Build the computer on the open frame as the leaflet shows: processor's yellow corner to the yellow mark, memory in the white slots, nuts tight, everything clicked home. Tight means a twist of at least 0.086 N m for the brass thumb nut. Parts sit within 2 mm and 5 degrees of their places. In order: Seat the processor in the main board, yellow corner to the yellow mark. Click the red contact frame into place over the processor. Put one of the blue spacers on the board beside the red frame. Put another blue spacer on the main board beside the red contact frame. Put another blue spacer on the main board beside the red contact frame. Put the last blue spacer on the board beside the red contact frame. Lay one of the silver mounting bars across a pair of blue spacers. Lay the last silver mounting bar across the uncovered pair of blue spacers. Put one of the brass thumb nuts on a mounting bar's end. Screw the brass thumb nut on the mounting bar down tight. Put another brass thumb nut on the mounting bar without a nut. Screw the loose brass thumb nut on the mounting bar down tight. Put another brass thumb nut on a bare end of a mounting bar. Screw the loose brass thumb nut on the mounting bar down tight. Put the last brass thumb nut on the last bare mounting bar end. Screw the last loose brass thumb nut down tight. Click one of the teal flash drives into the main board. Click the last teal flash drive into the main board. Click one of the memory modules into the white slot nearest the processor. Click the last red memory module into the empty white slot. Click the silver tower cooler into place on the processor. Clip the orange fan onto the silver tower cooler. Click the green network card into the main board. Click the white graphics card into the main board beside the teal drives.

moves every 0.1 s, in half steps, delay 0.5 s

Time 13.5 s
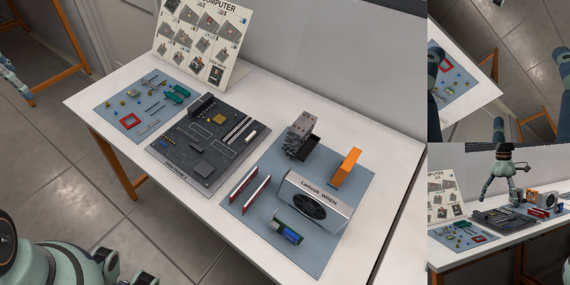C553 R375605364500600499405500530142t500418647i571541647m429541647e403522285

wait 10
B503498495
B510493483
B519487466
B527481451
B534475440
B537472434
B537472432
B535474436
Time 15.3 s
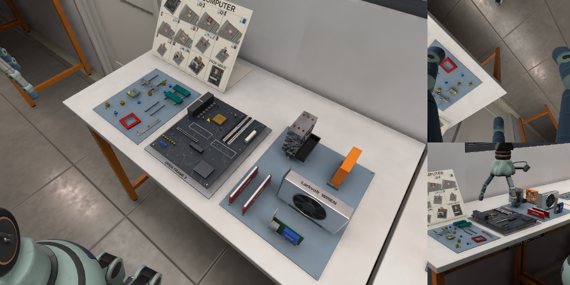C553 R380604366500600499406501534142t500418647i571541647m429541647e405522286

B530478444
B523483457
B515489472
B507495488
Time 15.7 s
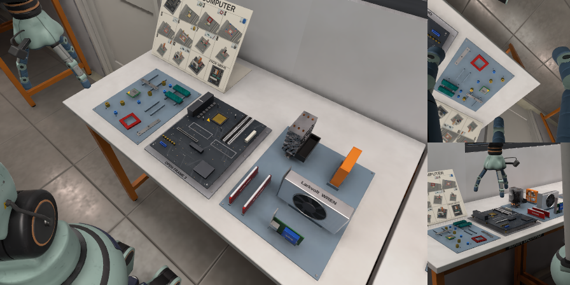C553 R412605380500600499414500550142t500418647i571541647m429541647e419522295

hold
hold
hold
hold
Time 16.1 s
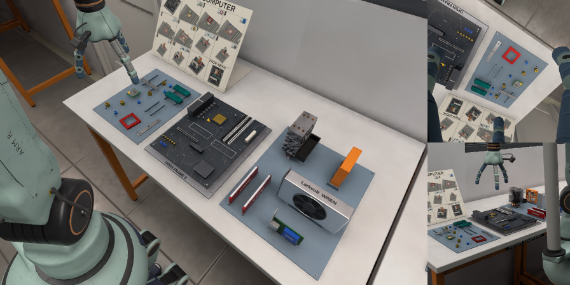C553 R439605385499600499422500563142t500418647i571541647m429541647e435522301

hold
hold
hold
R498508508t500512500i490494500m510494500
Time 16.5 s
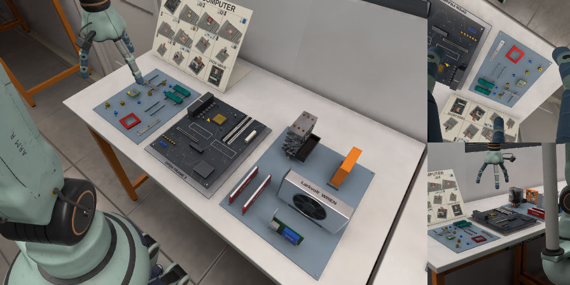C553 R440605385500600499423501564142t500418647i571541647m429541647e437522301

R495518518
R492524524t500510499i491495499m509495499
R490524525t500507499i491495499m509495499
R490526525t500506500i490495500m510495500
R490526525t500506500i490494500m510494500
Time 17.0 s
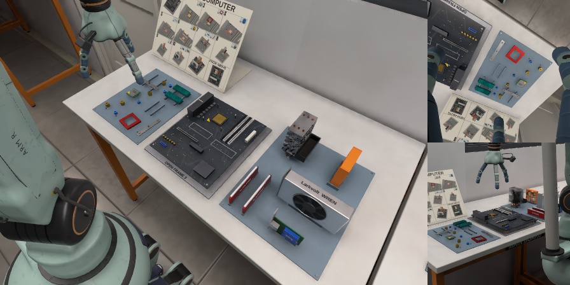C553 R440605385500600499423500564142t500418647i571541647m429541647e437522301

R492526527t500506500i489494500m511494500
R492526527t500507500i490494500m510494500
R492526527t500508500i490494500m510494500
R492526527t500508500i490494500m510494500
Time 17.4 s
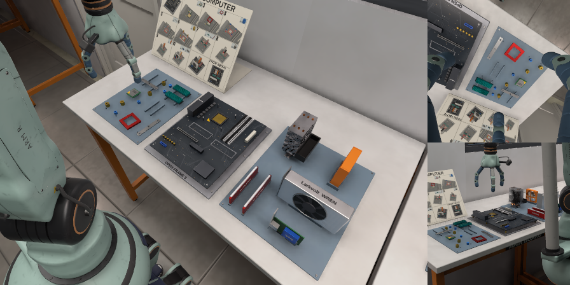C553 R439609390500600499423501564119t500432646i558533647m442533647e437523307

R490526525t500509500i490494500m510494500
R490526525t500509500i490494500m510494500
R492526527t500511500i490494500m510494500
R493524526t500512500i489494500m511494500
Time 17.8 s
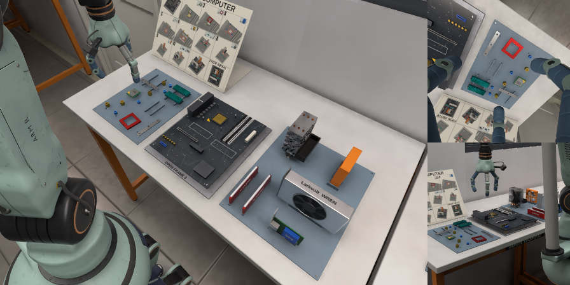C553 R437615395500600499423501564094t500440646i545526647m455526647e437524314

R492526524t500512500i496497500m505497500
R490526525t500512500i495497500m505497500
R492526527i499500500m501499500
R492526527t500502499i493496498m507496498
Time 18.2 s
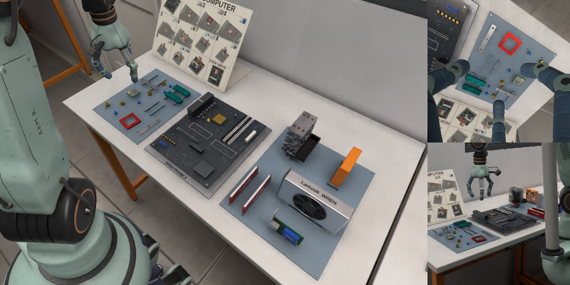C553 R435621401500600499423501564068t500451647i534519647m466519647e437526321

R492526527t500504500i499499500m501500500
R493526526t500503499i497498499m503498499
R492526524t500506499i495497498m505497498
R490526525t500501500i499500500m500499500
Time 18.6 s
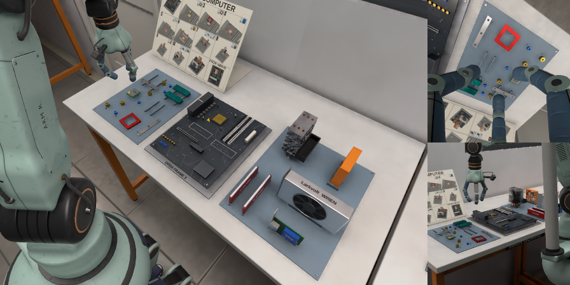C553 R433626407500600499423501564045t500466647i525514647m475514647e436528328

R492526527t500502500i497498499m503498499
R492526527t500499501i504503502m496503502
R492526527
R490526525i504502501
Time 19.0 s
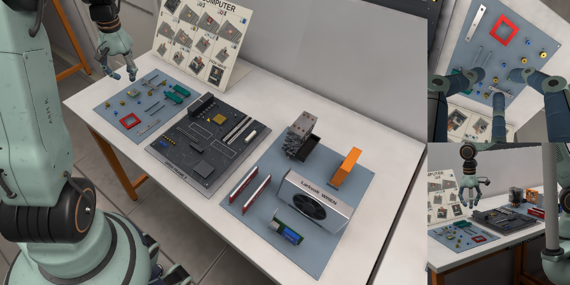C553 R432632413500600499423501564036t500472646i522512646m479512646e436531335

R490526525501498502500
R490526525
R493524526
R493526526
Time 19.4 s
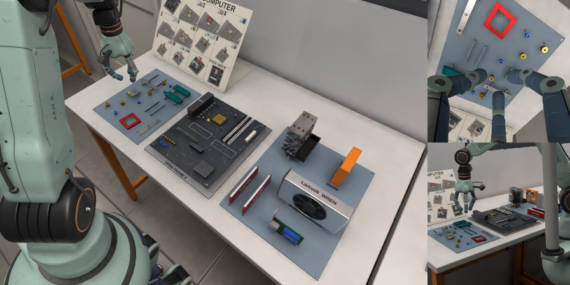C553 R430638418500600499423501564030t500474646i519511645m481511645e435535342

R492526527
R490528525
R491528523
R494530520
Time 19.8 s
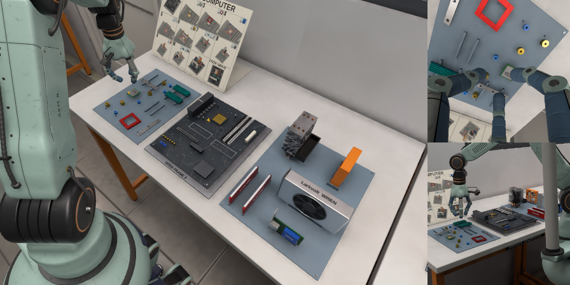C553 R428643424499600499422500563037t500473646i523513646m478513647e434539349

R495532518
R495534515
R497536509
R499536506
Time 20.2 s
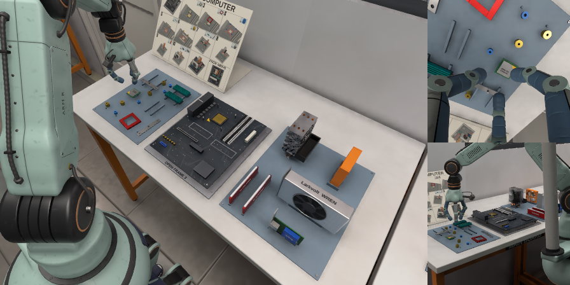C553 R426649430499600499422500563037t500473646i523513646m478513647e433544355

R499534503
R498530501
R500518500
hold
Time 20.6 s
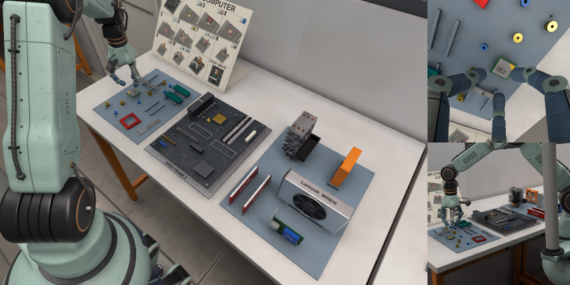C553 R425656434499600499422500563037t500473646i523513646m478513647e432549360

hold
hold
R502508499502500499500
R503514498
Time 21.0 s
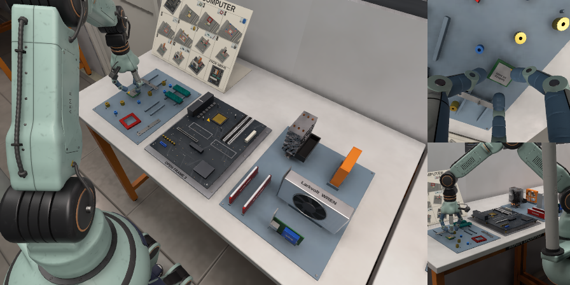C553 R424663435499600499422500563037t500473646i523513646m478513647e432552364

R503518498
R502516499
R500510500
hold
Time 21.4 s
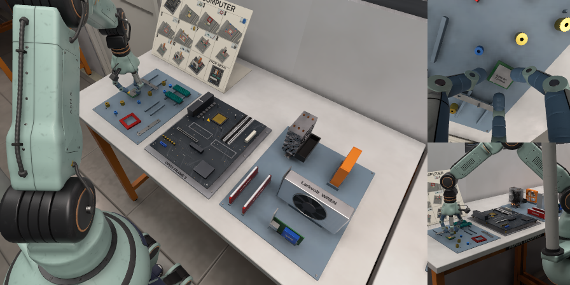C553 R424664435499600499422500563037t500473646i523513646m478513647e432552364

hold
Rt500505500i496498500m505497500
hold
Rt500505500i496498500m505497500
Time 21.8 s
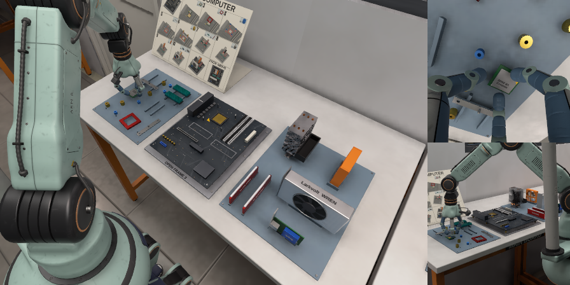C553 R425668434500600500422500563037t500473646i523513646m478513647e432553365

Rt500505500i498499500m505497500
Rt500505500i500501500m501499499
Rt500505500
Rt500505500i499500499
Rt500505500
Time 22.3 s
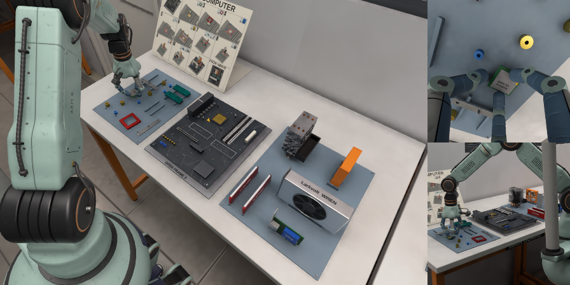C553 R425668434500600500422500563030t500477646i521512647m481512647e432553365

Rt500505500i499500500
Rt500505500
Rt500505500
Rt500505500
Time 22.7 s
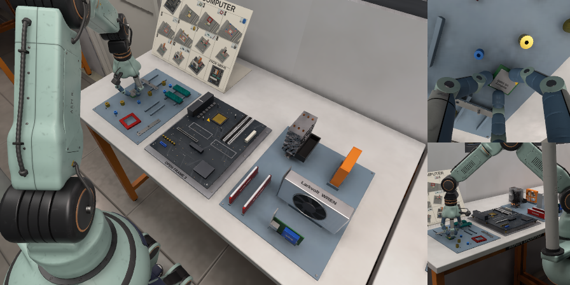C553 R425668434500600500422500563026t500483646i521512647m481510647e432553365

Rt500505500
Rt500501499i497498499m503499499
Rt500503497i492496497m507496497
Rm508496497
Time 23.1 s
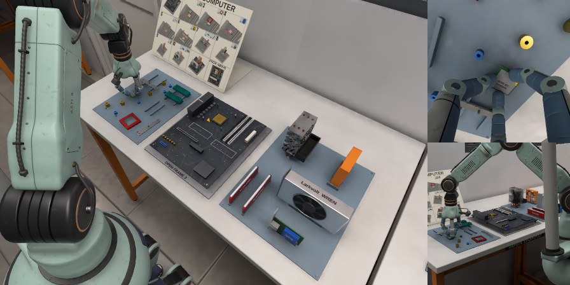C553 R425668434500600500422500563022t500489647i521512647m481510647e432553365

Ri492496497
hold
hold
R500486500
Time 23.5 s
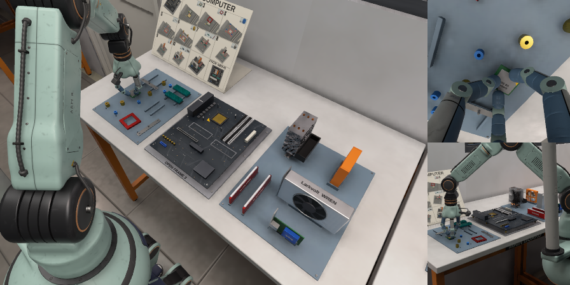C553 R425668434500600500422500563018t500494646i521512647m481510647e432553365

R503468498
R519448492
R538440482
R565454472
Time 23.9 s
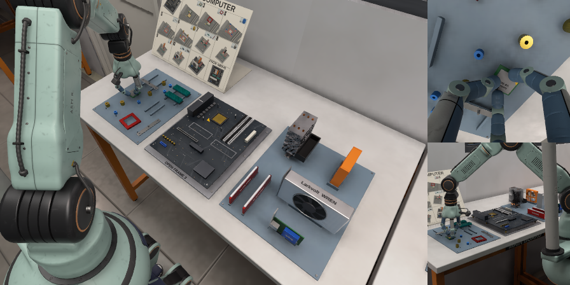C553 R425668434500600500422500563018t500494645i521511647m481509647e432553365

R584478464
R592490458
R594494457
R594494457
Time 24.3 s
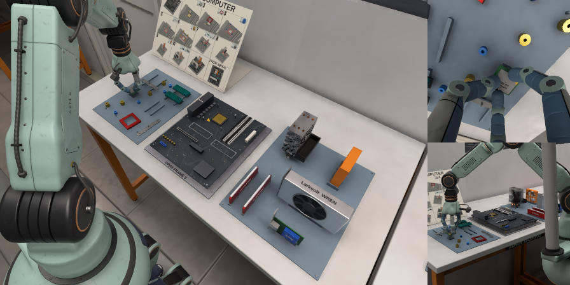C553 R426662434500600500422500563017t500494645i521510647m481509647e433550362

R592494458
R592494458
R594494457
R592494458
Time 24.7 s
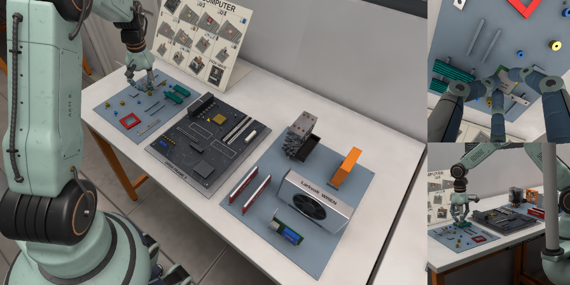C553 R443655426499600500422499563017t500494645i521510647m481509647e440544354

R592494458
R592494458
R594494457
R592494458498502497500
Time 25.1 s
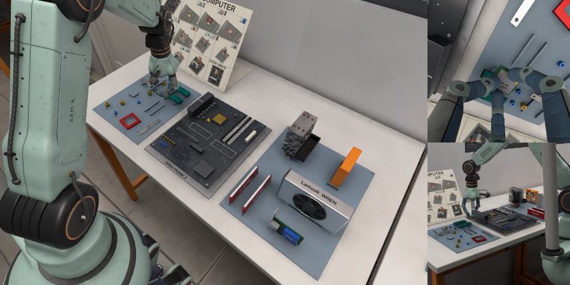C553 R463654417499600500422499563017t500494645i521510647m481509647e448541348

R591498460
R578518466499500498500
R561538472
R535542484
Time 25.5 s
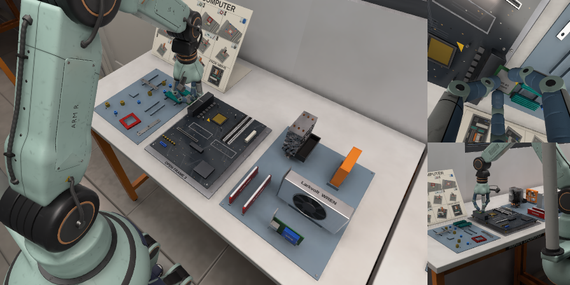C553 R484652408499600500422499563017t500494645i521510647m481509647e455540343

R511536495
R500520500
hold
R500500500
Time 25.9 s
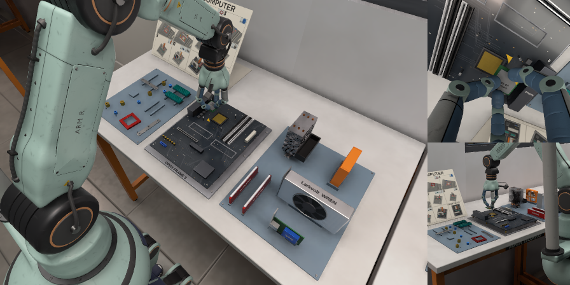C553 R503653399499600500423500564017t500494645i521510647m481509647e462541341

hold
hold
R500500500501498502500
R500500500502498503500
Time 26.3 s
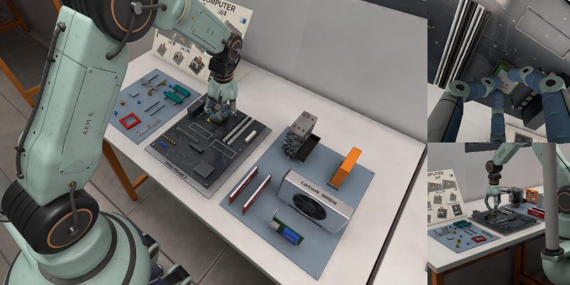C553 R507661397500600499423500564017t500494645i521510647m481509647e466544343

R500504500502500503500
R500508500
R500510500
R500508500
R500508500
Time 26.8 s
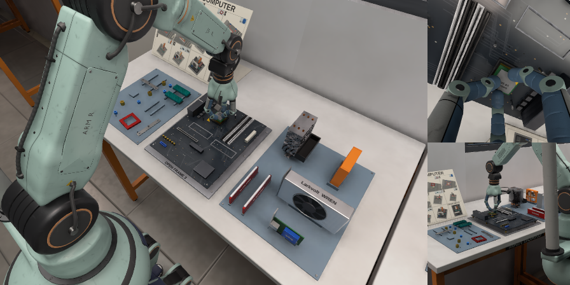C553 R507661397499600500422499563017t500494645i521510647m481509647e466544343

R500510500
hold
hold
R500500500
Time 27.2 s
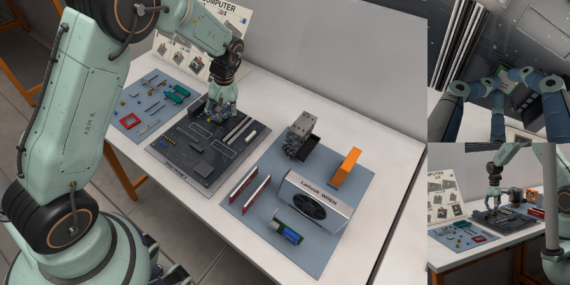C553 R507662397498600501422498563017t500494645i521510647m481509647e467545343

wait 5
Rt500501499m507498497
Rt500493501i496500498m503500498
Rt500483502i500502500m498503500
Rt500481502i502503500m496505500
Ri502503500m496505501
Rt500494500m497502500
hold
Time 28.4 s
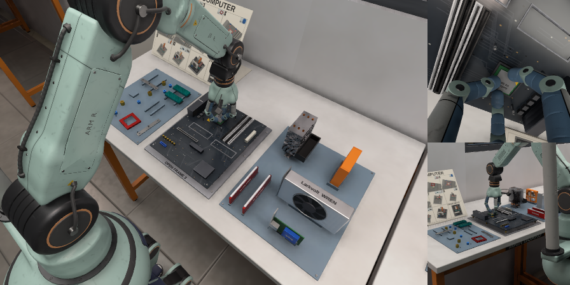C553 R507664397498600501422498563017t500494645i521510647m481509647e467546344

hold
hold
hold
R498484501t500489500i509505500m491505500
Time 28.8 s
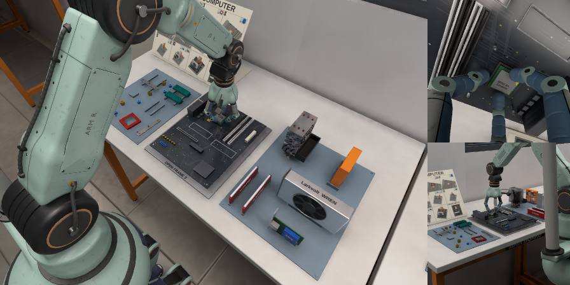C553 R507664397498600501422498563034t500476647i522512647m478513647e467546344

R496464501500502500500t500485500i512507500m487507500
R476446499498514501500i511506500
R451440499498528501500m494504500
R423460500500544500500
R402488500500556500500
R393502501498562501500
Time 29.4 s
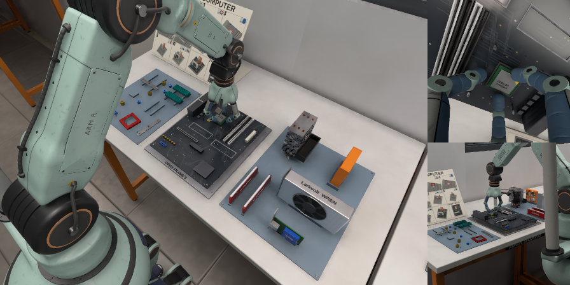C553 R507662397498600501422498563041t500471647i525514647m475514646e467545344

R393506501498562501500
R392506499498562501500
R392506499499562503500
R390506500499564503500
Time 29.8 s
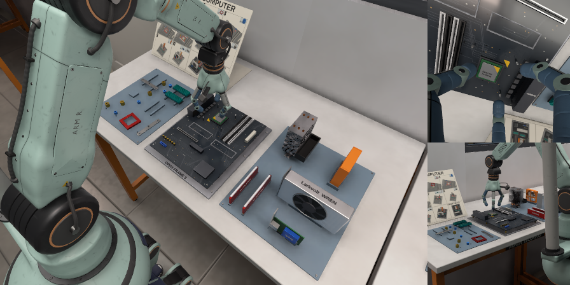C553 R497652397498600501437498577065t500459647i535520647m465520646e459538338

R392506499499564503500
R392506499498564501500
R392506499498562501500
R390506500499562503500
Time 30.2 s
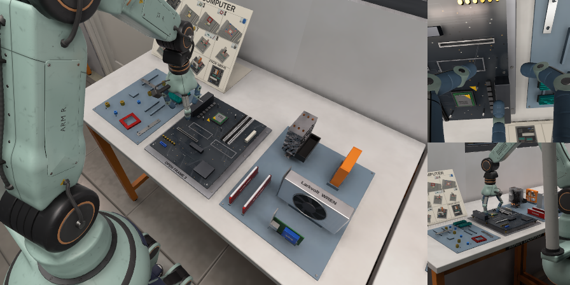C553 R474653397499600500478500598066t500459647i535520647m465521646e450534336

R393510501501562502500
R407528501501554502500
R428546500499542503500
R460548500499524503500
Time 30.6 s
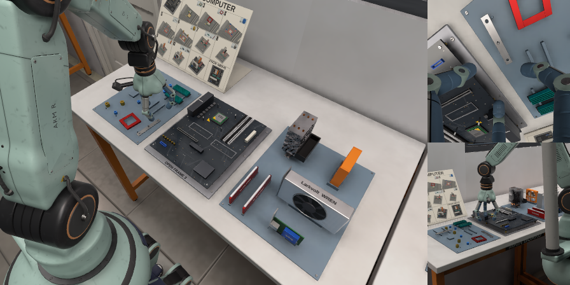C553 R447654397500600499531501595066t500459647i535520647m465521646e440531335

R487540502
R497524499501502502500
R500508500
hold
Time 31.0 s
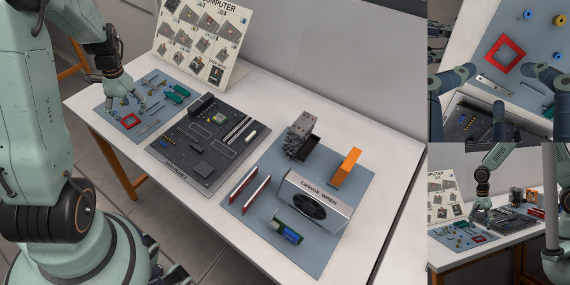C553 R428657397501600499564500577066t500459647i536520647m465521646e435532337

hold
R503508501
R503516501499502498500
R500520500
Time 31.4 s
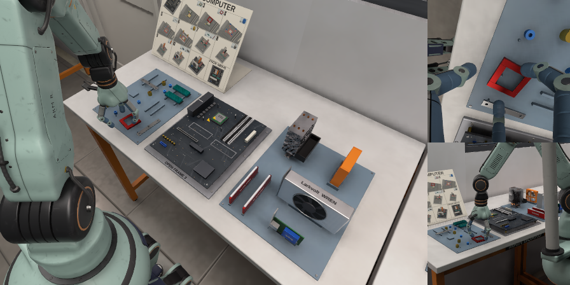C553 R423665397500600499572501569066t500459647i536520647m465521646e433535343

R498518501500500500500
R500510500
hold
R500500500
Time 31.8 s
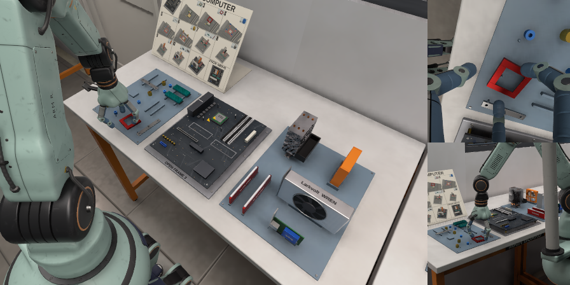C553 R423666397500600500572501569066t500459647i536520647m465521646e433535344

Rt500505500i496498500m504497500
hold
Rt500505500i495498500m504497500
Rt500505500i499500500m501500500
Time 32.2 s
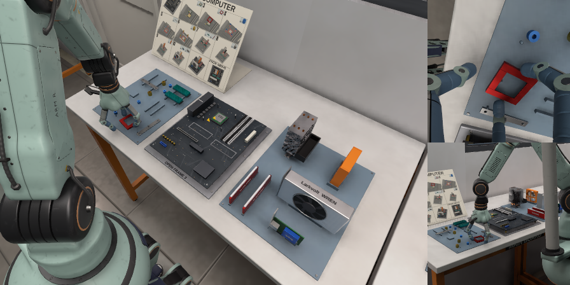C553 R423670397500600499573501569066t500459647i536520647m465521646e433537346

Rt500505500m500501500
Rt500505500
Rt500505500
Rt500505500
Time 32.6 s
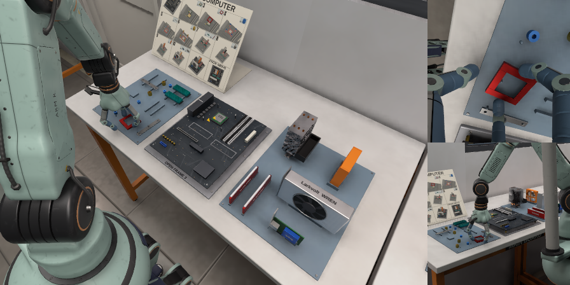C553 R423670397500600499573501569059t500463647i533519647m467518646e433537346

Rt500505500
Rt500505500
Rt500505500
Rt500505500
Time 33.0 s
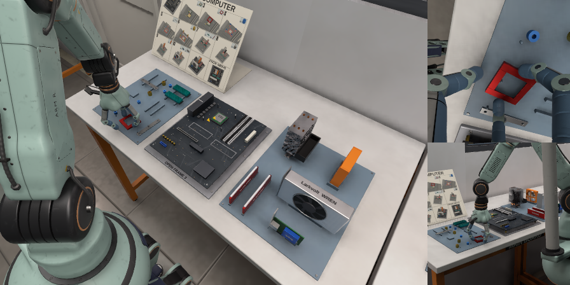C553 R423669397500600499573501569055t500469647i533519647m467519647e433537346

Rt500505500
Rt500505500
Rt500505500
Rt500505500
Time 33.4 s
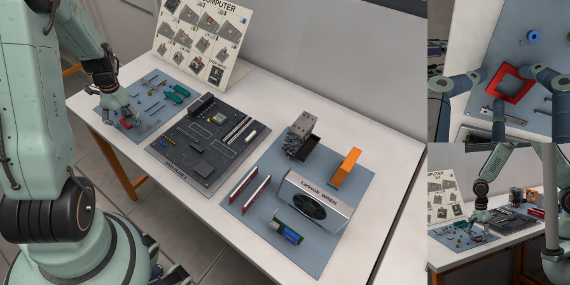C553 R423669397500600499573501569050t500476647i533519647m467519647e433537346

Rt500505500
Rt500505500
Rt500505500
Rt500501500i498499500m502499500
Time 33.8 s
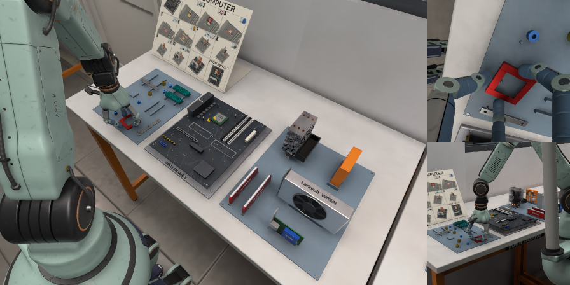C553 R423669397500600499573501569046t500482647i533519647m467519647e433537346

Rt500503498i493496499m506496499
Rt500504497i491495498m508495498
Rt500506497i492495498m508495498
Ri492496498m508496498
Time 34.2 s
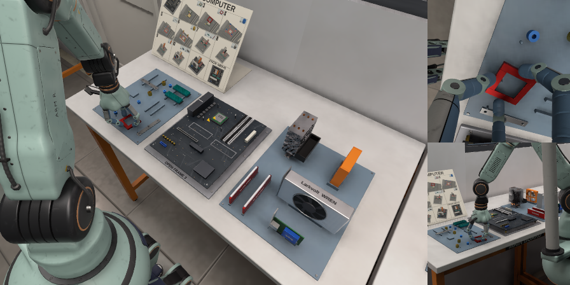C553 R423669397500600499573501569043t500488647i533519647m467519647e433537346

Rt500503499i491496498m509497498
hold
hold
hold
hold
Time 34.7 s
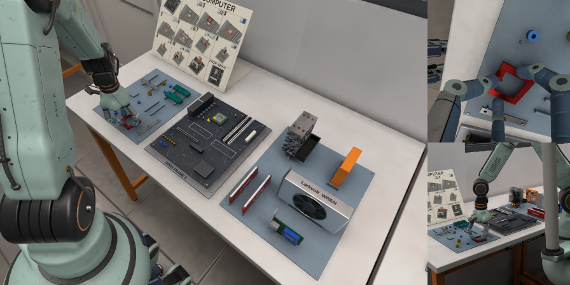C553 R423669397500600499573500569036t500492645i531517647m469516646e433537346

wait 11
R500486500
R504468499
R522448500
R543438500500498500500
R571450499500496500500
R594472498500496500500
R603486497499496498500
R604488498499496498500
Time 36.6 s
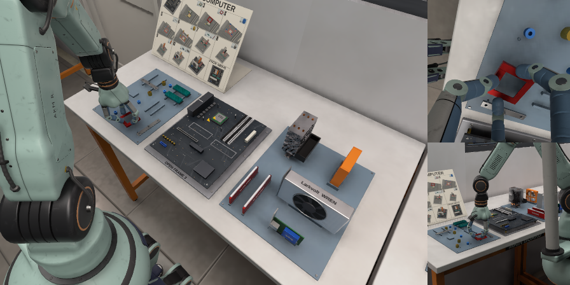C553 R424665397500600499573501569036t500492645i531516647m469516646e433536344

R604488498499494498500
R606488497
R605490496499496498500
R605490496499494498500
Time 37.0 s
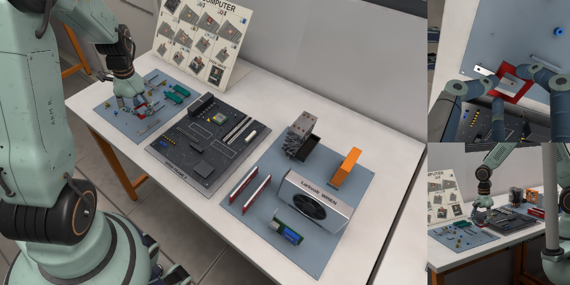C553 R440656397499600500571501570036t500492645i531516647m469516646e438532336

R603488497501494497500
R603488497501496497500
R603490497500496500500
R600496499500496500500
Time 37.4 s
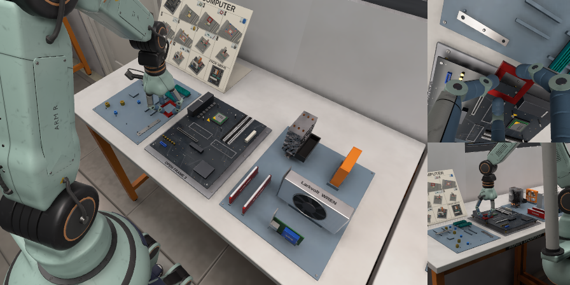C553 R463653396499600499569501573036t500492645i531516647m469516646e445532334

R584524497501496497500
R561550498501496497500
R531552499
R510540501
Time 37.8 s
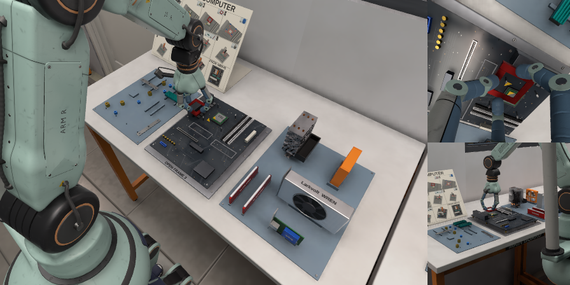C553 R485650395499600500566501575036t500492645i531516647m469516646e452534335

R500522500
hold
hold
hold
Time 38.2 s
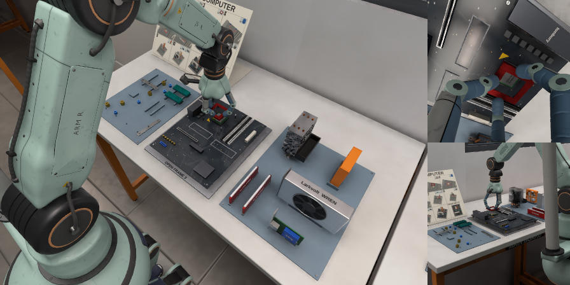C553 R502657395499600500563501577036t500492645i531516647m469516646e461540339

R498502501
R498504501
R498506501500502500500
R500506500
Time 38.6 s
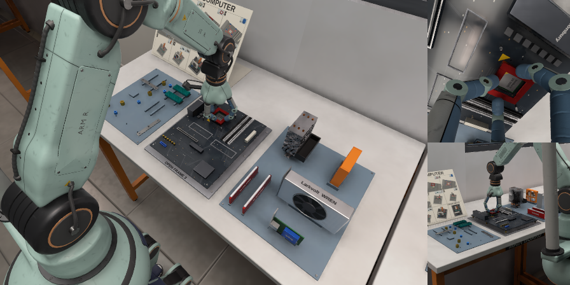C553 R502661395499600500563501577036t500492645i531516647m469516646e463542341

R500508500
R500510500
R500510500
R500508500
R500506500
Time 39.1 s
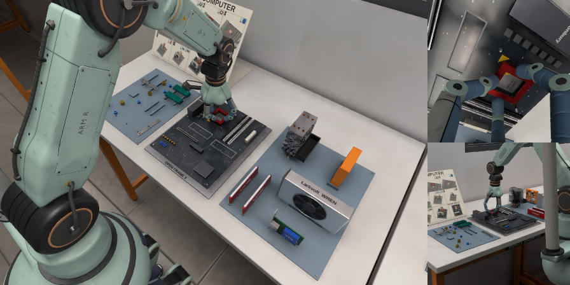C553 R502661395499600500564501577036t500492645i531516647m469516646e463542342

R500500500
hold
hold
hold
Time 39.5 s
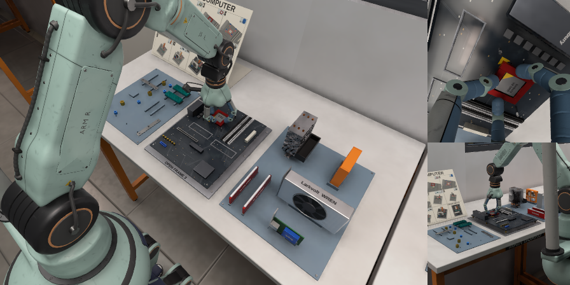C553 R502663395499600500564501577036t500492645i531516647m469516646e464543342

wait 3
Rt500495500i494498498m506498498
Rt500480502i499501499m501501500
Rt500471502i503504500m497504500
Rt500475501i504504500
Ri504504501m496504501
Ri502502500m498501500
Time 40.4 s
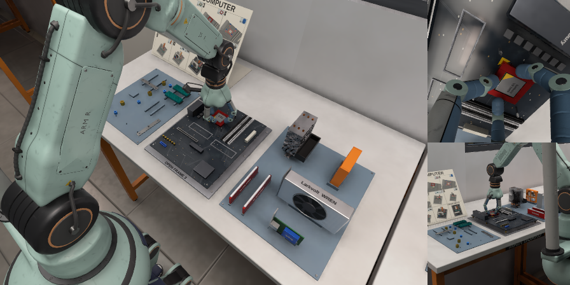C553 R502663395499600500564501577036t500492645i531516647m469516646e464543342

Rt500499500m499500500
hold
R500494500
R500488500t500506500i495497500m505497500
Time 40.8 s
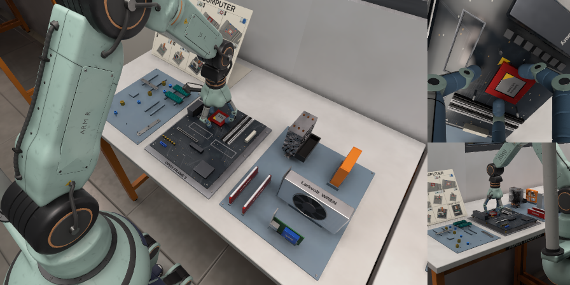C553 R502663395499600500564501577060t500463647i533519646m467519646e464543342

R502490503t500512500i490494500m510494500
R507498507t500512500i490494500m510494500
R508502509t500505500i491495500m509495500
R507500507t500504500i496497500m504498500
R505500508t500503499i499499499m502499499
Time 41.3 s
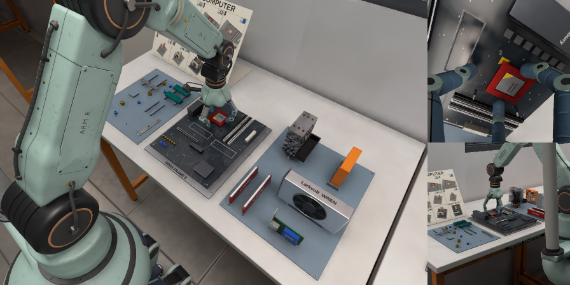C553 R502663395499600500564501577063t500461647i534520646m466520646e464543342

R507500510t500507498i495497498m505497498
R508500509t500502499i497499499m503499499
R507500507t500504499i493496498m506496498
Rt500497501i502501501m498501501
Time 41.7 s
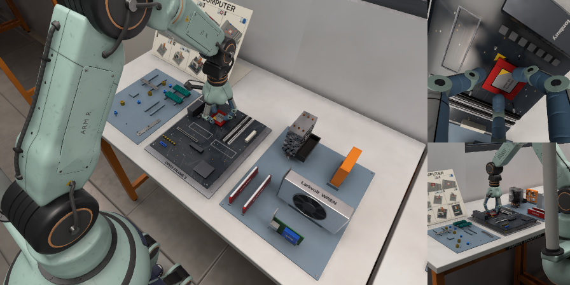C553 R503662397499600500564501577039t500472647i524514647m477513647e464543343

hold
R500504500t500497501
R500508500i501501501
R500510500
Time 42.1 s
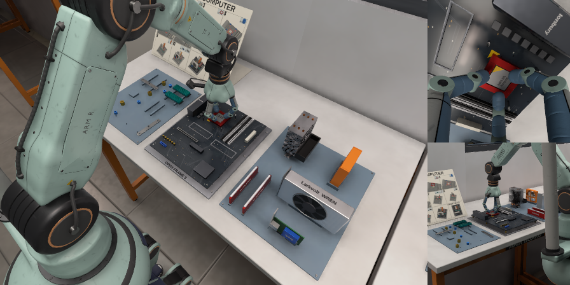C553 R505662398499600500564501577030t500477645i520512645m480511645e465544344

R500508500
R500510500
R500514500
R500518500m500501501
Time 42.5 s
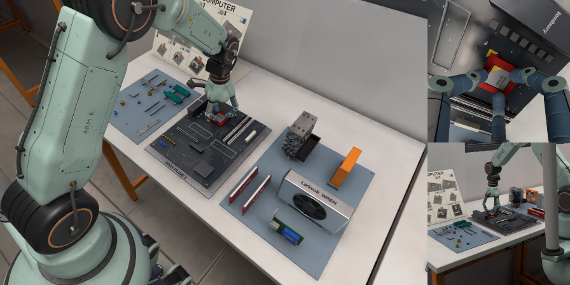C553 R505662399499600500564501577034t500475646i522513646m479512646e466545344

R500520500t500502499i497498499m503499499
R500520500t500506498i492495497m507496497
R500518500t500510497i488493495m512494495
R500510500
R500500500t500502500i495497499m505499499
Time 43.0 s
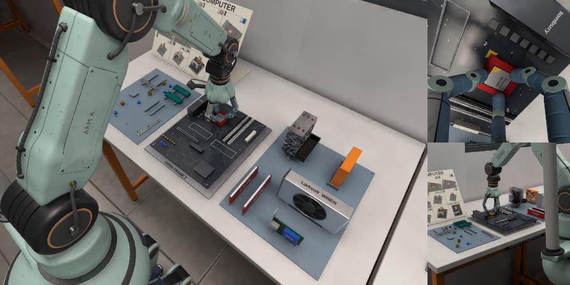C553 R505663399499600500564500577034t500475646i522513646m478512646e466545345

R499494498t500492503i501502502m498504502
R499488498t500492503i502503502m498505502
Ri504503502m496503502
hold
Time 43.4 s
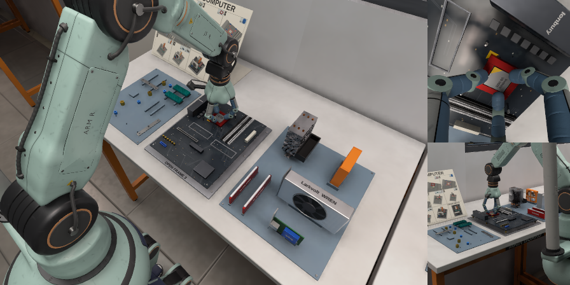C553 R505664399499600500564500577030t500477645i520512645m480510645e466546345

hold
R500484500t500504500i495497500m504497500
R496468501
R475458509500498500500t500505500i495497499m504497500
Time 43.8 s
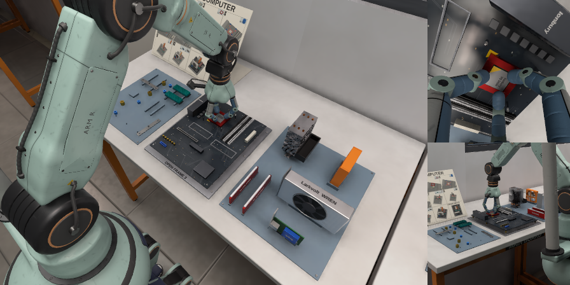C553 R505662399499600500564500577031t500476646i520511646m480512646e466545344

R449456517500494500500t500504500i496498499m504498500
R426472525500492500500t500503499i495497498m504498498
R412494529500492500500t500502500i499499500m502499500
R407506533498490501500t500502499i497498499m504498499
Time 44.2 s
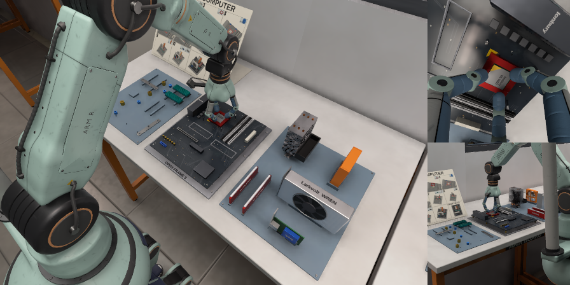C553 R505661399499600500564501577032t500476646i521512647m479512647e465544344

R403506535498490501500t500499501i501501501m499501501
R403506535501490502500t500502500i496498499m503498499
R404506532501490502500t500500501i501501501m499501501
R404506532501490502500
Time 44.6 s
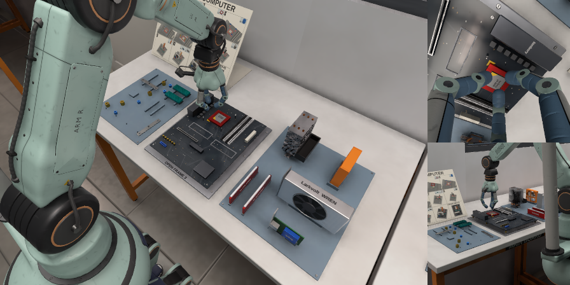C553 R495653402500600500561500579020t500482646i515509646m484509646e459540341

R402506533500490500500m498501501
R405506534500490500500
R405506534501490502500
R404506532499490503500
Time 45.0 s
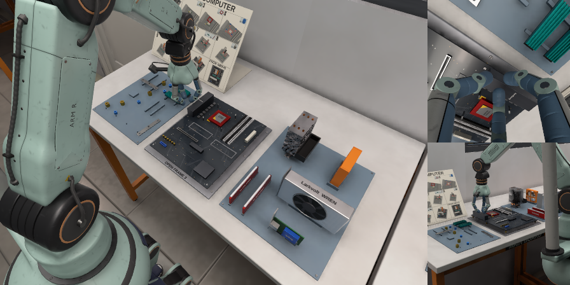C553 R474654409500600499555501583017t500482646i514508646m486508646e451539344

R407510530499490503500
R424528526501492502500
R441546520501494502500
R467548512
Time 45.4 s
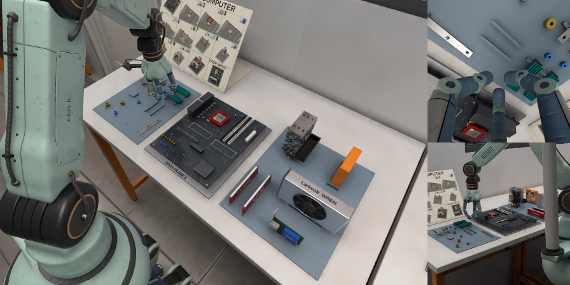C553 R453655416501600499549500587018t500483647i514508647m485509647e444540348

R489540505
R500522500
hold
hold
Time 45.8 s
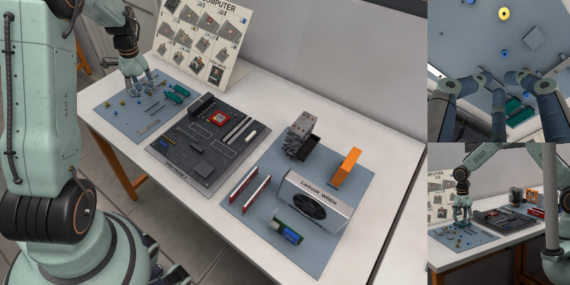C553 R434658423500600499543501590018t500483647i514508647m485509647e436543354

hold
R500508500
R499516498501498497500
R499518498
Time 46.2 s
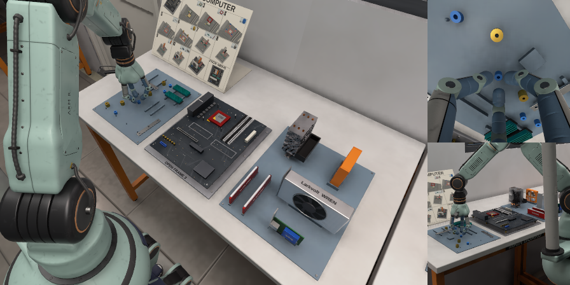C553 R430667424500600499542501591018t500483647i515508647m485509647e435547359

R498516501
R501510502
hold
hold
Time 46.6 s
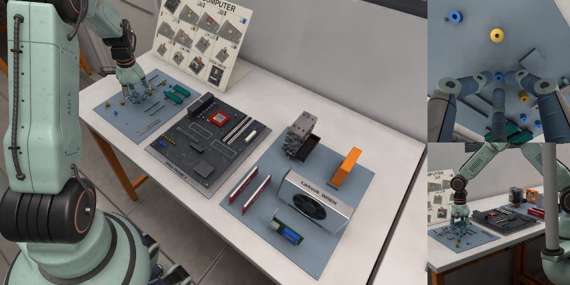C553 R430668424500600499541501591018t500483647i514508647m485509647e435548359

Rt500506500i496497500m505497500
hold
Rt500506500i495497500m505497500
Rt500506500i495497500m505497500
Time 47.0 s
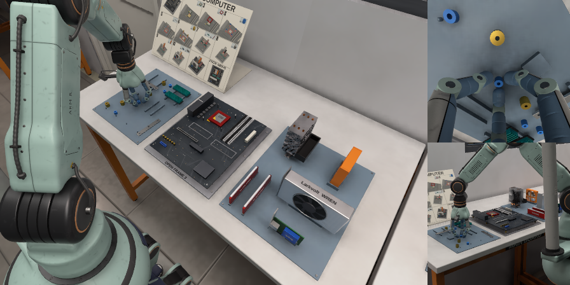C553 R430670424501600499541500591018t500483647i514508647m485509647e434549361

Rt500502498i497499498m503498498
Rt500505496i493496495m507496495
Rt500505496i492496494m508495494
Ri493496496m507496496
Rt500505498
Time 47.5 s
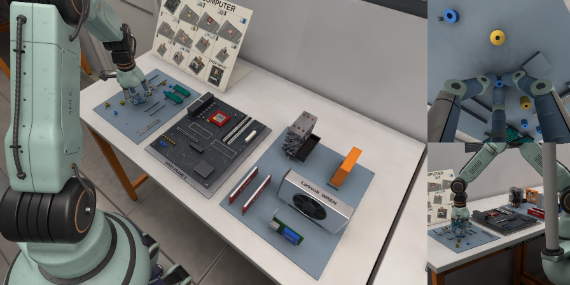C553 R430670424501600499541500591009t500488647i512506647m489507647e435549361

hold
hold
R500484500
R503464498
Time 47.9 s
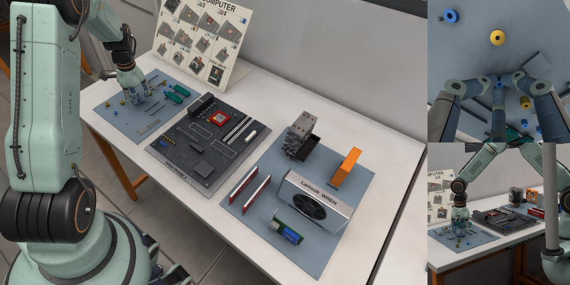C553 R430670424501600499541500591007t500489646i511506646m490506646e434549361

R523446487500498500500
R547438476500496500500
R571452466500492500500
R587474455498490501500
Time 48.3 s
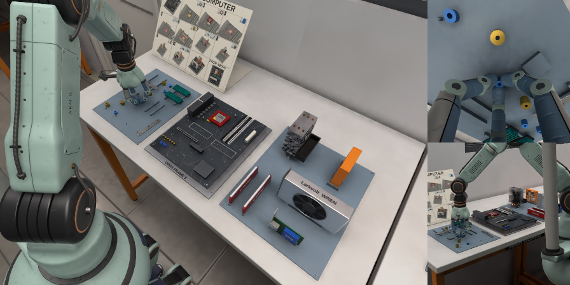C553 R430670424501600499541500591007t500489646i511506646m490506646e435549361

R595486452500492500500
R597488451499492498500
R599488450499490498500
R597488451499490498500
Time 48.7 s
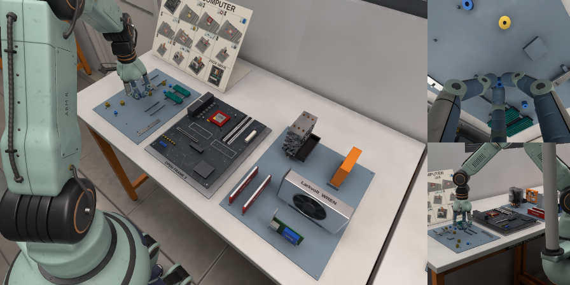C553 R435660422501600500539500592007t500489646i511506646m490506646e437543354

R599488450499490498500
R599490450499490498500
R597488451499492498500
R597488451499492498500
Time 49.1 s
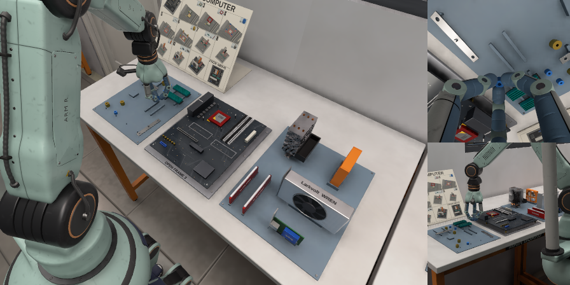C553 R455655412500600500533500594007t500489646i511506646m490506646e444538345

R597488451499490498500
R593492453497490499500
R584510457499492498500m507498497
R568530465499494498500
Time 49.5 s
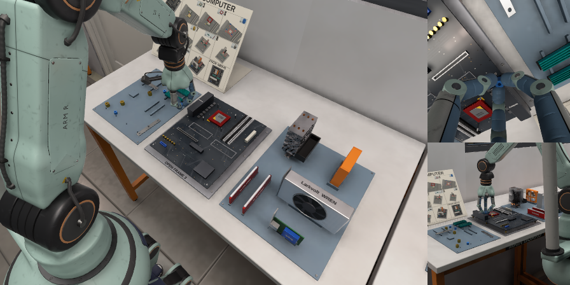C553 R476653401500600500526500597007t500489646i511506646m490506646e451535338

R541540478
R514538493
R502524499
hold
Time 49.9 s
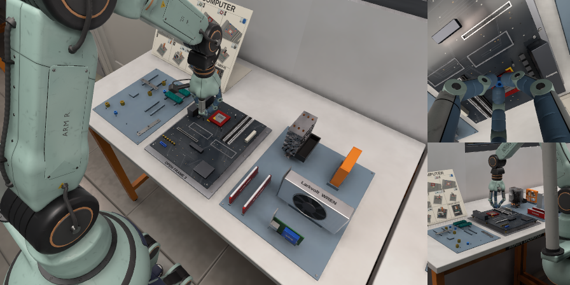C553 R497650390499600500519500598007t500489646i511506646m490506646e457535333

hold
hold
Rm506496497
R497504499
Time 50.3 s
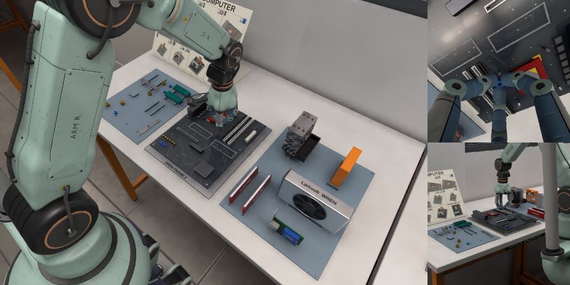C553 R506658385499600500516500599007t500489646i511505646m490507646e463538335

R499506498
R500508500
R500510500
R500512500
R500512500
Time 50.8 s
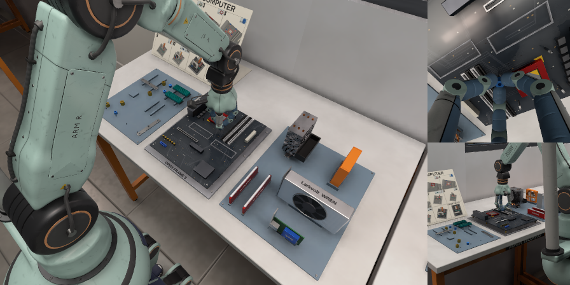C553 R506659385500600500516500599007t500489646i511505646m490507646e463539336

R500510500
R500510500
R500512500
R500512500
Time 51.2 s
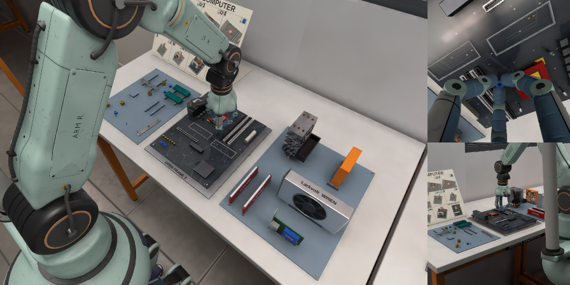C553 R506660385500600500516500599007t500489646i511505646m490506646e464539336

R500510500i492497497m506495497
R500508500
hold
hold
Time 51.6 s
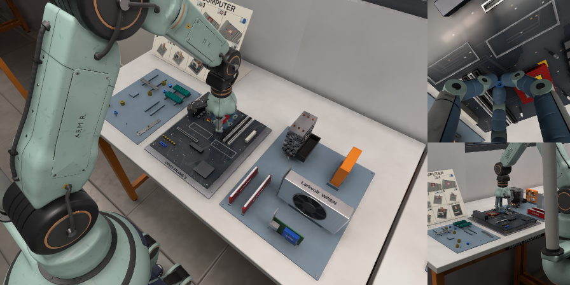C553 R506663385500600500516500599007t500489646i511505646m490506646e465540337

R500500500
Ri493497496m507497496
hold
hold
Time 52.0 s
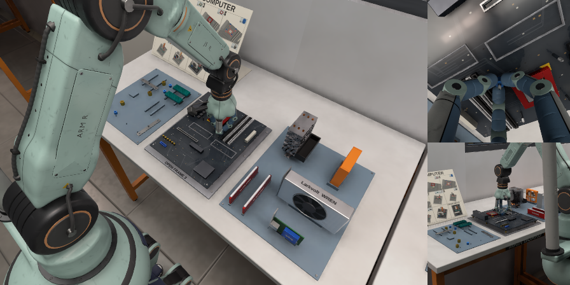C553 R506665385500600500516500599007t500489646i511506646m490506647e466541338

Rt500503499i496498498m504498498
Rt500501500i499500500m501499500
Rt500498500i501501500m498501500
Rt500496500i503502500m497502500
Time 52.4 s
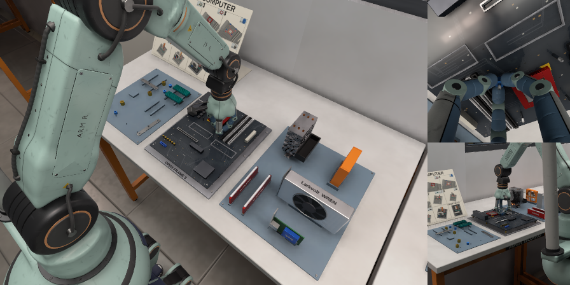C553 R506665385500600500516500599007t500489646i510506647m489506647e466541338

Ri503502500m497502500
Rm498501500
Rt500498500
Rt500499500
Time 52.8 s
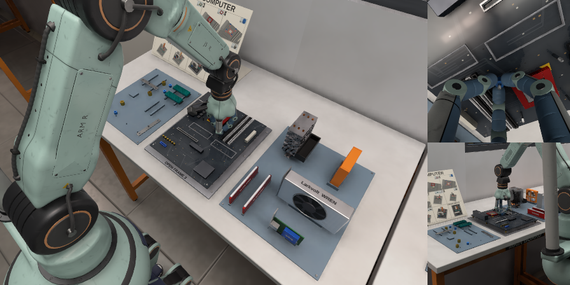C553 R506665385500600500516500599008t500489647i511506647m489506647e466541338

hold
hold
R500484500t500499500i502501500m499500500
R494468502
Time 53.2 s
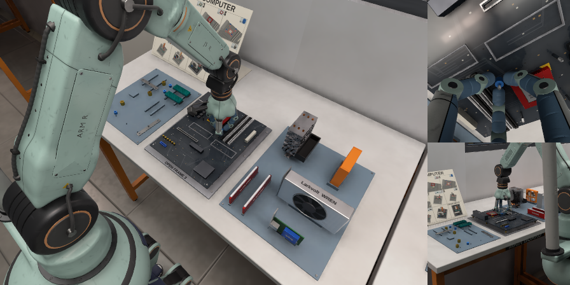C553 R506665385500600500516500599015t500485646i514508647m486508647e466541338

R471454507500504500500t500499500
R447454514500508500500t500499500m499501500
R421470521500512500500
R403494528501514502500
R397504529501516502500
R396506528499518503500
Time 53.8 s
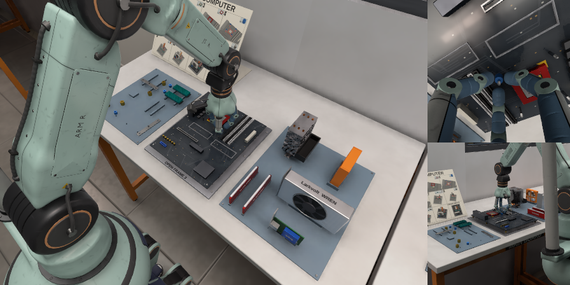C553 R506662385500600500516500599017t500484646i515509647m485508647e464539337

R396504528499516503500
R396504528501516502500
R394504529501516502500
R396506528499516503500
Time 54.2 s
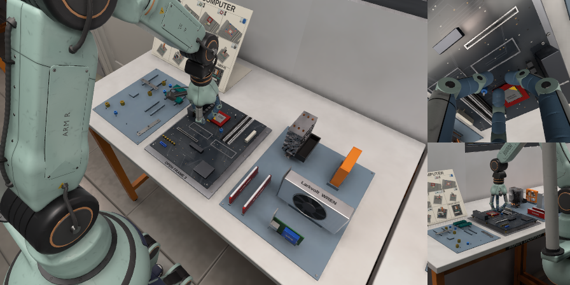C553 R490655389501600500524500597019t500483646i516509647m485509647e455535334

R396506528499516503500
R397506529501516502500
R396504528501516502500
R396504528499516503500
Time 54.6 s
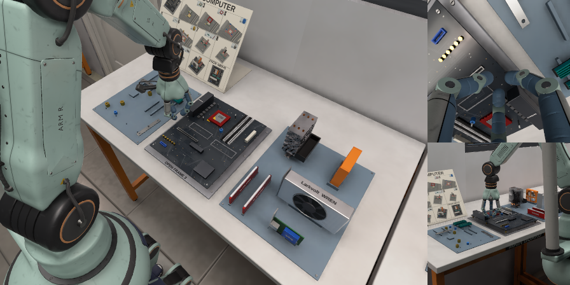C553 R467656395501600500537500593019t500483646i516509647m484509647e448533336

R396506528499516503500
R399508528501516502500
R407518525501516502500
R421528521499514503500
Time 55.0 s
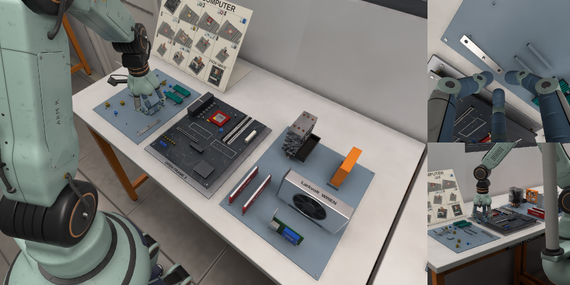C553 R445657401501600500548500588019t500483646i516509647m484509647e441534339

R451536513
R482536505501502502500
R498522501
hold
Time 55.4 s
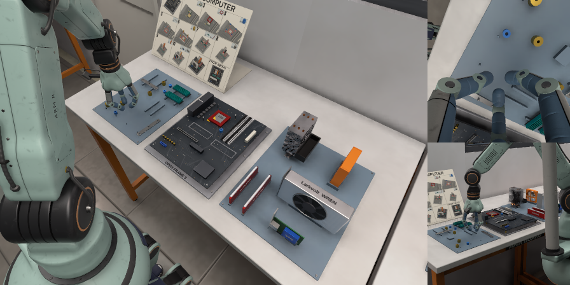C553 R423658407501600499558500581019t500483646i516509647m484509647e432536345

hold
hold
R501510502
R501518502
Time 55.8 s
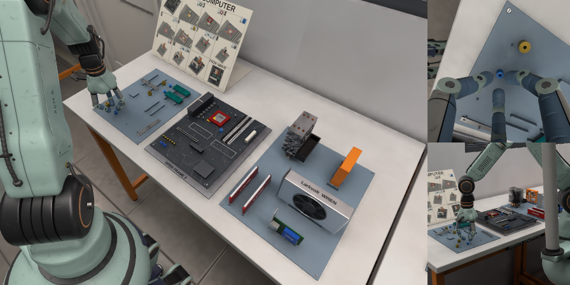C553 R411665410500600499563501577019t500483646i516509647m484509647e427541352

R501520502
R501518502
hold
R500504500
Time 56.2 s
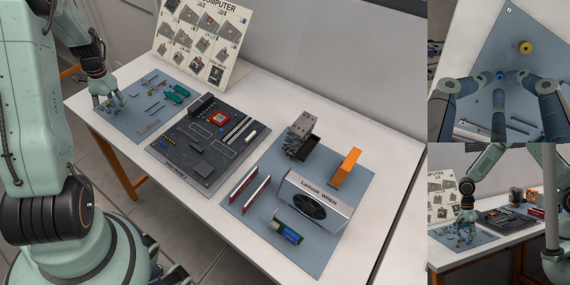C553 R411666410500600499563501578019t500483646i516509647m484509647e427541352

Rt500505500i496498500m504498500
hold
Rt500505500i496498500m504498500
Rt500505500i496497500m504498500
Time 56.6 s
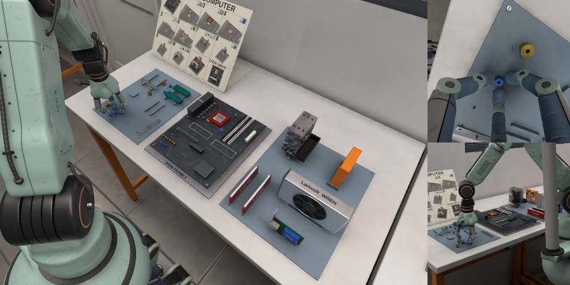C553 R411670410500600499563501578019t500483646i516509647m484509647e427543354

Rt500505500i496497500m504498500
Rt500501500i499499500m501499500
Rt500503498i495497497m505497497
Rt500505496i492496495m507496495
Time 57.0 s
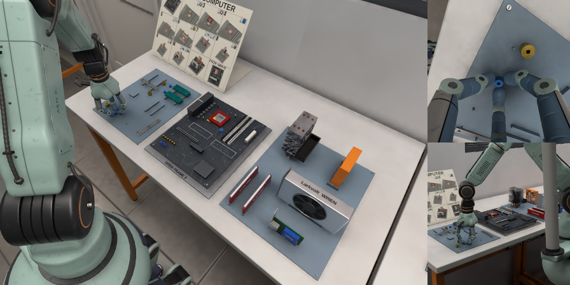C553 R411671410500600499563501578012t500487646i513507647m487507647e427543355

Rt500505497m507496496
Ri493496496
Rm506497497
hold
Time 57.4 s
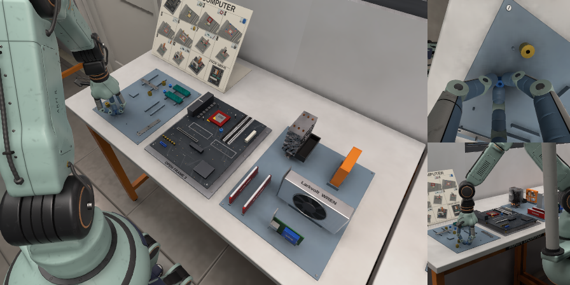C553 R411670410500600499563500578008t500490647i511507647m489507647e427543354

hold
R500484500
R504464499
R525446498500496500500
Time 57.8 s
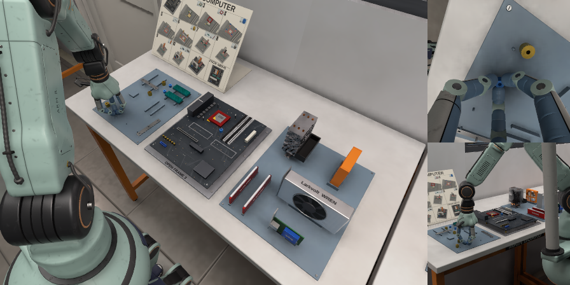C553 R411671410500600499563501578007t500490646i511506646m490506646e427543355

R550440496500492500500
R577454493500490500500
R597476491500488500500
R606488490500486500500
R608492489499484498500
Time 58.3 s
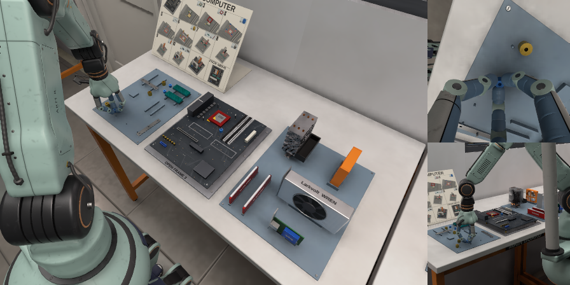C553 R412667410500600499563501578007t500490646i511506646m490506646e427542352

R608490489499484498500
R608490489499486498500
R608492489501486497500
R606492490501486497500
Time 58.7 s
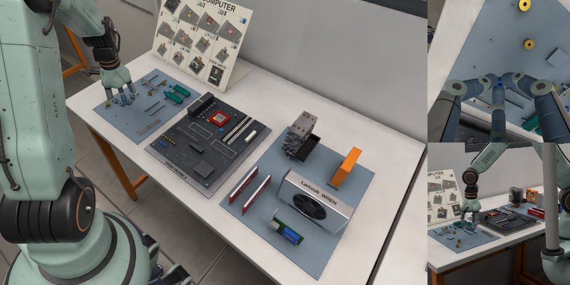C553 R427657409499600500557501582007t500490646i511506646m490506646e435536345

R606490490499484498500
R608490489499484498500i494495497m506498497
R608490489499486498500
R608492489499486498500
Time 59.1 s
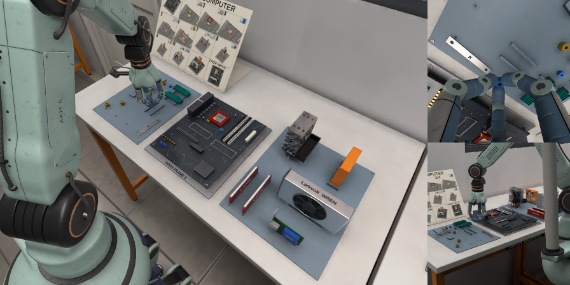C553 R450655407499600499547501588007t500490646i511506646m490506646e443536342

R606492490499486498500
R606490490501486497500
R606490490502484499500i492496496
R605494488500484500500
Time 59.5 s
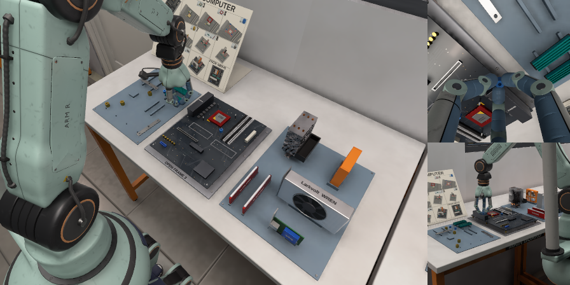C553 R473653404499600500537501593007t500490646i511506646m490506646e451537341

R593514492499488498500
R577534493501490497500
R543542496
R513538498
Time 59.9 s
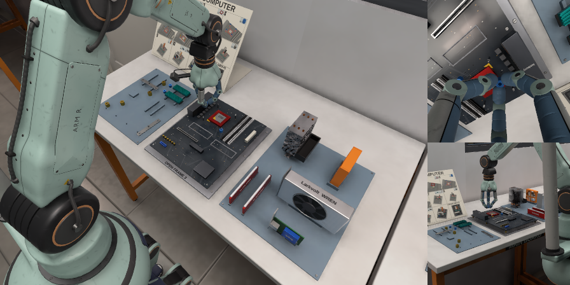C553 R497651402499600500527501596007t500490646i512506647m490506646e459540341

R500522500499500498500
hold
R500500500
hold
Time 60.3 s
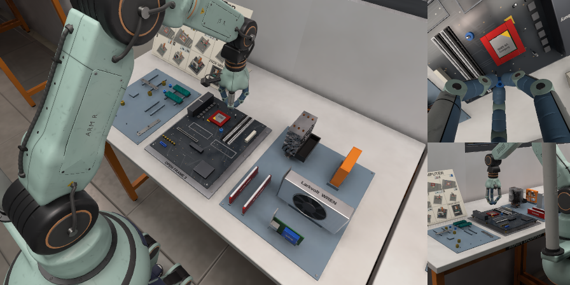C553 R517654400498600500517501599007t500490646i511506647m490506646e470547343

hold
R500502500
R502504499
R502508499
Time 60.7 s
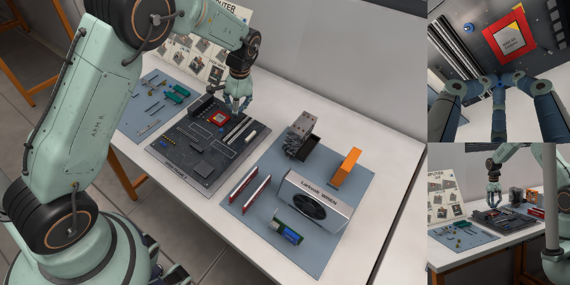C553 R519659400499600499516501599007t500490646i511506647m490506646e472549345

R500510500i492497496m504497498
R500512500
R500512500
R500512500
R500512500
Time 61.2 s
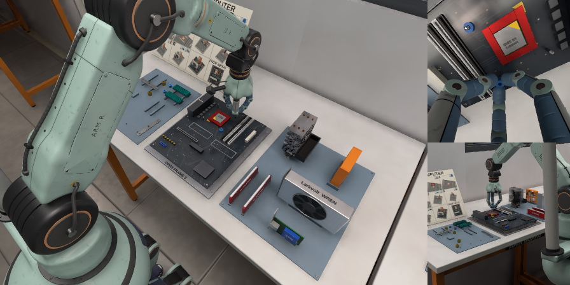C553 R519660400499600499516501599007t500490646i511506647m490506646e472549345

R500512500
R500510500
R500510500
R500512500
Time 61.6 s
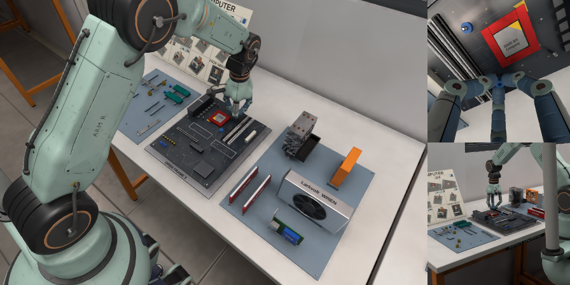C553 R519662400499600499516501599007t500490646i511507646m490506646e472550346

hold
R500500500
hold
Ri493495496m506498497
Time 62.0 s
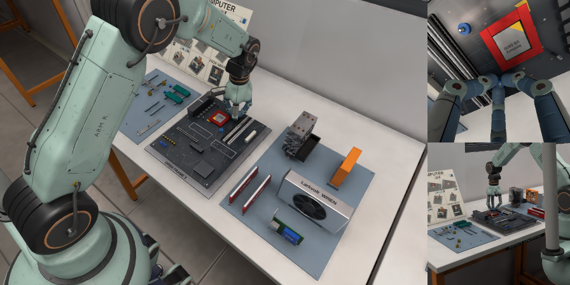C553 R519664400499600499516501599007t500490646i511507646m489506646e473551347

hold
hold
hold
Rt500504498i494496497m505498498
Rt500502499i497498498m502499499
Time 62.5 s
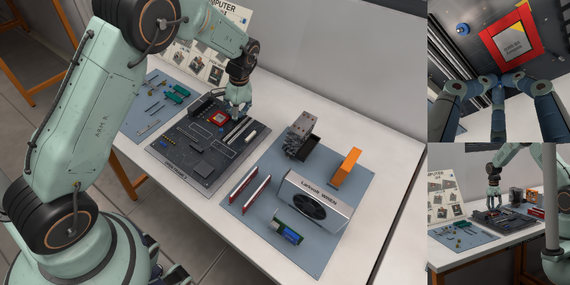C553 R519665400499600499516501599007t500490646i510507646m489505646e473552347

Rt500499500i501500500m499500500
Rt500497500i502501500m498501500
Rt500496500i503502500m497502500
hold
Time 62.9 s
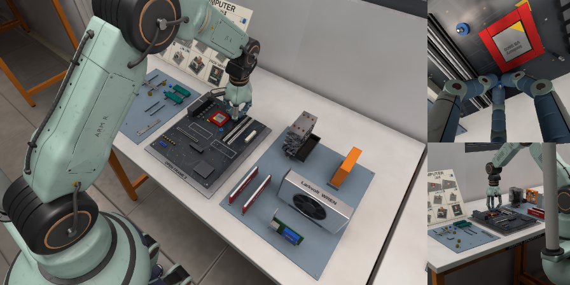C553 R519665400499600499516501599007t500490646i511506646m490506646e473552347

hold
hold
hold
hold
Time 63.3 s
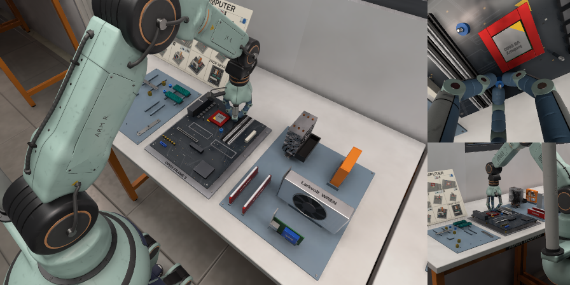C553 R519665400499600499516501599011t500487646i512507646m488506646e473552347

R500486500t500501500i499500500m501500500
R498468501500498500500
R485446510500486500500t500499500
R465438520500472500500m499500500
R439456535500454500500m499500500
R421482547500438500500
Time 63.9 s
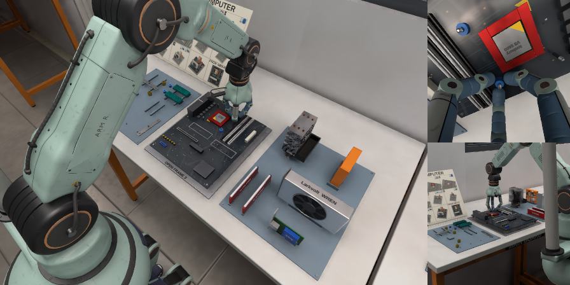C553 R519665400499600499516501599015t500485646i514508646m486508646e473552347

R411496554500430500500
R411502551500430500500
R410502552501430502500
R410502552501430502500
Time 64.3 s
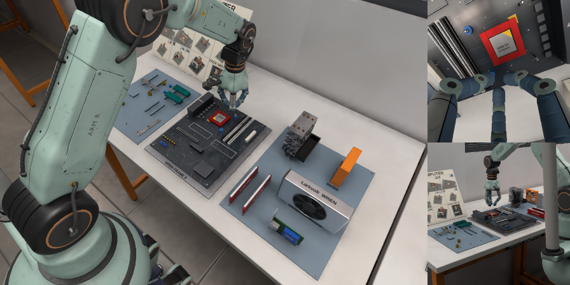C553 R514654403499600500501501600015t500485646i513508646m487508646e469547345

R413502553502430499500
R411504551502430499500
R411502551501432502500
R410502552501430502500
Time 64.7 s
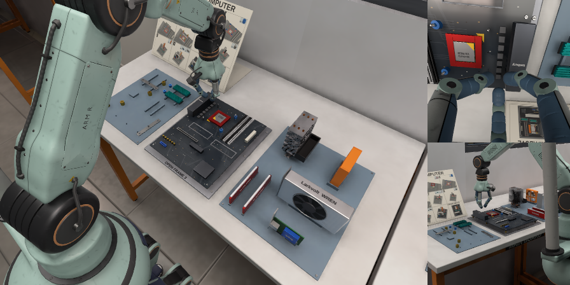C553 R495653414500600499451501587015t500484646i513508646m486508646e461545348

R411506551500430500500
R415512549500434500500
R433536540500448500500
R454558528501464502500
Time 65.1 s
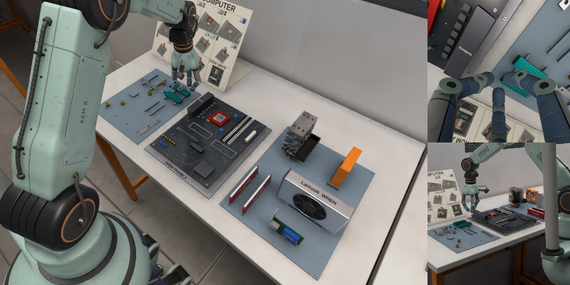C553 R475654425500600500414500550015t500484646i513508646m486508646e453546353

R478556514501480502500
R493540504
R499522498
hold
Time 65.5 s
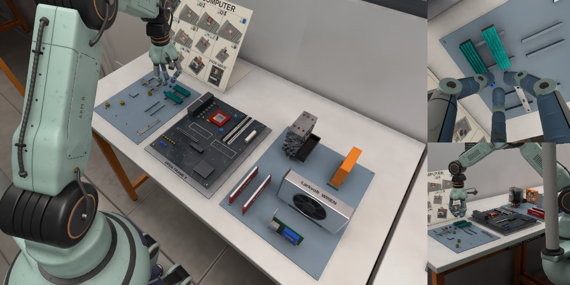C553 R457656436500600499400500502015t500484646i513508646m486508646e446550360

hold
hold
R499508503
R501516504
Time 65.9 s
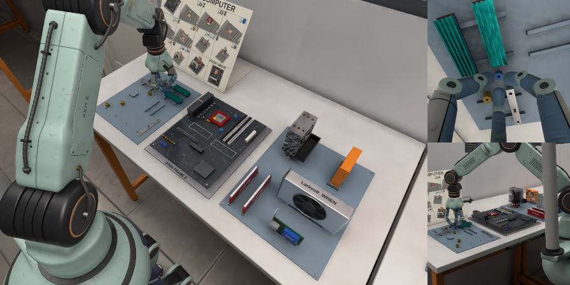C553 R452666439500600499401500489015t500484646i513508646m486508646e444557366

R501520504
R501518502
R500510500
hold
hold
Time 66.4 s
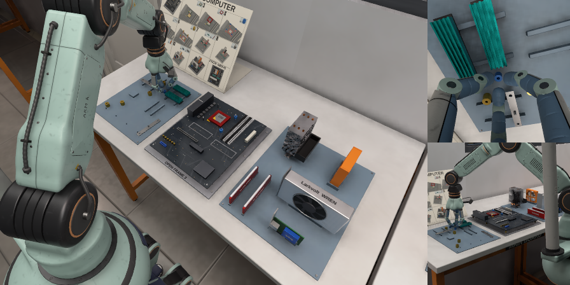C553 R452667439500600500401500490015t500484646i513508646m486508646e444557366

Rt500504500i497498500m504498500
hold
Rt500504500i496497500
Rt500504500i496497500m504498500
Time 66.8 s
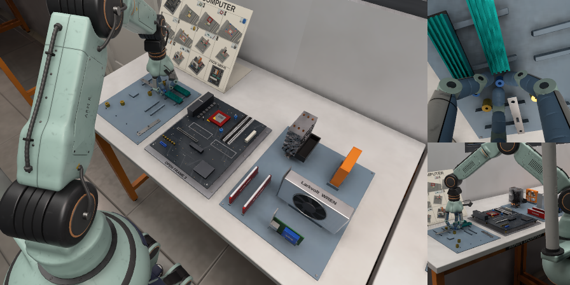C553 R452671439500600500401500490015t500484646i513508646m486508646e444559368

Rt500502499i497498498m503498498
Rt500505497i494496496m507496496
hold
hold
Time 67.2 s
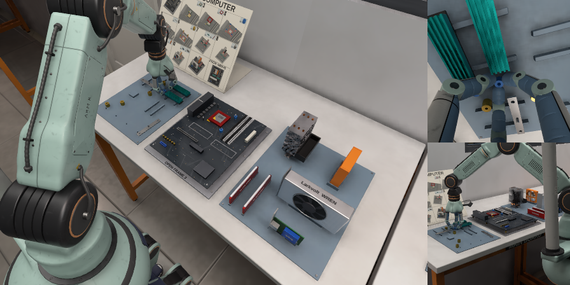C553 R452671439500600500401500490010t500488647i511507647m489506647e444559368

Ri494498497
hold
hold
R502486499500502500500
R504470495500504500500
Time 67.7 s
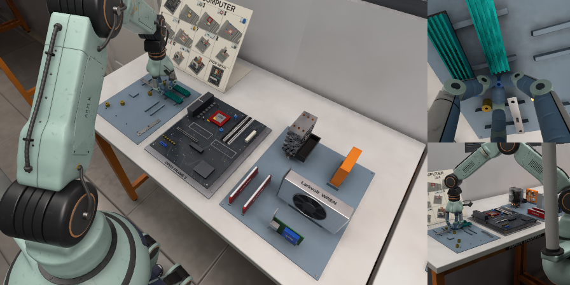C553 R452671439500600500401500490007t500489646i510505646m490506646e444559368

R519456478500512500500
R537452459500522500500
R554458443500530500500
R563470432499536498500
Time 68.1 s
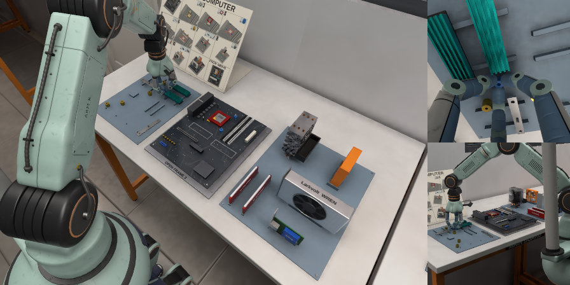C553 R452671439500600500401500490007t500489646i510506646m489506646e444559368

R567474427499538498500
R567474427500538500500
R567474427498540501500
R569474426498540501500
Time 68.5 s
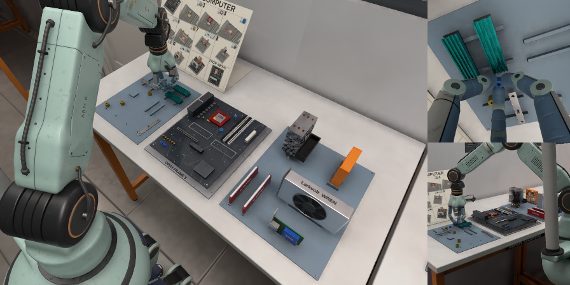C553 R456662435500600500400500499007t500489646i510506646m489506646e446553362

R567476427499538498500
R565480428499538498500
R556504439498532501500
R544530454498526501500
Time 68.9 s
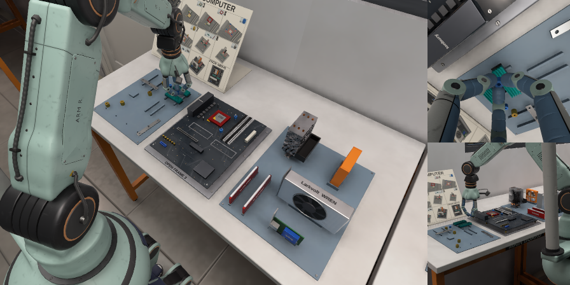C553 R470656419500600501404500527007t500489646i510506646m489506646e451543351

R526540474499514498500
R509534492499504498500
R500520500
hold
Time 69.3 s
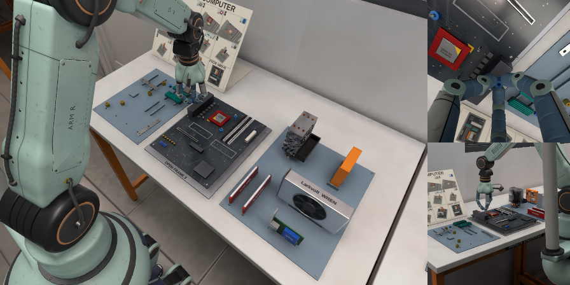C553 R485651403500600501416500554007t500489646i510506646m489506646e454537340

R500500500
hold
hold
R501502502
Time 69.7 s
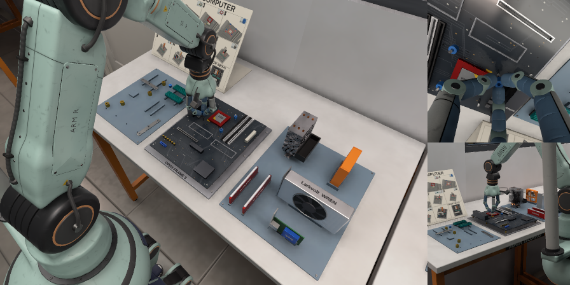C553 R491658397500600500423500564007t500489646i510506646m489506646e458538340

R501504502
R501508502
R500508500
R500510500
R500510500
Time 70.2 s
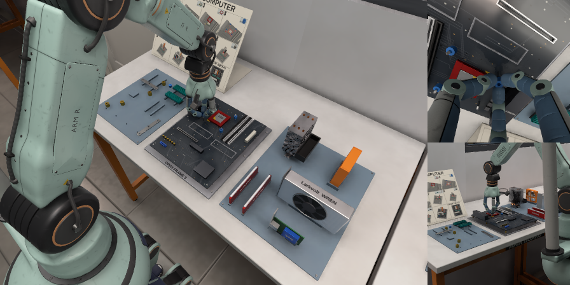C553 R491659397500600500423500563007t500489646i510506646m489506646e458539340

R500510500
R500510500
R500510500
R500510500
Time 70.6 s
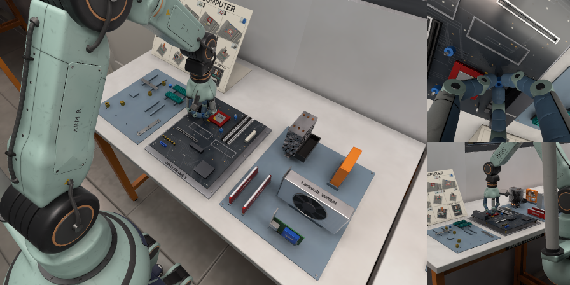C553 R491660397500600500423500563007t500489646i510506646m489506646e458540341

R500508500
R500508500
R500510500
R500510500
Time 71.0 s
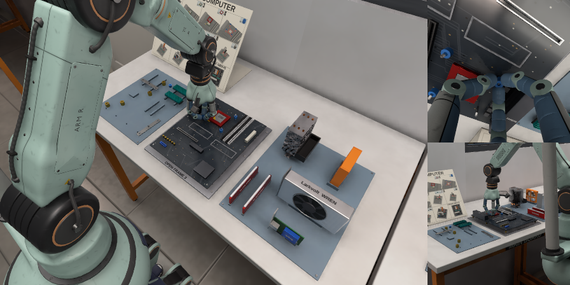C553 R491663397500600500423500563007t500489646i510506646m489506646e459541342

R500506500
hold
hold
Rt500502499i497499498m503498498
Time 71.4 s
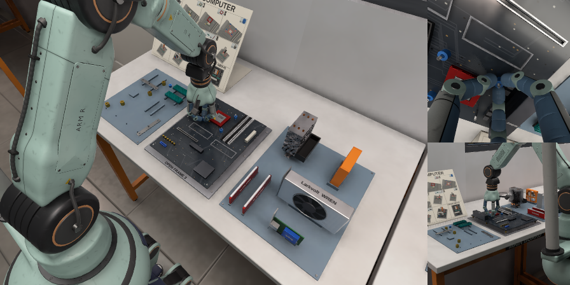C553 R491664397500600500423500563007t500489646i510506646m489506646e460541343

Rt500499500i499500500m501500500
Rt500498500i502501500m498501500
Rt500497500i503502500m497502500
hold
Rt500498500
hold
Rt500498501
Rt500498501i502501501m498501501
hold
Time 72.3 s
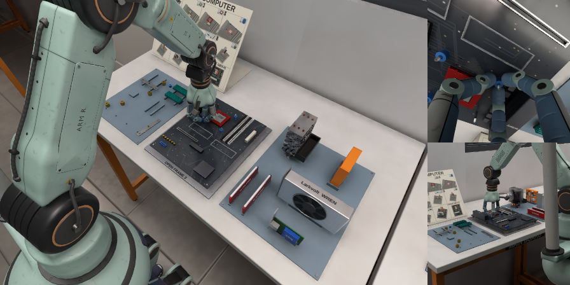C553 R491665397500600500423500563011t500487646i512507646m488507646e460542344

hold
R500486500t500498501m499501501
R499466503500506500500
R490446514500528500500i500500501
R480438528500552500500
R473456539500572500500
R469480547501586502500
R467498548501594502500
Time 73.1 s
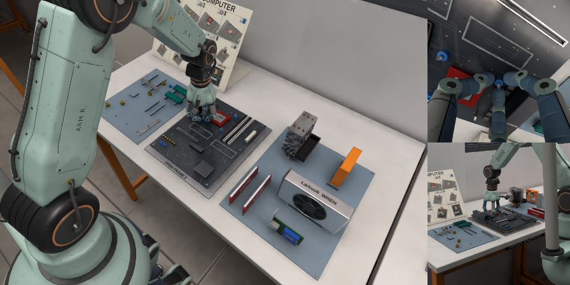C553 R491663397500600500423500564016t500484646i514508646m486508647e460541343

R467504548501596502500
R467506548501594502500
R467506548501594502500
R467508548501594502500
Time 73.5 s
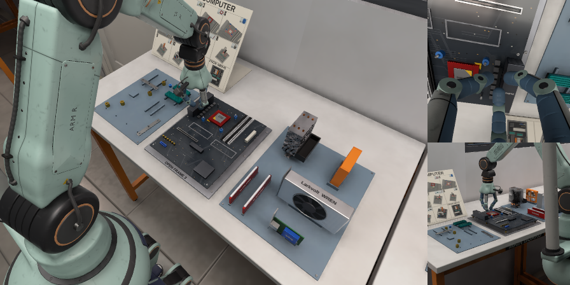C553 R487653404500600500457500590016t500484647i514508647m486508647e456538341

R467508548500596500500
R465508549502596499500
R465506549503594501500
R467506548501594502500
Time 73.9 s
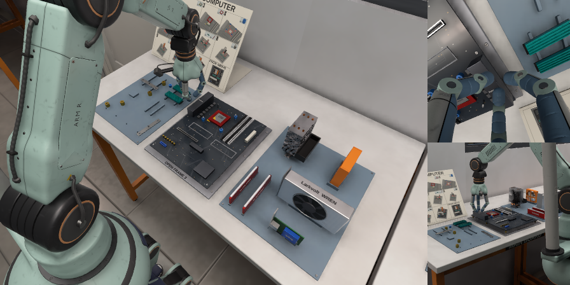C553 R479653414500600500526500597016t500484647i514508647m486508647e454541347

R467506548501596502500
R467506548503594501500
R467506548503596501500
R467508548500594500500
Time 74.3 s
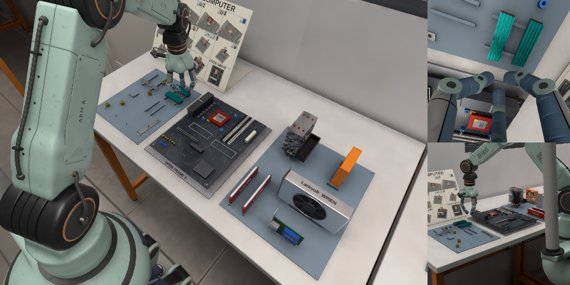C553 R472655425501600499583500556016t500484647i514508647m486508647e452546353

R467510548500594500500
R469524544503588501500
R473536539503578501500
R483542525500548500500
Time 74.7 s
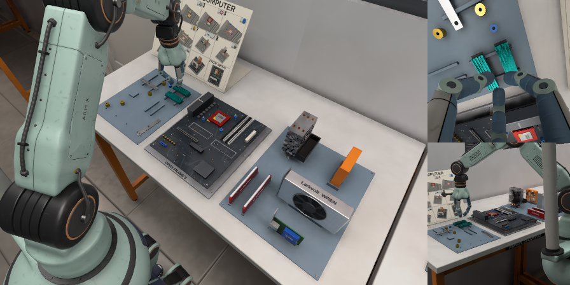C553 R465656436500600500599500488016t500484647i514508647m486508647e449551360

R494538509500520500500
R498522501
hold
hold
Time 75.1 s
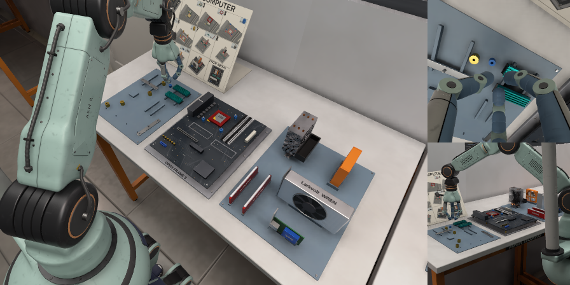C553 R457661446500600499565499424016t500484647i514508647m486508647e446561369

hold
R500510500
R502518499
R502520499
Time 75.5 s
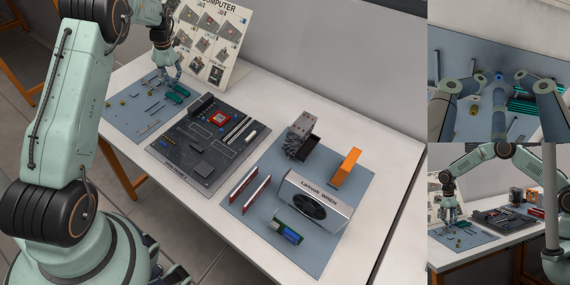C553 R456667448500600499558499418016t500484647i514508647m486508647e445564372

R500518500
hold
hold
R500502500t500505500i495497500m504497500
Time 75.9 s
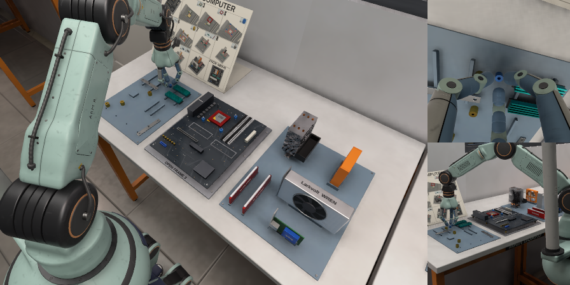C553 R456668448500600499558499419016t500484647i514508647m486508647e446564372

hold
Rt500505500i495497500m505497500
Rt500501499i499499499m501499499
Rt500504498i495497497m505497497
Rt500506497i492495495m508496495
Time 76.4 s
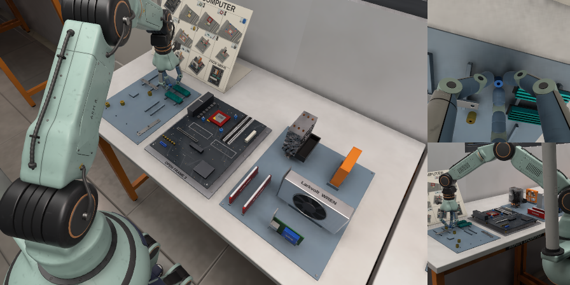C553 R457671448500600499558499419016t500484647i514508647m486508647e446566373

Rm507496496
hold
hold
R500486500
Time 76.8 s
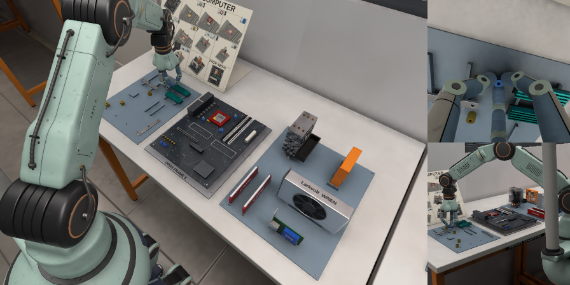C553 R457670447500600499558499419009t500488647i511506647m489506647e446566373

R503468498
R520450487500508500500
R539444472500518500500
R560454456500530500500
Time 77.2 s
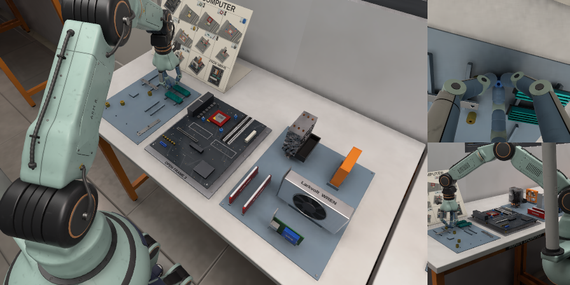C553 R457671448500600499558499419007t500488646i510506646m490506646e446566373

R574474444500536500500
R580482440500538500500
R582482439498538501500
R582482439498538501500
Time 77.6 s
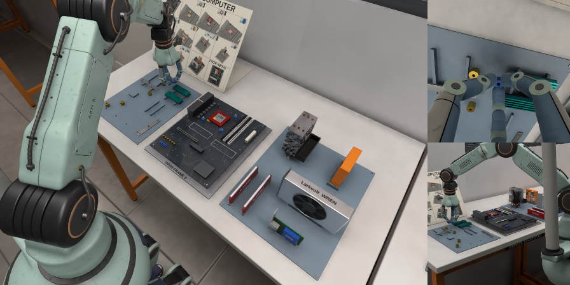C553 R459663446500600500555500416007t500488646i510506646m489506646e446562370

R582484439499540498500
R582484439499540498500
R580486443499538498500
R573502447499534498500
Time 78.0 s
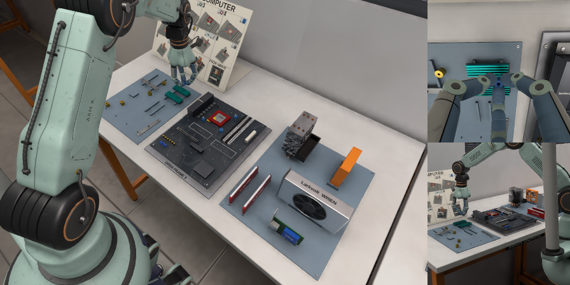C553 R475657434500600500530500405007t500488646i510506646m489506646e452554361

R561518455500528500500
R536530474498518501500
R512532490
R502522499
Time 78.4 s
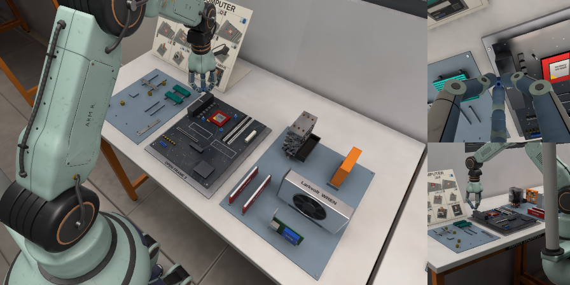C553 R493653420500600500501500400007t500488646i510506646m489506646e459549353

hold
hold
hold
hold
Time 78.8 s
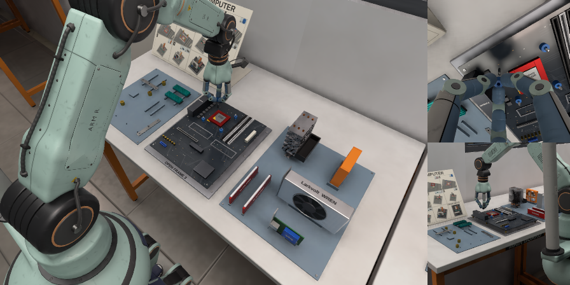C553 R504657413499600499483499401007t500488646i510506646m489506646e465549350

R500502500
R500506500
R500510500
R500510500
R500510500
R500510500
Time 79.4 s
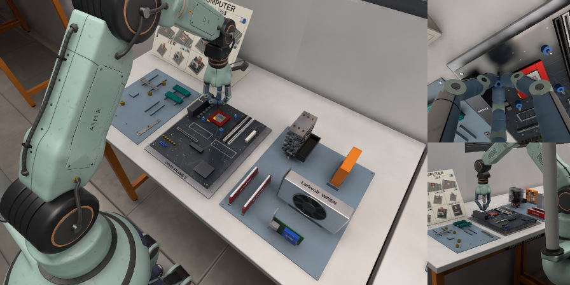C553 R504659413500600499484499401007t500488646i510506646m489506646e465550351

R500510500
R500510500
R500510500
R500510500
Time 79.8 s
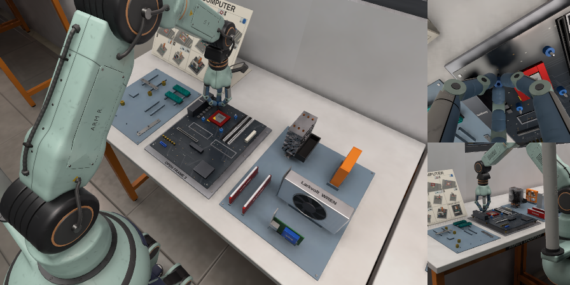C553 R504661412500600499484499401007t500488646i510506646m489506646e466550351

R500510500t500506497i494495496m506497497
R500508500
hold
hold
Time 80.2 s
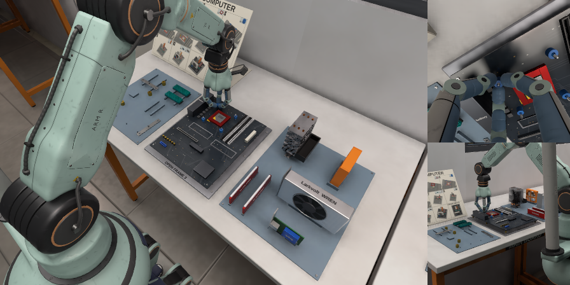C553 R504663412500600499484499401007t500488646i510506646m489506646e466551352

Rt500504498i495497498m504498498
Rt500501499i498499499m501499499
Rt500499500i501501500m499500500
Rt500497500i503502500m497502500
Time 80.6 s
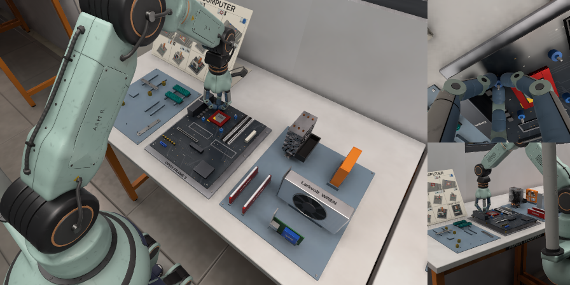C553 R504665412500600499484499401007t500489646i510506646m490506646e467552353

Rt500497500
hold
hold
Ri501500500
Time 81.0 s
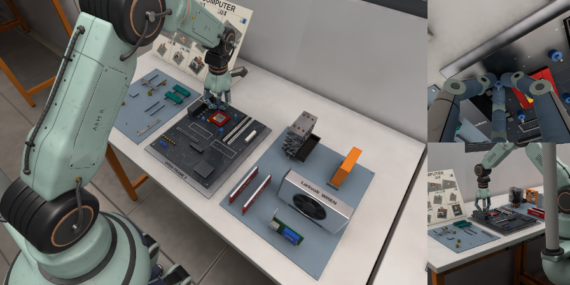C553 R504665412500600499484499401008t500488646i510506646m489506646e466552353

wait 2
R500486500t500495500i504503500m496502500
R497468499
R491446497500496500500i504502500
R478432493500490500500
R450442482500476500500
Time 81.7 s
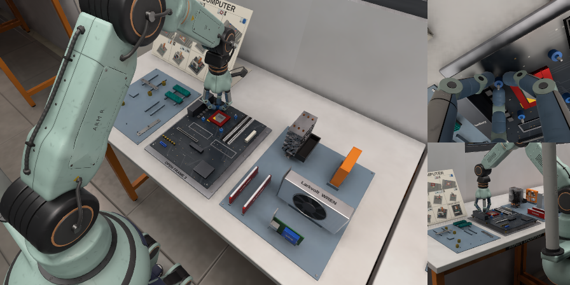C553 R504665412500600499484499401015t500485646i513507646m486508646e467552353

R425466473499464498500
R413494469497458499500
R409512467498456501500
R407520468498456501500
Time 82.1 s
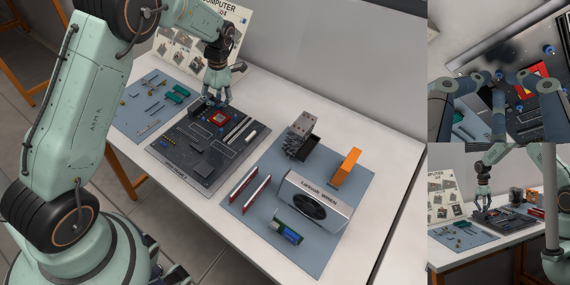C553 R503659412500600499485499401023t500480646i517510646m483510646e465549350

R406520466498456501500
R406520466498456501500
R406520466498456501500
R407520468498456501500
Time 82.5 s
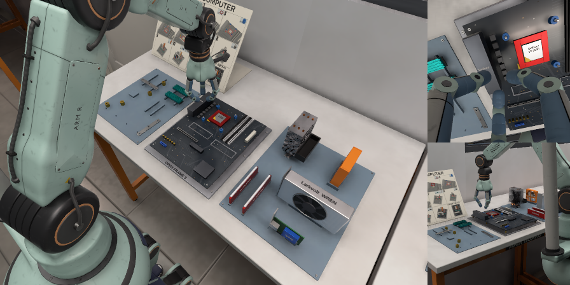C553 R489651407501600499508499400024t500480646i518510646m482510646e456540343

R410522468498456501500
R418528470498462501500
R431534476498468501500
R460536486499480503500
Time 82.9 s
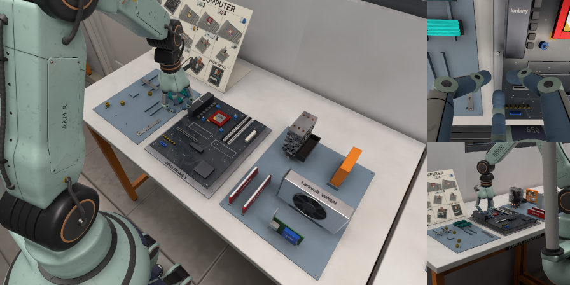C553 R468655400501600499541498409024t500480646i518510646m482510646e448535338

R485534495
R497520499
R500506500
hold
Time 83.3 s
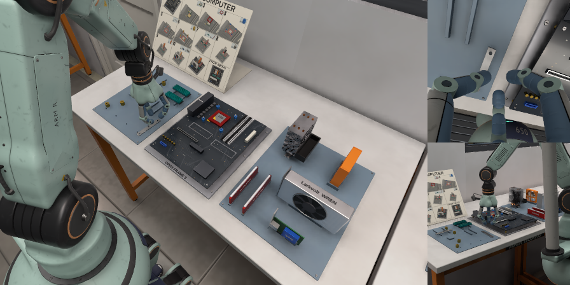C553 R449660393502600498567497426024t500480646i518510646m482510646e442532336

hold
R503508501
R503516501499500503500
R502520499501500504500
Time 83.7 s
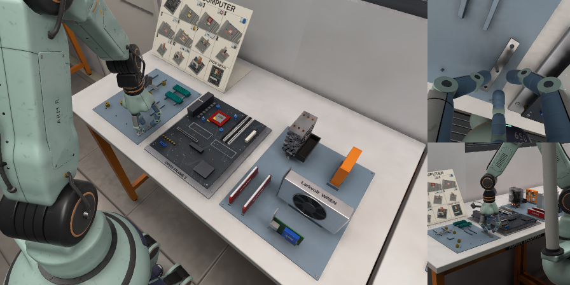C553 R444667391501600498574497432024t500480646i518510646m482510646e441534340

R500516500
R500510500
hold
hold
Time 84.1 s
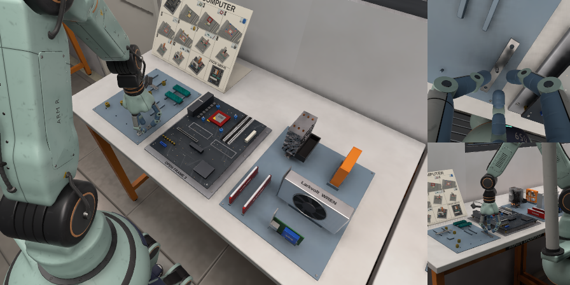C553 R444667391501600498574498432024t500480646i518510646m482510646e441534340

Rt500504500i497498500m504498500
hold
Rt500504500i496498500m504498500
Rt500504500i496498500m504498500
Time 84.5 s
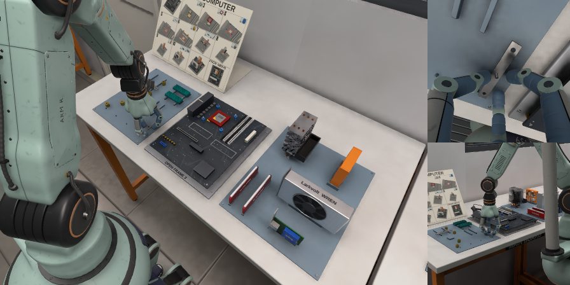C553 R444671391499600498574499432024t500480646i517510646m482510646e442536343

Rt500499500m504498500
Ri496498500m504497500
Ri496498500m504497500
R500502500i496498500m504497500
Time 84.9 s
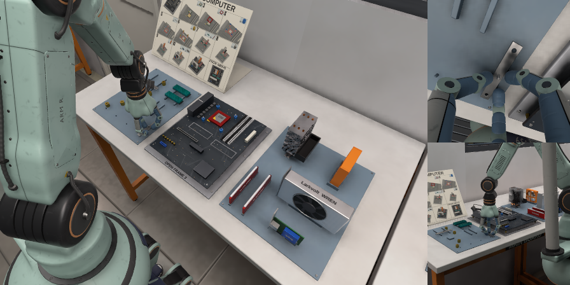C553 R444670391499600498574499432018t500483646i515509646m485509646e442536343

Ri496497500m504497500
Ri496497500m504497500
Ri496497500m504497500
Ri499499499m501499499
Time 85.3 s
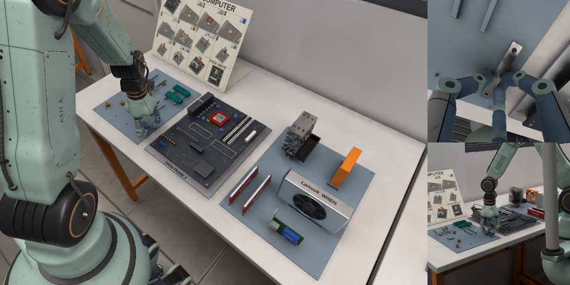C553 R444670391499600498574499432013t500483646i511507646m489507647e442536343

Rt500506498i493496495m507495495
Rt500507498i492495495m508495495
hold
Rt500504498i492495495m509495495
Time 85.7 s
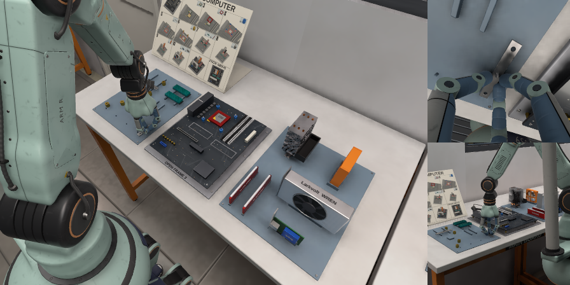C553 R444670390499600498574499432007t500482646i507504647m493504647e442536343

Rt500505498i491495495m510494494
Rt500506497i490494493m511493493
Rt500507497i489493493m512493493
R500494500t500508496i488493492m513492491
R500480500t500509496i487492491m514492491
R516464502500488500500t500510495i486492490m514492490
R542450501498466501500t500511495i485492490m515491490
R569454503498446501500t500512494i484491489m516491489
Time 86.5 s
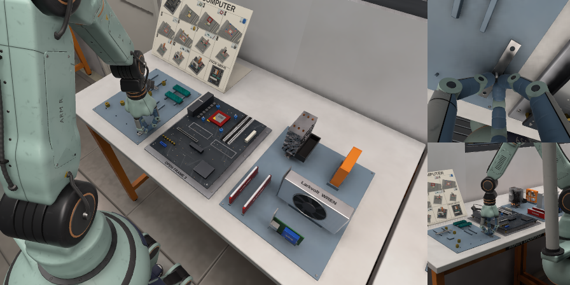C553 R444670391499600498574499432003t500486645i506504646m494504646e442536343

R590464503497430502500i483491489m516491488
R600472503498420504500
R600476503499418503500
R601476501499418503500
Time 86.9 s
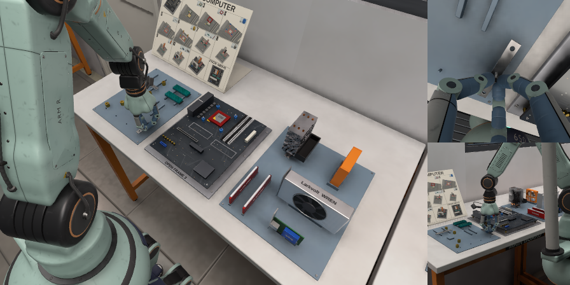C553 R445666391499600498576499435002t500485646i506503646m495503646e442534339

R601476501499418503500
R602476502499418503500
R600476503499418503500
R592490502501424504500
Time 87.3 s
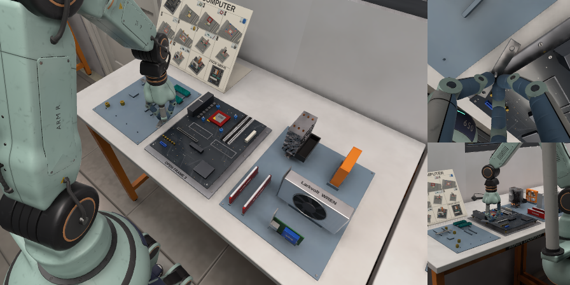C553 R463658391497600496598502478002t500485646i506503646m495503646e447533335

R579518501501436504500
R553538501498456501500
R524542501
R503530501500494500500
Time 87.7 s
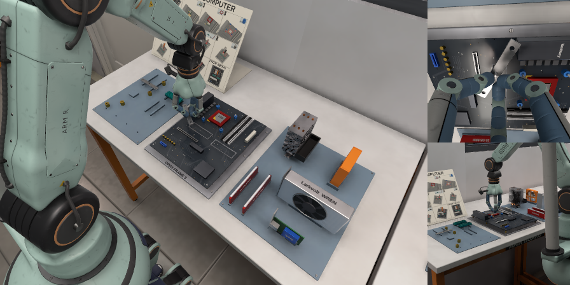C553 R485652392496600495592505538002t500485646i506503646m495503646e454535336

hold
R499502498
hold
hold
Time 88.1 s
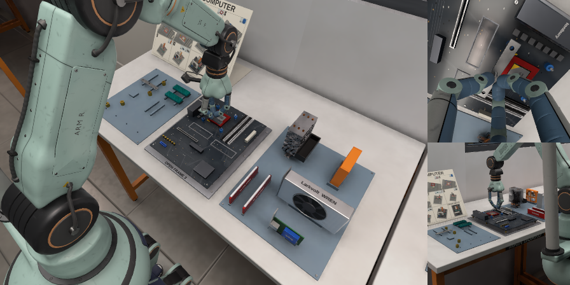C553 R502655392495600493565508576002t500485646i506503646m495503646e463541340

R500500500500502500500
R500502500498502501500
R502506499498502504500
R502508499
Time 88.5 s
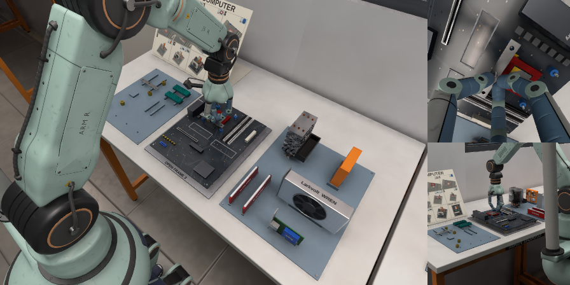C553 R502659392495600493563508578002t500485646i506503646m495503646e464542342

R501510502
R498512501
R500512500
R500510500
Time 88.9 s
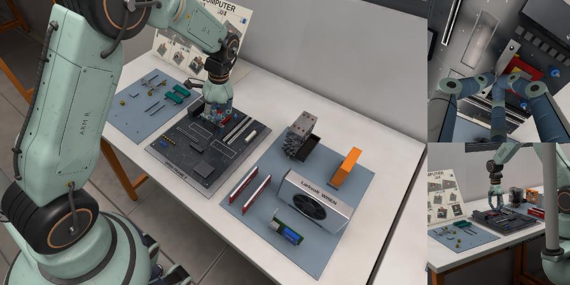C553 R502659392494600493563509577002t500485646i506503646m495503646e464543342

R500508500
hold
R500500500
hold
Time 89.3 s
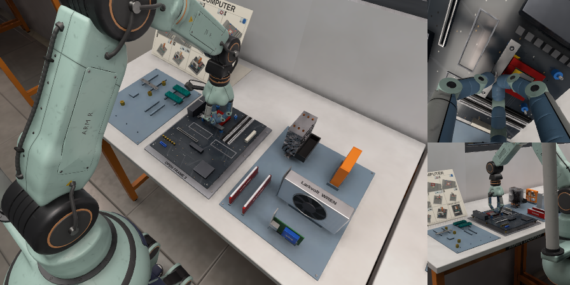C553 R502661392493599492564510577002t500485646i506503646m495503646e466544343

hold
hold
hold
hold
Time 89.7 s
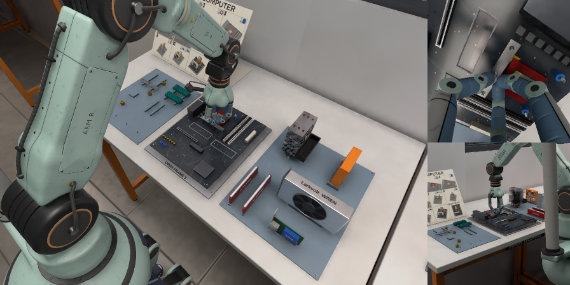C553 R502663392493599492564510577002t500485646i506502646m495502646e466545343

Rm516491489
Rt500509495i489495492m511494492
Rt500502499i501501498m499501498
Rt500496501i510507501m489507501
Rt500495501i511507502m488507502
Rt500494501i509506502m491506502
Rt500495501
hold
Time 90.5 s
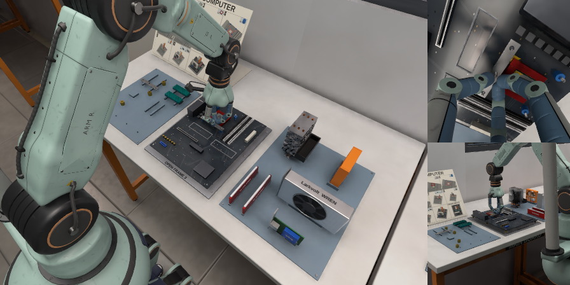C553 R502663392493599492564510577002t500485646i506502646m495502646e466544343

Rt500499500
Rt500501500
Rt500502500
hold
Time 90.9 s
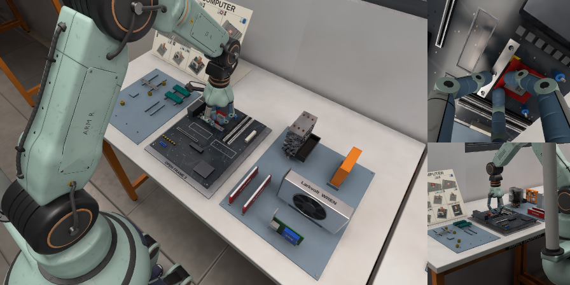C553 R502662392493599492564510577020t500481646i515509647m484509647e466544343

hold
R500484500i501500500m499500500
R497468502
R479454516
R463452534502500499500
R443470552
R429492563502500499500
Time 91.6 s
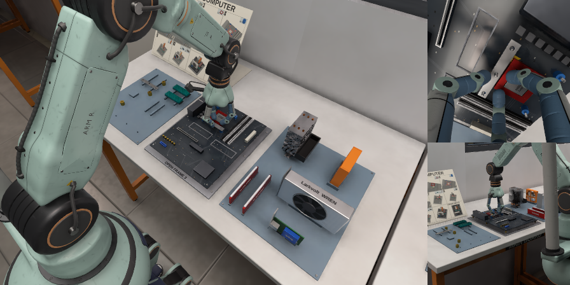C553 R502663392493599492564510577024t500480647i517510647m483510647e466545343

R424502569
R424502569502500499500
R422504568502500499500
R424504569503500498500
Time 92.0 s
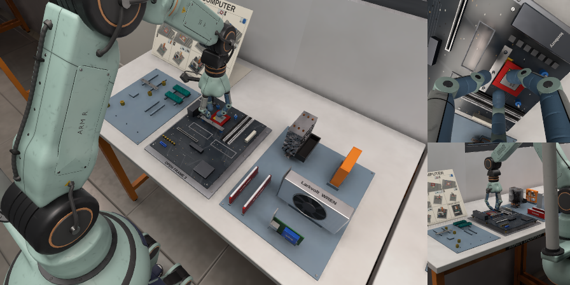C553 R498654396494600493564509577024t500480647i518510647m482510647e462541341

R425504568
R422502568
R424504567503500501500
R424504569504500499500
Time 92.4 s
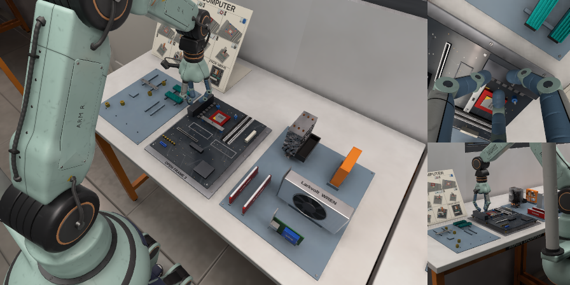C553 R482653410495600493564508577024t500480647i518510647m482510647e456543347

R424502569
R422502568503498498500
R422504568
R426508566503500498500
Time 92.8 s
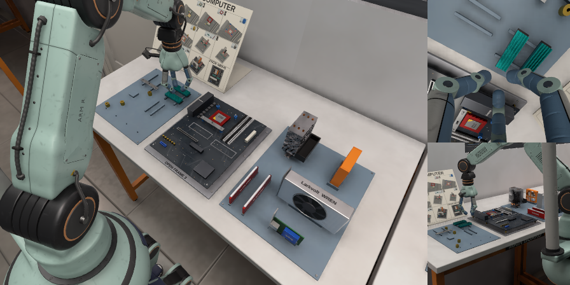C553 R466654425497600494564506577024t500480647i518510647m482510647e450547355

R437526558
R452544544503500501500
R473548525
R491538508
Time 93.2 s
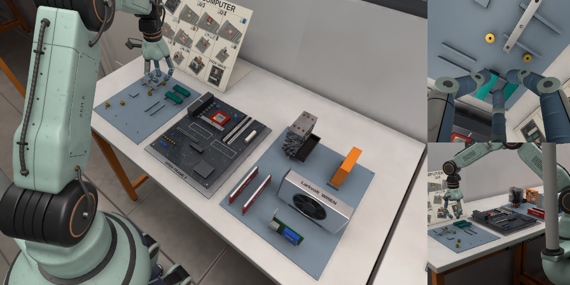C553 R449654440498600496563504577024t500480647i518510647m482510647e442554364

R500522500
hold
hold
hold
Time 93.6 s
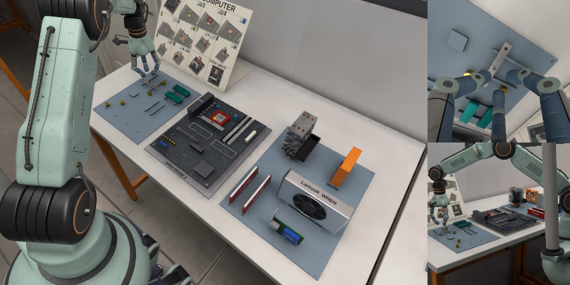C553 R435660452500600497563503577024t500480647i518510647m482510647e436564373

R502508499
R503514498
R502518499
R500516500502500499500
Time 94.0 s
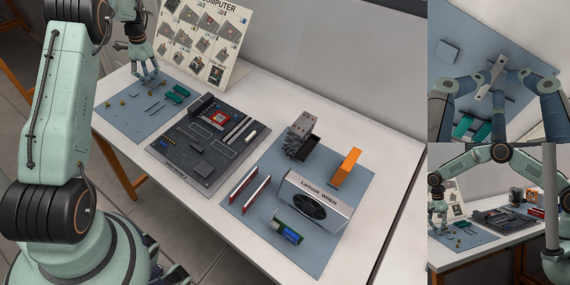C553 R434665453499600498563502577024t500480647i518510647m482510647e435567375

R500510500
hold
hold
Rt500501500i495497500m505497500
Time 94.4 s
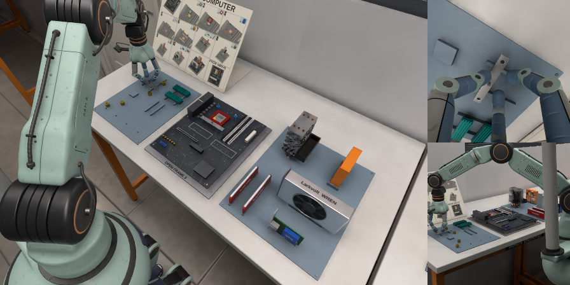C553 R435667453499600498563502577024t500480647i518510647m482510647e435568375

hold
Ri495497500m505497500
Ri495497500m505497500
Ri495497500m505497500
Ri495497500m506497500
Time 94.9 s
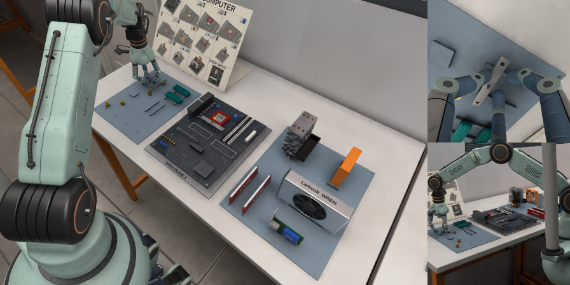C553 R435668453500600498563501577024t500480647i518510647m482510647e435568375

Ri494497499m506497499
Ri494497499m506497499
Rt500504498i496498497m504497497
Rt500507497i493496495m507496495
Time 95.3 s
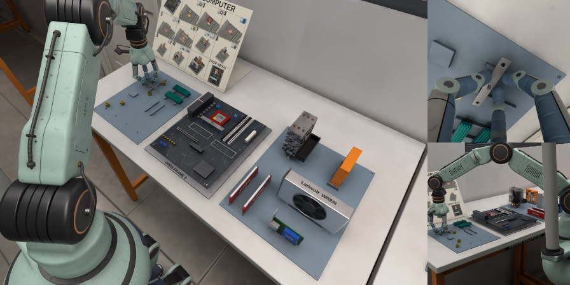C553 R435668453500600498563501577014t500481647i512506647m489506647e435568375

Rt500508497i493496495m508496495
Rt500506498i492496495m508496495
Rt500506498i491496495m509495495
Rt500507497i490495494m510494494
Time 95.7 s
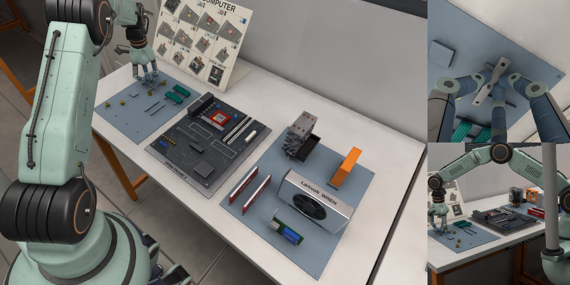C553 R435668453500600498563501577007t500481647i507504647m494504647e435568375

Ri489494493m511494493
R500492500t500508496i488493492m512493492
R500476500t500509496i487493492m513493491
R516460492t500510495i486492491m514492490
R541450478t500511495i485492490m515492490
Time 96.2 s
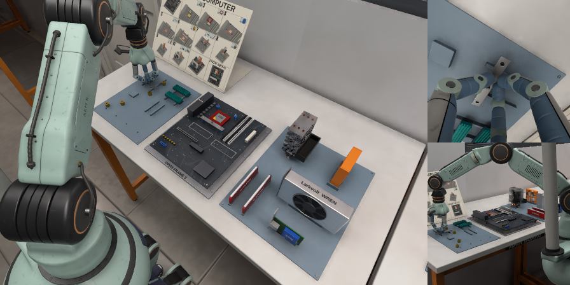C553 R435668453500600498563502577003t500485645i506503646m494503646e435568375

R564456463498500501500t500512494i484491489m516491489
R584470452i483491489m517491488
R591484450497500502500
R594488450
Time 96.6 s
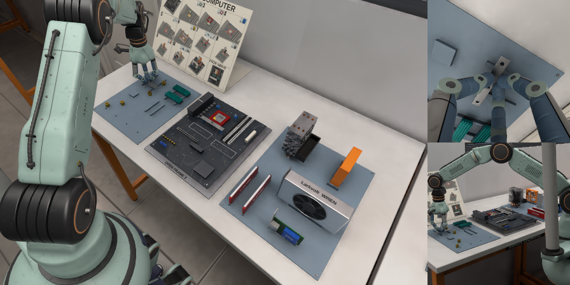C553 R435666453500600498563502577002t500485646i506503646m495503646e435567375

R595488447t500513494
R595486447498500501500
R593486448497500502500
R595488447
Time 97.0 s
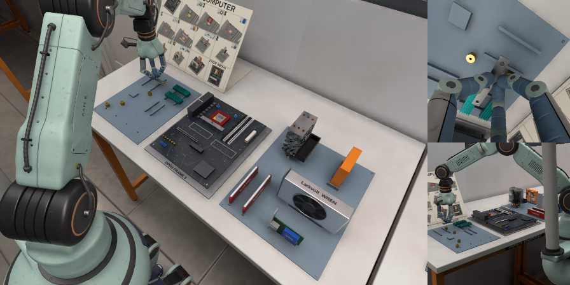C553 R447657445499600498563502577002t500485646i506503646m495503646e441558368

R593488448497500499500
R595486447497500499500
R593486448
R593488448498500501500
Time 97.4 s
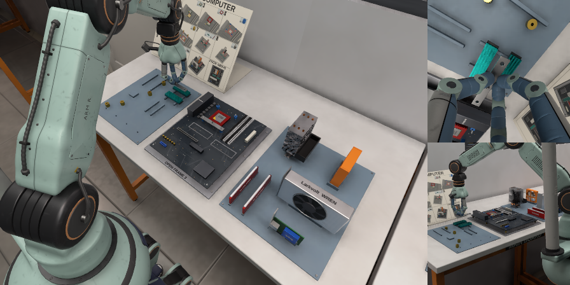C553 R468655434497600497563504577002t500485646i505503646m495503646e451553361

R587500450
R577522457497500499500
R554536469497500499500
R526540488
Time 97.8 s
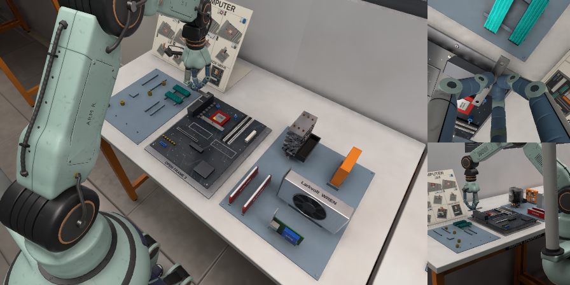C553 R488652423496600496563506577002t500485646i505503646m495503646e459550355

R506530498
R500514500
hold
hold
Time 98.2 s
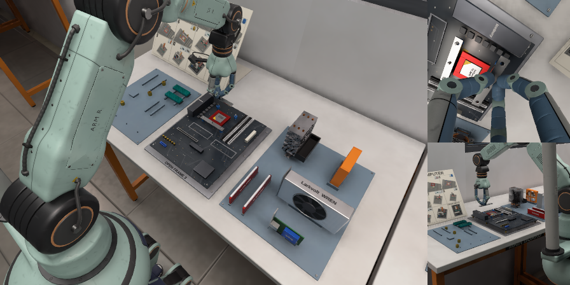C553 R507652412495600495563507577002t500485646i505503646m495503646e467551351

hold
R498500501
R498502501498500501500
R498506501
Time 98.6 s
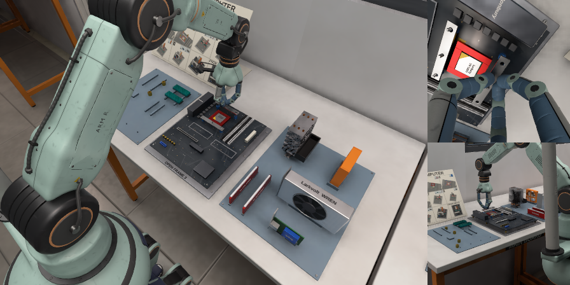C553 R510659411495600494563507577002t500485646i505503646m495503646e470554352

R500508500
R500510500
R500510500
R500510500
R500510500
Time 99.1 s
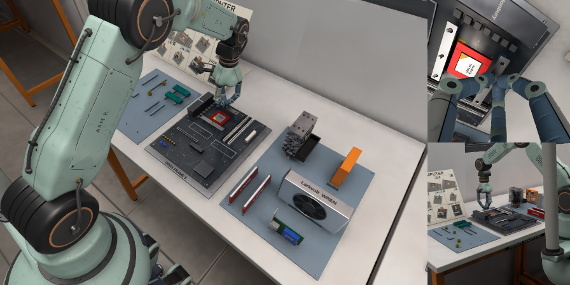C553 R510659411495600494563508577002t500485646i505503646m495503646e470554352

R500508500
hold
R500500500
hold
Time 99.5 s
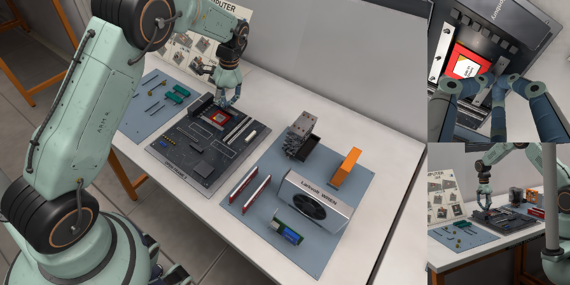C553 R510661411495600494563508577002t500485646i505503646m495503646e470555353

hold
hold
hold
hold
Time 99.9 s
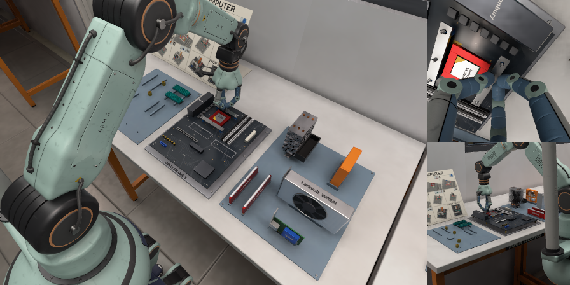C553 R510662411495600494563508577002t500485646i505503646m495503646e470555353

Rt500512494i484491489m516491489
Rt500508496i491496493m509495493
Rt500500499i503503499m497502499
Rt500496501i511507501m489507501
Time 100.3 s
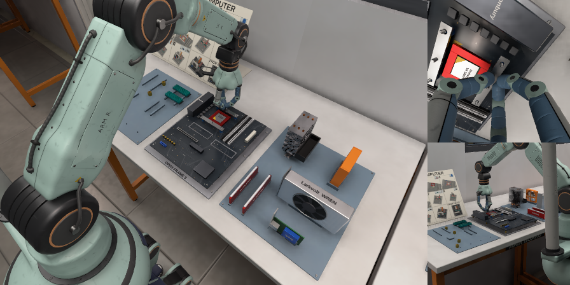C553 R510662411495600494563508577002t500485646i505503646m495503646e470555353

Rt500495501i511507502m489507502
Rt500495501
Rm496503500
Rt500499500m498501500
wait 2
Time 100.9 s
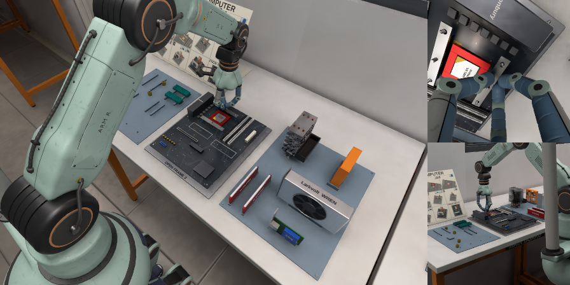C553 R510662411495600494563508577007t500484646i509505645m491505645e470555353

R500482500t500501500i499500500m501500500
R494464502501498502500
R471454510501488502500t500501500
R441456520503476501500
R416474529503466501500
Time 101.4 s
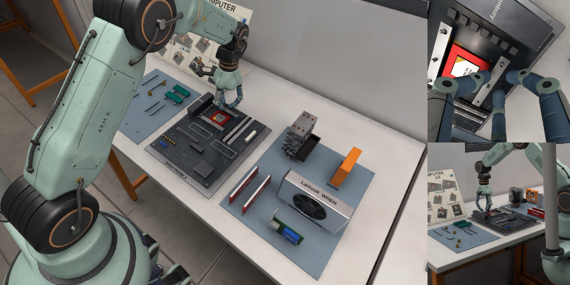C553 R510662411495600494563508577024t500480647i517510647m483510647e470555353

R402494533503460501500
R397504536503456501500
R397504536504456499500
R396506535504458499500
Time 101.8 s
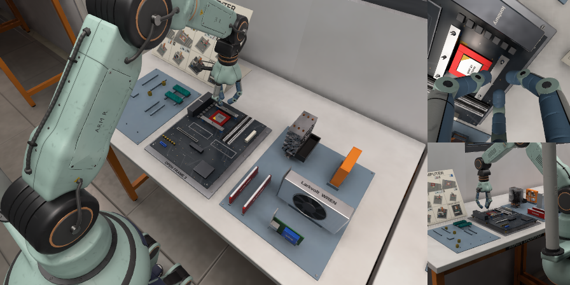C553 R507656411494600494560508580022t500480647i516510647m484510647e468552352

R394504536504456502500
R397504536503456501500
R397504536503458501500
R396506535503458501500
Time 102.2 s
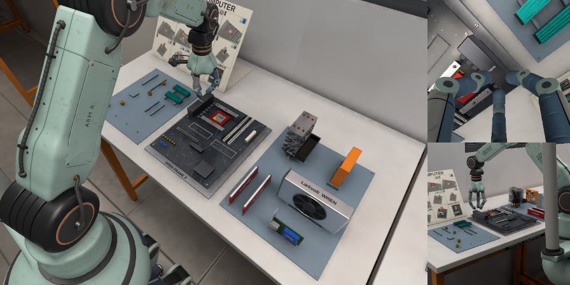C553 R487653418496600495535506594022t500481647i516510647m484510647e458548352

R399508535504458499500
R413524531504464499500
R427542524503470501500
R458548513501482502500
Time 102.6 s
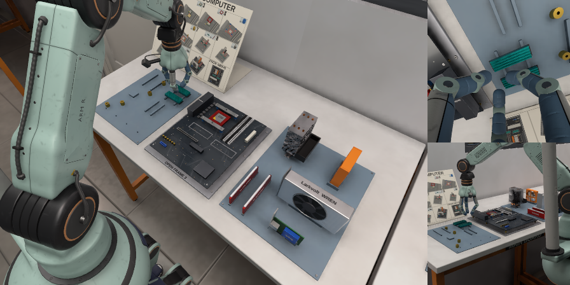C553 R465654426498600497502503600022t500481647i516510647m484510647e449547355

R486540504
R498522501
R500508500
hold
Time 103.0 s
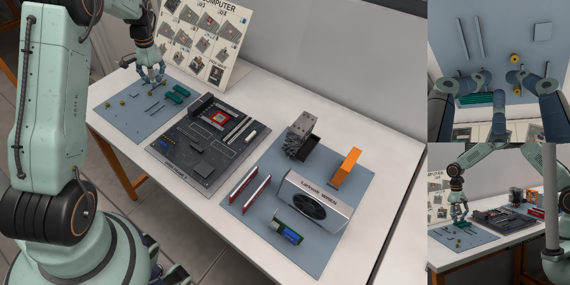C553 R444657434500600499472501596022t500481647i516510647m484510647e440549360

hold
R503510501
R503522501501500497500
R501526502
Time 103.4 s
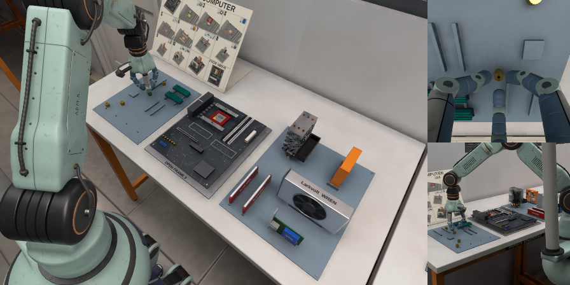C553 R438665435499600499465501594022t500481647i516510647m484510647e438553364

R500524500
hold
R500504500
hold
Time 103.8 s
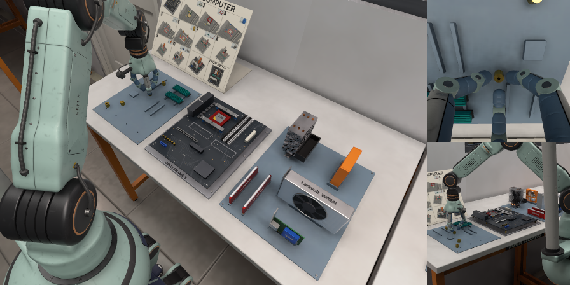C553 R438667435499600499465501594022t500481647i516510647m484510647e438554365

Rt500505500i495497500m504497500
hold
Rt500505500i495497500m504497500
Rt500505500i495496500m505497500
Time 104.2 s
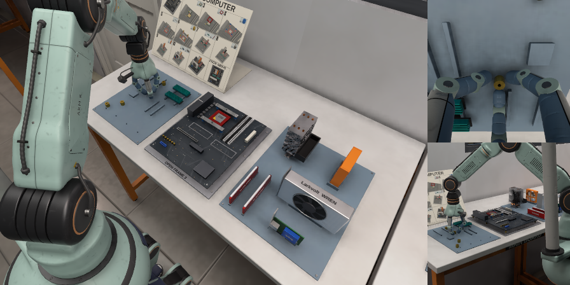C553 R438670436500600499465501594022t500481647i516510647m484510647e438556366

Rt500505500i497498500m505497500
Rt500503499i496497498m503498498
Rt500506497i492495495m507496495
Rt500507496i490494494m509495494
Ri491495494
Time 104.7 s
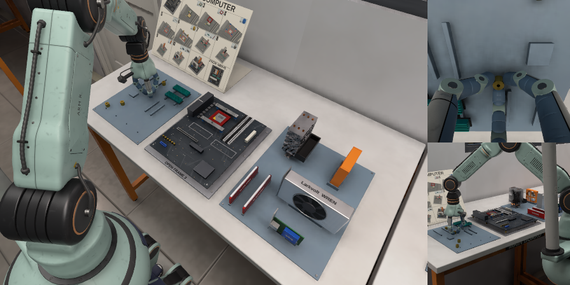C553 R438670436500600499465501594013t500485647i512508647m487508647e438556366

Ri492495495
hold
hold
R502484499
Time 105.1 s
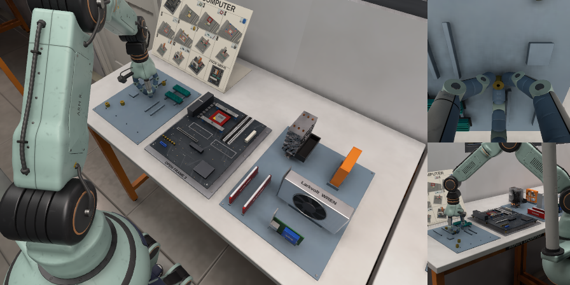C553 R438670436500600499465501594010t500487647i511507647m488507647e438556366

R506468498500496500500
R525456491500478500500
R550452481500456500500
R574460475500436500500
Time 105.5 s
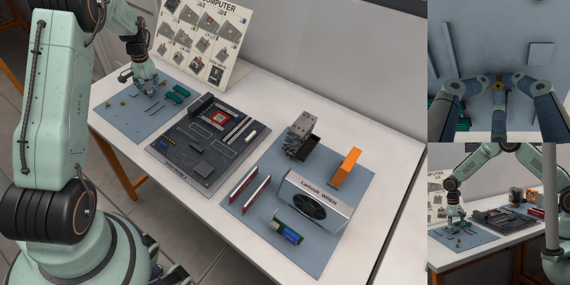C553 R438670436500600499465501594010t500487647i510507647m489507646e438556366

R590474470500424500500
R595482466497418499500
R595484466499416498500
R595482466499416498500
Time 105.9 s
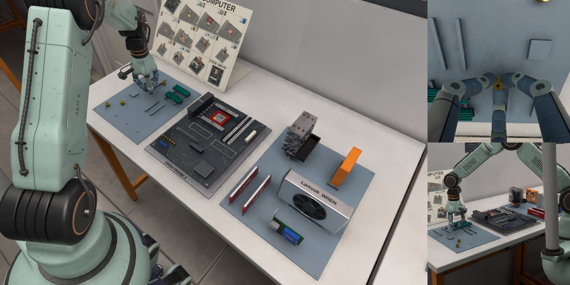C553 R441665435500600499458501591010t500487647i510507647m489507646e439553364

R597482465499414498500
R595482466500414500500m507495496
R595482466500416500500
R595482466499416498500
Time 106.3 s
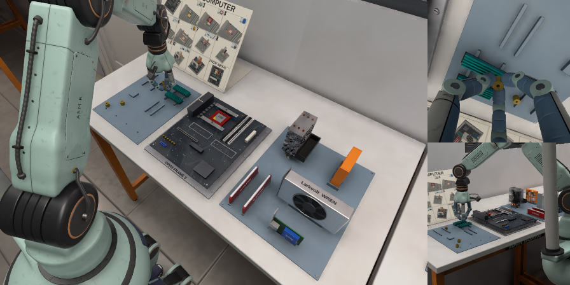C553 R459658428499600499418500557010t500487647i510507647m489507646e446548357

R593486467501418497500
R581504471500426500500
R566524476500440500500
R539536486499466498500
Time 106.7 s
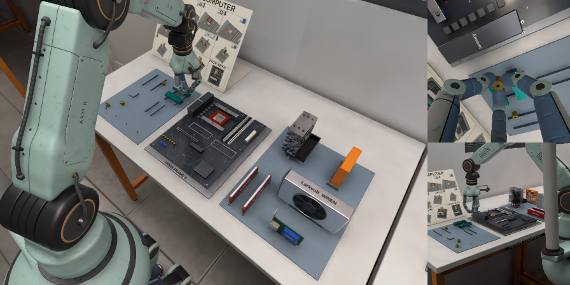C553 R479654421499600500400499497010t500487647i510507647m489507646e454546352

R514534496501488497500
R500520500
hold
hold
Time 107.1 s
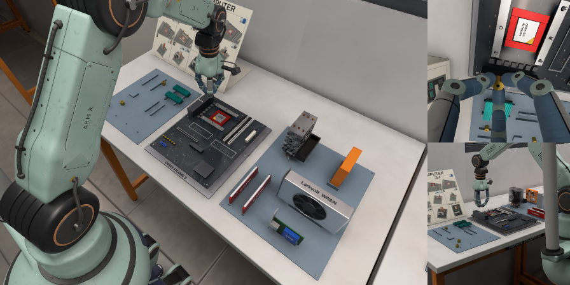C553 R499652414498600500419498442010t500487647i510507647m489507646e462547349

R500500500
hold
R500502500
R499504498
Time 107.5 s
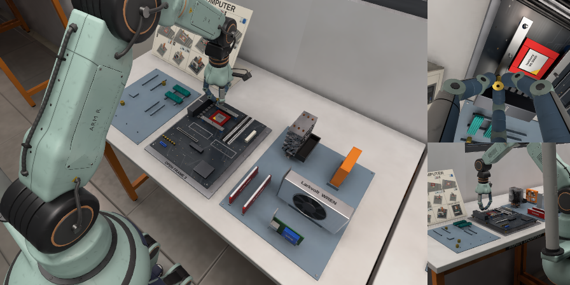C553 R504658413499600500429499430010t500487647i510507647m489507646e465549350

R499506498
R500508500
R500508500
R500508500
R500508500
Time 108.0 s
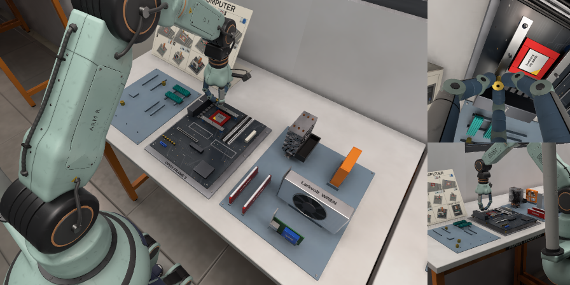C553 R504659412499600500429499430010t500487647i510507647m489507646e465549350

R500508500
R500500500
hold
Rt500507496i493496496
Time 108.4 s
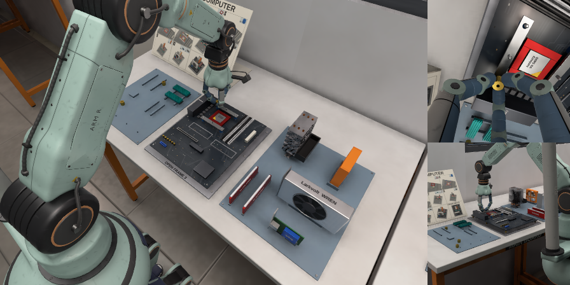C553 R504660412499600500429499430010t500487647i510507647m489507646e465550351

hold
hold
hold
R500500500500548500500t500508496i491494495m509494495
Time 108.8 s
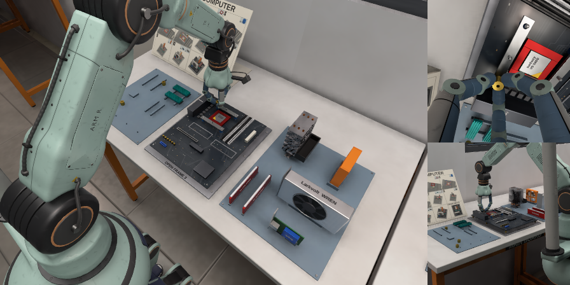C553 R504661412499600500429499430010t500487647i510507647m488507646e466550351

R500500500500598500500t500509495i490493494m510493494
R500500500500616500500
R498500501500620500500t500509495
R498500501500620500500m510492494
R500500500500620500500
R500500500498618501500
R498500501498618501500
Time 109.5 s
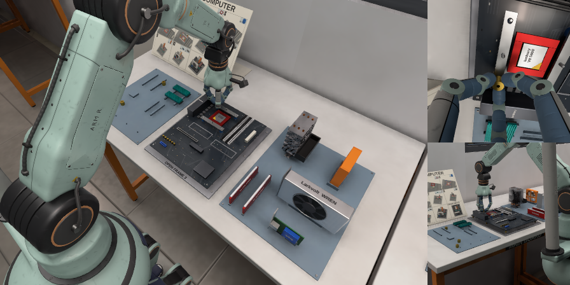C553 R504661412500600500409500459009t500487646i510507646m489507646e466550351

R498500501500620500500
R500498500500620500500
R501498502500620500500
R501500502499618498500
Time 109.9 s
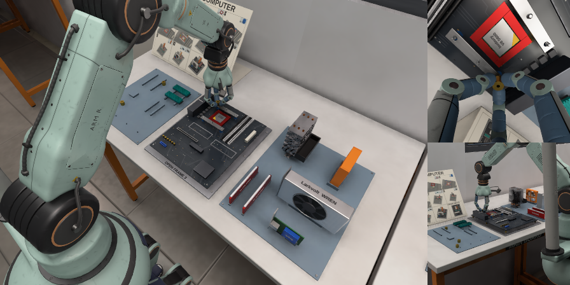C553 R503661412500600500411500546009t500487646i511506646m489507646e465550351

R500500500499618498500
R500500500500618500500i489495494
R500500500500620500500
R500498500500620500500
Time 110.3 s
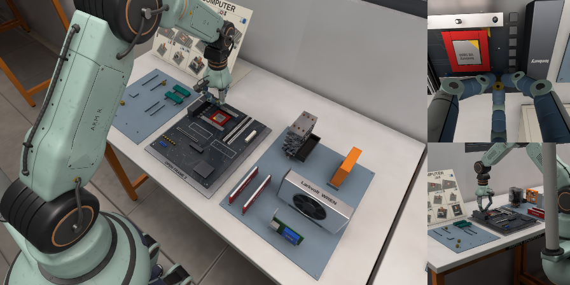C553 R503661413500600499479501598009t500487646i510506646m489507646e465550351

R500498500500620500500
R502500499500618500500
R502500499500618500500
R500498500499618498500
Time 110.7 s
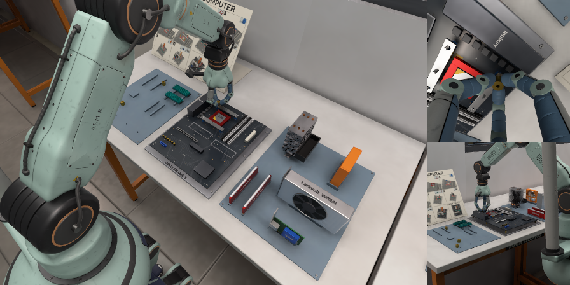C553 R503661413499600498563502578009t500487646i510506646m489506646e466551352

R500498500499620498500
R500500500502620499500
R502498499502618499500
R500498500500620500500t500507497i493495496m508494495
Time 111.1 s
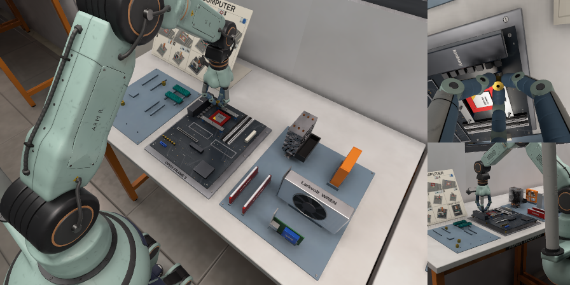C553 R504661413498600498600502499009t500487646i510507646m489507646e466551352

R500500500500620500500t500503499i497498499m503498499
R500498500499610498500t500499500i501501500m499500500
R500498500499570498500t500497500i503502500m497501500
R500500500500516500500
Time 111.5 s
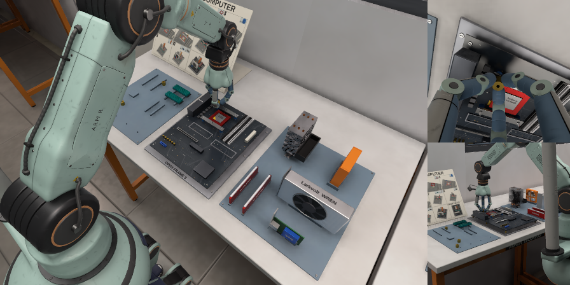C553 R504661413498600499562500422009t500487646i510507646m489507646e466551351

R500500500500456500500
R500500500500406500500
R500500500500384500500i501501500
R500502500500382500500t500499500i502500500m499501500
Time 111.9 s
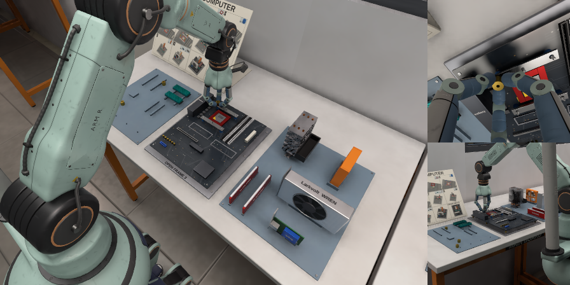C553 R504661412499600499480499402011t500486646i511507647m488507647e466550351

R500502500500380500500
R498500501500380500500
R498498501500382500500
R500500500500382500500
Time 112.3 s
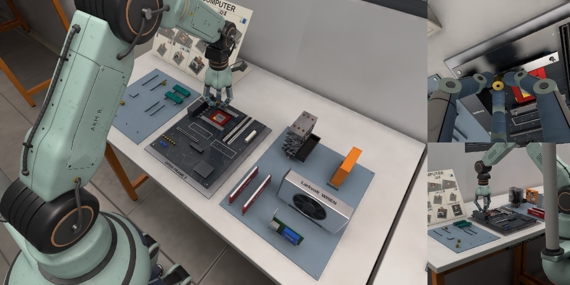C553 R504661412499600499505499400016t500484646i513509647m486508646e466550351

R500500500500382500500
R500500500500380500500
R500500500500380500500
R500500500498382501500
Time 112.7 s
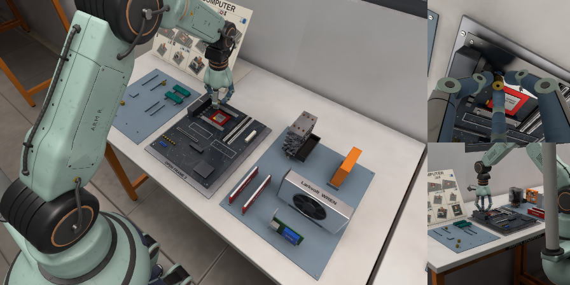C553 R504661412499600499581500441018t500483646i515509647m485509646e466551351

R500500500498380501500
R500500500501380502500
R500500500501382502500
R500500500500382500500
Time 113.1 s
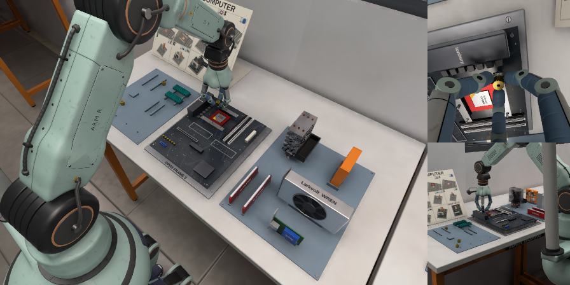C553 R504661413500600499597501526018t500483646i515509647m485509646e466550351

R500500500500382500500
R500500500500382500500
R500500500500380500500
R500500500500380500500
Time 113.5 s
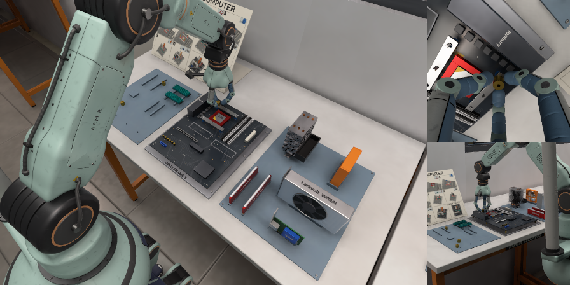C553 R504661413499600499540501592019t500483646i515509647m485509646e466551351

R500500500500380500500
R500500500500382500500
R500500500500382500500
R500500500500382500500t500504500i496498500m504498500
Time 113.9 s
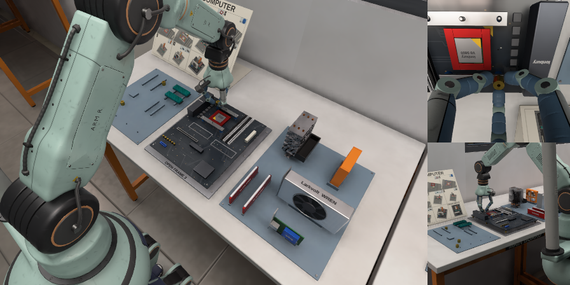C553 R504661412499600499454500589019t500483646i515509647m485509646e466551351

R500500500500380500500
R500500500500390500500t500504500i496498500m504497500
R500500500500432500500t500504500i495497500m504497500
R500500500500474500500t500501499i497497498m503498498
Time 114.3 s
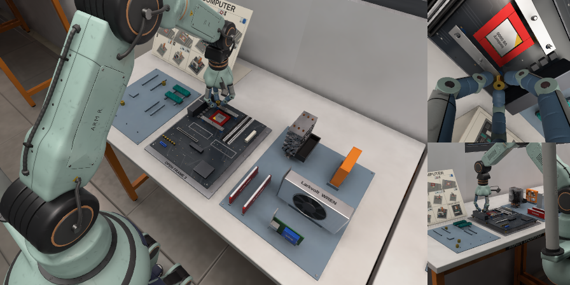C553 R504661412499600499402499519019t500483646i515509647m485509646e466551351

Rt500505497i493495495m508497495
Rt500508495i489493492m512494492
R500500500500510500500
R500498500500550500500m511495494
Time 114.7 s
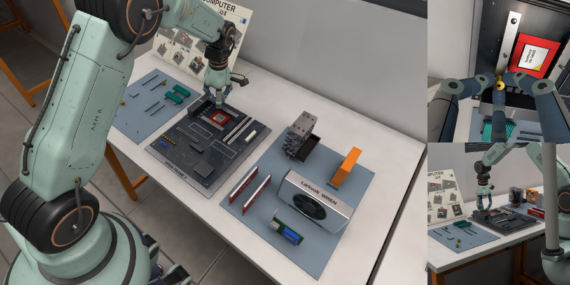C553 R504661412499600499422499438012t500486646i512508647m487507647e466551351

R500498500500594500500i490494494
R500498500500616500500
R500498500500618500500i489495494
R500498500500620500500
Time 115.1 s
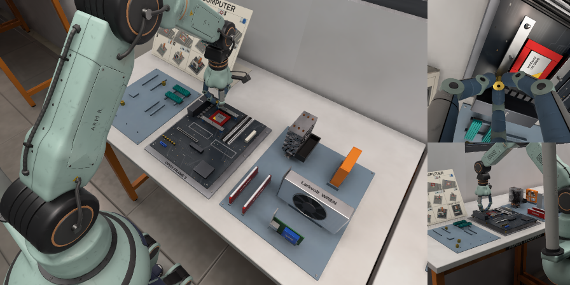C553 R504661412499600499429499429010t500487646i511506646m488506646e466551352

R500498500499620498500
R500498500499618498500
R500498500500618500500m509493495
R500498500500620500500
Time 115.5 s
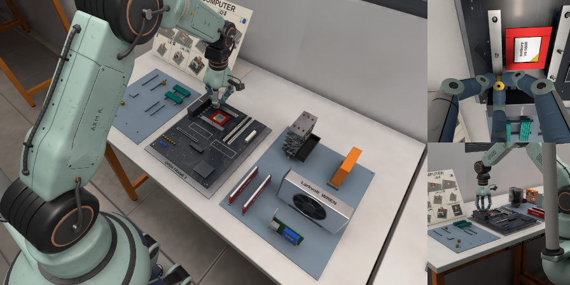C553 R504661412499600499402499480009t500487646i512506646m489507646e466551351

R500498500500620500500
R500498500500618500500
R500498500500620500500
R500498500499620498500
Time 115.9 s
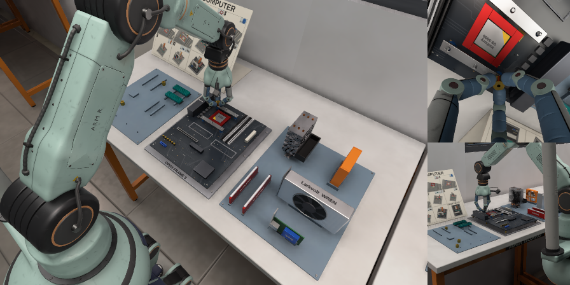C553 R504661412499600498423501564009t500488645i512506646m489507646e466551351

R500498500499620498500
R502498499500618500500
R502498499500618500500
R500498500500620500500
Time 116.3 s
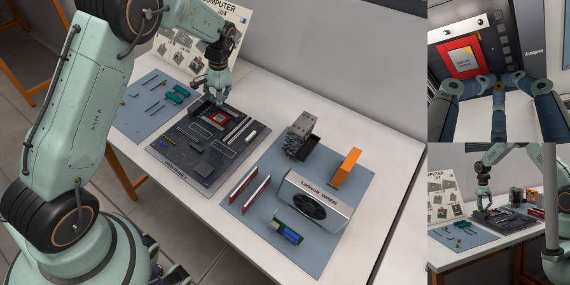C553 R503661412499600499501501600010t500487646i511506646m489507646e466551351

R500498500502620499500
R500498500502618499500
R500498500500618500500
R500498500500620500500
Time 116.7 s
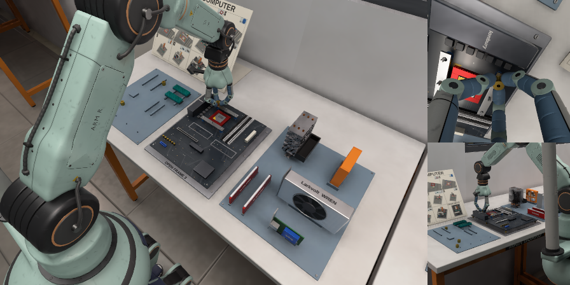C553 R504661413499600499579502561009t500487646i511506646m489507646e466551352

R500498500499618498500i488496494m509493494
R500498500499618498500
R500498500500620500500t500506498i491497496m507494496
R500498500500620500500t500502499i497498499m503498499
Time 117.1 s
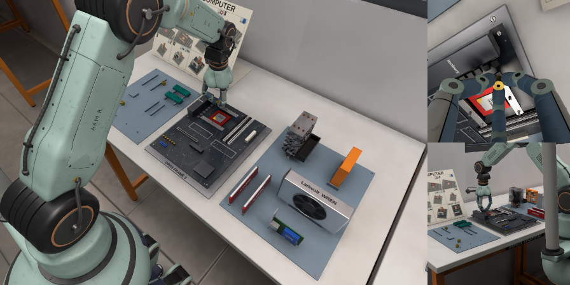C553 R504661413499600499597501477010t500487646i511506646m489507646e466551351

R500498500500612500500t500499500i501500500m499501500
R500498500500568500500t500497500i503501500m498501500
R500500500500516500500
R500500500500454500500
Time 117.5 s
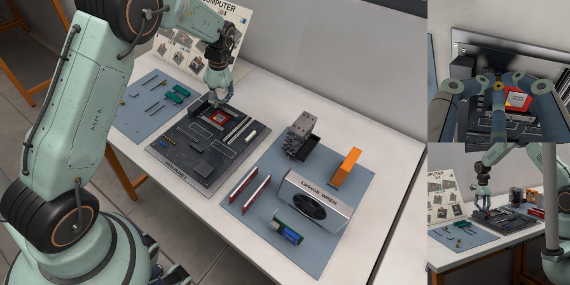C553 R504661413500600499533499406010t500487646i511506646m489506646e466551351

R500500500500406500500t500500499
R500500500500384500500t500501500m499501500
R497502499500380500500t500499500i501501500
R497502499500380500500t500499501
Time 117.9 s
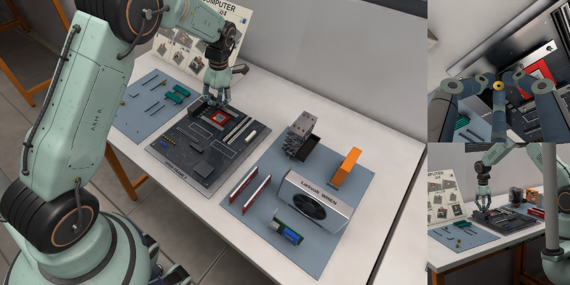C553 R504661412499600499471499404013t500486646i513507647m487508647e466551351

R500500500501382502500t500498501
R500500500501380502500
R502500499502382499500
R500500500502382499500
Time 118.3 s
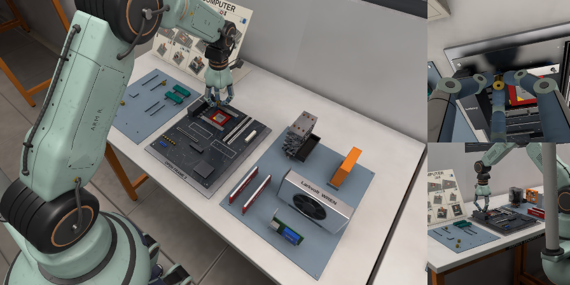C553 R504661413499600499527499404016t500485645i514507646m486508647e466551351

R500500500500382500500
R500500500500380500500
R500500500500380500500
R500500500500382500500
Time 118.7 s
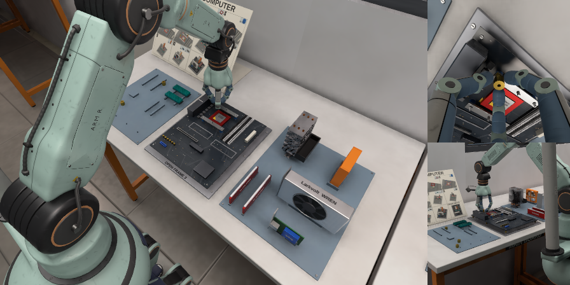C553 R503661412499600499592501461018t500483647i515508646m485509647e466551351

R500500500500382500500
R500500500500380500500
R500500500499382498500
R500500500499382498500
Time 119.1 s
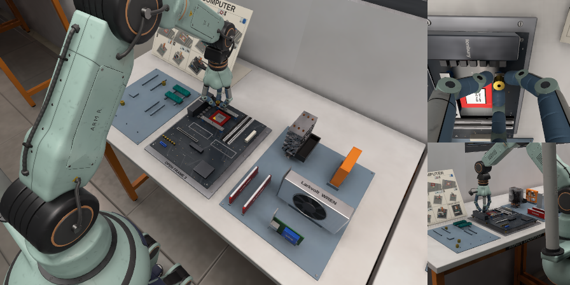C553 R503661412499600500588501547018t500483647i515508646m485509647e466550351

R500500500500382500500
R500500500500380500500
R501500502500380500500
R500500500500382500500
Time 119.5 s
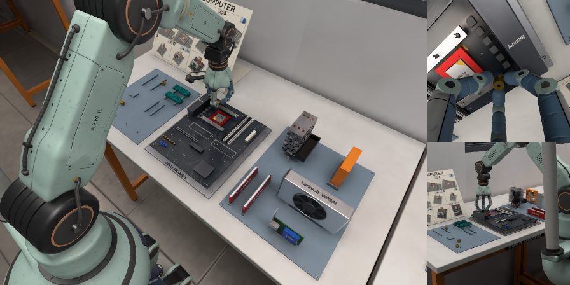C553 R503661412499600500519500598018t500483647i515508646m485509647e466550351

R500500500500382500500
R500498500500382500500
R500500500500382500500t500505500i496498500m504497500
R500500500502382499500
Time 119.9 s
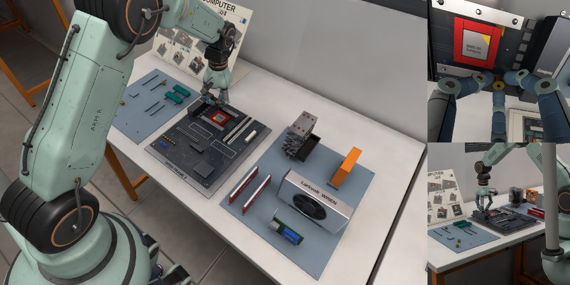C553 R504661412499600499435500576018t500483647i515508646m485509647e466550351

R500500500502388499500t500505500i496498500m505497500
R500500500500430500500t500501500m501500500
R500500500500476500500t500504498i496497497m505498497
Rt500508496i492494495m510495494
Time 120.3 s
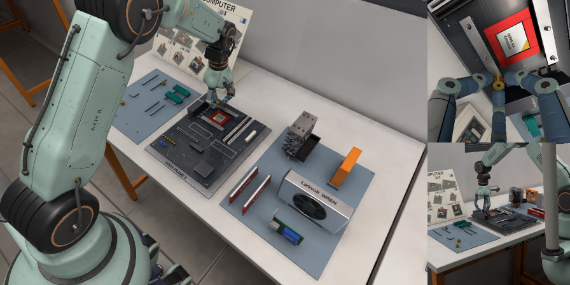C553 R504661412499600499400499497018t500483647i515508646m485509647e466551351

Rt500509495i490493494m511494493
R500500500500508500500t500507497i493495496m509496496
R500500500500550500500t500506497m508496496
R500498500500594500500
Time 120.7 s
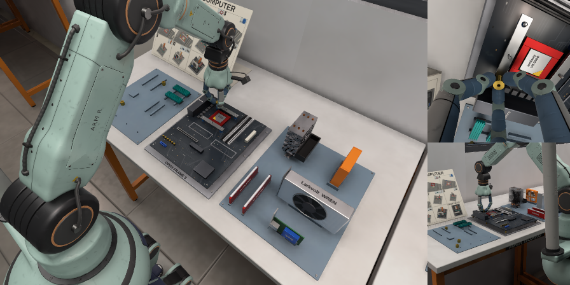C553 R504661412499600499428499431012t500486647i512508647m488506648e466550351

R500498500500614500500i492495495m508494495
R500500500500618500500t500508496i490495494m509493494
R500500500500620500500i489494494m510492494
R500498500498620501500t500509496
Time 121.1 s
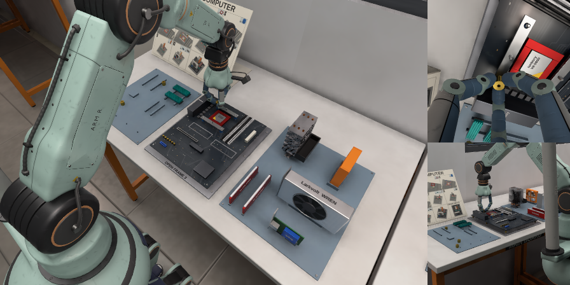C553 R504661412499600500428499431010t500487646i511507646m489506646e466550351

R500498500499620503500
R500498500500618500500
R500498500500618500500
R500498500500618500500
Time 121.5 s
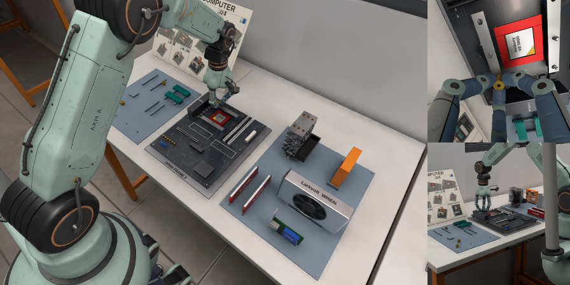C553 R504661413500600500401500513010t500487646i512506646m489507646e466550351

R500498500500620500500
R500498500500618500500
R500498500500618500500
R500498500500620500500
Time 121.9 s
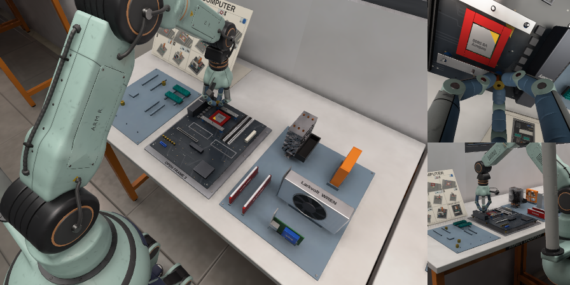C553 R504661413499600499439500579009t500488647i512506646m489507646e466551351

R500498500500620500500
R500498500500620500500
R500498500500620500500
R500498500500618500500
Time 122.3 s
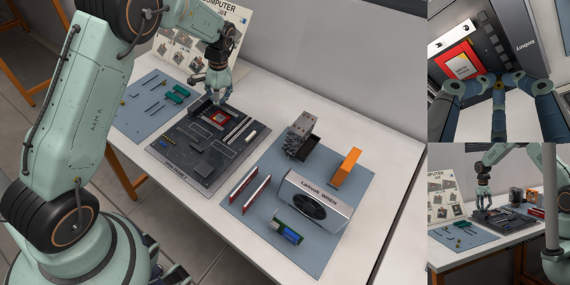C553 R504661413499600499524501597009t500487647i512506646m489507646e466550351

R500498500500620500500
R500498500502620499500
R500498500502618499500t500509495i489495494m509491494
R500498500500618500500
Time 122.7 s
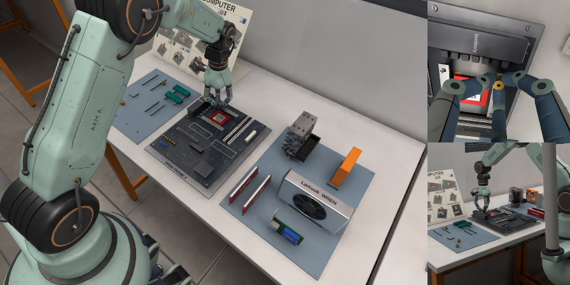C553 R504661412499600499591501542009t500487647i512506646m489507646e466551351

R500498500500620500500
R500498500500620500500t500507497i492496496m508494496
R500498500500618500500t500502499i497498499m503498499
R500498500500612500500t500499500i501500500m499501500
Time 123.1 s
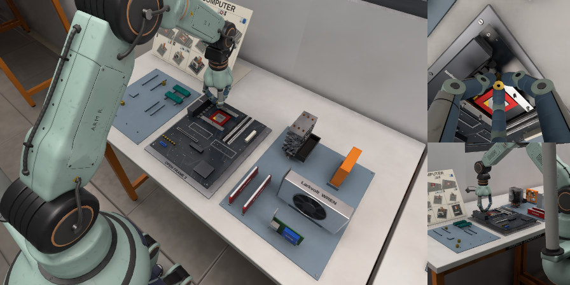C553 R504661412499600499590500456009t500487647i512506646m489507646e466551351

R498498501500570500500t500497500i503501500m497501500
R498500501500518500500t500497500i503502500
R500500500500454500500
R500500500500406500500i500501500m499501500
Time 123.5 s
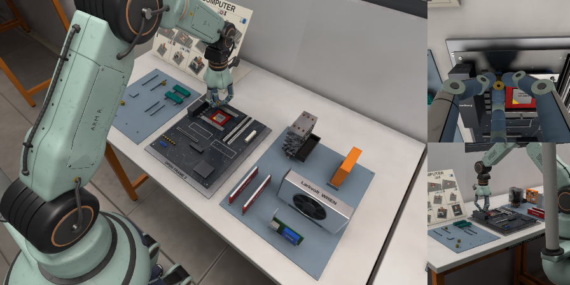C553 R504661412499600500522500403010t500487646i511507646m489506647e466550351

R500500500500386500500t500499500
R500502500500382500500i501500500
R500502500500380500500i501500500
R500500500500380500500
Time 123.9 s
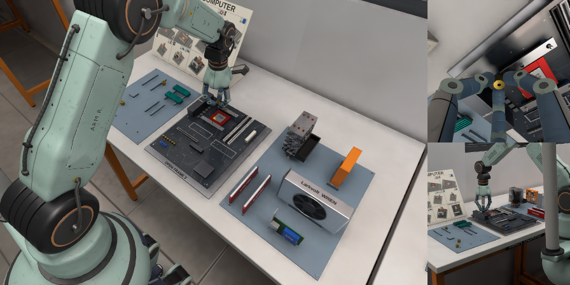C553 R503661413499600500471500404015t500484647i514508646m486507647e466550351

R499500498500382500500
R500500500500382500500
R500500500500382500500
R500500500500382500500
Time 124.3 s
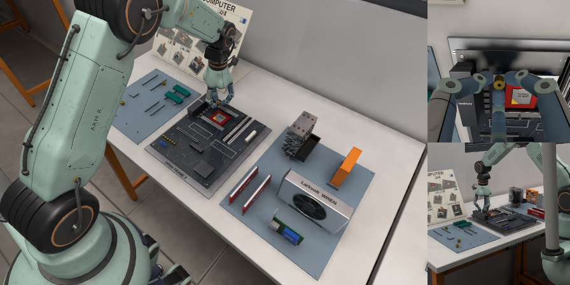C553 R503661413499600499547500412018t500483647i514509646m485508647e466550351

R500500500500380500500
R500500500500380500500
R500500500500382500500
R500500500500382500500
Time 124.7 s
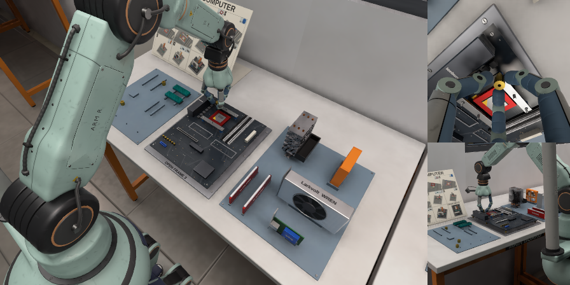C553 R503661413499600499598501482018t500483647i515509647m485508647e466551351

R500500500500380500500
R500500500500380500500
R500500500500380500500
R500500500500382500500
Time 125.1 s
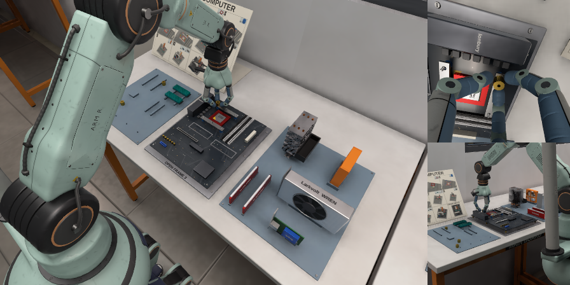C553 R503661412499600499576501565018t500483647i515509647m485508647e466550351

R500500500500382500500
R500500500500380500500
R500500500499380498500
R500500500499380498500
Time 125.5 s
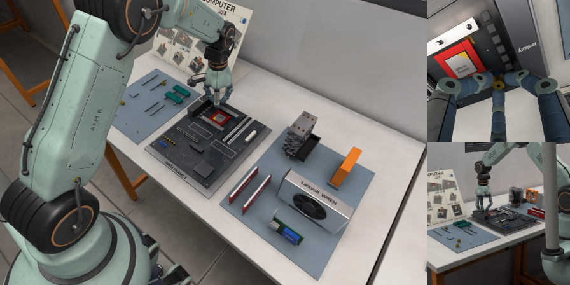C553 R503661412499600500496500600018t500483647i515509646m485508647e466550351

R500500500500382500500
R500500500500382500500t500505500i496498500m505497500
R500500500500380500500
R500500500500388500500t500505500i496498500m505497500
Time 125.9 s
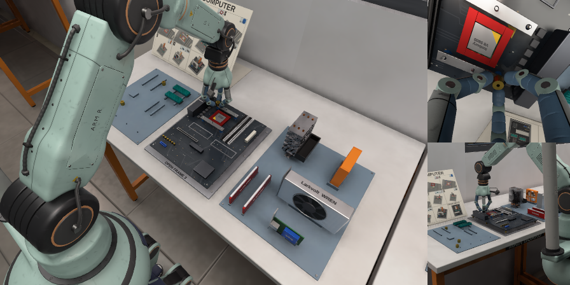C553 R503661412499600499420499560018t500483647i515509646m485508647e466550351

R500500500500430500500t500500499i496498500m501500499
Rt500504498i497497498m505498497
Rt500507496i493494495m510495494
Rt500510496i491493494m512494494
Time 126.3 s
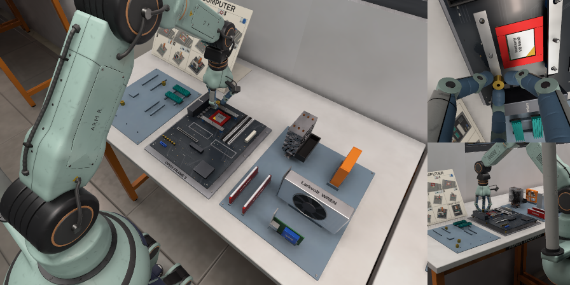C553 R503661412499600499403499476017t500484647i515508646m486508647e466550351

R500500500500508500500t500508497i493495496m509495496
R500498500500550500500t500507497
R500498500500594500500m509494495
R500500500500614500500t500508496i492494495
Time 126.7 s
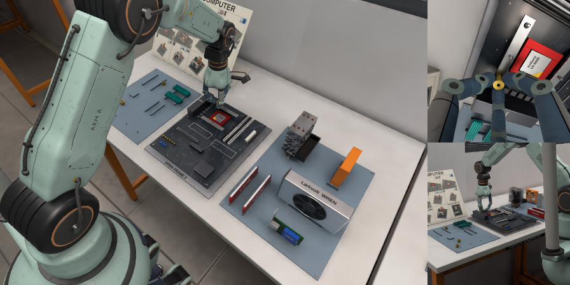C553 R503661412500600499429499429012t500486647i512508647m488506647e466551351

R500500500500618500500t500509496i490494495m510492494
R500500500500618500500t500510495i489494493m511491493
R500500500500620500500
R499498498500620500500m510491493
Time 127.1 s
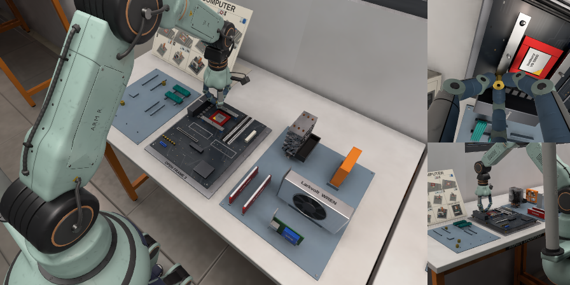C553 R503661412500600499419499442010t500487647i511507646m490507647e466551351

R499498498500618500500i490494494
R499498498500620500500
R499498498500620500500
R499498498500620500500
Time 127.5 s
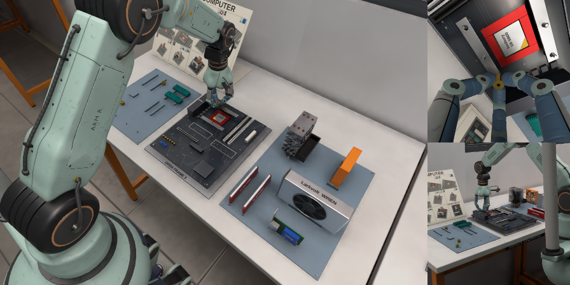C553 R503661413499600499403500524009t500487647i511506646m490507647e466551351

R499498498501620502500
R499498498501618502500
R499498498500618500500
R498498501500618500500
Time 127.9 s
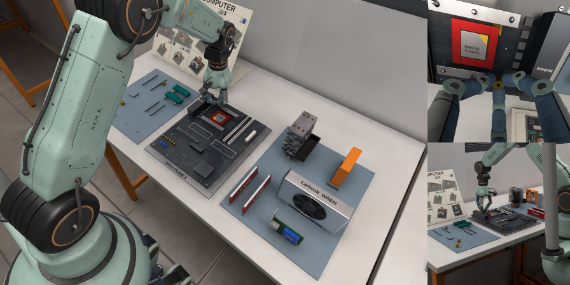C553 R504661413500600499458501591009t500487647i511507646m490506647e466550351

R498498501500618500500
R498498501500620500500
R498498501500618500500i490493494m510490493
R498498501500618500500
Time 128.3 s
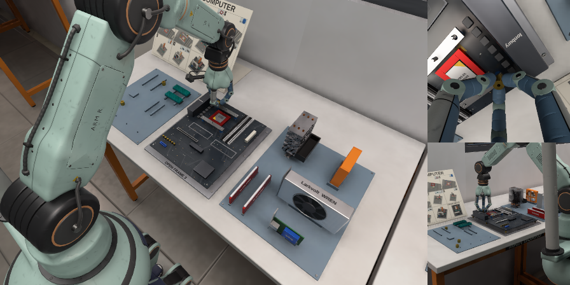C553 R504661412499600500545501589009t500487647i511507646m490507647e466550351

R498498501502618499500
R498498501502620499500
R498498501500620500500
R500498500500620500500
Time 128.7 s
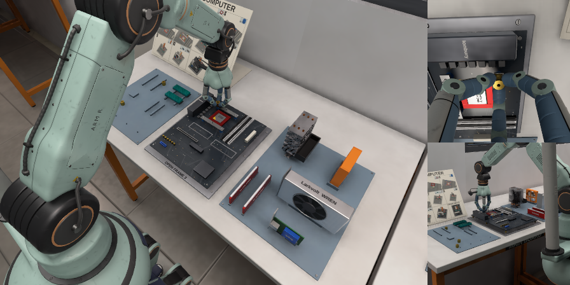C553 R504661412500600499598501521009t500487647i511507646m490507647e466551351

R500498500502620499500t500507497i492494496m507492495
R500498500502618499500t500503499i497498499m503497499
R500498500500610500500t500499500i501501500m499501500
R501498502500570500500t500497500i503502500m497502500
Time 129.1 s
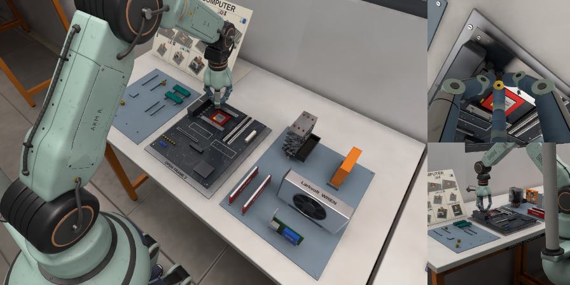C553 R504661412500600499578500437009t500487647i511507646m490506647e466550351

R501500502500518500500t500497499
R500500500500456500500
R500500500500406500500i500500499m499500500
R500500500500384500500i500500499m498501500
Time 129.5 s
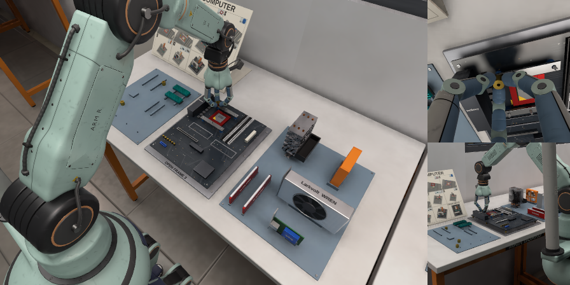C553 R503661412500600499500499400010t500487647i512507646m490506647e466550351

R500500500500382500500i501500500
R500500500500380500500
R500500500500382500500m499500500
R500502500500380500500
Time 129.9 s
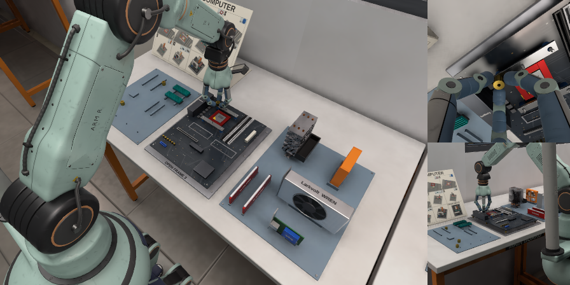C553 R504661412499600499484499401016t500483646i514508646m487508647e466550351

R500502500500380500500
R500500500500380500500
R500498500500380500500
R500500500500380500500
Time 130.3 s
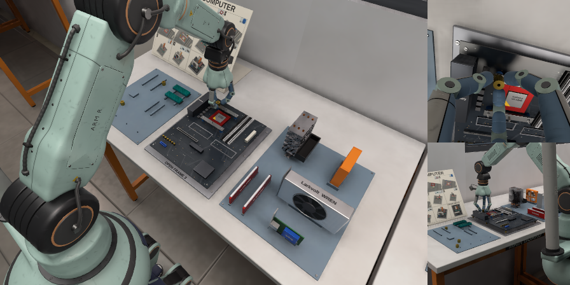C553 R504661413499600499574500432018t500483646i515508646m485509647e466550351

R500500500500382500500
R500500500500382500500
R500500500500380500500
R500500500500382500500
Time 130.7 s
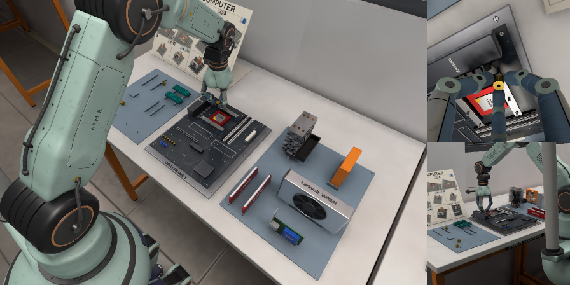C553 R504661413500600499600500504018t500483646i515508646m485509647e466550351

R500500500500382500500
R500500500500380500500i500500501
R500500500499382498500
R500500500499382498500
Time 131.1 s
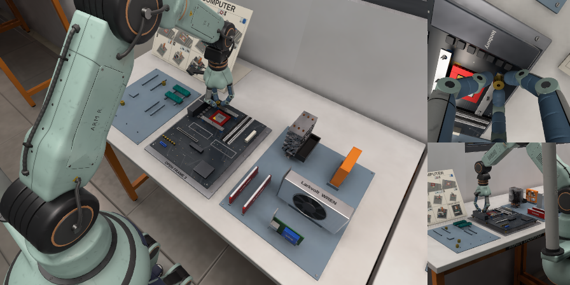C553 R503661413499600500559501580018t500483646i515508646m485509647e466550351

R500500500500382500500
R500500500500380500500
R500500500500380500500
R500500500500382500500
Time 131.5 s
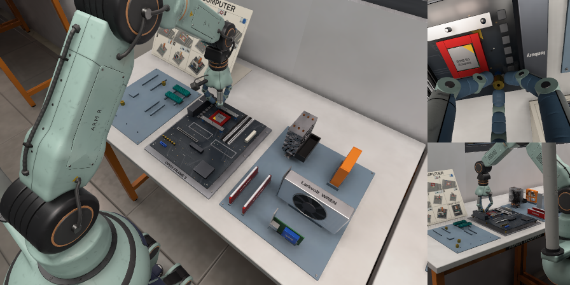C553 R504661412499600500464500593019t500483646i515509647m485509647e466550351

R500500500500382500500t500504501i495497500m505497500
R500500500500382500500
R500500500500390500500t500505500i495497499m505497499
R500500500502430499500t500502499i498499499m502499499
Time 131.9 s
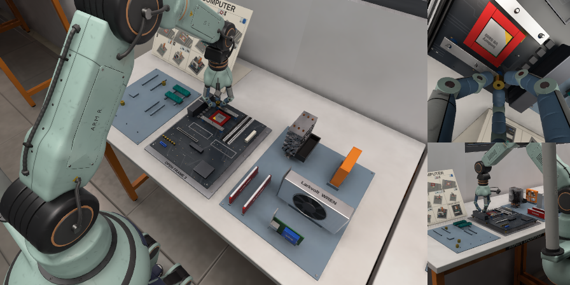C553 R504661412499600499409500541018t500483646i515508647m485509647e466550351

R500500500502474499500t500505498i494495497m506497497
Rt500508496i490492494m510495494
Rt500510495i488491492m513493493
R500500500500510500500t500512493i486490490m515492491
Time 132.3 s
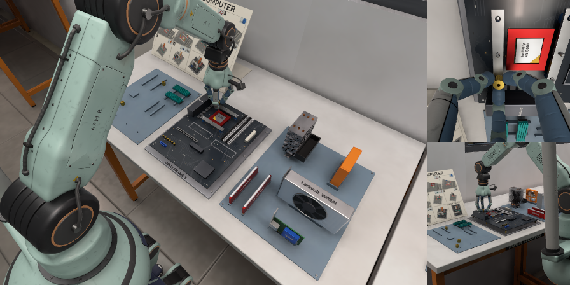C553 R504661412499600499411499455013t500486647i512507647m487507647e466551351

R500500500500550500500t500518490i478485484m522487485
R500498500500594500500t500521488i476484481m525485482
R500498500500616500500t500521488i476484481
R500498500500620500500
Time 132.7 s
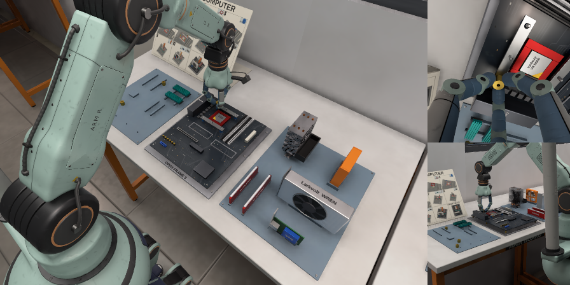C553 R503661412500600500429499429010t500487647i511507647m489506647e466550351

R500498500501620502500
R500498500501618502500
R500498500498620501500
R500498500498620501500
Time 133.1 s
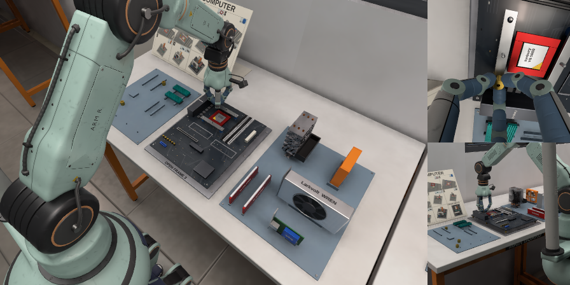C553 R503661412500600500409500459008t500488646i510506646m490507646e466550351

R500498500500618500500
R499498498500620500500i476483481m523484482
R499498498500620500500
R499498498500618500500
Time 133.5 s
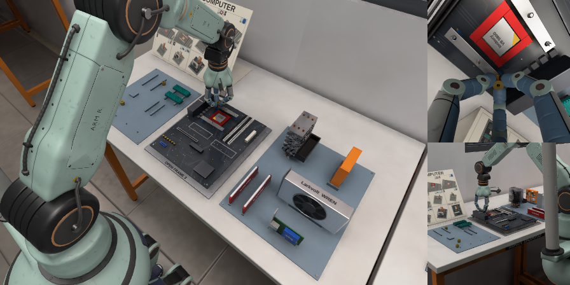C553 R503661413499600500417500555008t500488646i510506646m491507646e466551351

R499498498500620500500
R499498498501618502500
R499498498501618502500
R499498498500616500500t500521487m522483482
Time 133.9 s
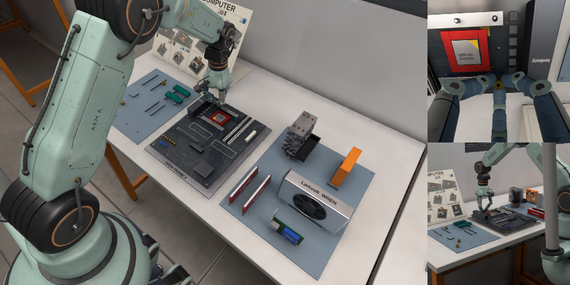C553 R504661413500600499480501598008t500488646i510506646m491507646e466551351

R497498499500596500500
R497498499500572500500
R497498499500562500500
R498498501500560500500
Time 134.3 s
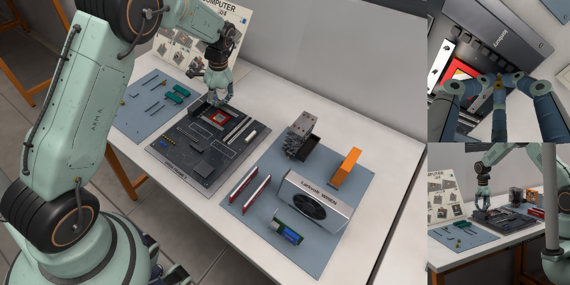C553 R504662413499600499563501577008t500488646i510506646m491507646e466551351

R498498501500558500500
R498498501500558500500
R498498501500558500500m521481483
R498498501500560500500
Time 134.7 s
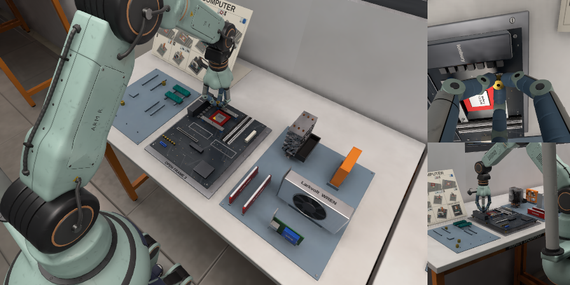C553 R504662412499600499599501516008t500488646i510506646m491507646e466551351

R498498501500560500500
R498498501500558500500
R499498503500560500500i474486481m519480483
R499498503502556499500
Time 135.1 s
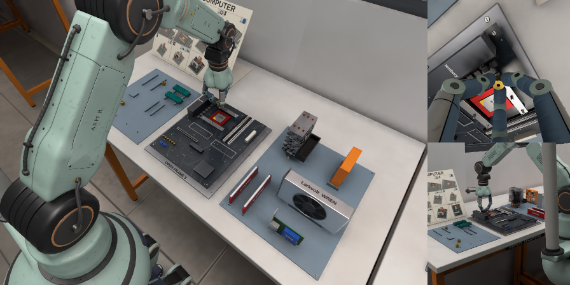C553 R504662412499600499596500472008t500488646i511505646m491507646e466551351

R499498503502542499500
R501498502500528500500t501521488i471489480m520484483
R501498502500522500500
R502498503500520500500
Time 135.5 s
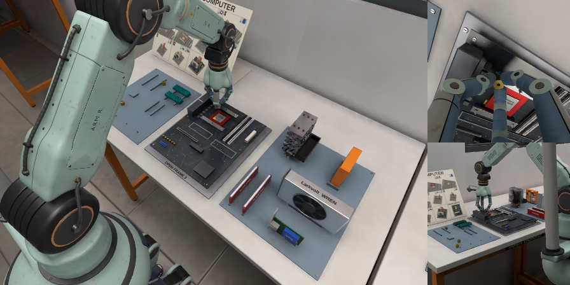C553 R503662412499600499575500434008t500487646i512504646m492507646e466551351

R503498501500518500500
R500500500500498500500t501520488m521486484
hold
hold
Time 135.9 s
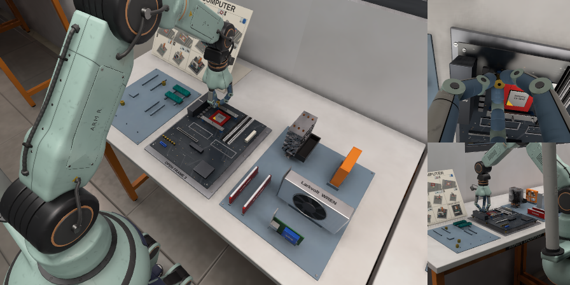C553 R503662412499600499549500413008t500488646i513503647m490504646e466550351

hold
Rt501520487i470489479
Rt501517490i476490484m517489488
Rt500506497i490496495m507496496
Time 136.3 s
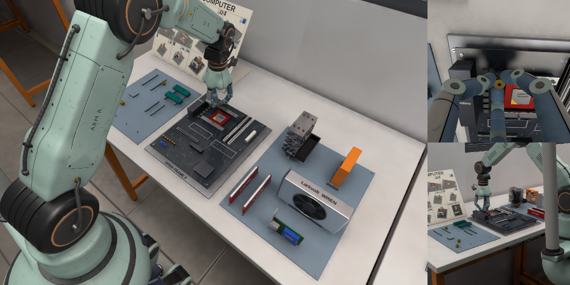C553 R503662412499600499543499410008t500488646i513504647m491503646e466550351

Rt500499500i501500500m499500500
Rt500497500i502501500m497501500
Rt500495500i503502500m496502500
Rt500494500i504504500m494504500
Ri503505499m495504500
Ri501504500m497503501
Ri499502500
hold
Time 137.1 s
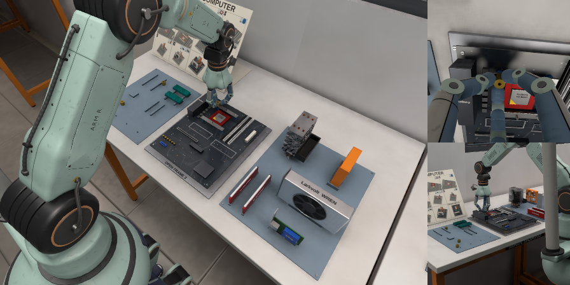C553 R503661412499600499543499410012t500486646i515505647m489505646e466550351

Rt500501500
hold
hold
R500482500
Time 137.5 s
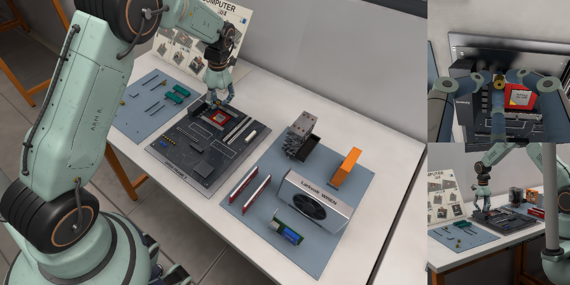C553 R503662412499600499543499410023t500480646i518509646m484509646e466550351

R494466502500496500500
R469456504500476500500
R439458506500454500500
R413474509500436500500
R398498512500426500500
R392508514500422500500
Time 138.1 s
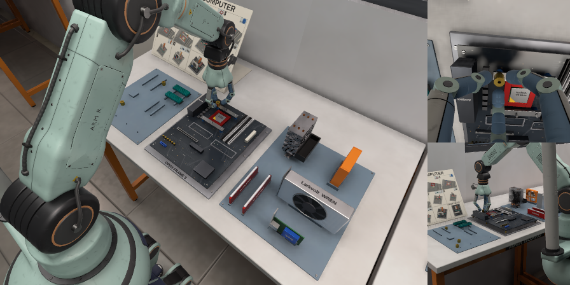C553 R503659412499600499544499410022t500481646i517510647m483509647e465550351

R391508512499420503500
R391508512499420503500
R391508512499420503500
R392508514501420502500
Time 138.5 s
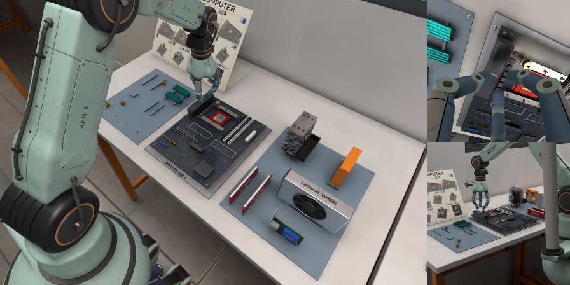C553 R489652414500600499574500432022t500481646i517510647m483509647e458544348

R392508514501420502500
R391510512500420500500
R391510512500420500500
R392508511499422503500
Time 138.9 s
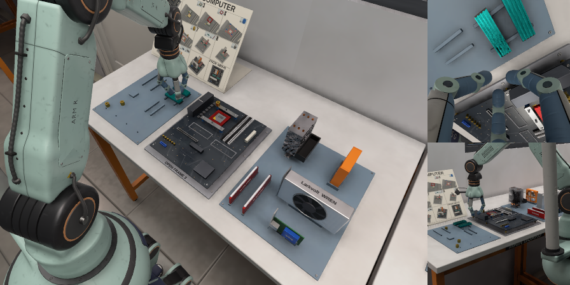C553 R462654417500600499600500494022t500481646i517510647m483509647e447541349

R395508512499424503500
R402518512501428502500
R416532510501438502500
R451538506499464503500
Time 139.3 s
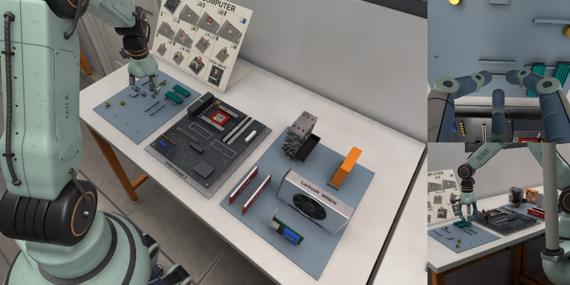C553 R441656419501600499589500546022t500481646i517510647m483509647e440541350

R482536502498486501500
R498522501
R500508500501500502500
hold
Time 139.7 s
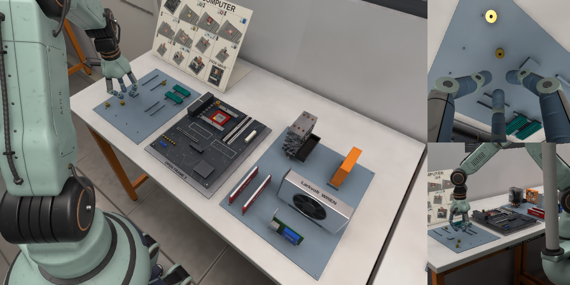C553 R419659422500600499551501586022t500481646i517510647m483509647e431543354

R500498500
hold
hold
R500510500502500499500
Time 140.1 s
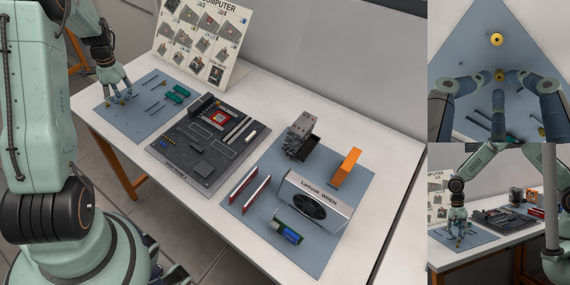C553 R415666422500600498541502591022t500481646i517510647m483509647e428546358

R501520502
R501524502
R500522500
hold
R500504500
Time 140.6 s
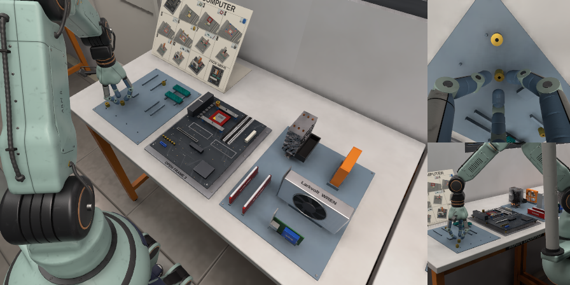C553 R415666422499600499541501591022t500481646i517510647m483509647e428546358

R500500500
Rt500504500i496497500m505498500
hold
Rt500504500i495497500m505497500
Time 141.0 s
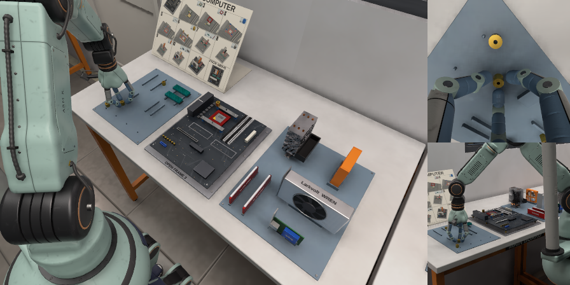C553 R415670422500600499541501591022t500481646i517510647m483509647e428548360

Rt500504500i495498500m505497500
Rt500504500i495498500m505497500
Rt500501500i498499499m503498499
Rt500504498i494496496m507496496
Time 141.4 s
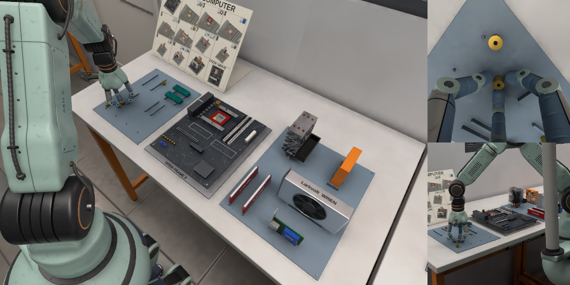C553 R415670422500600500541501591018t500483646i515509647m485508647e428548360

Rt500506496i491495494m509495494
hold
hold
Ri493496496
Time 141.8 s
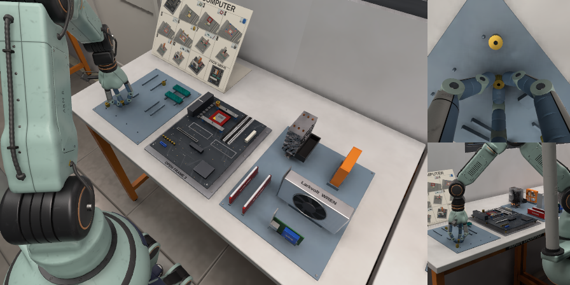C553 R415670422500600500541501591011t500486647i512507648m489507648e428548360

hold
hold
R500484500
R506466498500496500500
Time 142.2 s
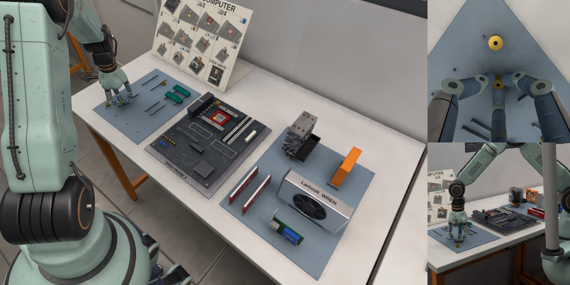C553 R415670422500600499541501591010t500486646i511506646m490506647e428548360

R528454489500476500500
R556452475500454500500
R579464467500436500500
R593480463499424498500
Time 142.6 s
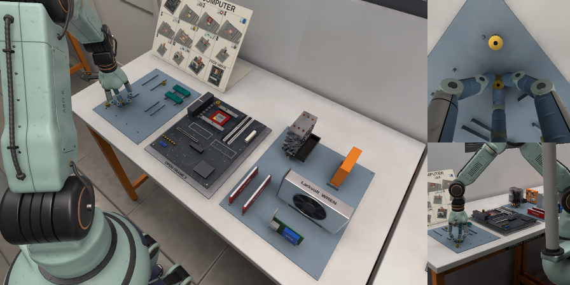C553 R415670422500600499541501591010t500486646i511506646m490506647e428548360

R599490461499420498500
R599490461499420498500
R600490458499418498500i493495496m507495496
R600490458499418498500
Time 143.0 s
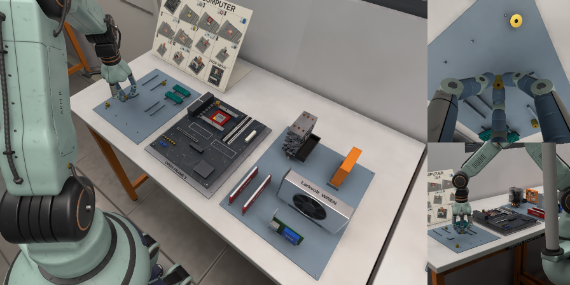C553 R423660419499600500518500598010t500486646i511506646m490506647e431543354

R598490460499418498500
R599488461501418497500
R601490460499418498500
R601490460499418498500
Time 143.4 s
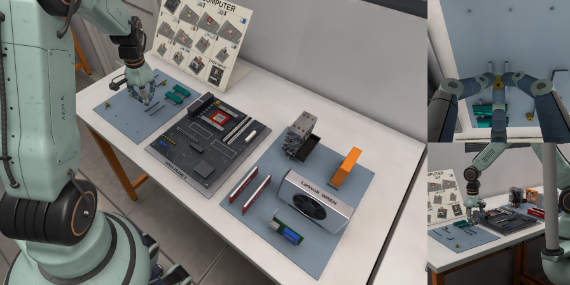C553 R444658410499600500460500591010t500486646i511506646m490506647e440538346

R598490460499418498500
R600490458499418498500
R598490460499418498500
R598492460501418497500
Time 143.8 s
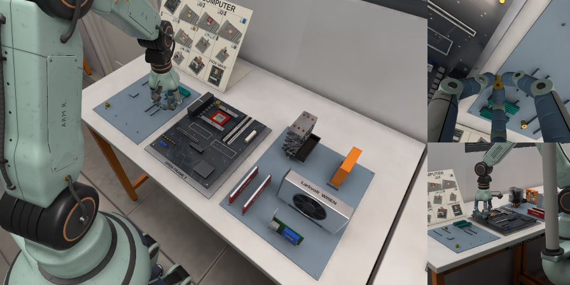C553 R466655402499600500414499552010t500486646i511506646m490506647e447535340

R592502461501424497500
R577514468499436498500
R548526483499460498500
R520532494499484498500
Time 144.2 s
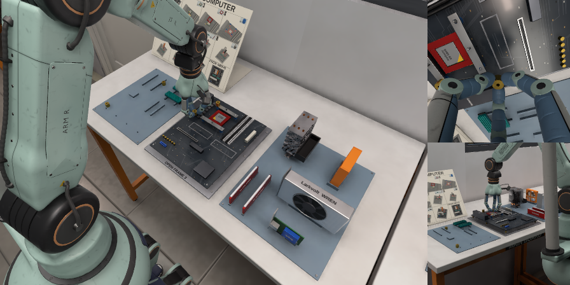C553 R487653393498600499400498493010t500486646i511506646m490506647e454535336

R502522499
hold
R500500500501500497500
hold
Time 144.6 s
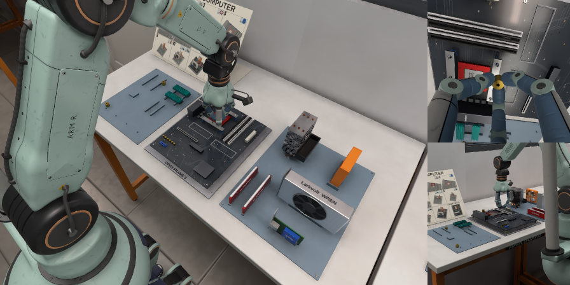C553 R505655385498600499417498445010t500486646i511506646m490506647e461537334

hold
Rm506494496
R498502501
R496504501
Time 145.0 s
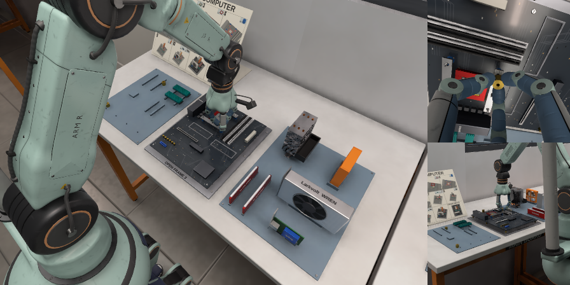C553 R506658385499600499419499442010t500486646i511506646m490506647e464539336

R496506501
R498508501
R500510500
R500508500
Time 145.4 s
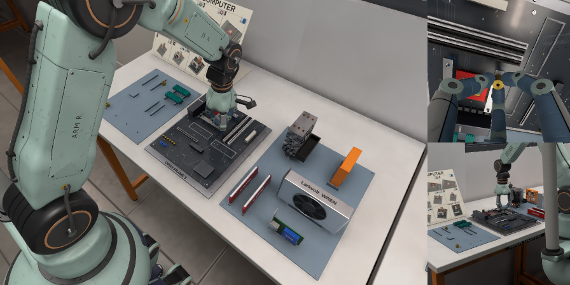C553 R506658385500600499419499442010t500486646i511506646m489505647e463539336

R500508500
R500508500
R500500500
Ri494495496m507496496
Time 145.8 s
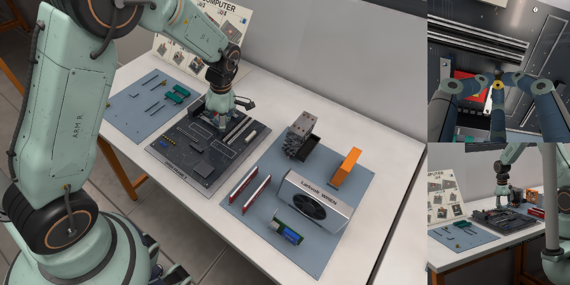C553 R506660385500600499419499442010t500486646i511506646m489505647e464539336

hold
hold
hold
hold
R501500502500548500500
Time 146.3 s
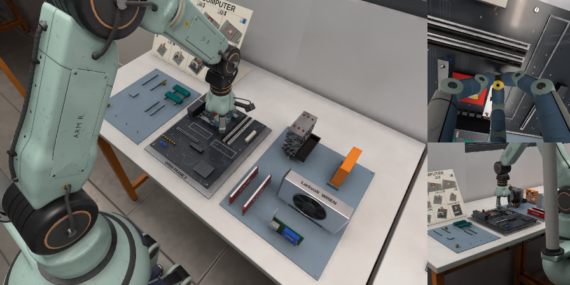C553 R506661385500600499419500442010t500486646i511506646m489505646e464540337

R499500503500598500500t500509496i491493495m509494495
R501500502500616500500m509493494
R501500502500620500500t500510496i489494495
R501500502500620500500
R501500502498618501500
R503500501499618503500
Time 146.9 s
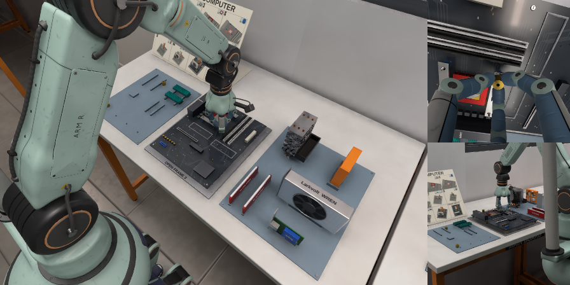C553 R506661385500600499411499454010t500486646i512505646m490506646e464540337

R502500499500618500500
R502500499500618500500
R500500500500620500500
R502500499500620500500
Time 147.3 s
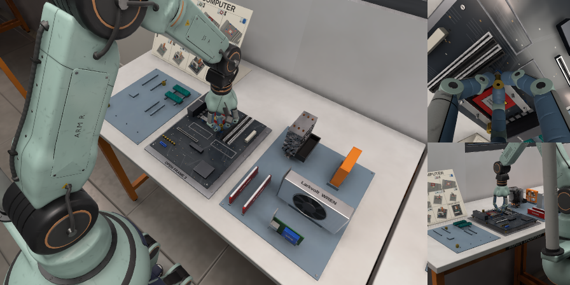C553 R506661386500600499408500539009t500486646i512505646m490506646e464540337

R502500499500618500500
R502500499500620500500
R499500498500620500500
R499500498500620500500
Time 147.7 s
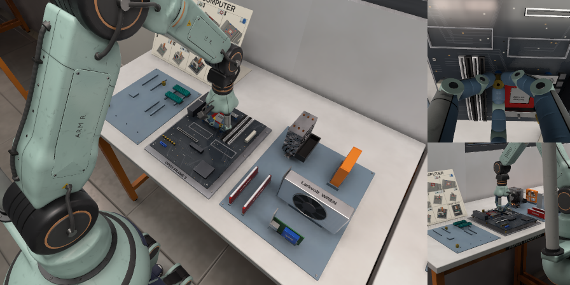C553 R506661385498600499472501596009t500486646i512505646m490506646e465540337

R499500498500618500500
R499500498500618500500
R499500498498618501500
R499500498498618501500t501510495i489495494m509492495
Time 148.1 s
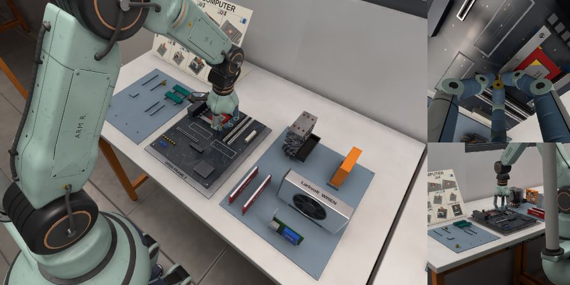C553 R507661385498600500558501582009t500486646i512505646m490506646e465540337

R498500501500618500500
R497500499500618500500
R497500499500618500500
R498500501500620500500
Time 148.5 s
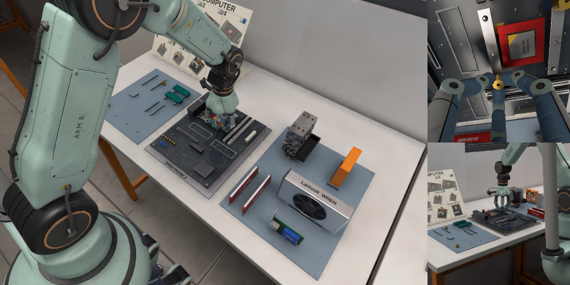C553 R506661385499600500600501506009t500487646i512505647m490506646e465540337

R498500501498620501500t500507497i492495496m507494496
R498500501498620501500t500502499i497498499m502498499
R498500501499610498500t500499500i501501500m499500500
R498500501499570498500t500497500i502502500m497501500
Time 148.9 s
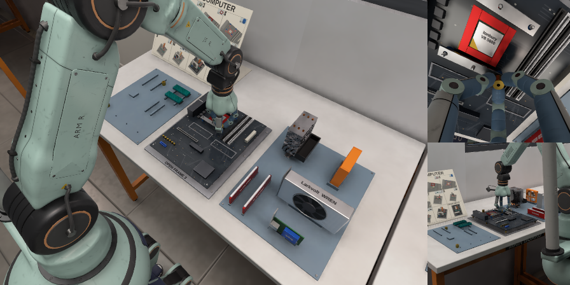C553 R506661385499600500568501426009t500487646i511506646m489506647e464540336

R500500500500518500500t500497500i502502500m497501500
R500500500500454500500
R500500500500406500500t500500499i501501500m497502500
R501500502500386500500t500501500m498502500
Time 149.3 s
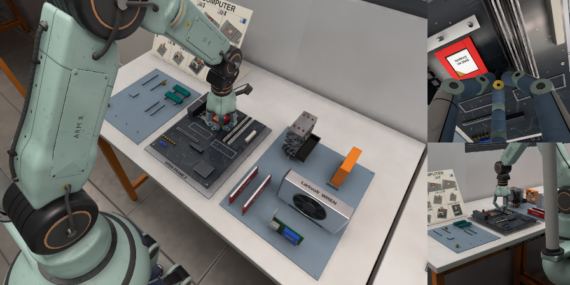C553 R506661385499600500484500401010t500486646i512506647m489506647e464540337

R501500502500382500500t500500501
R502500499498380501500t500499501
R502500499498382501500t500499500
R501500502501380502500
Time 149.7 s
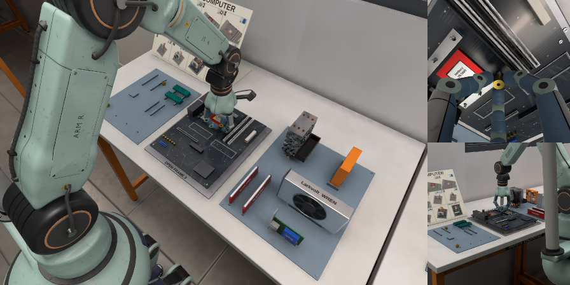C553 R506661385500600500469499405016t500483647i514508647m486507647e464539337

R501500502501380502500
R500500500500380500500
R500500500500382500500
R500500500501382502500
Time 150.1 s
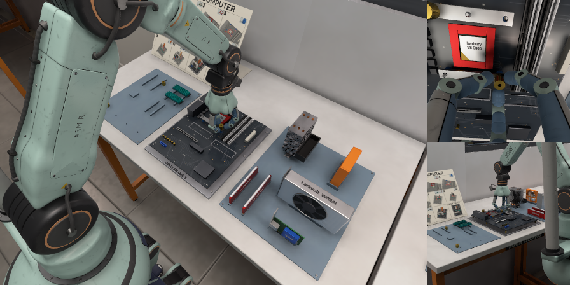C553 R506661385499600499553500415018t500483647i515508647m485509647e464540337

R500500500501380502500
R500500500502380499500
R500500500502382499500
R500500500500380500500
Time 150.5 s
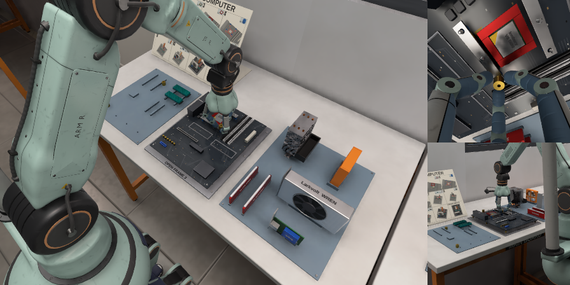C553 R506661385499600499599501488019t500482647i515508647m485509647e464540337

R500500500500382500500
R500500500500382500500
R500500500500382500500
R500500500500380500500
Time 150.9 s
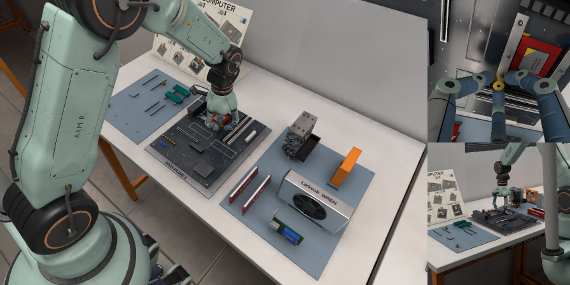C553 R506661385499600500571501570019t500482647i515508647m485509647e464540337

R500500500500380500500
R500500500500382500500
R500500500502382499500
R500500500502382499500
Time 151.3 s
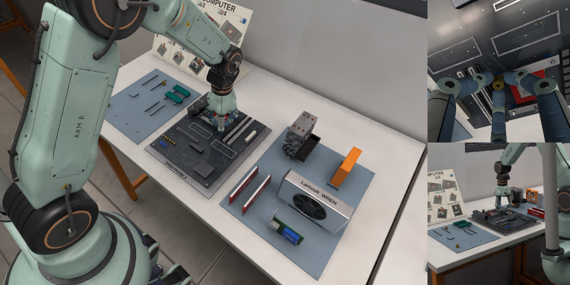C553 R506661385499600499490500600019t500482647i515508647m485509647e464540337

R500500500500380500500t500505500i495497500m505497500
R500500500500380500500
R500500500500390500500t500505500i495497500m505497500
R500500500500430500500t500500499i499499499m506497499
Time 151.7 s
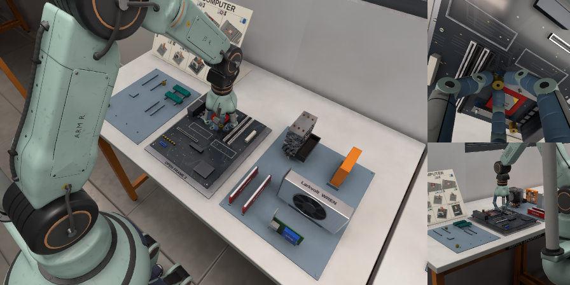C553 R506661385499600499416499555019t500482647i515508647m485509647e464540337

R500500500500474500500t500503498i495496497m505498497
Rt500507496i491493494m509496494
Rt500509496i488492493m511495493
R503500501500508500500
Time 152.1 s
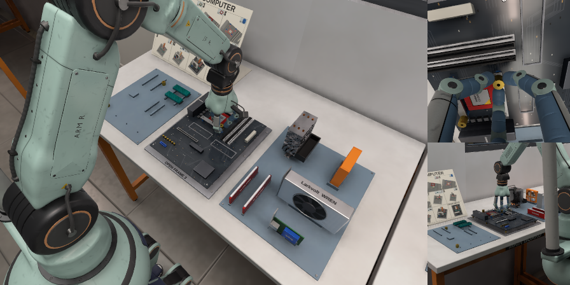C553 R506661385499600499405499469013t500485647i512507647m487507647e464540337

R501500502500550500500
R500500500500594500500t500508497i489491493m511494494
R500498500500614500500t500509496i488491492m511493493
R502498499500620500500
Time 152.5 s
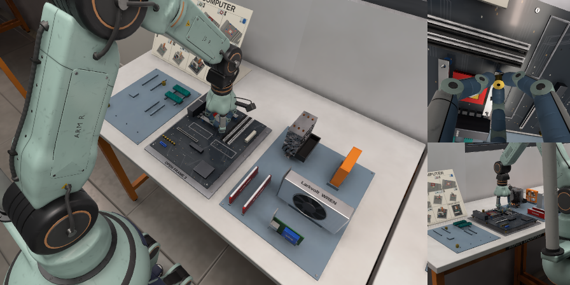C553 R506661385499600499419498441010t500486646i511507647m489506647e464540337

R502500499500620500500
R500500500500620500500
R499498498498620501500
R499498498498620501500
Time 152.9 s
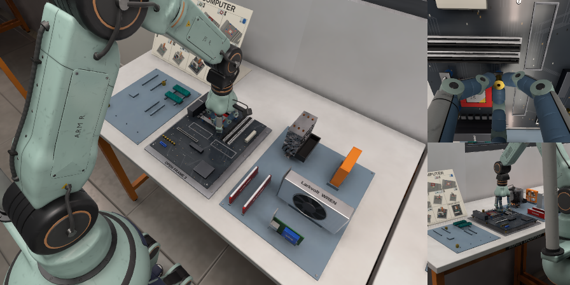C553 R506661385499600499404499473009t500487646i511507647m490506646e465540337

R499500498498620501500
R499498498500618500500
R499498498500620500500
R497498499500618500500
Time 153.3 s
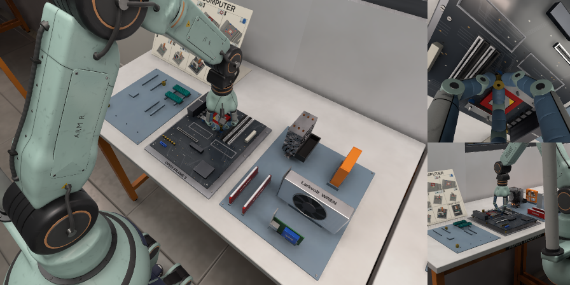C553 R506661385499600500419499559009t500487646i511506647m490506646e465540337

R497498499500618500500
R498498501500618500500
R498498501498618501500
R498498501500620500500
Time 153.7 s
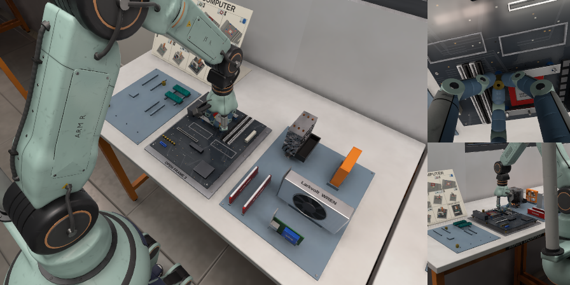C553 R506661385499600500506501600009t500487646i511506647m489506646e465540337

R498498501500620500500
R498498501500618500500
R498498501500618500500
R498498501500620500500
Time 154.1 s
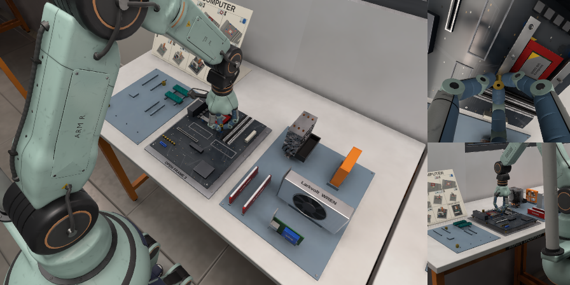C553 R506661385499600499582501558009t500487646i511506647m489506646e465540337

R499498503500618500500
R499498503500620500500
R499498503500620500500
R499498503500620500500t500507497i491493495m509495496
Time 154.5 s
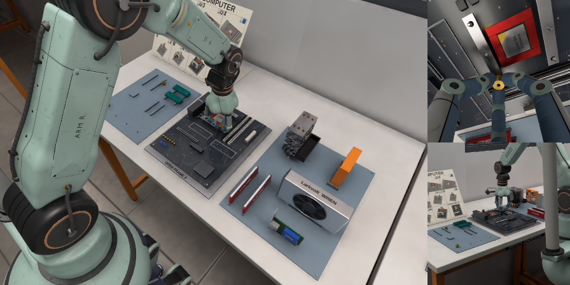C553 R506661385499600499599501484009t500487646i511506647m489506646e465540337

R501498502499618498500t500502499i497497499m503498499
R501498502499610498500t500499500i501500500m499500500
R501498502500570500500t500497500i502502500m497501500
R500500500500518500500t500497500i502502499m497501499
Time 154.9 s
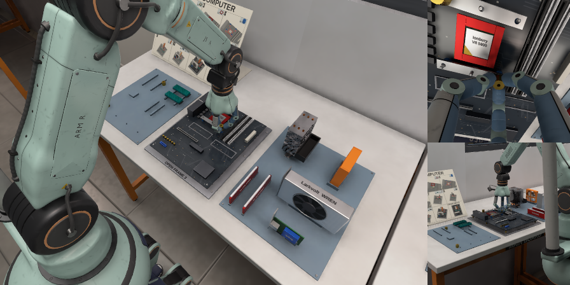C553 R506661385498600499549500413009t500487646i511507647m489506646e465540337

R500500500500454500500
R500500500500406500500i502501500
R502500499500386500500t500499500m499501500
R502502499502382499500i501500500
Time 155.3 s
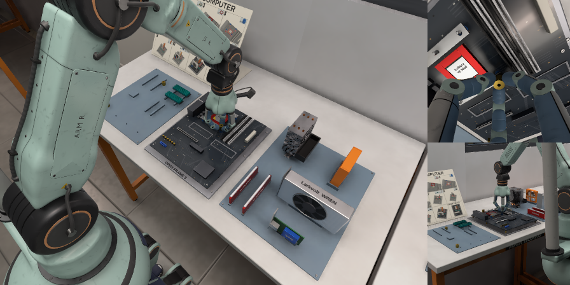C553 R506661385499600499465499406011t500486647i512507647m489507647e464540337

R500502500502380499500
R500500500500382500500
R500500500500382500500
R500500500500380500500
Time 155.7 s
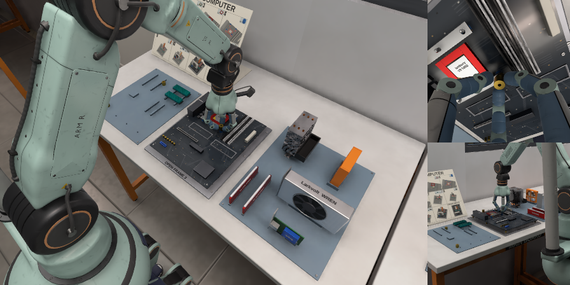C553 R506661385499600499489499401017t500484647i514509647m486508646e464540337

R500500500500380500500
R500500500500380500500
R500500500500382500500
R500500500500380500500
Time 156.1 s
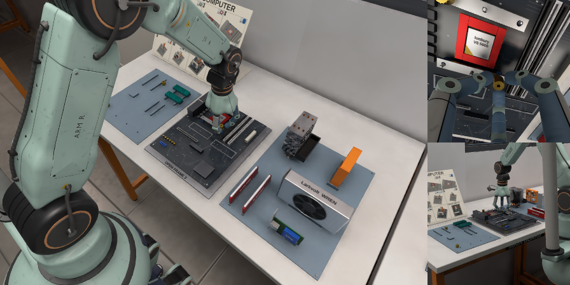C553 R506661385499600500570500429018t500483647i515509647m485509646e464540337

R500500500500382500500
R500500500500382500500
R500500500500382500500
R500500500500382500500
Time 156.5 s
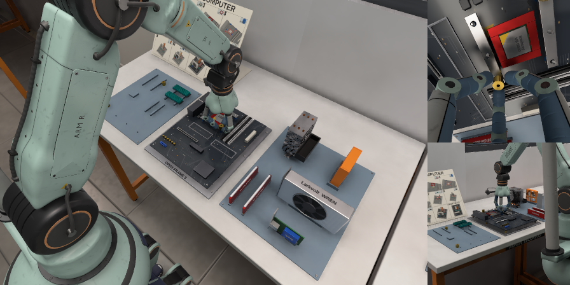C553 R506661385499600500599501510018t500483647i515509647m485509646e464540337

R500500500500382500500
R500500500500382500500
R502500499500380500500
R502500499502380499500
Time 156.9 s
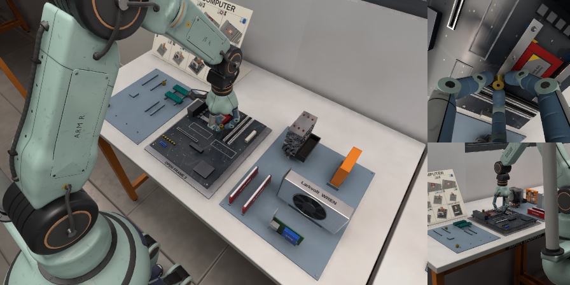C553 R506661385499600500554501584018t500483647i515509647m485509646e464540337

R500500500502380499500
R498500501499382498500
R498500501499380498500
R500500500500380500500t500505500i496497500m504498500
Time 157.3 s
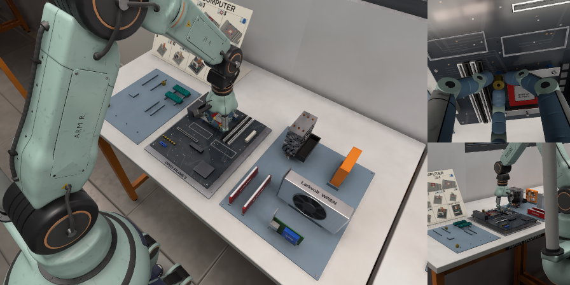C553 R506661385499600500469500595018t500483647i515509647m485509646e465540337

R502500499500382500500
R500500500500390500500t500505500i495497500m504498500
R500500500500432500500t500501500i495497500m500499500
R500500500502476499500t500503499i496497498m504498498
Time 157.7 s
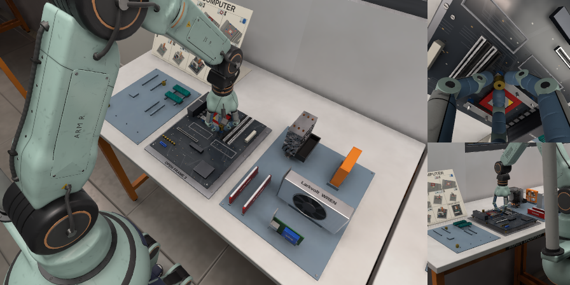C553 R506661385499600500406499535018t500483647i515509647m485509646e465540337

Rt500506497i492495495m509496496
R500500500500500500500t500507496i492494494m510496495
hold
R500500500500508500500t500506497
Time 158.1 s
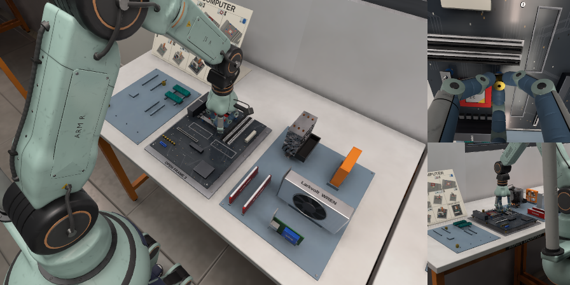C553 R506661385499600499413499451012t500487647i512507647m487507647e465540337

R500500500500550500500
R500498500500594500500
R500498500500614500500
R500500500500618500500t500507497i489494494m509495495
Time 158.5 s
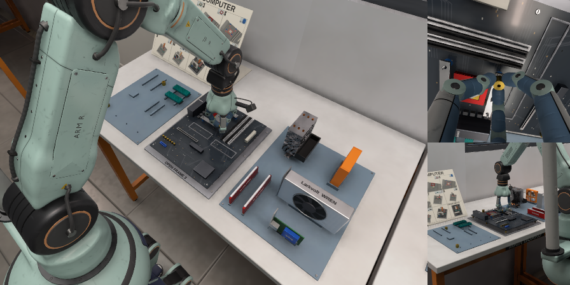C553 R506661385499600500419499441010t500488647i511507647m488506647e464540337

R500500500500620500500t500508496i488494493m510494494
R500498500501620502500i487494493
R500498500501618502500
R500498500498620501500
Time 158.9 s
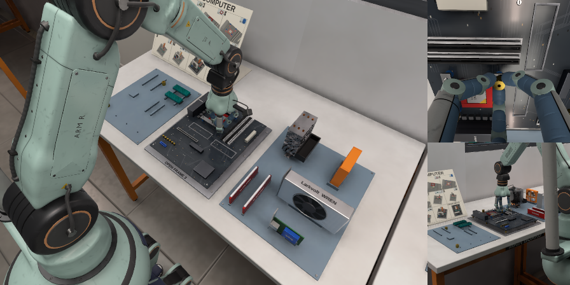C553 R506661385499600500403499474010t500488646i512506647m489507646e464540337

R500498500498620501500
R500498500500618500500
R500498500500618500500
R500498500500620500500
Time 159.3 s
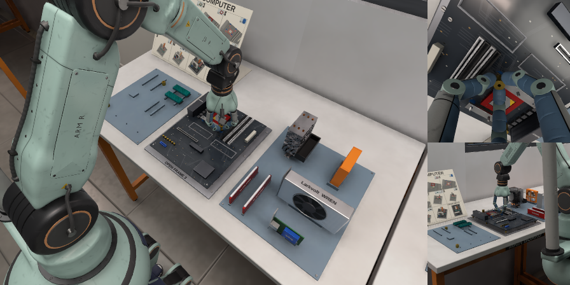C553 R506661385499600500419500559009t500488646i512506647m489507646e464540337

R500498500500620500500
R500498500500620500500
R501498502500620500500
R501498502500618500500
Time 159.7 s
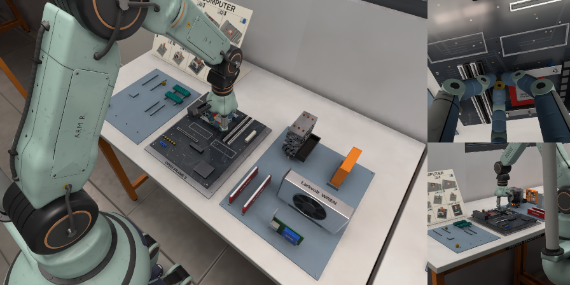C553 R506661385499600499505501600009t500488646i512506647m489507646e465540337

R501498502502620499500
R501498502502618499500
R500498500500618500500
R500498500500620500500
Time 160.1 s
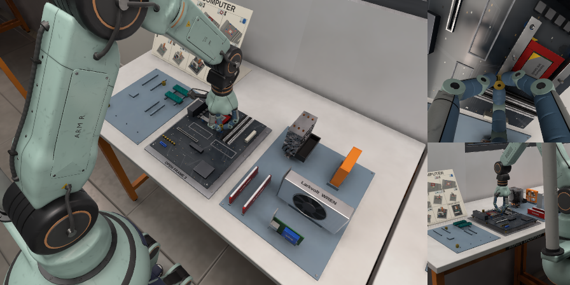C553 R506661385499600499575501566009t500488646i512506647m489507646e465540337

R501498502500620500500
R503498501500618500500
R502498499500618500500
R500498500500618500500t500507497i491496495m507495496
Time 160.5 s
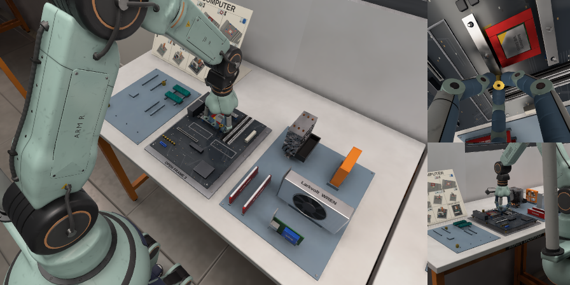C553 R506661385499600500599501484009t500487646i512505646m489506646e464540337

R502498499500620500500t500502499i497499499m503498499
R502498499500610500500t500499500i501501500m499501500
R500498500500568500500t500497500i503501500m498502500
R500500500500518500500t500497500i503501500
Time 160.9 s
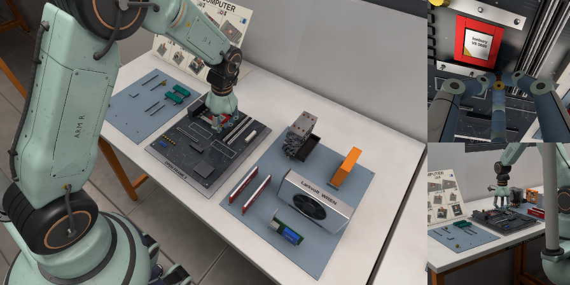C553 R506661385499600499549500413009t500487646i511506646m489506646e465540337

R500500500500456500500i502501500m498501500
R500500500500406500500m499500500
R500500500499384498500t500499500i501501500
R500500500499382498500
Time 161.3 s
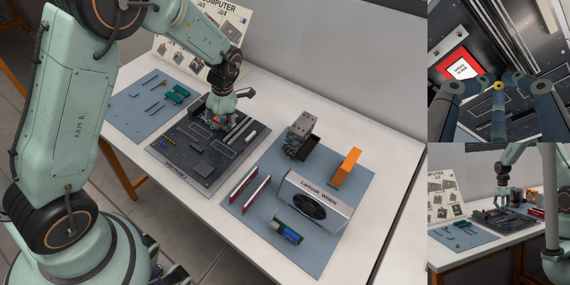C553 R506661385499600500465500406012t500486647i512506647m488507647e465540337

R499500498500380500500i500501500
R500500500500380500500i500501500
R500500500500382500500m499501500
R500500500498382501500
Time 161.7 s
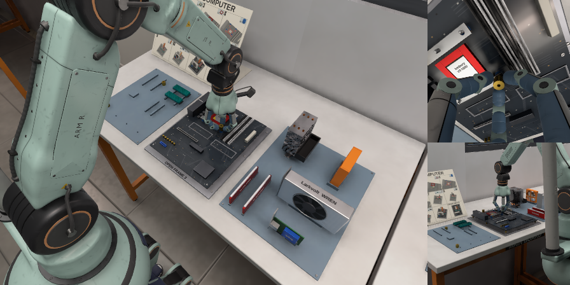C553 R506661385499600500489500401017t500483647i515507647m486508646e465540337

R500500500498382501500
R500500500500382500500
R500500500501380502500
R500500500501380502500
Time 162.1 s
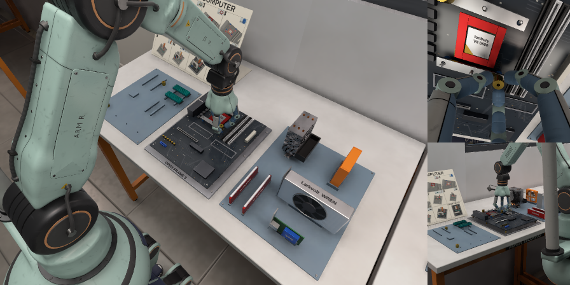C553 R506661385500600499571500430018t500483647i515508647m486508646e464540337

R500500500500380500500
R500500500500382500500
R500500500500382500500
R500500500500382500500
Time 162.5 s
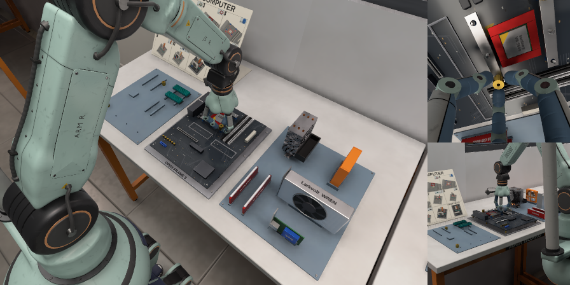C553 R506661385500600499598501521019t500483647i515509647m485509646e464540337

R500500500500382500500
R500500500500382500500
R500500500500380500500
R500500500500380500500
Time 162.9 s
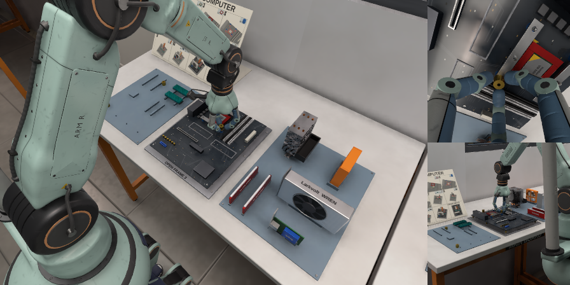C553 R506661385499600499554501584019t500483647i515509647m485509646e464540337

R500500500500382500500
R500500500500384500500
R500500500500382500500
R500500500500380500500t500505500i495497500m504498500
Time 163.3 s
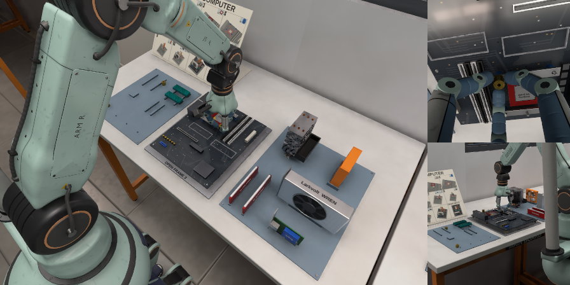C553 R506661385499600499469500595019t500483647i515509647m485509646e464540337

R500500500500380500500
R500500500500390500500t500505500i495497500m504497500
R500500500500432500500t500501500i495497500m504497500
R498500501500474500500t500504498i496497497m504498498
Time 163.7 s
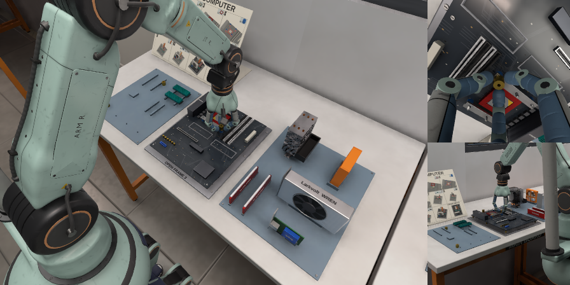C553 R506661385499600499406499535019t500483647i515509647m485509646e465540337

Rt500507496i492494494m509497495
R500502500t500511495i488492492m512495493
Rt500510495
Ri488492493m511496494
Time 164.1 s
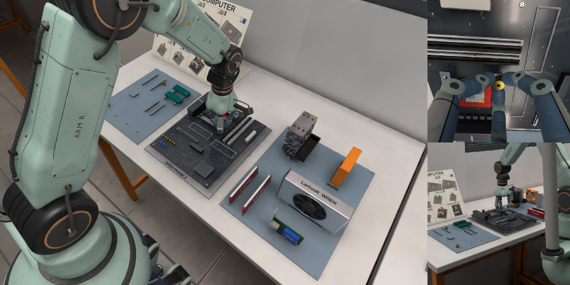C553 R506661385499600499413499451012t500486647i512507647m487507647e465540337

R500500500500528500500
R500500500500574500500
R500498500500608500500
R499498498500618500500
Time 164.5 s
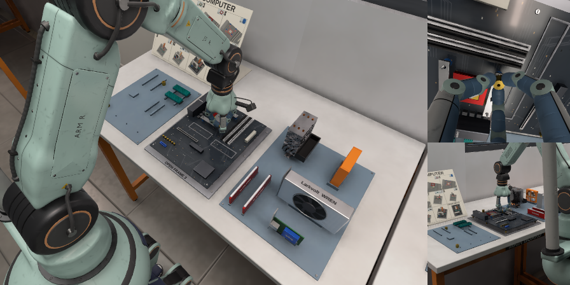C553 R506661385499600499419499441009t500488647i511507647m488506646e465540337

R499500498500618500500
R500500500500620500500
R500498500500620500500
R500498500500618500500
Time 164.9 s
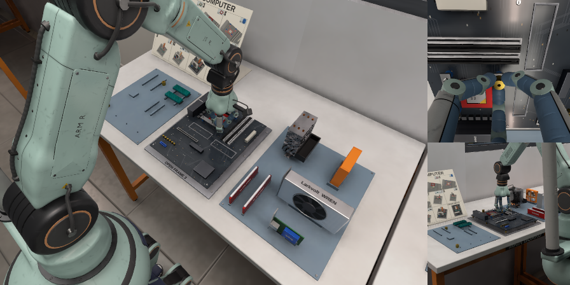C553 R506661385499600499403499474009t500488646i511506647m489506646e465540337

R500500500500620500500
R500500500500620500500
R500498500500618500500
R498498501500618500500
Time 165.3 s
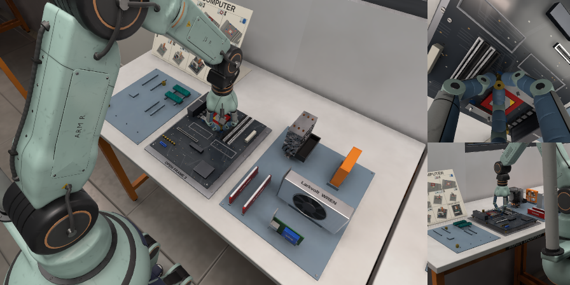C553 R506661385499600499419500559009t500488646i511506647m489506646e465540337

R498500501500618500500
R500500500500620500500
R500498500500620500500
R501498502500620500500
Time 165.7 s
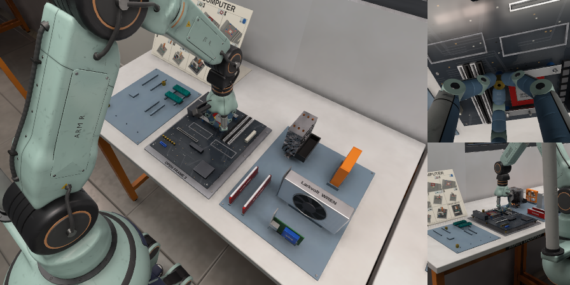C553 R506661385499600499495501600009t500488646i512506647m489507646e465540337

R501500502500620500500
R500498500500620500500
R500498500500620500500i486494492
R501500502500620500500
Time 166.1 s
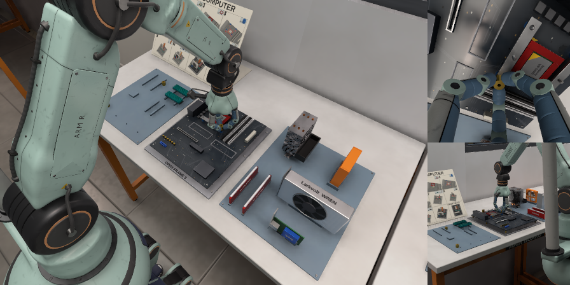C553 R506661385499600499575501566009t500488646i512506647m489507646e464540337

R500498500500620500500
R502498499499618498500
R502498499499618498500
R500498500500618500500
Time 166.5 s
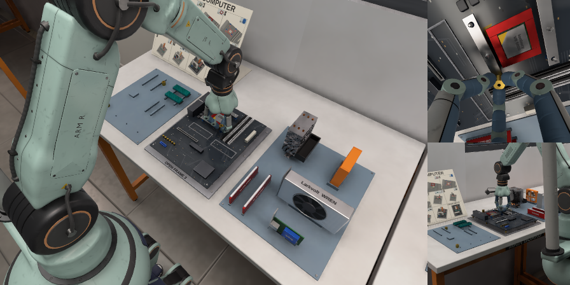C553 R506661385499600499599501483009t500488646i512506647m489507646e465540337

R500498500500618500500t500505498i493497497m505498498
R502498499500620500500t500499500i499500500m500499500
R500498500500594500500t500498500i502501500m498501500
R499500498500544500500t500496500i503502500m497502500
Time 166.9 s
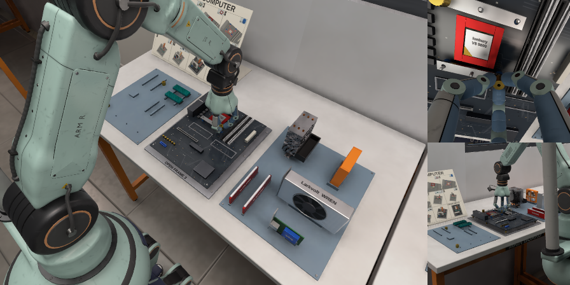C553 R506661385499600499549499413009t500488646i511506647m489507646e465540337

R500500500499486498500m498501499
R500500500500428500500
R500500500500392500500i501501500
R500500500500380500500m499500501
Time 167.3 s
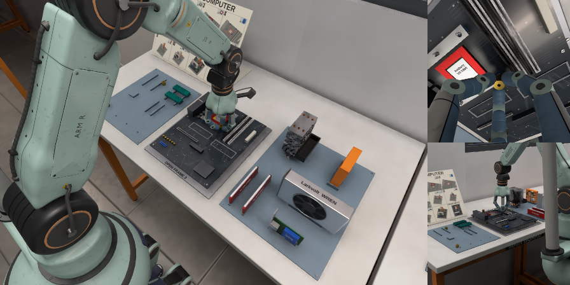C553 R506661385499600500465499406012t500486647i512506647m488507647e465540337

R500500500500382500500
R500500500500382500500
R500500500500382500500
R500500500500382500500
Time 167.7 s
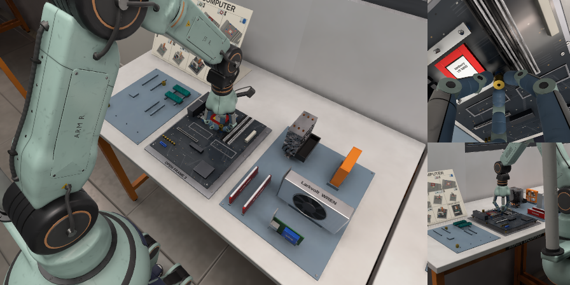C553 R506661385499600499489499401017t500483647i514508647m486508646e464540337

R500500500500380500500
R500500500500382500500
R500500500500382500500
R500500500500380500500
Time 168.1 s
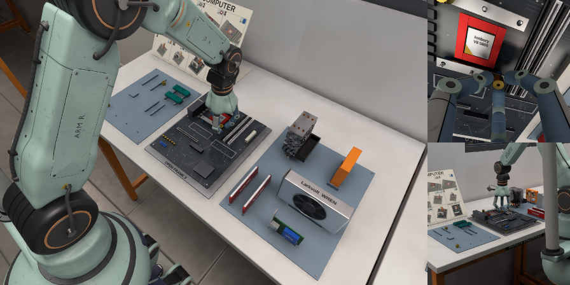C553 R506661385499600499570500429018t500483647i515508647m485509647e464540337

R500500500500382500500
R500500500500382500500
R500500500500382500500
R500500500500382500500
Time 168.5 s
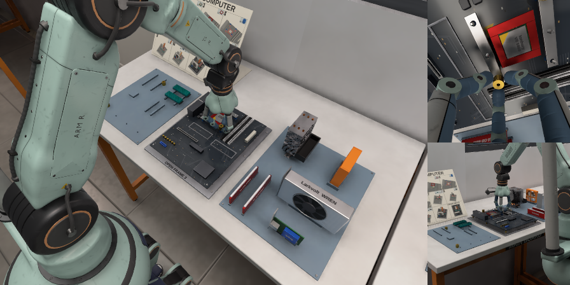C553 R506661385500600499599500511018t500483647i515509647m485509647e464540337

R500500500500382500500
R500500500499382498500
R500500500499380498500
R499500498500380500500
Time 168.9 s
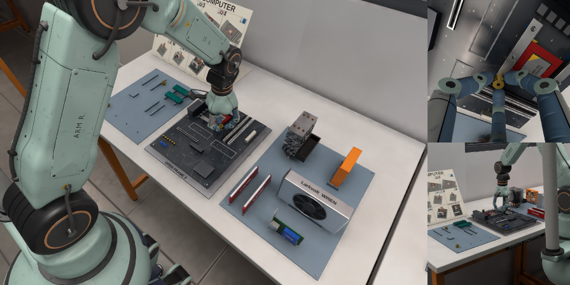C553 R506661385500600500554500584018t500483647i515509647m485509647e464540337

R500500500500382500500
R500500500500382500500
R500500500499380498500
R500500500499380498500
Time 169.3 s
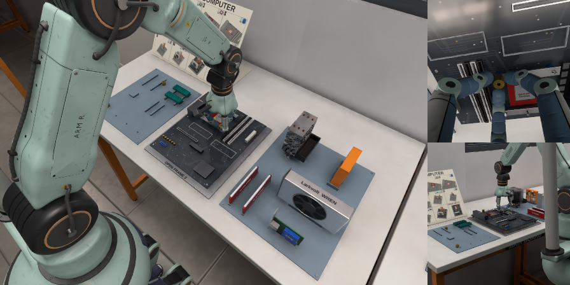C553 R506661385500600500458500591018t500483647i515509647m485509647e464540337

R500500500500380500500t500505500i495497500m505498500
R500500500500382500500
R500500500500406500500t500506500i494497500m505497500
R500500500500456500500t500502499i498499499m502499499
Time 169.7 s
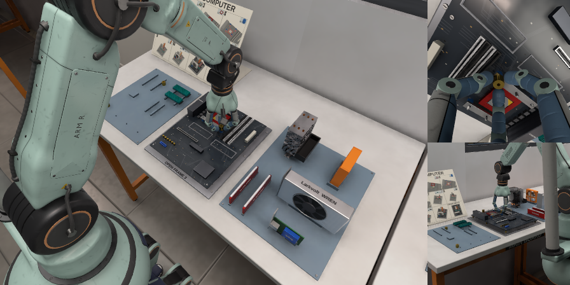C553 R506661385499600500407499536018t500483647i515509647m485509647e464540337

Rt500505497i494496496m506497496
Rt500508495i490493493m511495494
Rt500509496m512495494
R500500500500526500500t500511494i486491491m515493491
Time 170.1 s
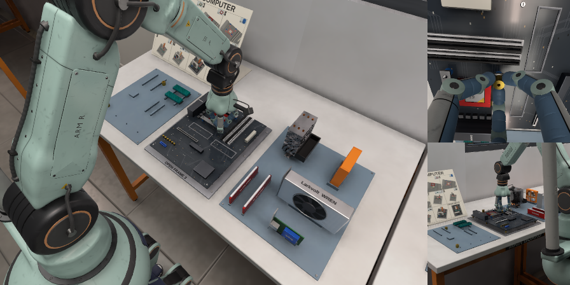C553 R506661385499600499413499451012t500486647i512507648m488507647e464540337

R500500500500574500500t500514492i482488488m519491488
R500498500500608500500t500515492i481488487
R499498498500618500500t500516491i478487485m521489486
R499498498500618500500t500518489i476486482m523488484
R500498500500620500500t500520488i473486480m525486482
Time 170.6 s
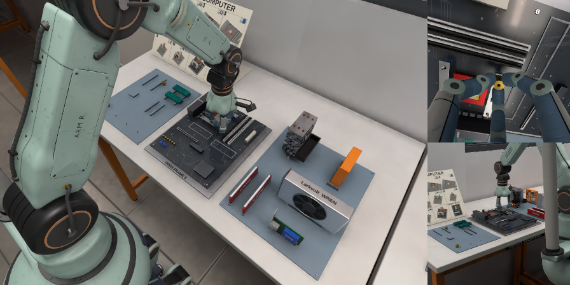C553 R506661385499600499419499442009t500487646i511507647m488506646e464540337

R500498500500620500500m524485482
R500498500500618500500i472490481m522482482
R498498501500620500500i472492481
R498498501500620500500
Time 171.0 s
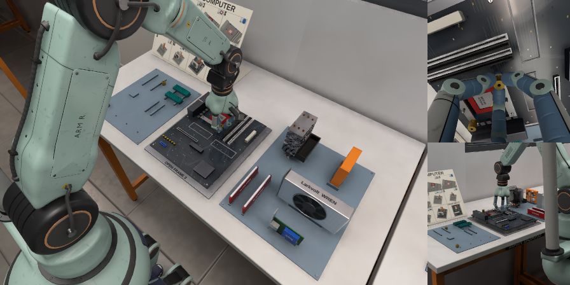C553 R506661385499600499400499507008t500488646i511505647m490507646e464540337

R500498500501620502500i471493481m521480482
R500498500501618502500
R501498502500620500500i471494481m521480482
R501498502500620500500
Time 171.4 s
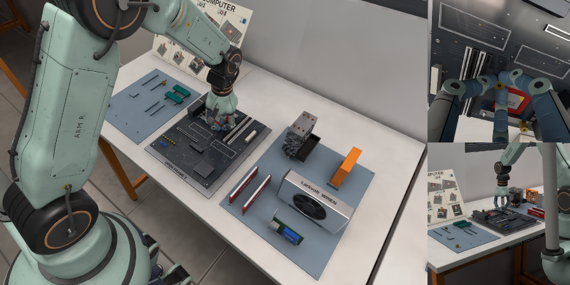C553 R506661385500600499443500582007t500489645i512501646m492509646e464540337

R501498502500620500500
R502498499500620500500i471495482m521480482
R502498499500606500500
R502498499500582500500i470495481m521479481
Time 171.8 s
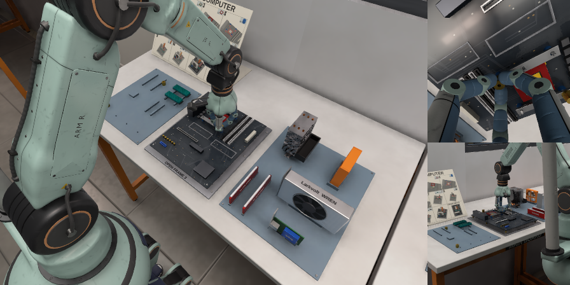C553 R506661385499600500528501596007t500489645i512502646m491509646e465540337

R502498499500564500500
R502498499500560500500
R501498497500558500500
R501498497500560500500
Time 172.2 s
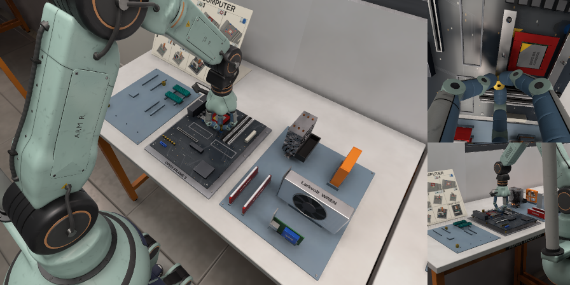C553 R506661385499600499593501537007t500489646i511503646m491508646e464540337

R501498497500560500500
R501498497500558500500
R501498497500558500500
R501498497500560500500i471495482
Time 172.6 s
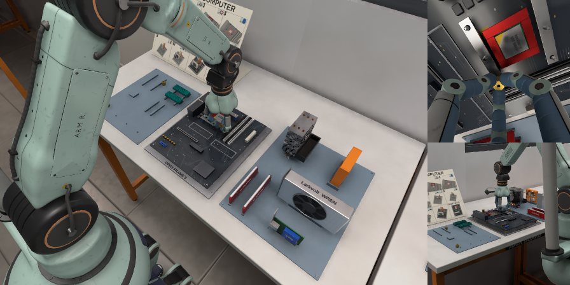C553 R506661385499600499599501484007t500489646i510504646m489507646e465540337

R501498497500560500500
R499498498500558500500
R499498498500558500500
R498498497500558500500
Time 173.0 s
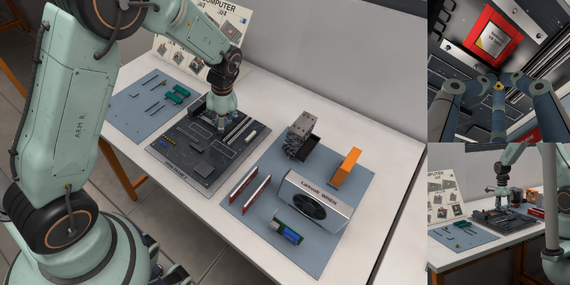C553 R506661385499600500582500443007t500489646i510504646m489507646e465540337

R499498498500550500500
R499498498500536500500
R499498498500524500500
R500500500500500500500t500518489i470496481m522478480
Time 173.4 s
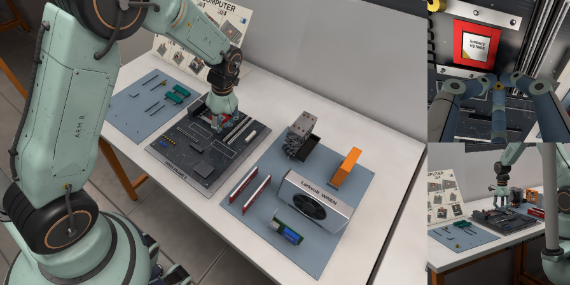C553 R506661385499600500549500413007t500489645i510504646m489507646e465540337

hold
hold
Ri471497482
hold
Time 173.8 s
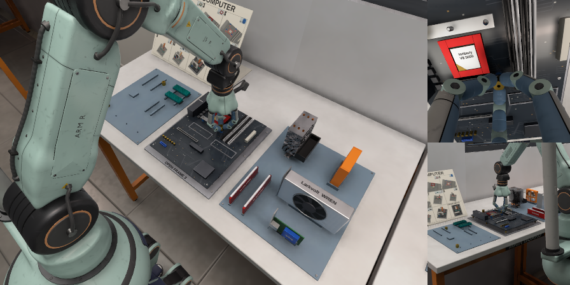C553 R506661385499600500516500401007t500489645i510504646m489508646e465540337

Rt500517490i472496482m523480480
Rt500508496i487496494m512490493
Rt500499500i500500501m500500501
Rt500498500i502501500m498501500
Rt500496500i503503500m496501500
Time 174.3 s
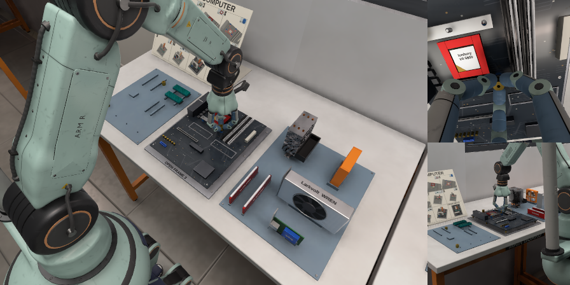C553 R506661385499600500516500401007t500489645i510504646m489507646e465540337

Rt500494500i505505499m495501499
Ri505506499m495501499
Ri503503500m498501500
hold
hold
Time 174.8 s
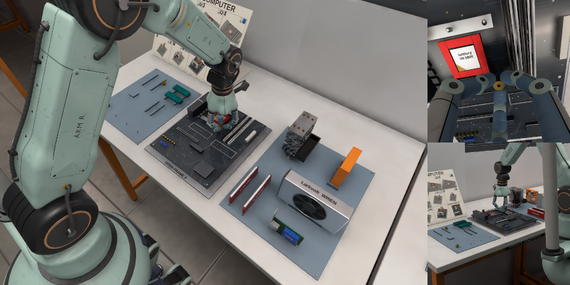C553 R506661385499600500516500401012t500487646i512504647m487509647e465540337

R500482500m501499500
R494466502500498500500t500503499i495497498m505497498
R471456510500484500500t500499501i500501500m500499500
R443456518500468500500t500499501i500501501
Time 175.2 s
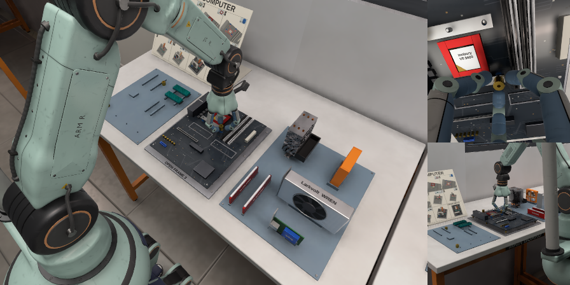C553 R506661385499600500516500401023t500481646i517509646m483510646e465540337

R418472528500456500500t500499501i502501501m498501501
R404496532500448500500
R400506534500444500500
R399506535500442500500
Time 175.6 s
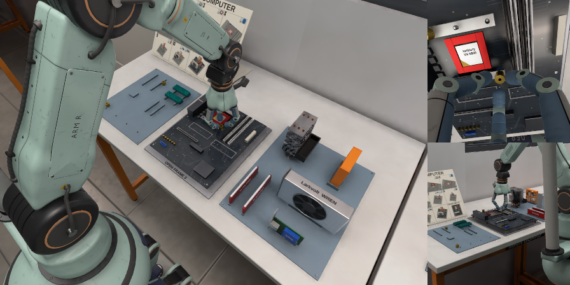C553 R505657386499600500518500402018t500482646i515508646m486509646e463538336

R398506534498444501500
R396508535499444503500
R398508534501444502500
R398508534501442502500
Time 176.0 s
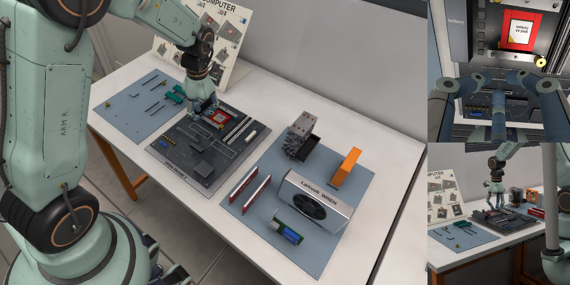C553 R487652392500600500550500414021t500481647i516509647m484509647e455534334

R396506535499442503500
R397506536499444503500
R399508535500444500500
R398508534501444502500
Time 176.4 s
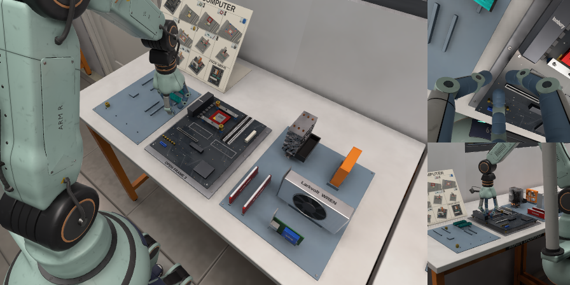C553 R465654399501600499582499442021t500481647i517509647m484509647e448534336

R398506534499444503500
R398506534499444503500
R398508534501444502500
R398510534500444500500
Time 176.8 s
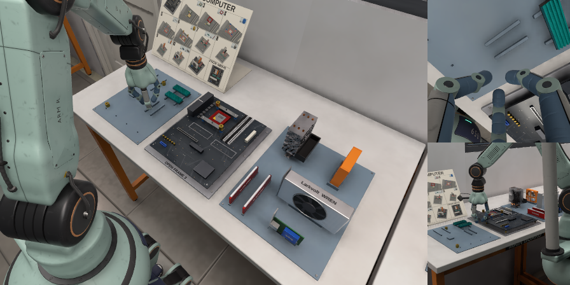C553 R440655408501600499599499488021t500481647i517509647m484509647e439535343

R408518532500450500500
R424530526501458502500
R455536515501474502500
R483536507501490502500
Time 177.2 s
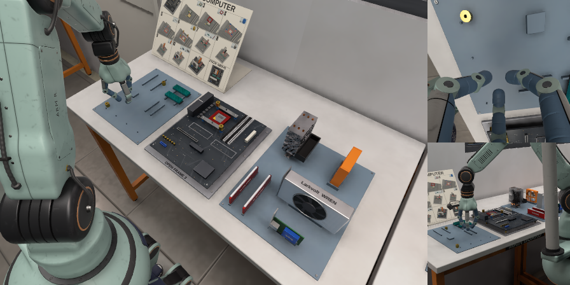C553 R421656414501600499597500525021t500481647i517509647m484509647e433538347

R498522501
hold
hold
R500500500
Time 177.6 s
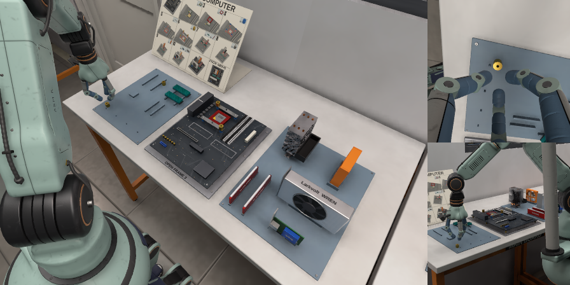C553 R402662420501600499583499556022t500481647i517509647m484509647e423544355

R500502500
R500510500498500501500
R500520500
R501524502
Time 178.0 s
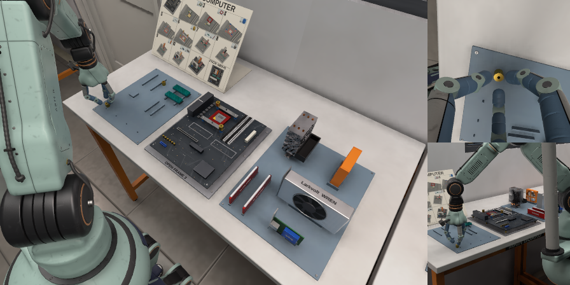C553 R401665420501600499581500558022t500481647i517509647m484509647e422546358

R500520500
R500512500
hold
hold
Rt500505500i496498500m504498500
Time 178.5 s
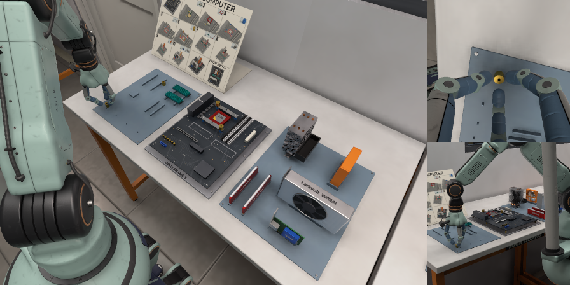C553 R401668420500600499581501558022t500481647i517509647m484509647e422547359

hold
Rt500505500i496498500m504497500
Rt500505500i495497500m505497500
Rt500505500
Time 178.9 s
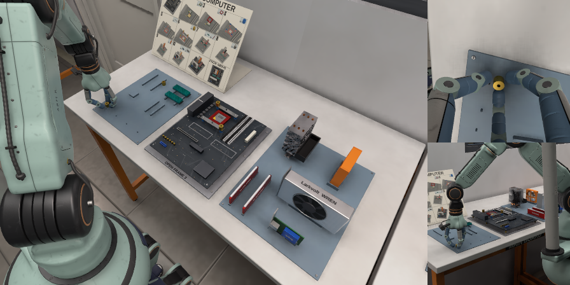C553 R401670420500600499581501558022t500481647i517509647m484509647e421549360

Rt500502499i498499499m502499499
Rt500505497i494497496m506496496
Rt500507496i491495494m509495494
hold
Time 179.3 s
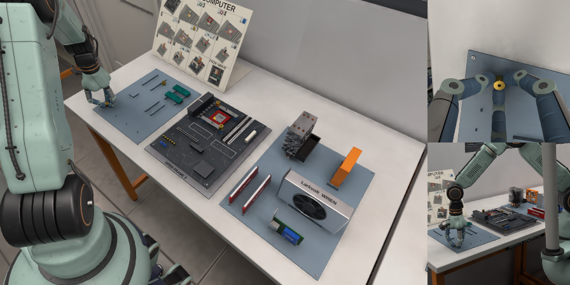C553 R401670420500600499581500558013t500486647i513507647m487507647e421549360

hold
R502484499500498500500
R506466498500494500500m508496496
R528454496500478500500
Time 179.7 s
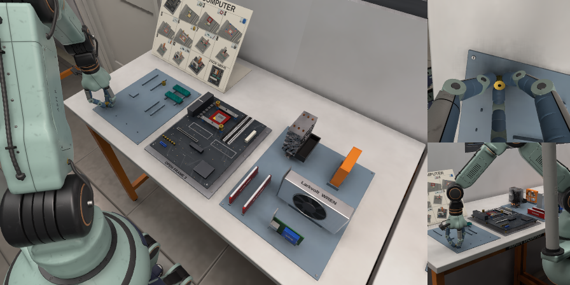C553 R401670420500600499581500558010t500488647i512507647m488507647e421549360

R557452491500458500500
R582466487500438500500
R599482483500426500500
R605488481498420501500
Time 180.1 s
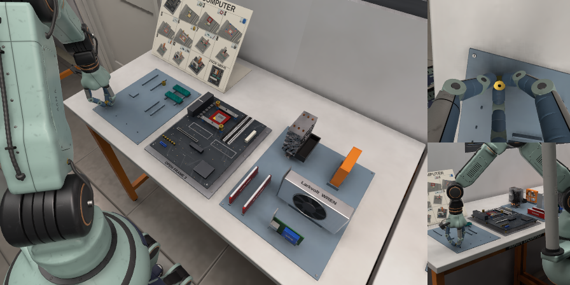C553 R402668420500600499581500559010t500488647i512507646m489506646e422548360

R605488481499418498500
R605490481499418498500
R603490482499420498500
R604490484500420500500
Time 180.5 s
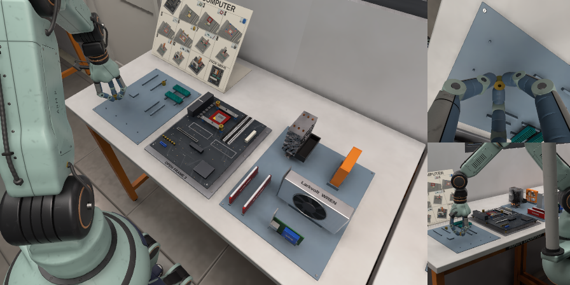C553 R415660418500600499555501584010t500488647i512507646m489506646e428542353

R603490482502420499500
R605488481501418497500
R603488482501418497500
R606490483499418498500
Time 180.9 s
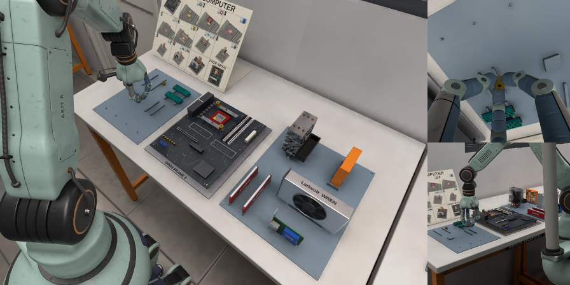C553 R438657414499600499497501600010t500488647i512507646m489506646e437539348

R603490482499420498500
R603490482499420498500
R603490482501418497500
R603490482501418497500
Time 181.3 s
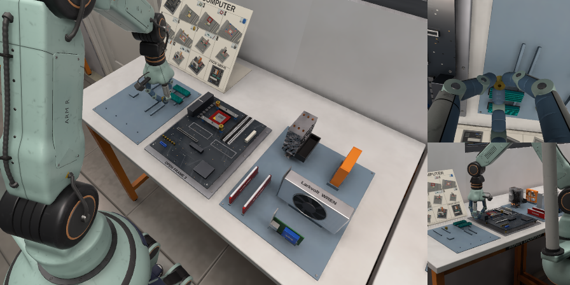C553 R461655410499600500441500580010t500488647i512507646m489506646e446538345

R605488481501418497500
R603490482500420500500
R602494483500422500500
R590512484499430498500
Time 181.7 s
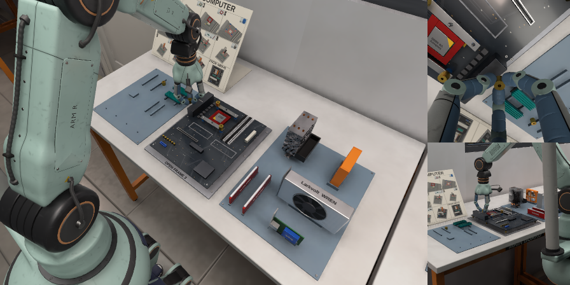C553 R483653406499600499405499533010t500488647i512507646m489506646e454539343

R571532487501444497500
R542540494501466497500
R515536497
R502522499
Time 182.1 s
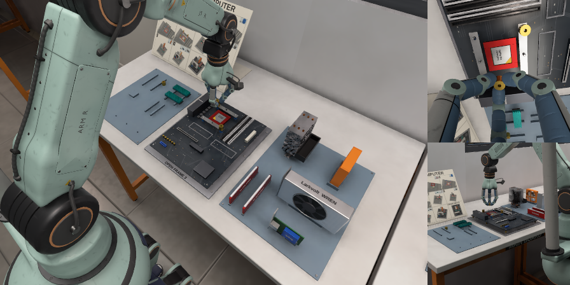C553 R506650403498600499404498473010t500488647i512507646m489506646e462542342

R498508501502500499500
hold
hold
hold
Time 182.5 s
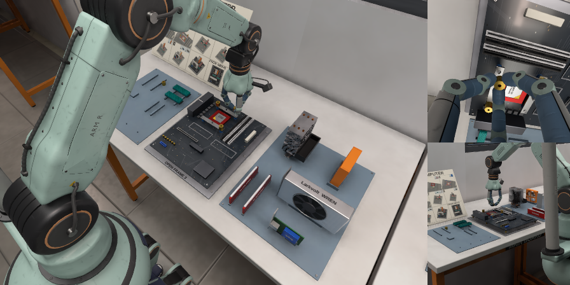C553 R519657400499600499419498442010t500488647i512507646m489506646e471548344

R500502500
R502504499
R502506499
R500506500
R500508500
R500508500
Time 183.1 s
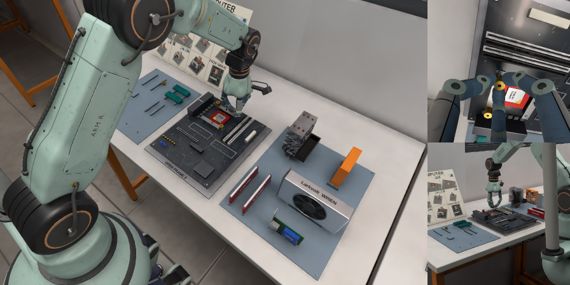C553 R519659400499600500419499442010t500488647i512507646m489506646e471549345

R500508500
R500508500t500507496i493495496m508497496
R500500500
hold
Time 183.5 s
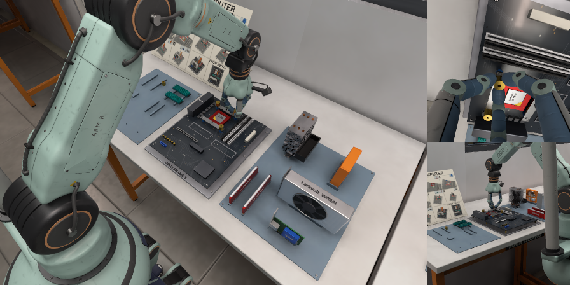C553 R519660400499600500419499442010t500488647i512507646m489506646e472549345

hold
hold
hold
hold
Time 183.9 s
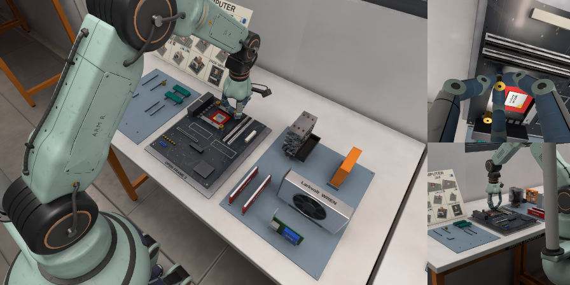C553 R519661400499600500419500442009t500488646i512507646m489507646e472550346

R499500498500548500500
R501500497500598500500t500508496i489493494m511495494
R501500497500618500500t500509496m511494494
R501500497498620501500i488495494m510493494
R499500498498620501500i488496494m510492494
R499500498500618500500
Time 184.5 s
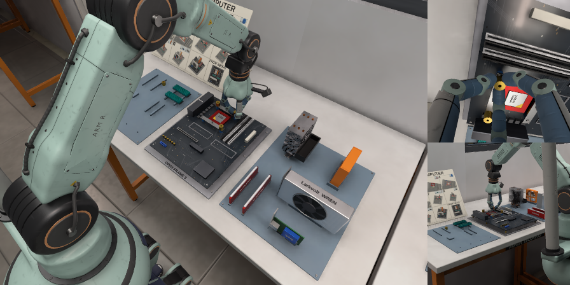C553 R519661400499600500416499446010t500488646i512507646m489507646e472550346

R499500498500618500500
R499500498500618500500
R500500500500618500500
R499500498500620500500i488497494m510491494
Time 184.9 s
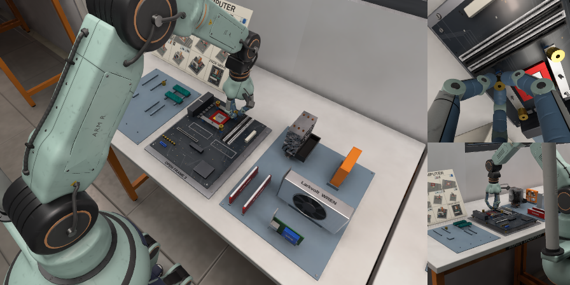C553 R519661400499600499404499529009t500489646i512505646m490508646e472550346

R499500498500620500500
R500500500500620500500
R500500500500620500500
R500500500500618500500i487497494m510490494
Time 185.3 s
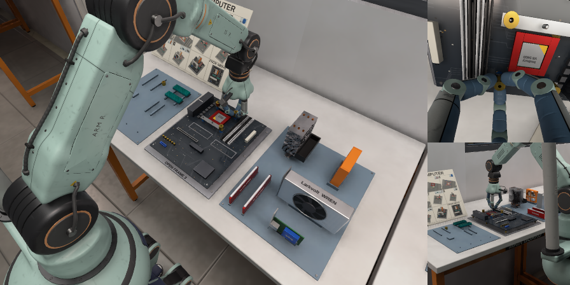C553 R519661400500600499462500593009t500489646i512505646m489508646e472550346

R500500500500618500500
R500500500500620500500
R500500500500620500500
R500500500500620500500
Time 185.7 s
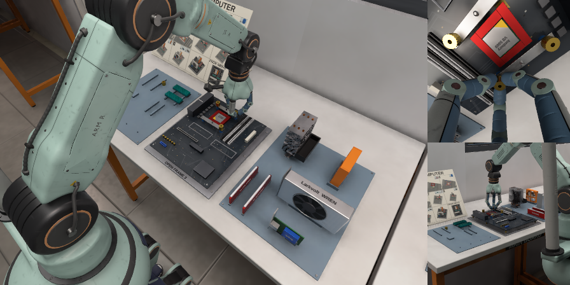C553 R518661400500600499549501587009t500489646i512506646m489508646e472550346

R500500500500620500500
R500500500500618500500i487498494
R500500500500620500500
R500500500500618500500
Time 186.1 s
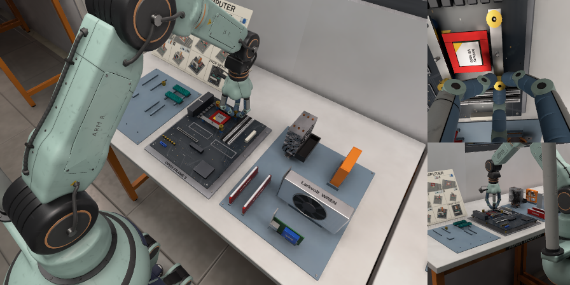C553 R518661400499600499598501517009t500489646i512506646m489507647e472550346

R500500500500620500500
R502500499500618500500t500506497i490498496m508493495
R502500499500618500500t500502499i497499499m503498499
R500500500499612498500t500499500i501500500m499501500
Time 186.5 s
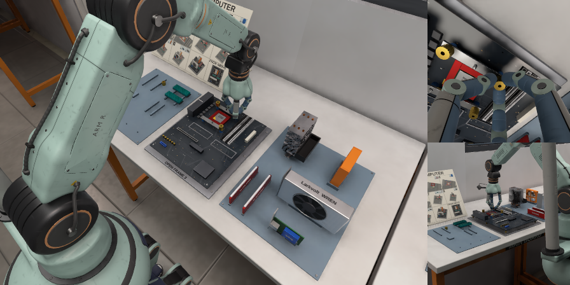C553 R518661400499600499575500434009t500489646i512507646m489507647e472550346

R500500500499570498500t500497500i503501500m498502500
R500500500500516500500t500497500i503502500m497502500
R500500500500454500500
R499500498500406500500t500498500i501501500
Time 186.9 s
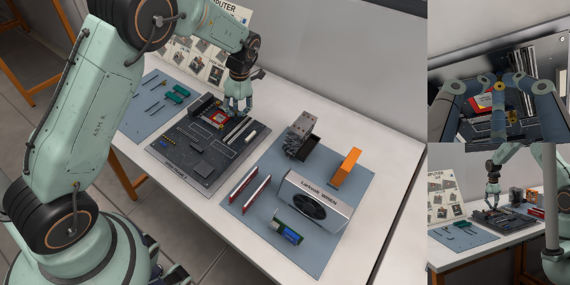C553 R519661400498600500496500400009t500488646i511507646m488506647e472550346

R499500498500384500500
R500500500500382500500t500499500
R500500500500382500500t500499500
R500500500500382500500
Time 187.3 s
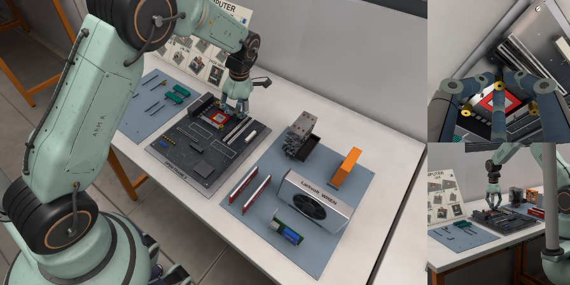C553 R519661400499600499461499408016t500485647i514508646m486508647e472550346

R500500500500382500500
R499500498500382500500
R499500498500380500500
R500500500500382500500
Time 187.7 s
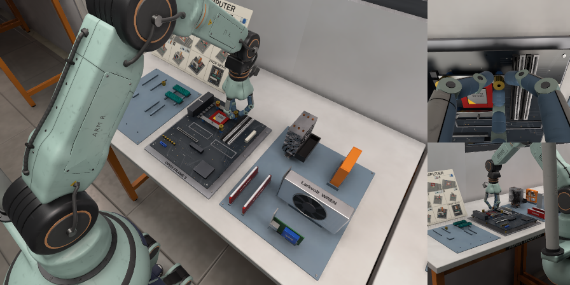C553 R518661400499600499543500410018t500483647i515509646m485509647e472550346

R500500500498380501500
R500500500498382501500
R500500500501380502500
R500500500501380502500
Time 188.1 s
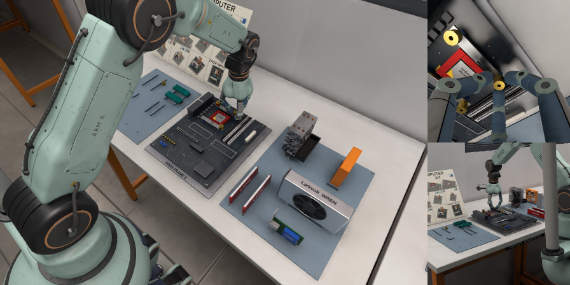C553 R518661400500600499597500477019t500483647i515509646m485509647e472550346

R502500499500380500500
R500500500500382500500
R500500500500382500500
R500500500500382500500
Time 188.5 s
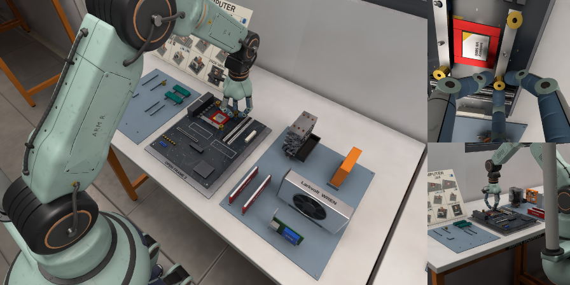C553 R518661400499600499572501570019t500483647i515509646m485509647e472550346

R500500500500380500500
R500500500500382500500
R500500500500380500500
R500500500500382500500
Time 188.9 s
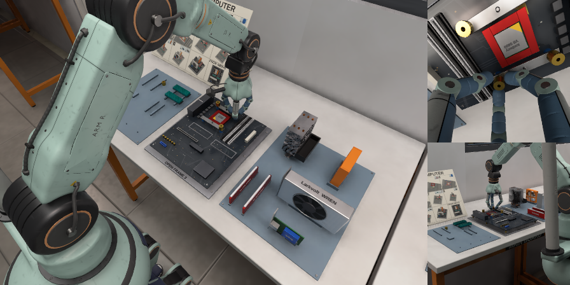C553 R518661400499600499502501600019t500483647i515509646m485509647e472550346

R500500500500382500500
R500500500500380500500t500505500i496497500m505497499
R500500500500380500500
R500500500500390500500t500505500i496497500m505497500
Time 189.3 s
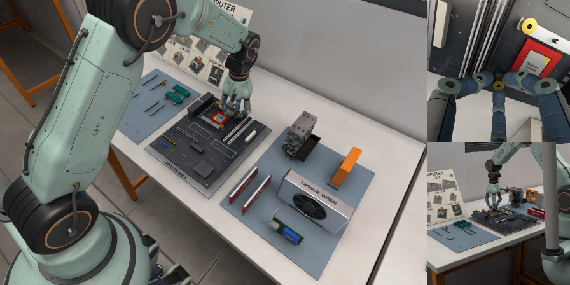C553 R518661400499600499423500564019t500483647i515509646m485509647e472550346

R500500500500430500500t500500499i495498500m501500500
Rt500502499i498499499m503499499
Rt500506497i495497496m507497496
Rt500509497i492495495m510495495
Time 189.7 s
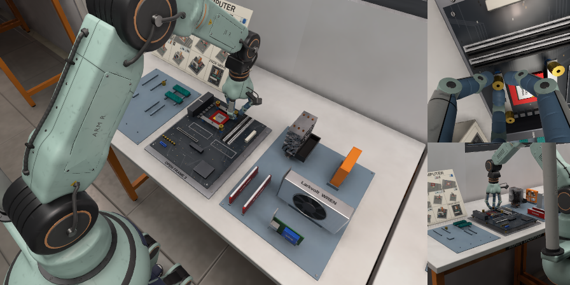C553 R518661400499600499402499480014t500485647i513508647m487508647e472550346

R500500500500508500500
R500500500500548500500m509495495
R500500500500594500500
R500500500500616500500m509494495
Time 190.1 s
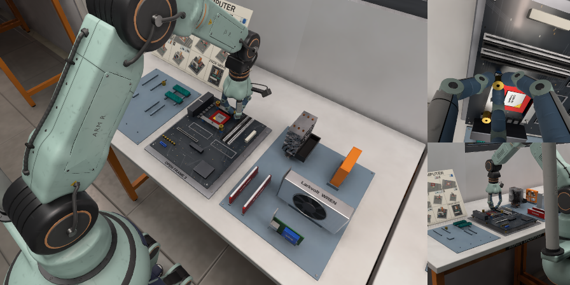C553 R519661400499600499419499442011t500486647i511506647m488506647e472550346

R500500500500620500500t500508496i490496495m510493494
R500500500500618500500t500509495i488495494m511492493
R500500500500618500500m511491493
R500500500500618500500
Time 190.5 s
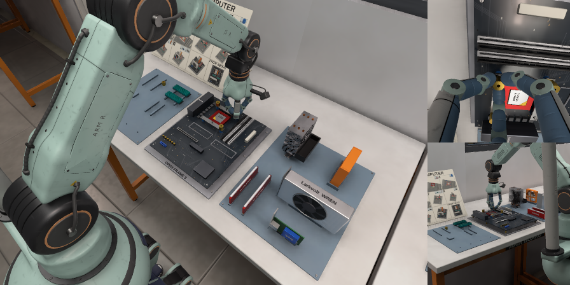C553 R519661400499600499403499474010t500487647i511505646m489507647e472550346

R500500500500620500500
R500498500500620500500i487496493
R500498500500620500500
R500500500500620500500
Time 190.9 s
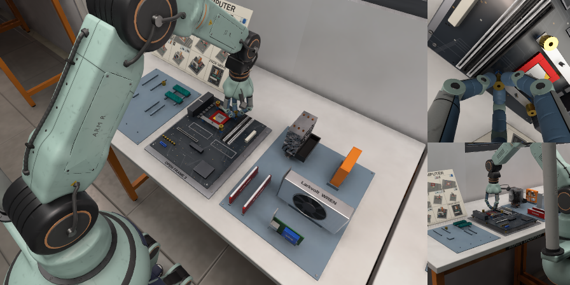C553 R519661400499600499413499549009t500488646i511505646m489507647e472550346

R500500500498618501500
R500498500498618501500
R502498499500620500500
R502498499499618498500
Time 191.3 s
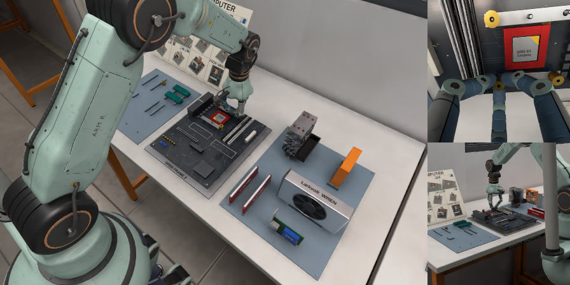C553 R518661400499600500484500599009t500488646i511506646m489507647e472550346

R502498499500618500500
R502500499500620500500m511490493
R501498497500620500500
R499498498499620498500
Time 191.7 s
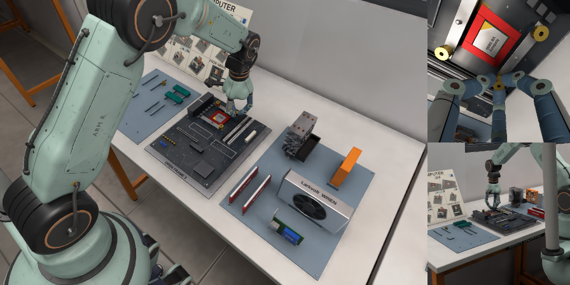C553 R518661400499600499567502574009t500488646i511506646m489507647e472550346

R499498498499618498500
R499498498500618500500
R499498498500618500500
R499498498500620500500
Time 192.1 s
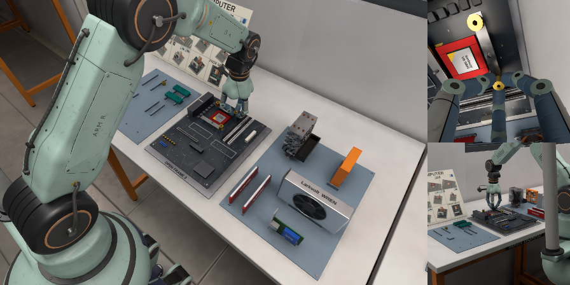C553 R519661400499600499600501494009t500487646i511506646m489507646e472550346

R499498498499620498500t500507497i490498496m508493495
R499498498499620498500t500502499i497499499m503498499
R499498498500610500500t500499500i501501500m499501500
R499500498500570500500t500497500i503502500m497502500
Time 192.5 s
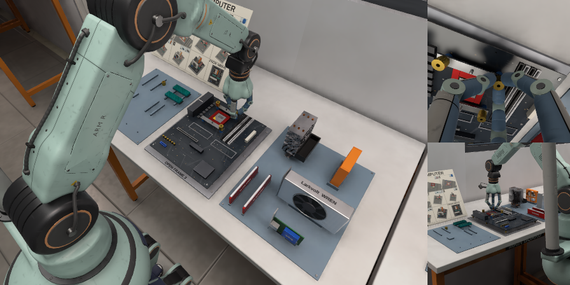C553 R519661400499600499559500419009t500487646i511505646m489506647e472550346

R500500500500518500500t500497499
R498500501500454500500
R500500500500406500500t500499500i501501500m498501500
R500500500500384500500i501501500
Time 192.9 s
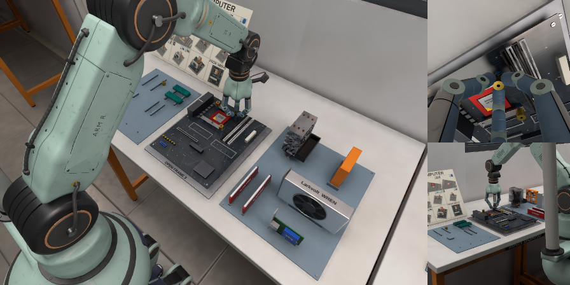C553 R519661400499600499474499403011t500486647i512506647m488507647e472550346

R500500500500382500500
R500500500500382500500
R500500500501382502500
R500500500501380502500
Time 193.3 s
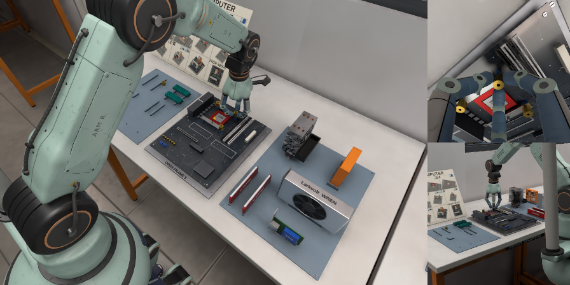C553 R518661400499600499489499401017t500483646i514508646m486509647e472550346

R500502500500380500500
R500500500502382499500
R500500500500380500500
R500500500500382500500
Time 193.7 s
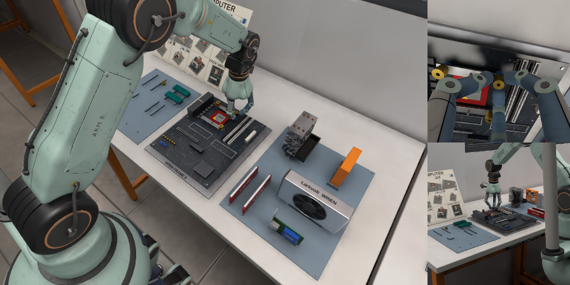C553 R518661400499600499562500421018t500483647i515508646m485509647e472550346

R500500500500382500500
R500500500500380500500
R500500500500382500500
R500500500500382500500
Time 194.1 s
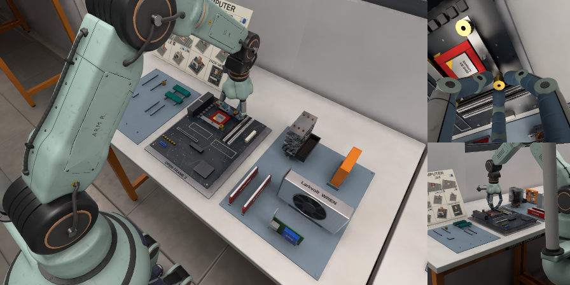C553 R518661400499600500600501499018t500483647i515508646m485509647e472550346

R500500500500382500500
R500500500500380500500
R500500500500382500500
R500500500500382500500
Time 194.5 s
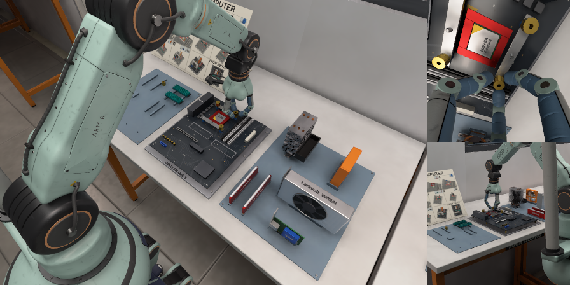C553 R518661400499600500563501578018t500483647i515508646m485509647e472550346

R500500500499382498500
R500500500499380498500
R500500500500382500500
R500500500500380500500
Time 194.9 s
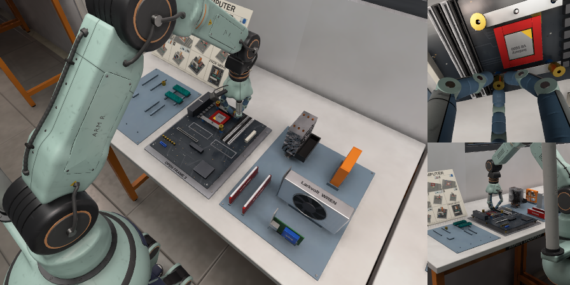C553 R518661400499600500479500598018t500483647i515508646m485509647e472550346

R500500500500380500500t500505500i496498500m505497500
R500500500500382500500
R500500500500390500500t500505500i496498500m505497500
R500500500500430500500t500500499
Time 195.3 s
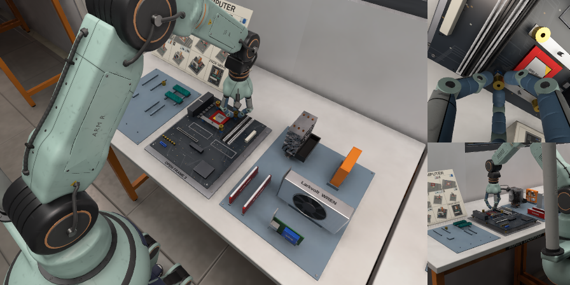C553 R518661400499600499411500545018t500483647i515508646m485509647e472550346

Rt500504498i496497498m506497497
Rt500508496i492495495m510495494
Rt500511495i488493493m513493492
R500500500500508500500m512494493
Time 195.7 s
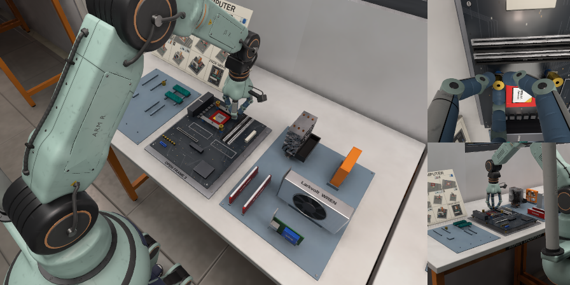C553 R519661400499600499408499460012t500486647i512507647m488507647e472550346

R500500500500550500500
R500500500500594500500t500509496i489494494
R500500500500614500500m511493493
R500500500500618500500
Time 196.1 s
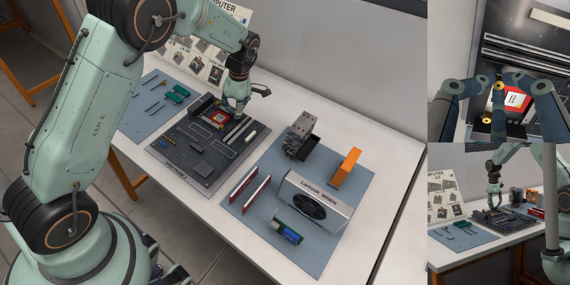C553 R519661400499600499419499442010t500487646i511506646m489506647e472550346

R500500500500618500500
R500498500500618500500
R500498500500618500500
R500500500500620500500
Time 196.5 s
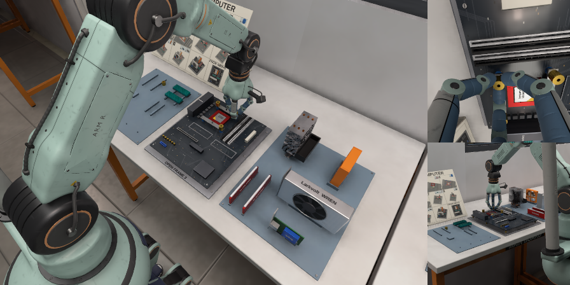C553 R519661400499600499401499485009t500488646i512505646m490507647e472550346

R500500500500620500500
R500500500500618500500
R500498500500620500500i488496494m510492494
R500498500500620500500
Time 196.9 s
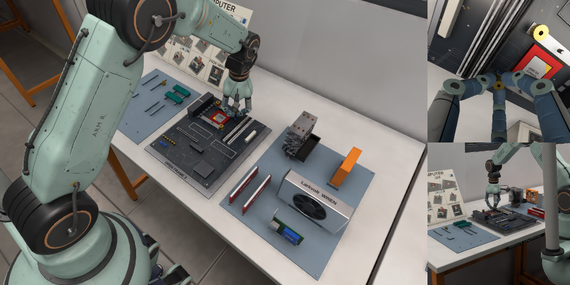C553 R519661400499600499426500567009t500488646i512505646m489507646e472550346

R500500500500620500500
R500500500500620500500
R500498500501618502500
R500498500500620500500
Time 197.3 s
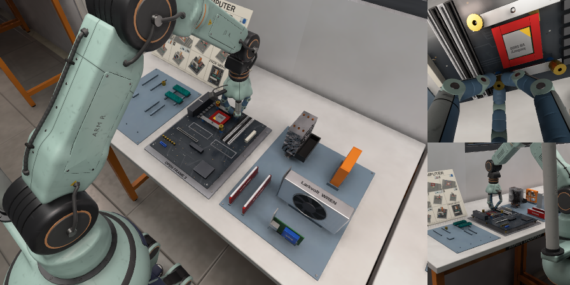C553 R518661400500600499506501600009t500488646i512505646m489507646e472550346

R500500500500620500500
R500500500500618500500
R500498500500620500500
R500498500500618500500
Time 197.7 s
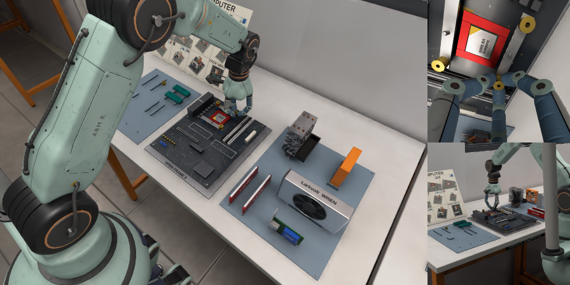C553 R518661400499600499582501558009t500488646i511506646m489507647e472550346

R499498498500618500500
R499500498500618500500
R500500500500620500500
R499498498500620500500t500506497i491496495m508493495
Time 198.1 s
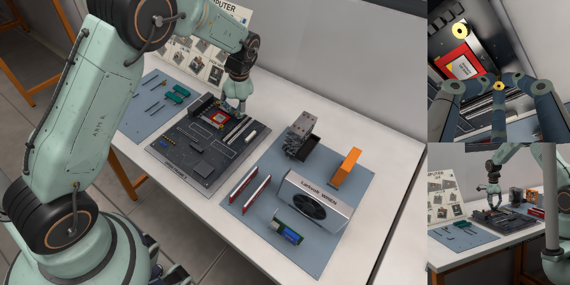C553 R518661400499600499596501472009t500488646i511506646m489507647e472550346

R499498498500620500500t500502499i497499499m503498499
R500500500500610500500t500499500i501501500m499501500
R500500500500568500500t500497500i503502500m497502500
R500500500500518500500t500497500m497502500
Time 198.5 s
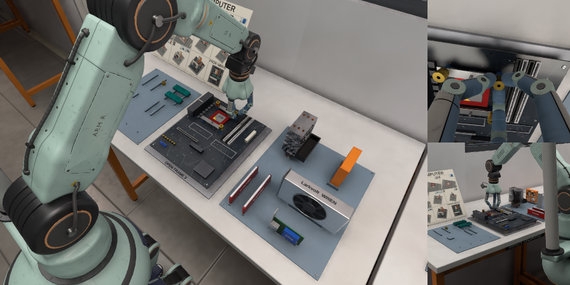C553 R519661400499600500539500408009t500488646i511506646m489507647e472550346

R500500500499454498500
R500500500499406498500t500498500i501501500m498500500
R498500501500384500500
R500500500500382500500
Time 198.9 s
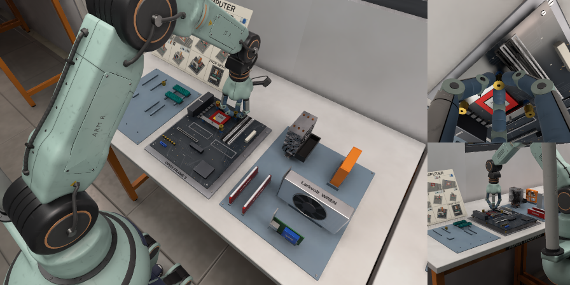C553 R519661400499600500459500409012t500486647i513507647m488508647e472550346

R500500500500382500500
R500500500500380500500
R500500500500380500500
R500500500500382500500
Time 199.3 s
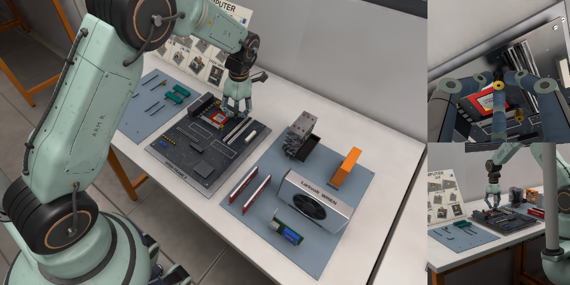C553 R519661400500600500500500400018t500483647i515508647m485509647e472550346

R500500500500382500500
R500500500500380500500
R500500500500380500500
R500500500500382500500
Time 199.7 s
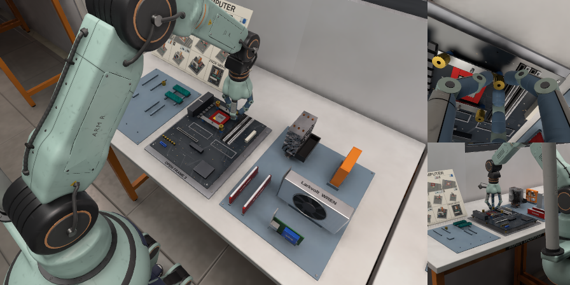C553 R518661400499600500578500438018t500483647i515508647m485509647e472550346

R500500500500380500500
R500500500500380500500
R500500500500382500500
R500500500500382500500
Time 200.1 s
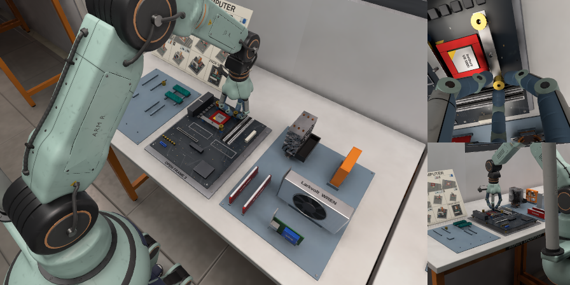C553 R518661400499600500598501521018t500483647i515508647m485509647e472550346

R500500500499382498500
R500500500501380497500
R500500500500380500500
R500500500500382500500
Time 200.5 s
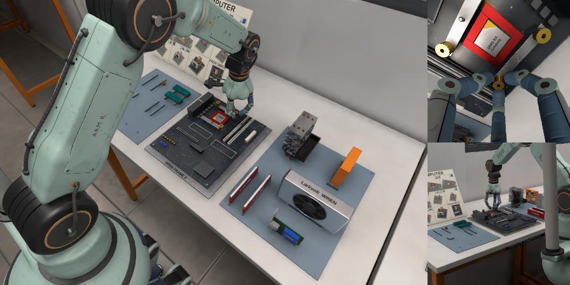C553 R518661400499600500544501590018t500483647i515508647m485509647e472550346

R500500500500382500500
R500500500500382500500
R500500500500382500500
R500500500500380500500t500505500i496498500m505497500
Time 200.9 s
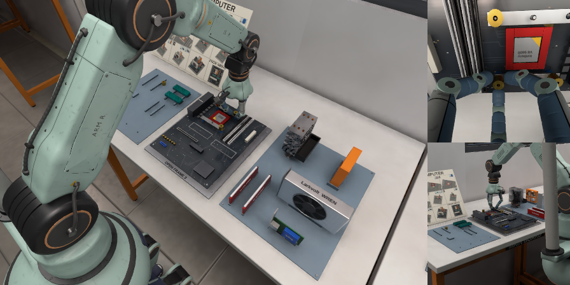C553 R518661400500600500458500591018t500483647i515508647m485509647e472550346

R500500500501382497500
R500500500502388499500t500505500i496497500m505497500
R500500500500430500500t500501500i499499500m502499499
R500500500500476500500t500504498i495496497m506497497
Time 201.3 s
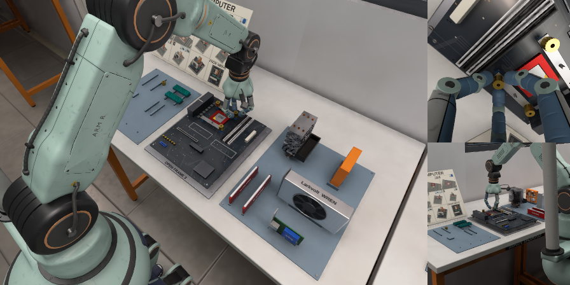C553 R518661400499600500401499513018t500483647i515508647m485509647e472550346

Rt500508496i491494494m510495494
Rt500510494i488492492m513493492
R500500500500508500500t500510495m512494493
R500500500500550500500
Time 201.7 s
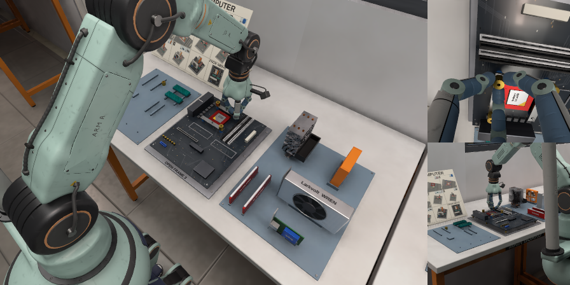C553 R518661400499600500416499445012t500486647i512508647m488506648e472550346

R500500500500594500500t500509496i489493494
R500498500500616500500
R500498500500620500500
R500500500500618500500
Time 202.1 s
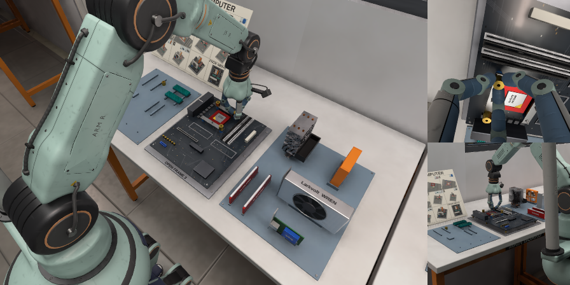C553 R518661400499600500418499442009t500487646i511507646m489506647e472550346

R500500500500620500500m510492494
R500500500501620502500
R500498500501620502500
R499498498499620503500
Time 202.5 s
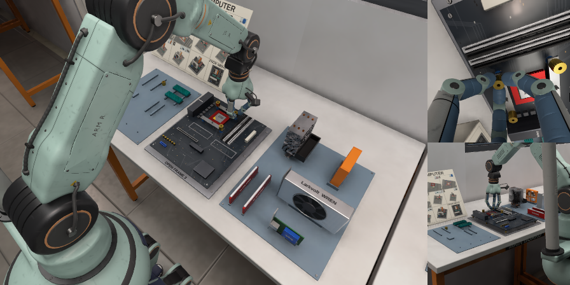C553 R518661400500600500400500507009t500487646i512506646m490507646e472550346

R499500498498618501500
R500500500500618500500
R500498500500618500500
R499498498501620502500
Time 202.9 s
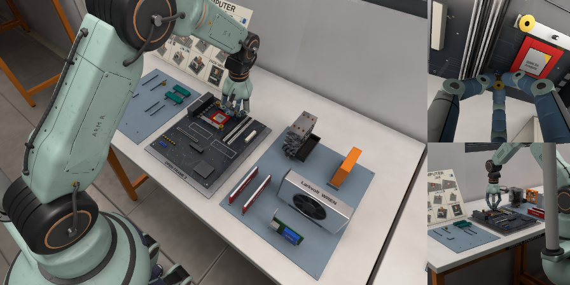C553 R519661400500600500443500582009t500487646i512506646m490506646e472550346

R500500500501618502500
R500500500500618500500
R500498500500620500500
R498498501500618500500
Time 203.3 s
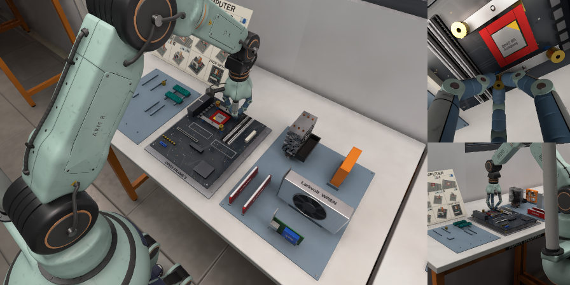C553 R519661400500600500529500596009t500487646i511506646m489506647e472550346

R498500501500620500500i488495493m510491493
R500500500500618500500
R500498500501618502500
R500498500501618502500
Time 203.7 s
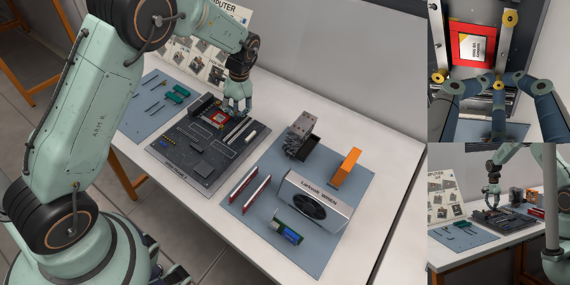C553 R519661400499600500592501538009t500487646i512506646m490506647e472550346

R500498500500620500500
R498498501500620500500
R498498501500618500500t500507497i492495496m508494496
R500498500500618500500t500502499i497498499m503498499
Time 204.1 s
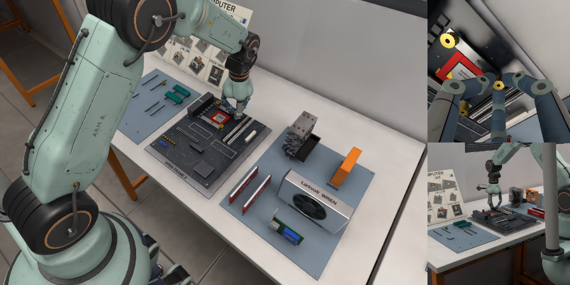C553 R519661400499600500588500452009t500487646i511507646m489506647e472550346

R500498500500612500500t500499500i501500500m499500500
R500500500500570500500t500497500i502502500m497501500
R500500500500516500500t500497499i502502499m497501499
R500500500500454500500t500497500
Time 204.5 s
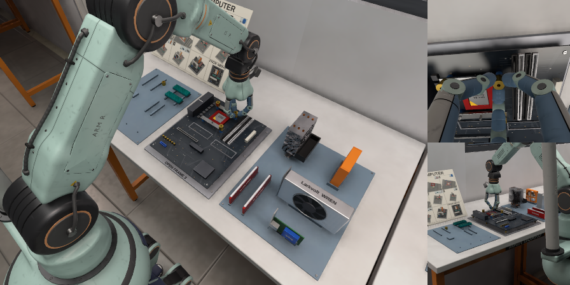C553 R518661400499600500517500402009t500487646i511507646m489506647e472550346

R500500500499406498500m498501500
R500500500499384498500
R500500500500380500500i501500501
R500500500500380500500
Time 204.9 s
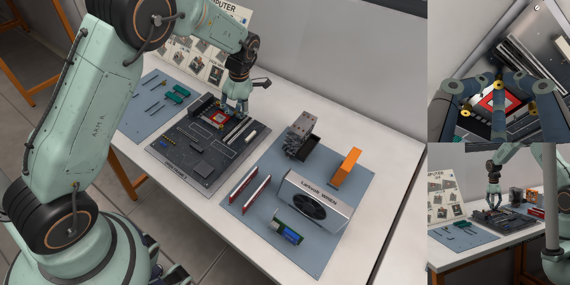C553 R518661400499600500455500411014t500485647i513508647m487507647e472550346

R500500500500382500500
R500500500500382500500
R500500500500382500500
R500500500499380498500
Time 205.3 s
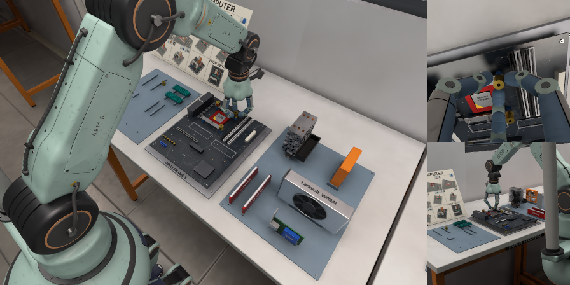C553 R518661400500600500522500403018t500483647i514509646m485508647e472550346

R500500500499380498500
R500500500500382500500
R500500500498382501500
R500500500498380501500
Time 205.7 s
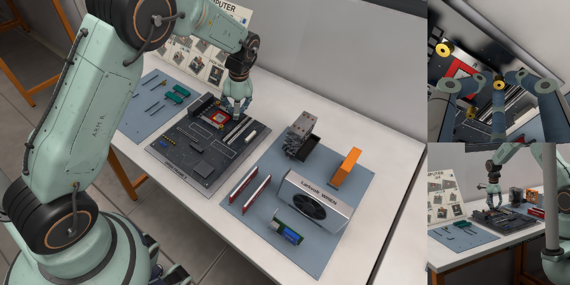C553 R518661400499600500590501456019t500483647i515509647m485508647e472550346

R500500500500380500500
R500500500500382500500
R500500500500382500500
R500502500500380500500
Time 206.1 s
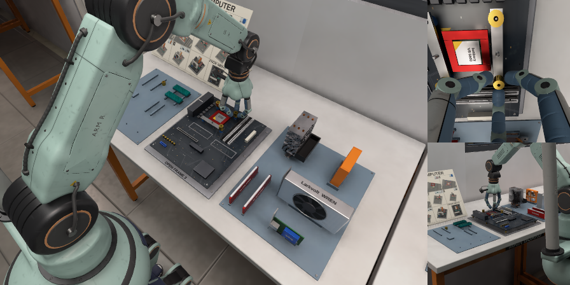C553 R518661400500600500591500542019t500483647i515509647m485508647e472550346

R500500500500380500500
R500500500500382500500
R500500500499380498500
R500500500499380498500
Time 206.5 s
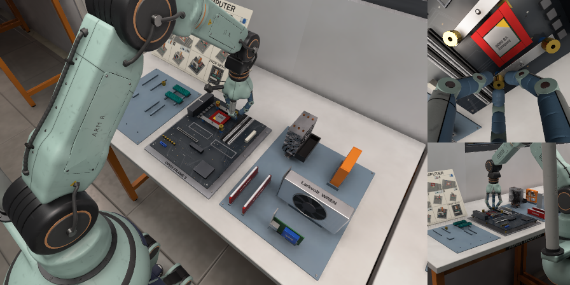C553 R518661400499600500524501597019t500483647i515509647m485508647e472550346

R500500500500382500500
R500500500500382500500
R500500500500380500500t500505500i495497500m505498500
R500500500500382500500
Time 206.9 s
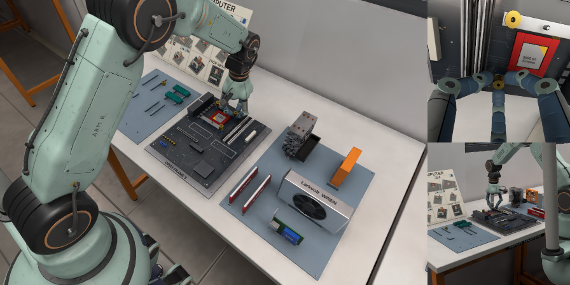C553 R519661400499600500439500579019t500483647i515509647m485508647e472550346

R500500500500390500500t500506500i495497500m505497500
R500500500500430500500t500501499i498499499m502499499
R500500500500474500500t500504497i494495496m506497496
Rt500508496i490492494m510494494
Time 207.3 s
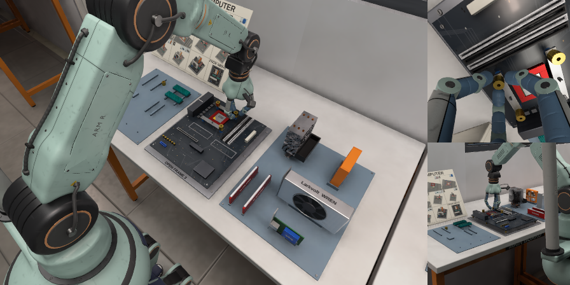C553 R519661400499600500400499502018t500483647i515509647m485508647e472550346

Rt500510495i488491493m512493493
R500498500500508500500t500512494i486490491m514492491
R500498500500550500500t500518490i479486484m522488485
R500498500500594500500t500520488i476484481m525486482
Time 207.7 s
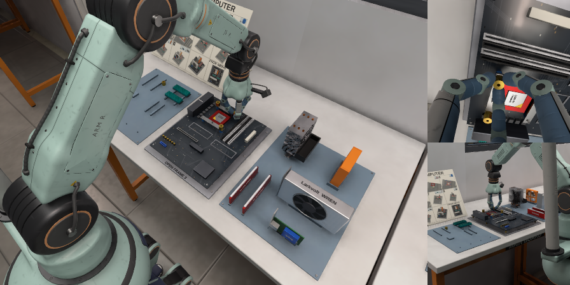C553 R519661400499600499419499442012t500486647i511508647m488507647e472550346

R500498500500616500500t500520488
R500498500500620500500m523485482
R500498500500618500500t500520488
R500498500500618500500
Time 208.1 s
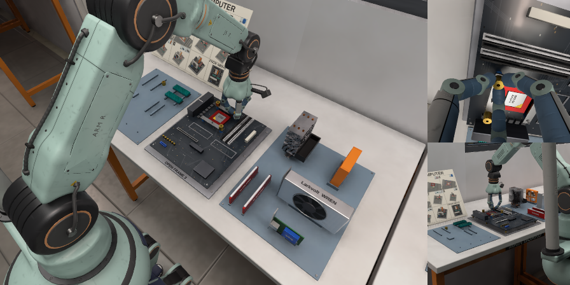C553 R518661400499600499415499447009t500487646i510507646m490506646e472550346

R500498500500620500500
R500498500500620500500m522484482
R499498498500620500500
R499498498500618500500
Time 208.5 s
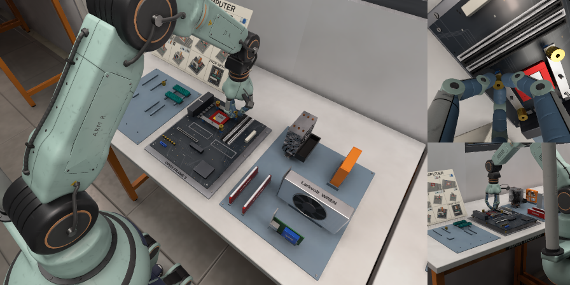C553 R518661400499600500404499529008t500488646i510506646m491507646e472550346

R499498498500618500500
R499498498500620500500
R499498498501620502500
R499498498501620502500i476484481m522483482
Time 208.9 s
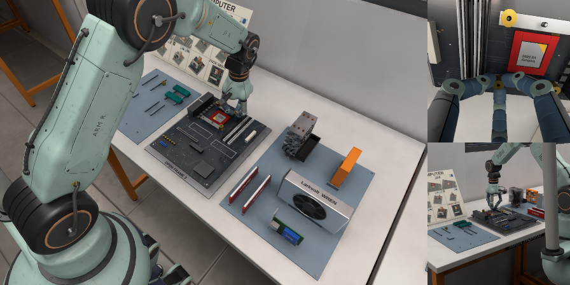C553 R519661400500600499463500593008t500488646i510506646m491507646e472550346

R499498498500620500500
R497498499500616500500
R497498499500594500500
R498498501500572500500
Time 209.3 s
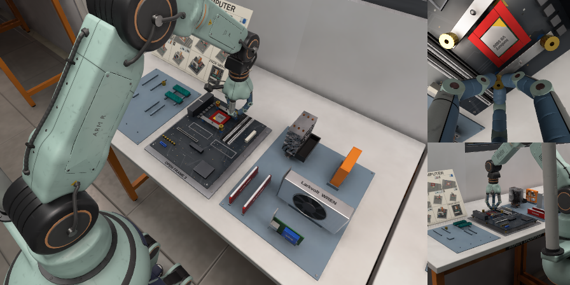C553 R519661400500600499549501587008t500488646i510506646m491507646e472550346

R498498501500562500500
R498498501500560500500m521483483
R498498501500558500500
R498496501500558500500
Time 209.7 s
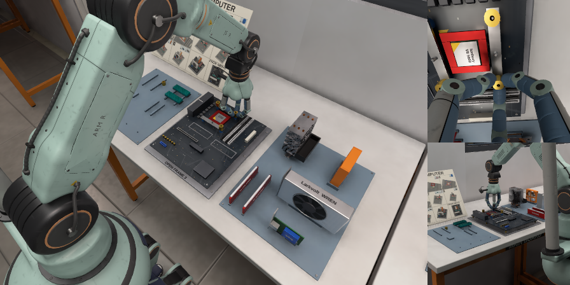C553 R519662400499600499598501519008t500488646i510506646m491507646e472550346

R498496501502558499500
R498498501502558499500
R498498501500560500500
R498498501500560500500i476484481m520481483
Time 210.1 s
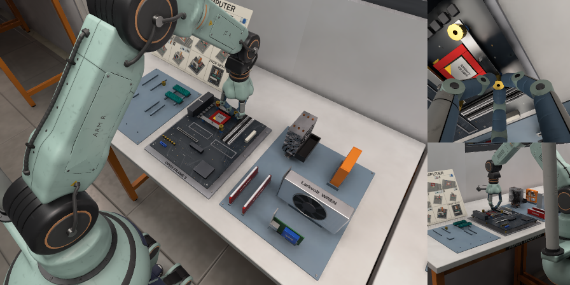C553 R519662400499600499596500472008t500488646i510506646m491507646e472550346

R498498501500558500500
R499496503500560500500
R499496503500560500500
R499498503502560499500
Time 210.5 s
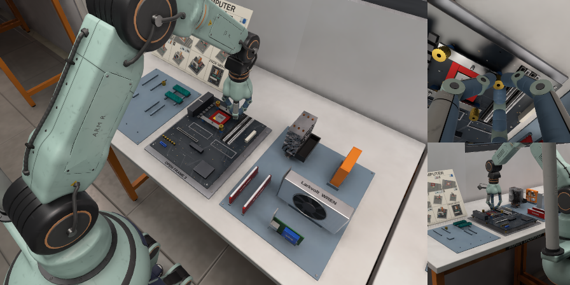C553 R519662400500600499575500434008t500488646i510506646m491507646e472550346

R501498502502558499500i474487481m519480483
R501496502500556500500
R502498503500544500500
R503498501500528500500i472489481m519484485
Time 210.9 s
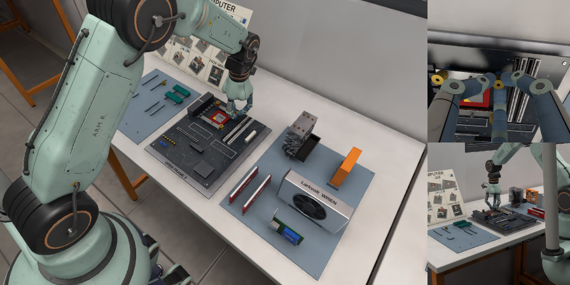C553 R518662400499600499539499408008t500487646i511505646m491507646e472550346

R503498501500520500500t501520488m520487485
R503498501500520500500
R500500500500492500500
Rt501520488i471490480m520488485
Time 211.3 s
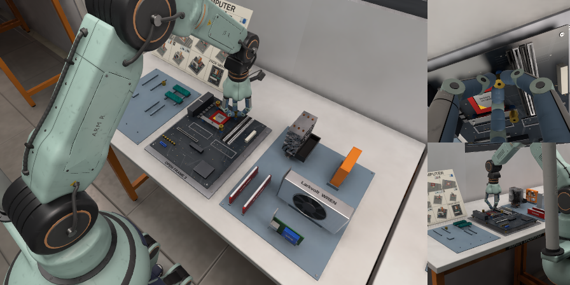C553 R518661400499600499498499400008t500488646i513503646m490502645e472550346

hold
hold
hold
Rt500510495i484494492m511494494
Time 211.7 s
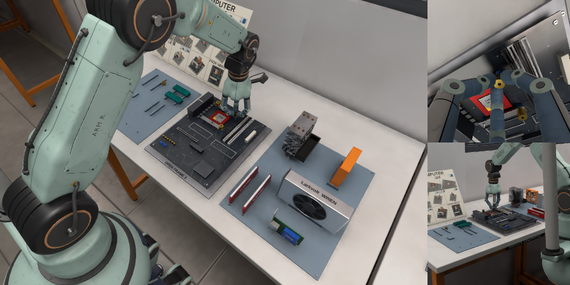C553 R518661400499600499485499401008t500488646i513504646m490502645e472550346

Rt500499500i499500500m500499500
Rt500498500i502501500m498501500
Rt500496500i503502500m496502500
Rt500495500i503503499m495504500
Rt500494500i503504499m495505500
Rt500497500i501503500m497505501
hold
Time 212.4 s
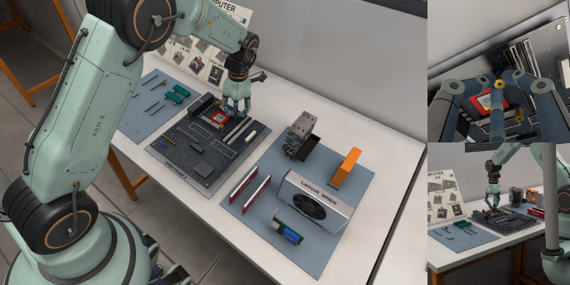C553 R518661400499600499491499400010t500487646i514505647m489503646e472550346

hold
hold
R500484500t500504500i495498500m504498500
R497466502
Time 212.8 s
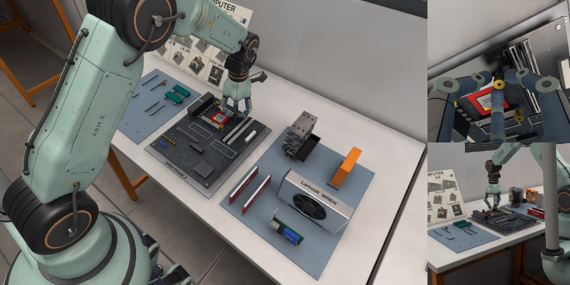C553 R518661400499600499491499400021t500481646i517508646m484507646e472550346

R476454518500494500500t500504500i495498500m504498500
R454454535500486500500t500504500i495497500m504498500
R433472551500480500500t500504500i495497500m504498500
R418494561500476500500t500504500i495497499m504498500
R413504564500474500500t500504500i495497499m504497500
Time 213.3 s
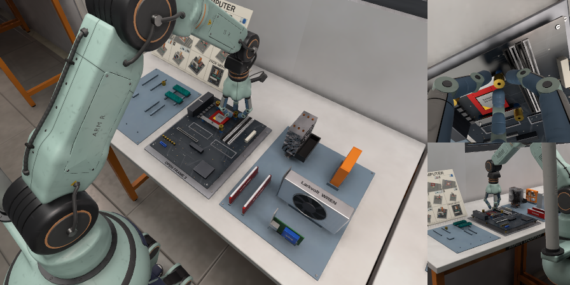C553 R518660400499600499491499400021t500481646i516509647m484509646e471549346

R416504565501474502500t500504500i495497500m504497500
R414504566501474502500t500504500m505497500
R413506564500474500500t500504500
R413506564500474500500t500505500
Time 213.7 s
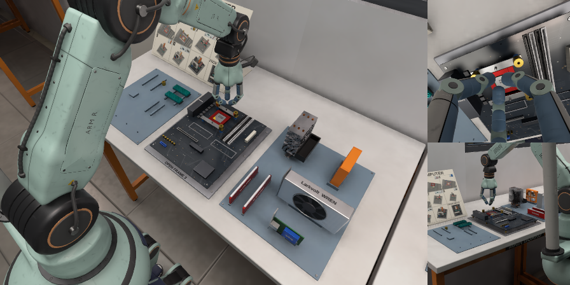C553 R509652407499600499500499400009t500487646i510506647m489506647e466546346

R413504564501474502500t500504498i493496496m507497496
R413506564501476502500t500505498m508496496
R415506563501476502500t500505497
R415506563503474501500
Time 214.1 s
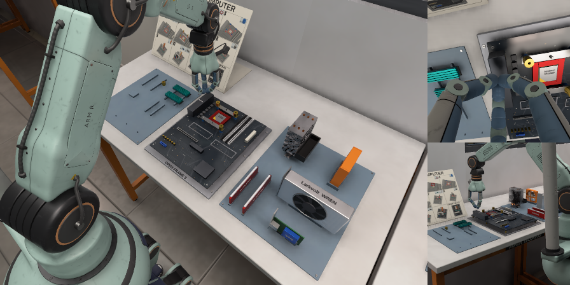C553 R490653421500600499520499402001t500491647i506504648m492504648e459548352

R416508562503474501500
R426526556500478500500
R442544543500484500500
R468550524501490502500t500504498m507496496
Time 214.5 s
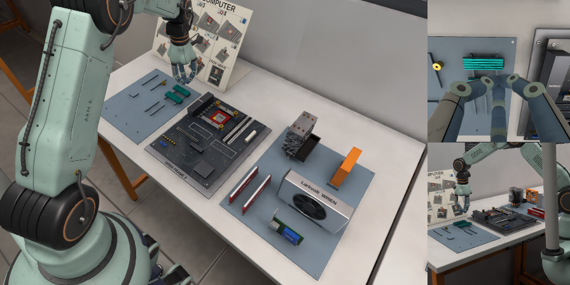C553 R472654435500600499538499408000t500492647i506504648m493504648e451553360

R488540508
R500522500
R500508500i494496496
hold
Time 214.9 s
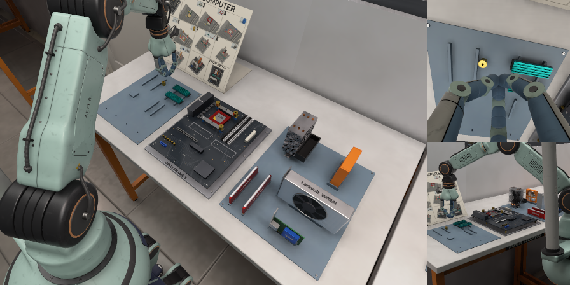C553 R454657448500600499554499416000t500492647i506504648m494504648e444560369

R500500500m506496496
hold
hold
hold
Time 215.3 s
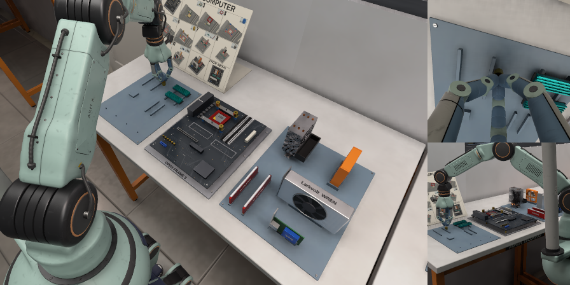C553 R450665451500600499558499419000t500492647i506503648m494503648e442566373

R499504498
R499508498
R500508500
R501508502
R500508500
R500510500t500504498
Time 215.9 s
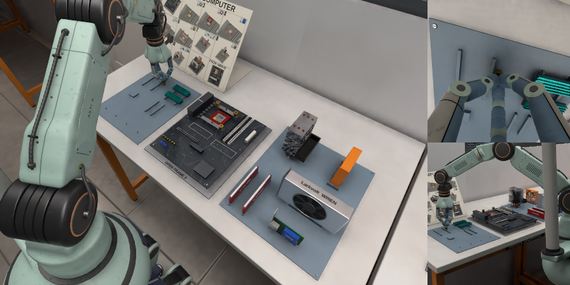C553 R450665451500600499558500419000t500492647i506503647m493503648e442566373

R500500500
Ri495497497
hold
Rm506497497
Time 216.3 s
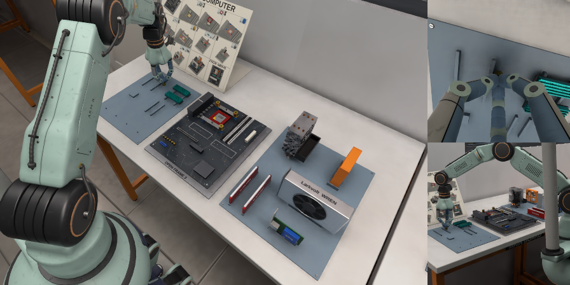C553 R450667451500600499558500419000t500492647i506503647m494503647e443566373

hold
Rm505496497
hold
R500504500
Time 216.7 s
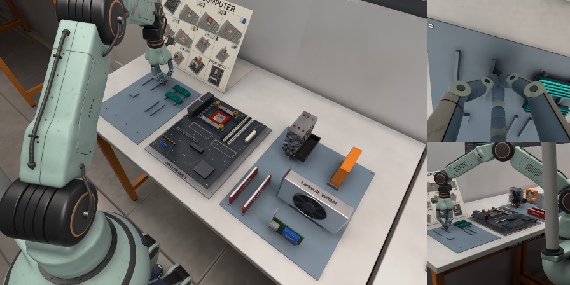C553 R450667451500600499558500419000t500492647i506503647m494503647e443566373

R502506499t500503498
R506504498
R511504498m505497497
R512504497
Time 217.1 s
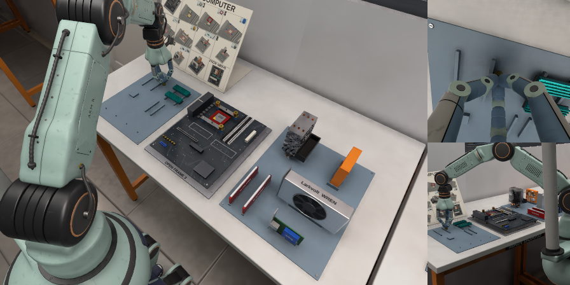C553 R450667451500600499558500419000t500492647i506503647m493503647e443566373

R514504496
R514504496t500504498
R514504496499500498500t500505498i494497497m506497497
R514504496t500507496i491496495m509496495
R512504497i490495495
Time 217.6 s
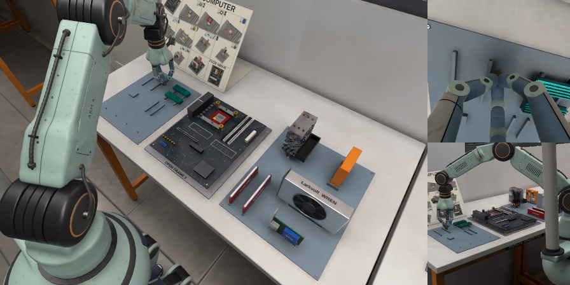C553 R451667450499600499558500419000t500491647i506502647m493502647e443566373

R508504497
R503502498t500506497i491496496m508497496
R502498499t500501499i498500498m502500498
R500496500t500493500i506505499m494505500
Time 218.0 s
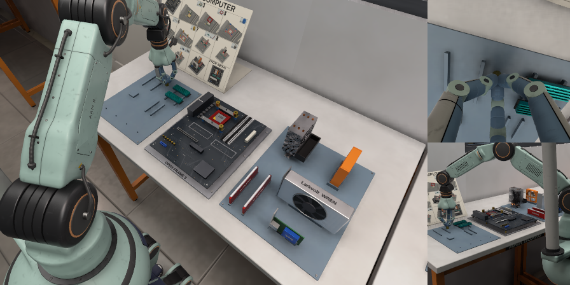C553 R454667450500600499558499419000t500491647i506502647m493502647e444566373

Rt500490500i511507499m491507500
R497498499500498500500m491506500
hold
R498500501
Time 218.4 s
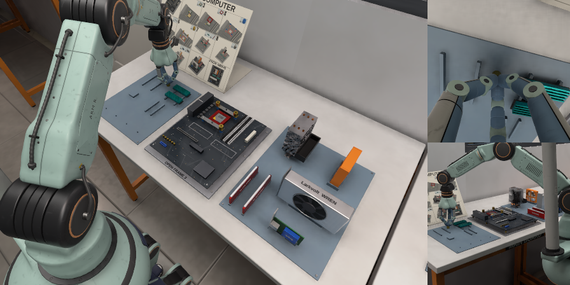C553 R455667449500600499558499419000t500491646i506502647m493502647e445566373

hold
hold
hold
R498508501
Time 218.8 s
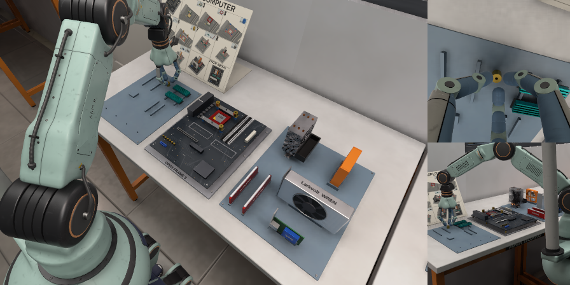C553 R455667449500600499559499419019t500482646i515509646m485508646e445566373

R497514502500502500500
R498518501
R500516500
R500510500
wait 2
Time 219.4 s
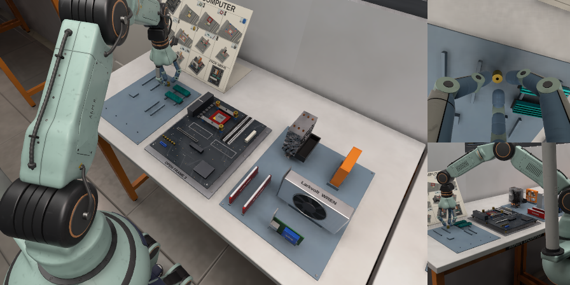C553 R454667449500600499559499419022t500481647i517510646m483509646e445566373

Rt500505500i496498500m504498500
hold
Rt500505500m504498500
Rt500505500i496498500m504498500
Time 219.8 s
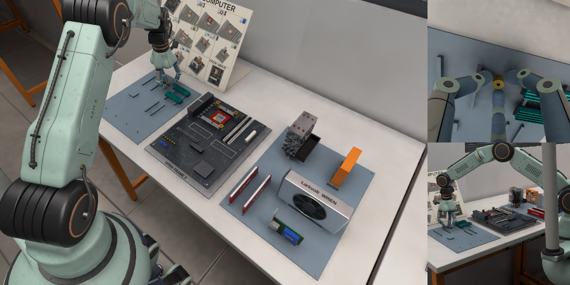C553 R454670450500600499558499419022t500481647i517510646m483509646e445567374

Rt500505500i496498500m504498500
Rt500501500i500499500m501500500
R500502500t500503498i496497497m505497497
Rt500506496i492495495m509495495
Rm508495495
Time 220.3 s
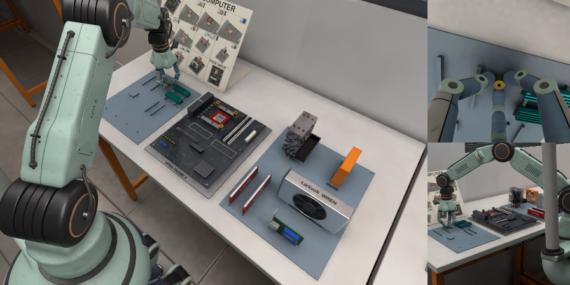C553 R454670450500600499558499419014t500486647i513508646m487508646e445567374

hold
Rm507496496
hold
hold
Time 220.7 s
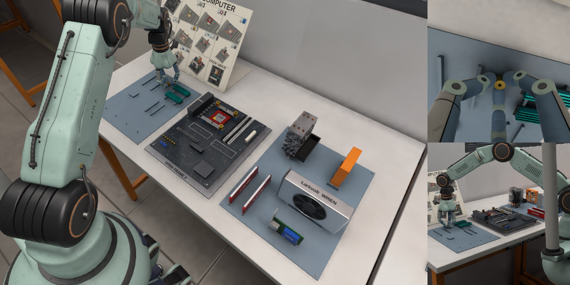C553 R454670450500600499558499419011t500488647i513507647m488507647e445567374

R500484500500498500500
R503466498500492500500
R508452487500466500500
R515448476500438500500
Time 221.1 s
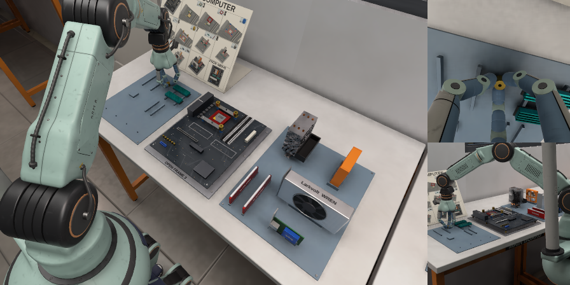C553 R454670450500600499558499419010t500488646i512507646m489506646e445568374

R522460469500418500500
R526478466499410498500
R526490466497406499500
R523492466498406501500
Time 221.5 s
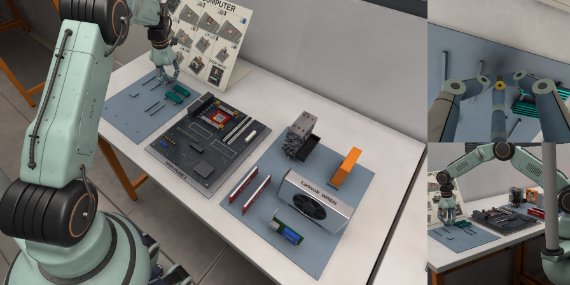C553 R455666449500600499563499422010t500488646i512507646m489506646e444566373

R525492465498404501500
R526492464500404500500
R526494466499406498500
R524494467497406499500
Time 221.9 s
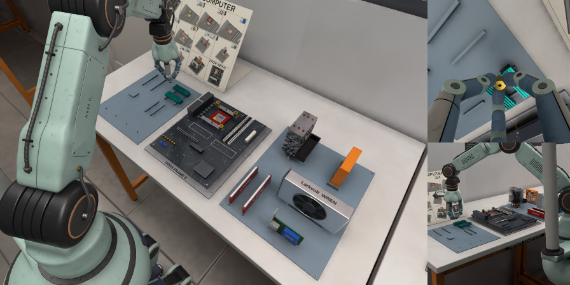C553 R459658443501600500596499473010t500488646i512507646m489506646e446558367

R526494466498406501500
R525494465498406501500m507498497
R525492465499406498500
R523494466499406498500
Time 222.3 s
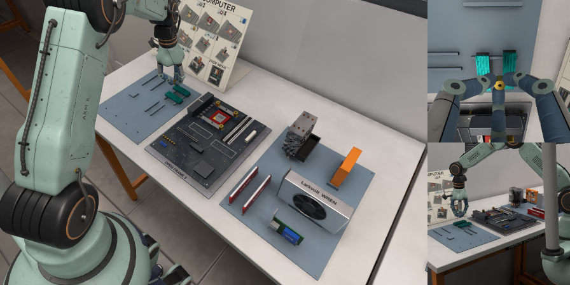C553 R465657435500600500590500543010t500488646i512507646m489506646e449552361

R523494466498406501500
R526492466498406501500
R526492466500404500500
R525494465499406498500
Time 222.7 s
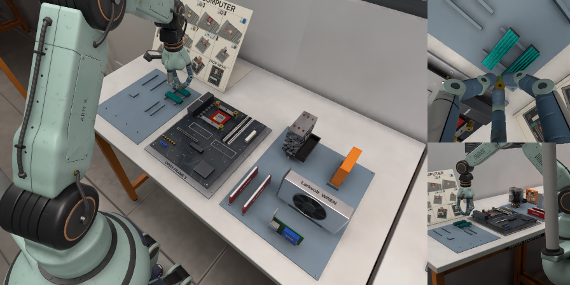C553 R470656427500600499541501591010t500488646i512507646m489506646e451548357

R525494465499406498500
R525494465497406499500
R525492465498406501500
R525492465498406501500
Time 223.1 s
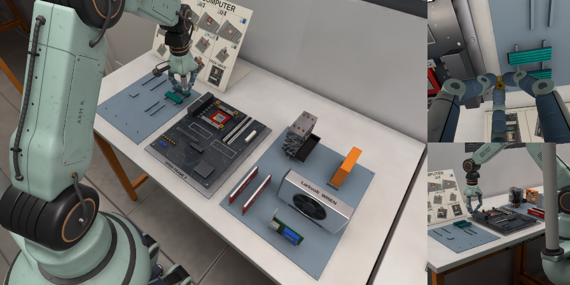C553 R475654420500600499471500596010t500488646i512507646m489507646e452545351

R526492466499406498500
R526494466499406498500
R523496466500404500500
R525498465498406501500
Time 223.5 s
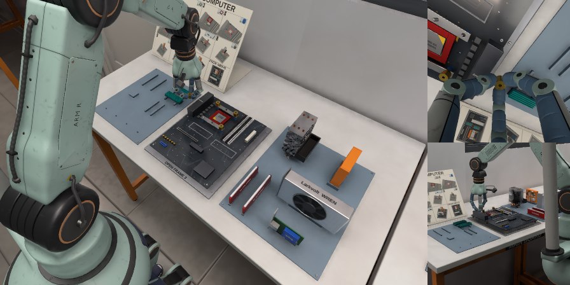C553 R481653412500600499416500554010t500488646i512507646m489507646e454541346

R523510466497410499500i491495495m507496496
R522524471499420498500
R512534482500448500500
R506536491500478500500
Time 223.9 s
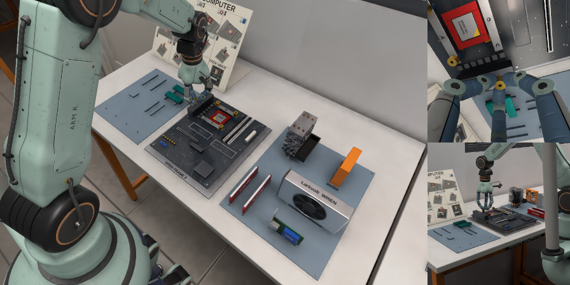C553 R487651404500600500403500477010t500488646i512507646m489507646e455538341

R502522499
R500506500
hold
hold
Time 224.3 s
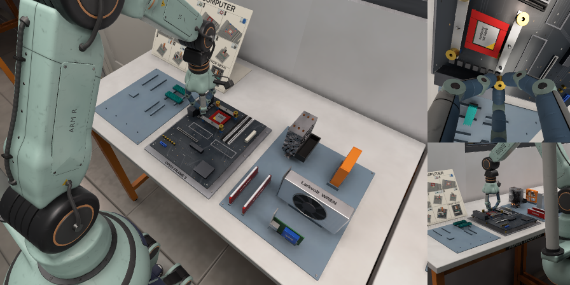C553 R491654398500600499427499431009t500488646i512507646m489506646e457538339

hold
R498502501
R499504503
R501508502
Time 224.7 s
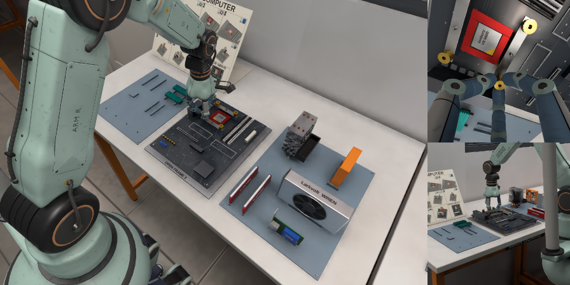C553 R491658397500600499431499428009t500488646i512507646m489506646e458539341

R500508500
R500508500
R500508500
R500510500
R500508500
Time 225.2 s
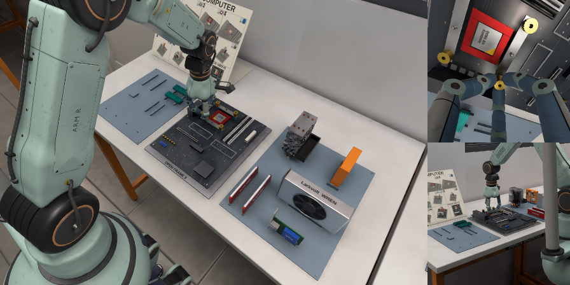C553 R491659398500600499431499428009t500488646i512507646m489506646e458539341

R500500500
hold
R500500500
hold
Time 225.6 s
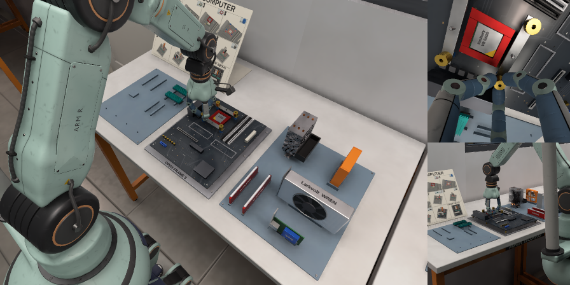C553 R491661398500600499431499428009t500488646i512507646m489506646e459540342

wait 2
R500500500500548500500
R500500500500598500500t501507496i489494494m509496495
R502500499500618500500t501508496m510495495
R502500499500620500500t501508496i488494494
R499500498500620500500
R499500498500620500500
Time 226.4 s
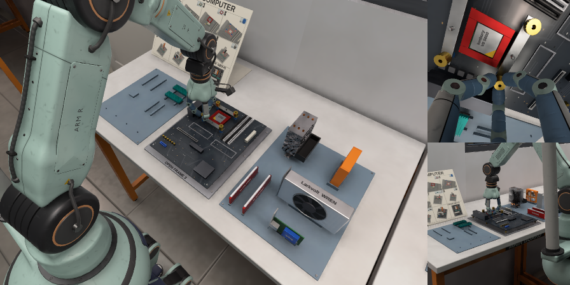C553 R491661398500600499431499428009t500488646i512507646m489506646e459540342

R499500498500618500500
R499500498500620500500
R499500498501618502500
R499500498501618502500
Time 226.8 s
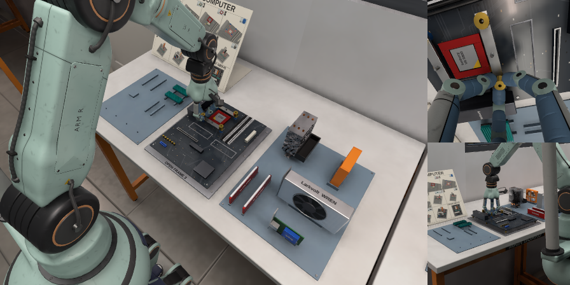C553 R492661398500600499400500499009t500488646i512507646m489507646e459540342

R500500500500618500500
R500500500498618501500
R500500500500618500500
R498500501500618500500
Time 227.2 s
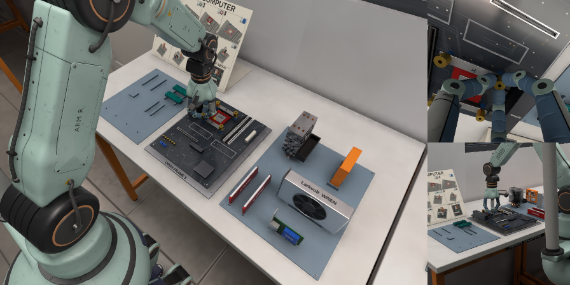C553 R491661397500600499437501578009t500488646i512506646m489506646e459540342

R497500499500620500500
R498500501500620500500
R498500501500618500500t501508497m509494495
R498500501500618500500
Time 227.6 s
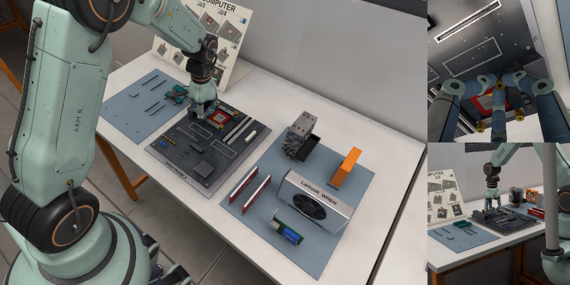C553 R491661397499600499521501598009t500488646i512506646m489507646e459540342

R498500501500620500500
R500500500500620500500
R500500500500618500500t501508496i487495493
R501500502500618500500
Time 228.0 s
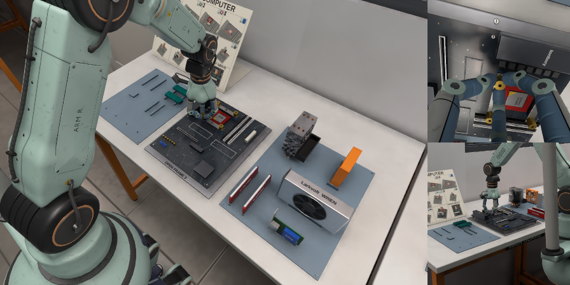C553 R491661397499600500594501535009t500488646i512506646m489507646e459540342

R501500502500618500500
R500500500500620500500t501506497i491496495m507496496
R500500500500620500500t500502499i497498499m503499499
R500500500500610500500t500499500i501500500m499501500
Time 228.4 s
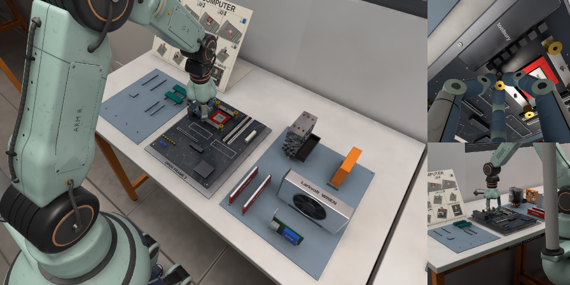C553 R491661397499600500591500458009t500488646i512507646m489506646e459540342

R500500500500568500500t500497500i503502500m497502500
R500500500500518500500t500497500
R500500500500454500500
R500500500500406500500t500498500i500501500
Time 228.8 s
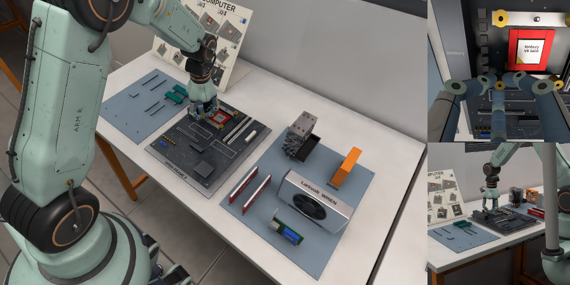C553 R491661398500600500525500403009t500488646i512507646m489506646e459540342

R500500500500386500500t500498500
R500500500500382500500
R502500499500382500500
R502500499500380500500i501500501m499501501
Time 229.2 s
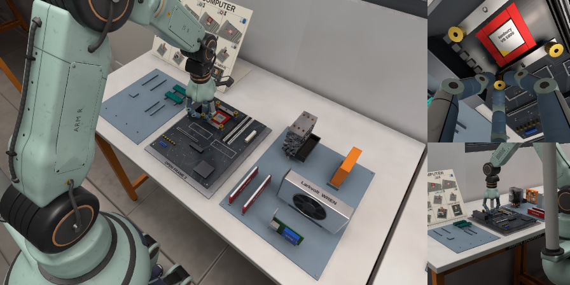C553 R491661398500600500474500403015t500485647i514508646m487508646e459540342

R500502500500380500500
R499502498500382500500
R499500498500380500500
R500498500500382500500
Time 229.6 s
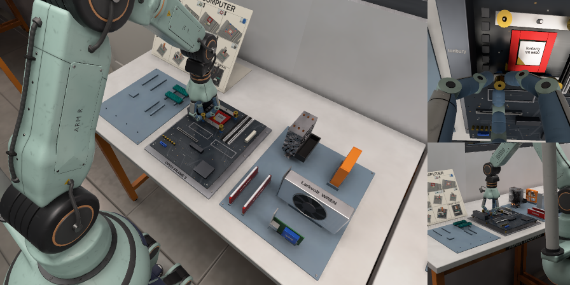C553 R491661398499600500550500413018t500483647i515509646m486508646e459540342

R501500502500380500500
R500500500500380500500
R500500500500382500500
R500500500500382500500
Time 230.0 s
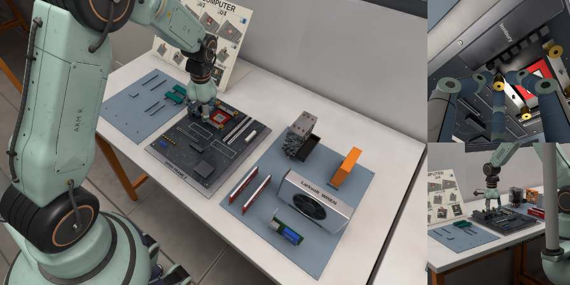C553 R491661397499600499600501496019t500483647i516509647m485509647e459540342

R500500500500382500500
R500500500500382500500
R500500500500380500500
R500500500500380500500
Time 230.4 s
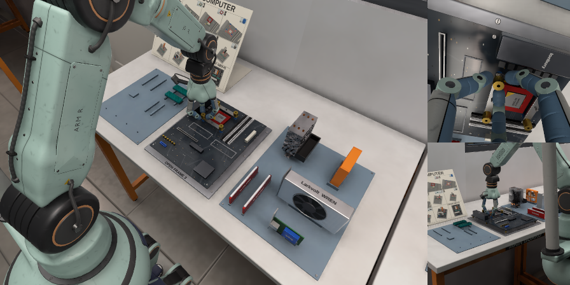C553 R491661397499600499574501568019t500483647i516509647m485509647e459540342

R500500500500382500500
R500500500500380500500
R500500500500380500500
R500500500502380499500
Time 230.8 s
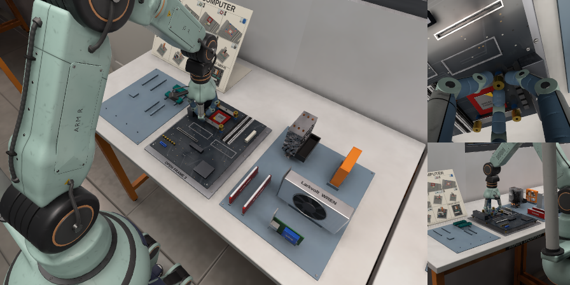C553 R491661397499600499494500600019t500483647i515509647m485509647e459540342

R500500500502382499500
R500500500500382500500t500505500i495497500m505497500
R500500500500382500500
R500500500500390500500t500505500i495497500m505497500
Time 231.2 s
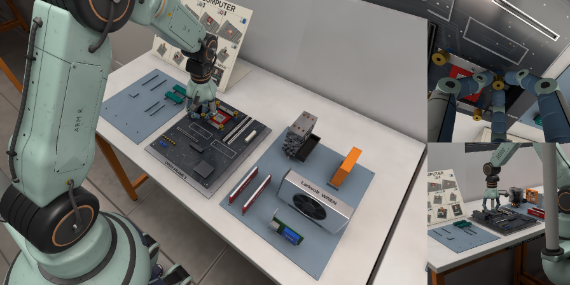C553 R491661397499600499418499558019t500483647i515509647m485509647e459540342

R500500500500430500500t500500499i499499499m506497499
Rt500504498i495497497m505498497
Rt500507496i491494494m510496494
Rt500509496i488492493m511495493
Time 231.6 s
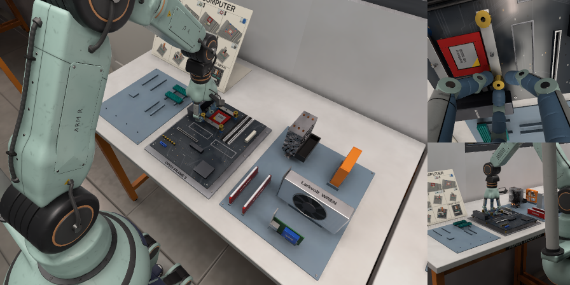C553 R491661397499600499404499472017t500484647i515509647m486509647e459540342

R502500499502508499500m511495494
R502500499500550500500m512496494
R500498500500594500500i489492494
R500500500500614500500t500509496i488492493m513495493
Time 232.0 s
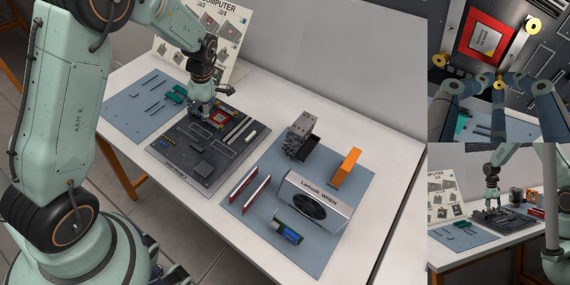C553 R491661398499600499431498427011t500486647i512508647m489506648e459540342

R501500497500618500500
R501498497498620501500i487492493
R499500498498620501500
R499500498500620500500
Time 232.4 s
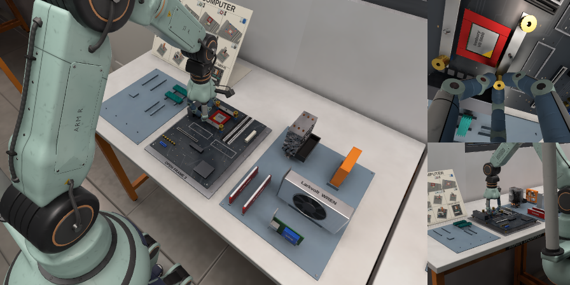C553 R491661398499600499421499439009t500487646i511507647m489505647e459540342

R499498498500618500500
R499500498500620500500
R499500498498620501500
R497498499498618501500
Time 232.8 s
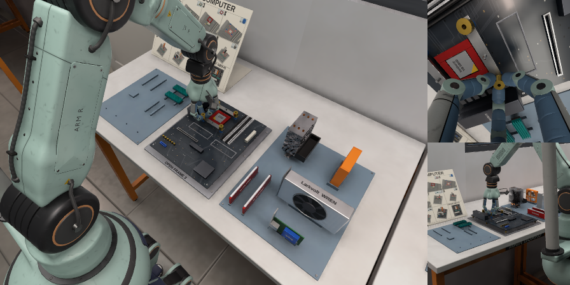C553 R491661398499600500402499522009t500487646i512507647m490506647e459540342

R497500499500618500500
R497498499500620500500
R498498501500620500500
R498500501500620500500
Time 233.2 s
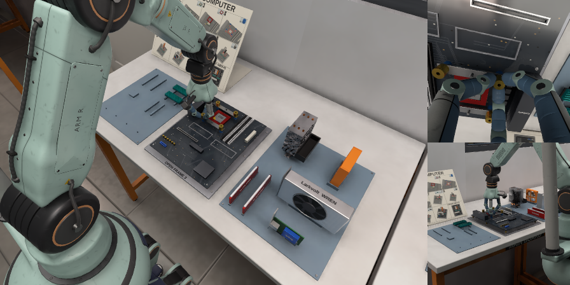C553 R491661397500600500456500590009t500488646i512507647m490506646e459540342

R498498501500620500500
R498498501500618500500
R498500501502618499500
R499498503502620499500
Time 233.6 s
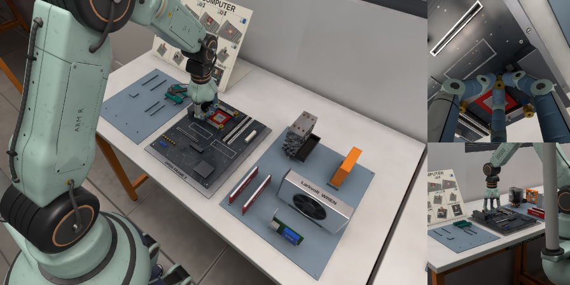C553 R491661397499600499542501591009t500488646i512507647m490506647e459540342

R499498503500620500500
R501500502500618500500
R501498502500620500500
R501498502500618500500
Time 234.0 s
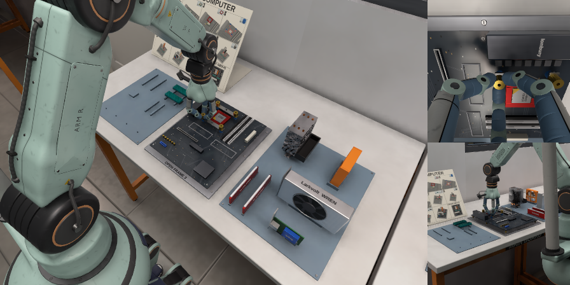C553 R491661397499600499597501524009t500488646i512507647m490506647e459540342

R501500502500620500500t500506497i490495494m510497495
R501498502500618500500t500502499i496498498m503499498
R503498501500612500500t500499500i501500500m499500500
R502500499500570500500t500497500i503501500m497501500
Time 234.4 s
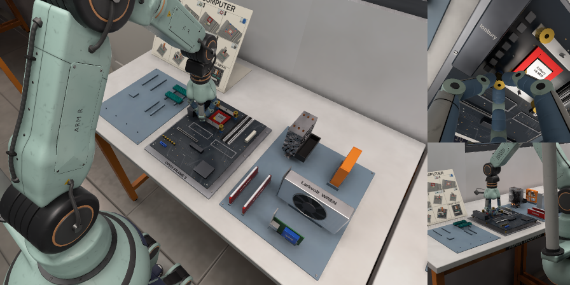C553 R491661397499600499580500440009t500488646i512507647m490506647e459540342

R500500500500518500500t500496500i504502500m497501500
R500500500499454498500i503502500
R500500500499406498500m498501500
R499500498500386500500
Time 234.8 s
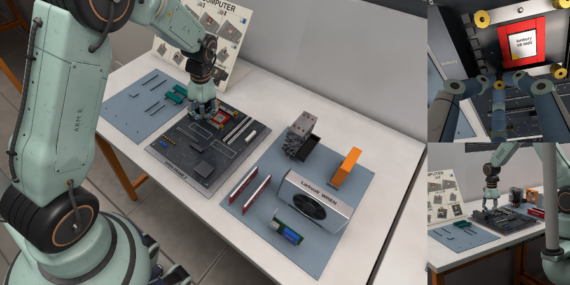C553 R491661397499600499503499400010t500487646i512507647m490506647e459540342

R499500498500380500500i499500500
R500500500500382500500
R500500500500380500500
R500500500500380500500
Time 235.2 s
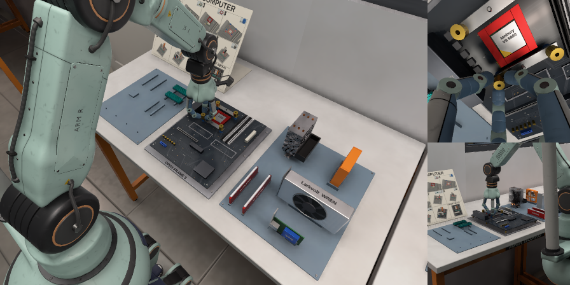C553 R491661397499600499487499401017t500483647i515508647m486508647e459540342

R500500500500382500500
R500500500500382500500
R500500500500380500500
R502500499500382500500
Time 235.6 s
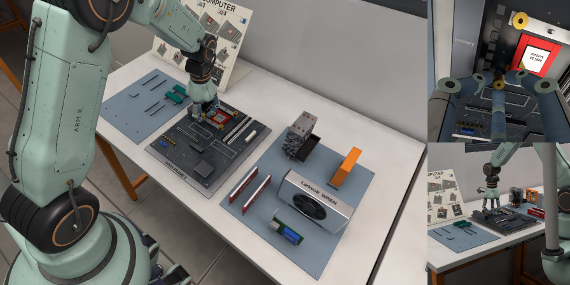C553 R491661397500600499568499426019t500483647i515509647m485508647e459540342

R500500500500380500500
R500500500500382500500
R500500500499382498500
R500500500499382498500
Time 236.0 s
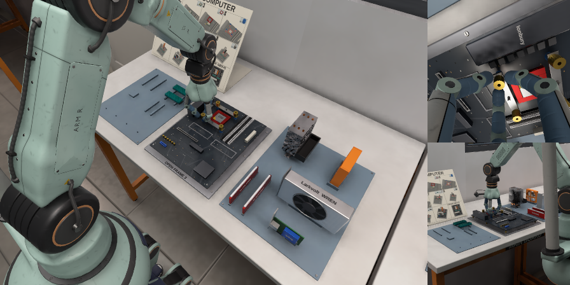C553 R491661397500600499600500507018t500483647i515509647m485508647e459540342

R500500500498380501500
R500500500498380501500
R500500500500382500500
R500500500500380500500
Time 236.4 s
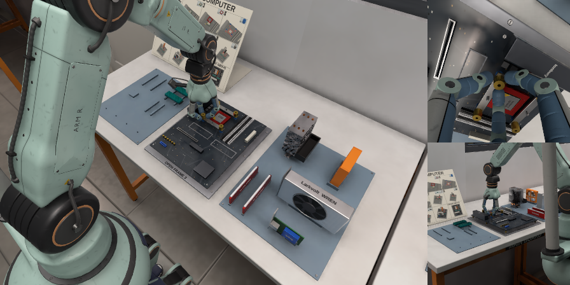C553 R491661397500600500557500582018t500483647i515509647m485508647e459540342

R500500500499380498500
R500500500499380498500
R500500500500382500500
R500500500500382500500
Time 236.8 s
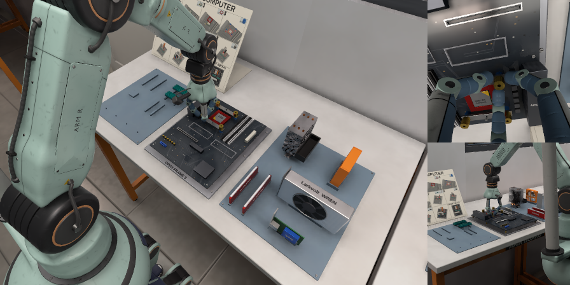C553 R491661397499600499472500596018t500483647i515509647m485508647e459540342

R500500500500382500500t500505500i495497500m505497500
R500500500500380500500
R500500500500390500500t500505500i494497499m505497499
R500500500500430500500t500500499i494496499m501500499
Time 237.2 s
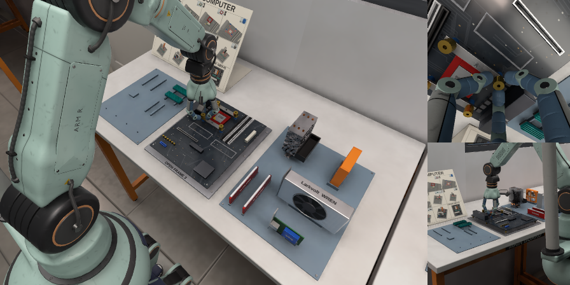C553 R491661397500600499407500538018t500483647i515509647m485508647e459540342

R500500500500474500500t500504498i496497497m506498497
Rt500507496i492494495m511496495
Rt500508497
R500500500500510500500i492494495
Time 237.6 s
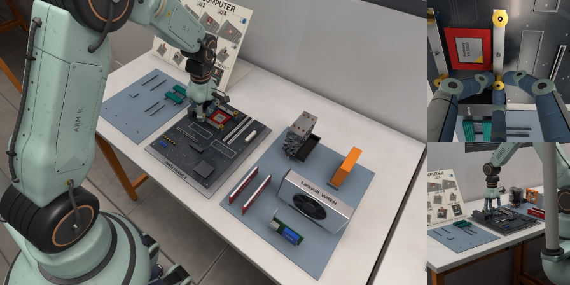C553 R491661397500600499412499452012t500486647i512507647m487507647e459540342

R500500500500550500500
R500500500500594500500
R500500500500614500500i490495495m510494495
R500500500500618500500t500508496i488496494m510493494
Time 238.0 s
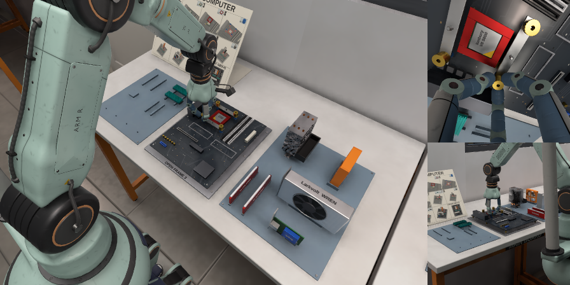C553 R491661397500600499432499427010t500486647i510506647m488506647e459540342

R500500500500618500500t500509496i486496493m511491493
R500500500500620500500
R500500500500620500500m511490493
R500500500500618500500
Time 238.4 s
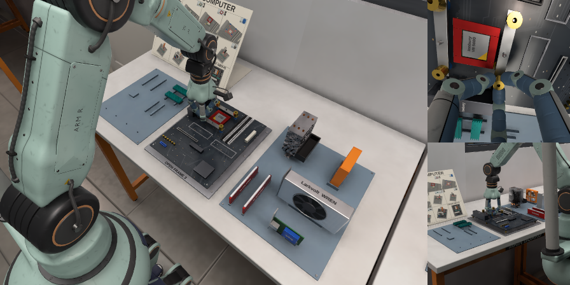C553 R491661397500600499410499457010t500487647i512505647m489507647e459540342

R500500500500620500500
R500498500500620500500
R500498500500618500500
R502500499503618501500
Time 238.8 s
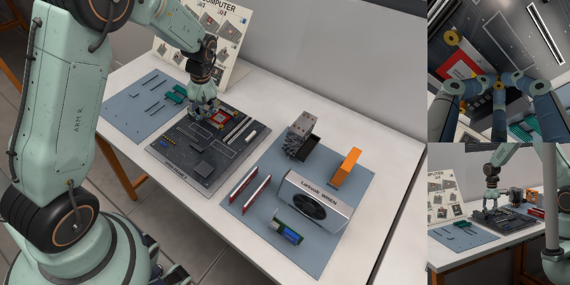C553 R491661397500600499410500543009t500487646i511505647m489507647e459540342

R502500499503618501500i486496493
R502498499500620500500
R500500500500620500500
R500500500500620500500
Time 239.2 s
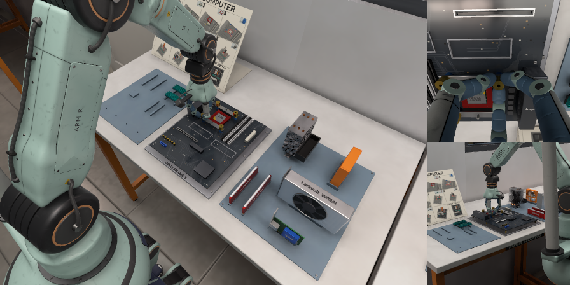C553 R491661397500600499477501597009t500487647i511505647m489507647e459540342

R502498499501618502500i485497493m511490493
R502500499501618502500
R501500497500620500500
R501498497500620500500
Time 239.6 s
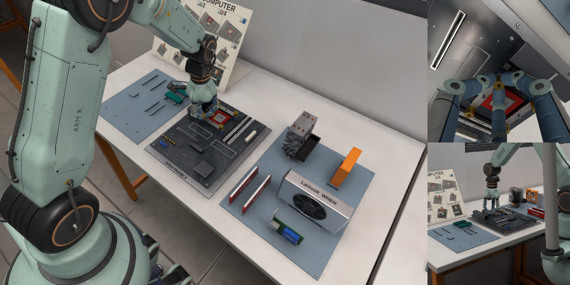C553 R491661397500600500561500579009t500487647i511505647m489507647e459540342

R499498498500618500500
R499500498500620500500
R499500498500620500500
R499498498500618500500t500507497i490497495m509493495
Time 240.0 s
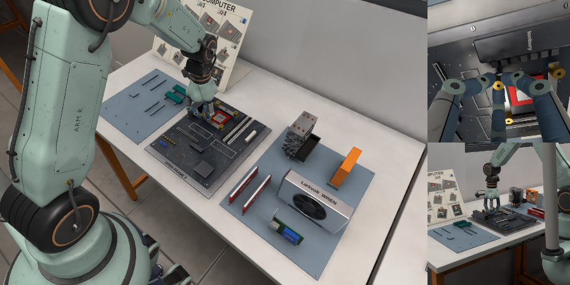C553 R491661397499600500600501503009t500487647i511506647m489506647e459540342

R499498498500620500500t500502499i496499499m503498499
R499500498500612500500t500499500i501500500m499501500
R499500498500570500500t500497500i503502500m497502500
R500500500500518500500t500496499i504503499m496502499
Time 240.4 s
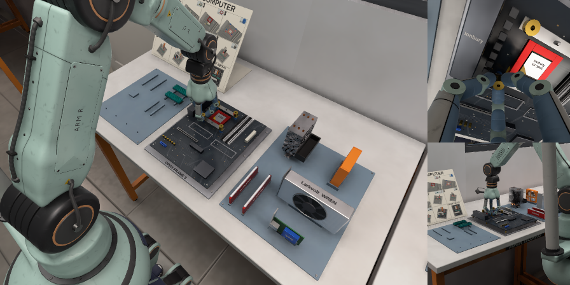C553 R491661397500600499564500423009t500487647i510506647m488506647e459540342

R500500500500454500500
R500500500500406500500
R498500501500384500500m500501500
R498500501500380500500
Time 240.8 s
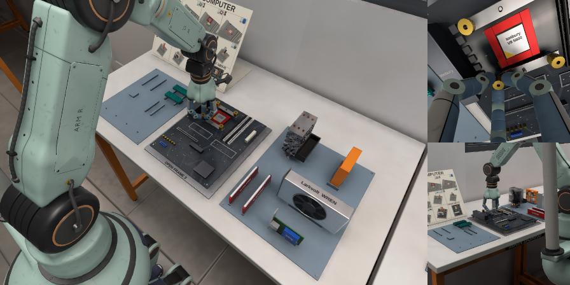C553 R491661397500600499483499401011t500486647i511506648m488506648e459540342

R500500500500380500500
R500500500500382500500t500501500
R500500500500382500500
R500500500500382500500
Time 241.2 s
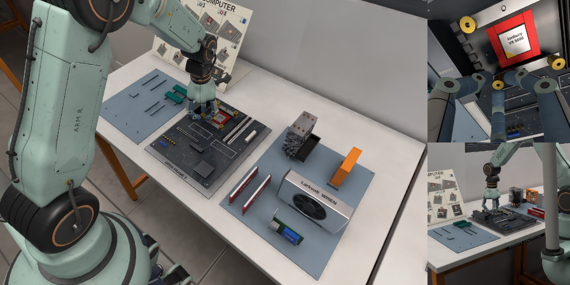C553 R491661397500600499507499400019t500482646i515509647m484508647e459540342

R500500500500380500500
R501500502500380500500
R501500502500380500500
R500500500500382500500
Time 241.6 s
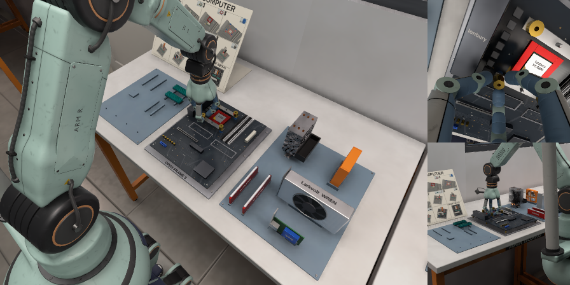C553 R491661397500600499583500444020t500482646i515509647m484509647e459540342

R500500500500380500500
R500500500499380498500
R500500500499382498500
R500500500500382500500
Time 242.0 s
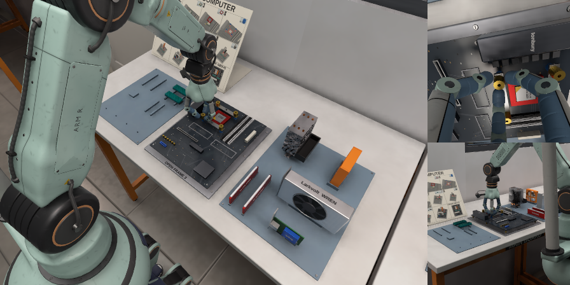C553 R491661397500600500596500529019t500483646i515509647m485509647e459540342

R500500500500382500500
R500500500500380500500
R500500500499382498500
R500500500499382498500
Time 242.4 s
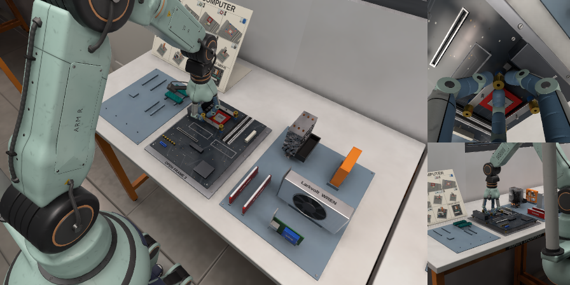C553 R491661397500600500538500593019t500483646i515509647m485509647e459540342

R500500500500380500500
R500500500500380500500
R500500500499382498500
R500500500499380498500t500504500i496497500m504497500
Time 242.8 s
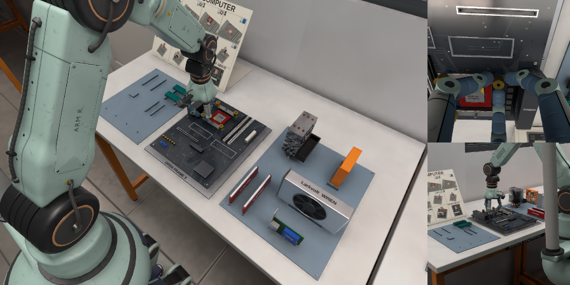C553 R491661397499600500451500587019t500483646i515509647m485509647e459540342

R500500500500380500500
R500500500500390500500t500504500i496497500m505497500
R500500500500432500500t500500501i499500500m505498500
R500500500500474500500t500501499i497499498m503499498
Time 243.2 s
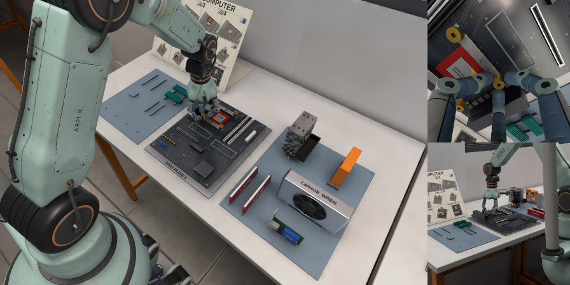C553 R491661397499600500402500517019t500483646i515509647m485509647e459540342

Rt500505497i493496496m507497496
Ri493495496
R500500500500510500500t500506498i492494496m509497496
R500500500500550500500
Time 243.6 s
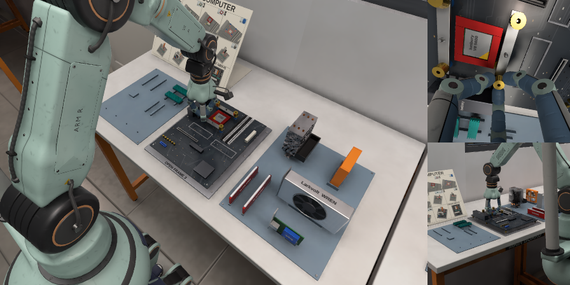C553 R491661397500600500423499436012t500486647i512507647m487506647e459540342

R500500500500594500500t500505498
R499500498500614500500t500506497i491495495m508496495
R499500498500620500500t500507497i489495495m509494495
R500500500500618500500t500508496i488495494m510494494
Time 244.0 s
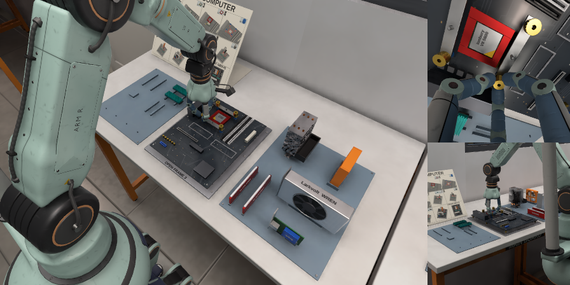C553 R491661397500600500431499427010t500487646i511507646m488506647e459540342

R500500500500618500500
R500500500501620502500
R500500500501618502500m511494494
R500500500500618500500t500508496
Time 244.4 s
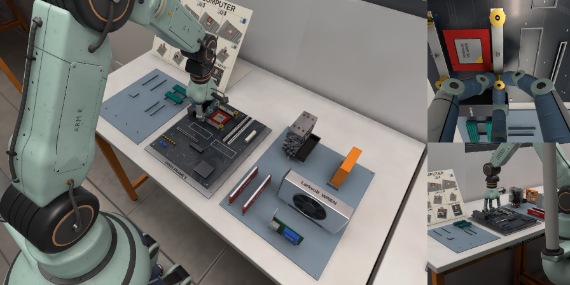C553 R491661397500600500403500477010t500487646i512505646m489506646e459540342

R498500501500618500500
R498498501500620500500
R500498500500620500500
R500500500501620502500
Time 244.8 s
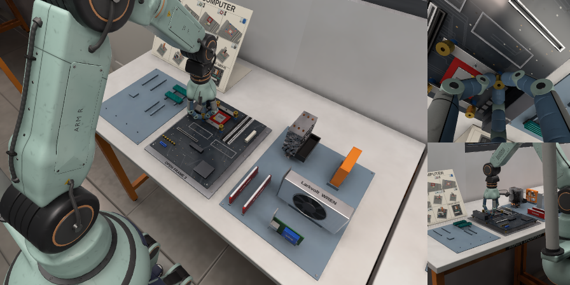C553 R491661397500600500421500562009t500487646i512506646m489506646e459540342

R498500501501620502500
R498498501500618500500
R500498500500618500500
R500500500502620499500
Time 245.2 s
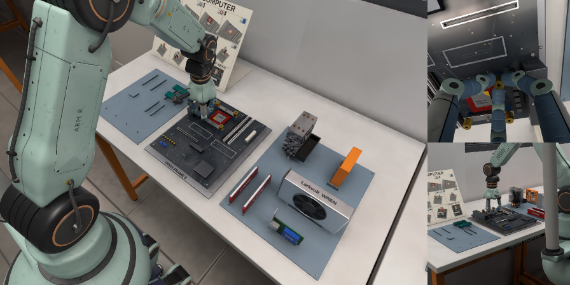C553 R491661397500600499499501600009t500487646i512506646m489506646e459540342

R500500500500620500500
R500498500500618500500
R500500500500620500500
R500500500502620499500
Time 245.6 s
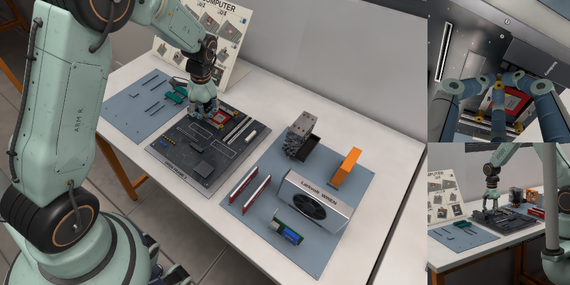C553 R491661397499600499577501564009t500487646i511506646m489506646e459540342

R500498500500618500500i488496494m510493494
R500498500500618500500
R500500500500620500500t500506497i491497495m508495495
R500498500502620499500t500502499i497498499m503499499
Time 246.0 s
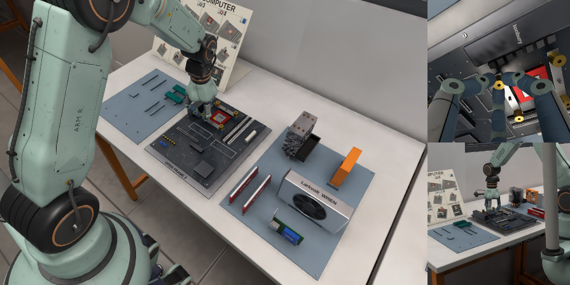C553 R491661397500600499598500480009t500487646i512506646m489506646e459540342

R500498500500610500500t500499500i501500500m499501500
R500500500500570500500t500497500i503501500m498502500
R500500500500518500500t500497500
R500500500500454500500m498501500
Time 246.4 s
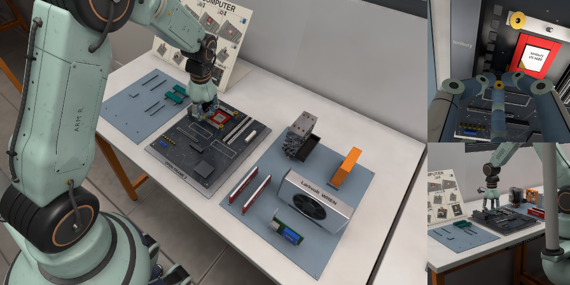C553 R491661397500600499546499411009t500487646i511506646m489505646e459540342

R500500500500406500500t500499500i501501500m498501500
R500500500500384500500i501501500
R500500500500382500500m499501500
R500500500500380500500
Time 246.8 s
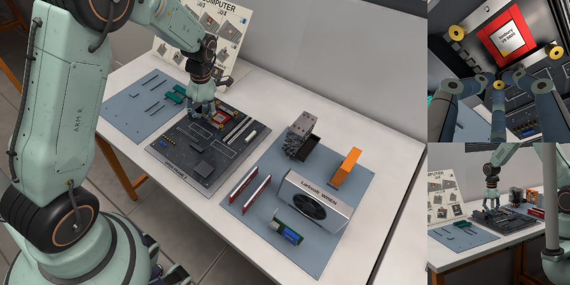C553 R491661397500600499474499404013t500485646i513506647m487507647e459540342

R500500500500380500500t500499500i500501500
R500500500500382500500
R500500500500382500500
R500500500500380500500
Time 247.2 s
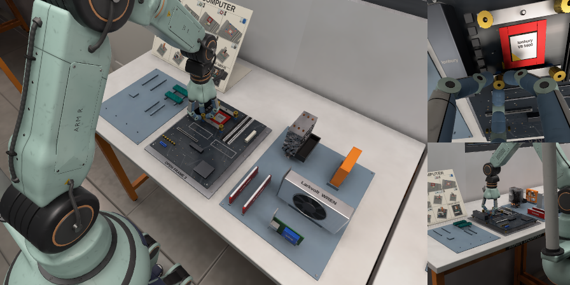C553 R491661397500600499529500404017t500483646i515508647m485508647e459540342

R500500500500382500500
R502500499499380498500
R502500499499382498500
R500500500498382501500
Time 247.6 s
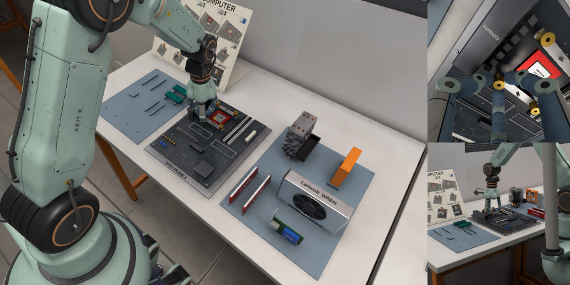C553 R491661397500600500593500463018t500483646i515508647m485509647e459540342

R500500500498382501500
R500502500500382500500
R500500500500380500500
R500500500500382500500
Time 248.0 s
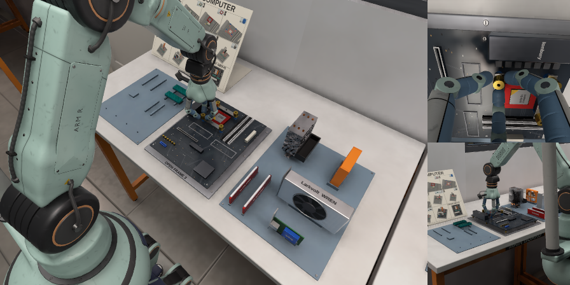C553 R491661397500600500587500550019t500482646i515509647m485509647e459540342

R500500500500382500500
R500500500500382500500
R500500500500380500500
R500500500499380498500
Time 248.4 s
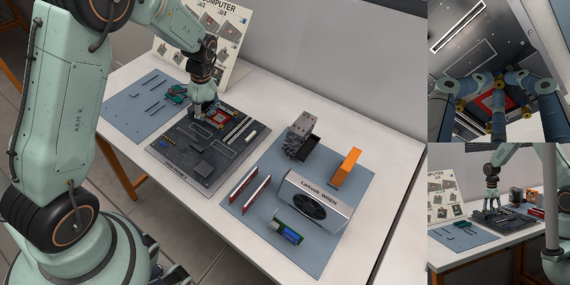C553 R491661397500600499516501599019t500482646i515509647m485509647e459540342

R500500500499382498500
R498500501500382500500
R500500500500382500500t500504500i496497500m504498500
R500500500500380500500
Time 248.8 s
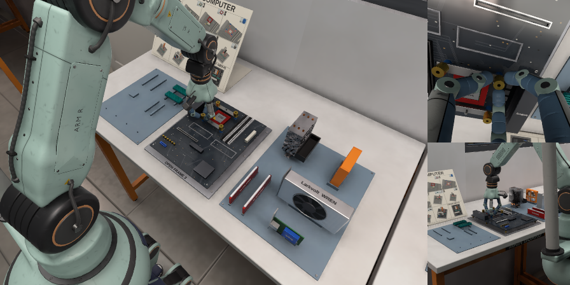C553 R491661397499600499434500575019t500482646i515509647m485509647e459540342

R500500500500388500500t500504500i496497500m504497500
R500500500500432500500t500504501m505497500
R500500500500476500500t500501499i497498498m503499498
Rt500505497i493496495m508497495
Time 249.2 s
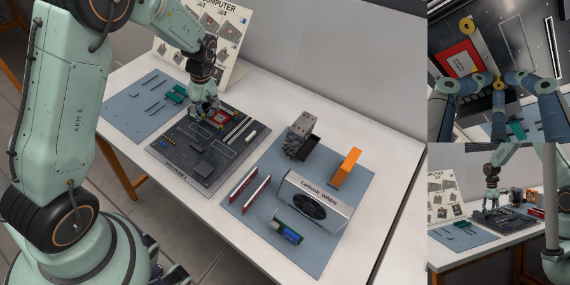C553 R491661397500600499400500495019t500482646i515509647m485509647e459540342

Rt500506496i491495495m509496494
R500500500500510500500t500507496i490494494m511496494
R500498500500550500500t500511494i484491491m516493491
R500498500500594500500t500513493i482489489m519491489
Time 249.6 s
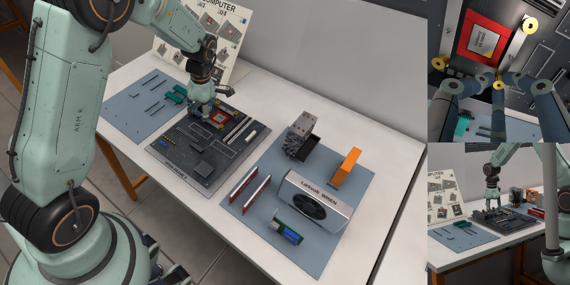C553 R491661397500600499430499429012t500486647i512507647m488506647e459540342

R499498498500616500500t500514492i480489487m519490487
R499498498500620500500t500516491i478488485m521489486
R500498500500620500500t500518490i476488483m523487484
R500498500500620500500t500519489i475488482m524487482
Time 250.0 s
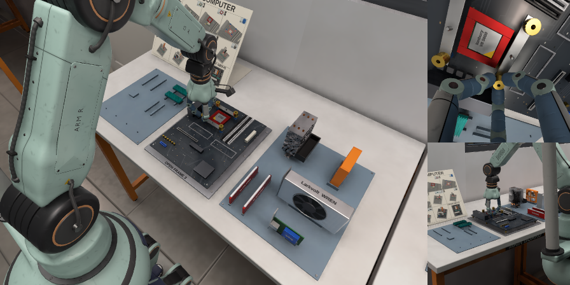C553 R491661397500600499429499429010t500487646i511506646m489506646e459540342

R499498498500618500500i474488482m524486482
R499498498500618500500
R500498500500618500500
R500498500500620500500
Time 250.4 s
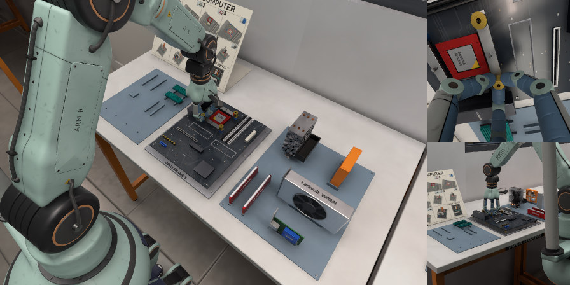C553 R491661397499600499400499500008t500487646i511505646m490506646e459540342

R500498500500620500500i473491482m523483482
R500498500500620500500
R500498500502618499500
R500498500502620499500i473493482m522482482
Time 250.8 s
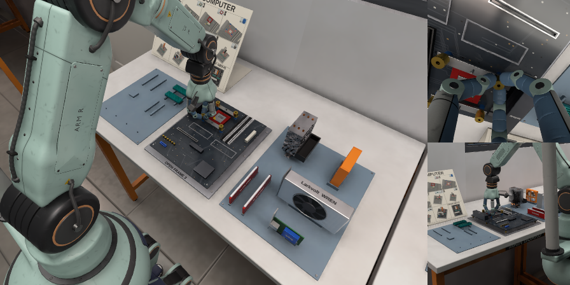C553 R491661397500600499437500578008t500488645i511503646m490507646e459540342

R500498500500620500500
R500498500501616502500
R500498500501596502500
R500498500500574500500i472493482m522482481
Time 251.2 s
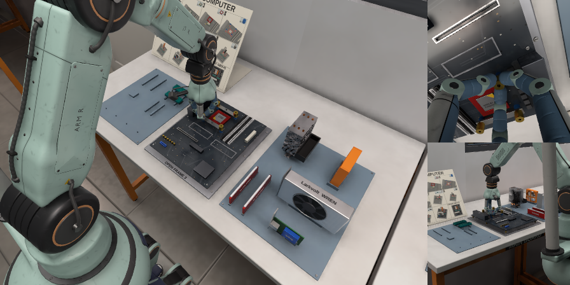C553 R491661397500600499521501598008t500488645i511503646m491508646e459540342

R500498500500560500500
R499498498500558500500
R501498497500558500500
R499498498500558500500i472494482m522481481
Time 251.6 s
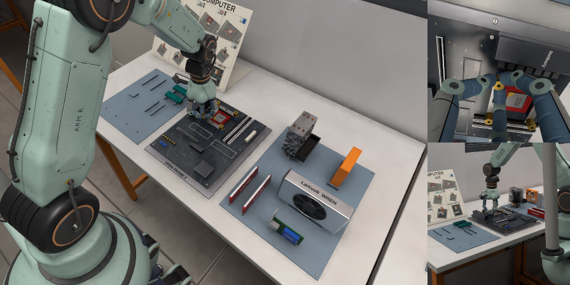C553 R491661397500600499589501545008t500488645i511503646m490507646e459540342

R499498498500560500500
R499498498500560500500
R499498498500558500500
R499498498500558500500i471495482m521480482
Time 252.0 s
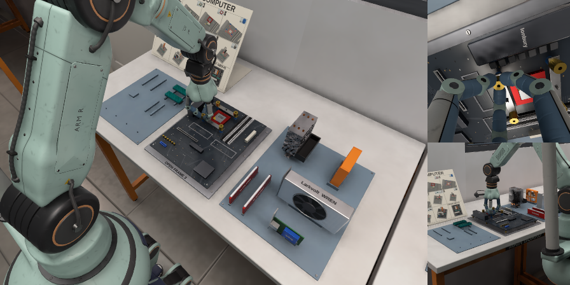C553 R491661397499600499600500496008t500488645i511504646m490507646e459540342

R499498498500560500500
R499498498500558500500
R499498498500542500500
R499498498500528500500i471496481m521479481
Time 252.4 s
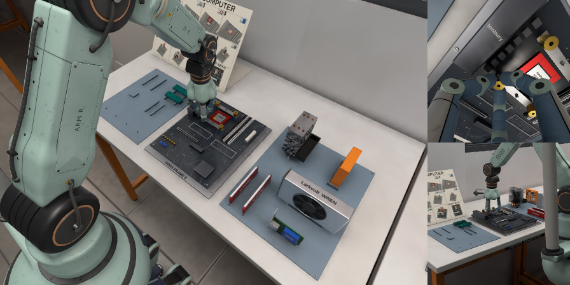C553 R491661397500600499589500454008t500488645i511504646m490507646e459540342

R499498498500522500500
R500500500500500500500i470497482
hold
hold
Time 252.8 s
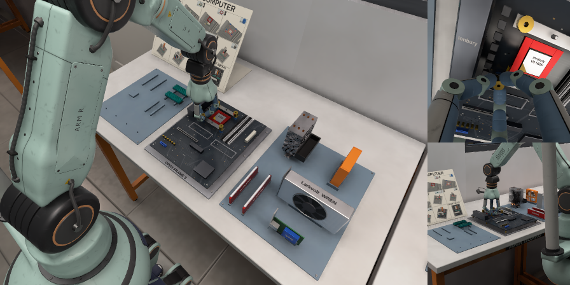C553 R491661397500600499561500421008t500488645i511503646m490507646e459540342

hold
hold
Rt501517490i472496482m522480481
Rt500508496i487496494m511490493
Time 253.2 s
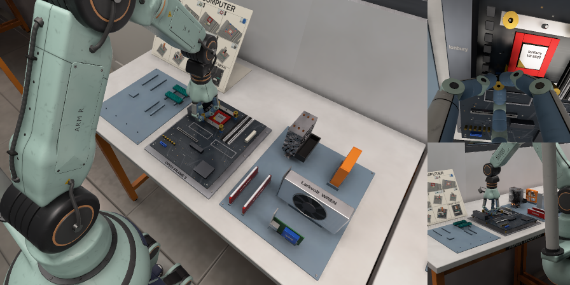C553 R491662397500600499551500414007t500488645i511504646m490507646e459540342

Rt500499500i500500501m500500501
Rt500498500i502501500m498501500
Rt500496500i503503500m496502500
Ri502503499
hold
Rt500499500i502502500m498500500
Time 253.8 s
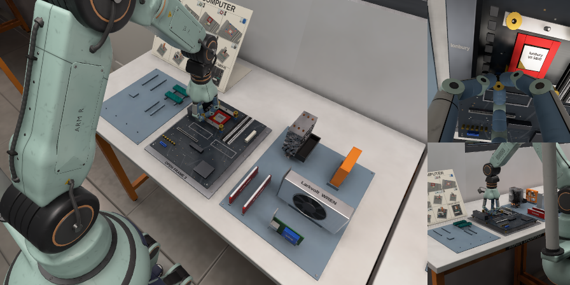C553 R491661397500600499552500415008t500488645i511504646m489508646e459541342

Rt500498501i502502501m498500500
Rt500498501i502502501m498500500
Rt500498501i501502500
hold
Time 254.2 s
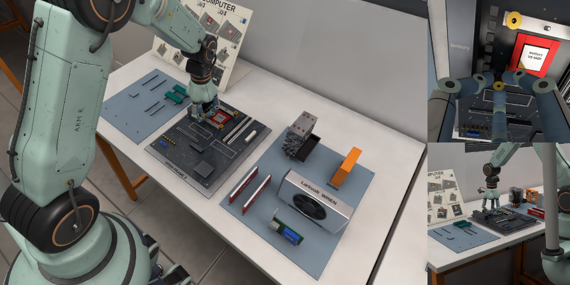C553 R491661397500600499552500415017t500484645i514506646m486510647e459540342

Rt500499500
Rt500498500i501501500m499500500
R500490500t500491500i508505500m493504500
R500474500m493504500
R492460513500482500500
R480454532500458500500
R472466552500434500500
R466488565498418501500
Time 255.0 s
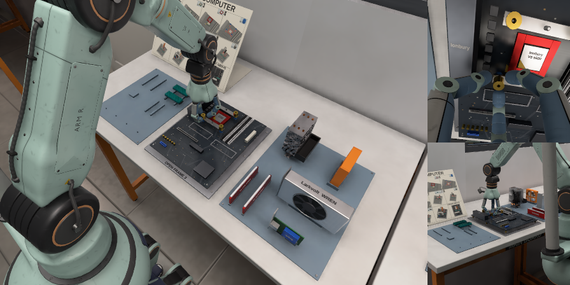C553 R491661397500600499552500415023t500480646i517510646m483510647e459540342

R462506573498410501500
R462510573500410500500
R461510571501408502500
R462508570501408502500
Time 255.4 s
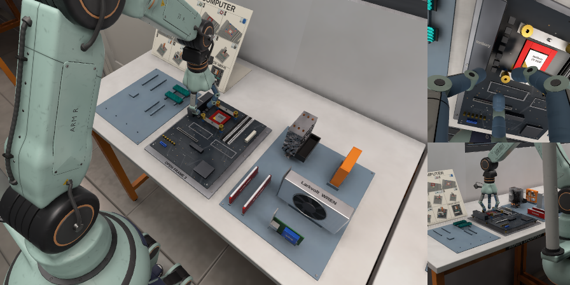C553 R489653402500600500569500427039t500472647i524514646m477514647e456538340

R462508573501408502500
R461510571501410502500
R463518567503414501500
R467530560503422501500
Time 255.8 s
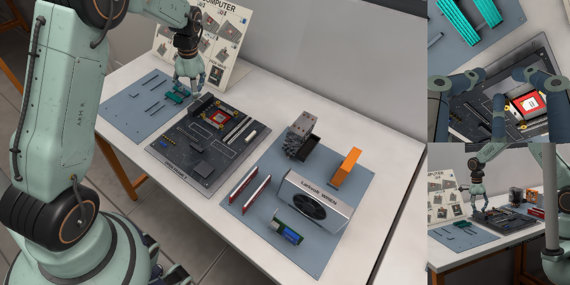C553 R481653417500600498599500486039t500472647i524514646m477514647e455543349

R478536543501446502500
R490538521500474500500
R498528504
R499512498
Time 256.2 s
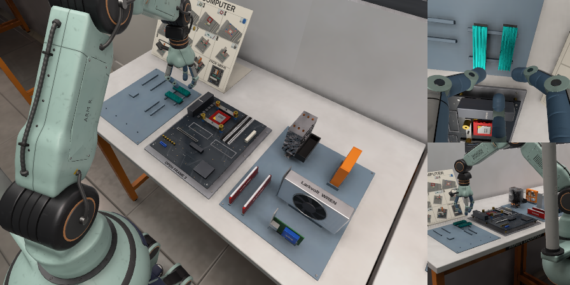C553 R472656433499600498585502552039t500472647i524514646m477514647e452551359

hold
hold
R501508502
R501518502503500501500
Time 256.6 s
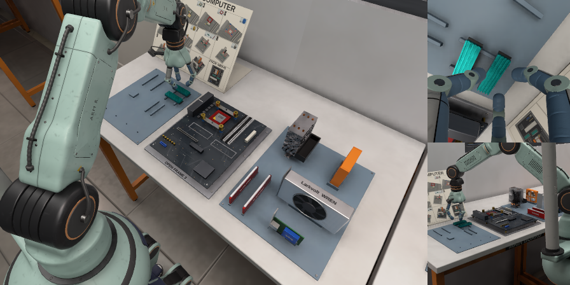C553 R468663441499600498563502577039t500472647i524514646m477514647e451559367

R500520500
R500518500
hold
hold
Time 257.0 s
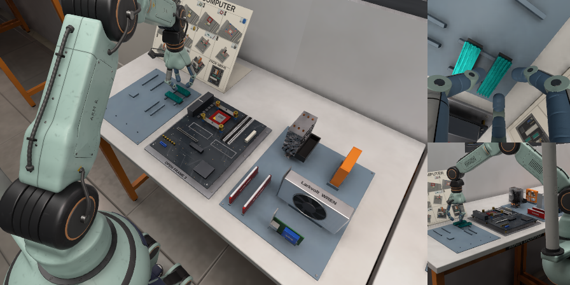C553 R468664440499600499564502577039t500472647i524514646m477514647e451560367

Rt500505500i497498500m504497500
hold
Rt500505500i497498500m504497500
Rt500501500i496498500m505497500
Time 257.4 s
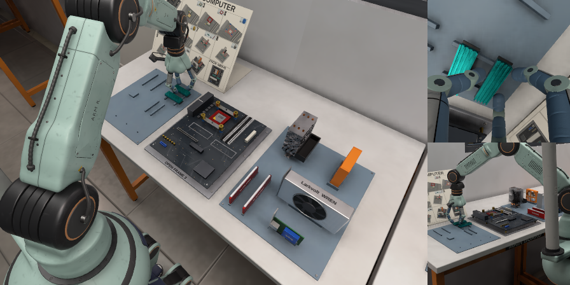C553 R468668441499600500564501577039t500472647i524514646m477514647e451561368

Rm500500499
Ri496498500m499500499
Ri496497500
Ri496497500
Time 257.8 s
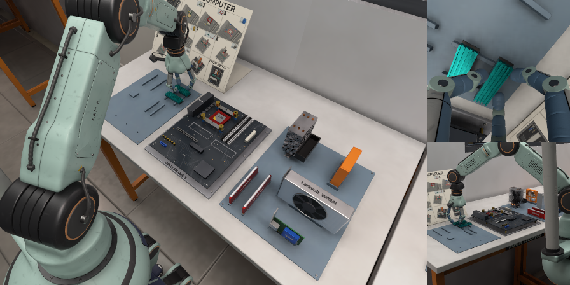C553 R468668441499600500564501577033t500476647i522513646m479512647e452561368

Ri496496500
Ri495496500
Rt500503499i497498499m501499500
Rt500508497i493495495m507496497
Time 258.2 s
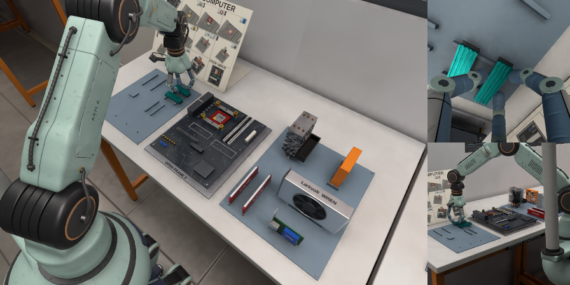C553 R468668441499600500564501577031t500476647i519512647m480512646e452561368

Rt500512495i489492493m512493495
Rt500513495i489491493m512493495
Ri490491494
Ri494492496m504494497
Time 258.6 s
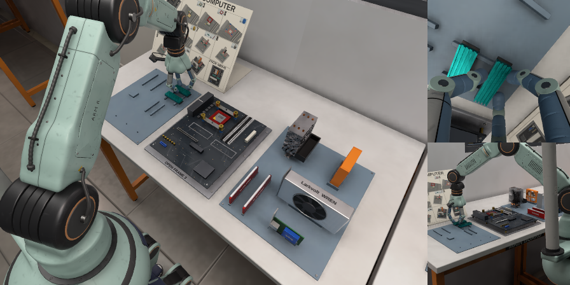C553 R468668441499600500564501577029t500475647i516510648m480512646e452561368

Ri494492496m504494497
hold
hold
R502484499
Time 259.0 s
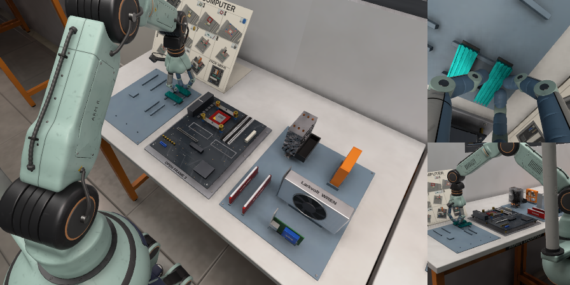C553 R468668441499600500564501577018t500477647i509510644m488510643e452561368

R502466496
R507446481498500501500
R514436460
R526446435497500502500
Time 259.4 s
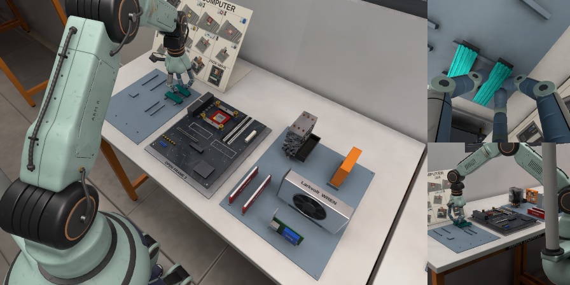C553 R468668441499600500564501577017t500477647i507510644m489510643e452561368

R537468414i496491496
R538482405495500503500
R539486400495500503500
R539486403495500503500
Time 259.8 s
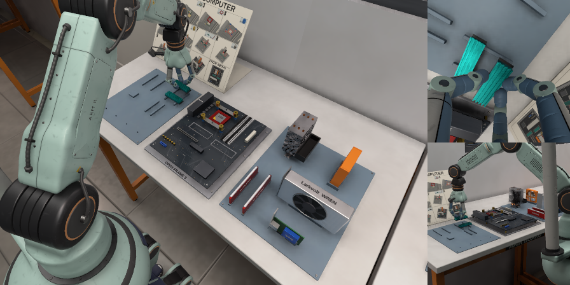C553 R469660438499600499564501577017t500477647i507510644m489510643e451558365

R539486403495500503500
R540492404495500503500
R539502407493500504500
R530530425
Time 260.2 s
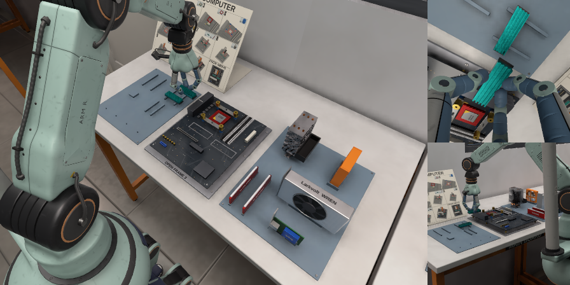C553 R477653419497600497564504577017t500477647i507510644m489510643e453546353

R521558448496500501500i497490496
R510560475
R503544493
R500522500
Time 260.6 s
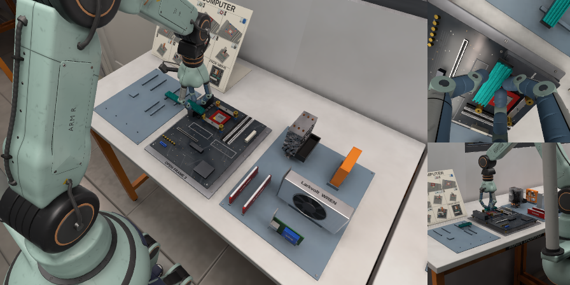C553 R485651398494600495563507577017t500477647i507510644m489510643e455538340

R500506500
hold
hold
hold
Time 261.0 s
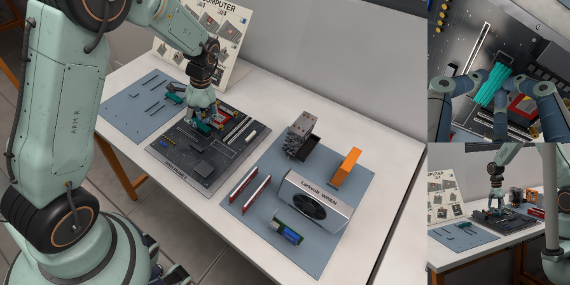C553 R489661388493599493563510577017t500477647i507509644m489509643e459538339

R498502501500498500500
R497504499499496498500
R497506499
R498508501
R500510500
R500510500
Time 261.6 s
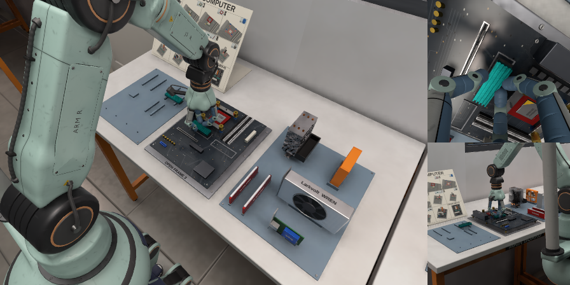C553 R489663388493600493563510577017t500477647i507509644m489509643e460540340

hold
R500498500i498490497m502495498
hold
hold
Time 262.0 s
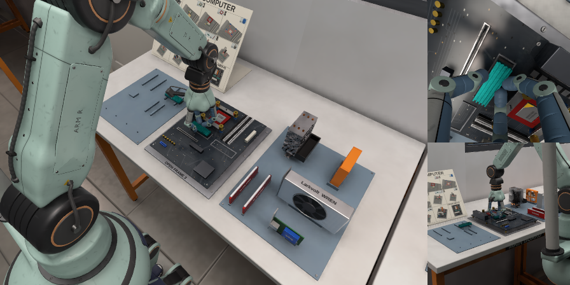C553 R488664388494600492562510578017t500477647i507509644m489509643e460540341

hold
hold
hold
Rt500507497i498495498m501497499
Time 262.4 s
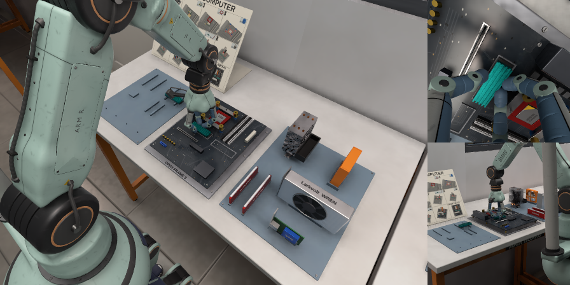C553 R488665388494600492562510578017t500476647i507509643m490509643e460540341

Rt500501500i500499500m500499500
Rt500498500i502501500m498501500
Rt500497500i503501500m498501500
Rm498501500
Rt500499500i501500500
R500498500t500502500
R500490500
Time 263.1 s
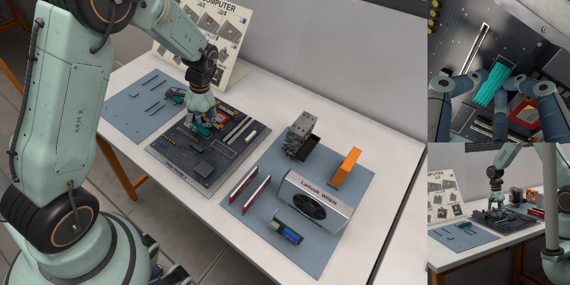C553 R488665388494600492562510578019t500475647i508510644m489510643e460540341

R500482500
R500482500
R499486498t500506500i503497503m497498504
R501492497502500499500
R503498493505500497500t500506499i501497502m499498502
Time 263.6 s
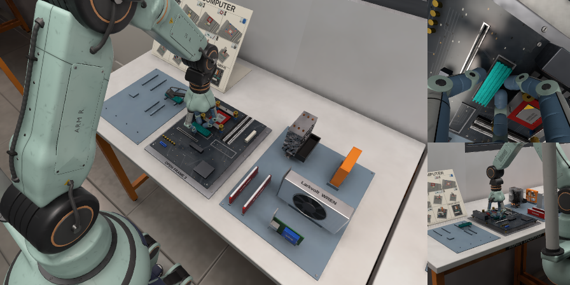C553 R488664388494600492562510578023t500473647i510511644m487511643e460540341

R502500492505500497500t500506499i498497500m503497500
R502500492505500497500t500505500i496497500m505497500
R500500493505500497500t500504500
R501498494505500497500t500504500i496498500m504497500
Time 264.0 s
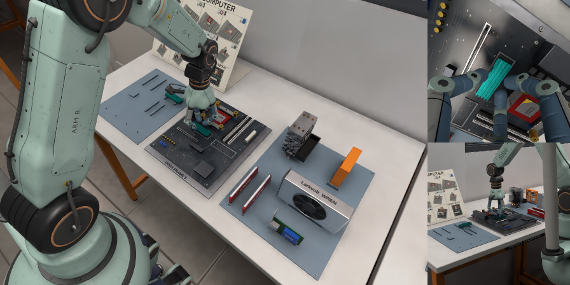C553 R488661388494600492562510578021t500476647i511510644m486511644e459539340

R502500492505500497500t500505500i496497500m505497500
R503500493i496497500m505497500
Rt500505500i496497500m505497500
R500502500t500505500m505497500
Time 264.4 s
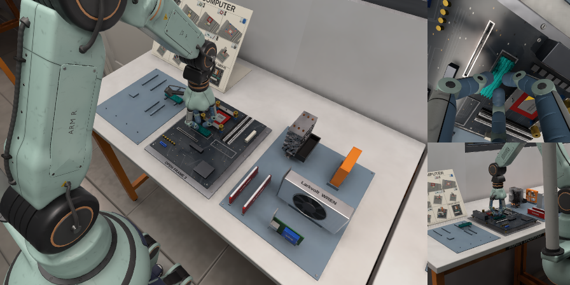C553 R489661387496600496562506578013t500484646i511507646m486508647e458537337

R500506500t500505500
R500510500t500503498i494497497m506497497
R500510500t500505497i492496496m508496495
R497514499
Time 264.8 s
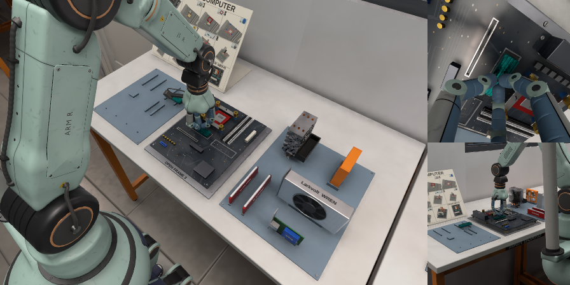C553 R489661385499600499562502578002t500490647i507504647m491505647e457536335

R497516499
R499518498m508497497
R499518498t500508496i490494494m511495494
R499514498t500512494i485492491m516492491
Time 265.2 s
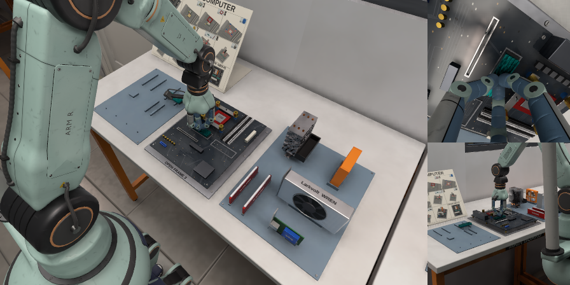C553 R489661385499600499562501578000t500492648i507503648m493503648e457536336

R499508498
R498502497
R499494498
R497492499
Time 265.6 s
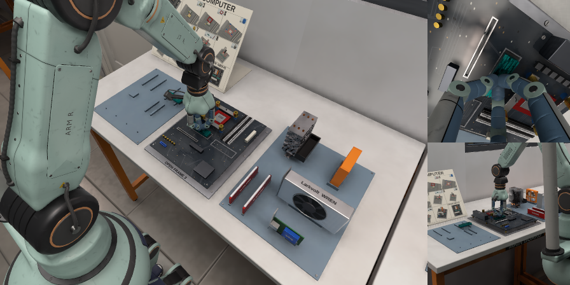C553 R489662386499600500562501578000t500492647i506503647m493503647e457536336

hold
R500498500
hold
hold
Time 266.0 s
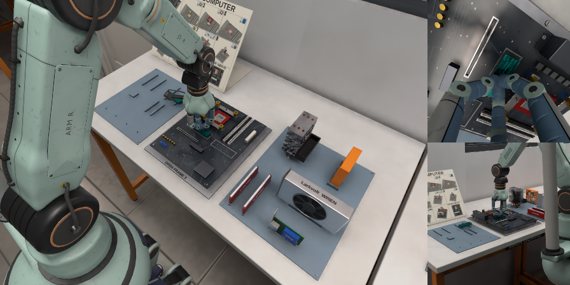C553 R489662385499600499562501578000t500493647i506503647m494503647e457536336

R498484501t500509495i487493492m513493492
R497470507t500498498i499499496m501499496
R483466528t500485500i513507499m487507499
R467470555t500480500i519511500m481511500
R456482579i517510501
R450496588m490506501
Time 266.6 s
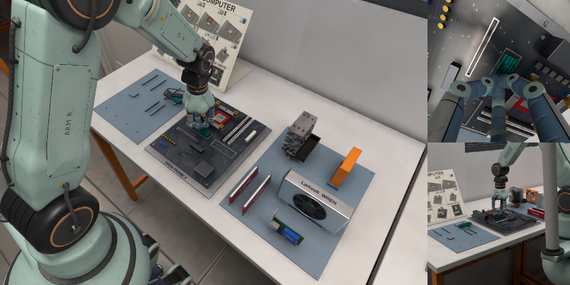C553 R489661385499600499562502578000t500493647i506503647m494503647e457536335

R448502589
R448502589i501501500m500501500
R449502591
R451506590500502500500t500501500
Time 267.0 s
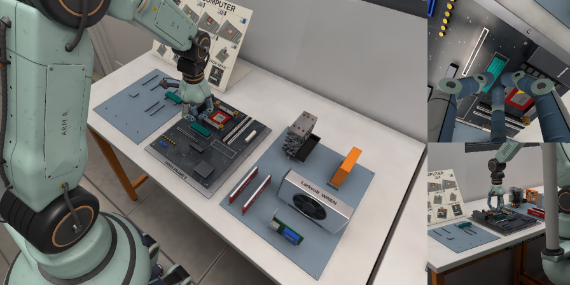C553 R484653394499600499562501578027t500477647i518510646m481510647e453535337

R457526574
R467546555
R482548531503500501500
R495538511
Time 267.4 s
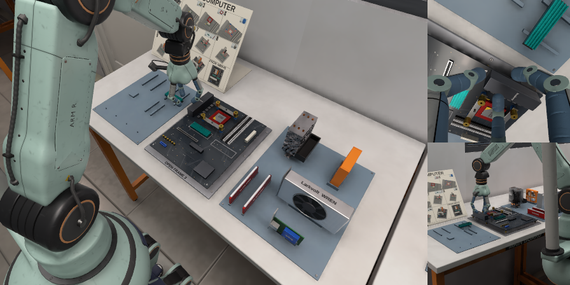C553 R475653411499600498562502578040t500472647i524513646m475513647e452540345

R500522500
hold
hold
hold
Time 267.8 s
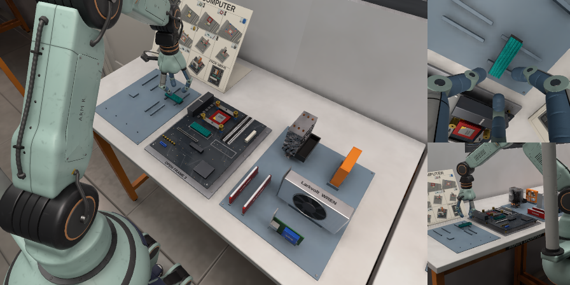C553 R465660428499600498563502577039t500473647i524514646m476514647e449550359

R500508500
R500516500
R501520502501500497500
R500518500
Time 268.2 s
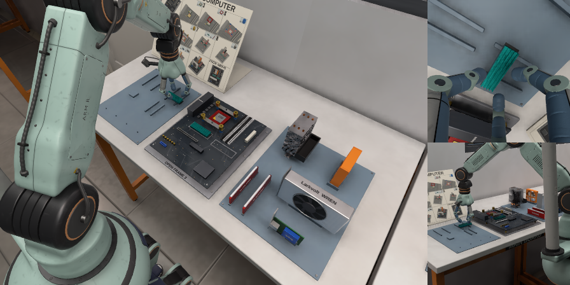C553 R465664428499600499563502577039t500473647i524514646m476514647e450551360

R500510500500500500500
hold
hold
hold
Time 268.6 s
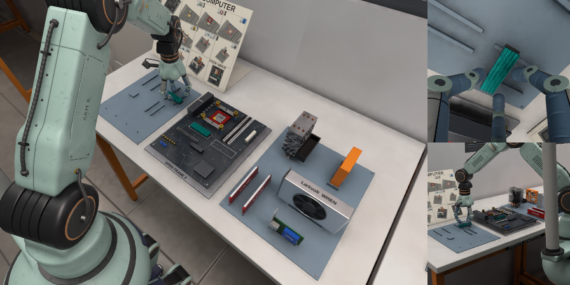C553 R465666428499600499563501577039t500473647i524514646m476514647e450552360

Rt500505500i496498500m505497499
hold
Rt500505500i496498500m505497500
Rt500499500i496498500m504497500
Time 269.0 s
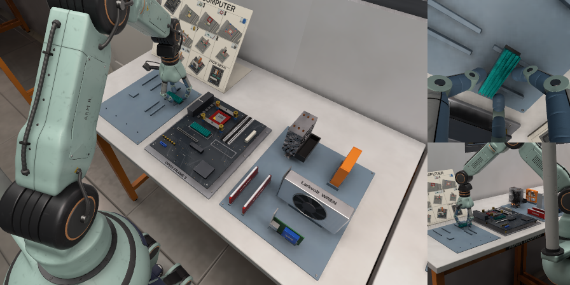C553 R465668428500600499563501577039t500473647i524514646m476514647e450553361

Ri500499500m504497500
Rt500502499i499499499m501499499
Rt500508498i495497498m504497498
Rt500512496i490494495m509494495
Rt500513495i487491494m512492494
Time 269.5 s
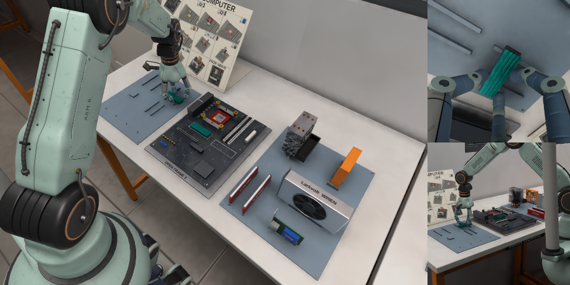C553 R465668428500600499563501577031t500476647i521512647m480512647e450553361

Ri490491495m511491494
Rt500513495i495492497m506491496
Rt500512495i498492498m502492498
Ri499492498m501491498
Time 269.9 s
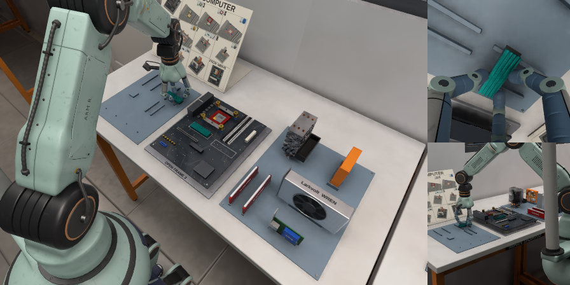C553 R465668428500600499563501577028t500477647i518512646m483511646e450553361

hold
Ri494493496m507493495
R500492500
R500478500
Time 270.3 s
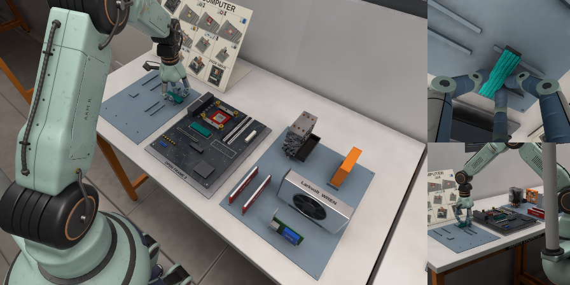C553 R465668428500600499563501577019t500477647i512510644m489510644e450553361

R504456495
R508432487m504492497
R522430469498500501500
R541446446
R555470430497500502500
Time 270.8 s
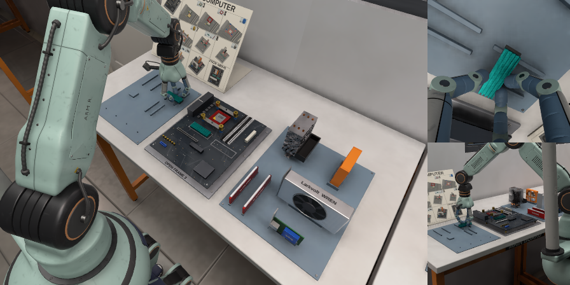C553 R465668428500600499563501577019t500477647i511510644m490510643e450553361

R559492423497500502500
R560504420497500502500
R562506419497500502500
R562506419497500502500
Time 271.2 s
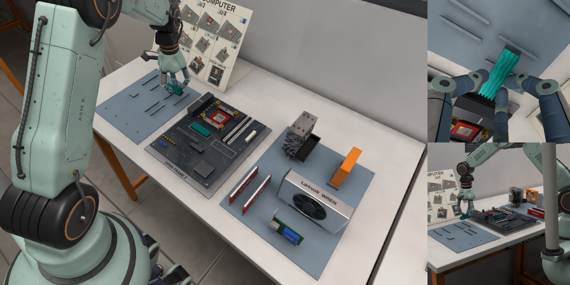C553 R467655425500600499563501578018t500477647i511510644m491510643e450546354

R560508417495500503500
R562508419i496493497m503491497
R562508419496500501500
R562506419496500501500
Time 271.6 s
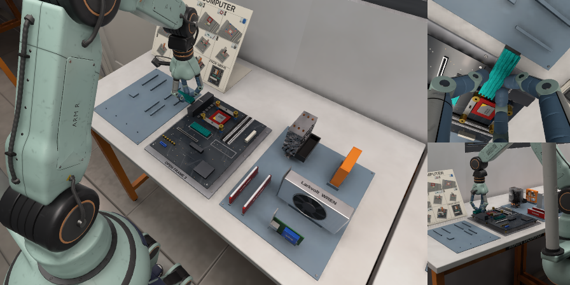C553 R479652409498600497563503578018t500477647i511510643m491510643e454540344

R562506419497500502500
R558514424497500502500
R550524434496500501500
R536534453496500501500
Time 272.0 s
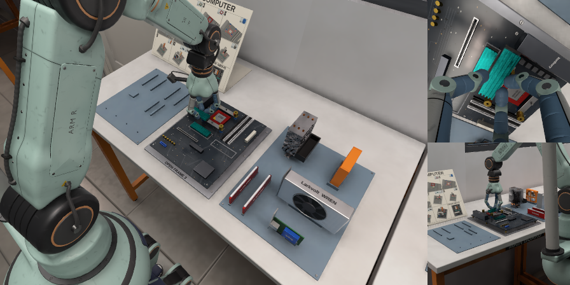C553 R493654391495600496563506577018t500477647i511510643m491510643e458537337

R518536476
R506526494
R500512500
hold
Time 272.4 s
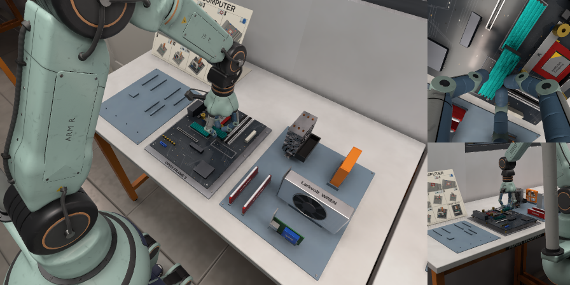C553 R506656374493600494563509577018t500477647i511510643m491510643e463536331

hold
Rt500513495i497492497m502491497
hold
R500500500504502502500
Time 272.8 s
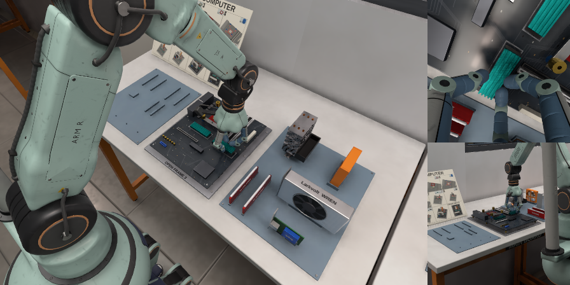C553 R511662367493599492563511577018t500477647i511510643m491510643e468539332

R499502498504504502500
R501506497t500513495i495494497m505493497
R500510500
R500512500
R500510500
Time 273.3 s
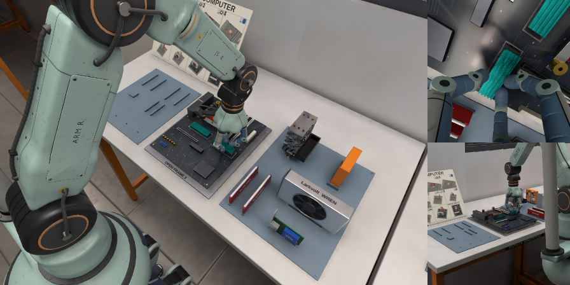C553 R511663367493599492563510577018t500477647i511510643m491510643e468539332

R500504500
R500498500
hold
hold
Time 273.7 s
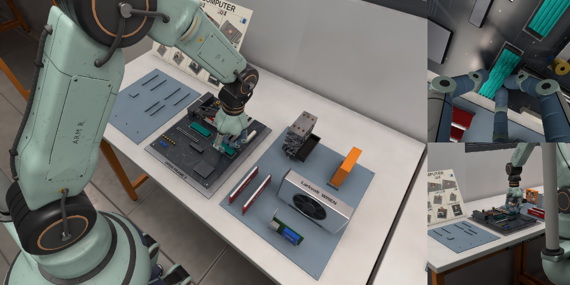C553 R510664367492600494564510576018t500477647i510510643m491510644e469539332

hold
hold
hold
Rt500506498i498497499m502496499
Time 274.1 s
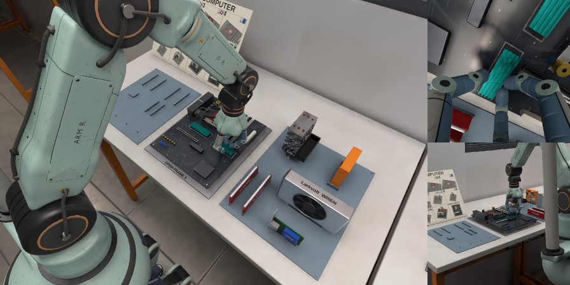C553 R510665367492600494564510576017t500477647i510510643m492510643e469540332

Rt500501500i499500500m501500500
Rt500498500i502501500m498501500
Rt500497500i503501500m497501500
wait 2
Rt500501500
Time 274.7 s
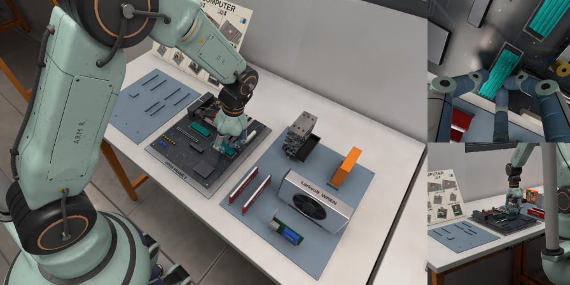C553 R511665367492600494564510576017t500477647i510510643m492510644e469540332

Ri503501501m496501501
R500496500i506501502m493501502
R500490500t500501499
R500484500
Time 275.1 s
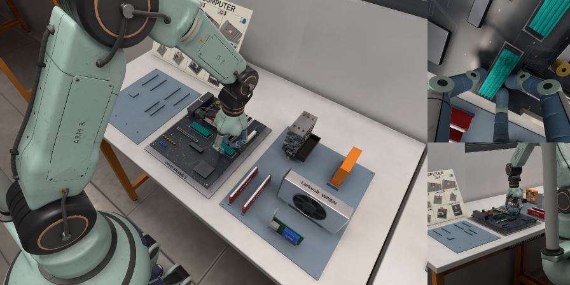C553 R511664367492600494564510576023t500474647i512511643m489512644e469540332

R500482500i503500501m497500501
R497486499502500499500t500505500i499497501m502497501
R496494501503500498500m502497501
R493498500502500496500t500505500m503497500
R493500500504500495500t500505500i496498500m504497500
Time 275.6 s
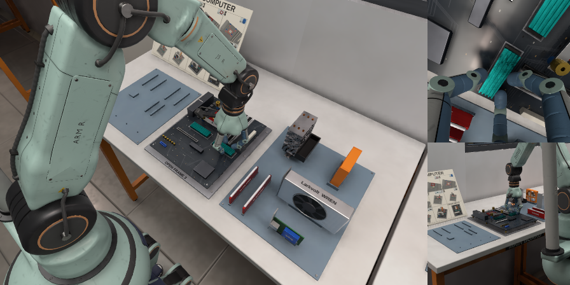C553 R510664367492599494564510576028t500475647i517512645m483512645e468539332

R493500500504500495500t500505500i496498500m504497500
R493500500504500495500t500505500i496498500m504497500
R493500500504500495500t500505500i496498500m505497500
R493500500504500495500t500505500i496498500m505497500
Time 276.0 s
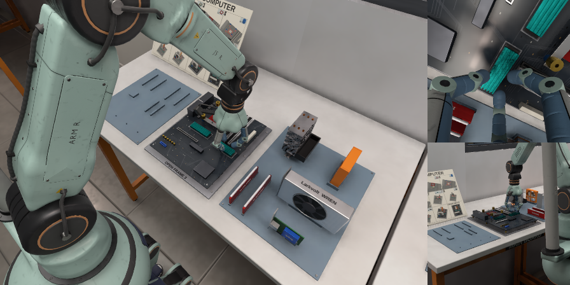C553 R510661367493600495564508576025t500479647i518510646m483511647e467537330

R494500499t500505500i496497500m505497500
R497500499502500499500t500505500i496497500m505497500
R500502500t500505500i496497500m505497500
R500506500t500505500i496498500
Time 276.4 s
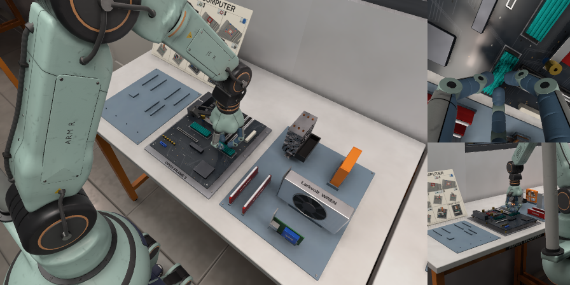C553 R509661367497600498564504577015t500485647i514508646m487507647e464536329

R500510500i495497500
R500510500t500504498i495497498m506496497
R500514500t500507496i492495495m509495495
R500518500t500511494i488493492m513492492
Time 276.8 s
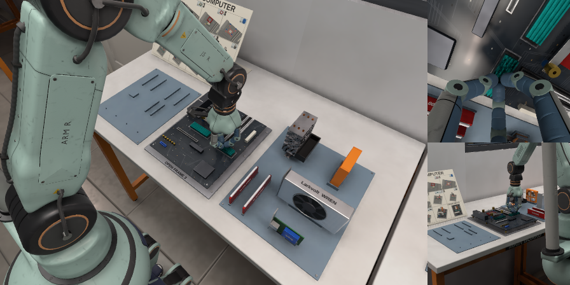C553 R507661367499600500564501577003t500491647i509505647m492504647e463535328

R497520499t500513493i486492491m515491490
Rt500512494
R498514501
R498508501
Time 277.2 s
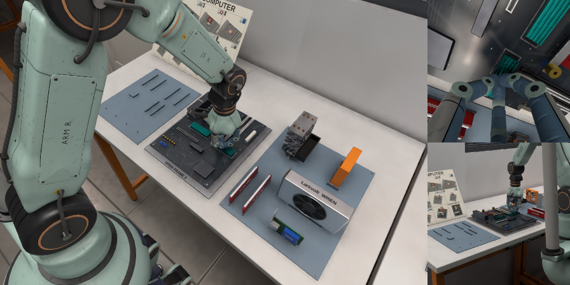C553 R508661367499600500564500577000t500493648i507504648m494504648e463535328

R498500501m515491491
R498494501
R500492500
hold
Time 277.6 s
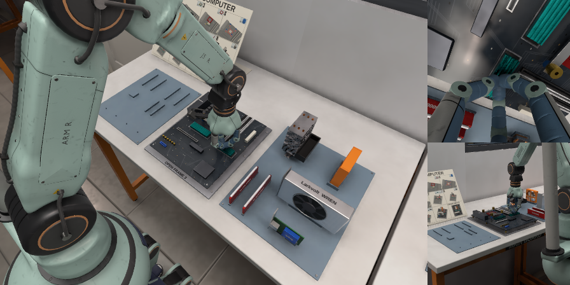C553 R508662367500600500564500577000t500494647i506504647m495504647e463535329

hold
hold
R501486497500496500500t500510495i489493493m513492492
R503474491500488500500t500501497i497498496m504497495
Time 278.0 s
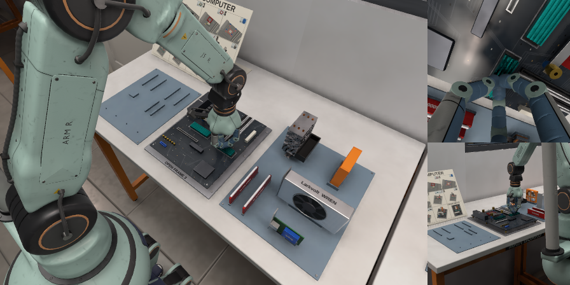C553 R507661367499600500564501577000t500494647i506504647m495504647e463535328

R516474470499466498500t500492499i506503499m493503498
R530484451499440498500t500489500i509505500m490505500
R539490439497424499500i508505501m491505501
R541494432496416498500
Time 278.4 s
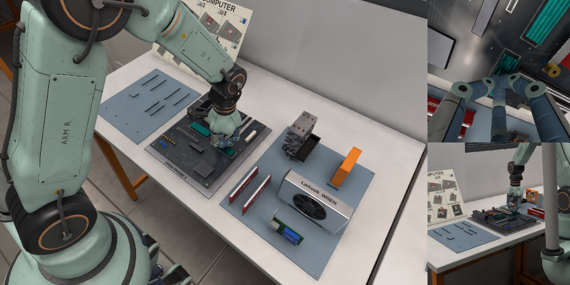C553 R508661367499600500564501577000t500494647i506504647m495504647e463535328

R540496430495414496500
R540498430493412497500
R540498430494412499500
R542498429494414499500
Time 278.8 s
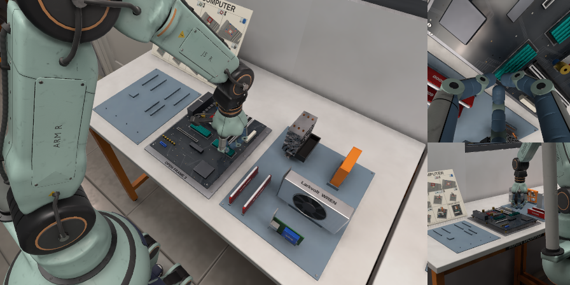C553 R512656359500600500536500593012t500485646i512507646m488507646e461533324

R540500433494420499500
R534506442494428499500
R522518464494454499500
R509526485496480498500
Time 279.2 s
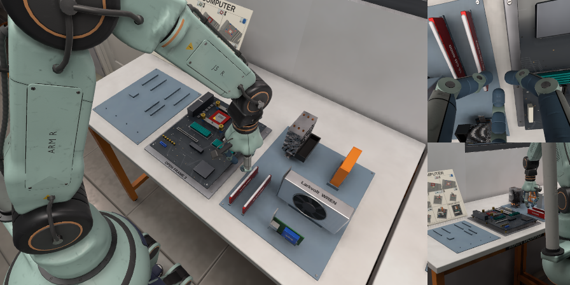C553 R521655344502600498473502596020t500482647i516509647m485509647e463532319

R502518496499494498500
R500506500
hold
hold
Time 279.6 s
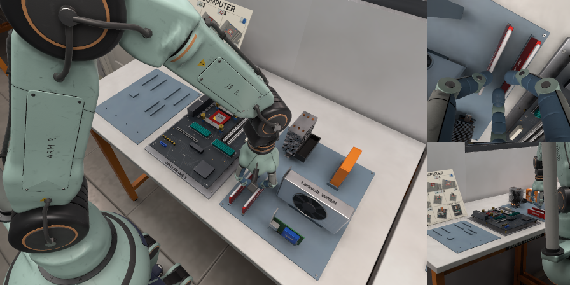C553 R529656331503600497426504567020t500482647i516509647m484509647e467532316

R501506502497498502500
R503514501494498506500
R503520501494500506500
R502522499
R500514500
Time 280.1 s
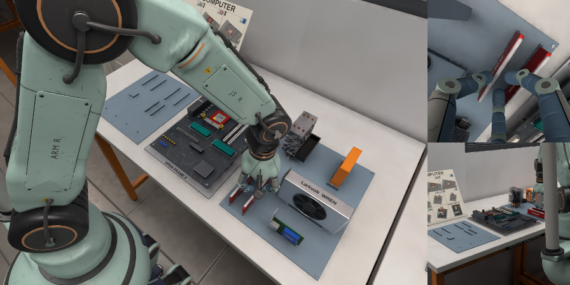C553 R530659330504600497423505563020t500482647i516509647m484509647e469534316

hold
R500500500
Rt500506500i495498500m505497500
hold
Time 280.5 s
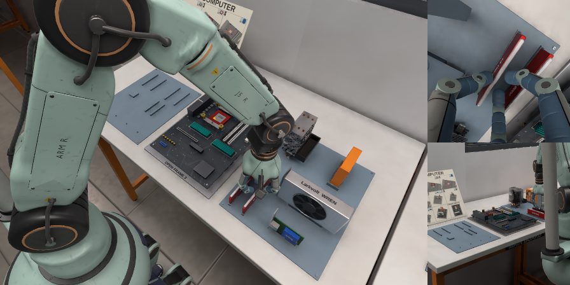C553 R530661330501600493422505563020t500482647i516509647m484509647e472536317

Rt500506500i495497500m505497500
Rt500501500i495497500m506497500
Ri495497499m506496499
Ri495496499m506496499
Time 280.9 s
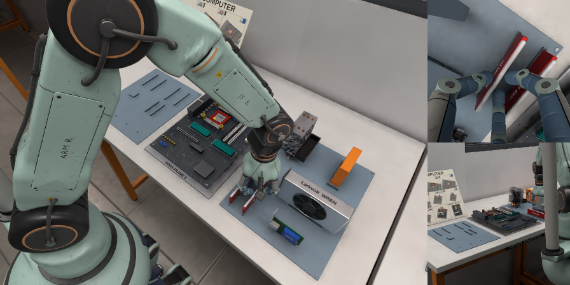C553 R530663330500600493422505563019t500482647i516509647m485509647e473536318

Ri495496500m506496499
Rt500502499i495497500
Rt500510495i491495494m510494493
Rt500518491i483490487m518489486
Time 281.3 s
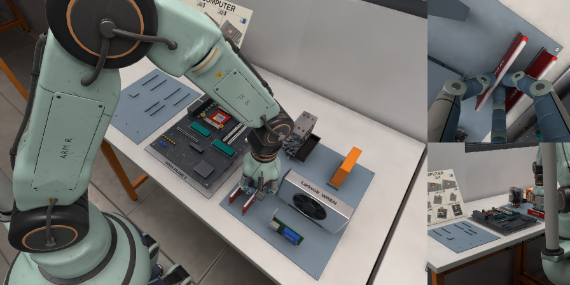C553 R530663330501600493422505563009t500486648i510507647m490506648e473536318

Rt500523487i477486480m524485479
Ri478487482m523486481
hold
hold
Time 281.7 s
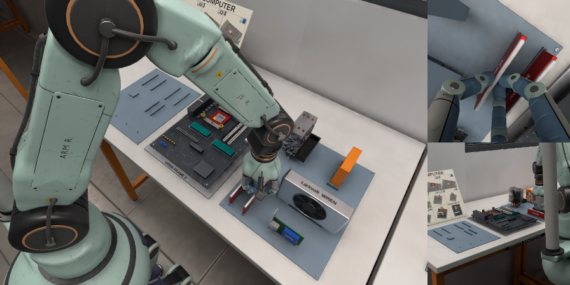C553 R530663330501600493422505563005t500485648i507504648m493504648e473536318

R500484500
R499466503
R496448519
R491438542
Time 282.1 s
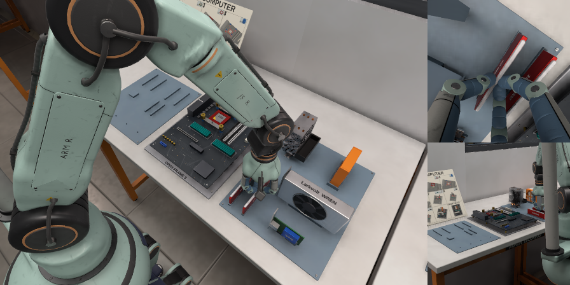C553 R530663330500600493422505563001t500488647i505504646m495504646e473536318

R486454569503500501500
R482480589
R481494599
R479498602503500501500
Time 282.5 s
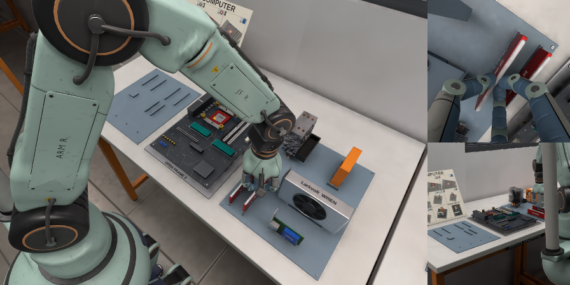C553 R530658331501600493422505563001t500488647i505504646m495504646e471535317

R479500602504500499500
R479500600
R479500600
R479500600504500499500
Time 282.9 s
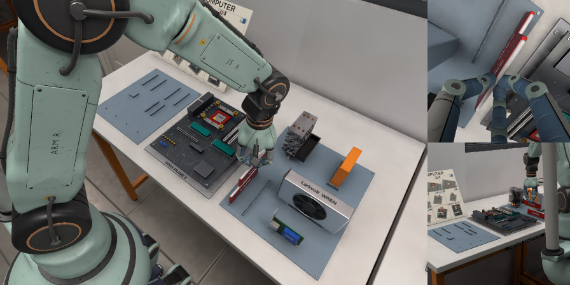C553 R527650347501600494422504563001t500488647i505504646m495504646e466533319

R481506594
R483514580
R490524550503502501500
R496530519
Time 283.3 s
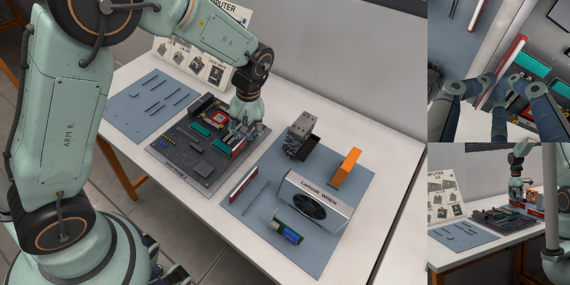C553 R522650369501600495422504563001t500488647i505504646m495504646e466536327

R499520503503500501500
hold
hold
R500500500
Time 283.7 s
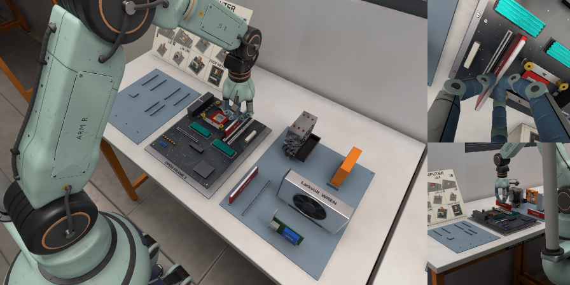C553 R518652387502600496422504563001t500488647i505504646m495504646e467541336

hold
R503500501498500504500
R504500502497500507500
R503504501
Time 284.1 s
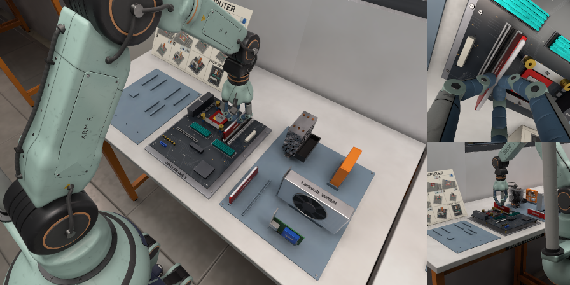C553 R518656389501600497423503563001t500488647i505504646m495504646e468543339

R502508499498500501500
R500510500
R500510500
R500506500
hold
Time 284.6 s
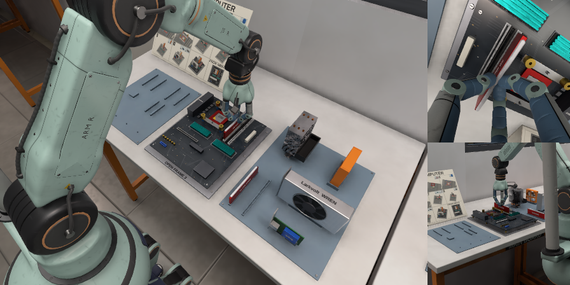C553 R518656389499600496423501563001t500488647i505504646m495504646e469544339

hold
R500508500
R500510500
R500514500
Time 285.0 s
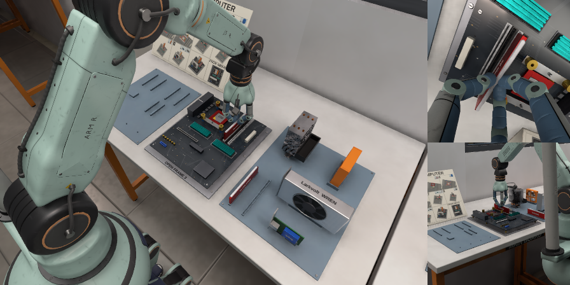C553 R519657389498600496423501563001t500488647i505504646m495504646e470545340

R500516500
R499520498
R499522498
R500522500
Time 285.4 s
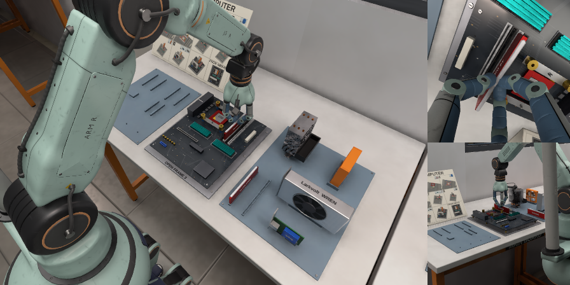C553 R519658389498600496423501563001t500488647i505504646m495504646e470545340

R500520500i478486483
R500516500
R500512500
R500508500
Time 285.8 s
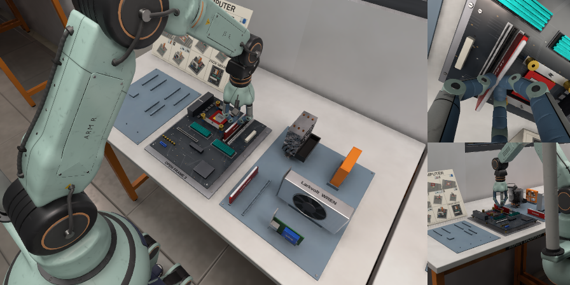C553 R519658389499600496423502563001t500488646i506505646m496505646e471545340

R500506500
hold
R500506500
hold
hold
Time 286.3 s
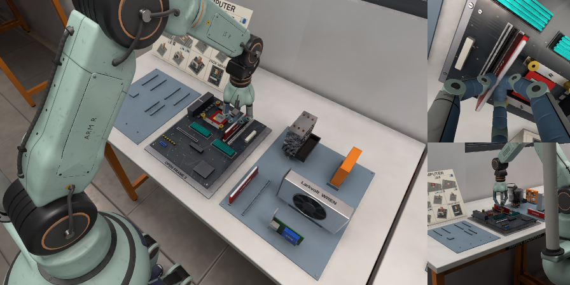C553 R519658389499600496423502563001t500488646i506505646m496505646e471545340

R500500500
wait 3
Rt500513494i486491491m514490490
Rt500502499i497498499m503498499
Rt500498500i502501500m498501500
Rt500497500i504502500m496502500
Rt500497499i504502499m496502499
hold
hold
Rt500501500
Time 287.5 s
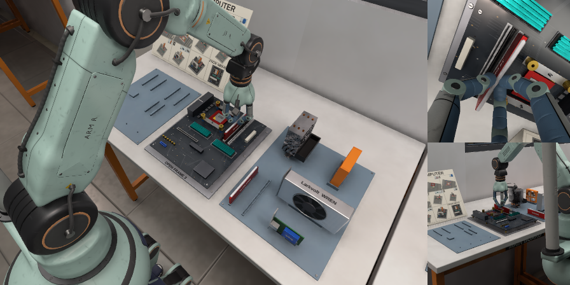C553 R519658389498600496423501563003t500487647i506505647m495505647e470545340

Ri502500500m497501500
Ri502500501
Ri502500501m497500501
hold
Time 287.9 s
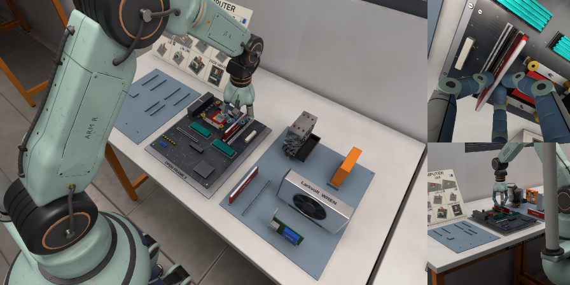C553 R519658389498600496423501563011t500484646i510508646m491508646e471545340

Ri501500500
R500496500t500497500i503501500m497501500
R500482500
R500470493500512500500
R501462476499542498500i501501500
R501468458499570496500
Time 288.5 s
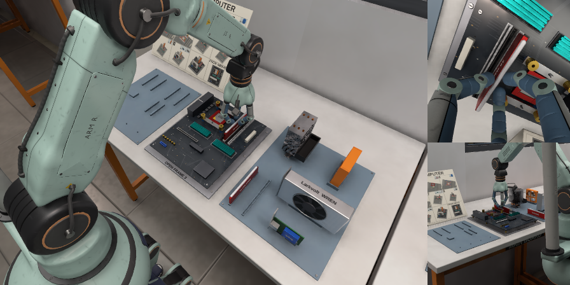C553 R519658389498600496423501563014t500485646i513508647m487508647e471545340

R505484449499584496500
R505498446499592496500
R505504446499594496500
R504504445499594496500
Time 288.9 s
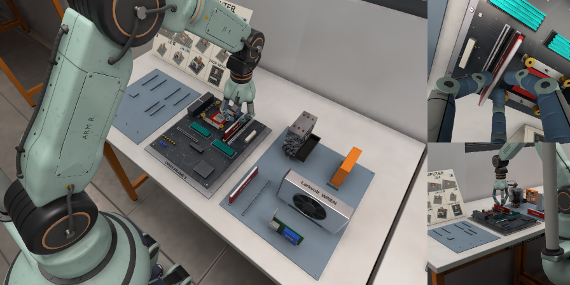C553 R519653387498600496428502569019t500482646i515509647m485509647e469543339

R501504444499594496500
R503504446501594494500
R504506445501594494500
R505506446501594494500
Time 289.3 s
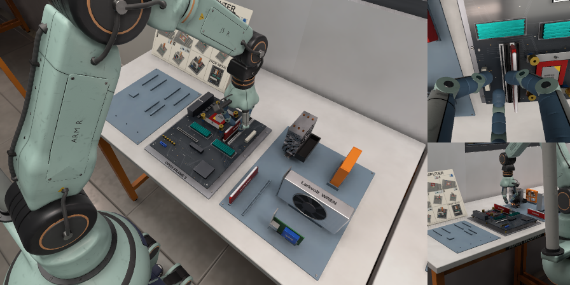C553 R520650377499600496484504599020t500482646i516509647m484509647e467539332

R505504446499594496500
R504504445501594494500
R504504445501594494500
R503504446502596496500
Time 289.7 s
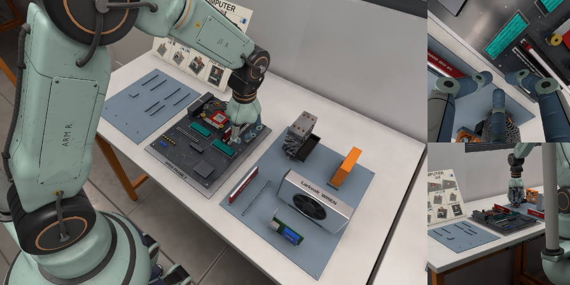C553 R520652363501600496559502580020t500482646i516509647m484509647e465535326

R503504446504594495500
R505508446503592493500
R504512447502588496500
R503518457502574496500
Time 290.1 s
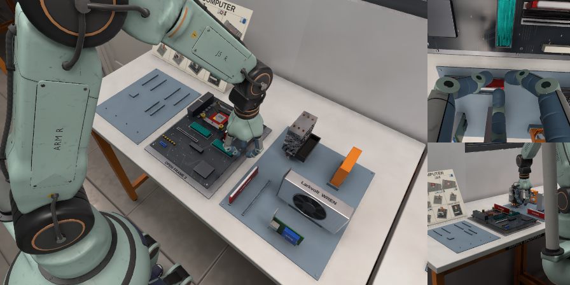C553 R521653353502600496595499531020t500482646i516509647m484509647e464533322

R502528474501546497500
R500530488499518498500
R501518497499506498500
hold
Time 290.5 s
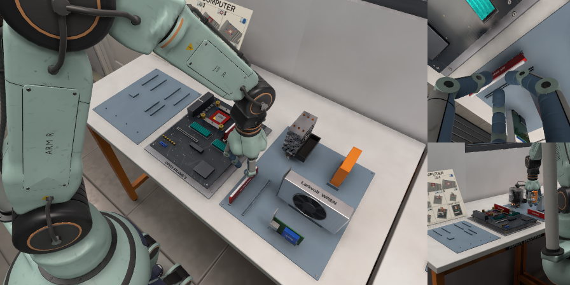C553 R522654341503600496593496462020t500482646i516509647m484509647e463531318

hold
R497504499502498499500
R497512499502498496500
R499514498
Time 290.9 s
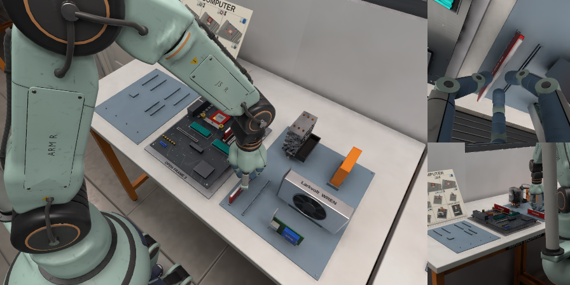C553 R522659336504600496577495437020t500482646i516509647m484509647e465532317

R500514500
hold
R500504500
hold
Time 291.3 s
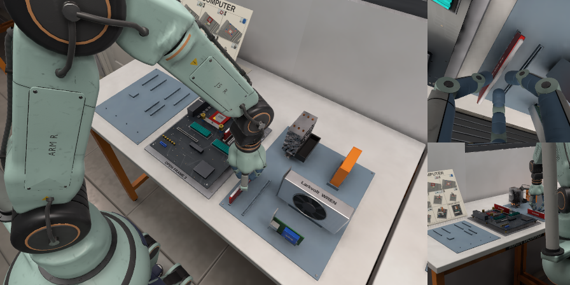C553 R522660336505600496577494437020t500482646i516509647m484509647e465532318

Rt500504500i496497500m504497500
hold
Rt500504500i496497500m505497500
Rt500504501i495497500m505498500
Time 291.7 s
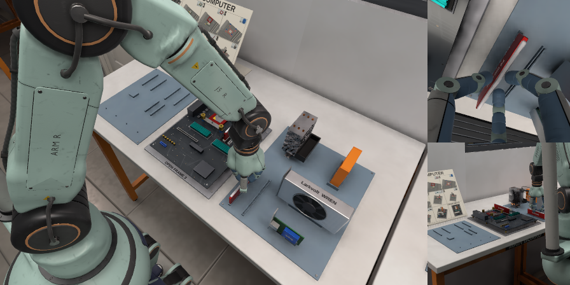C553 R522662336506600497577493437020t500482646i516509647m484509647e467533318

Rt500504501i495498500m505497500
Rt500499500i495497500m503498500
Ri494496499m500499499
Rt500504499i498498499m502498499
Rt500510496i493495495m508495495
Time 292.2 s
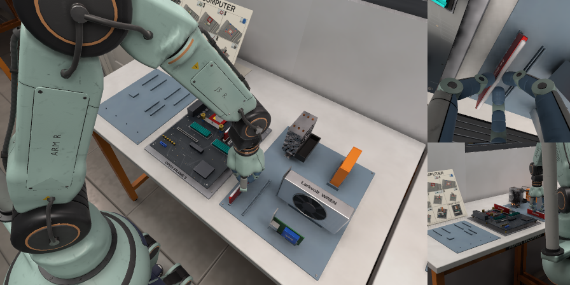C553 R522663336506600497577493437012t500486646i512507647m488507647e467533318

Rt500514494i488492491m514492492
Rt500516492i484489488m517489489
Rm515490490
Rm515490490
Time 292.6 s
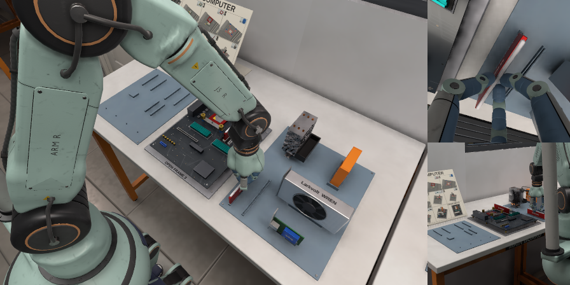C553 R522662336506600497577493437007t500485647i508505648m491506647e467533318

hold
hold
R501484502
R500470507
R500462529501498502500
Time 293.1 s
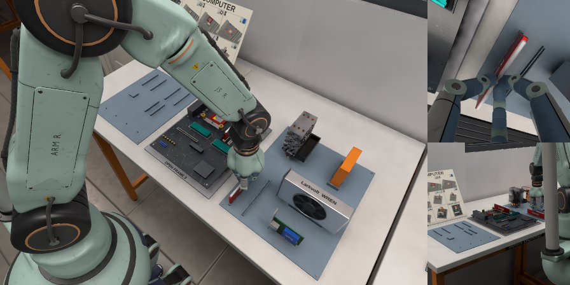C553 R522663336506600497577494437002t500488647i506505646m494505646e467533318

R501460557502500503500
R502470580503500505500
R502478594503500505500
R503482599502500506500
R502482597504500507500
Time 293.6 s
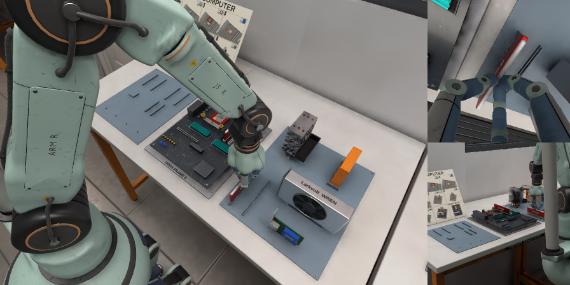C553 R522659336506600497577493437002t500488647i506505646m494505646e465532317

R502484597504500507500
R503486596503500505500
R503498589503500505500
R501514574505500504500
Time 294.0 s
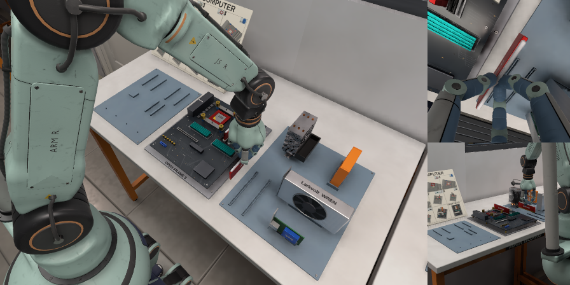C553 R522653352503600498578497437002t500488647i506505646m494505646e464533321

R501526542
R500528514
R501518502
hold
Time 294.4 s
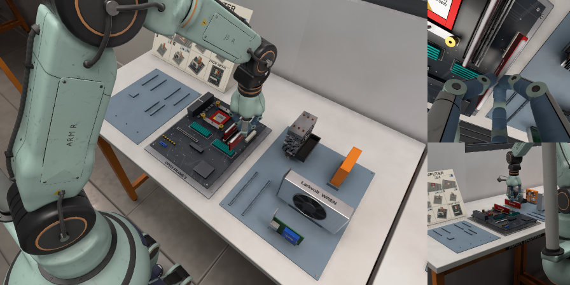C553 R523649374499600499578501437002t500488647i506505646m494505646e467537329

hold
R499500498
hold
R502502499500502500500
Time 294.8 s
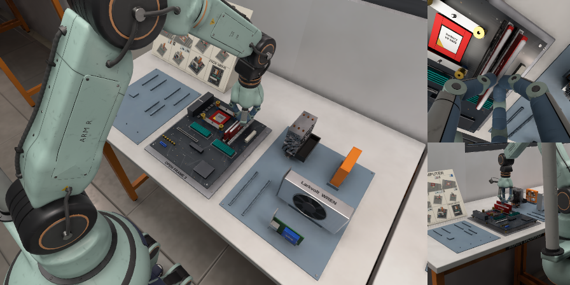C553 R523654384497600501578503437002t500488647i506505646m494505646e471542336

R502504499503504501500
R502506499
R500508500
R500508500
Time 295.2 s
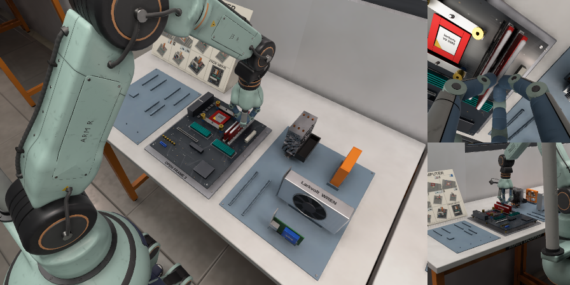C553 R523654384497600502578503437002t500488647i506505646m494505646e471543336

R500508500
R500508500
R500508500
hold
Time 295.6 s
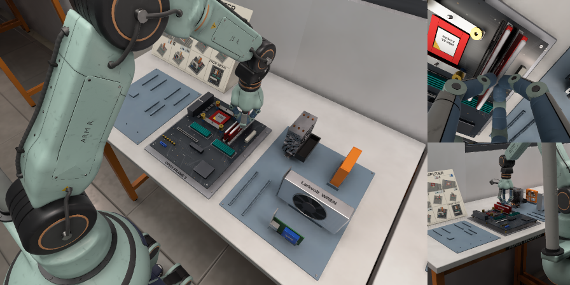C553 R523655384497600503577504436002t500488647i506505646m494505646e472543335

hold
R500500500
hold
hold
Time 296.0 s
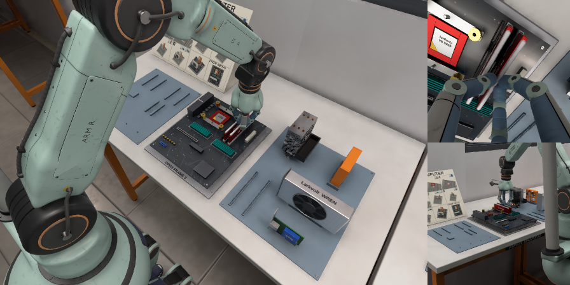C553 R523657384497600503577504436002t500488647i506505646m494505646e472543336

hold
Rt500512494i488491492m513491492
Rt500505498i495496497m505496497
Rt500499500i501500500m499500500
Rt500497500i503501500m497501500
Rt500496500i503501500m497501500
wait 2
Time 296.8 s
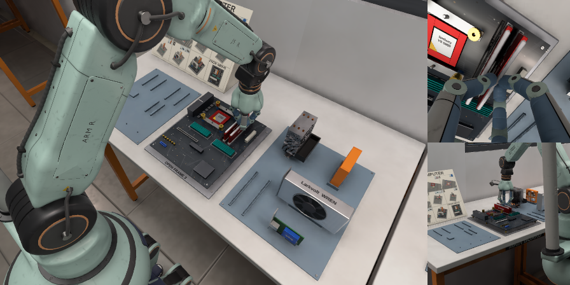C553 R523657384497600503577504436002t500488647i506505646m494505646e472543336

Rt500496501
Ri501500499m499500499
R498496501t500495501
R497492502
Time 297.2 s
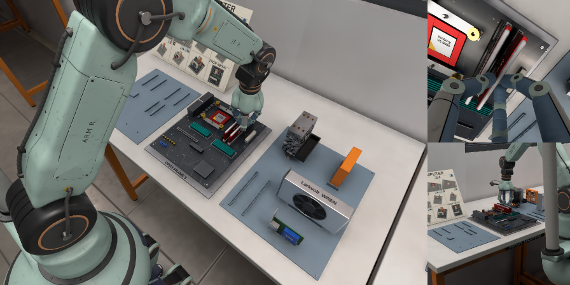C553 R524657384497600503577504436007t500487646i508507647m492507646e472543336

R497486502t500495502
R498484501t500500502i499498501m500498501
R499490503496500498500t500504500i498497501m502497501
R499496503494500494500t500507500
R499500503495500496500t500507499i496497500m504497500
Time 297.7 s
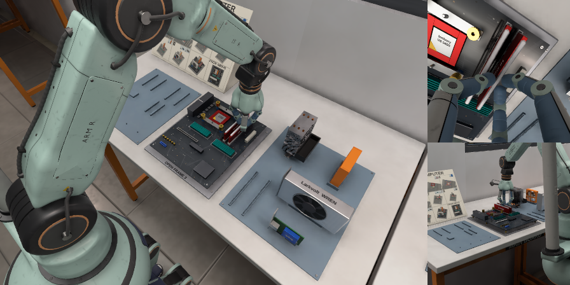C553 R524656384497600503577504436010t500486646i509507646m490507646e472543336

Rt500506500i495497500m504497500
R500504500t500506500m504497500
R500508500t500503499i496497498m504498498
R500512500t500506497i493496496m507497496
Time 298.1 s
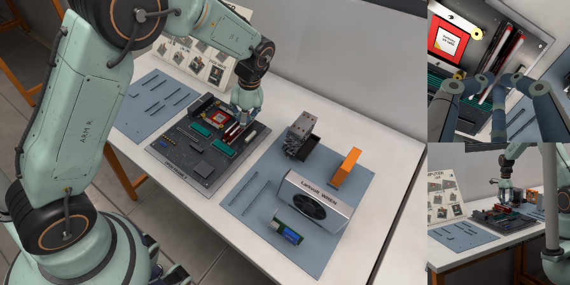C553 R523654384498600501577502436007t500486647i509506647m491506647e471542335

R500516500m507497496
R500520500m507497497
R499524498
hold
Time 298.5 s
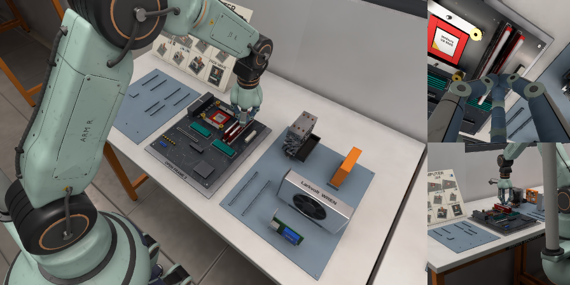C553 R523654384499600500577501436000t500492648i506504648m493504648e471543336

hold
R497516499t500513493i484492491m515493491
R497510499t500522487i474486481m526486481
R497502499t500528481i467482471m533482472
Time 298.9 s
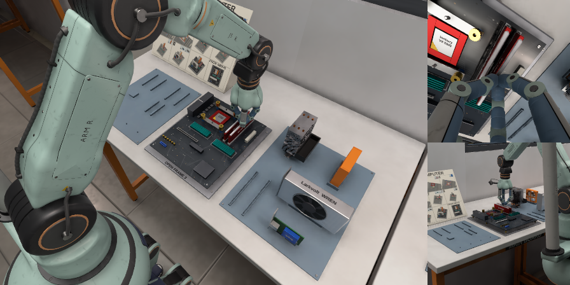C553 R524655384500600500577500436000t500492647i506502647m493502646e471543336

R497496499m532482472
R497494499
hold
hold
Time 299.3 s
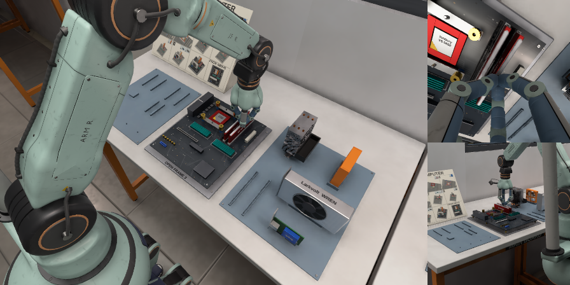C553 R524655384500600500577500436000t500493647i506502647m494502646e471543336

hold
R500486500t500523483i471484474m528485474
R502472499t500503494i491495490m509496490
R509466496t500474500i521512500m480513500
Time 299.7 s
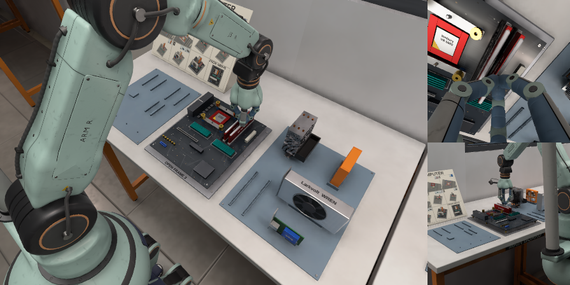C553 R523654384499600500577501436000t500494647i505502646m495502646e471543336

R517466493t500462501i536521501m465522502
R528470491t500464502i535520503m466521503
R534476490t500481500i521512501
R537482487i508505499m492505499
R539484486
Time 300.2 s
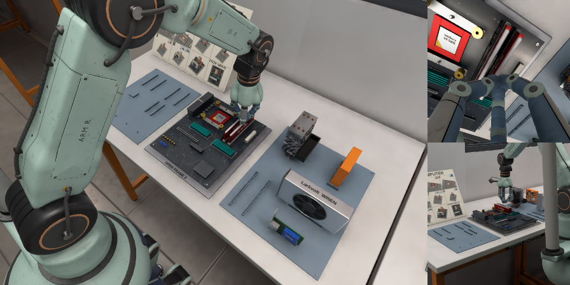C553 R523651384499600500577501436000t500493646i505502646m495502646e470541335

R539484486
R537486487
R538486485t500501500m500499500
R539484486i499500500
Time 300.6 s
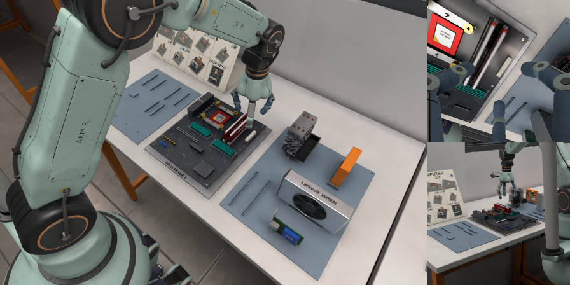C553 R529645382499600500577501436073t500454647i539521647m462523647e471541333

R539484486
R537486487
R539486486
R539484486
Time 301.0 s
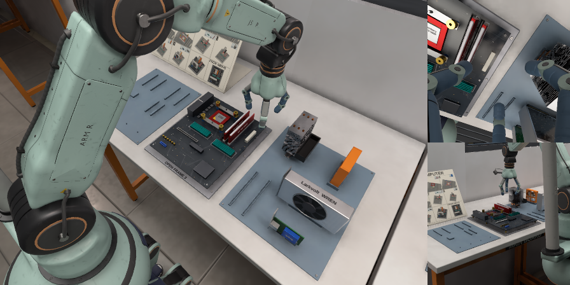C553 R537641379499600500577501436078t500453647i541523646m460524647e474543332

R539484486
R539484486
R537486487
R537486487
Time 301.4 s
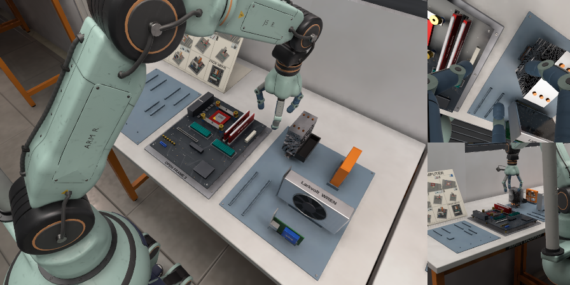C553 R545638377499600500577501436077t500454647i540523646m460523647e478545332

R539486486
R539488486
R534500487
R529516490
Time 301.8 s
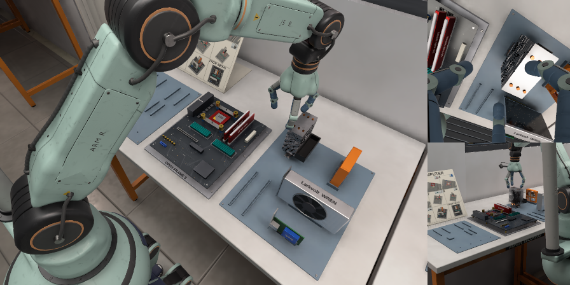C553 R554634374499600500577501436077t500454647i540523646m460523647e483548331

R520526494
R508528497
R502520499
hold
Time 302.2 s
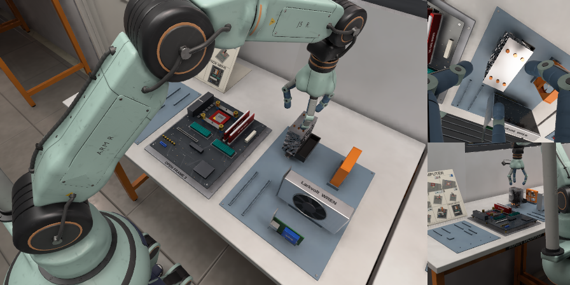C553 R562631371499600500577501436077t500454647i540523646m460523647e488552331

R500500500
hold
R498502501
R498512501499498498500
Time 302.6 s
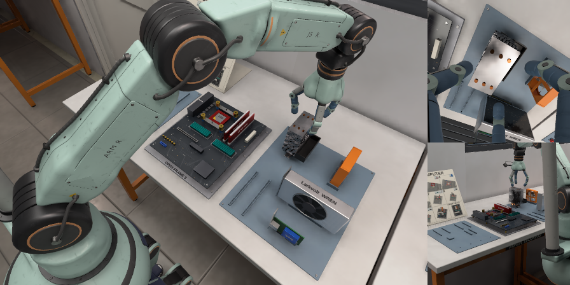C553 R567636369499600500577501436077t500454647i540523646m460523647e491556331

R500522500
R500528500
R501530502
R500528500
R500522500
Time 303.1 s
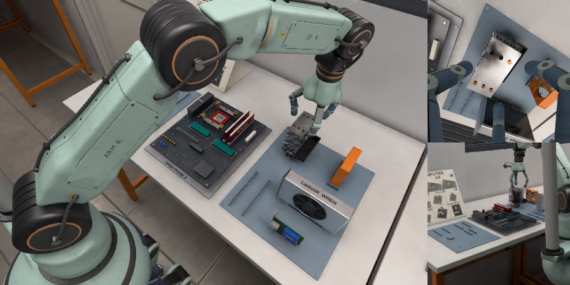C553 R567637369499600500577501436077t500454647i540523646m460523647e491556331

R500512500
hold
hold
Rt500505500i496498500m504498500
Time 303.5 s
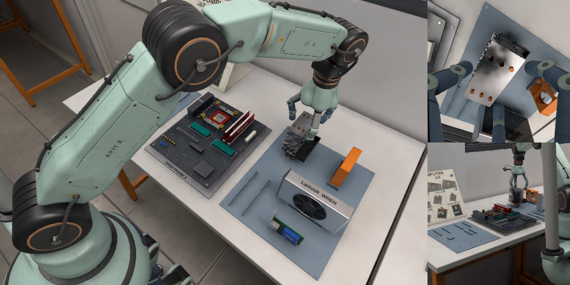C553 R567642369499600499577500437077t500454647i540523646m460523647e492557332

hold
Rt500505500i496498500m504497500
Rt500505500i496498500m504497500
Rt500506500i496498500m504497500
Rt500500499i496498500m505498500
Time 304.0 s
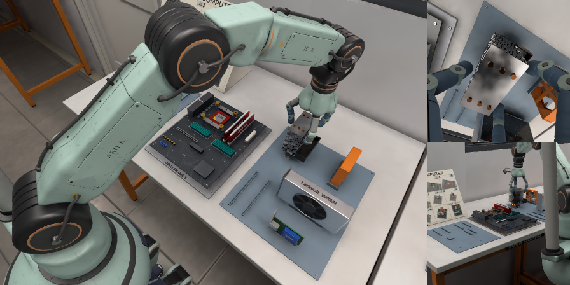C553 R567645369500600499577500437077t500454647i540523646m460523647e493558332

Rt500498500i496497500m501500500
Ri496497500
Ri496497500
Ri496497500
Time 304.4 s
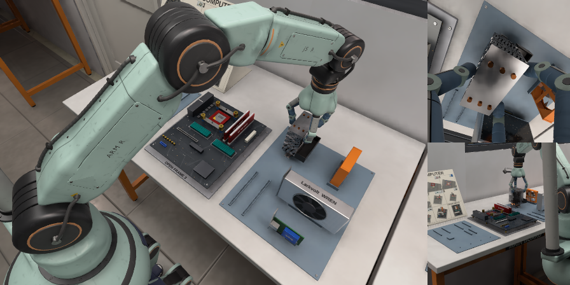C553 R567645369500600499577500437067t500459647i536521647m464520647e492558332

Ri496497500
Ri495497500
Ri495497500
Ri495496500
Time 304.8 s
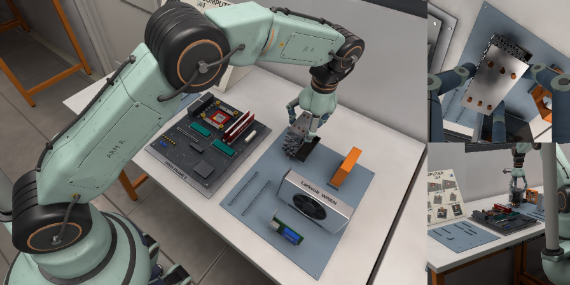C553 R567645369500600499577500437061t500458647i531518647m466520647e493558332

Ri495496500
Rt500508498i492494497m508495498
Rt500521494i478486488m524486491
Rt500532488i467479477m536479481
R500500500t500535486i469477476m531480481
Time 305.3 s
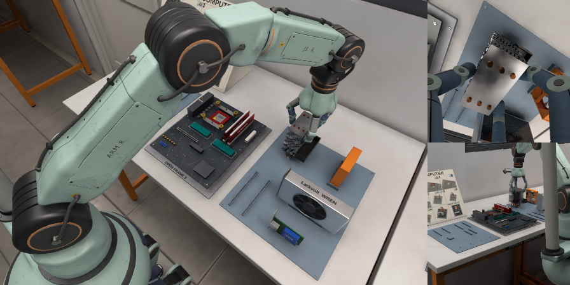C553 R567645369500600499577500437059t500458647i527517647m466520647e493558332

Rt500539484i478475482m519481488
Rt500537485i490476489m507481493
Ri492475490m506480494
Ri492473489m505479493
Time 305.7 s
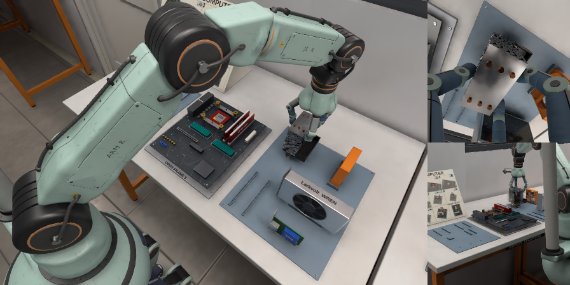C553 R567645369500600499577500437048t500460646i520515646m474517645e493558332

R500498500
R498486501i494472488m504479492
R496468501
R483446507t500538484i497471489m503478493
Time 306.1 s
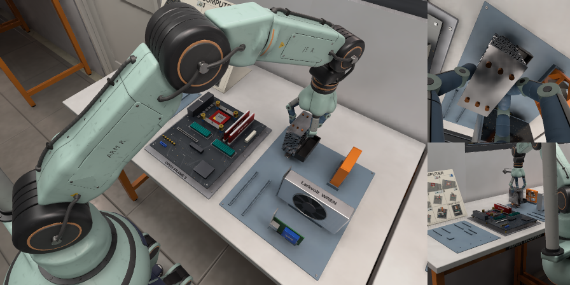C553 R567645370499600500577500437032t500460646i505514640m491514640e493558332

R465434516
R439444528i499470489m501478494
R420464538m500478494
R412476541501500502500i500470490m499478494
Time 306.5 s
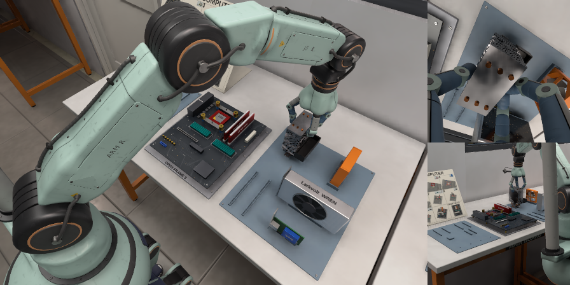C553 R567644370499600499577500437032t500459647i505513641m490513641e492558332

R409478540t500539483i501470490m498477494
R409480540
R408480542i501471491m497476494
R410480542
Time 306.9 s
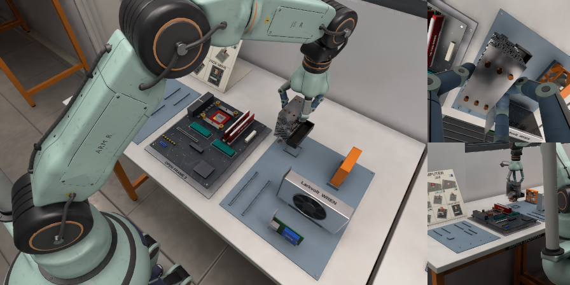C553 R557633374500600499577500437032t500458647i505513641m490513641e485551332

R410480542
R410480542501500504500
R411486539
R427512531
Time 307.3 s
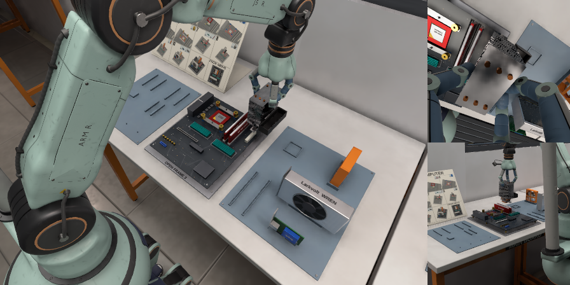C553 R537628383500600500577500437031t500458646i505512641m489512641e473542332

R447538525i503472492
R471544514
R491534504
R500516500
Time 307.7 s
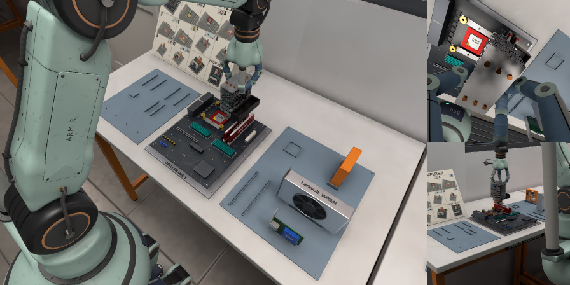C553 R518625392499600500577500437031t500457646i505512641m489511641e463536332

hold
R500498500
hold
hold
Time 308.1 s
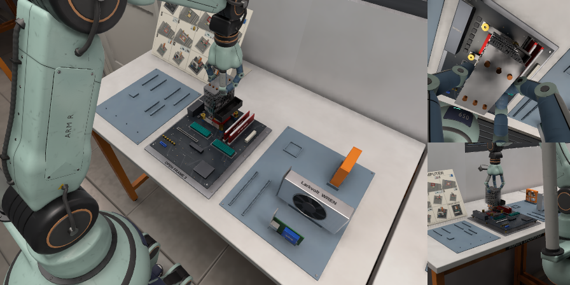C553 R508632396499600499577501437031t500457646i505512641m489511641e459536333

R501496502500494500500
R501498504500490500500
R499502503
R500504500500498500500
R500506500
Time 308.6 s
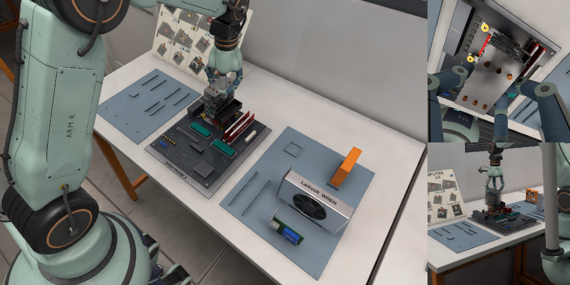C553 R508634396498600500577501437031t500457646i505512641m489511641e460536334

R500506500t500541482i504472492m497477494
R500506500
R500506500
R499506498
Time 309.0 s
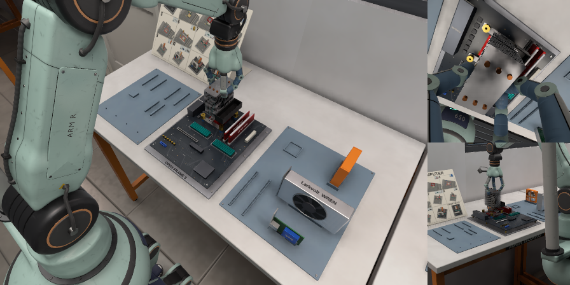C553 R508635397499600499580501440031t500457646i505512641m489511641e460537335

R499506498
hold
hold
R500504500
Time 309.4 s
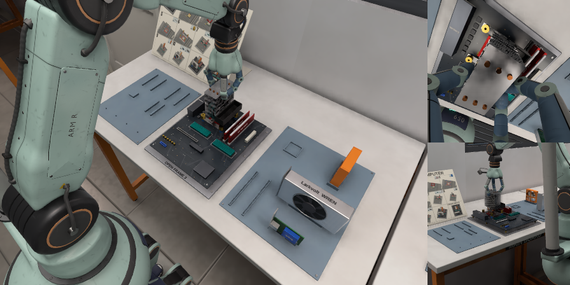C553 R508637397499600499580501440031t500457646i505512641m489511641e461537335

R500508500
R500512500
R500516500
R500518500
R497522499i504473494m497478496
R497526499t500540485i483481482m518485486
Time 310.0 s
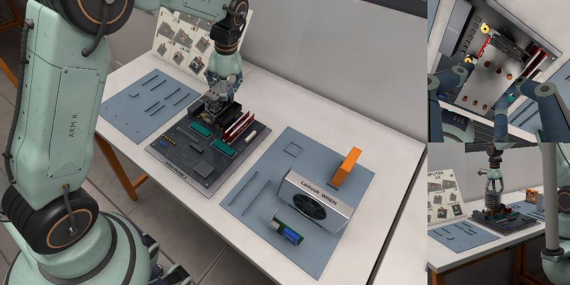C553 R508637397499600499580501440031t500457646i505512641m489511641e461537335

R498528501
hold
R501520497t500537486i486480485
R501514497
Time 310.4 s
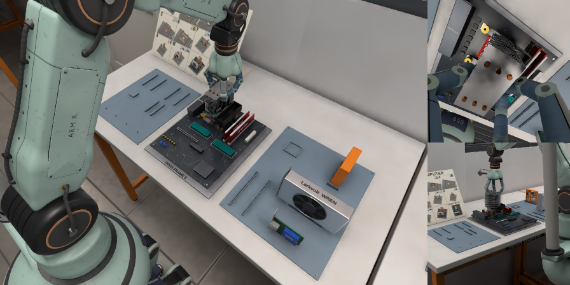C553 R508638397499600500580501440032t500457646i505512640m488511640e461537336

R501508497
R501502497
R501498497
hold
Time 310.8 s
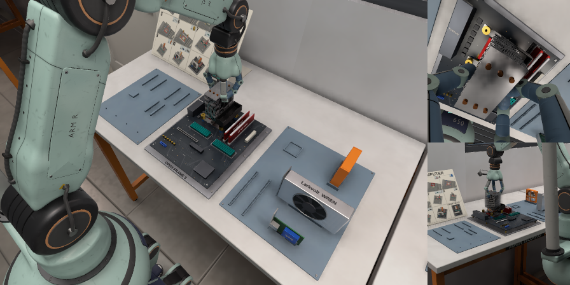C553 R508639397498600501580502441031t500459645i502514638m491513639e461538336

hold
R500498500500500500500
hold
hold
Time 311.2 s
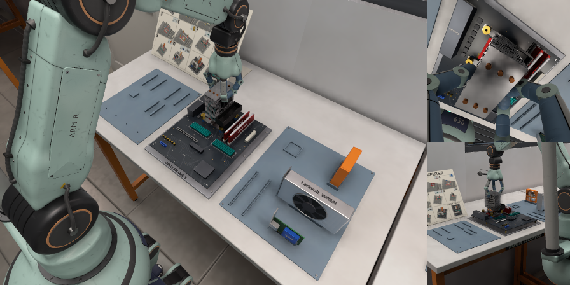C553 R508639397498600500580502440031t500459645i502514639m491514640e461538336

hold
R501500497t500532490i487482487m514485489
Rt500514497i494492495m506493496
Rt500499500i501500500m499500500
Rt500497499i503501500m497501500
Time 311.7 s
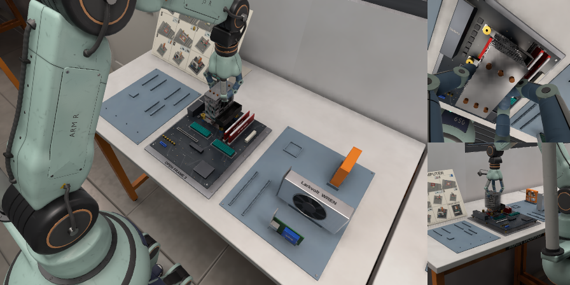C553 R508639397497600500580502440031t500460645i502514639m491514640e461538336

Rt500496499i504502500m496502500
Rt500491500i524510505m481508504
Rt500489501i531509506m478507505
Rt500495501i526505505m480505504
Rt500503501i515501503m488502503
Rt500509500m493501501
Rt500508500i503500501
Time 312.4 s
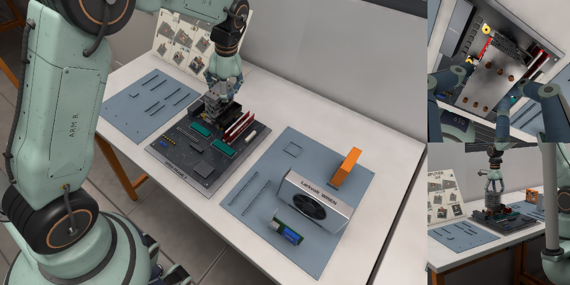C553 R508638397498600500580502440037t500455645i505516639m488515640e461538336

Rm498500500
hold
hold
R500488500499500498500
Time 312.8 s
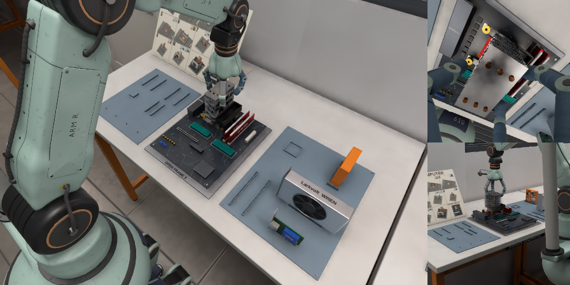C553 R508639397498600500580502440073t500448646i534523646m466521646e461537336

R502472499t500503500i497497500m503498500
R510448493499500498500t500500501i490493500m510494500
R521432488t500500501i490493500
R546446472t500502499i499500499m500500501
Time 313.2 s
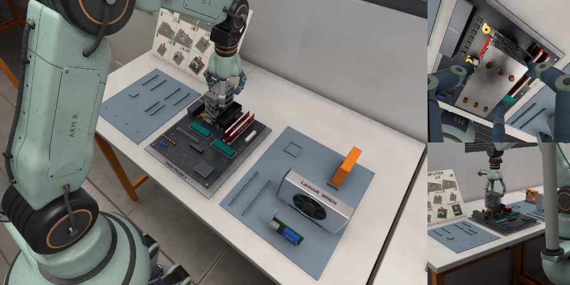C553 R508639397498600500580502440071t500456646i537522647m462522646e461538336

R574476456t500508498i496498498m503498499
R589502449500502500500t500503499i498499500m502499500
R590512448t500511501m504498500
R589514449499502498500t500507501i501500501m501500501
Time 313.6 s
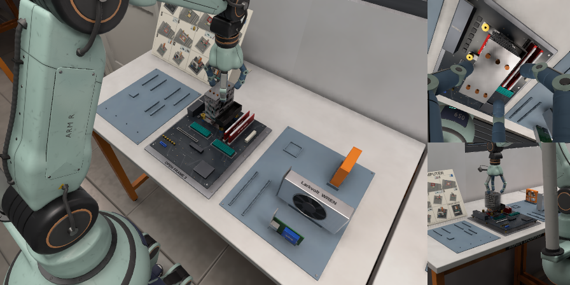C553 R509630396499600499580500440063t500455647i532518647m468519646e460536334

R590514448t500503500i496497499m505497499
R589516449t500503500i498499500m502499500
R590516448499502498500t500504499i497498499m503498499
R590514448t500502500i500500501m500500501
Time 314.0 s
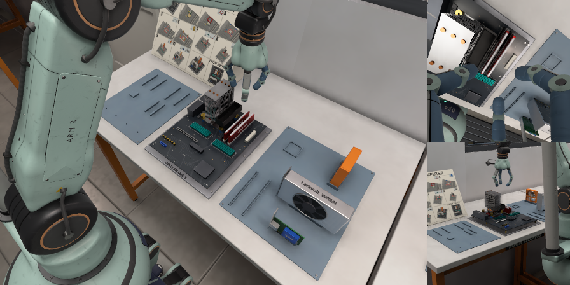C553 R525626387499600500580501440054t500460646i528516646m471517646e464537331

R590514448t500502500i498499500m503498500
R589514446499502498500i501501500m499500500
R589516446t500501500i501501500
R589516449
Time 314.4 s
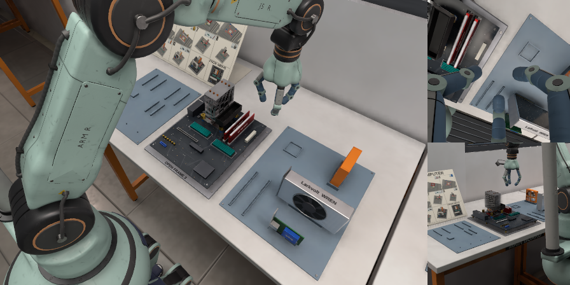C553 R545629376499600500579501439045t500467647i525515646m474515646e474542330

R589514449499502498500
R590514448
R589516449
R579526453501502497500
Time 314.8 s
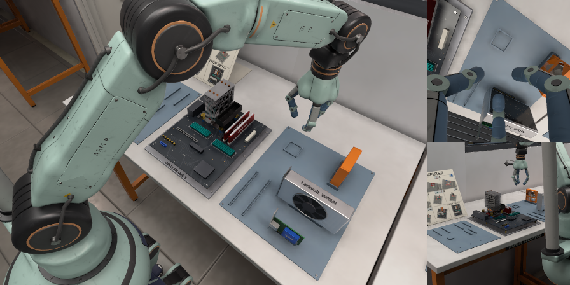C553 R564632364499600499578501438042t500470647i525514646m475514646e487550329

R567536460
R546540475
R519540490
R504524499
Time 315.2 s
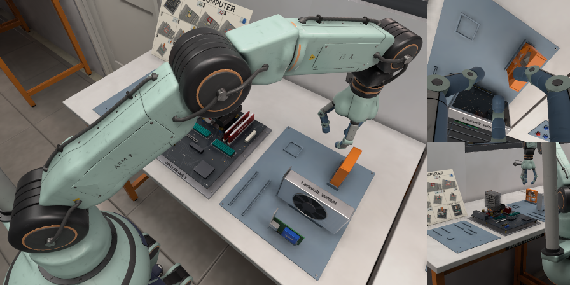C553 R586636352499600499578500437044t500470646i526515646m474515646e505569325

hold
hold
R498512501
R497522502
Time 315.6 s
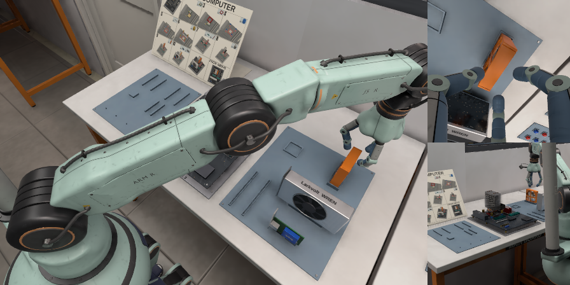C553 R596644346499600499577500436044t500470646i526515646m474515646e513584322

R498524501499500503500
R500520500
R500514500
hold
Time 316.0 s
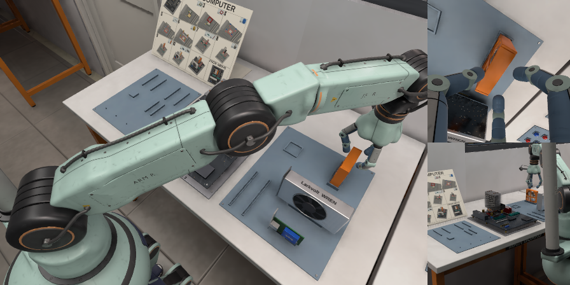C553 R596646346500600499577500436044t500470646i526515646m474515646e513583322

hold
Rt500505500i496498500m504498500
hold
Rt500505500i496498500
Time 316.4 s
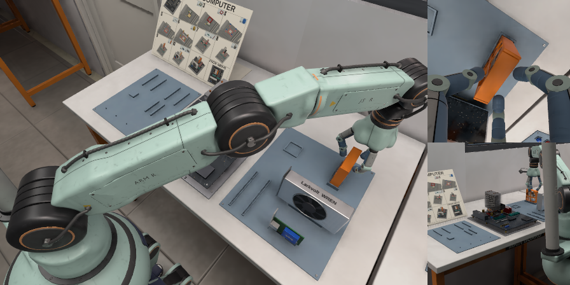C553 R596650346499600499577501436044t500470646i526515646m474515646e513585322

Rt500505500i496497500m504498500
Rt500499500i496497500
Rt500499500i501500500m504497500
Rm504497500
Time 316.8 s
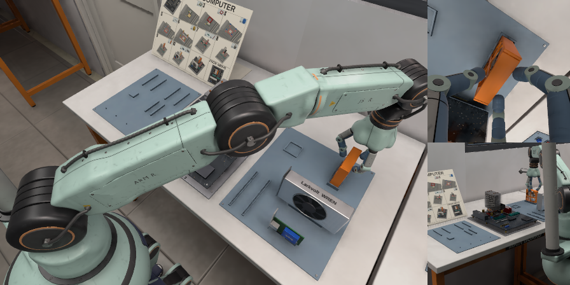C553 R596650346499600499577500436040t500473646i524514646m475514646e513585322

Rm504497500
Ri501500500m505497500
Rt500502499i499499499m502498499
Rt500507498i493496498m506495497
Rt500511496i488493495m510493494
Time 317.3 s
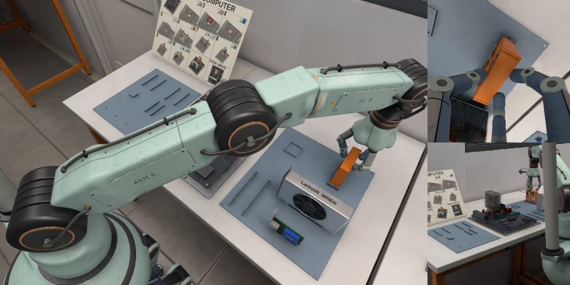C553 R596650346499600499577500436034t500473647i521513647m479513647e513585322

Rt500513495i487492494m513491492
Ri491493496m511490493
Ri492493496m510491494
Rm507492496
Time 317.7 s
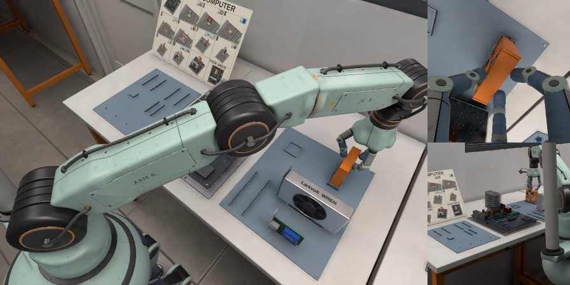C553 R596650346499600499577500437033t500473647i522513646m482512647e513585322

Ri495494497
R500498500
R500484500
R497468502
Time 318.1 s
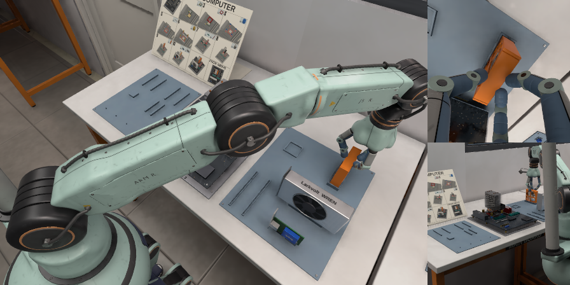C553 R596650346499600499577500436022t500475647i513511644m489510644e513585322

R484446508
R465432520499500498500
R441442534
R420464543499500498500
R410472549
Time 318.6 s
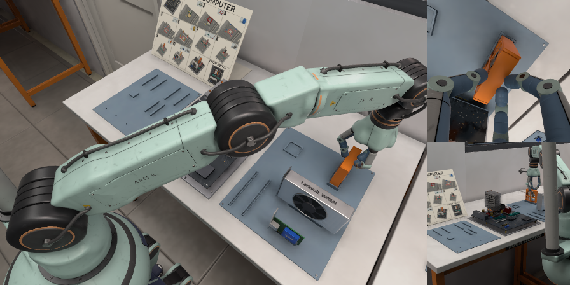C553 R596649346499600499577500436020t500475647i511510643m491510643e513585322

R409474550497500499500
R410476549497500499500
R411478551499500498500i498493498m503491497
R411476551499500498500
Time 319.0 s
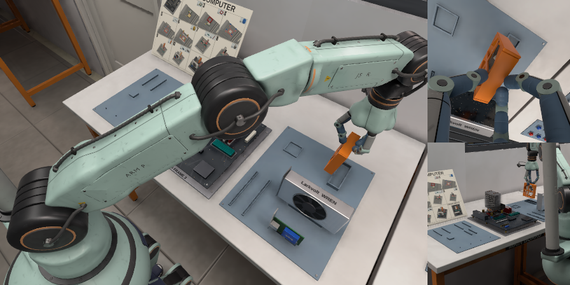C553 R589637350500600499577499436019t500475646i511510643m492510643e506571324

R410476549
R412476548497500499500
R412478548
R411478551
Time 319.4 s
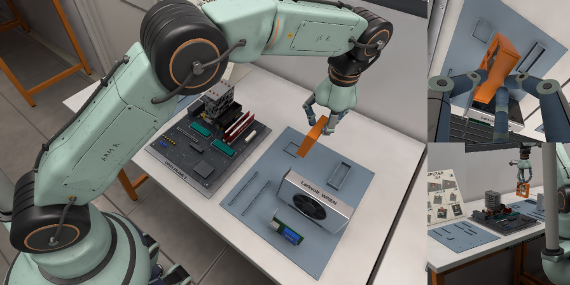C553 R569632361502600497577497436019t500475646i511510643m492510643e490553328

R411478551500500500500
R410478549499500498500
R412480548
R419490544497500499500
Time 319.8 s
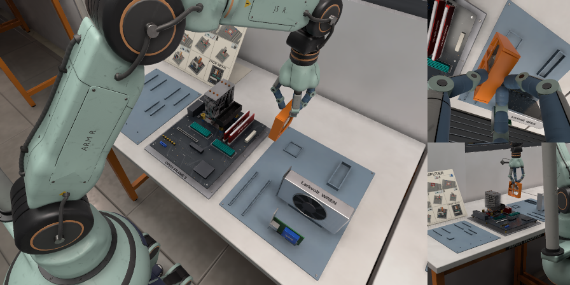C553 R550627372504600496577494437019t500475646i511510643m492510644e476542329

R430504539i498493497m503490496
R456522524
R485528510
R498520501
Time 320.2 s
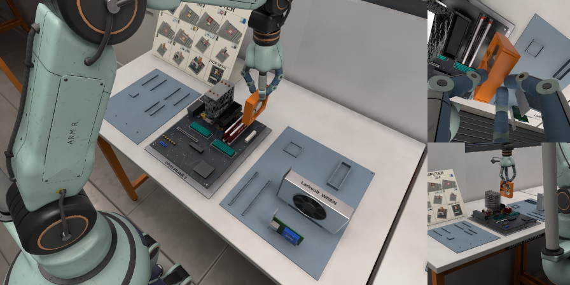C553 R530622382505600494577492437019t500475646i511510643m492510644e465536330

R500508500
hold
hold
hold
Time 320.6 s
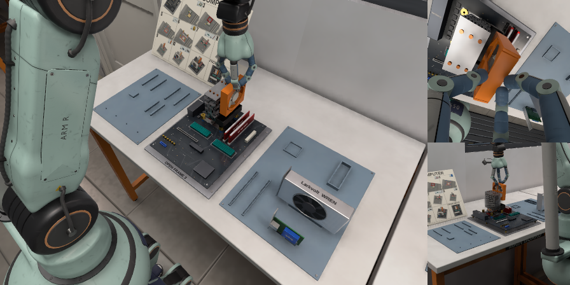C553 R516623390506600493577491437019t500475646i511510643m492510644e459534331

R498498501499500498500
R495498503
R494500506496502498500
R494500506496502498500m502489496
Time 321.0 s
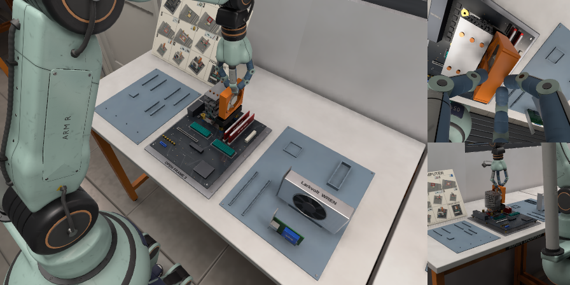C553 R515626390506600493577491437019t500475646i511510643m492510644e459535332

R493500504496500498500
R493500504
R497504502499502498500
R500508500
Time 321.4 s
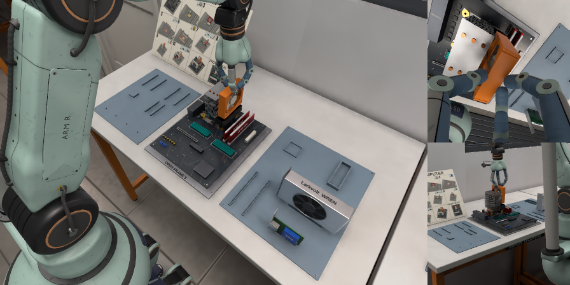C553 R515625391507599492577490437019t500475646i511510643m492510644e459535332

R500510500
R500510500
R500510500
R500510500
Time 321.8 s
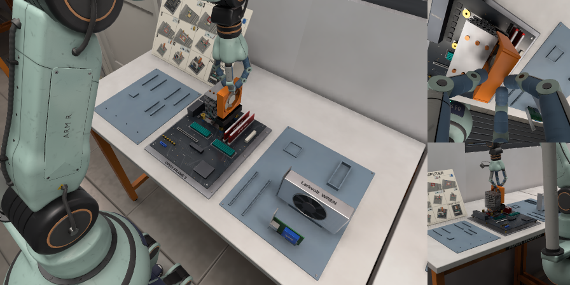C553 R514626392508599490576487437019t500475646i511510643m492510644e458535333

R500508500i499493498
R500508500
R500510500
R500510500
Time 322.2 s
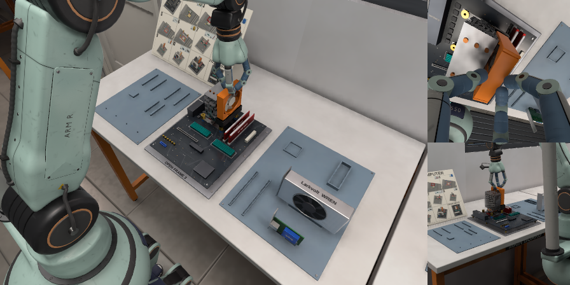C553 R514628392508599490576487436019t500475646i511510643m492510644e459536333

hold
R500500500
hold
hold
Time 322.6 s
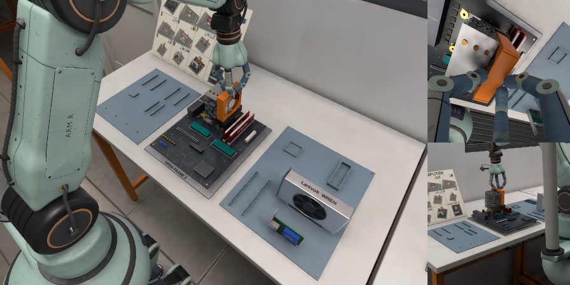C553 R514630392508599490576487436019t500475646i511510643m492510644e459536334

hold
hold
hold
Rt500509497i499496499m502491497
Rt500503499i500498499m500497499
Rt500499500i501500500m499501500
Rt500497500i503501500m497501500
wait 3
R500498500t500498500
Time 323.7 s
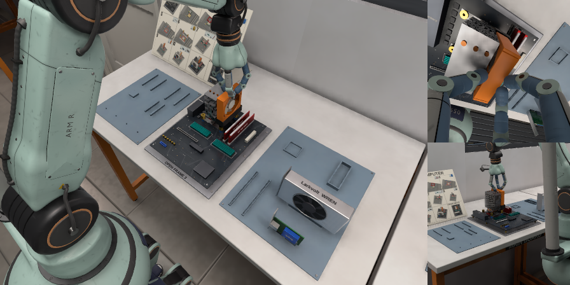C553 R514631392508599490576487436019t500475646i511510643m492510644e459536334

R500496500t500503501i503498504m497497503
R498496501501500502500i503498503
R498498501503500505500t500504500i501498502m499497502
R500500500505500504500t500506500i497498501m503497501
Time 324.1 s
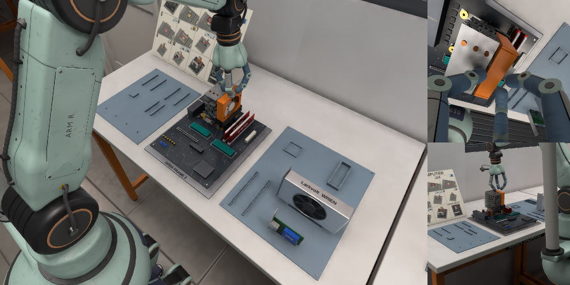C553 R514631392508599490576487436024t500473646i514511643m489511644e459536334

R500500500505498504500t500506500i496498500m504497500
R498500501506500506500t500505500i496497500m504497500
R498500501506500506500t500505500i495497500m505497500
R498500501505500504500t500505500m505497500
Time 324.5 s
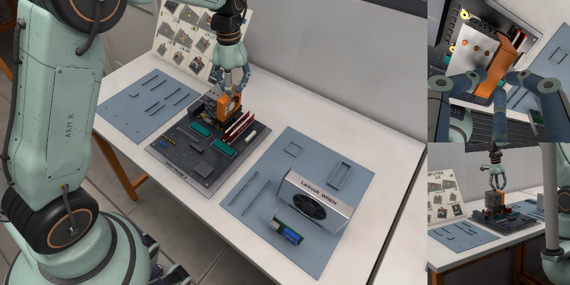C553 R513630392508599490576488436024t500475647i516510646m486509646e459536334

R498500501505500504500t500505500i495497500m505497500
R498500501504500507500t500505500i495497500m504498500
R500500500504500507500t500505500i495497500
Rt500505500i495497499m502499499
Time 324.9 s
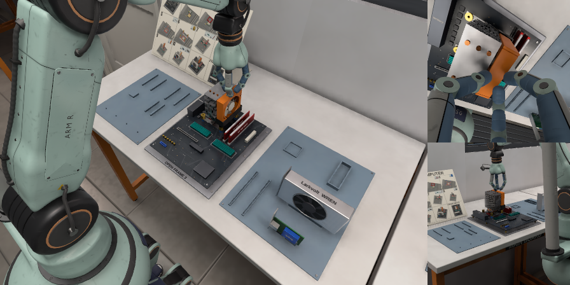C553 R513630392504600494576493436015t500481647i513508647m489506647e460536333

R500500500t500506500
R500504500t500506500
R500508500t500504497i493496496m507496496
R500510500t500504497i492496496
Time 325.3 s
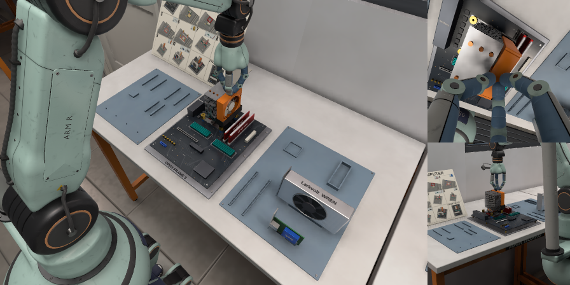C553 R513630393500600498577498436003t500487647i509505647m494503647e460535332

R500510500t500506496i490494495m509495495
R498514501t500510495i486492492m514493492
R498518501t500512494i485492490m516492490
Ri485492491m515492491
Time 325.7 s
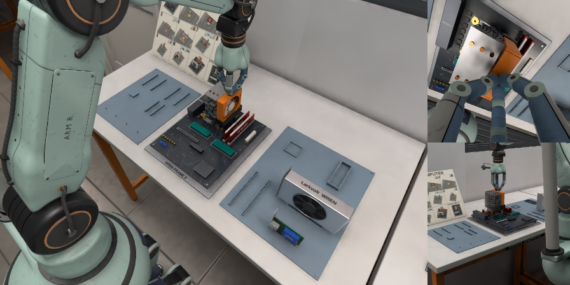C553 R513630393499600499577500436000t500492648i507504648m494504648e460536332

hold
R497510499
R497502499t500508496i488494494m512494494
R497496499t500504498i494497497m506497497
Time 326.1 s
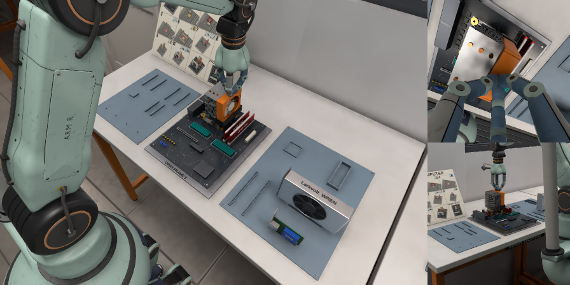C553 R513631393499600499577500436000t500492647i506503647m494502647e461536332

R497492499t500503498m505497497
R500492500i494496496
hold
hold
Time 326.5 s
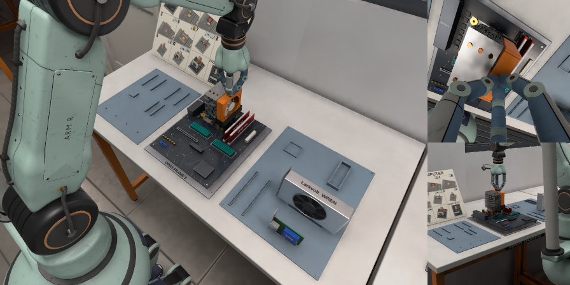C553 R513631393500600499577500436000t500493647i506503647m495503647e461536332

hold
R499484498t500503498i496498497m504498497
R502470492500496500500t500498499i502501498m498501498
R513472465500482500500t500493499i508504499m492504499
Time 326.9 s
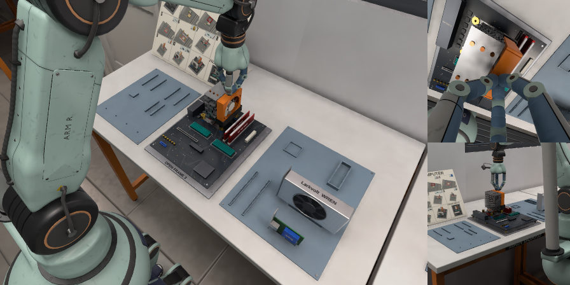C553 R512630393499600499577500436000t500491647i506503648m494503648e460535332

R525484436500466500500t500491500i509505500m490506500
R532500417500456500500m492505501
R534514406500452500500t500497501
R534522403500450500500m499501500
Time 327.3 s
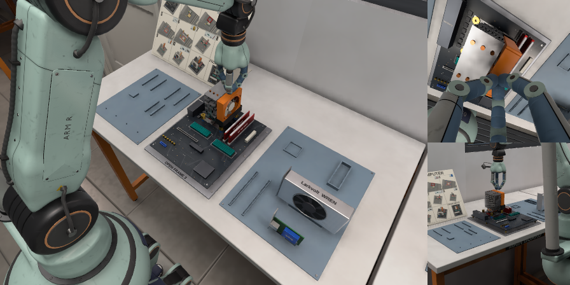C553 R513628392499600499577500436000t500491647i507503647m494503647e460535332

R533522404499450498500i500501500
R534522403499450498500
R536520402499450498500t500501500i499500500m501500500
R534522403499450498500i499500500
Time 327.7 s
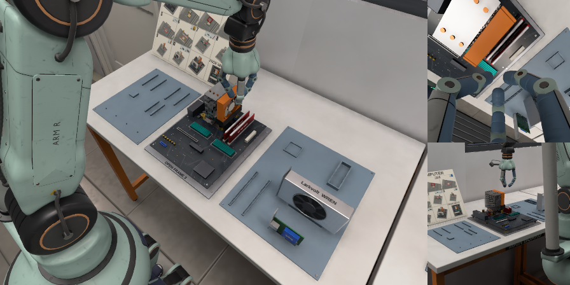C553 R518626378499600499591501458018t500482646i515508647m485508647e458532325

R534522403500450500500
R536522402499448498500
R534522403499448498500
R533522404499450498500
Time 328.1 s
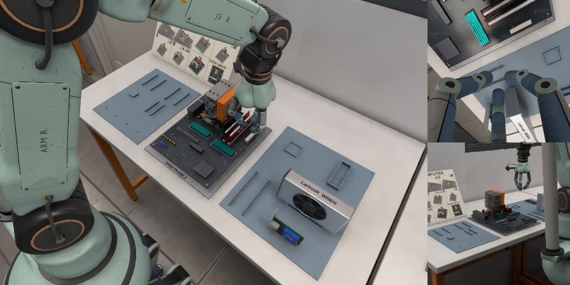C553 R525630357499600500600501494019t500482647i515509647m484508647e458530318

R534522403499450498500
R536520405499450498500
R536524405499450498500
R529540421498458497500
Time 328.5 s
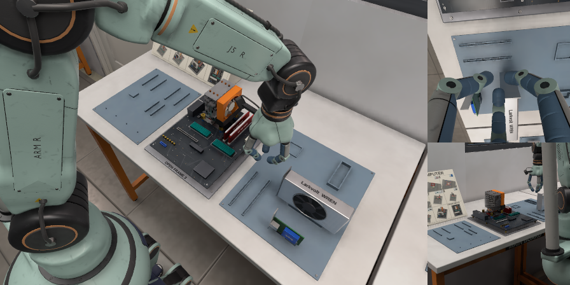C553 R533635336500600501595500532018t500483647i515508647m485508647e460529313

R521556441499470498500
R511554469499484498500
R505542489499494498500
R502522499
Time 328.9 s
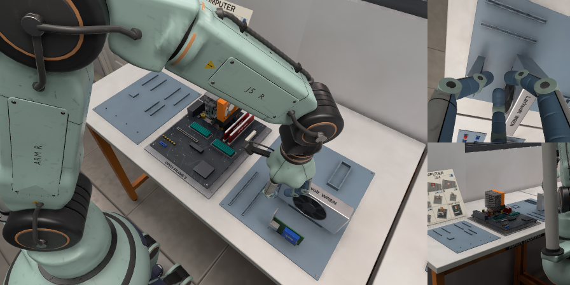C553 R540640315500600502577499564018t500483647i515508647m485508647e466531309

hold
hold
hold
R495508503
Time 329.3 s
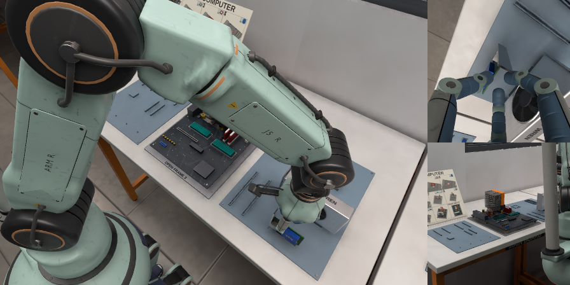C553 R544650304500600503563498578018t500483647i515508647m485508647e474534305

R492518503
R494524502
R499524503
R501516502
R500506500
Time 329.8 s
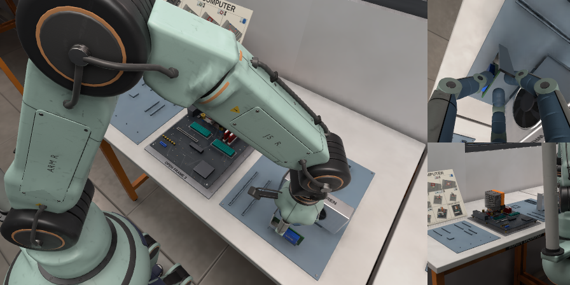C553 R544652304500600502563498578018t500483647i515508647m485508647e476535305

hold
Rt500506500i496497500m504498500
hold
Rt500506500i495497500m505497500
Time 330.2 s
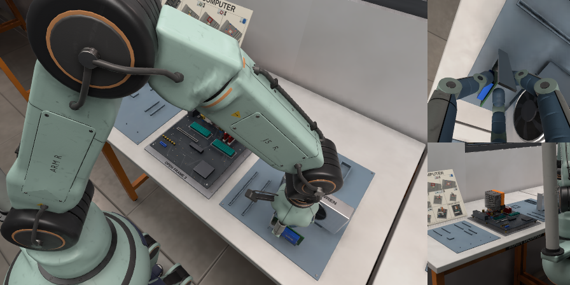C553 R543656305500600502563498578018t500483647i515508647m485508647e478536306

Rt500506500i495497500m505497500
Rt500506500i495497500m505497500
Rt500500499i494497499m501500499
Rt500504498i497498498m503498498
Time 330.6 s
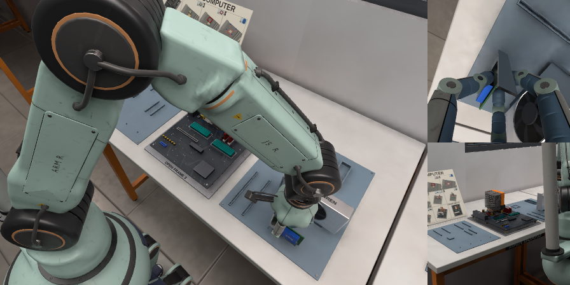C553 R543657305501600502563498578013t500486647i513507647m487508647e478537306

Rt500513493i488492491m513491492
Rt500521488i479486484m522486485
Rt500525484i474482478m526483478
hold
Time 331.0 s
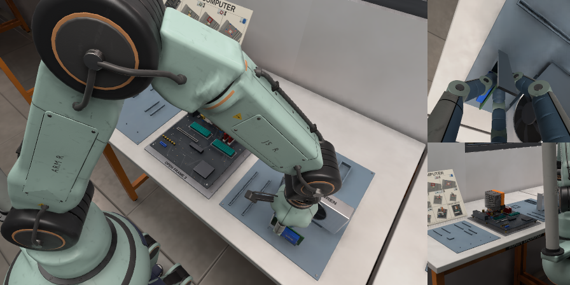C553 R543657305501600502563498578005t500491648i509506648m491506648e478537306

Ri476483479m524483479
hold
hold
R500484500
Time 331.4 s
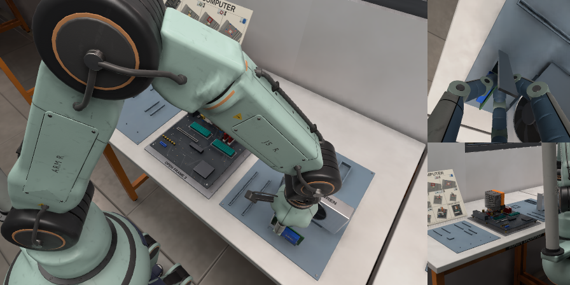C553 R543657305500600502563498578000t500492647i506505646m494505646e478537306

R498466504
R482450517
R462444532i477482479
R438462548498500501500
R426484558m523482480
R420494564498500501500
R419494565
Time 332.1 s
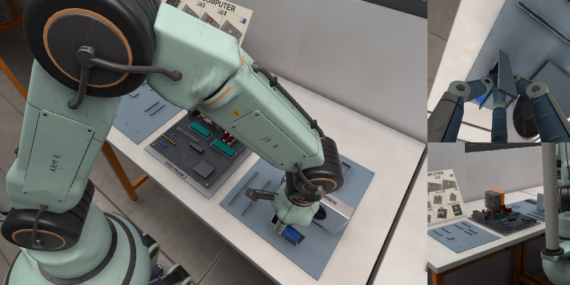C553 R543654305500600502563498578000t500492647i505505646m495505645e476535306

R420494567
R420496567
R419496565499500503500i478481479m522482480
R417494567
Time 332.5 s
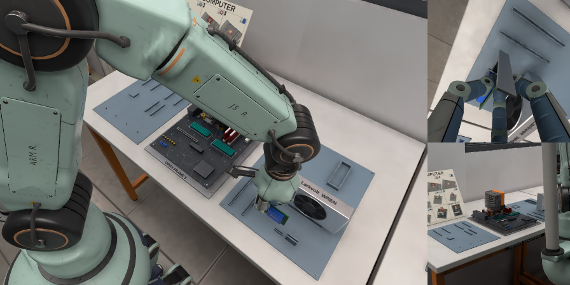C553 R531646315501600501563498578000t500492647i505505646m495504645e463529308

R417494567
R419496565
R418496568501500504500
R420496567
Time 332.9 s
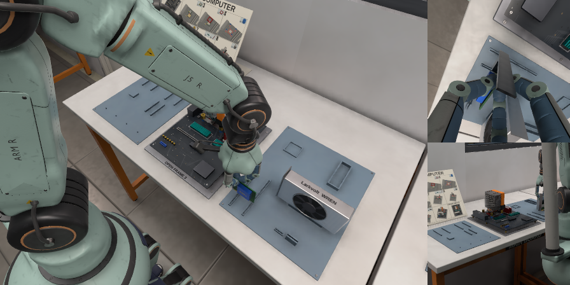C553 R514645329501600500563499578000t500492647i505504646m495504645e450525310

R418496568
R417494567
R417494567499502503500t500525483i479481480
R419498565
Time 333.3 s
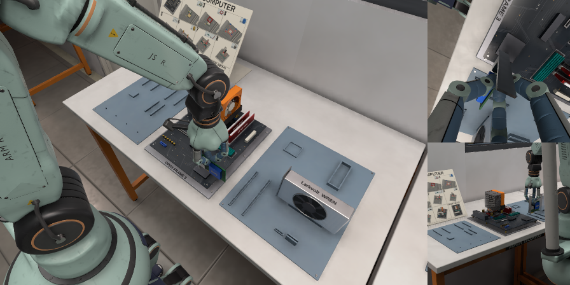C553 R496644343501600499563500578000t500492647i505504646m495504645e441523308

R425510561
R437520553m521481481
R463530534
R485534514
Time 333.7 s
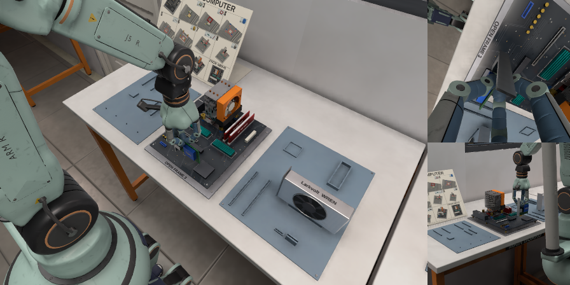C553 R478643357500600498563501578000t500492647i505504646m495504645e438523306

R497522502
hold
R500500500501500502500
Ri480480481
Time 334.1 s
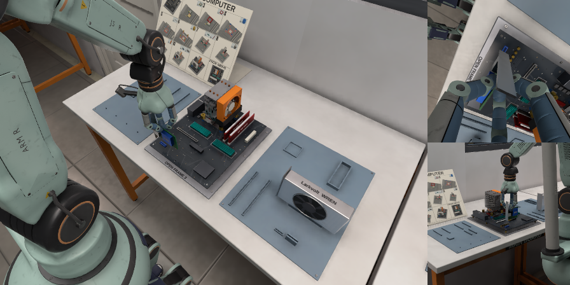C553 R462644369500600497564502577000t500492647i505504646m495504645e439524311

hold
hold
R503502501499498498500
R503504501496498498500
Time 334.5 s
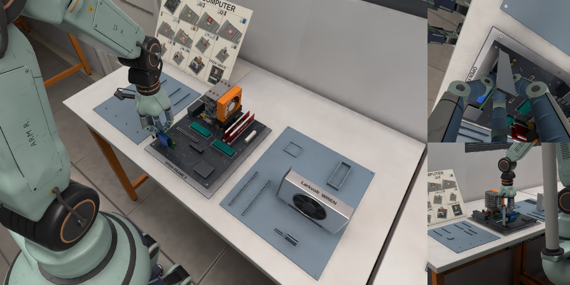C553 R460649371499600498564502577000t500492647i505504646m495504645e441525314

R501506502m520481482
R500508500
R500508500
R500508500
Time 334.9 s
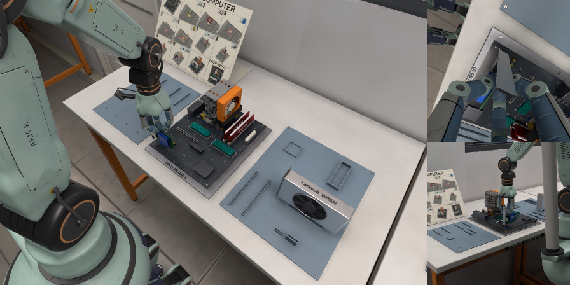C553 R460649371499600498564502577000t500492647i505504646m495504645e441525315

R500508500
R500508500
Rt500526482i481480481m519481482
R500500500
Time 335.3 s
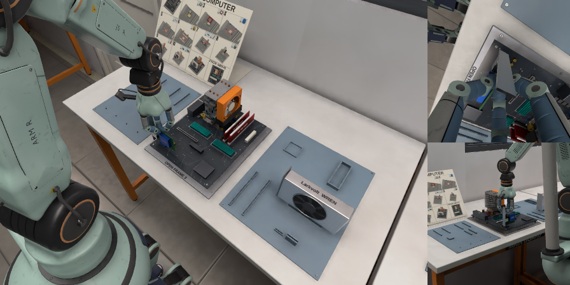C553 R461650371499600496563503578000t500492647i505504646m495504646e441525316

hold
hold
hold
Ri482480482
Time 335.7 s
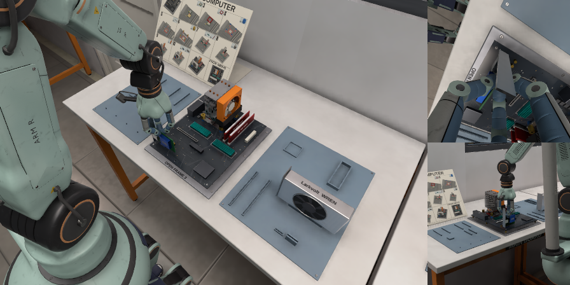C553 R461652371500600496563503578000t500492647i505504646m495504645e442525318

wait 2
R500504500
R500508500m518481483
R500512500
R500514500
Ri483480483
hold
R500508500t500524484i474485478m525485478
R500504500
R500502500
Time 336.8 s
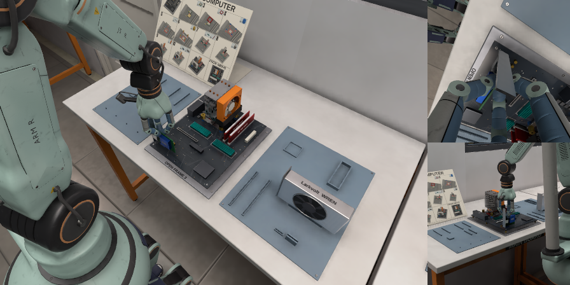C553 R461652371500600497563503578000t500492647i505504645m494504645e442526318

Rt500524485
R501500502
hold
hold
Rt500518490i481488486m518488486
Rt500505498i494496497m506496497
Rt500499500i501501500m499501500
R500502500t500497500i503502500m497502500
Rt500495499i504502499m496502499
Ri504501500m496501500
Ri504501501m496501501
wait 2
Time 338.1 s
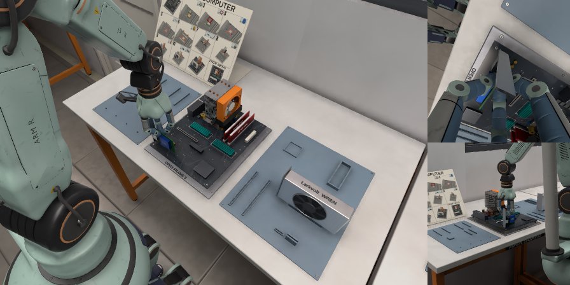C553 R461652371500600496563503578001t500490648i506505646m494505646e442525318

Ri501500500
Ri501500500
Rm499500500
hold
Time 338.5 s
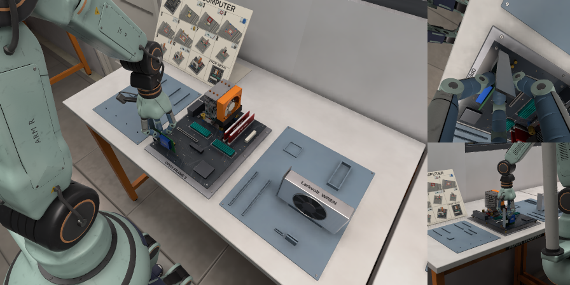C553 R461652371500600496563503578011t500485647i511507646m489507646e442526318

R500496500t500493500i507504500m493504500
R500482500t500481500i517510500m483510500
R506466498t500477500i521512500m479512500
R521450488t500483500
R543442479
R567458468
R586480460
R595490455499500498500
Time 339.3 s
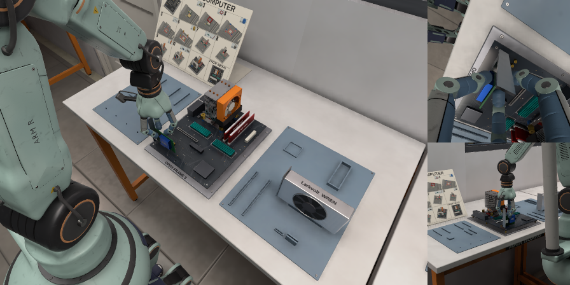C553 R461651371500600496563503578027t500478647i518511647m482511646e441525316

R596492453501500497500
R595492452
R595494452
R596494453
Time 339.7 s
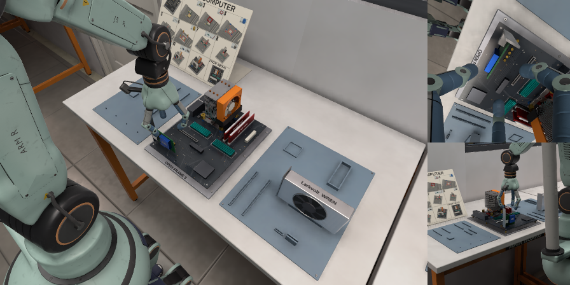C553 R469640367499600497563503578062t500461647i534520647m466520646e439523309

R597492455499500498500
R595492455
R593494453
R596494453501500497500
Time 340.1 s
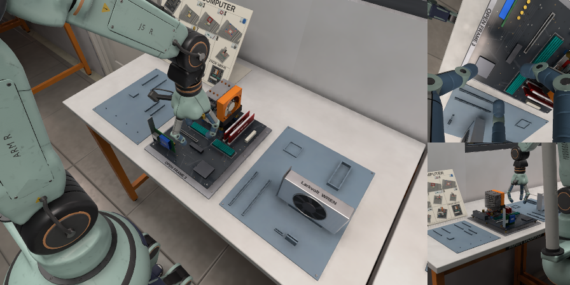C553 R490638357499600498563502578063t500461647i534520647m466520646e441524309

R595494455
R595492455
R596492453
R596494453
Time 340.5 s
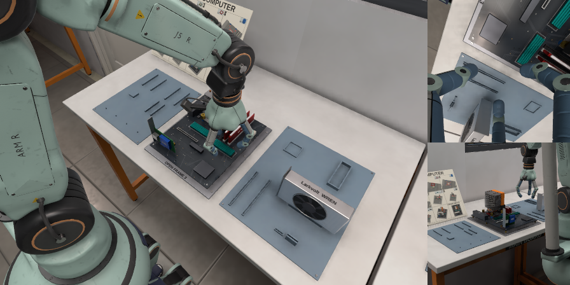C553 R510636348499600499563502578063t500461647i534520647m466520646e448525312

R595494455
R593492456502502499500
R590496455
R583508459
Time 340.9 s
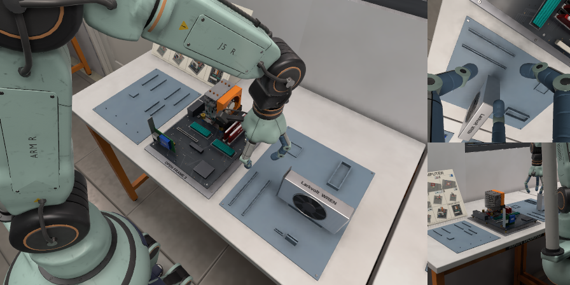C553 R530634338499600500563501578063t500461647i534520647m466520646e459529313

R571522466
R540532481
R513532494
R500520500
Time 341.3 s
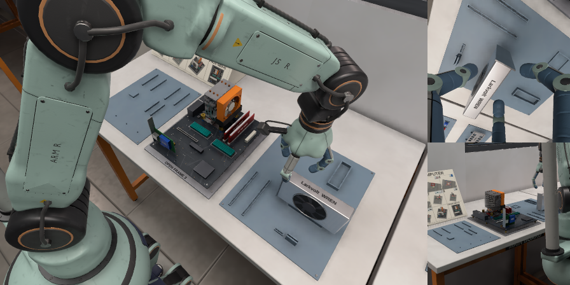C553 R551632328499600500563501577063t500461647i534520647m466520646e474535313

hold
R500500500
hold
R500502500
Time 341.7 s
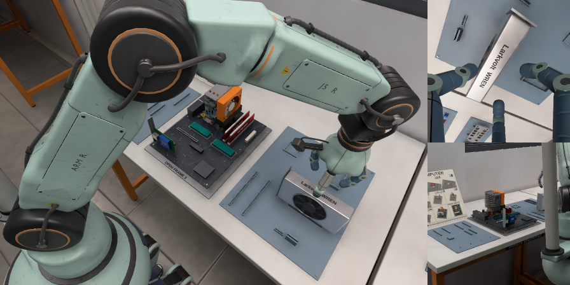C553 R565636321499600501564500577063t500461647i534520647m466520646e485543311

R500512500
R500524500
R500530500
R500528500
R500526500
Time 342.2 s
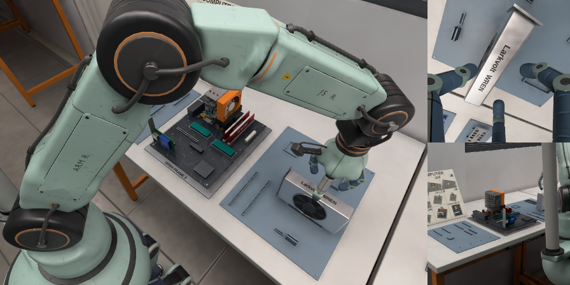C553 R566639321499600500563500577063t500461647i534520647m466520646e486543311

R500520500
R500512500
hold
hold
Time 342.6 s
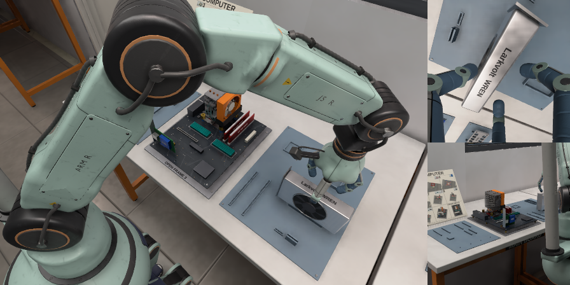C553 R566643321499600500564500577063t500461647i534520647m466520646e487544311

R500500500t500505500i496497500m504498500
hold
Rt500505500i496498500m504498500
Rt500500499i496498500m504498500
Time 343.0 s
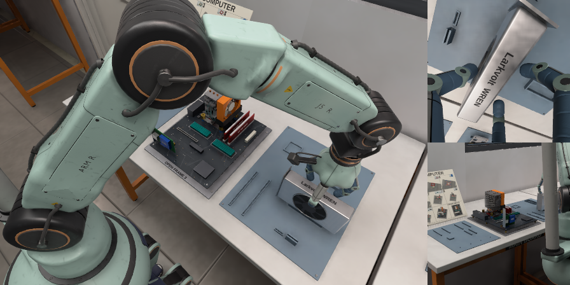C553 R566647321499600500563500577063t500461647i534520647m466520646e489546312

Rt500499500i496498500m504498500
Ri496498500m504498500
Ri496498500m504498500
Ri496498500m504498500
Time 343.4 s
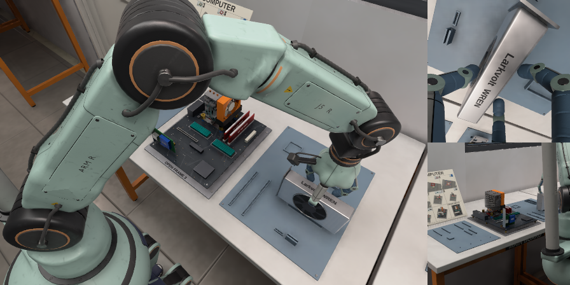C553 R566647321499600500564500577056t500464647i531518647m469518646e489546312

Ri496498500m504498500
Ri496498500m504497500
Ri496497500m504497500
Ri496497500m504497500
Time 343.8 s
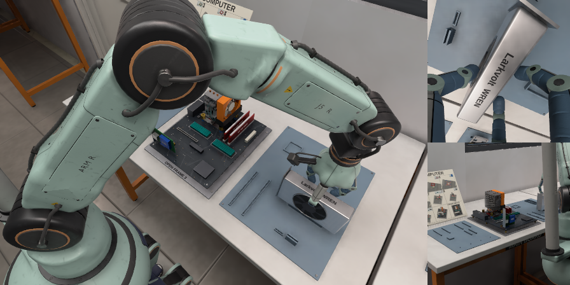C553 R566647321499600500564500577050t500463647i527515647m473516646e489546312

Ri496497500m499500500
Ri495497500
Ri495496500
Ri494496499
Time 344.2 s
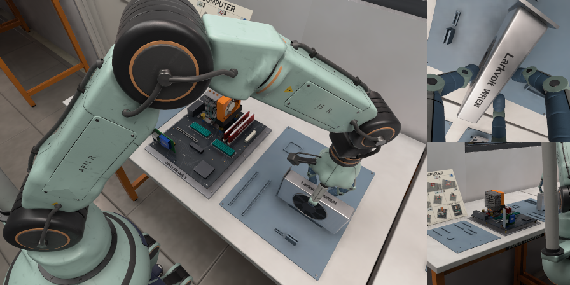C553 R566647321499600500564500577044t500463647i523514647m477514646e489546312

Ri494495499
Ri494495499
Ri494495499
Rt500506498i494494496m505497498
Rt500513496i486489491m514492494
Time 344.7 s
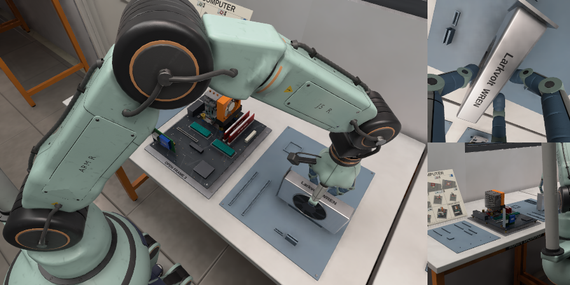C553 R566647321499600500564500577041t500463647i519512648m477513647e489546312

Rt500520493i479485485m521488489
Rt500521493i481484485m517489490
Ri484485487m513489492
Ri488486490m508490494
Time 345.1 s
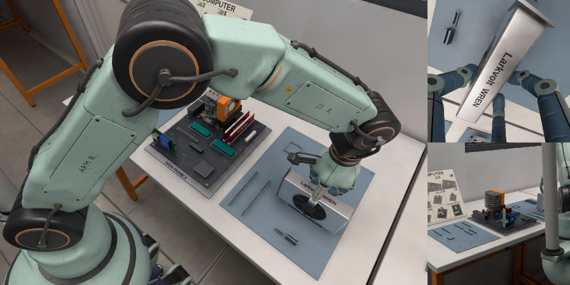C553 R566647321499600500564500577039t500462647i515511648m477513647e489546312

Ri489485491m507490495
hold
hold
R500496500
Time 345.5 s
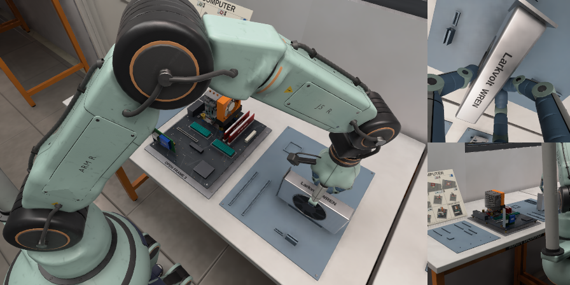C553 R566648321499600500564500577025t500464646i505510643m490510641e489546312

R500482500
R497464502
R478448514i491484490m507489494
R456440531
R431454548498500501500
R416478558
R412490563i492483491m507488494
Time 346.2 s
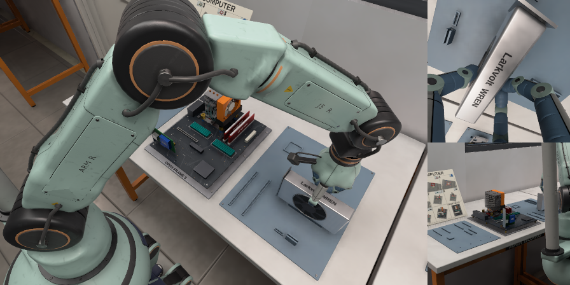C553 R566647321499600500563500577024t500464646i504510643m490510642e488545312

R412492563499500503500
R411492561498500504500
R413492560
R411492561t500522493i493483492m506488495
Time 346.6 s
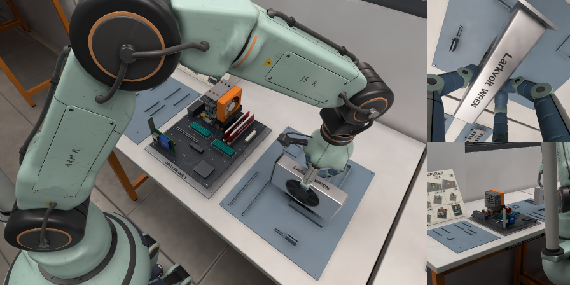C553 R557636327500600500563500577024t500463646i503509643m490509642e479538313

R411492561499500503500
R411490561
R412490563
R412492563499500503500i494482491
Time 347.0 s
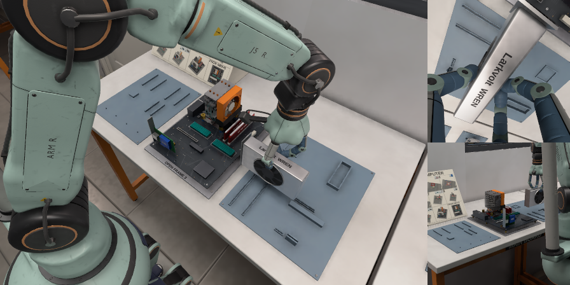C553 R538635340499600499563502577024t500463647i503509643m490509642e466532316

R410492564
R410492564499500503500
R411494561
R418504557501500504500
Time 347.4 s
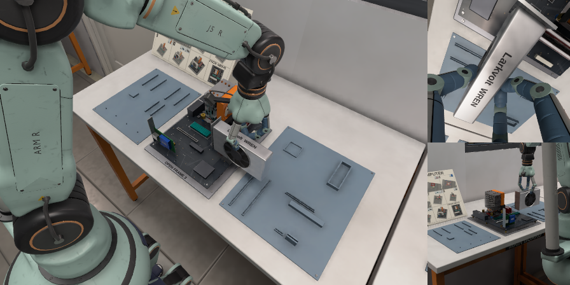C553 R518634353499600497563503577024t500463647i504509643m490509642e454528316

R429516549t500523492i495483492m505488495
R458528530499500503500
R484530513
R499520503
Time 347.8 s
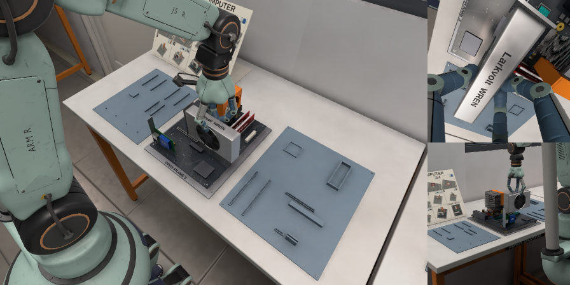C553 R499632367498600496564504577024t500462647i504508643m490508642e447526315

hold
R499498498i496482492m504488495
hold
hold
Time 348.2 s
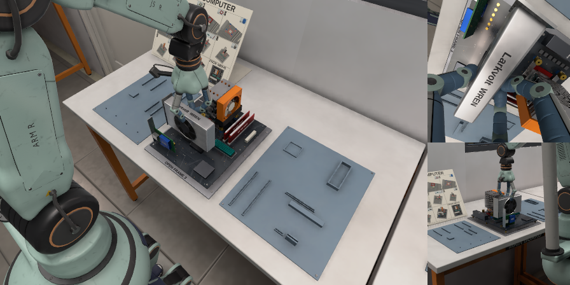C553 R485636376497600496564505577024t500462647i504508643m490508642e446526318

R497498499500496500500
R497500499502494499500
R497504499i497482493m503488495
R499506498
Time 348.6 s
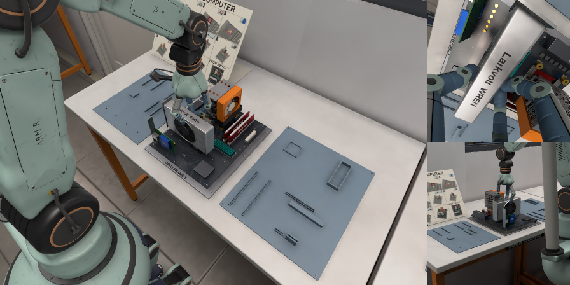C553 R484639377497600496564505577024t500462647i504508643m490508642e447527319

R500508500
R500506500
R500506500
R500506500
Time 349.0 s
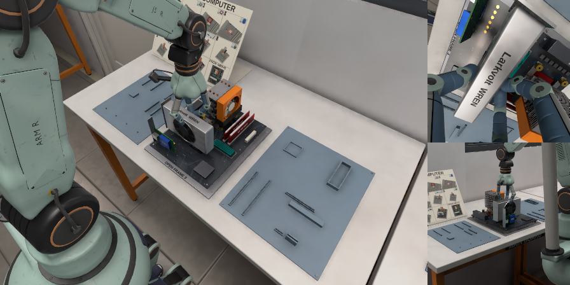C553 R484639377497600497562504579024t500462647i504508643m490508642e446527319

Ri498482494m502488496
R500498500
hold
hold
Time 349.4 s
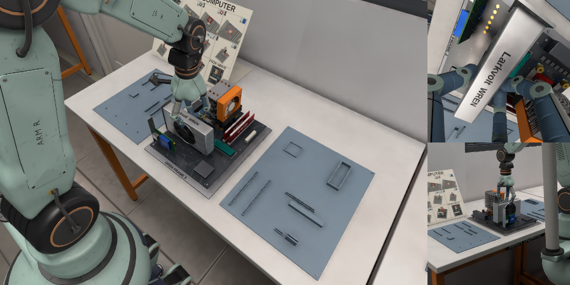C553 R484641377498600497561504579024t500462647i504508643m490508642e447527320

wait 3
R500502500
R500506500
R500508500
R499512498
R499516498i499483494m501488496
R500516500
R499516498t500523493i488488489m510493493
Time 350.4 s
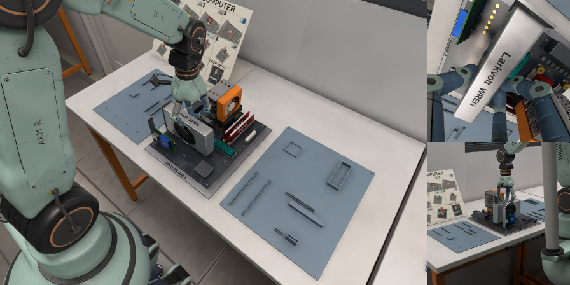C553 R484642377498600497561504579024t500462647i504508644m490508642e447527320

hold
R499510498
R500502500
R500500500
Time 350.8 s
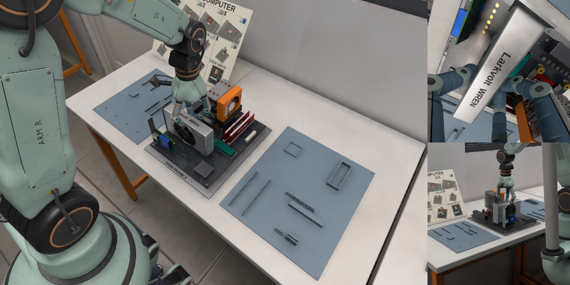C553 R484642377498600497561504579024t500461647i504507643m490507642e447527321

R500496500i490486491m508491495
hold
Rm509490494
hold
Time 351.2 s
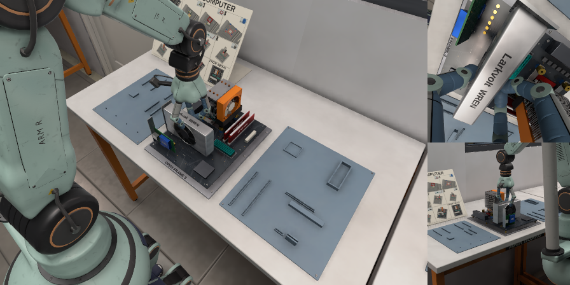C553 R484643376497600496561505579023t500463646i503509642m491509641e448528321

hold
R500500500t500511498i494493496m504495497
Rt500501500i499500500m501500500
Rt500498500i502501500m498501500
Rt500496500i504502500m497502500
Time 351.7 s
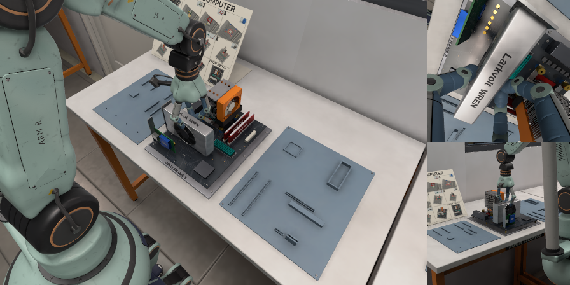C553 R484642376497600497561504579023t500463646i503509643m491509642e447527321

Rt500492500i515506501m486507502
Rt500492499i527511502m482508503
Rt500498500i523508503m484506504
Rt500504500i515504502m490503502
Rt500508500i506500501m494501501
Rt500508500
hold
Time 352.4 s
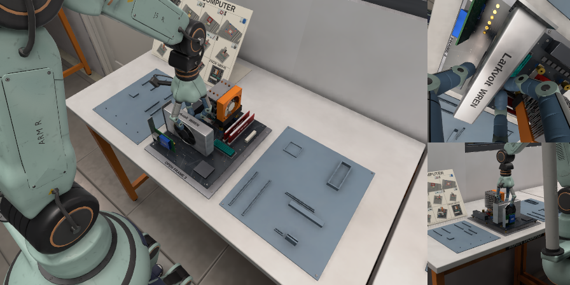C553 R484642376497600497561504579040t500456647i512513644m483514643e447527321

hold
Rm499501501
R501494502t500503500
R501480502
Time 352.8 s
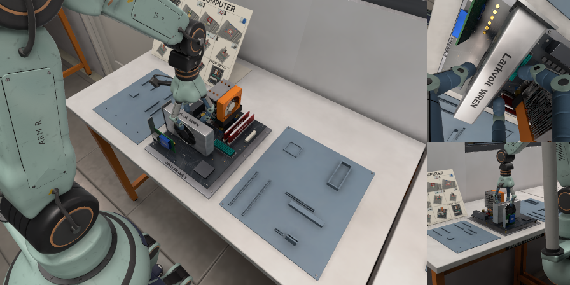C553 R484642376497600497561504579059t500459646i531519646m469518646e447527321

R501456497
R501432494t500504499
R502424477t500502499
R500430450500500500500t500499500
R500440428502500499500
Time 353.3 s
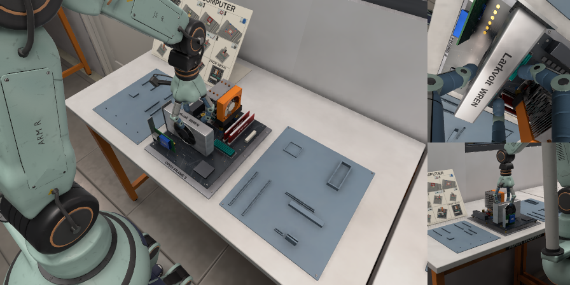C553 R484641376497600497561504579059t500461647i531518646m468519647e447527320

R503450414
R503458410
R502462408499500498500
R503464410
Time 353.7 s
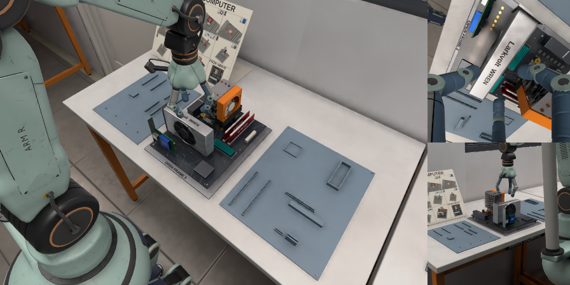C553 R484628373498600497561504579057t500465646i531518646m468519647e443525313

R503466414499500498500
R503472431
R501480451
R502488470
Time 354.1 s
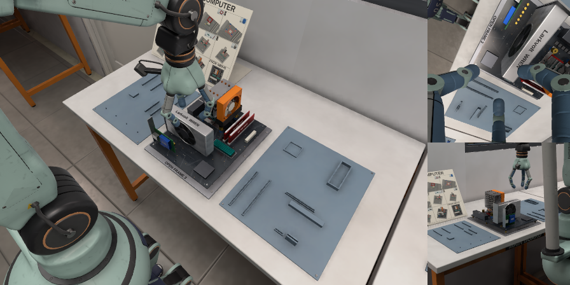C553 R485617355498600499561502579058t500463647i531518646m468519647e431522299

hold
R501500497500500500500
hold
hold
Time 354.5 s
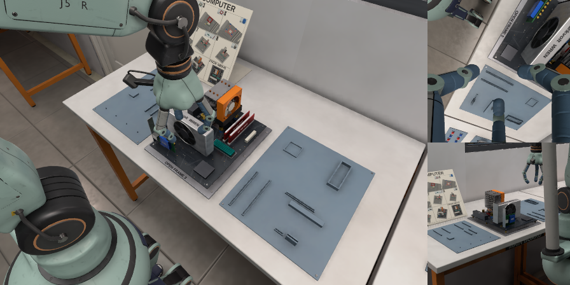C553 R485610338499600500562501579058t500463647i531518646m468519647e418522291

hold
hold
hold
hold
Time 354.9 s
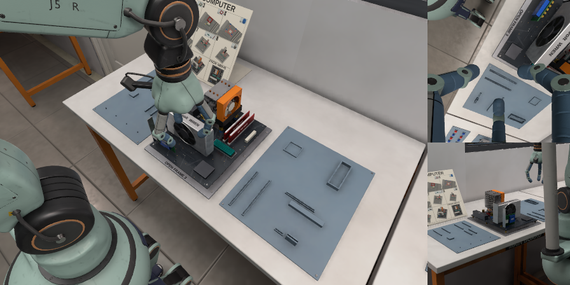C553 R485609336499600500562501579058t500463647i531518646m468519647e415523290

hold
hold
hold
hold
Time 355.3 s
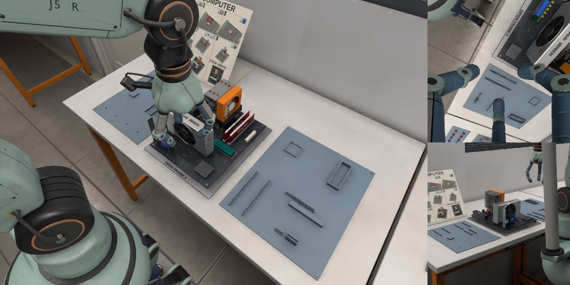C553 R485609336499600500562501579058t500463647i531518646m468519647e415523290

hold
hold
hold
hold
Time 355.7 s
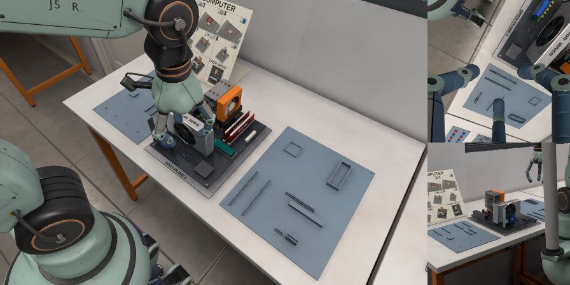C553 R485609336499600500562501579058t500463647i531518646m468519647e415523291

done
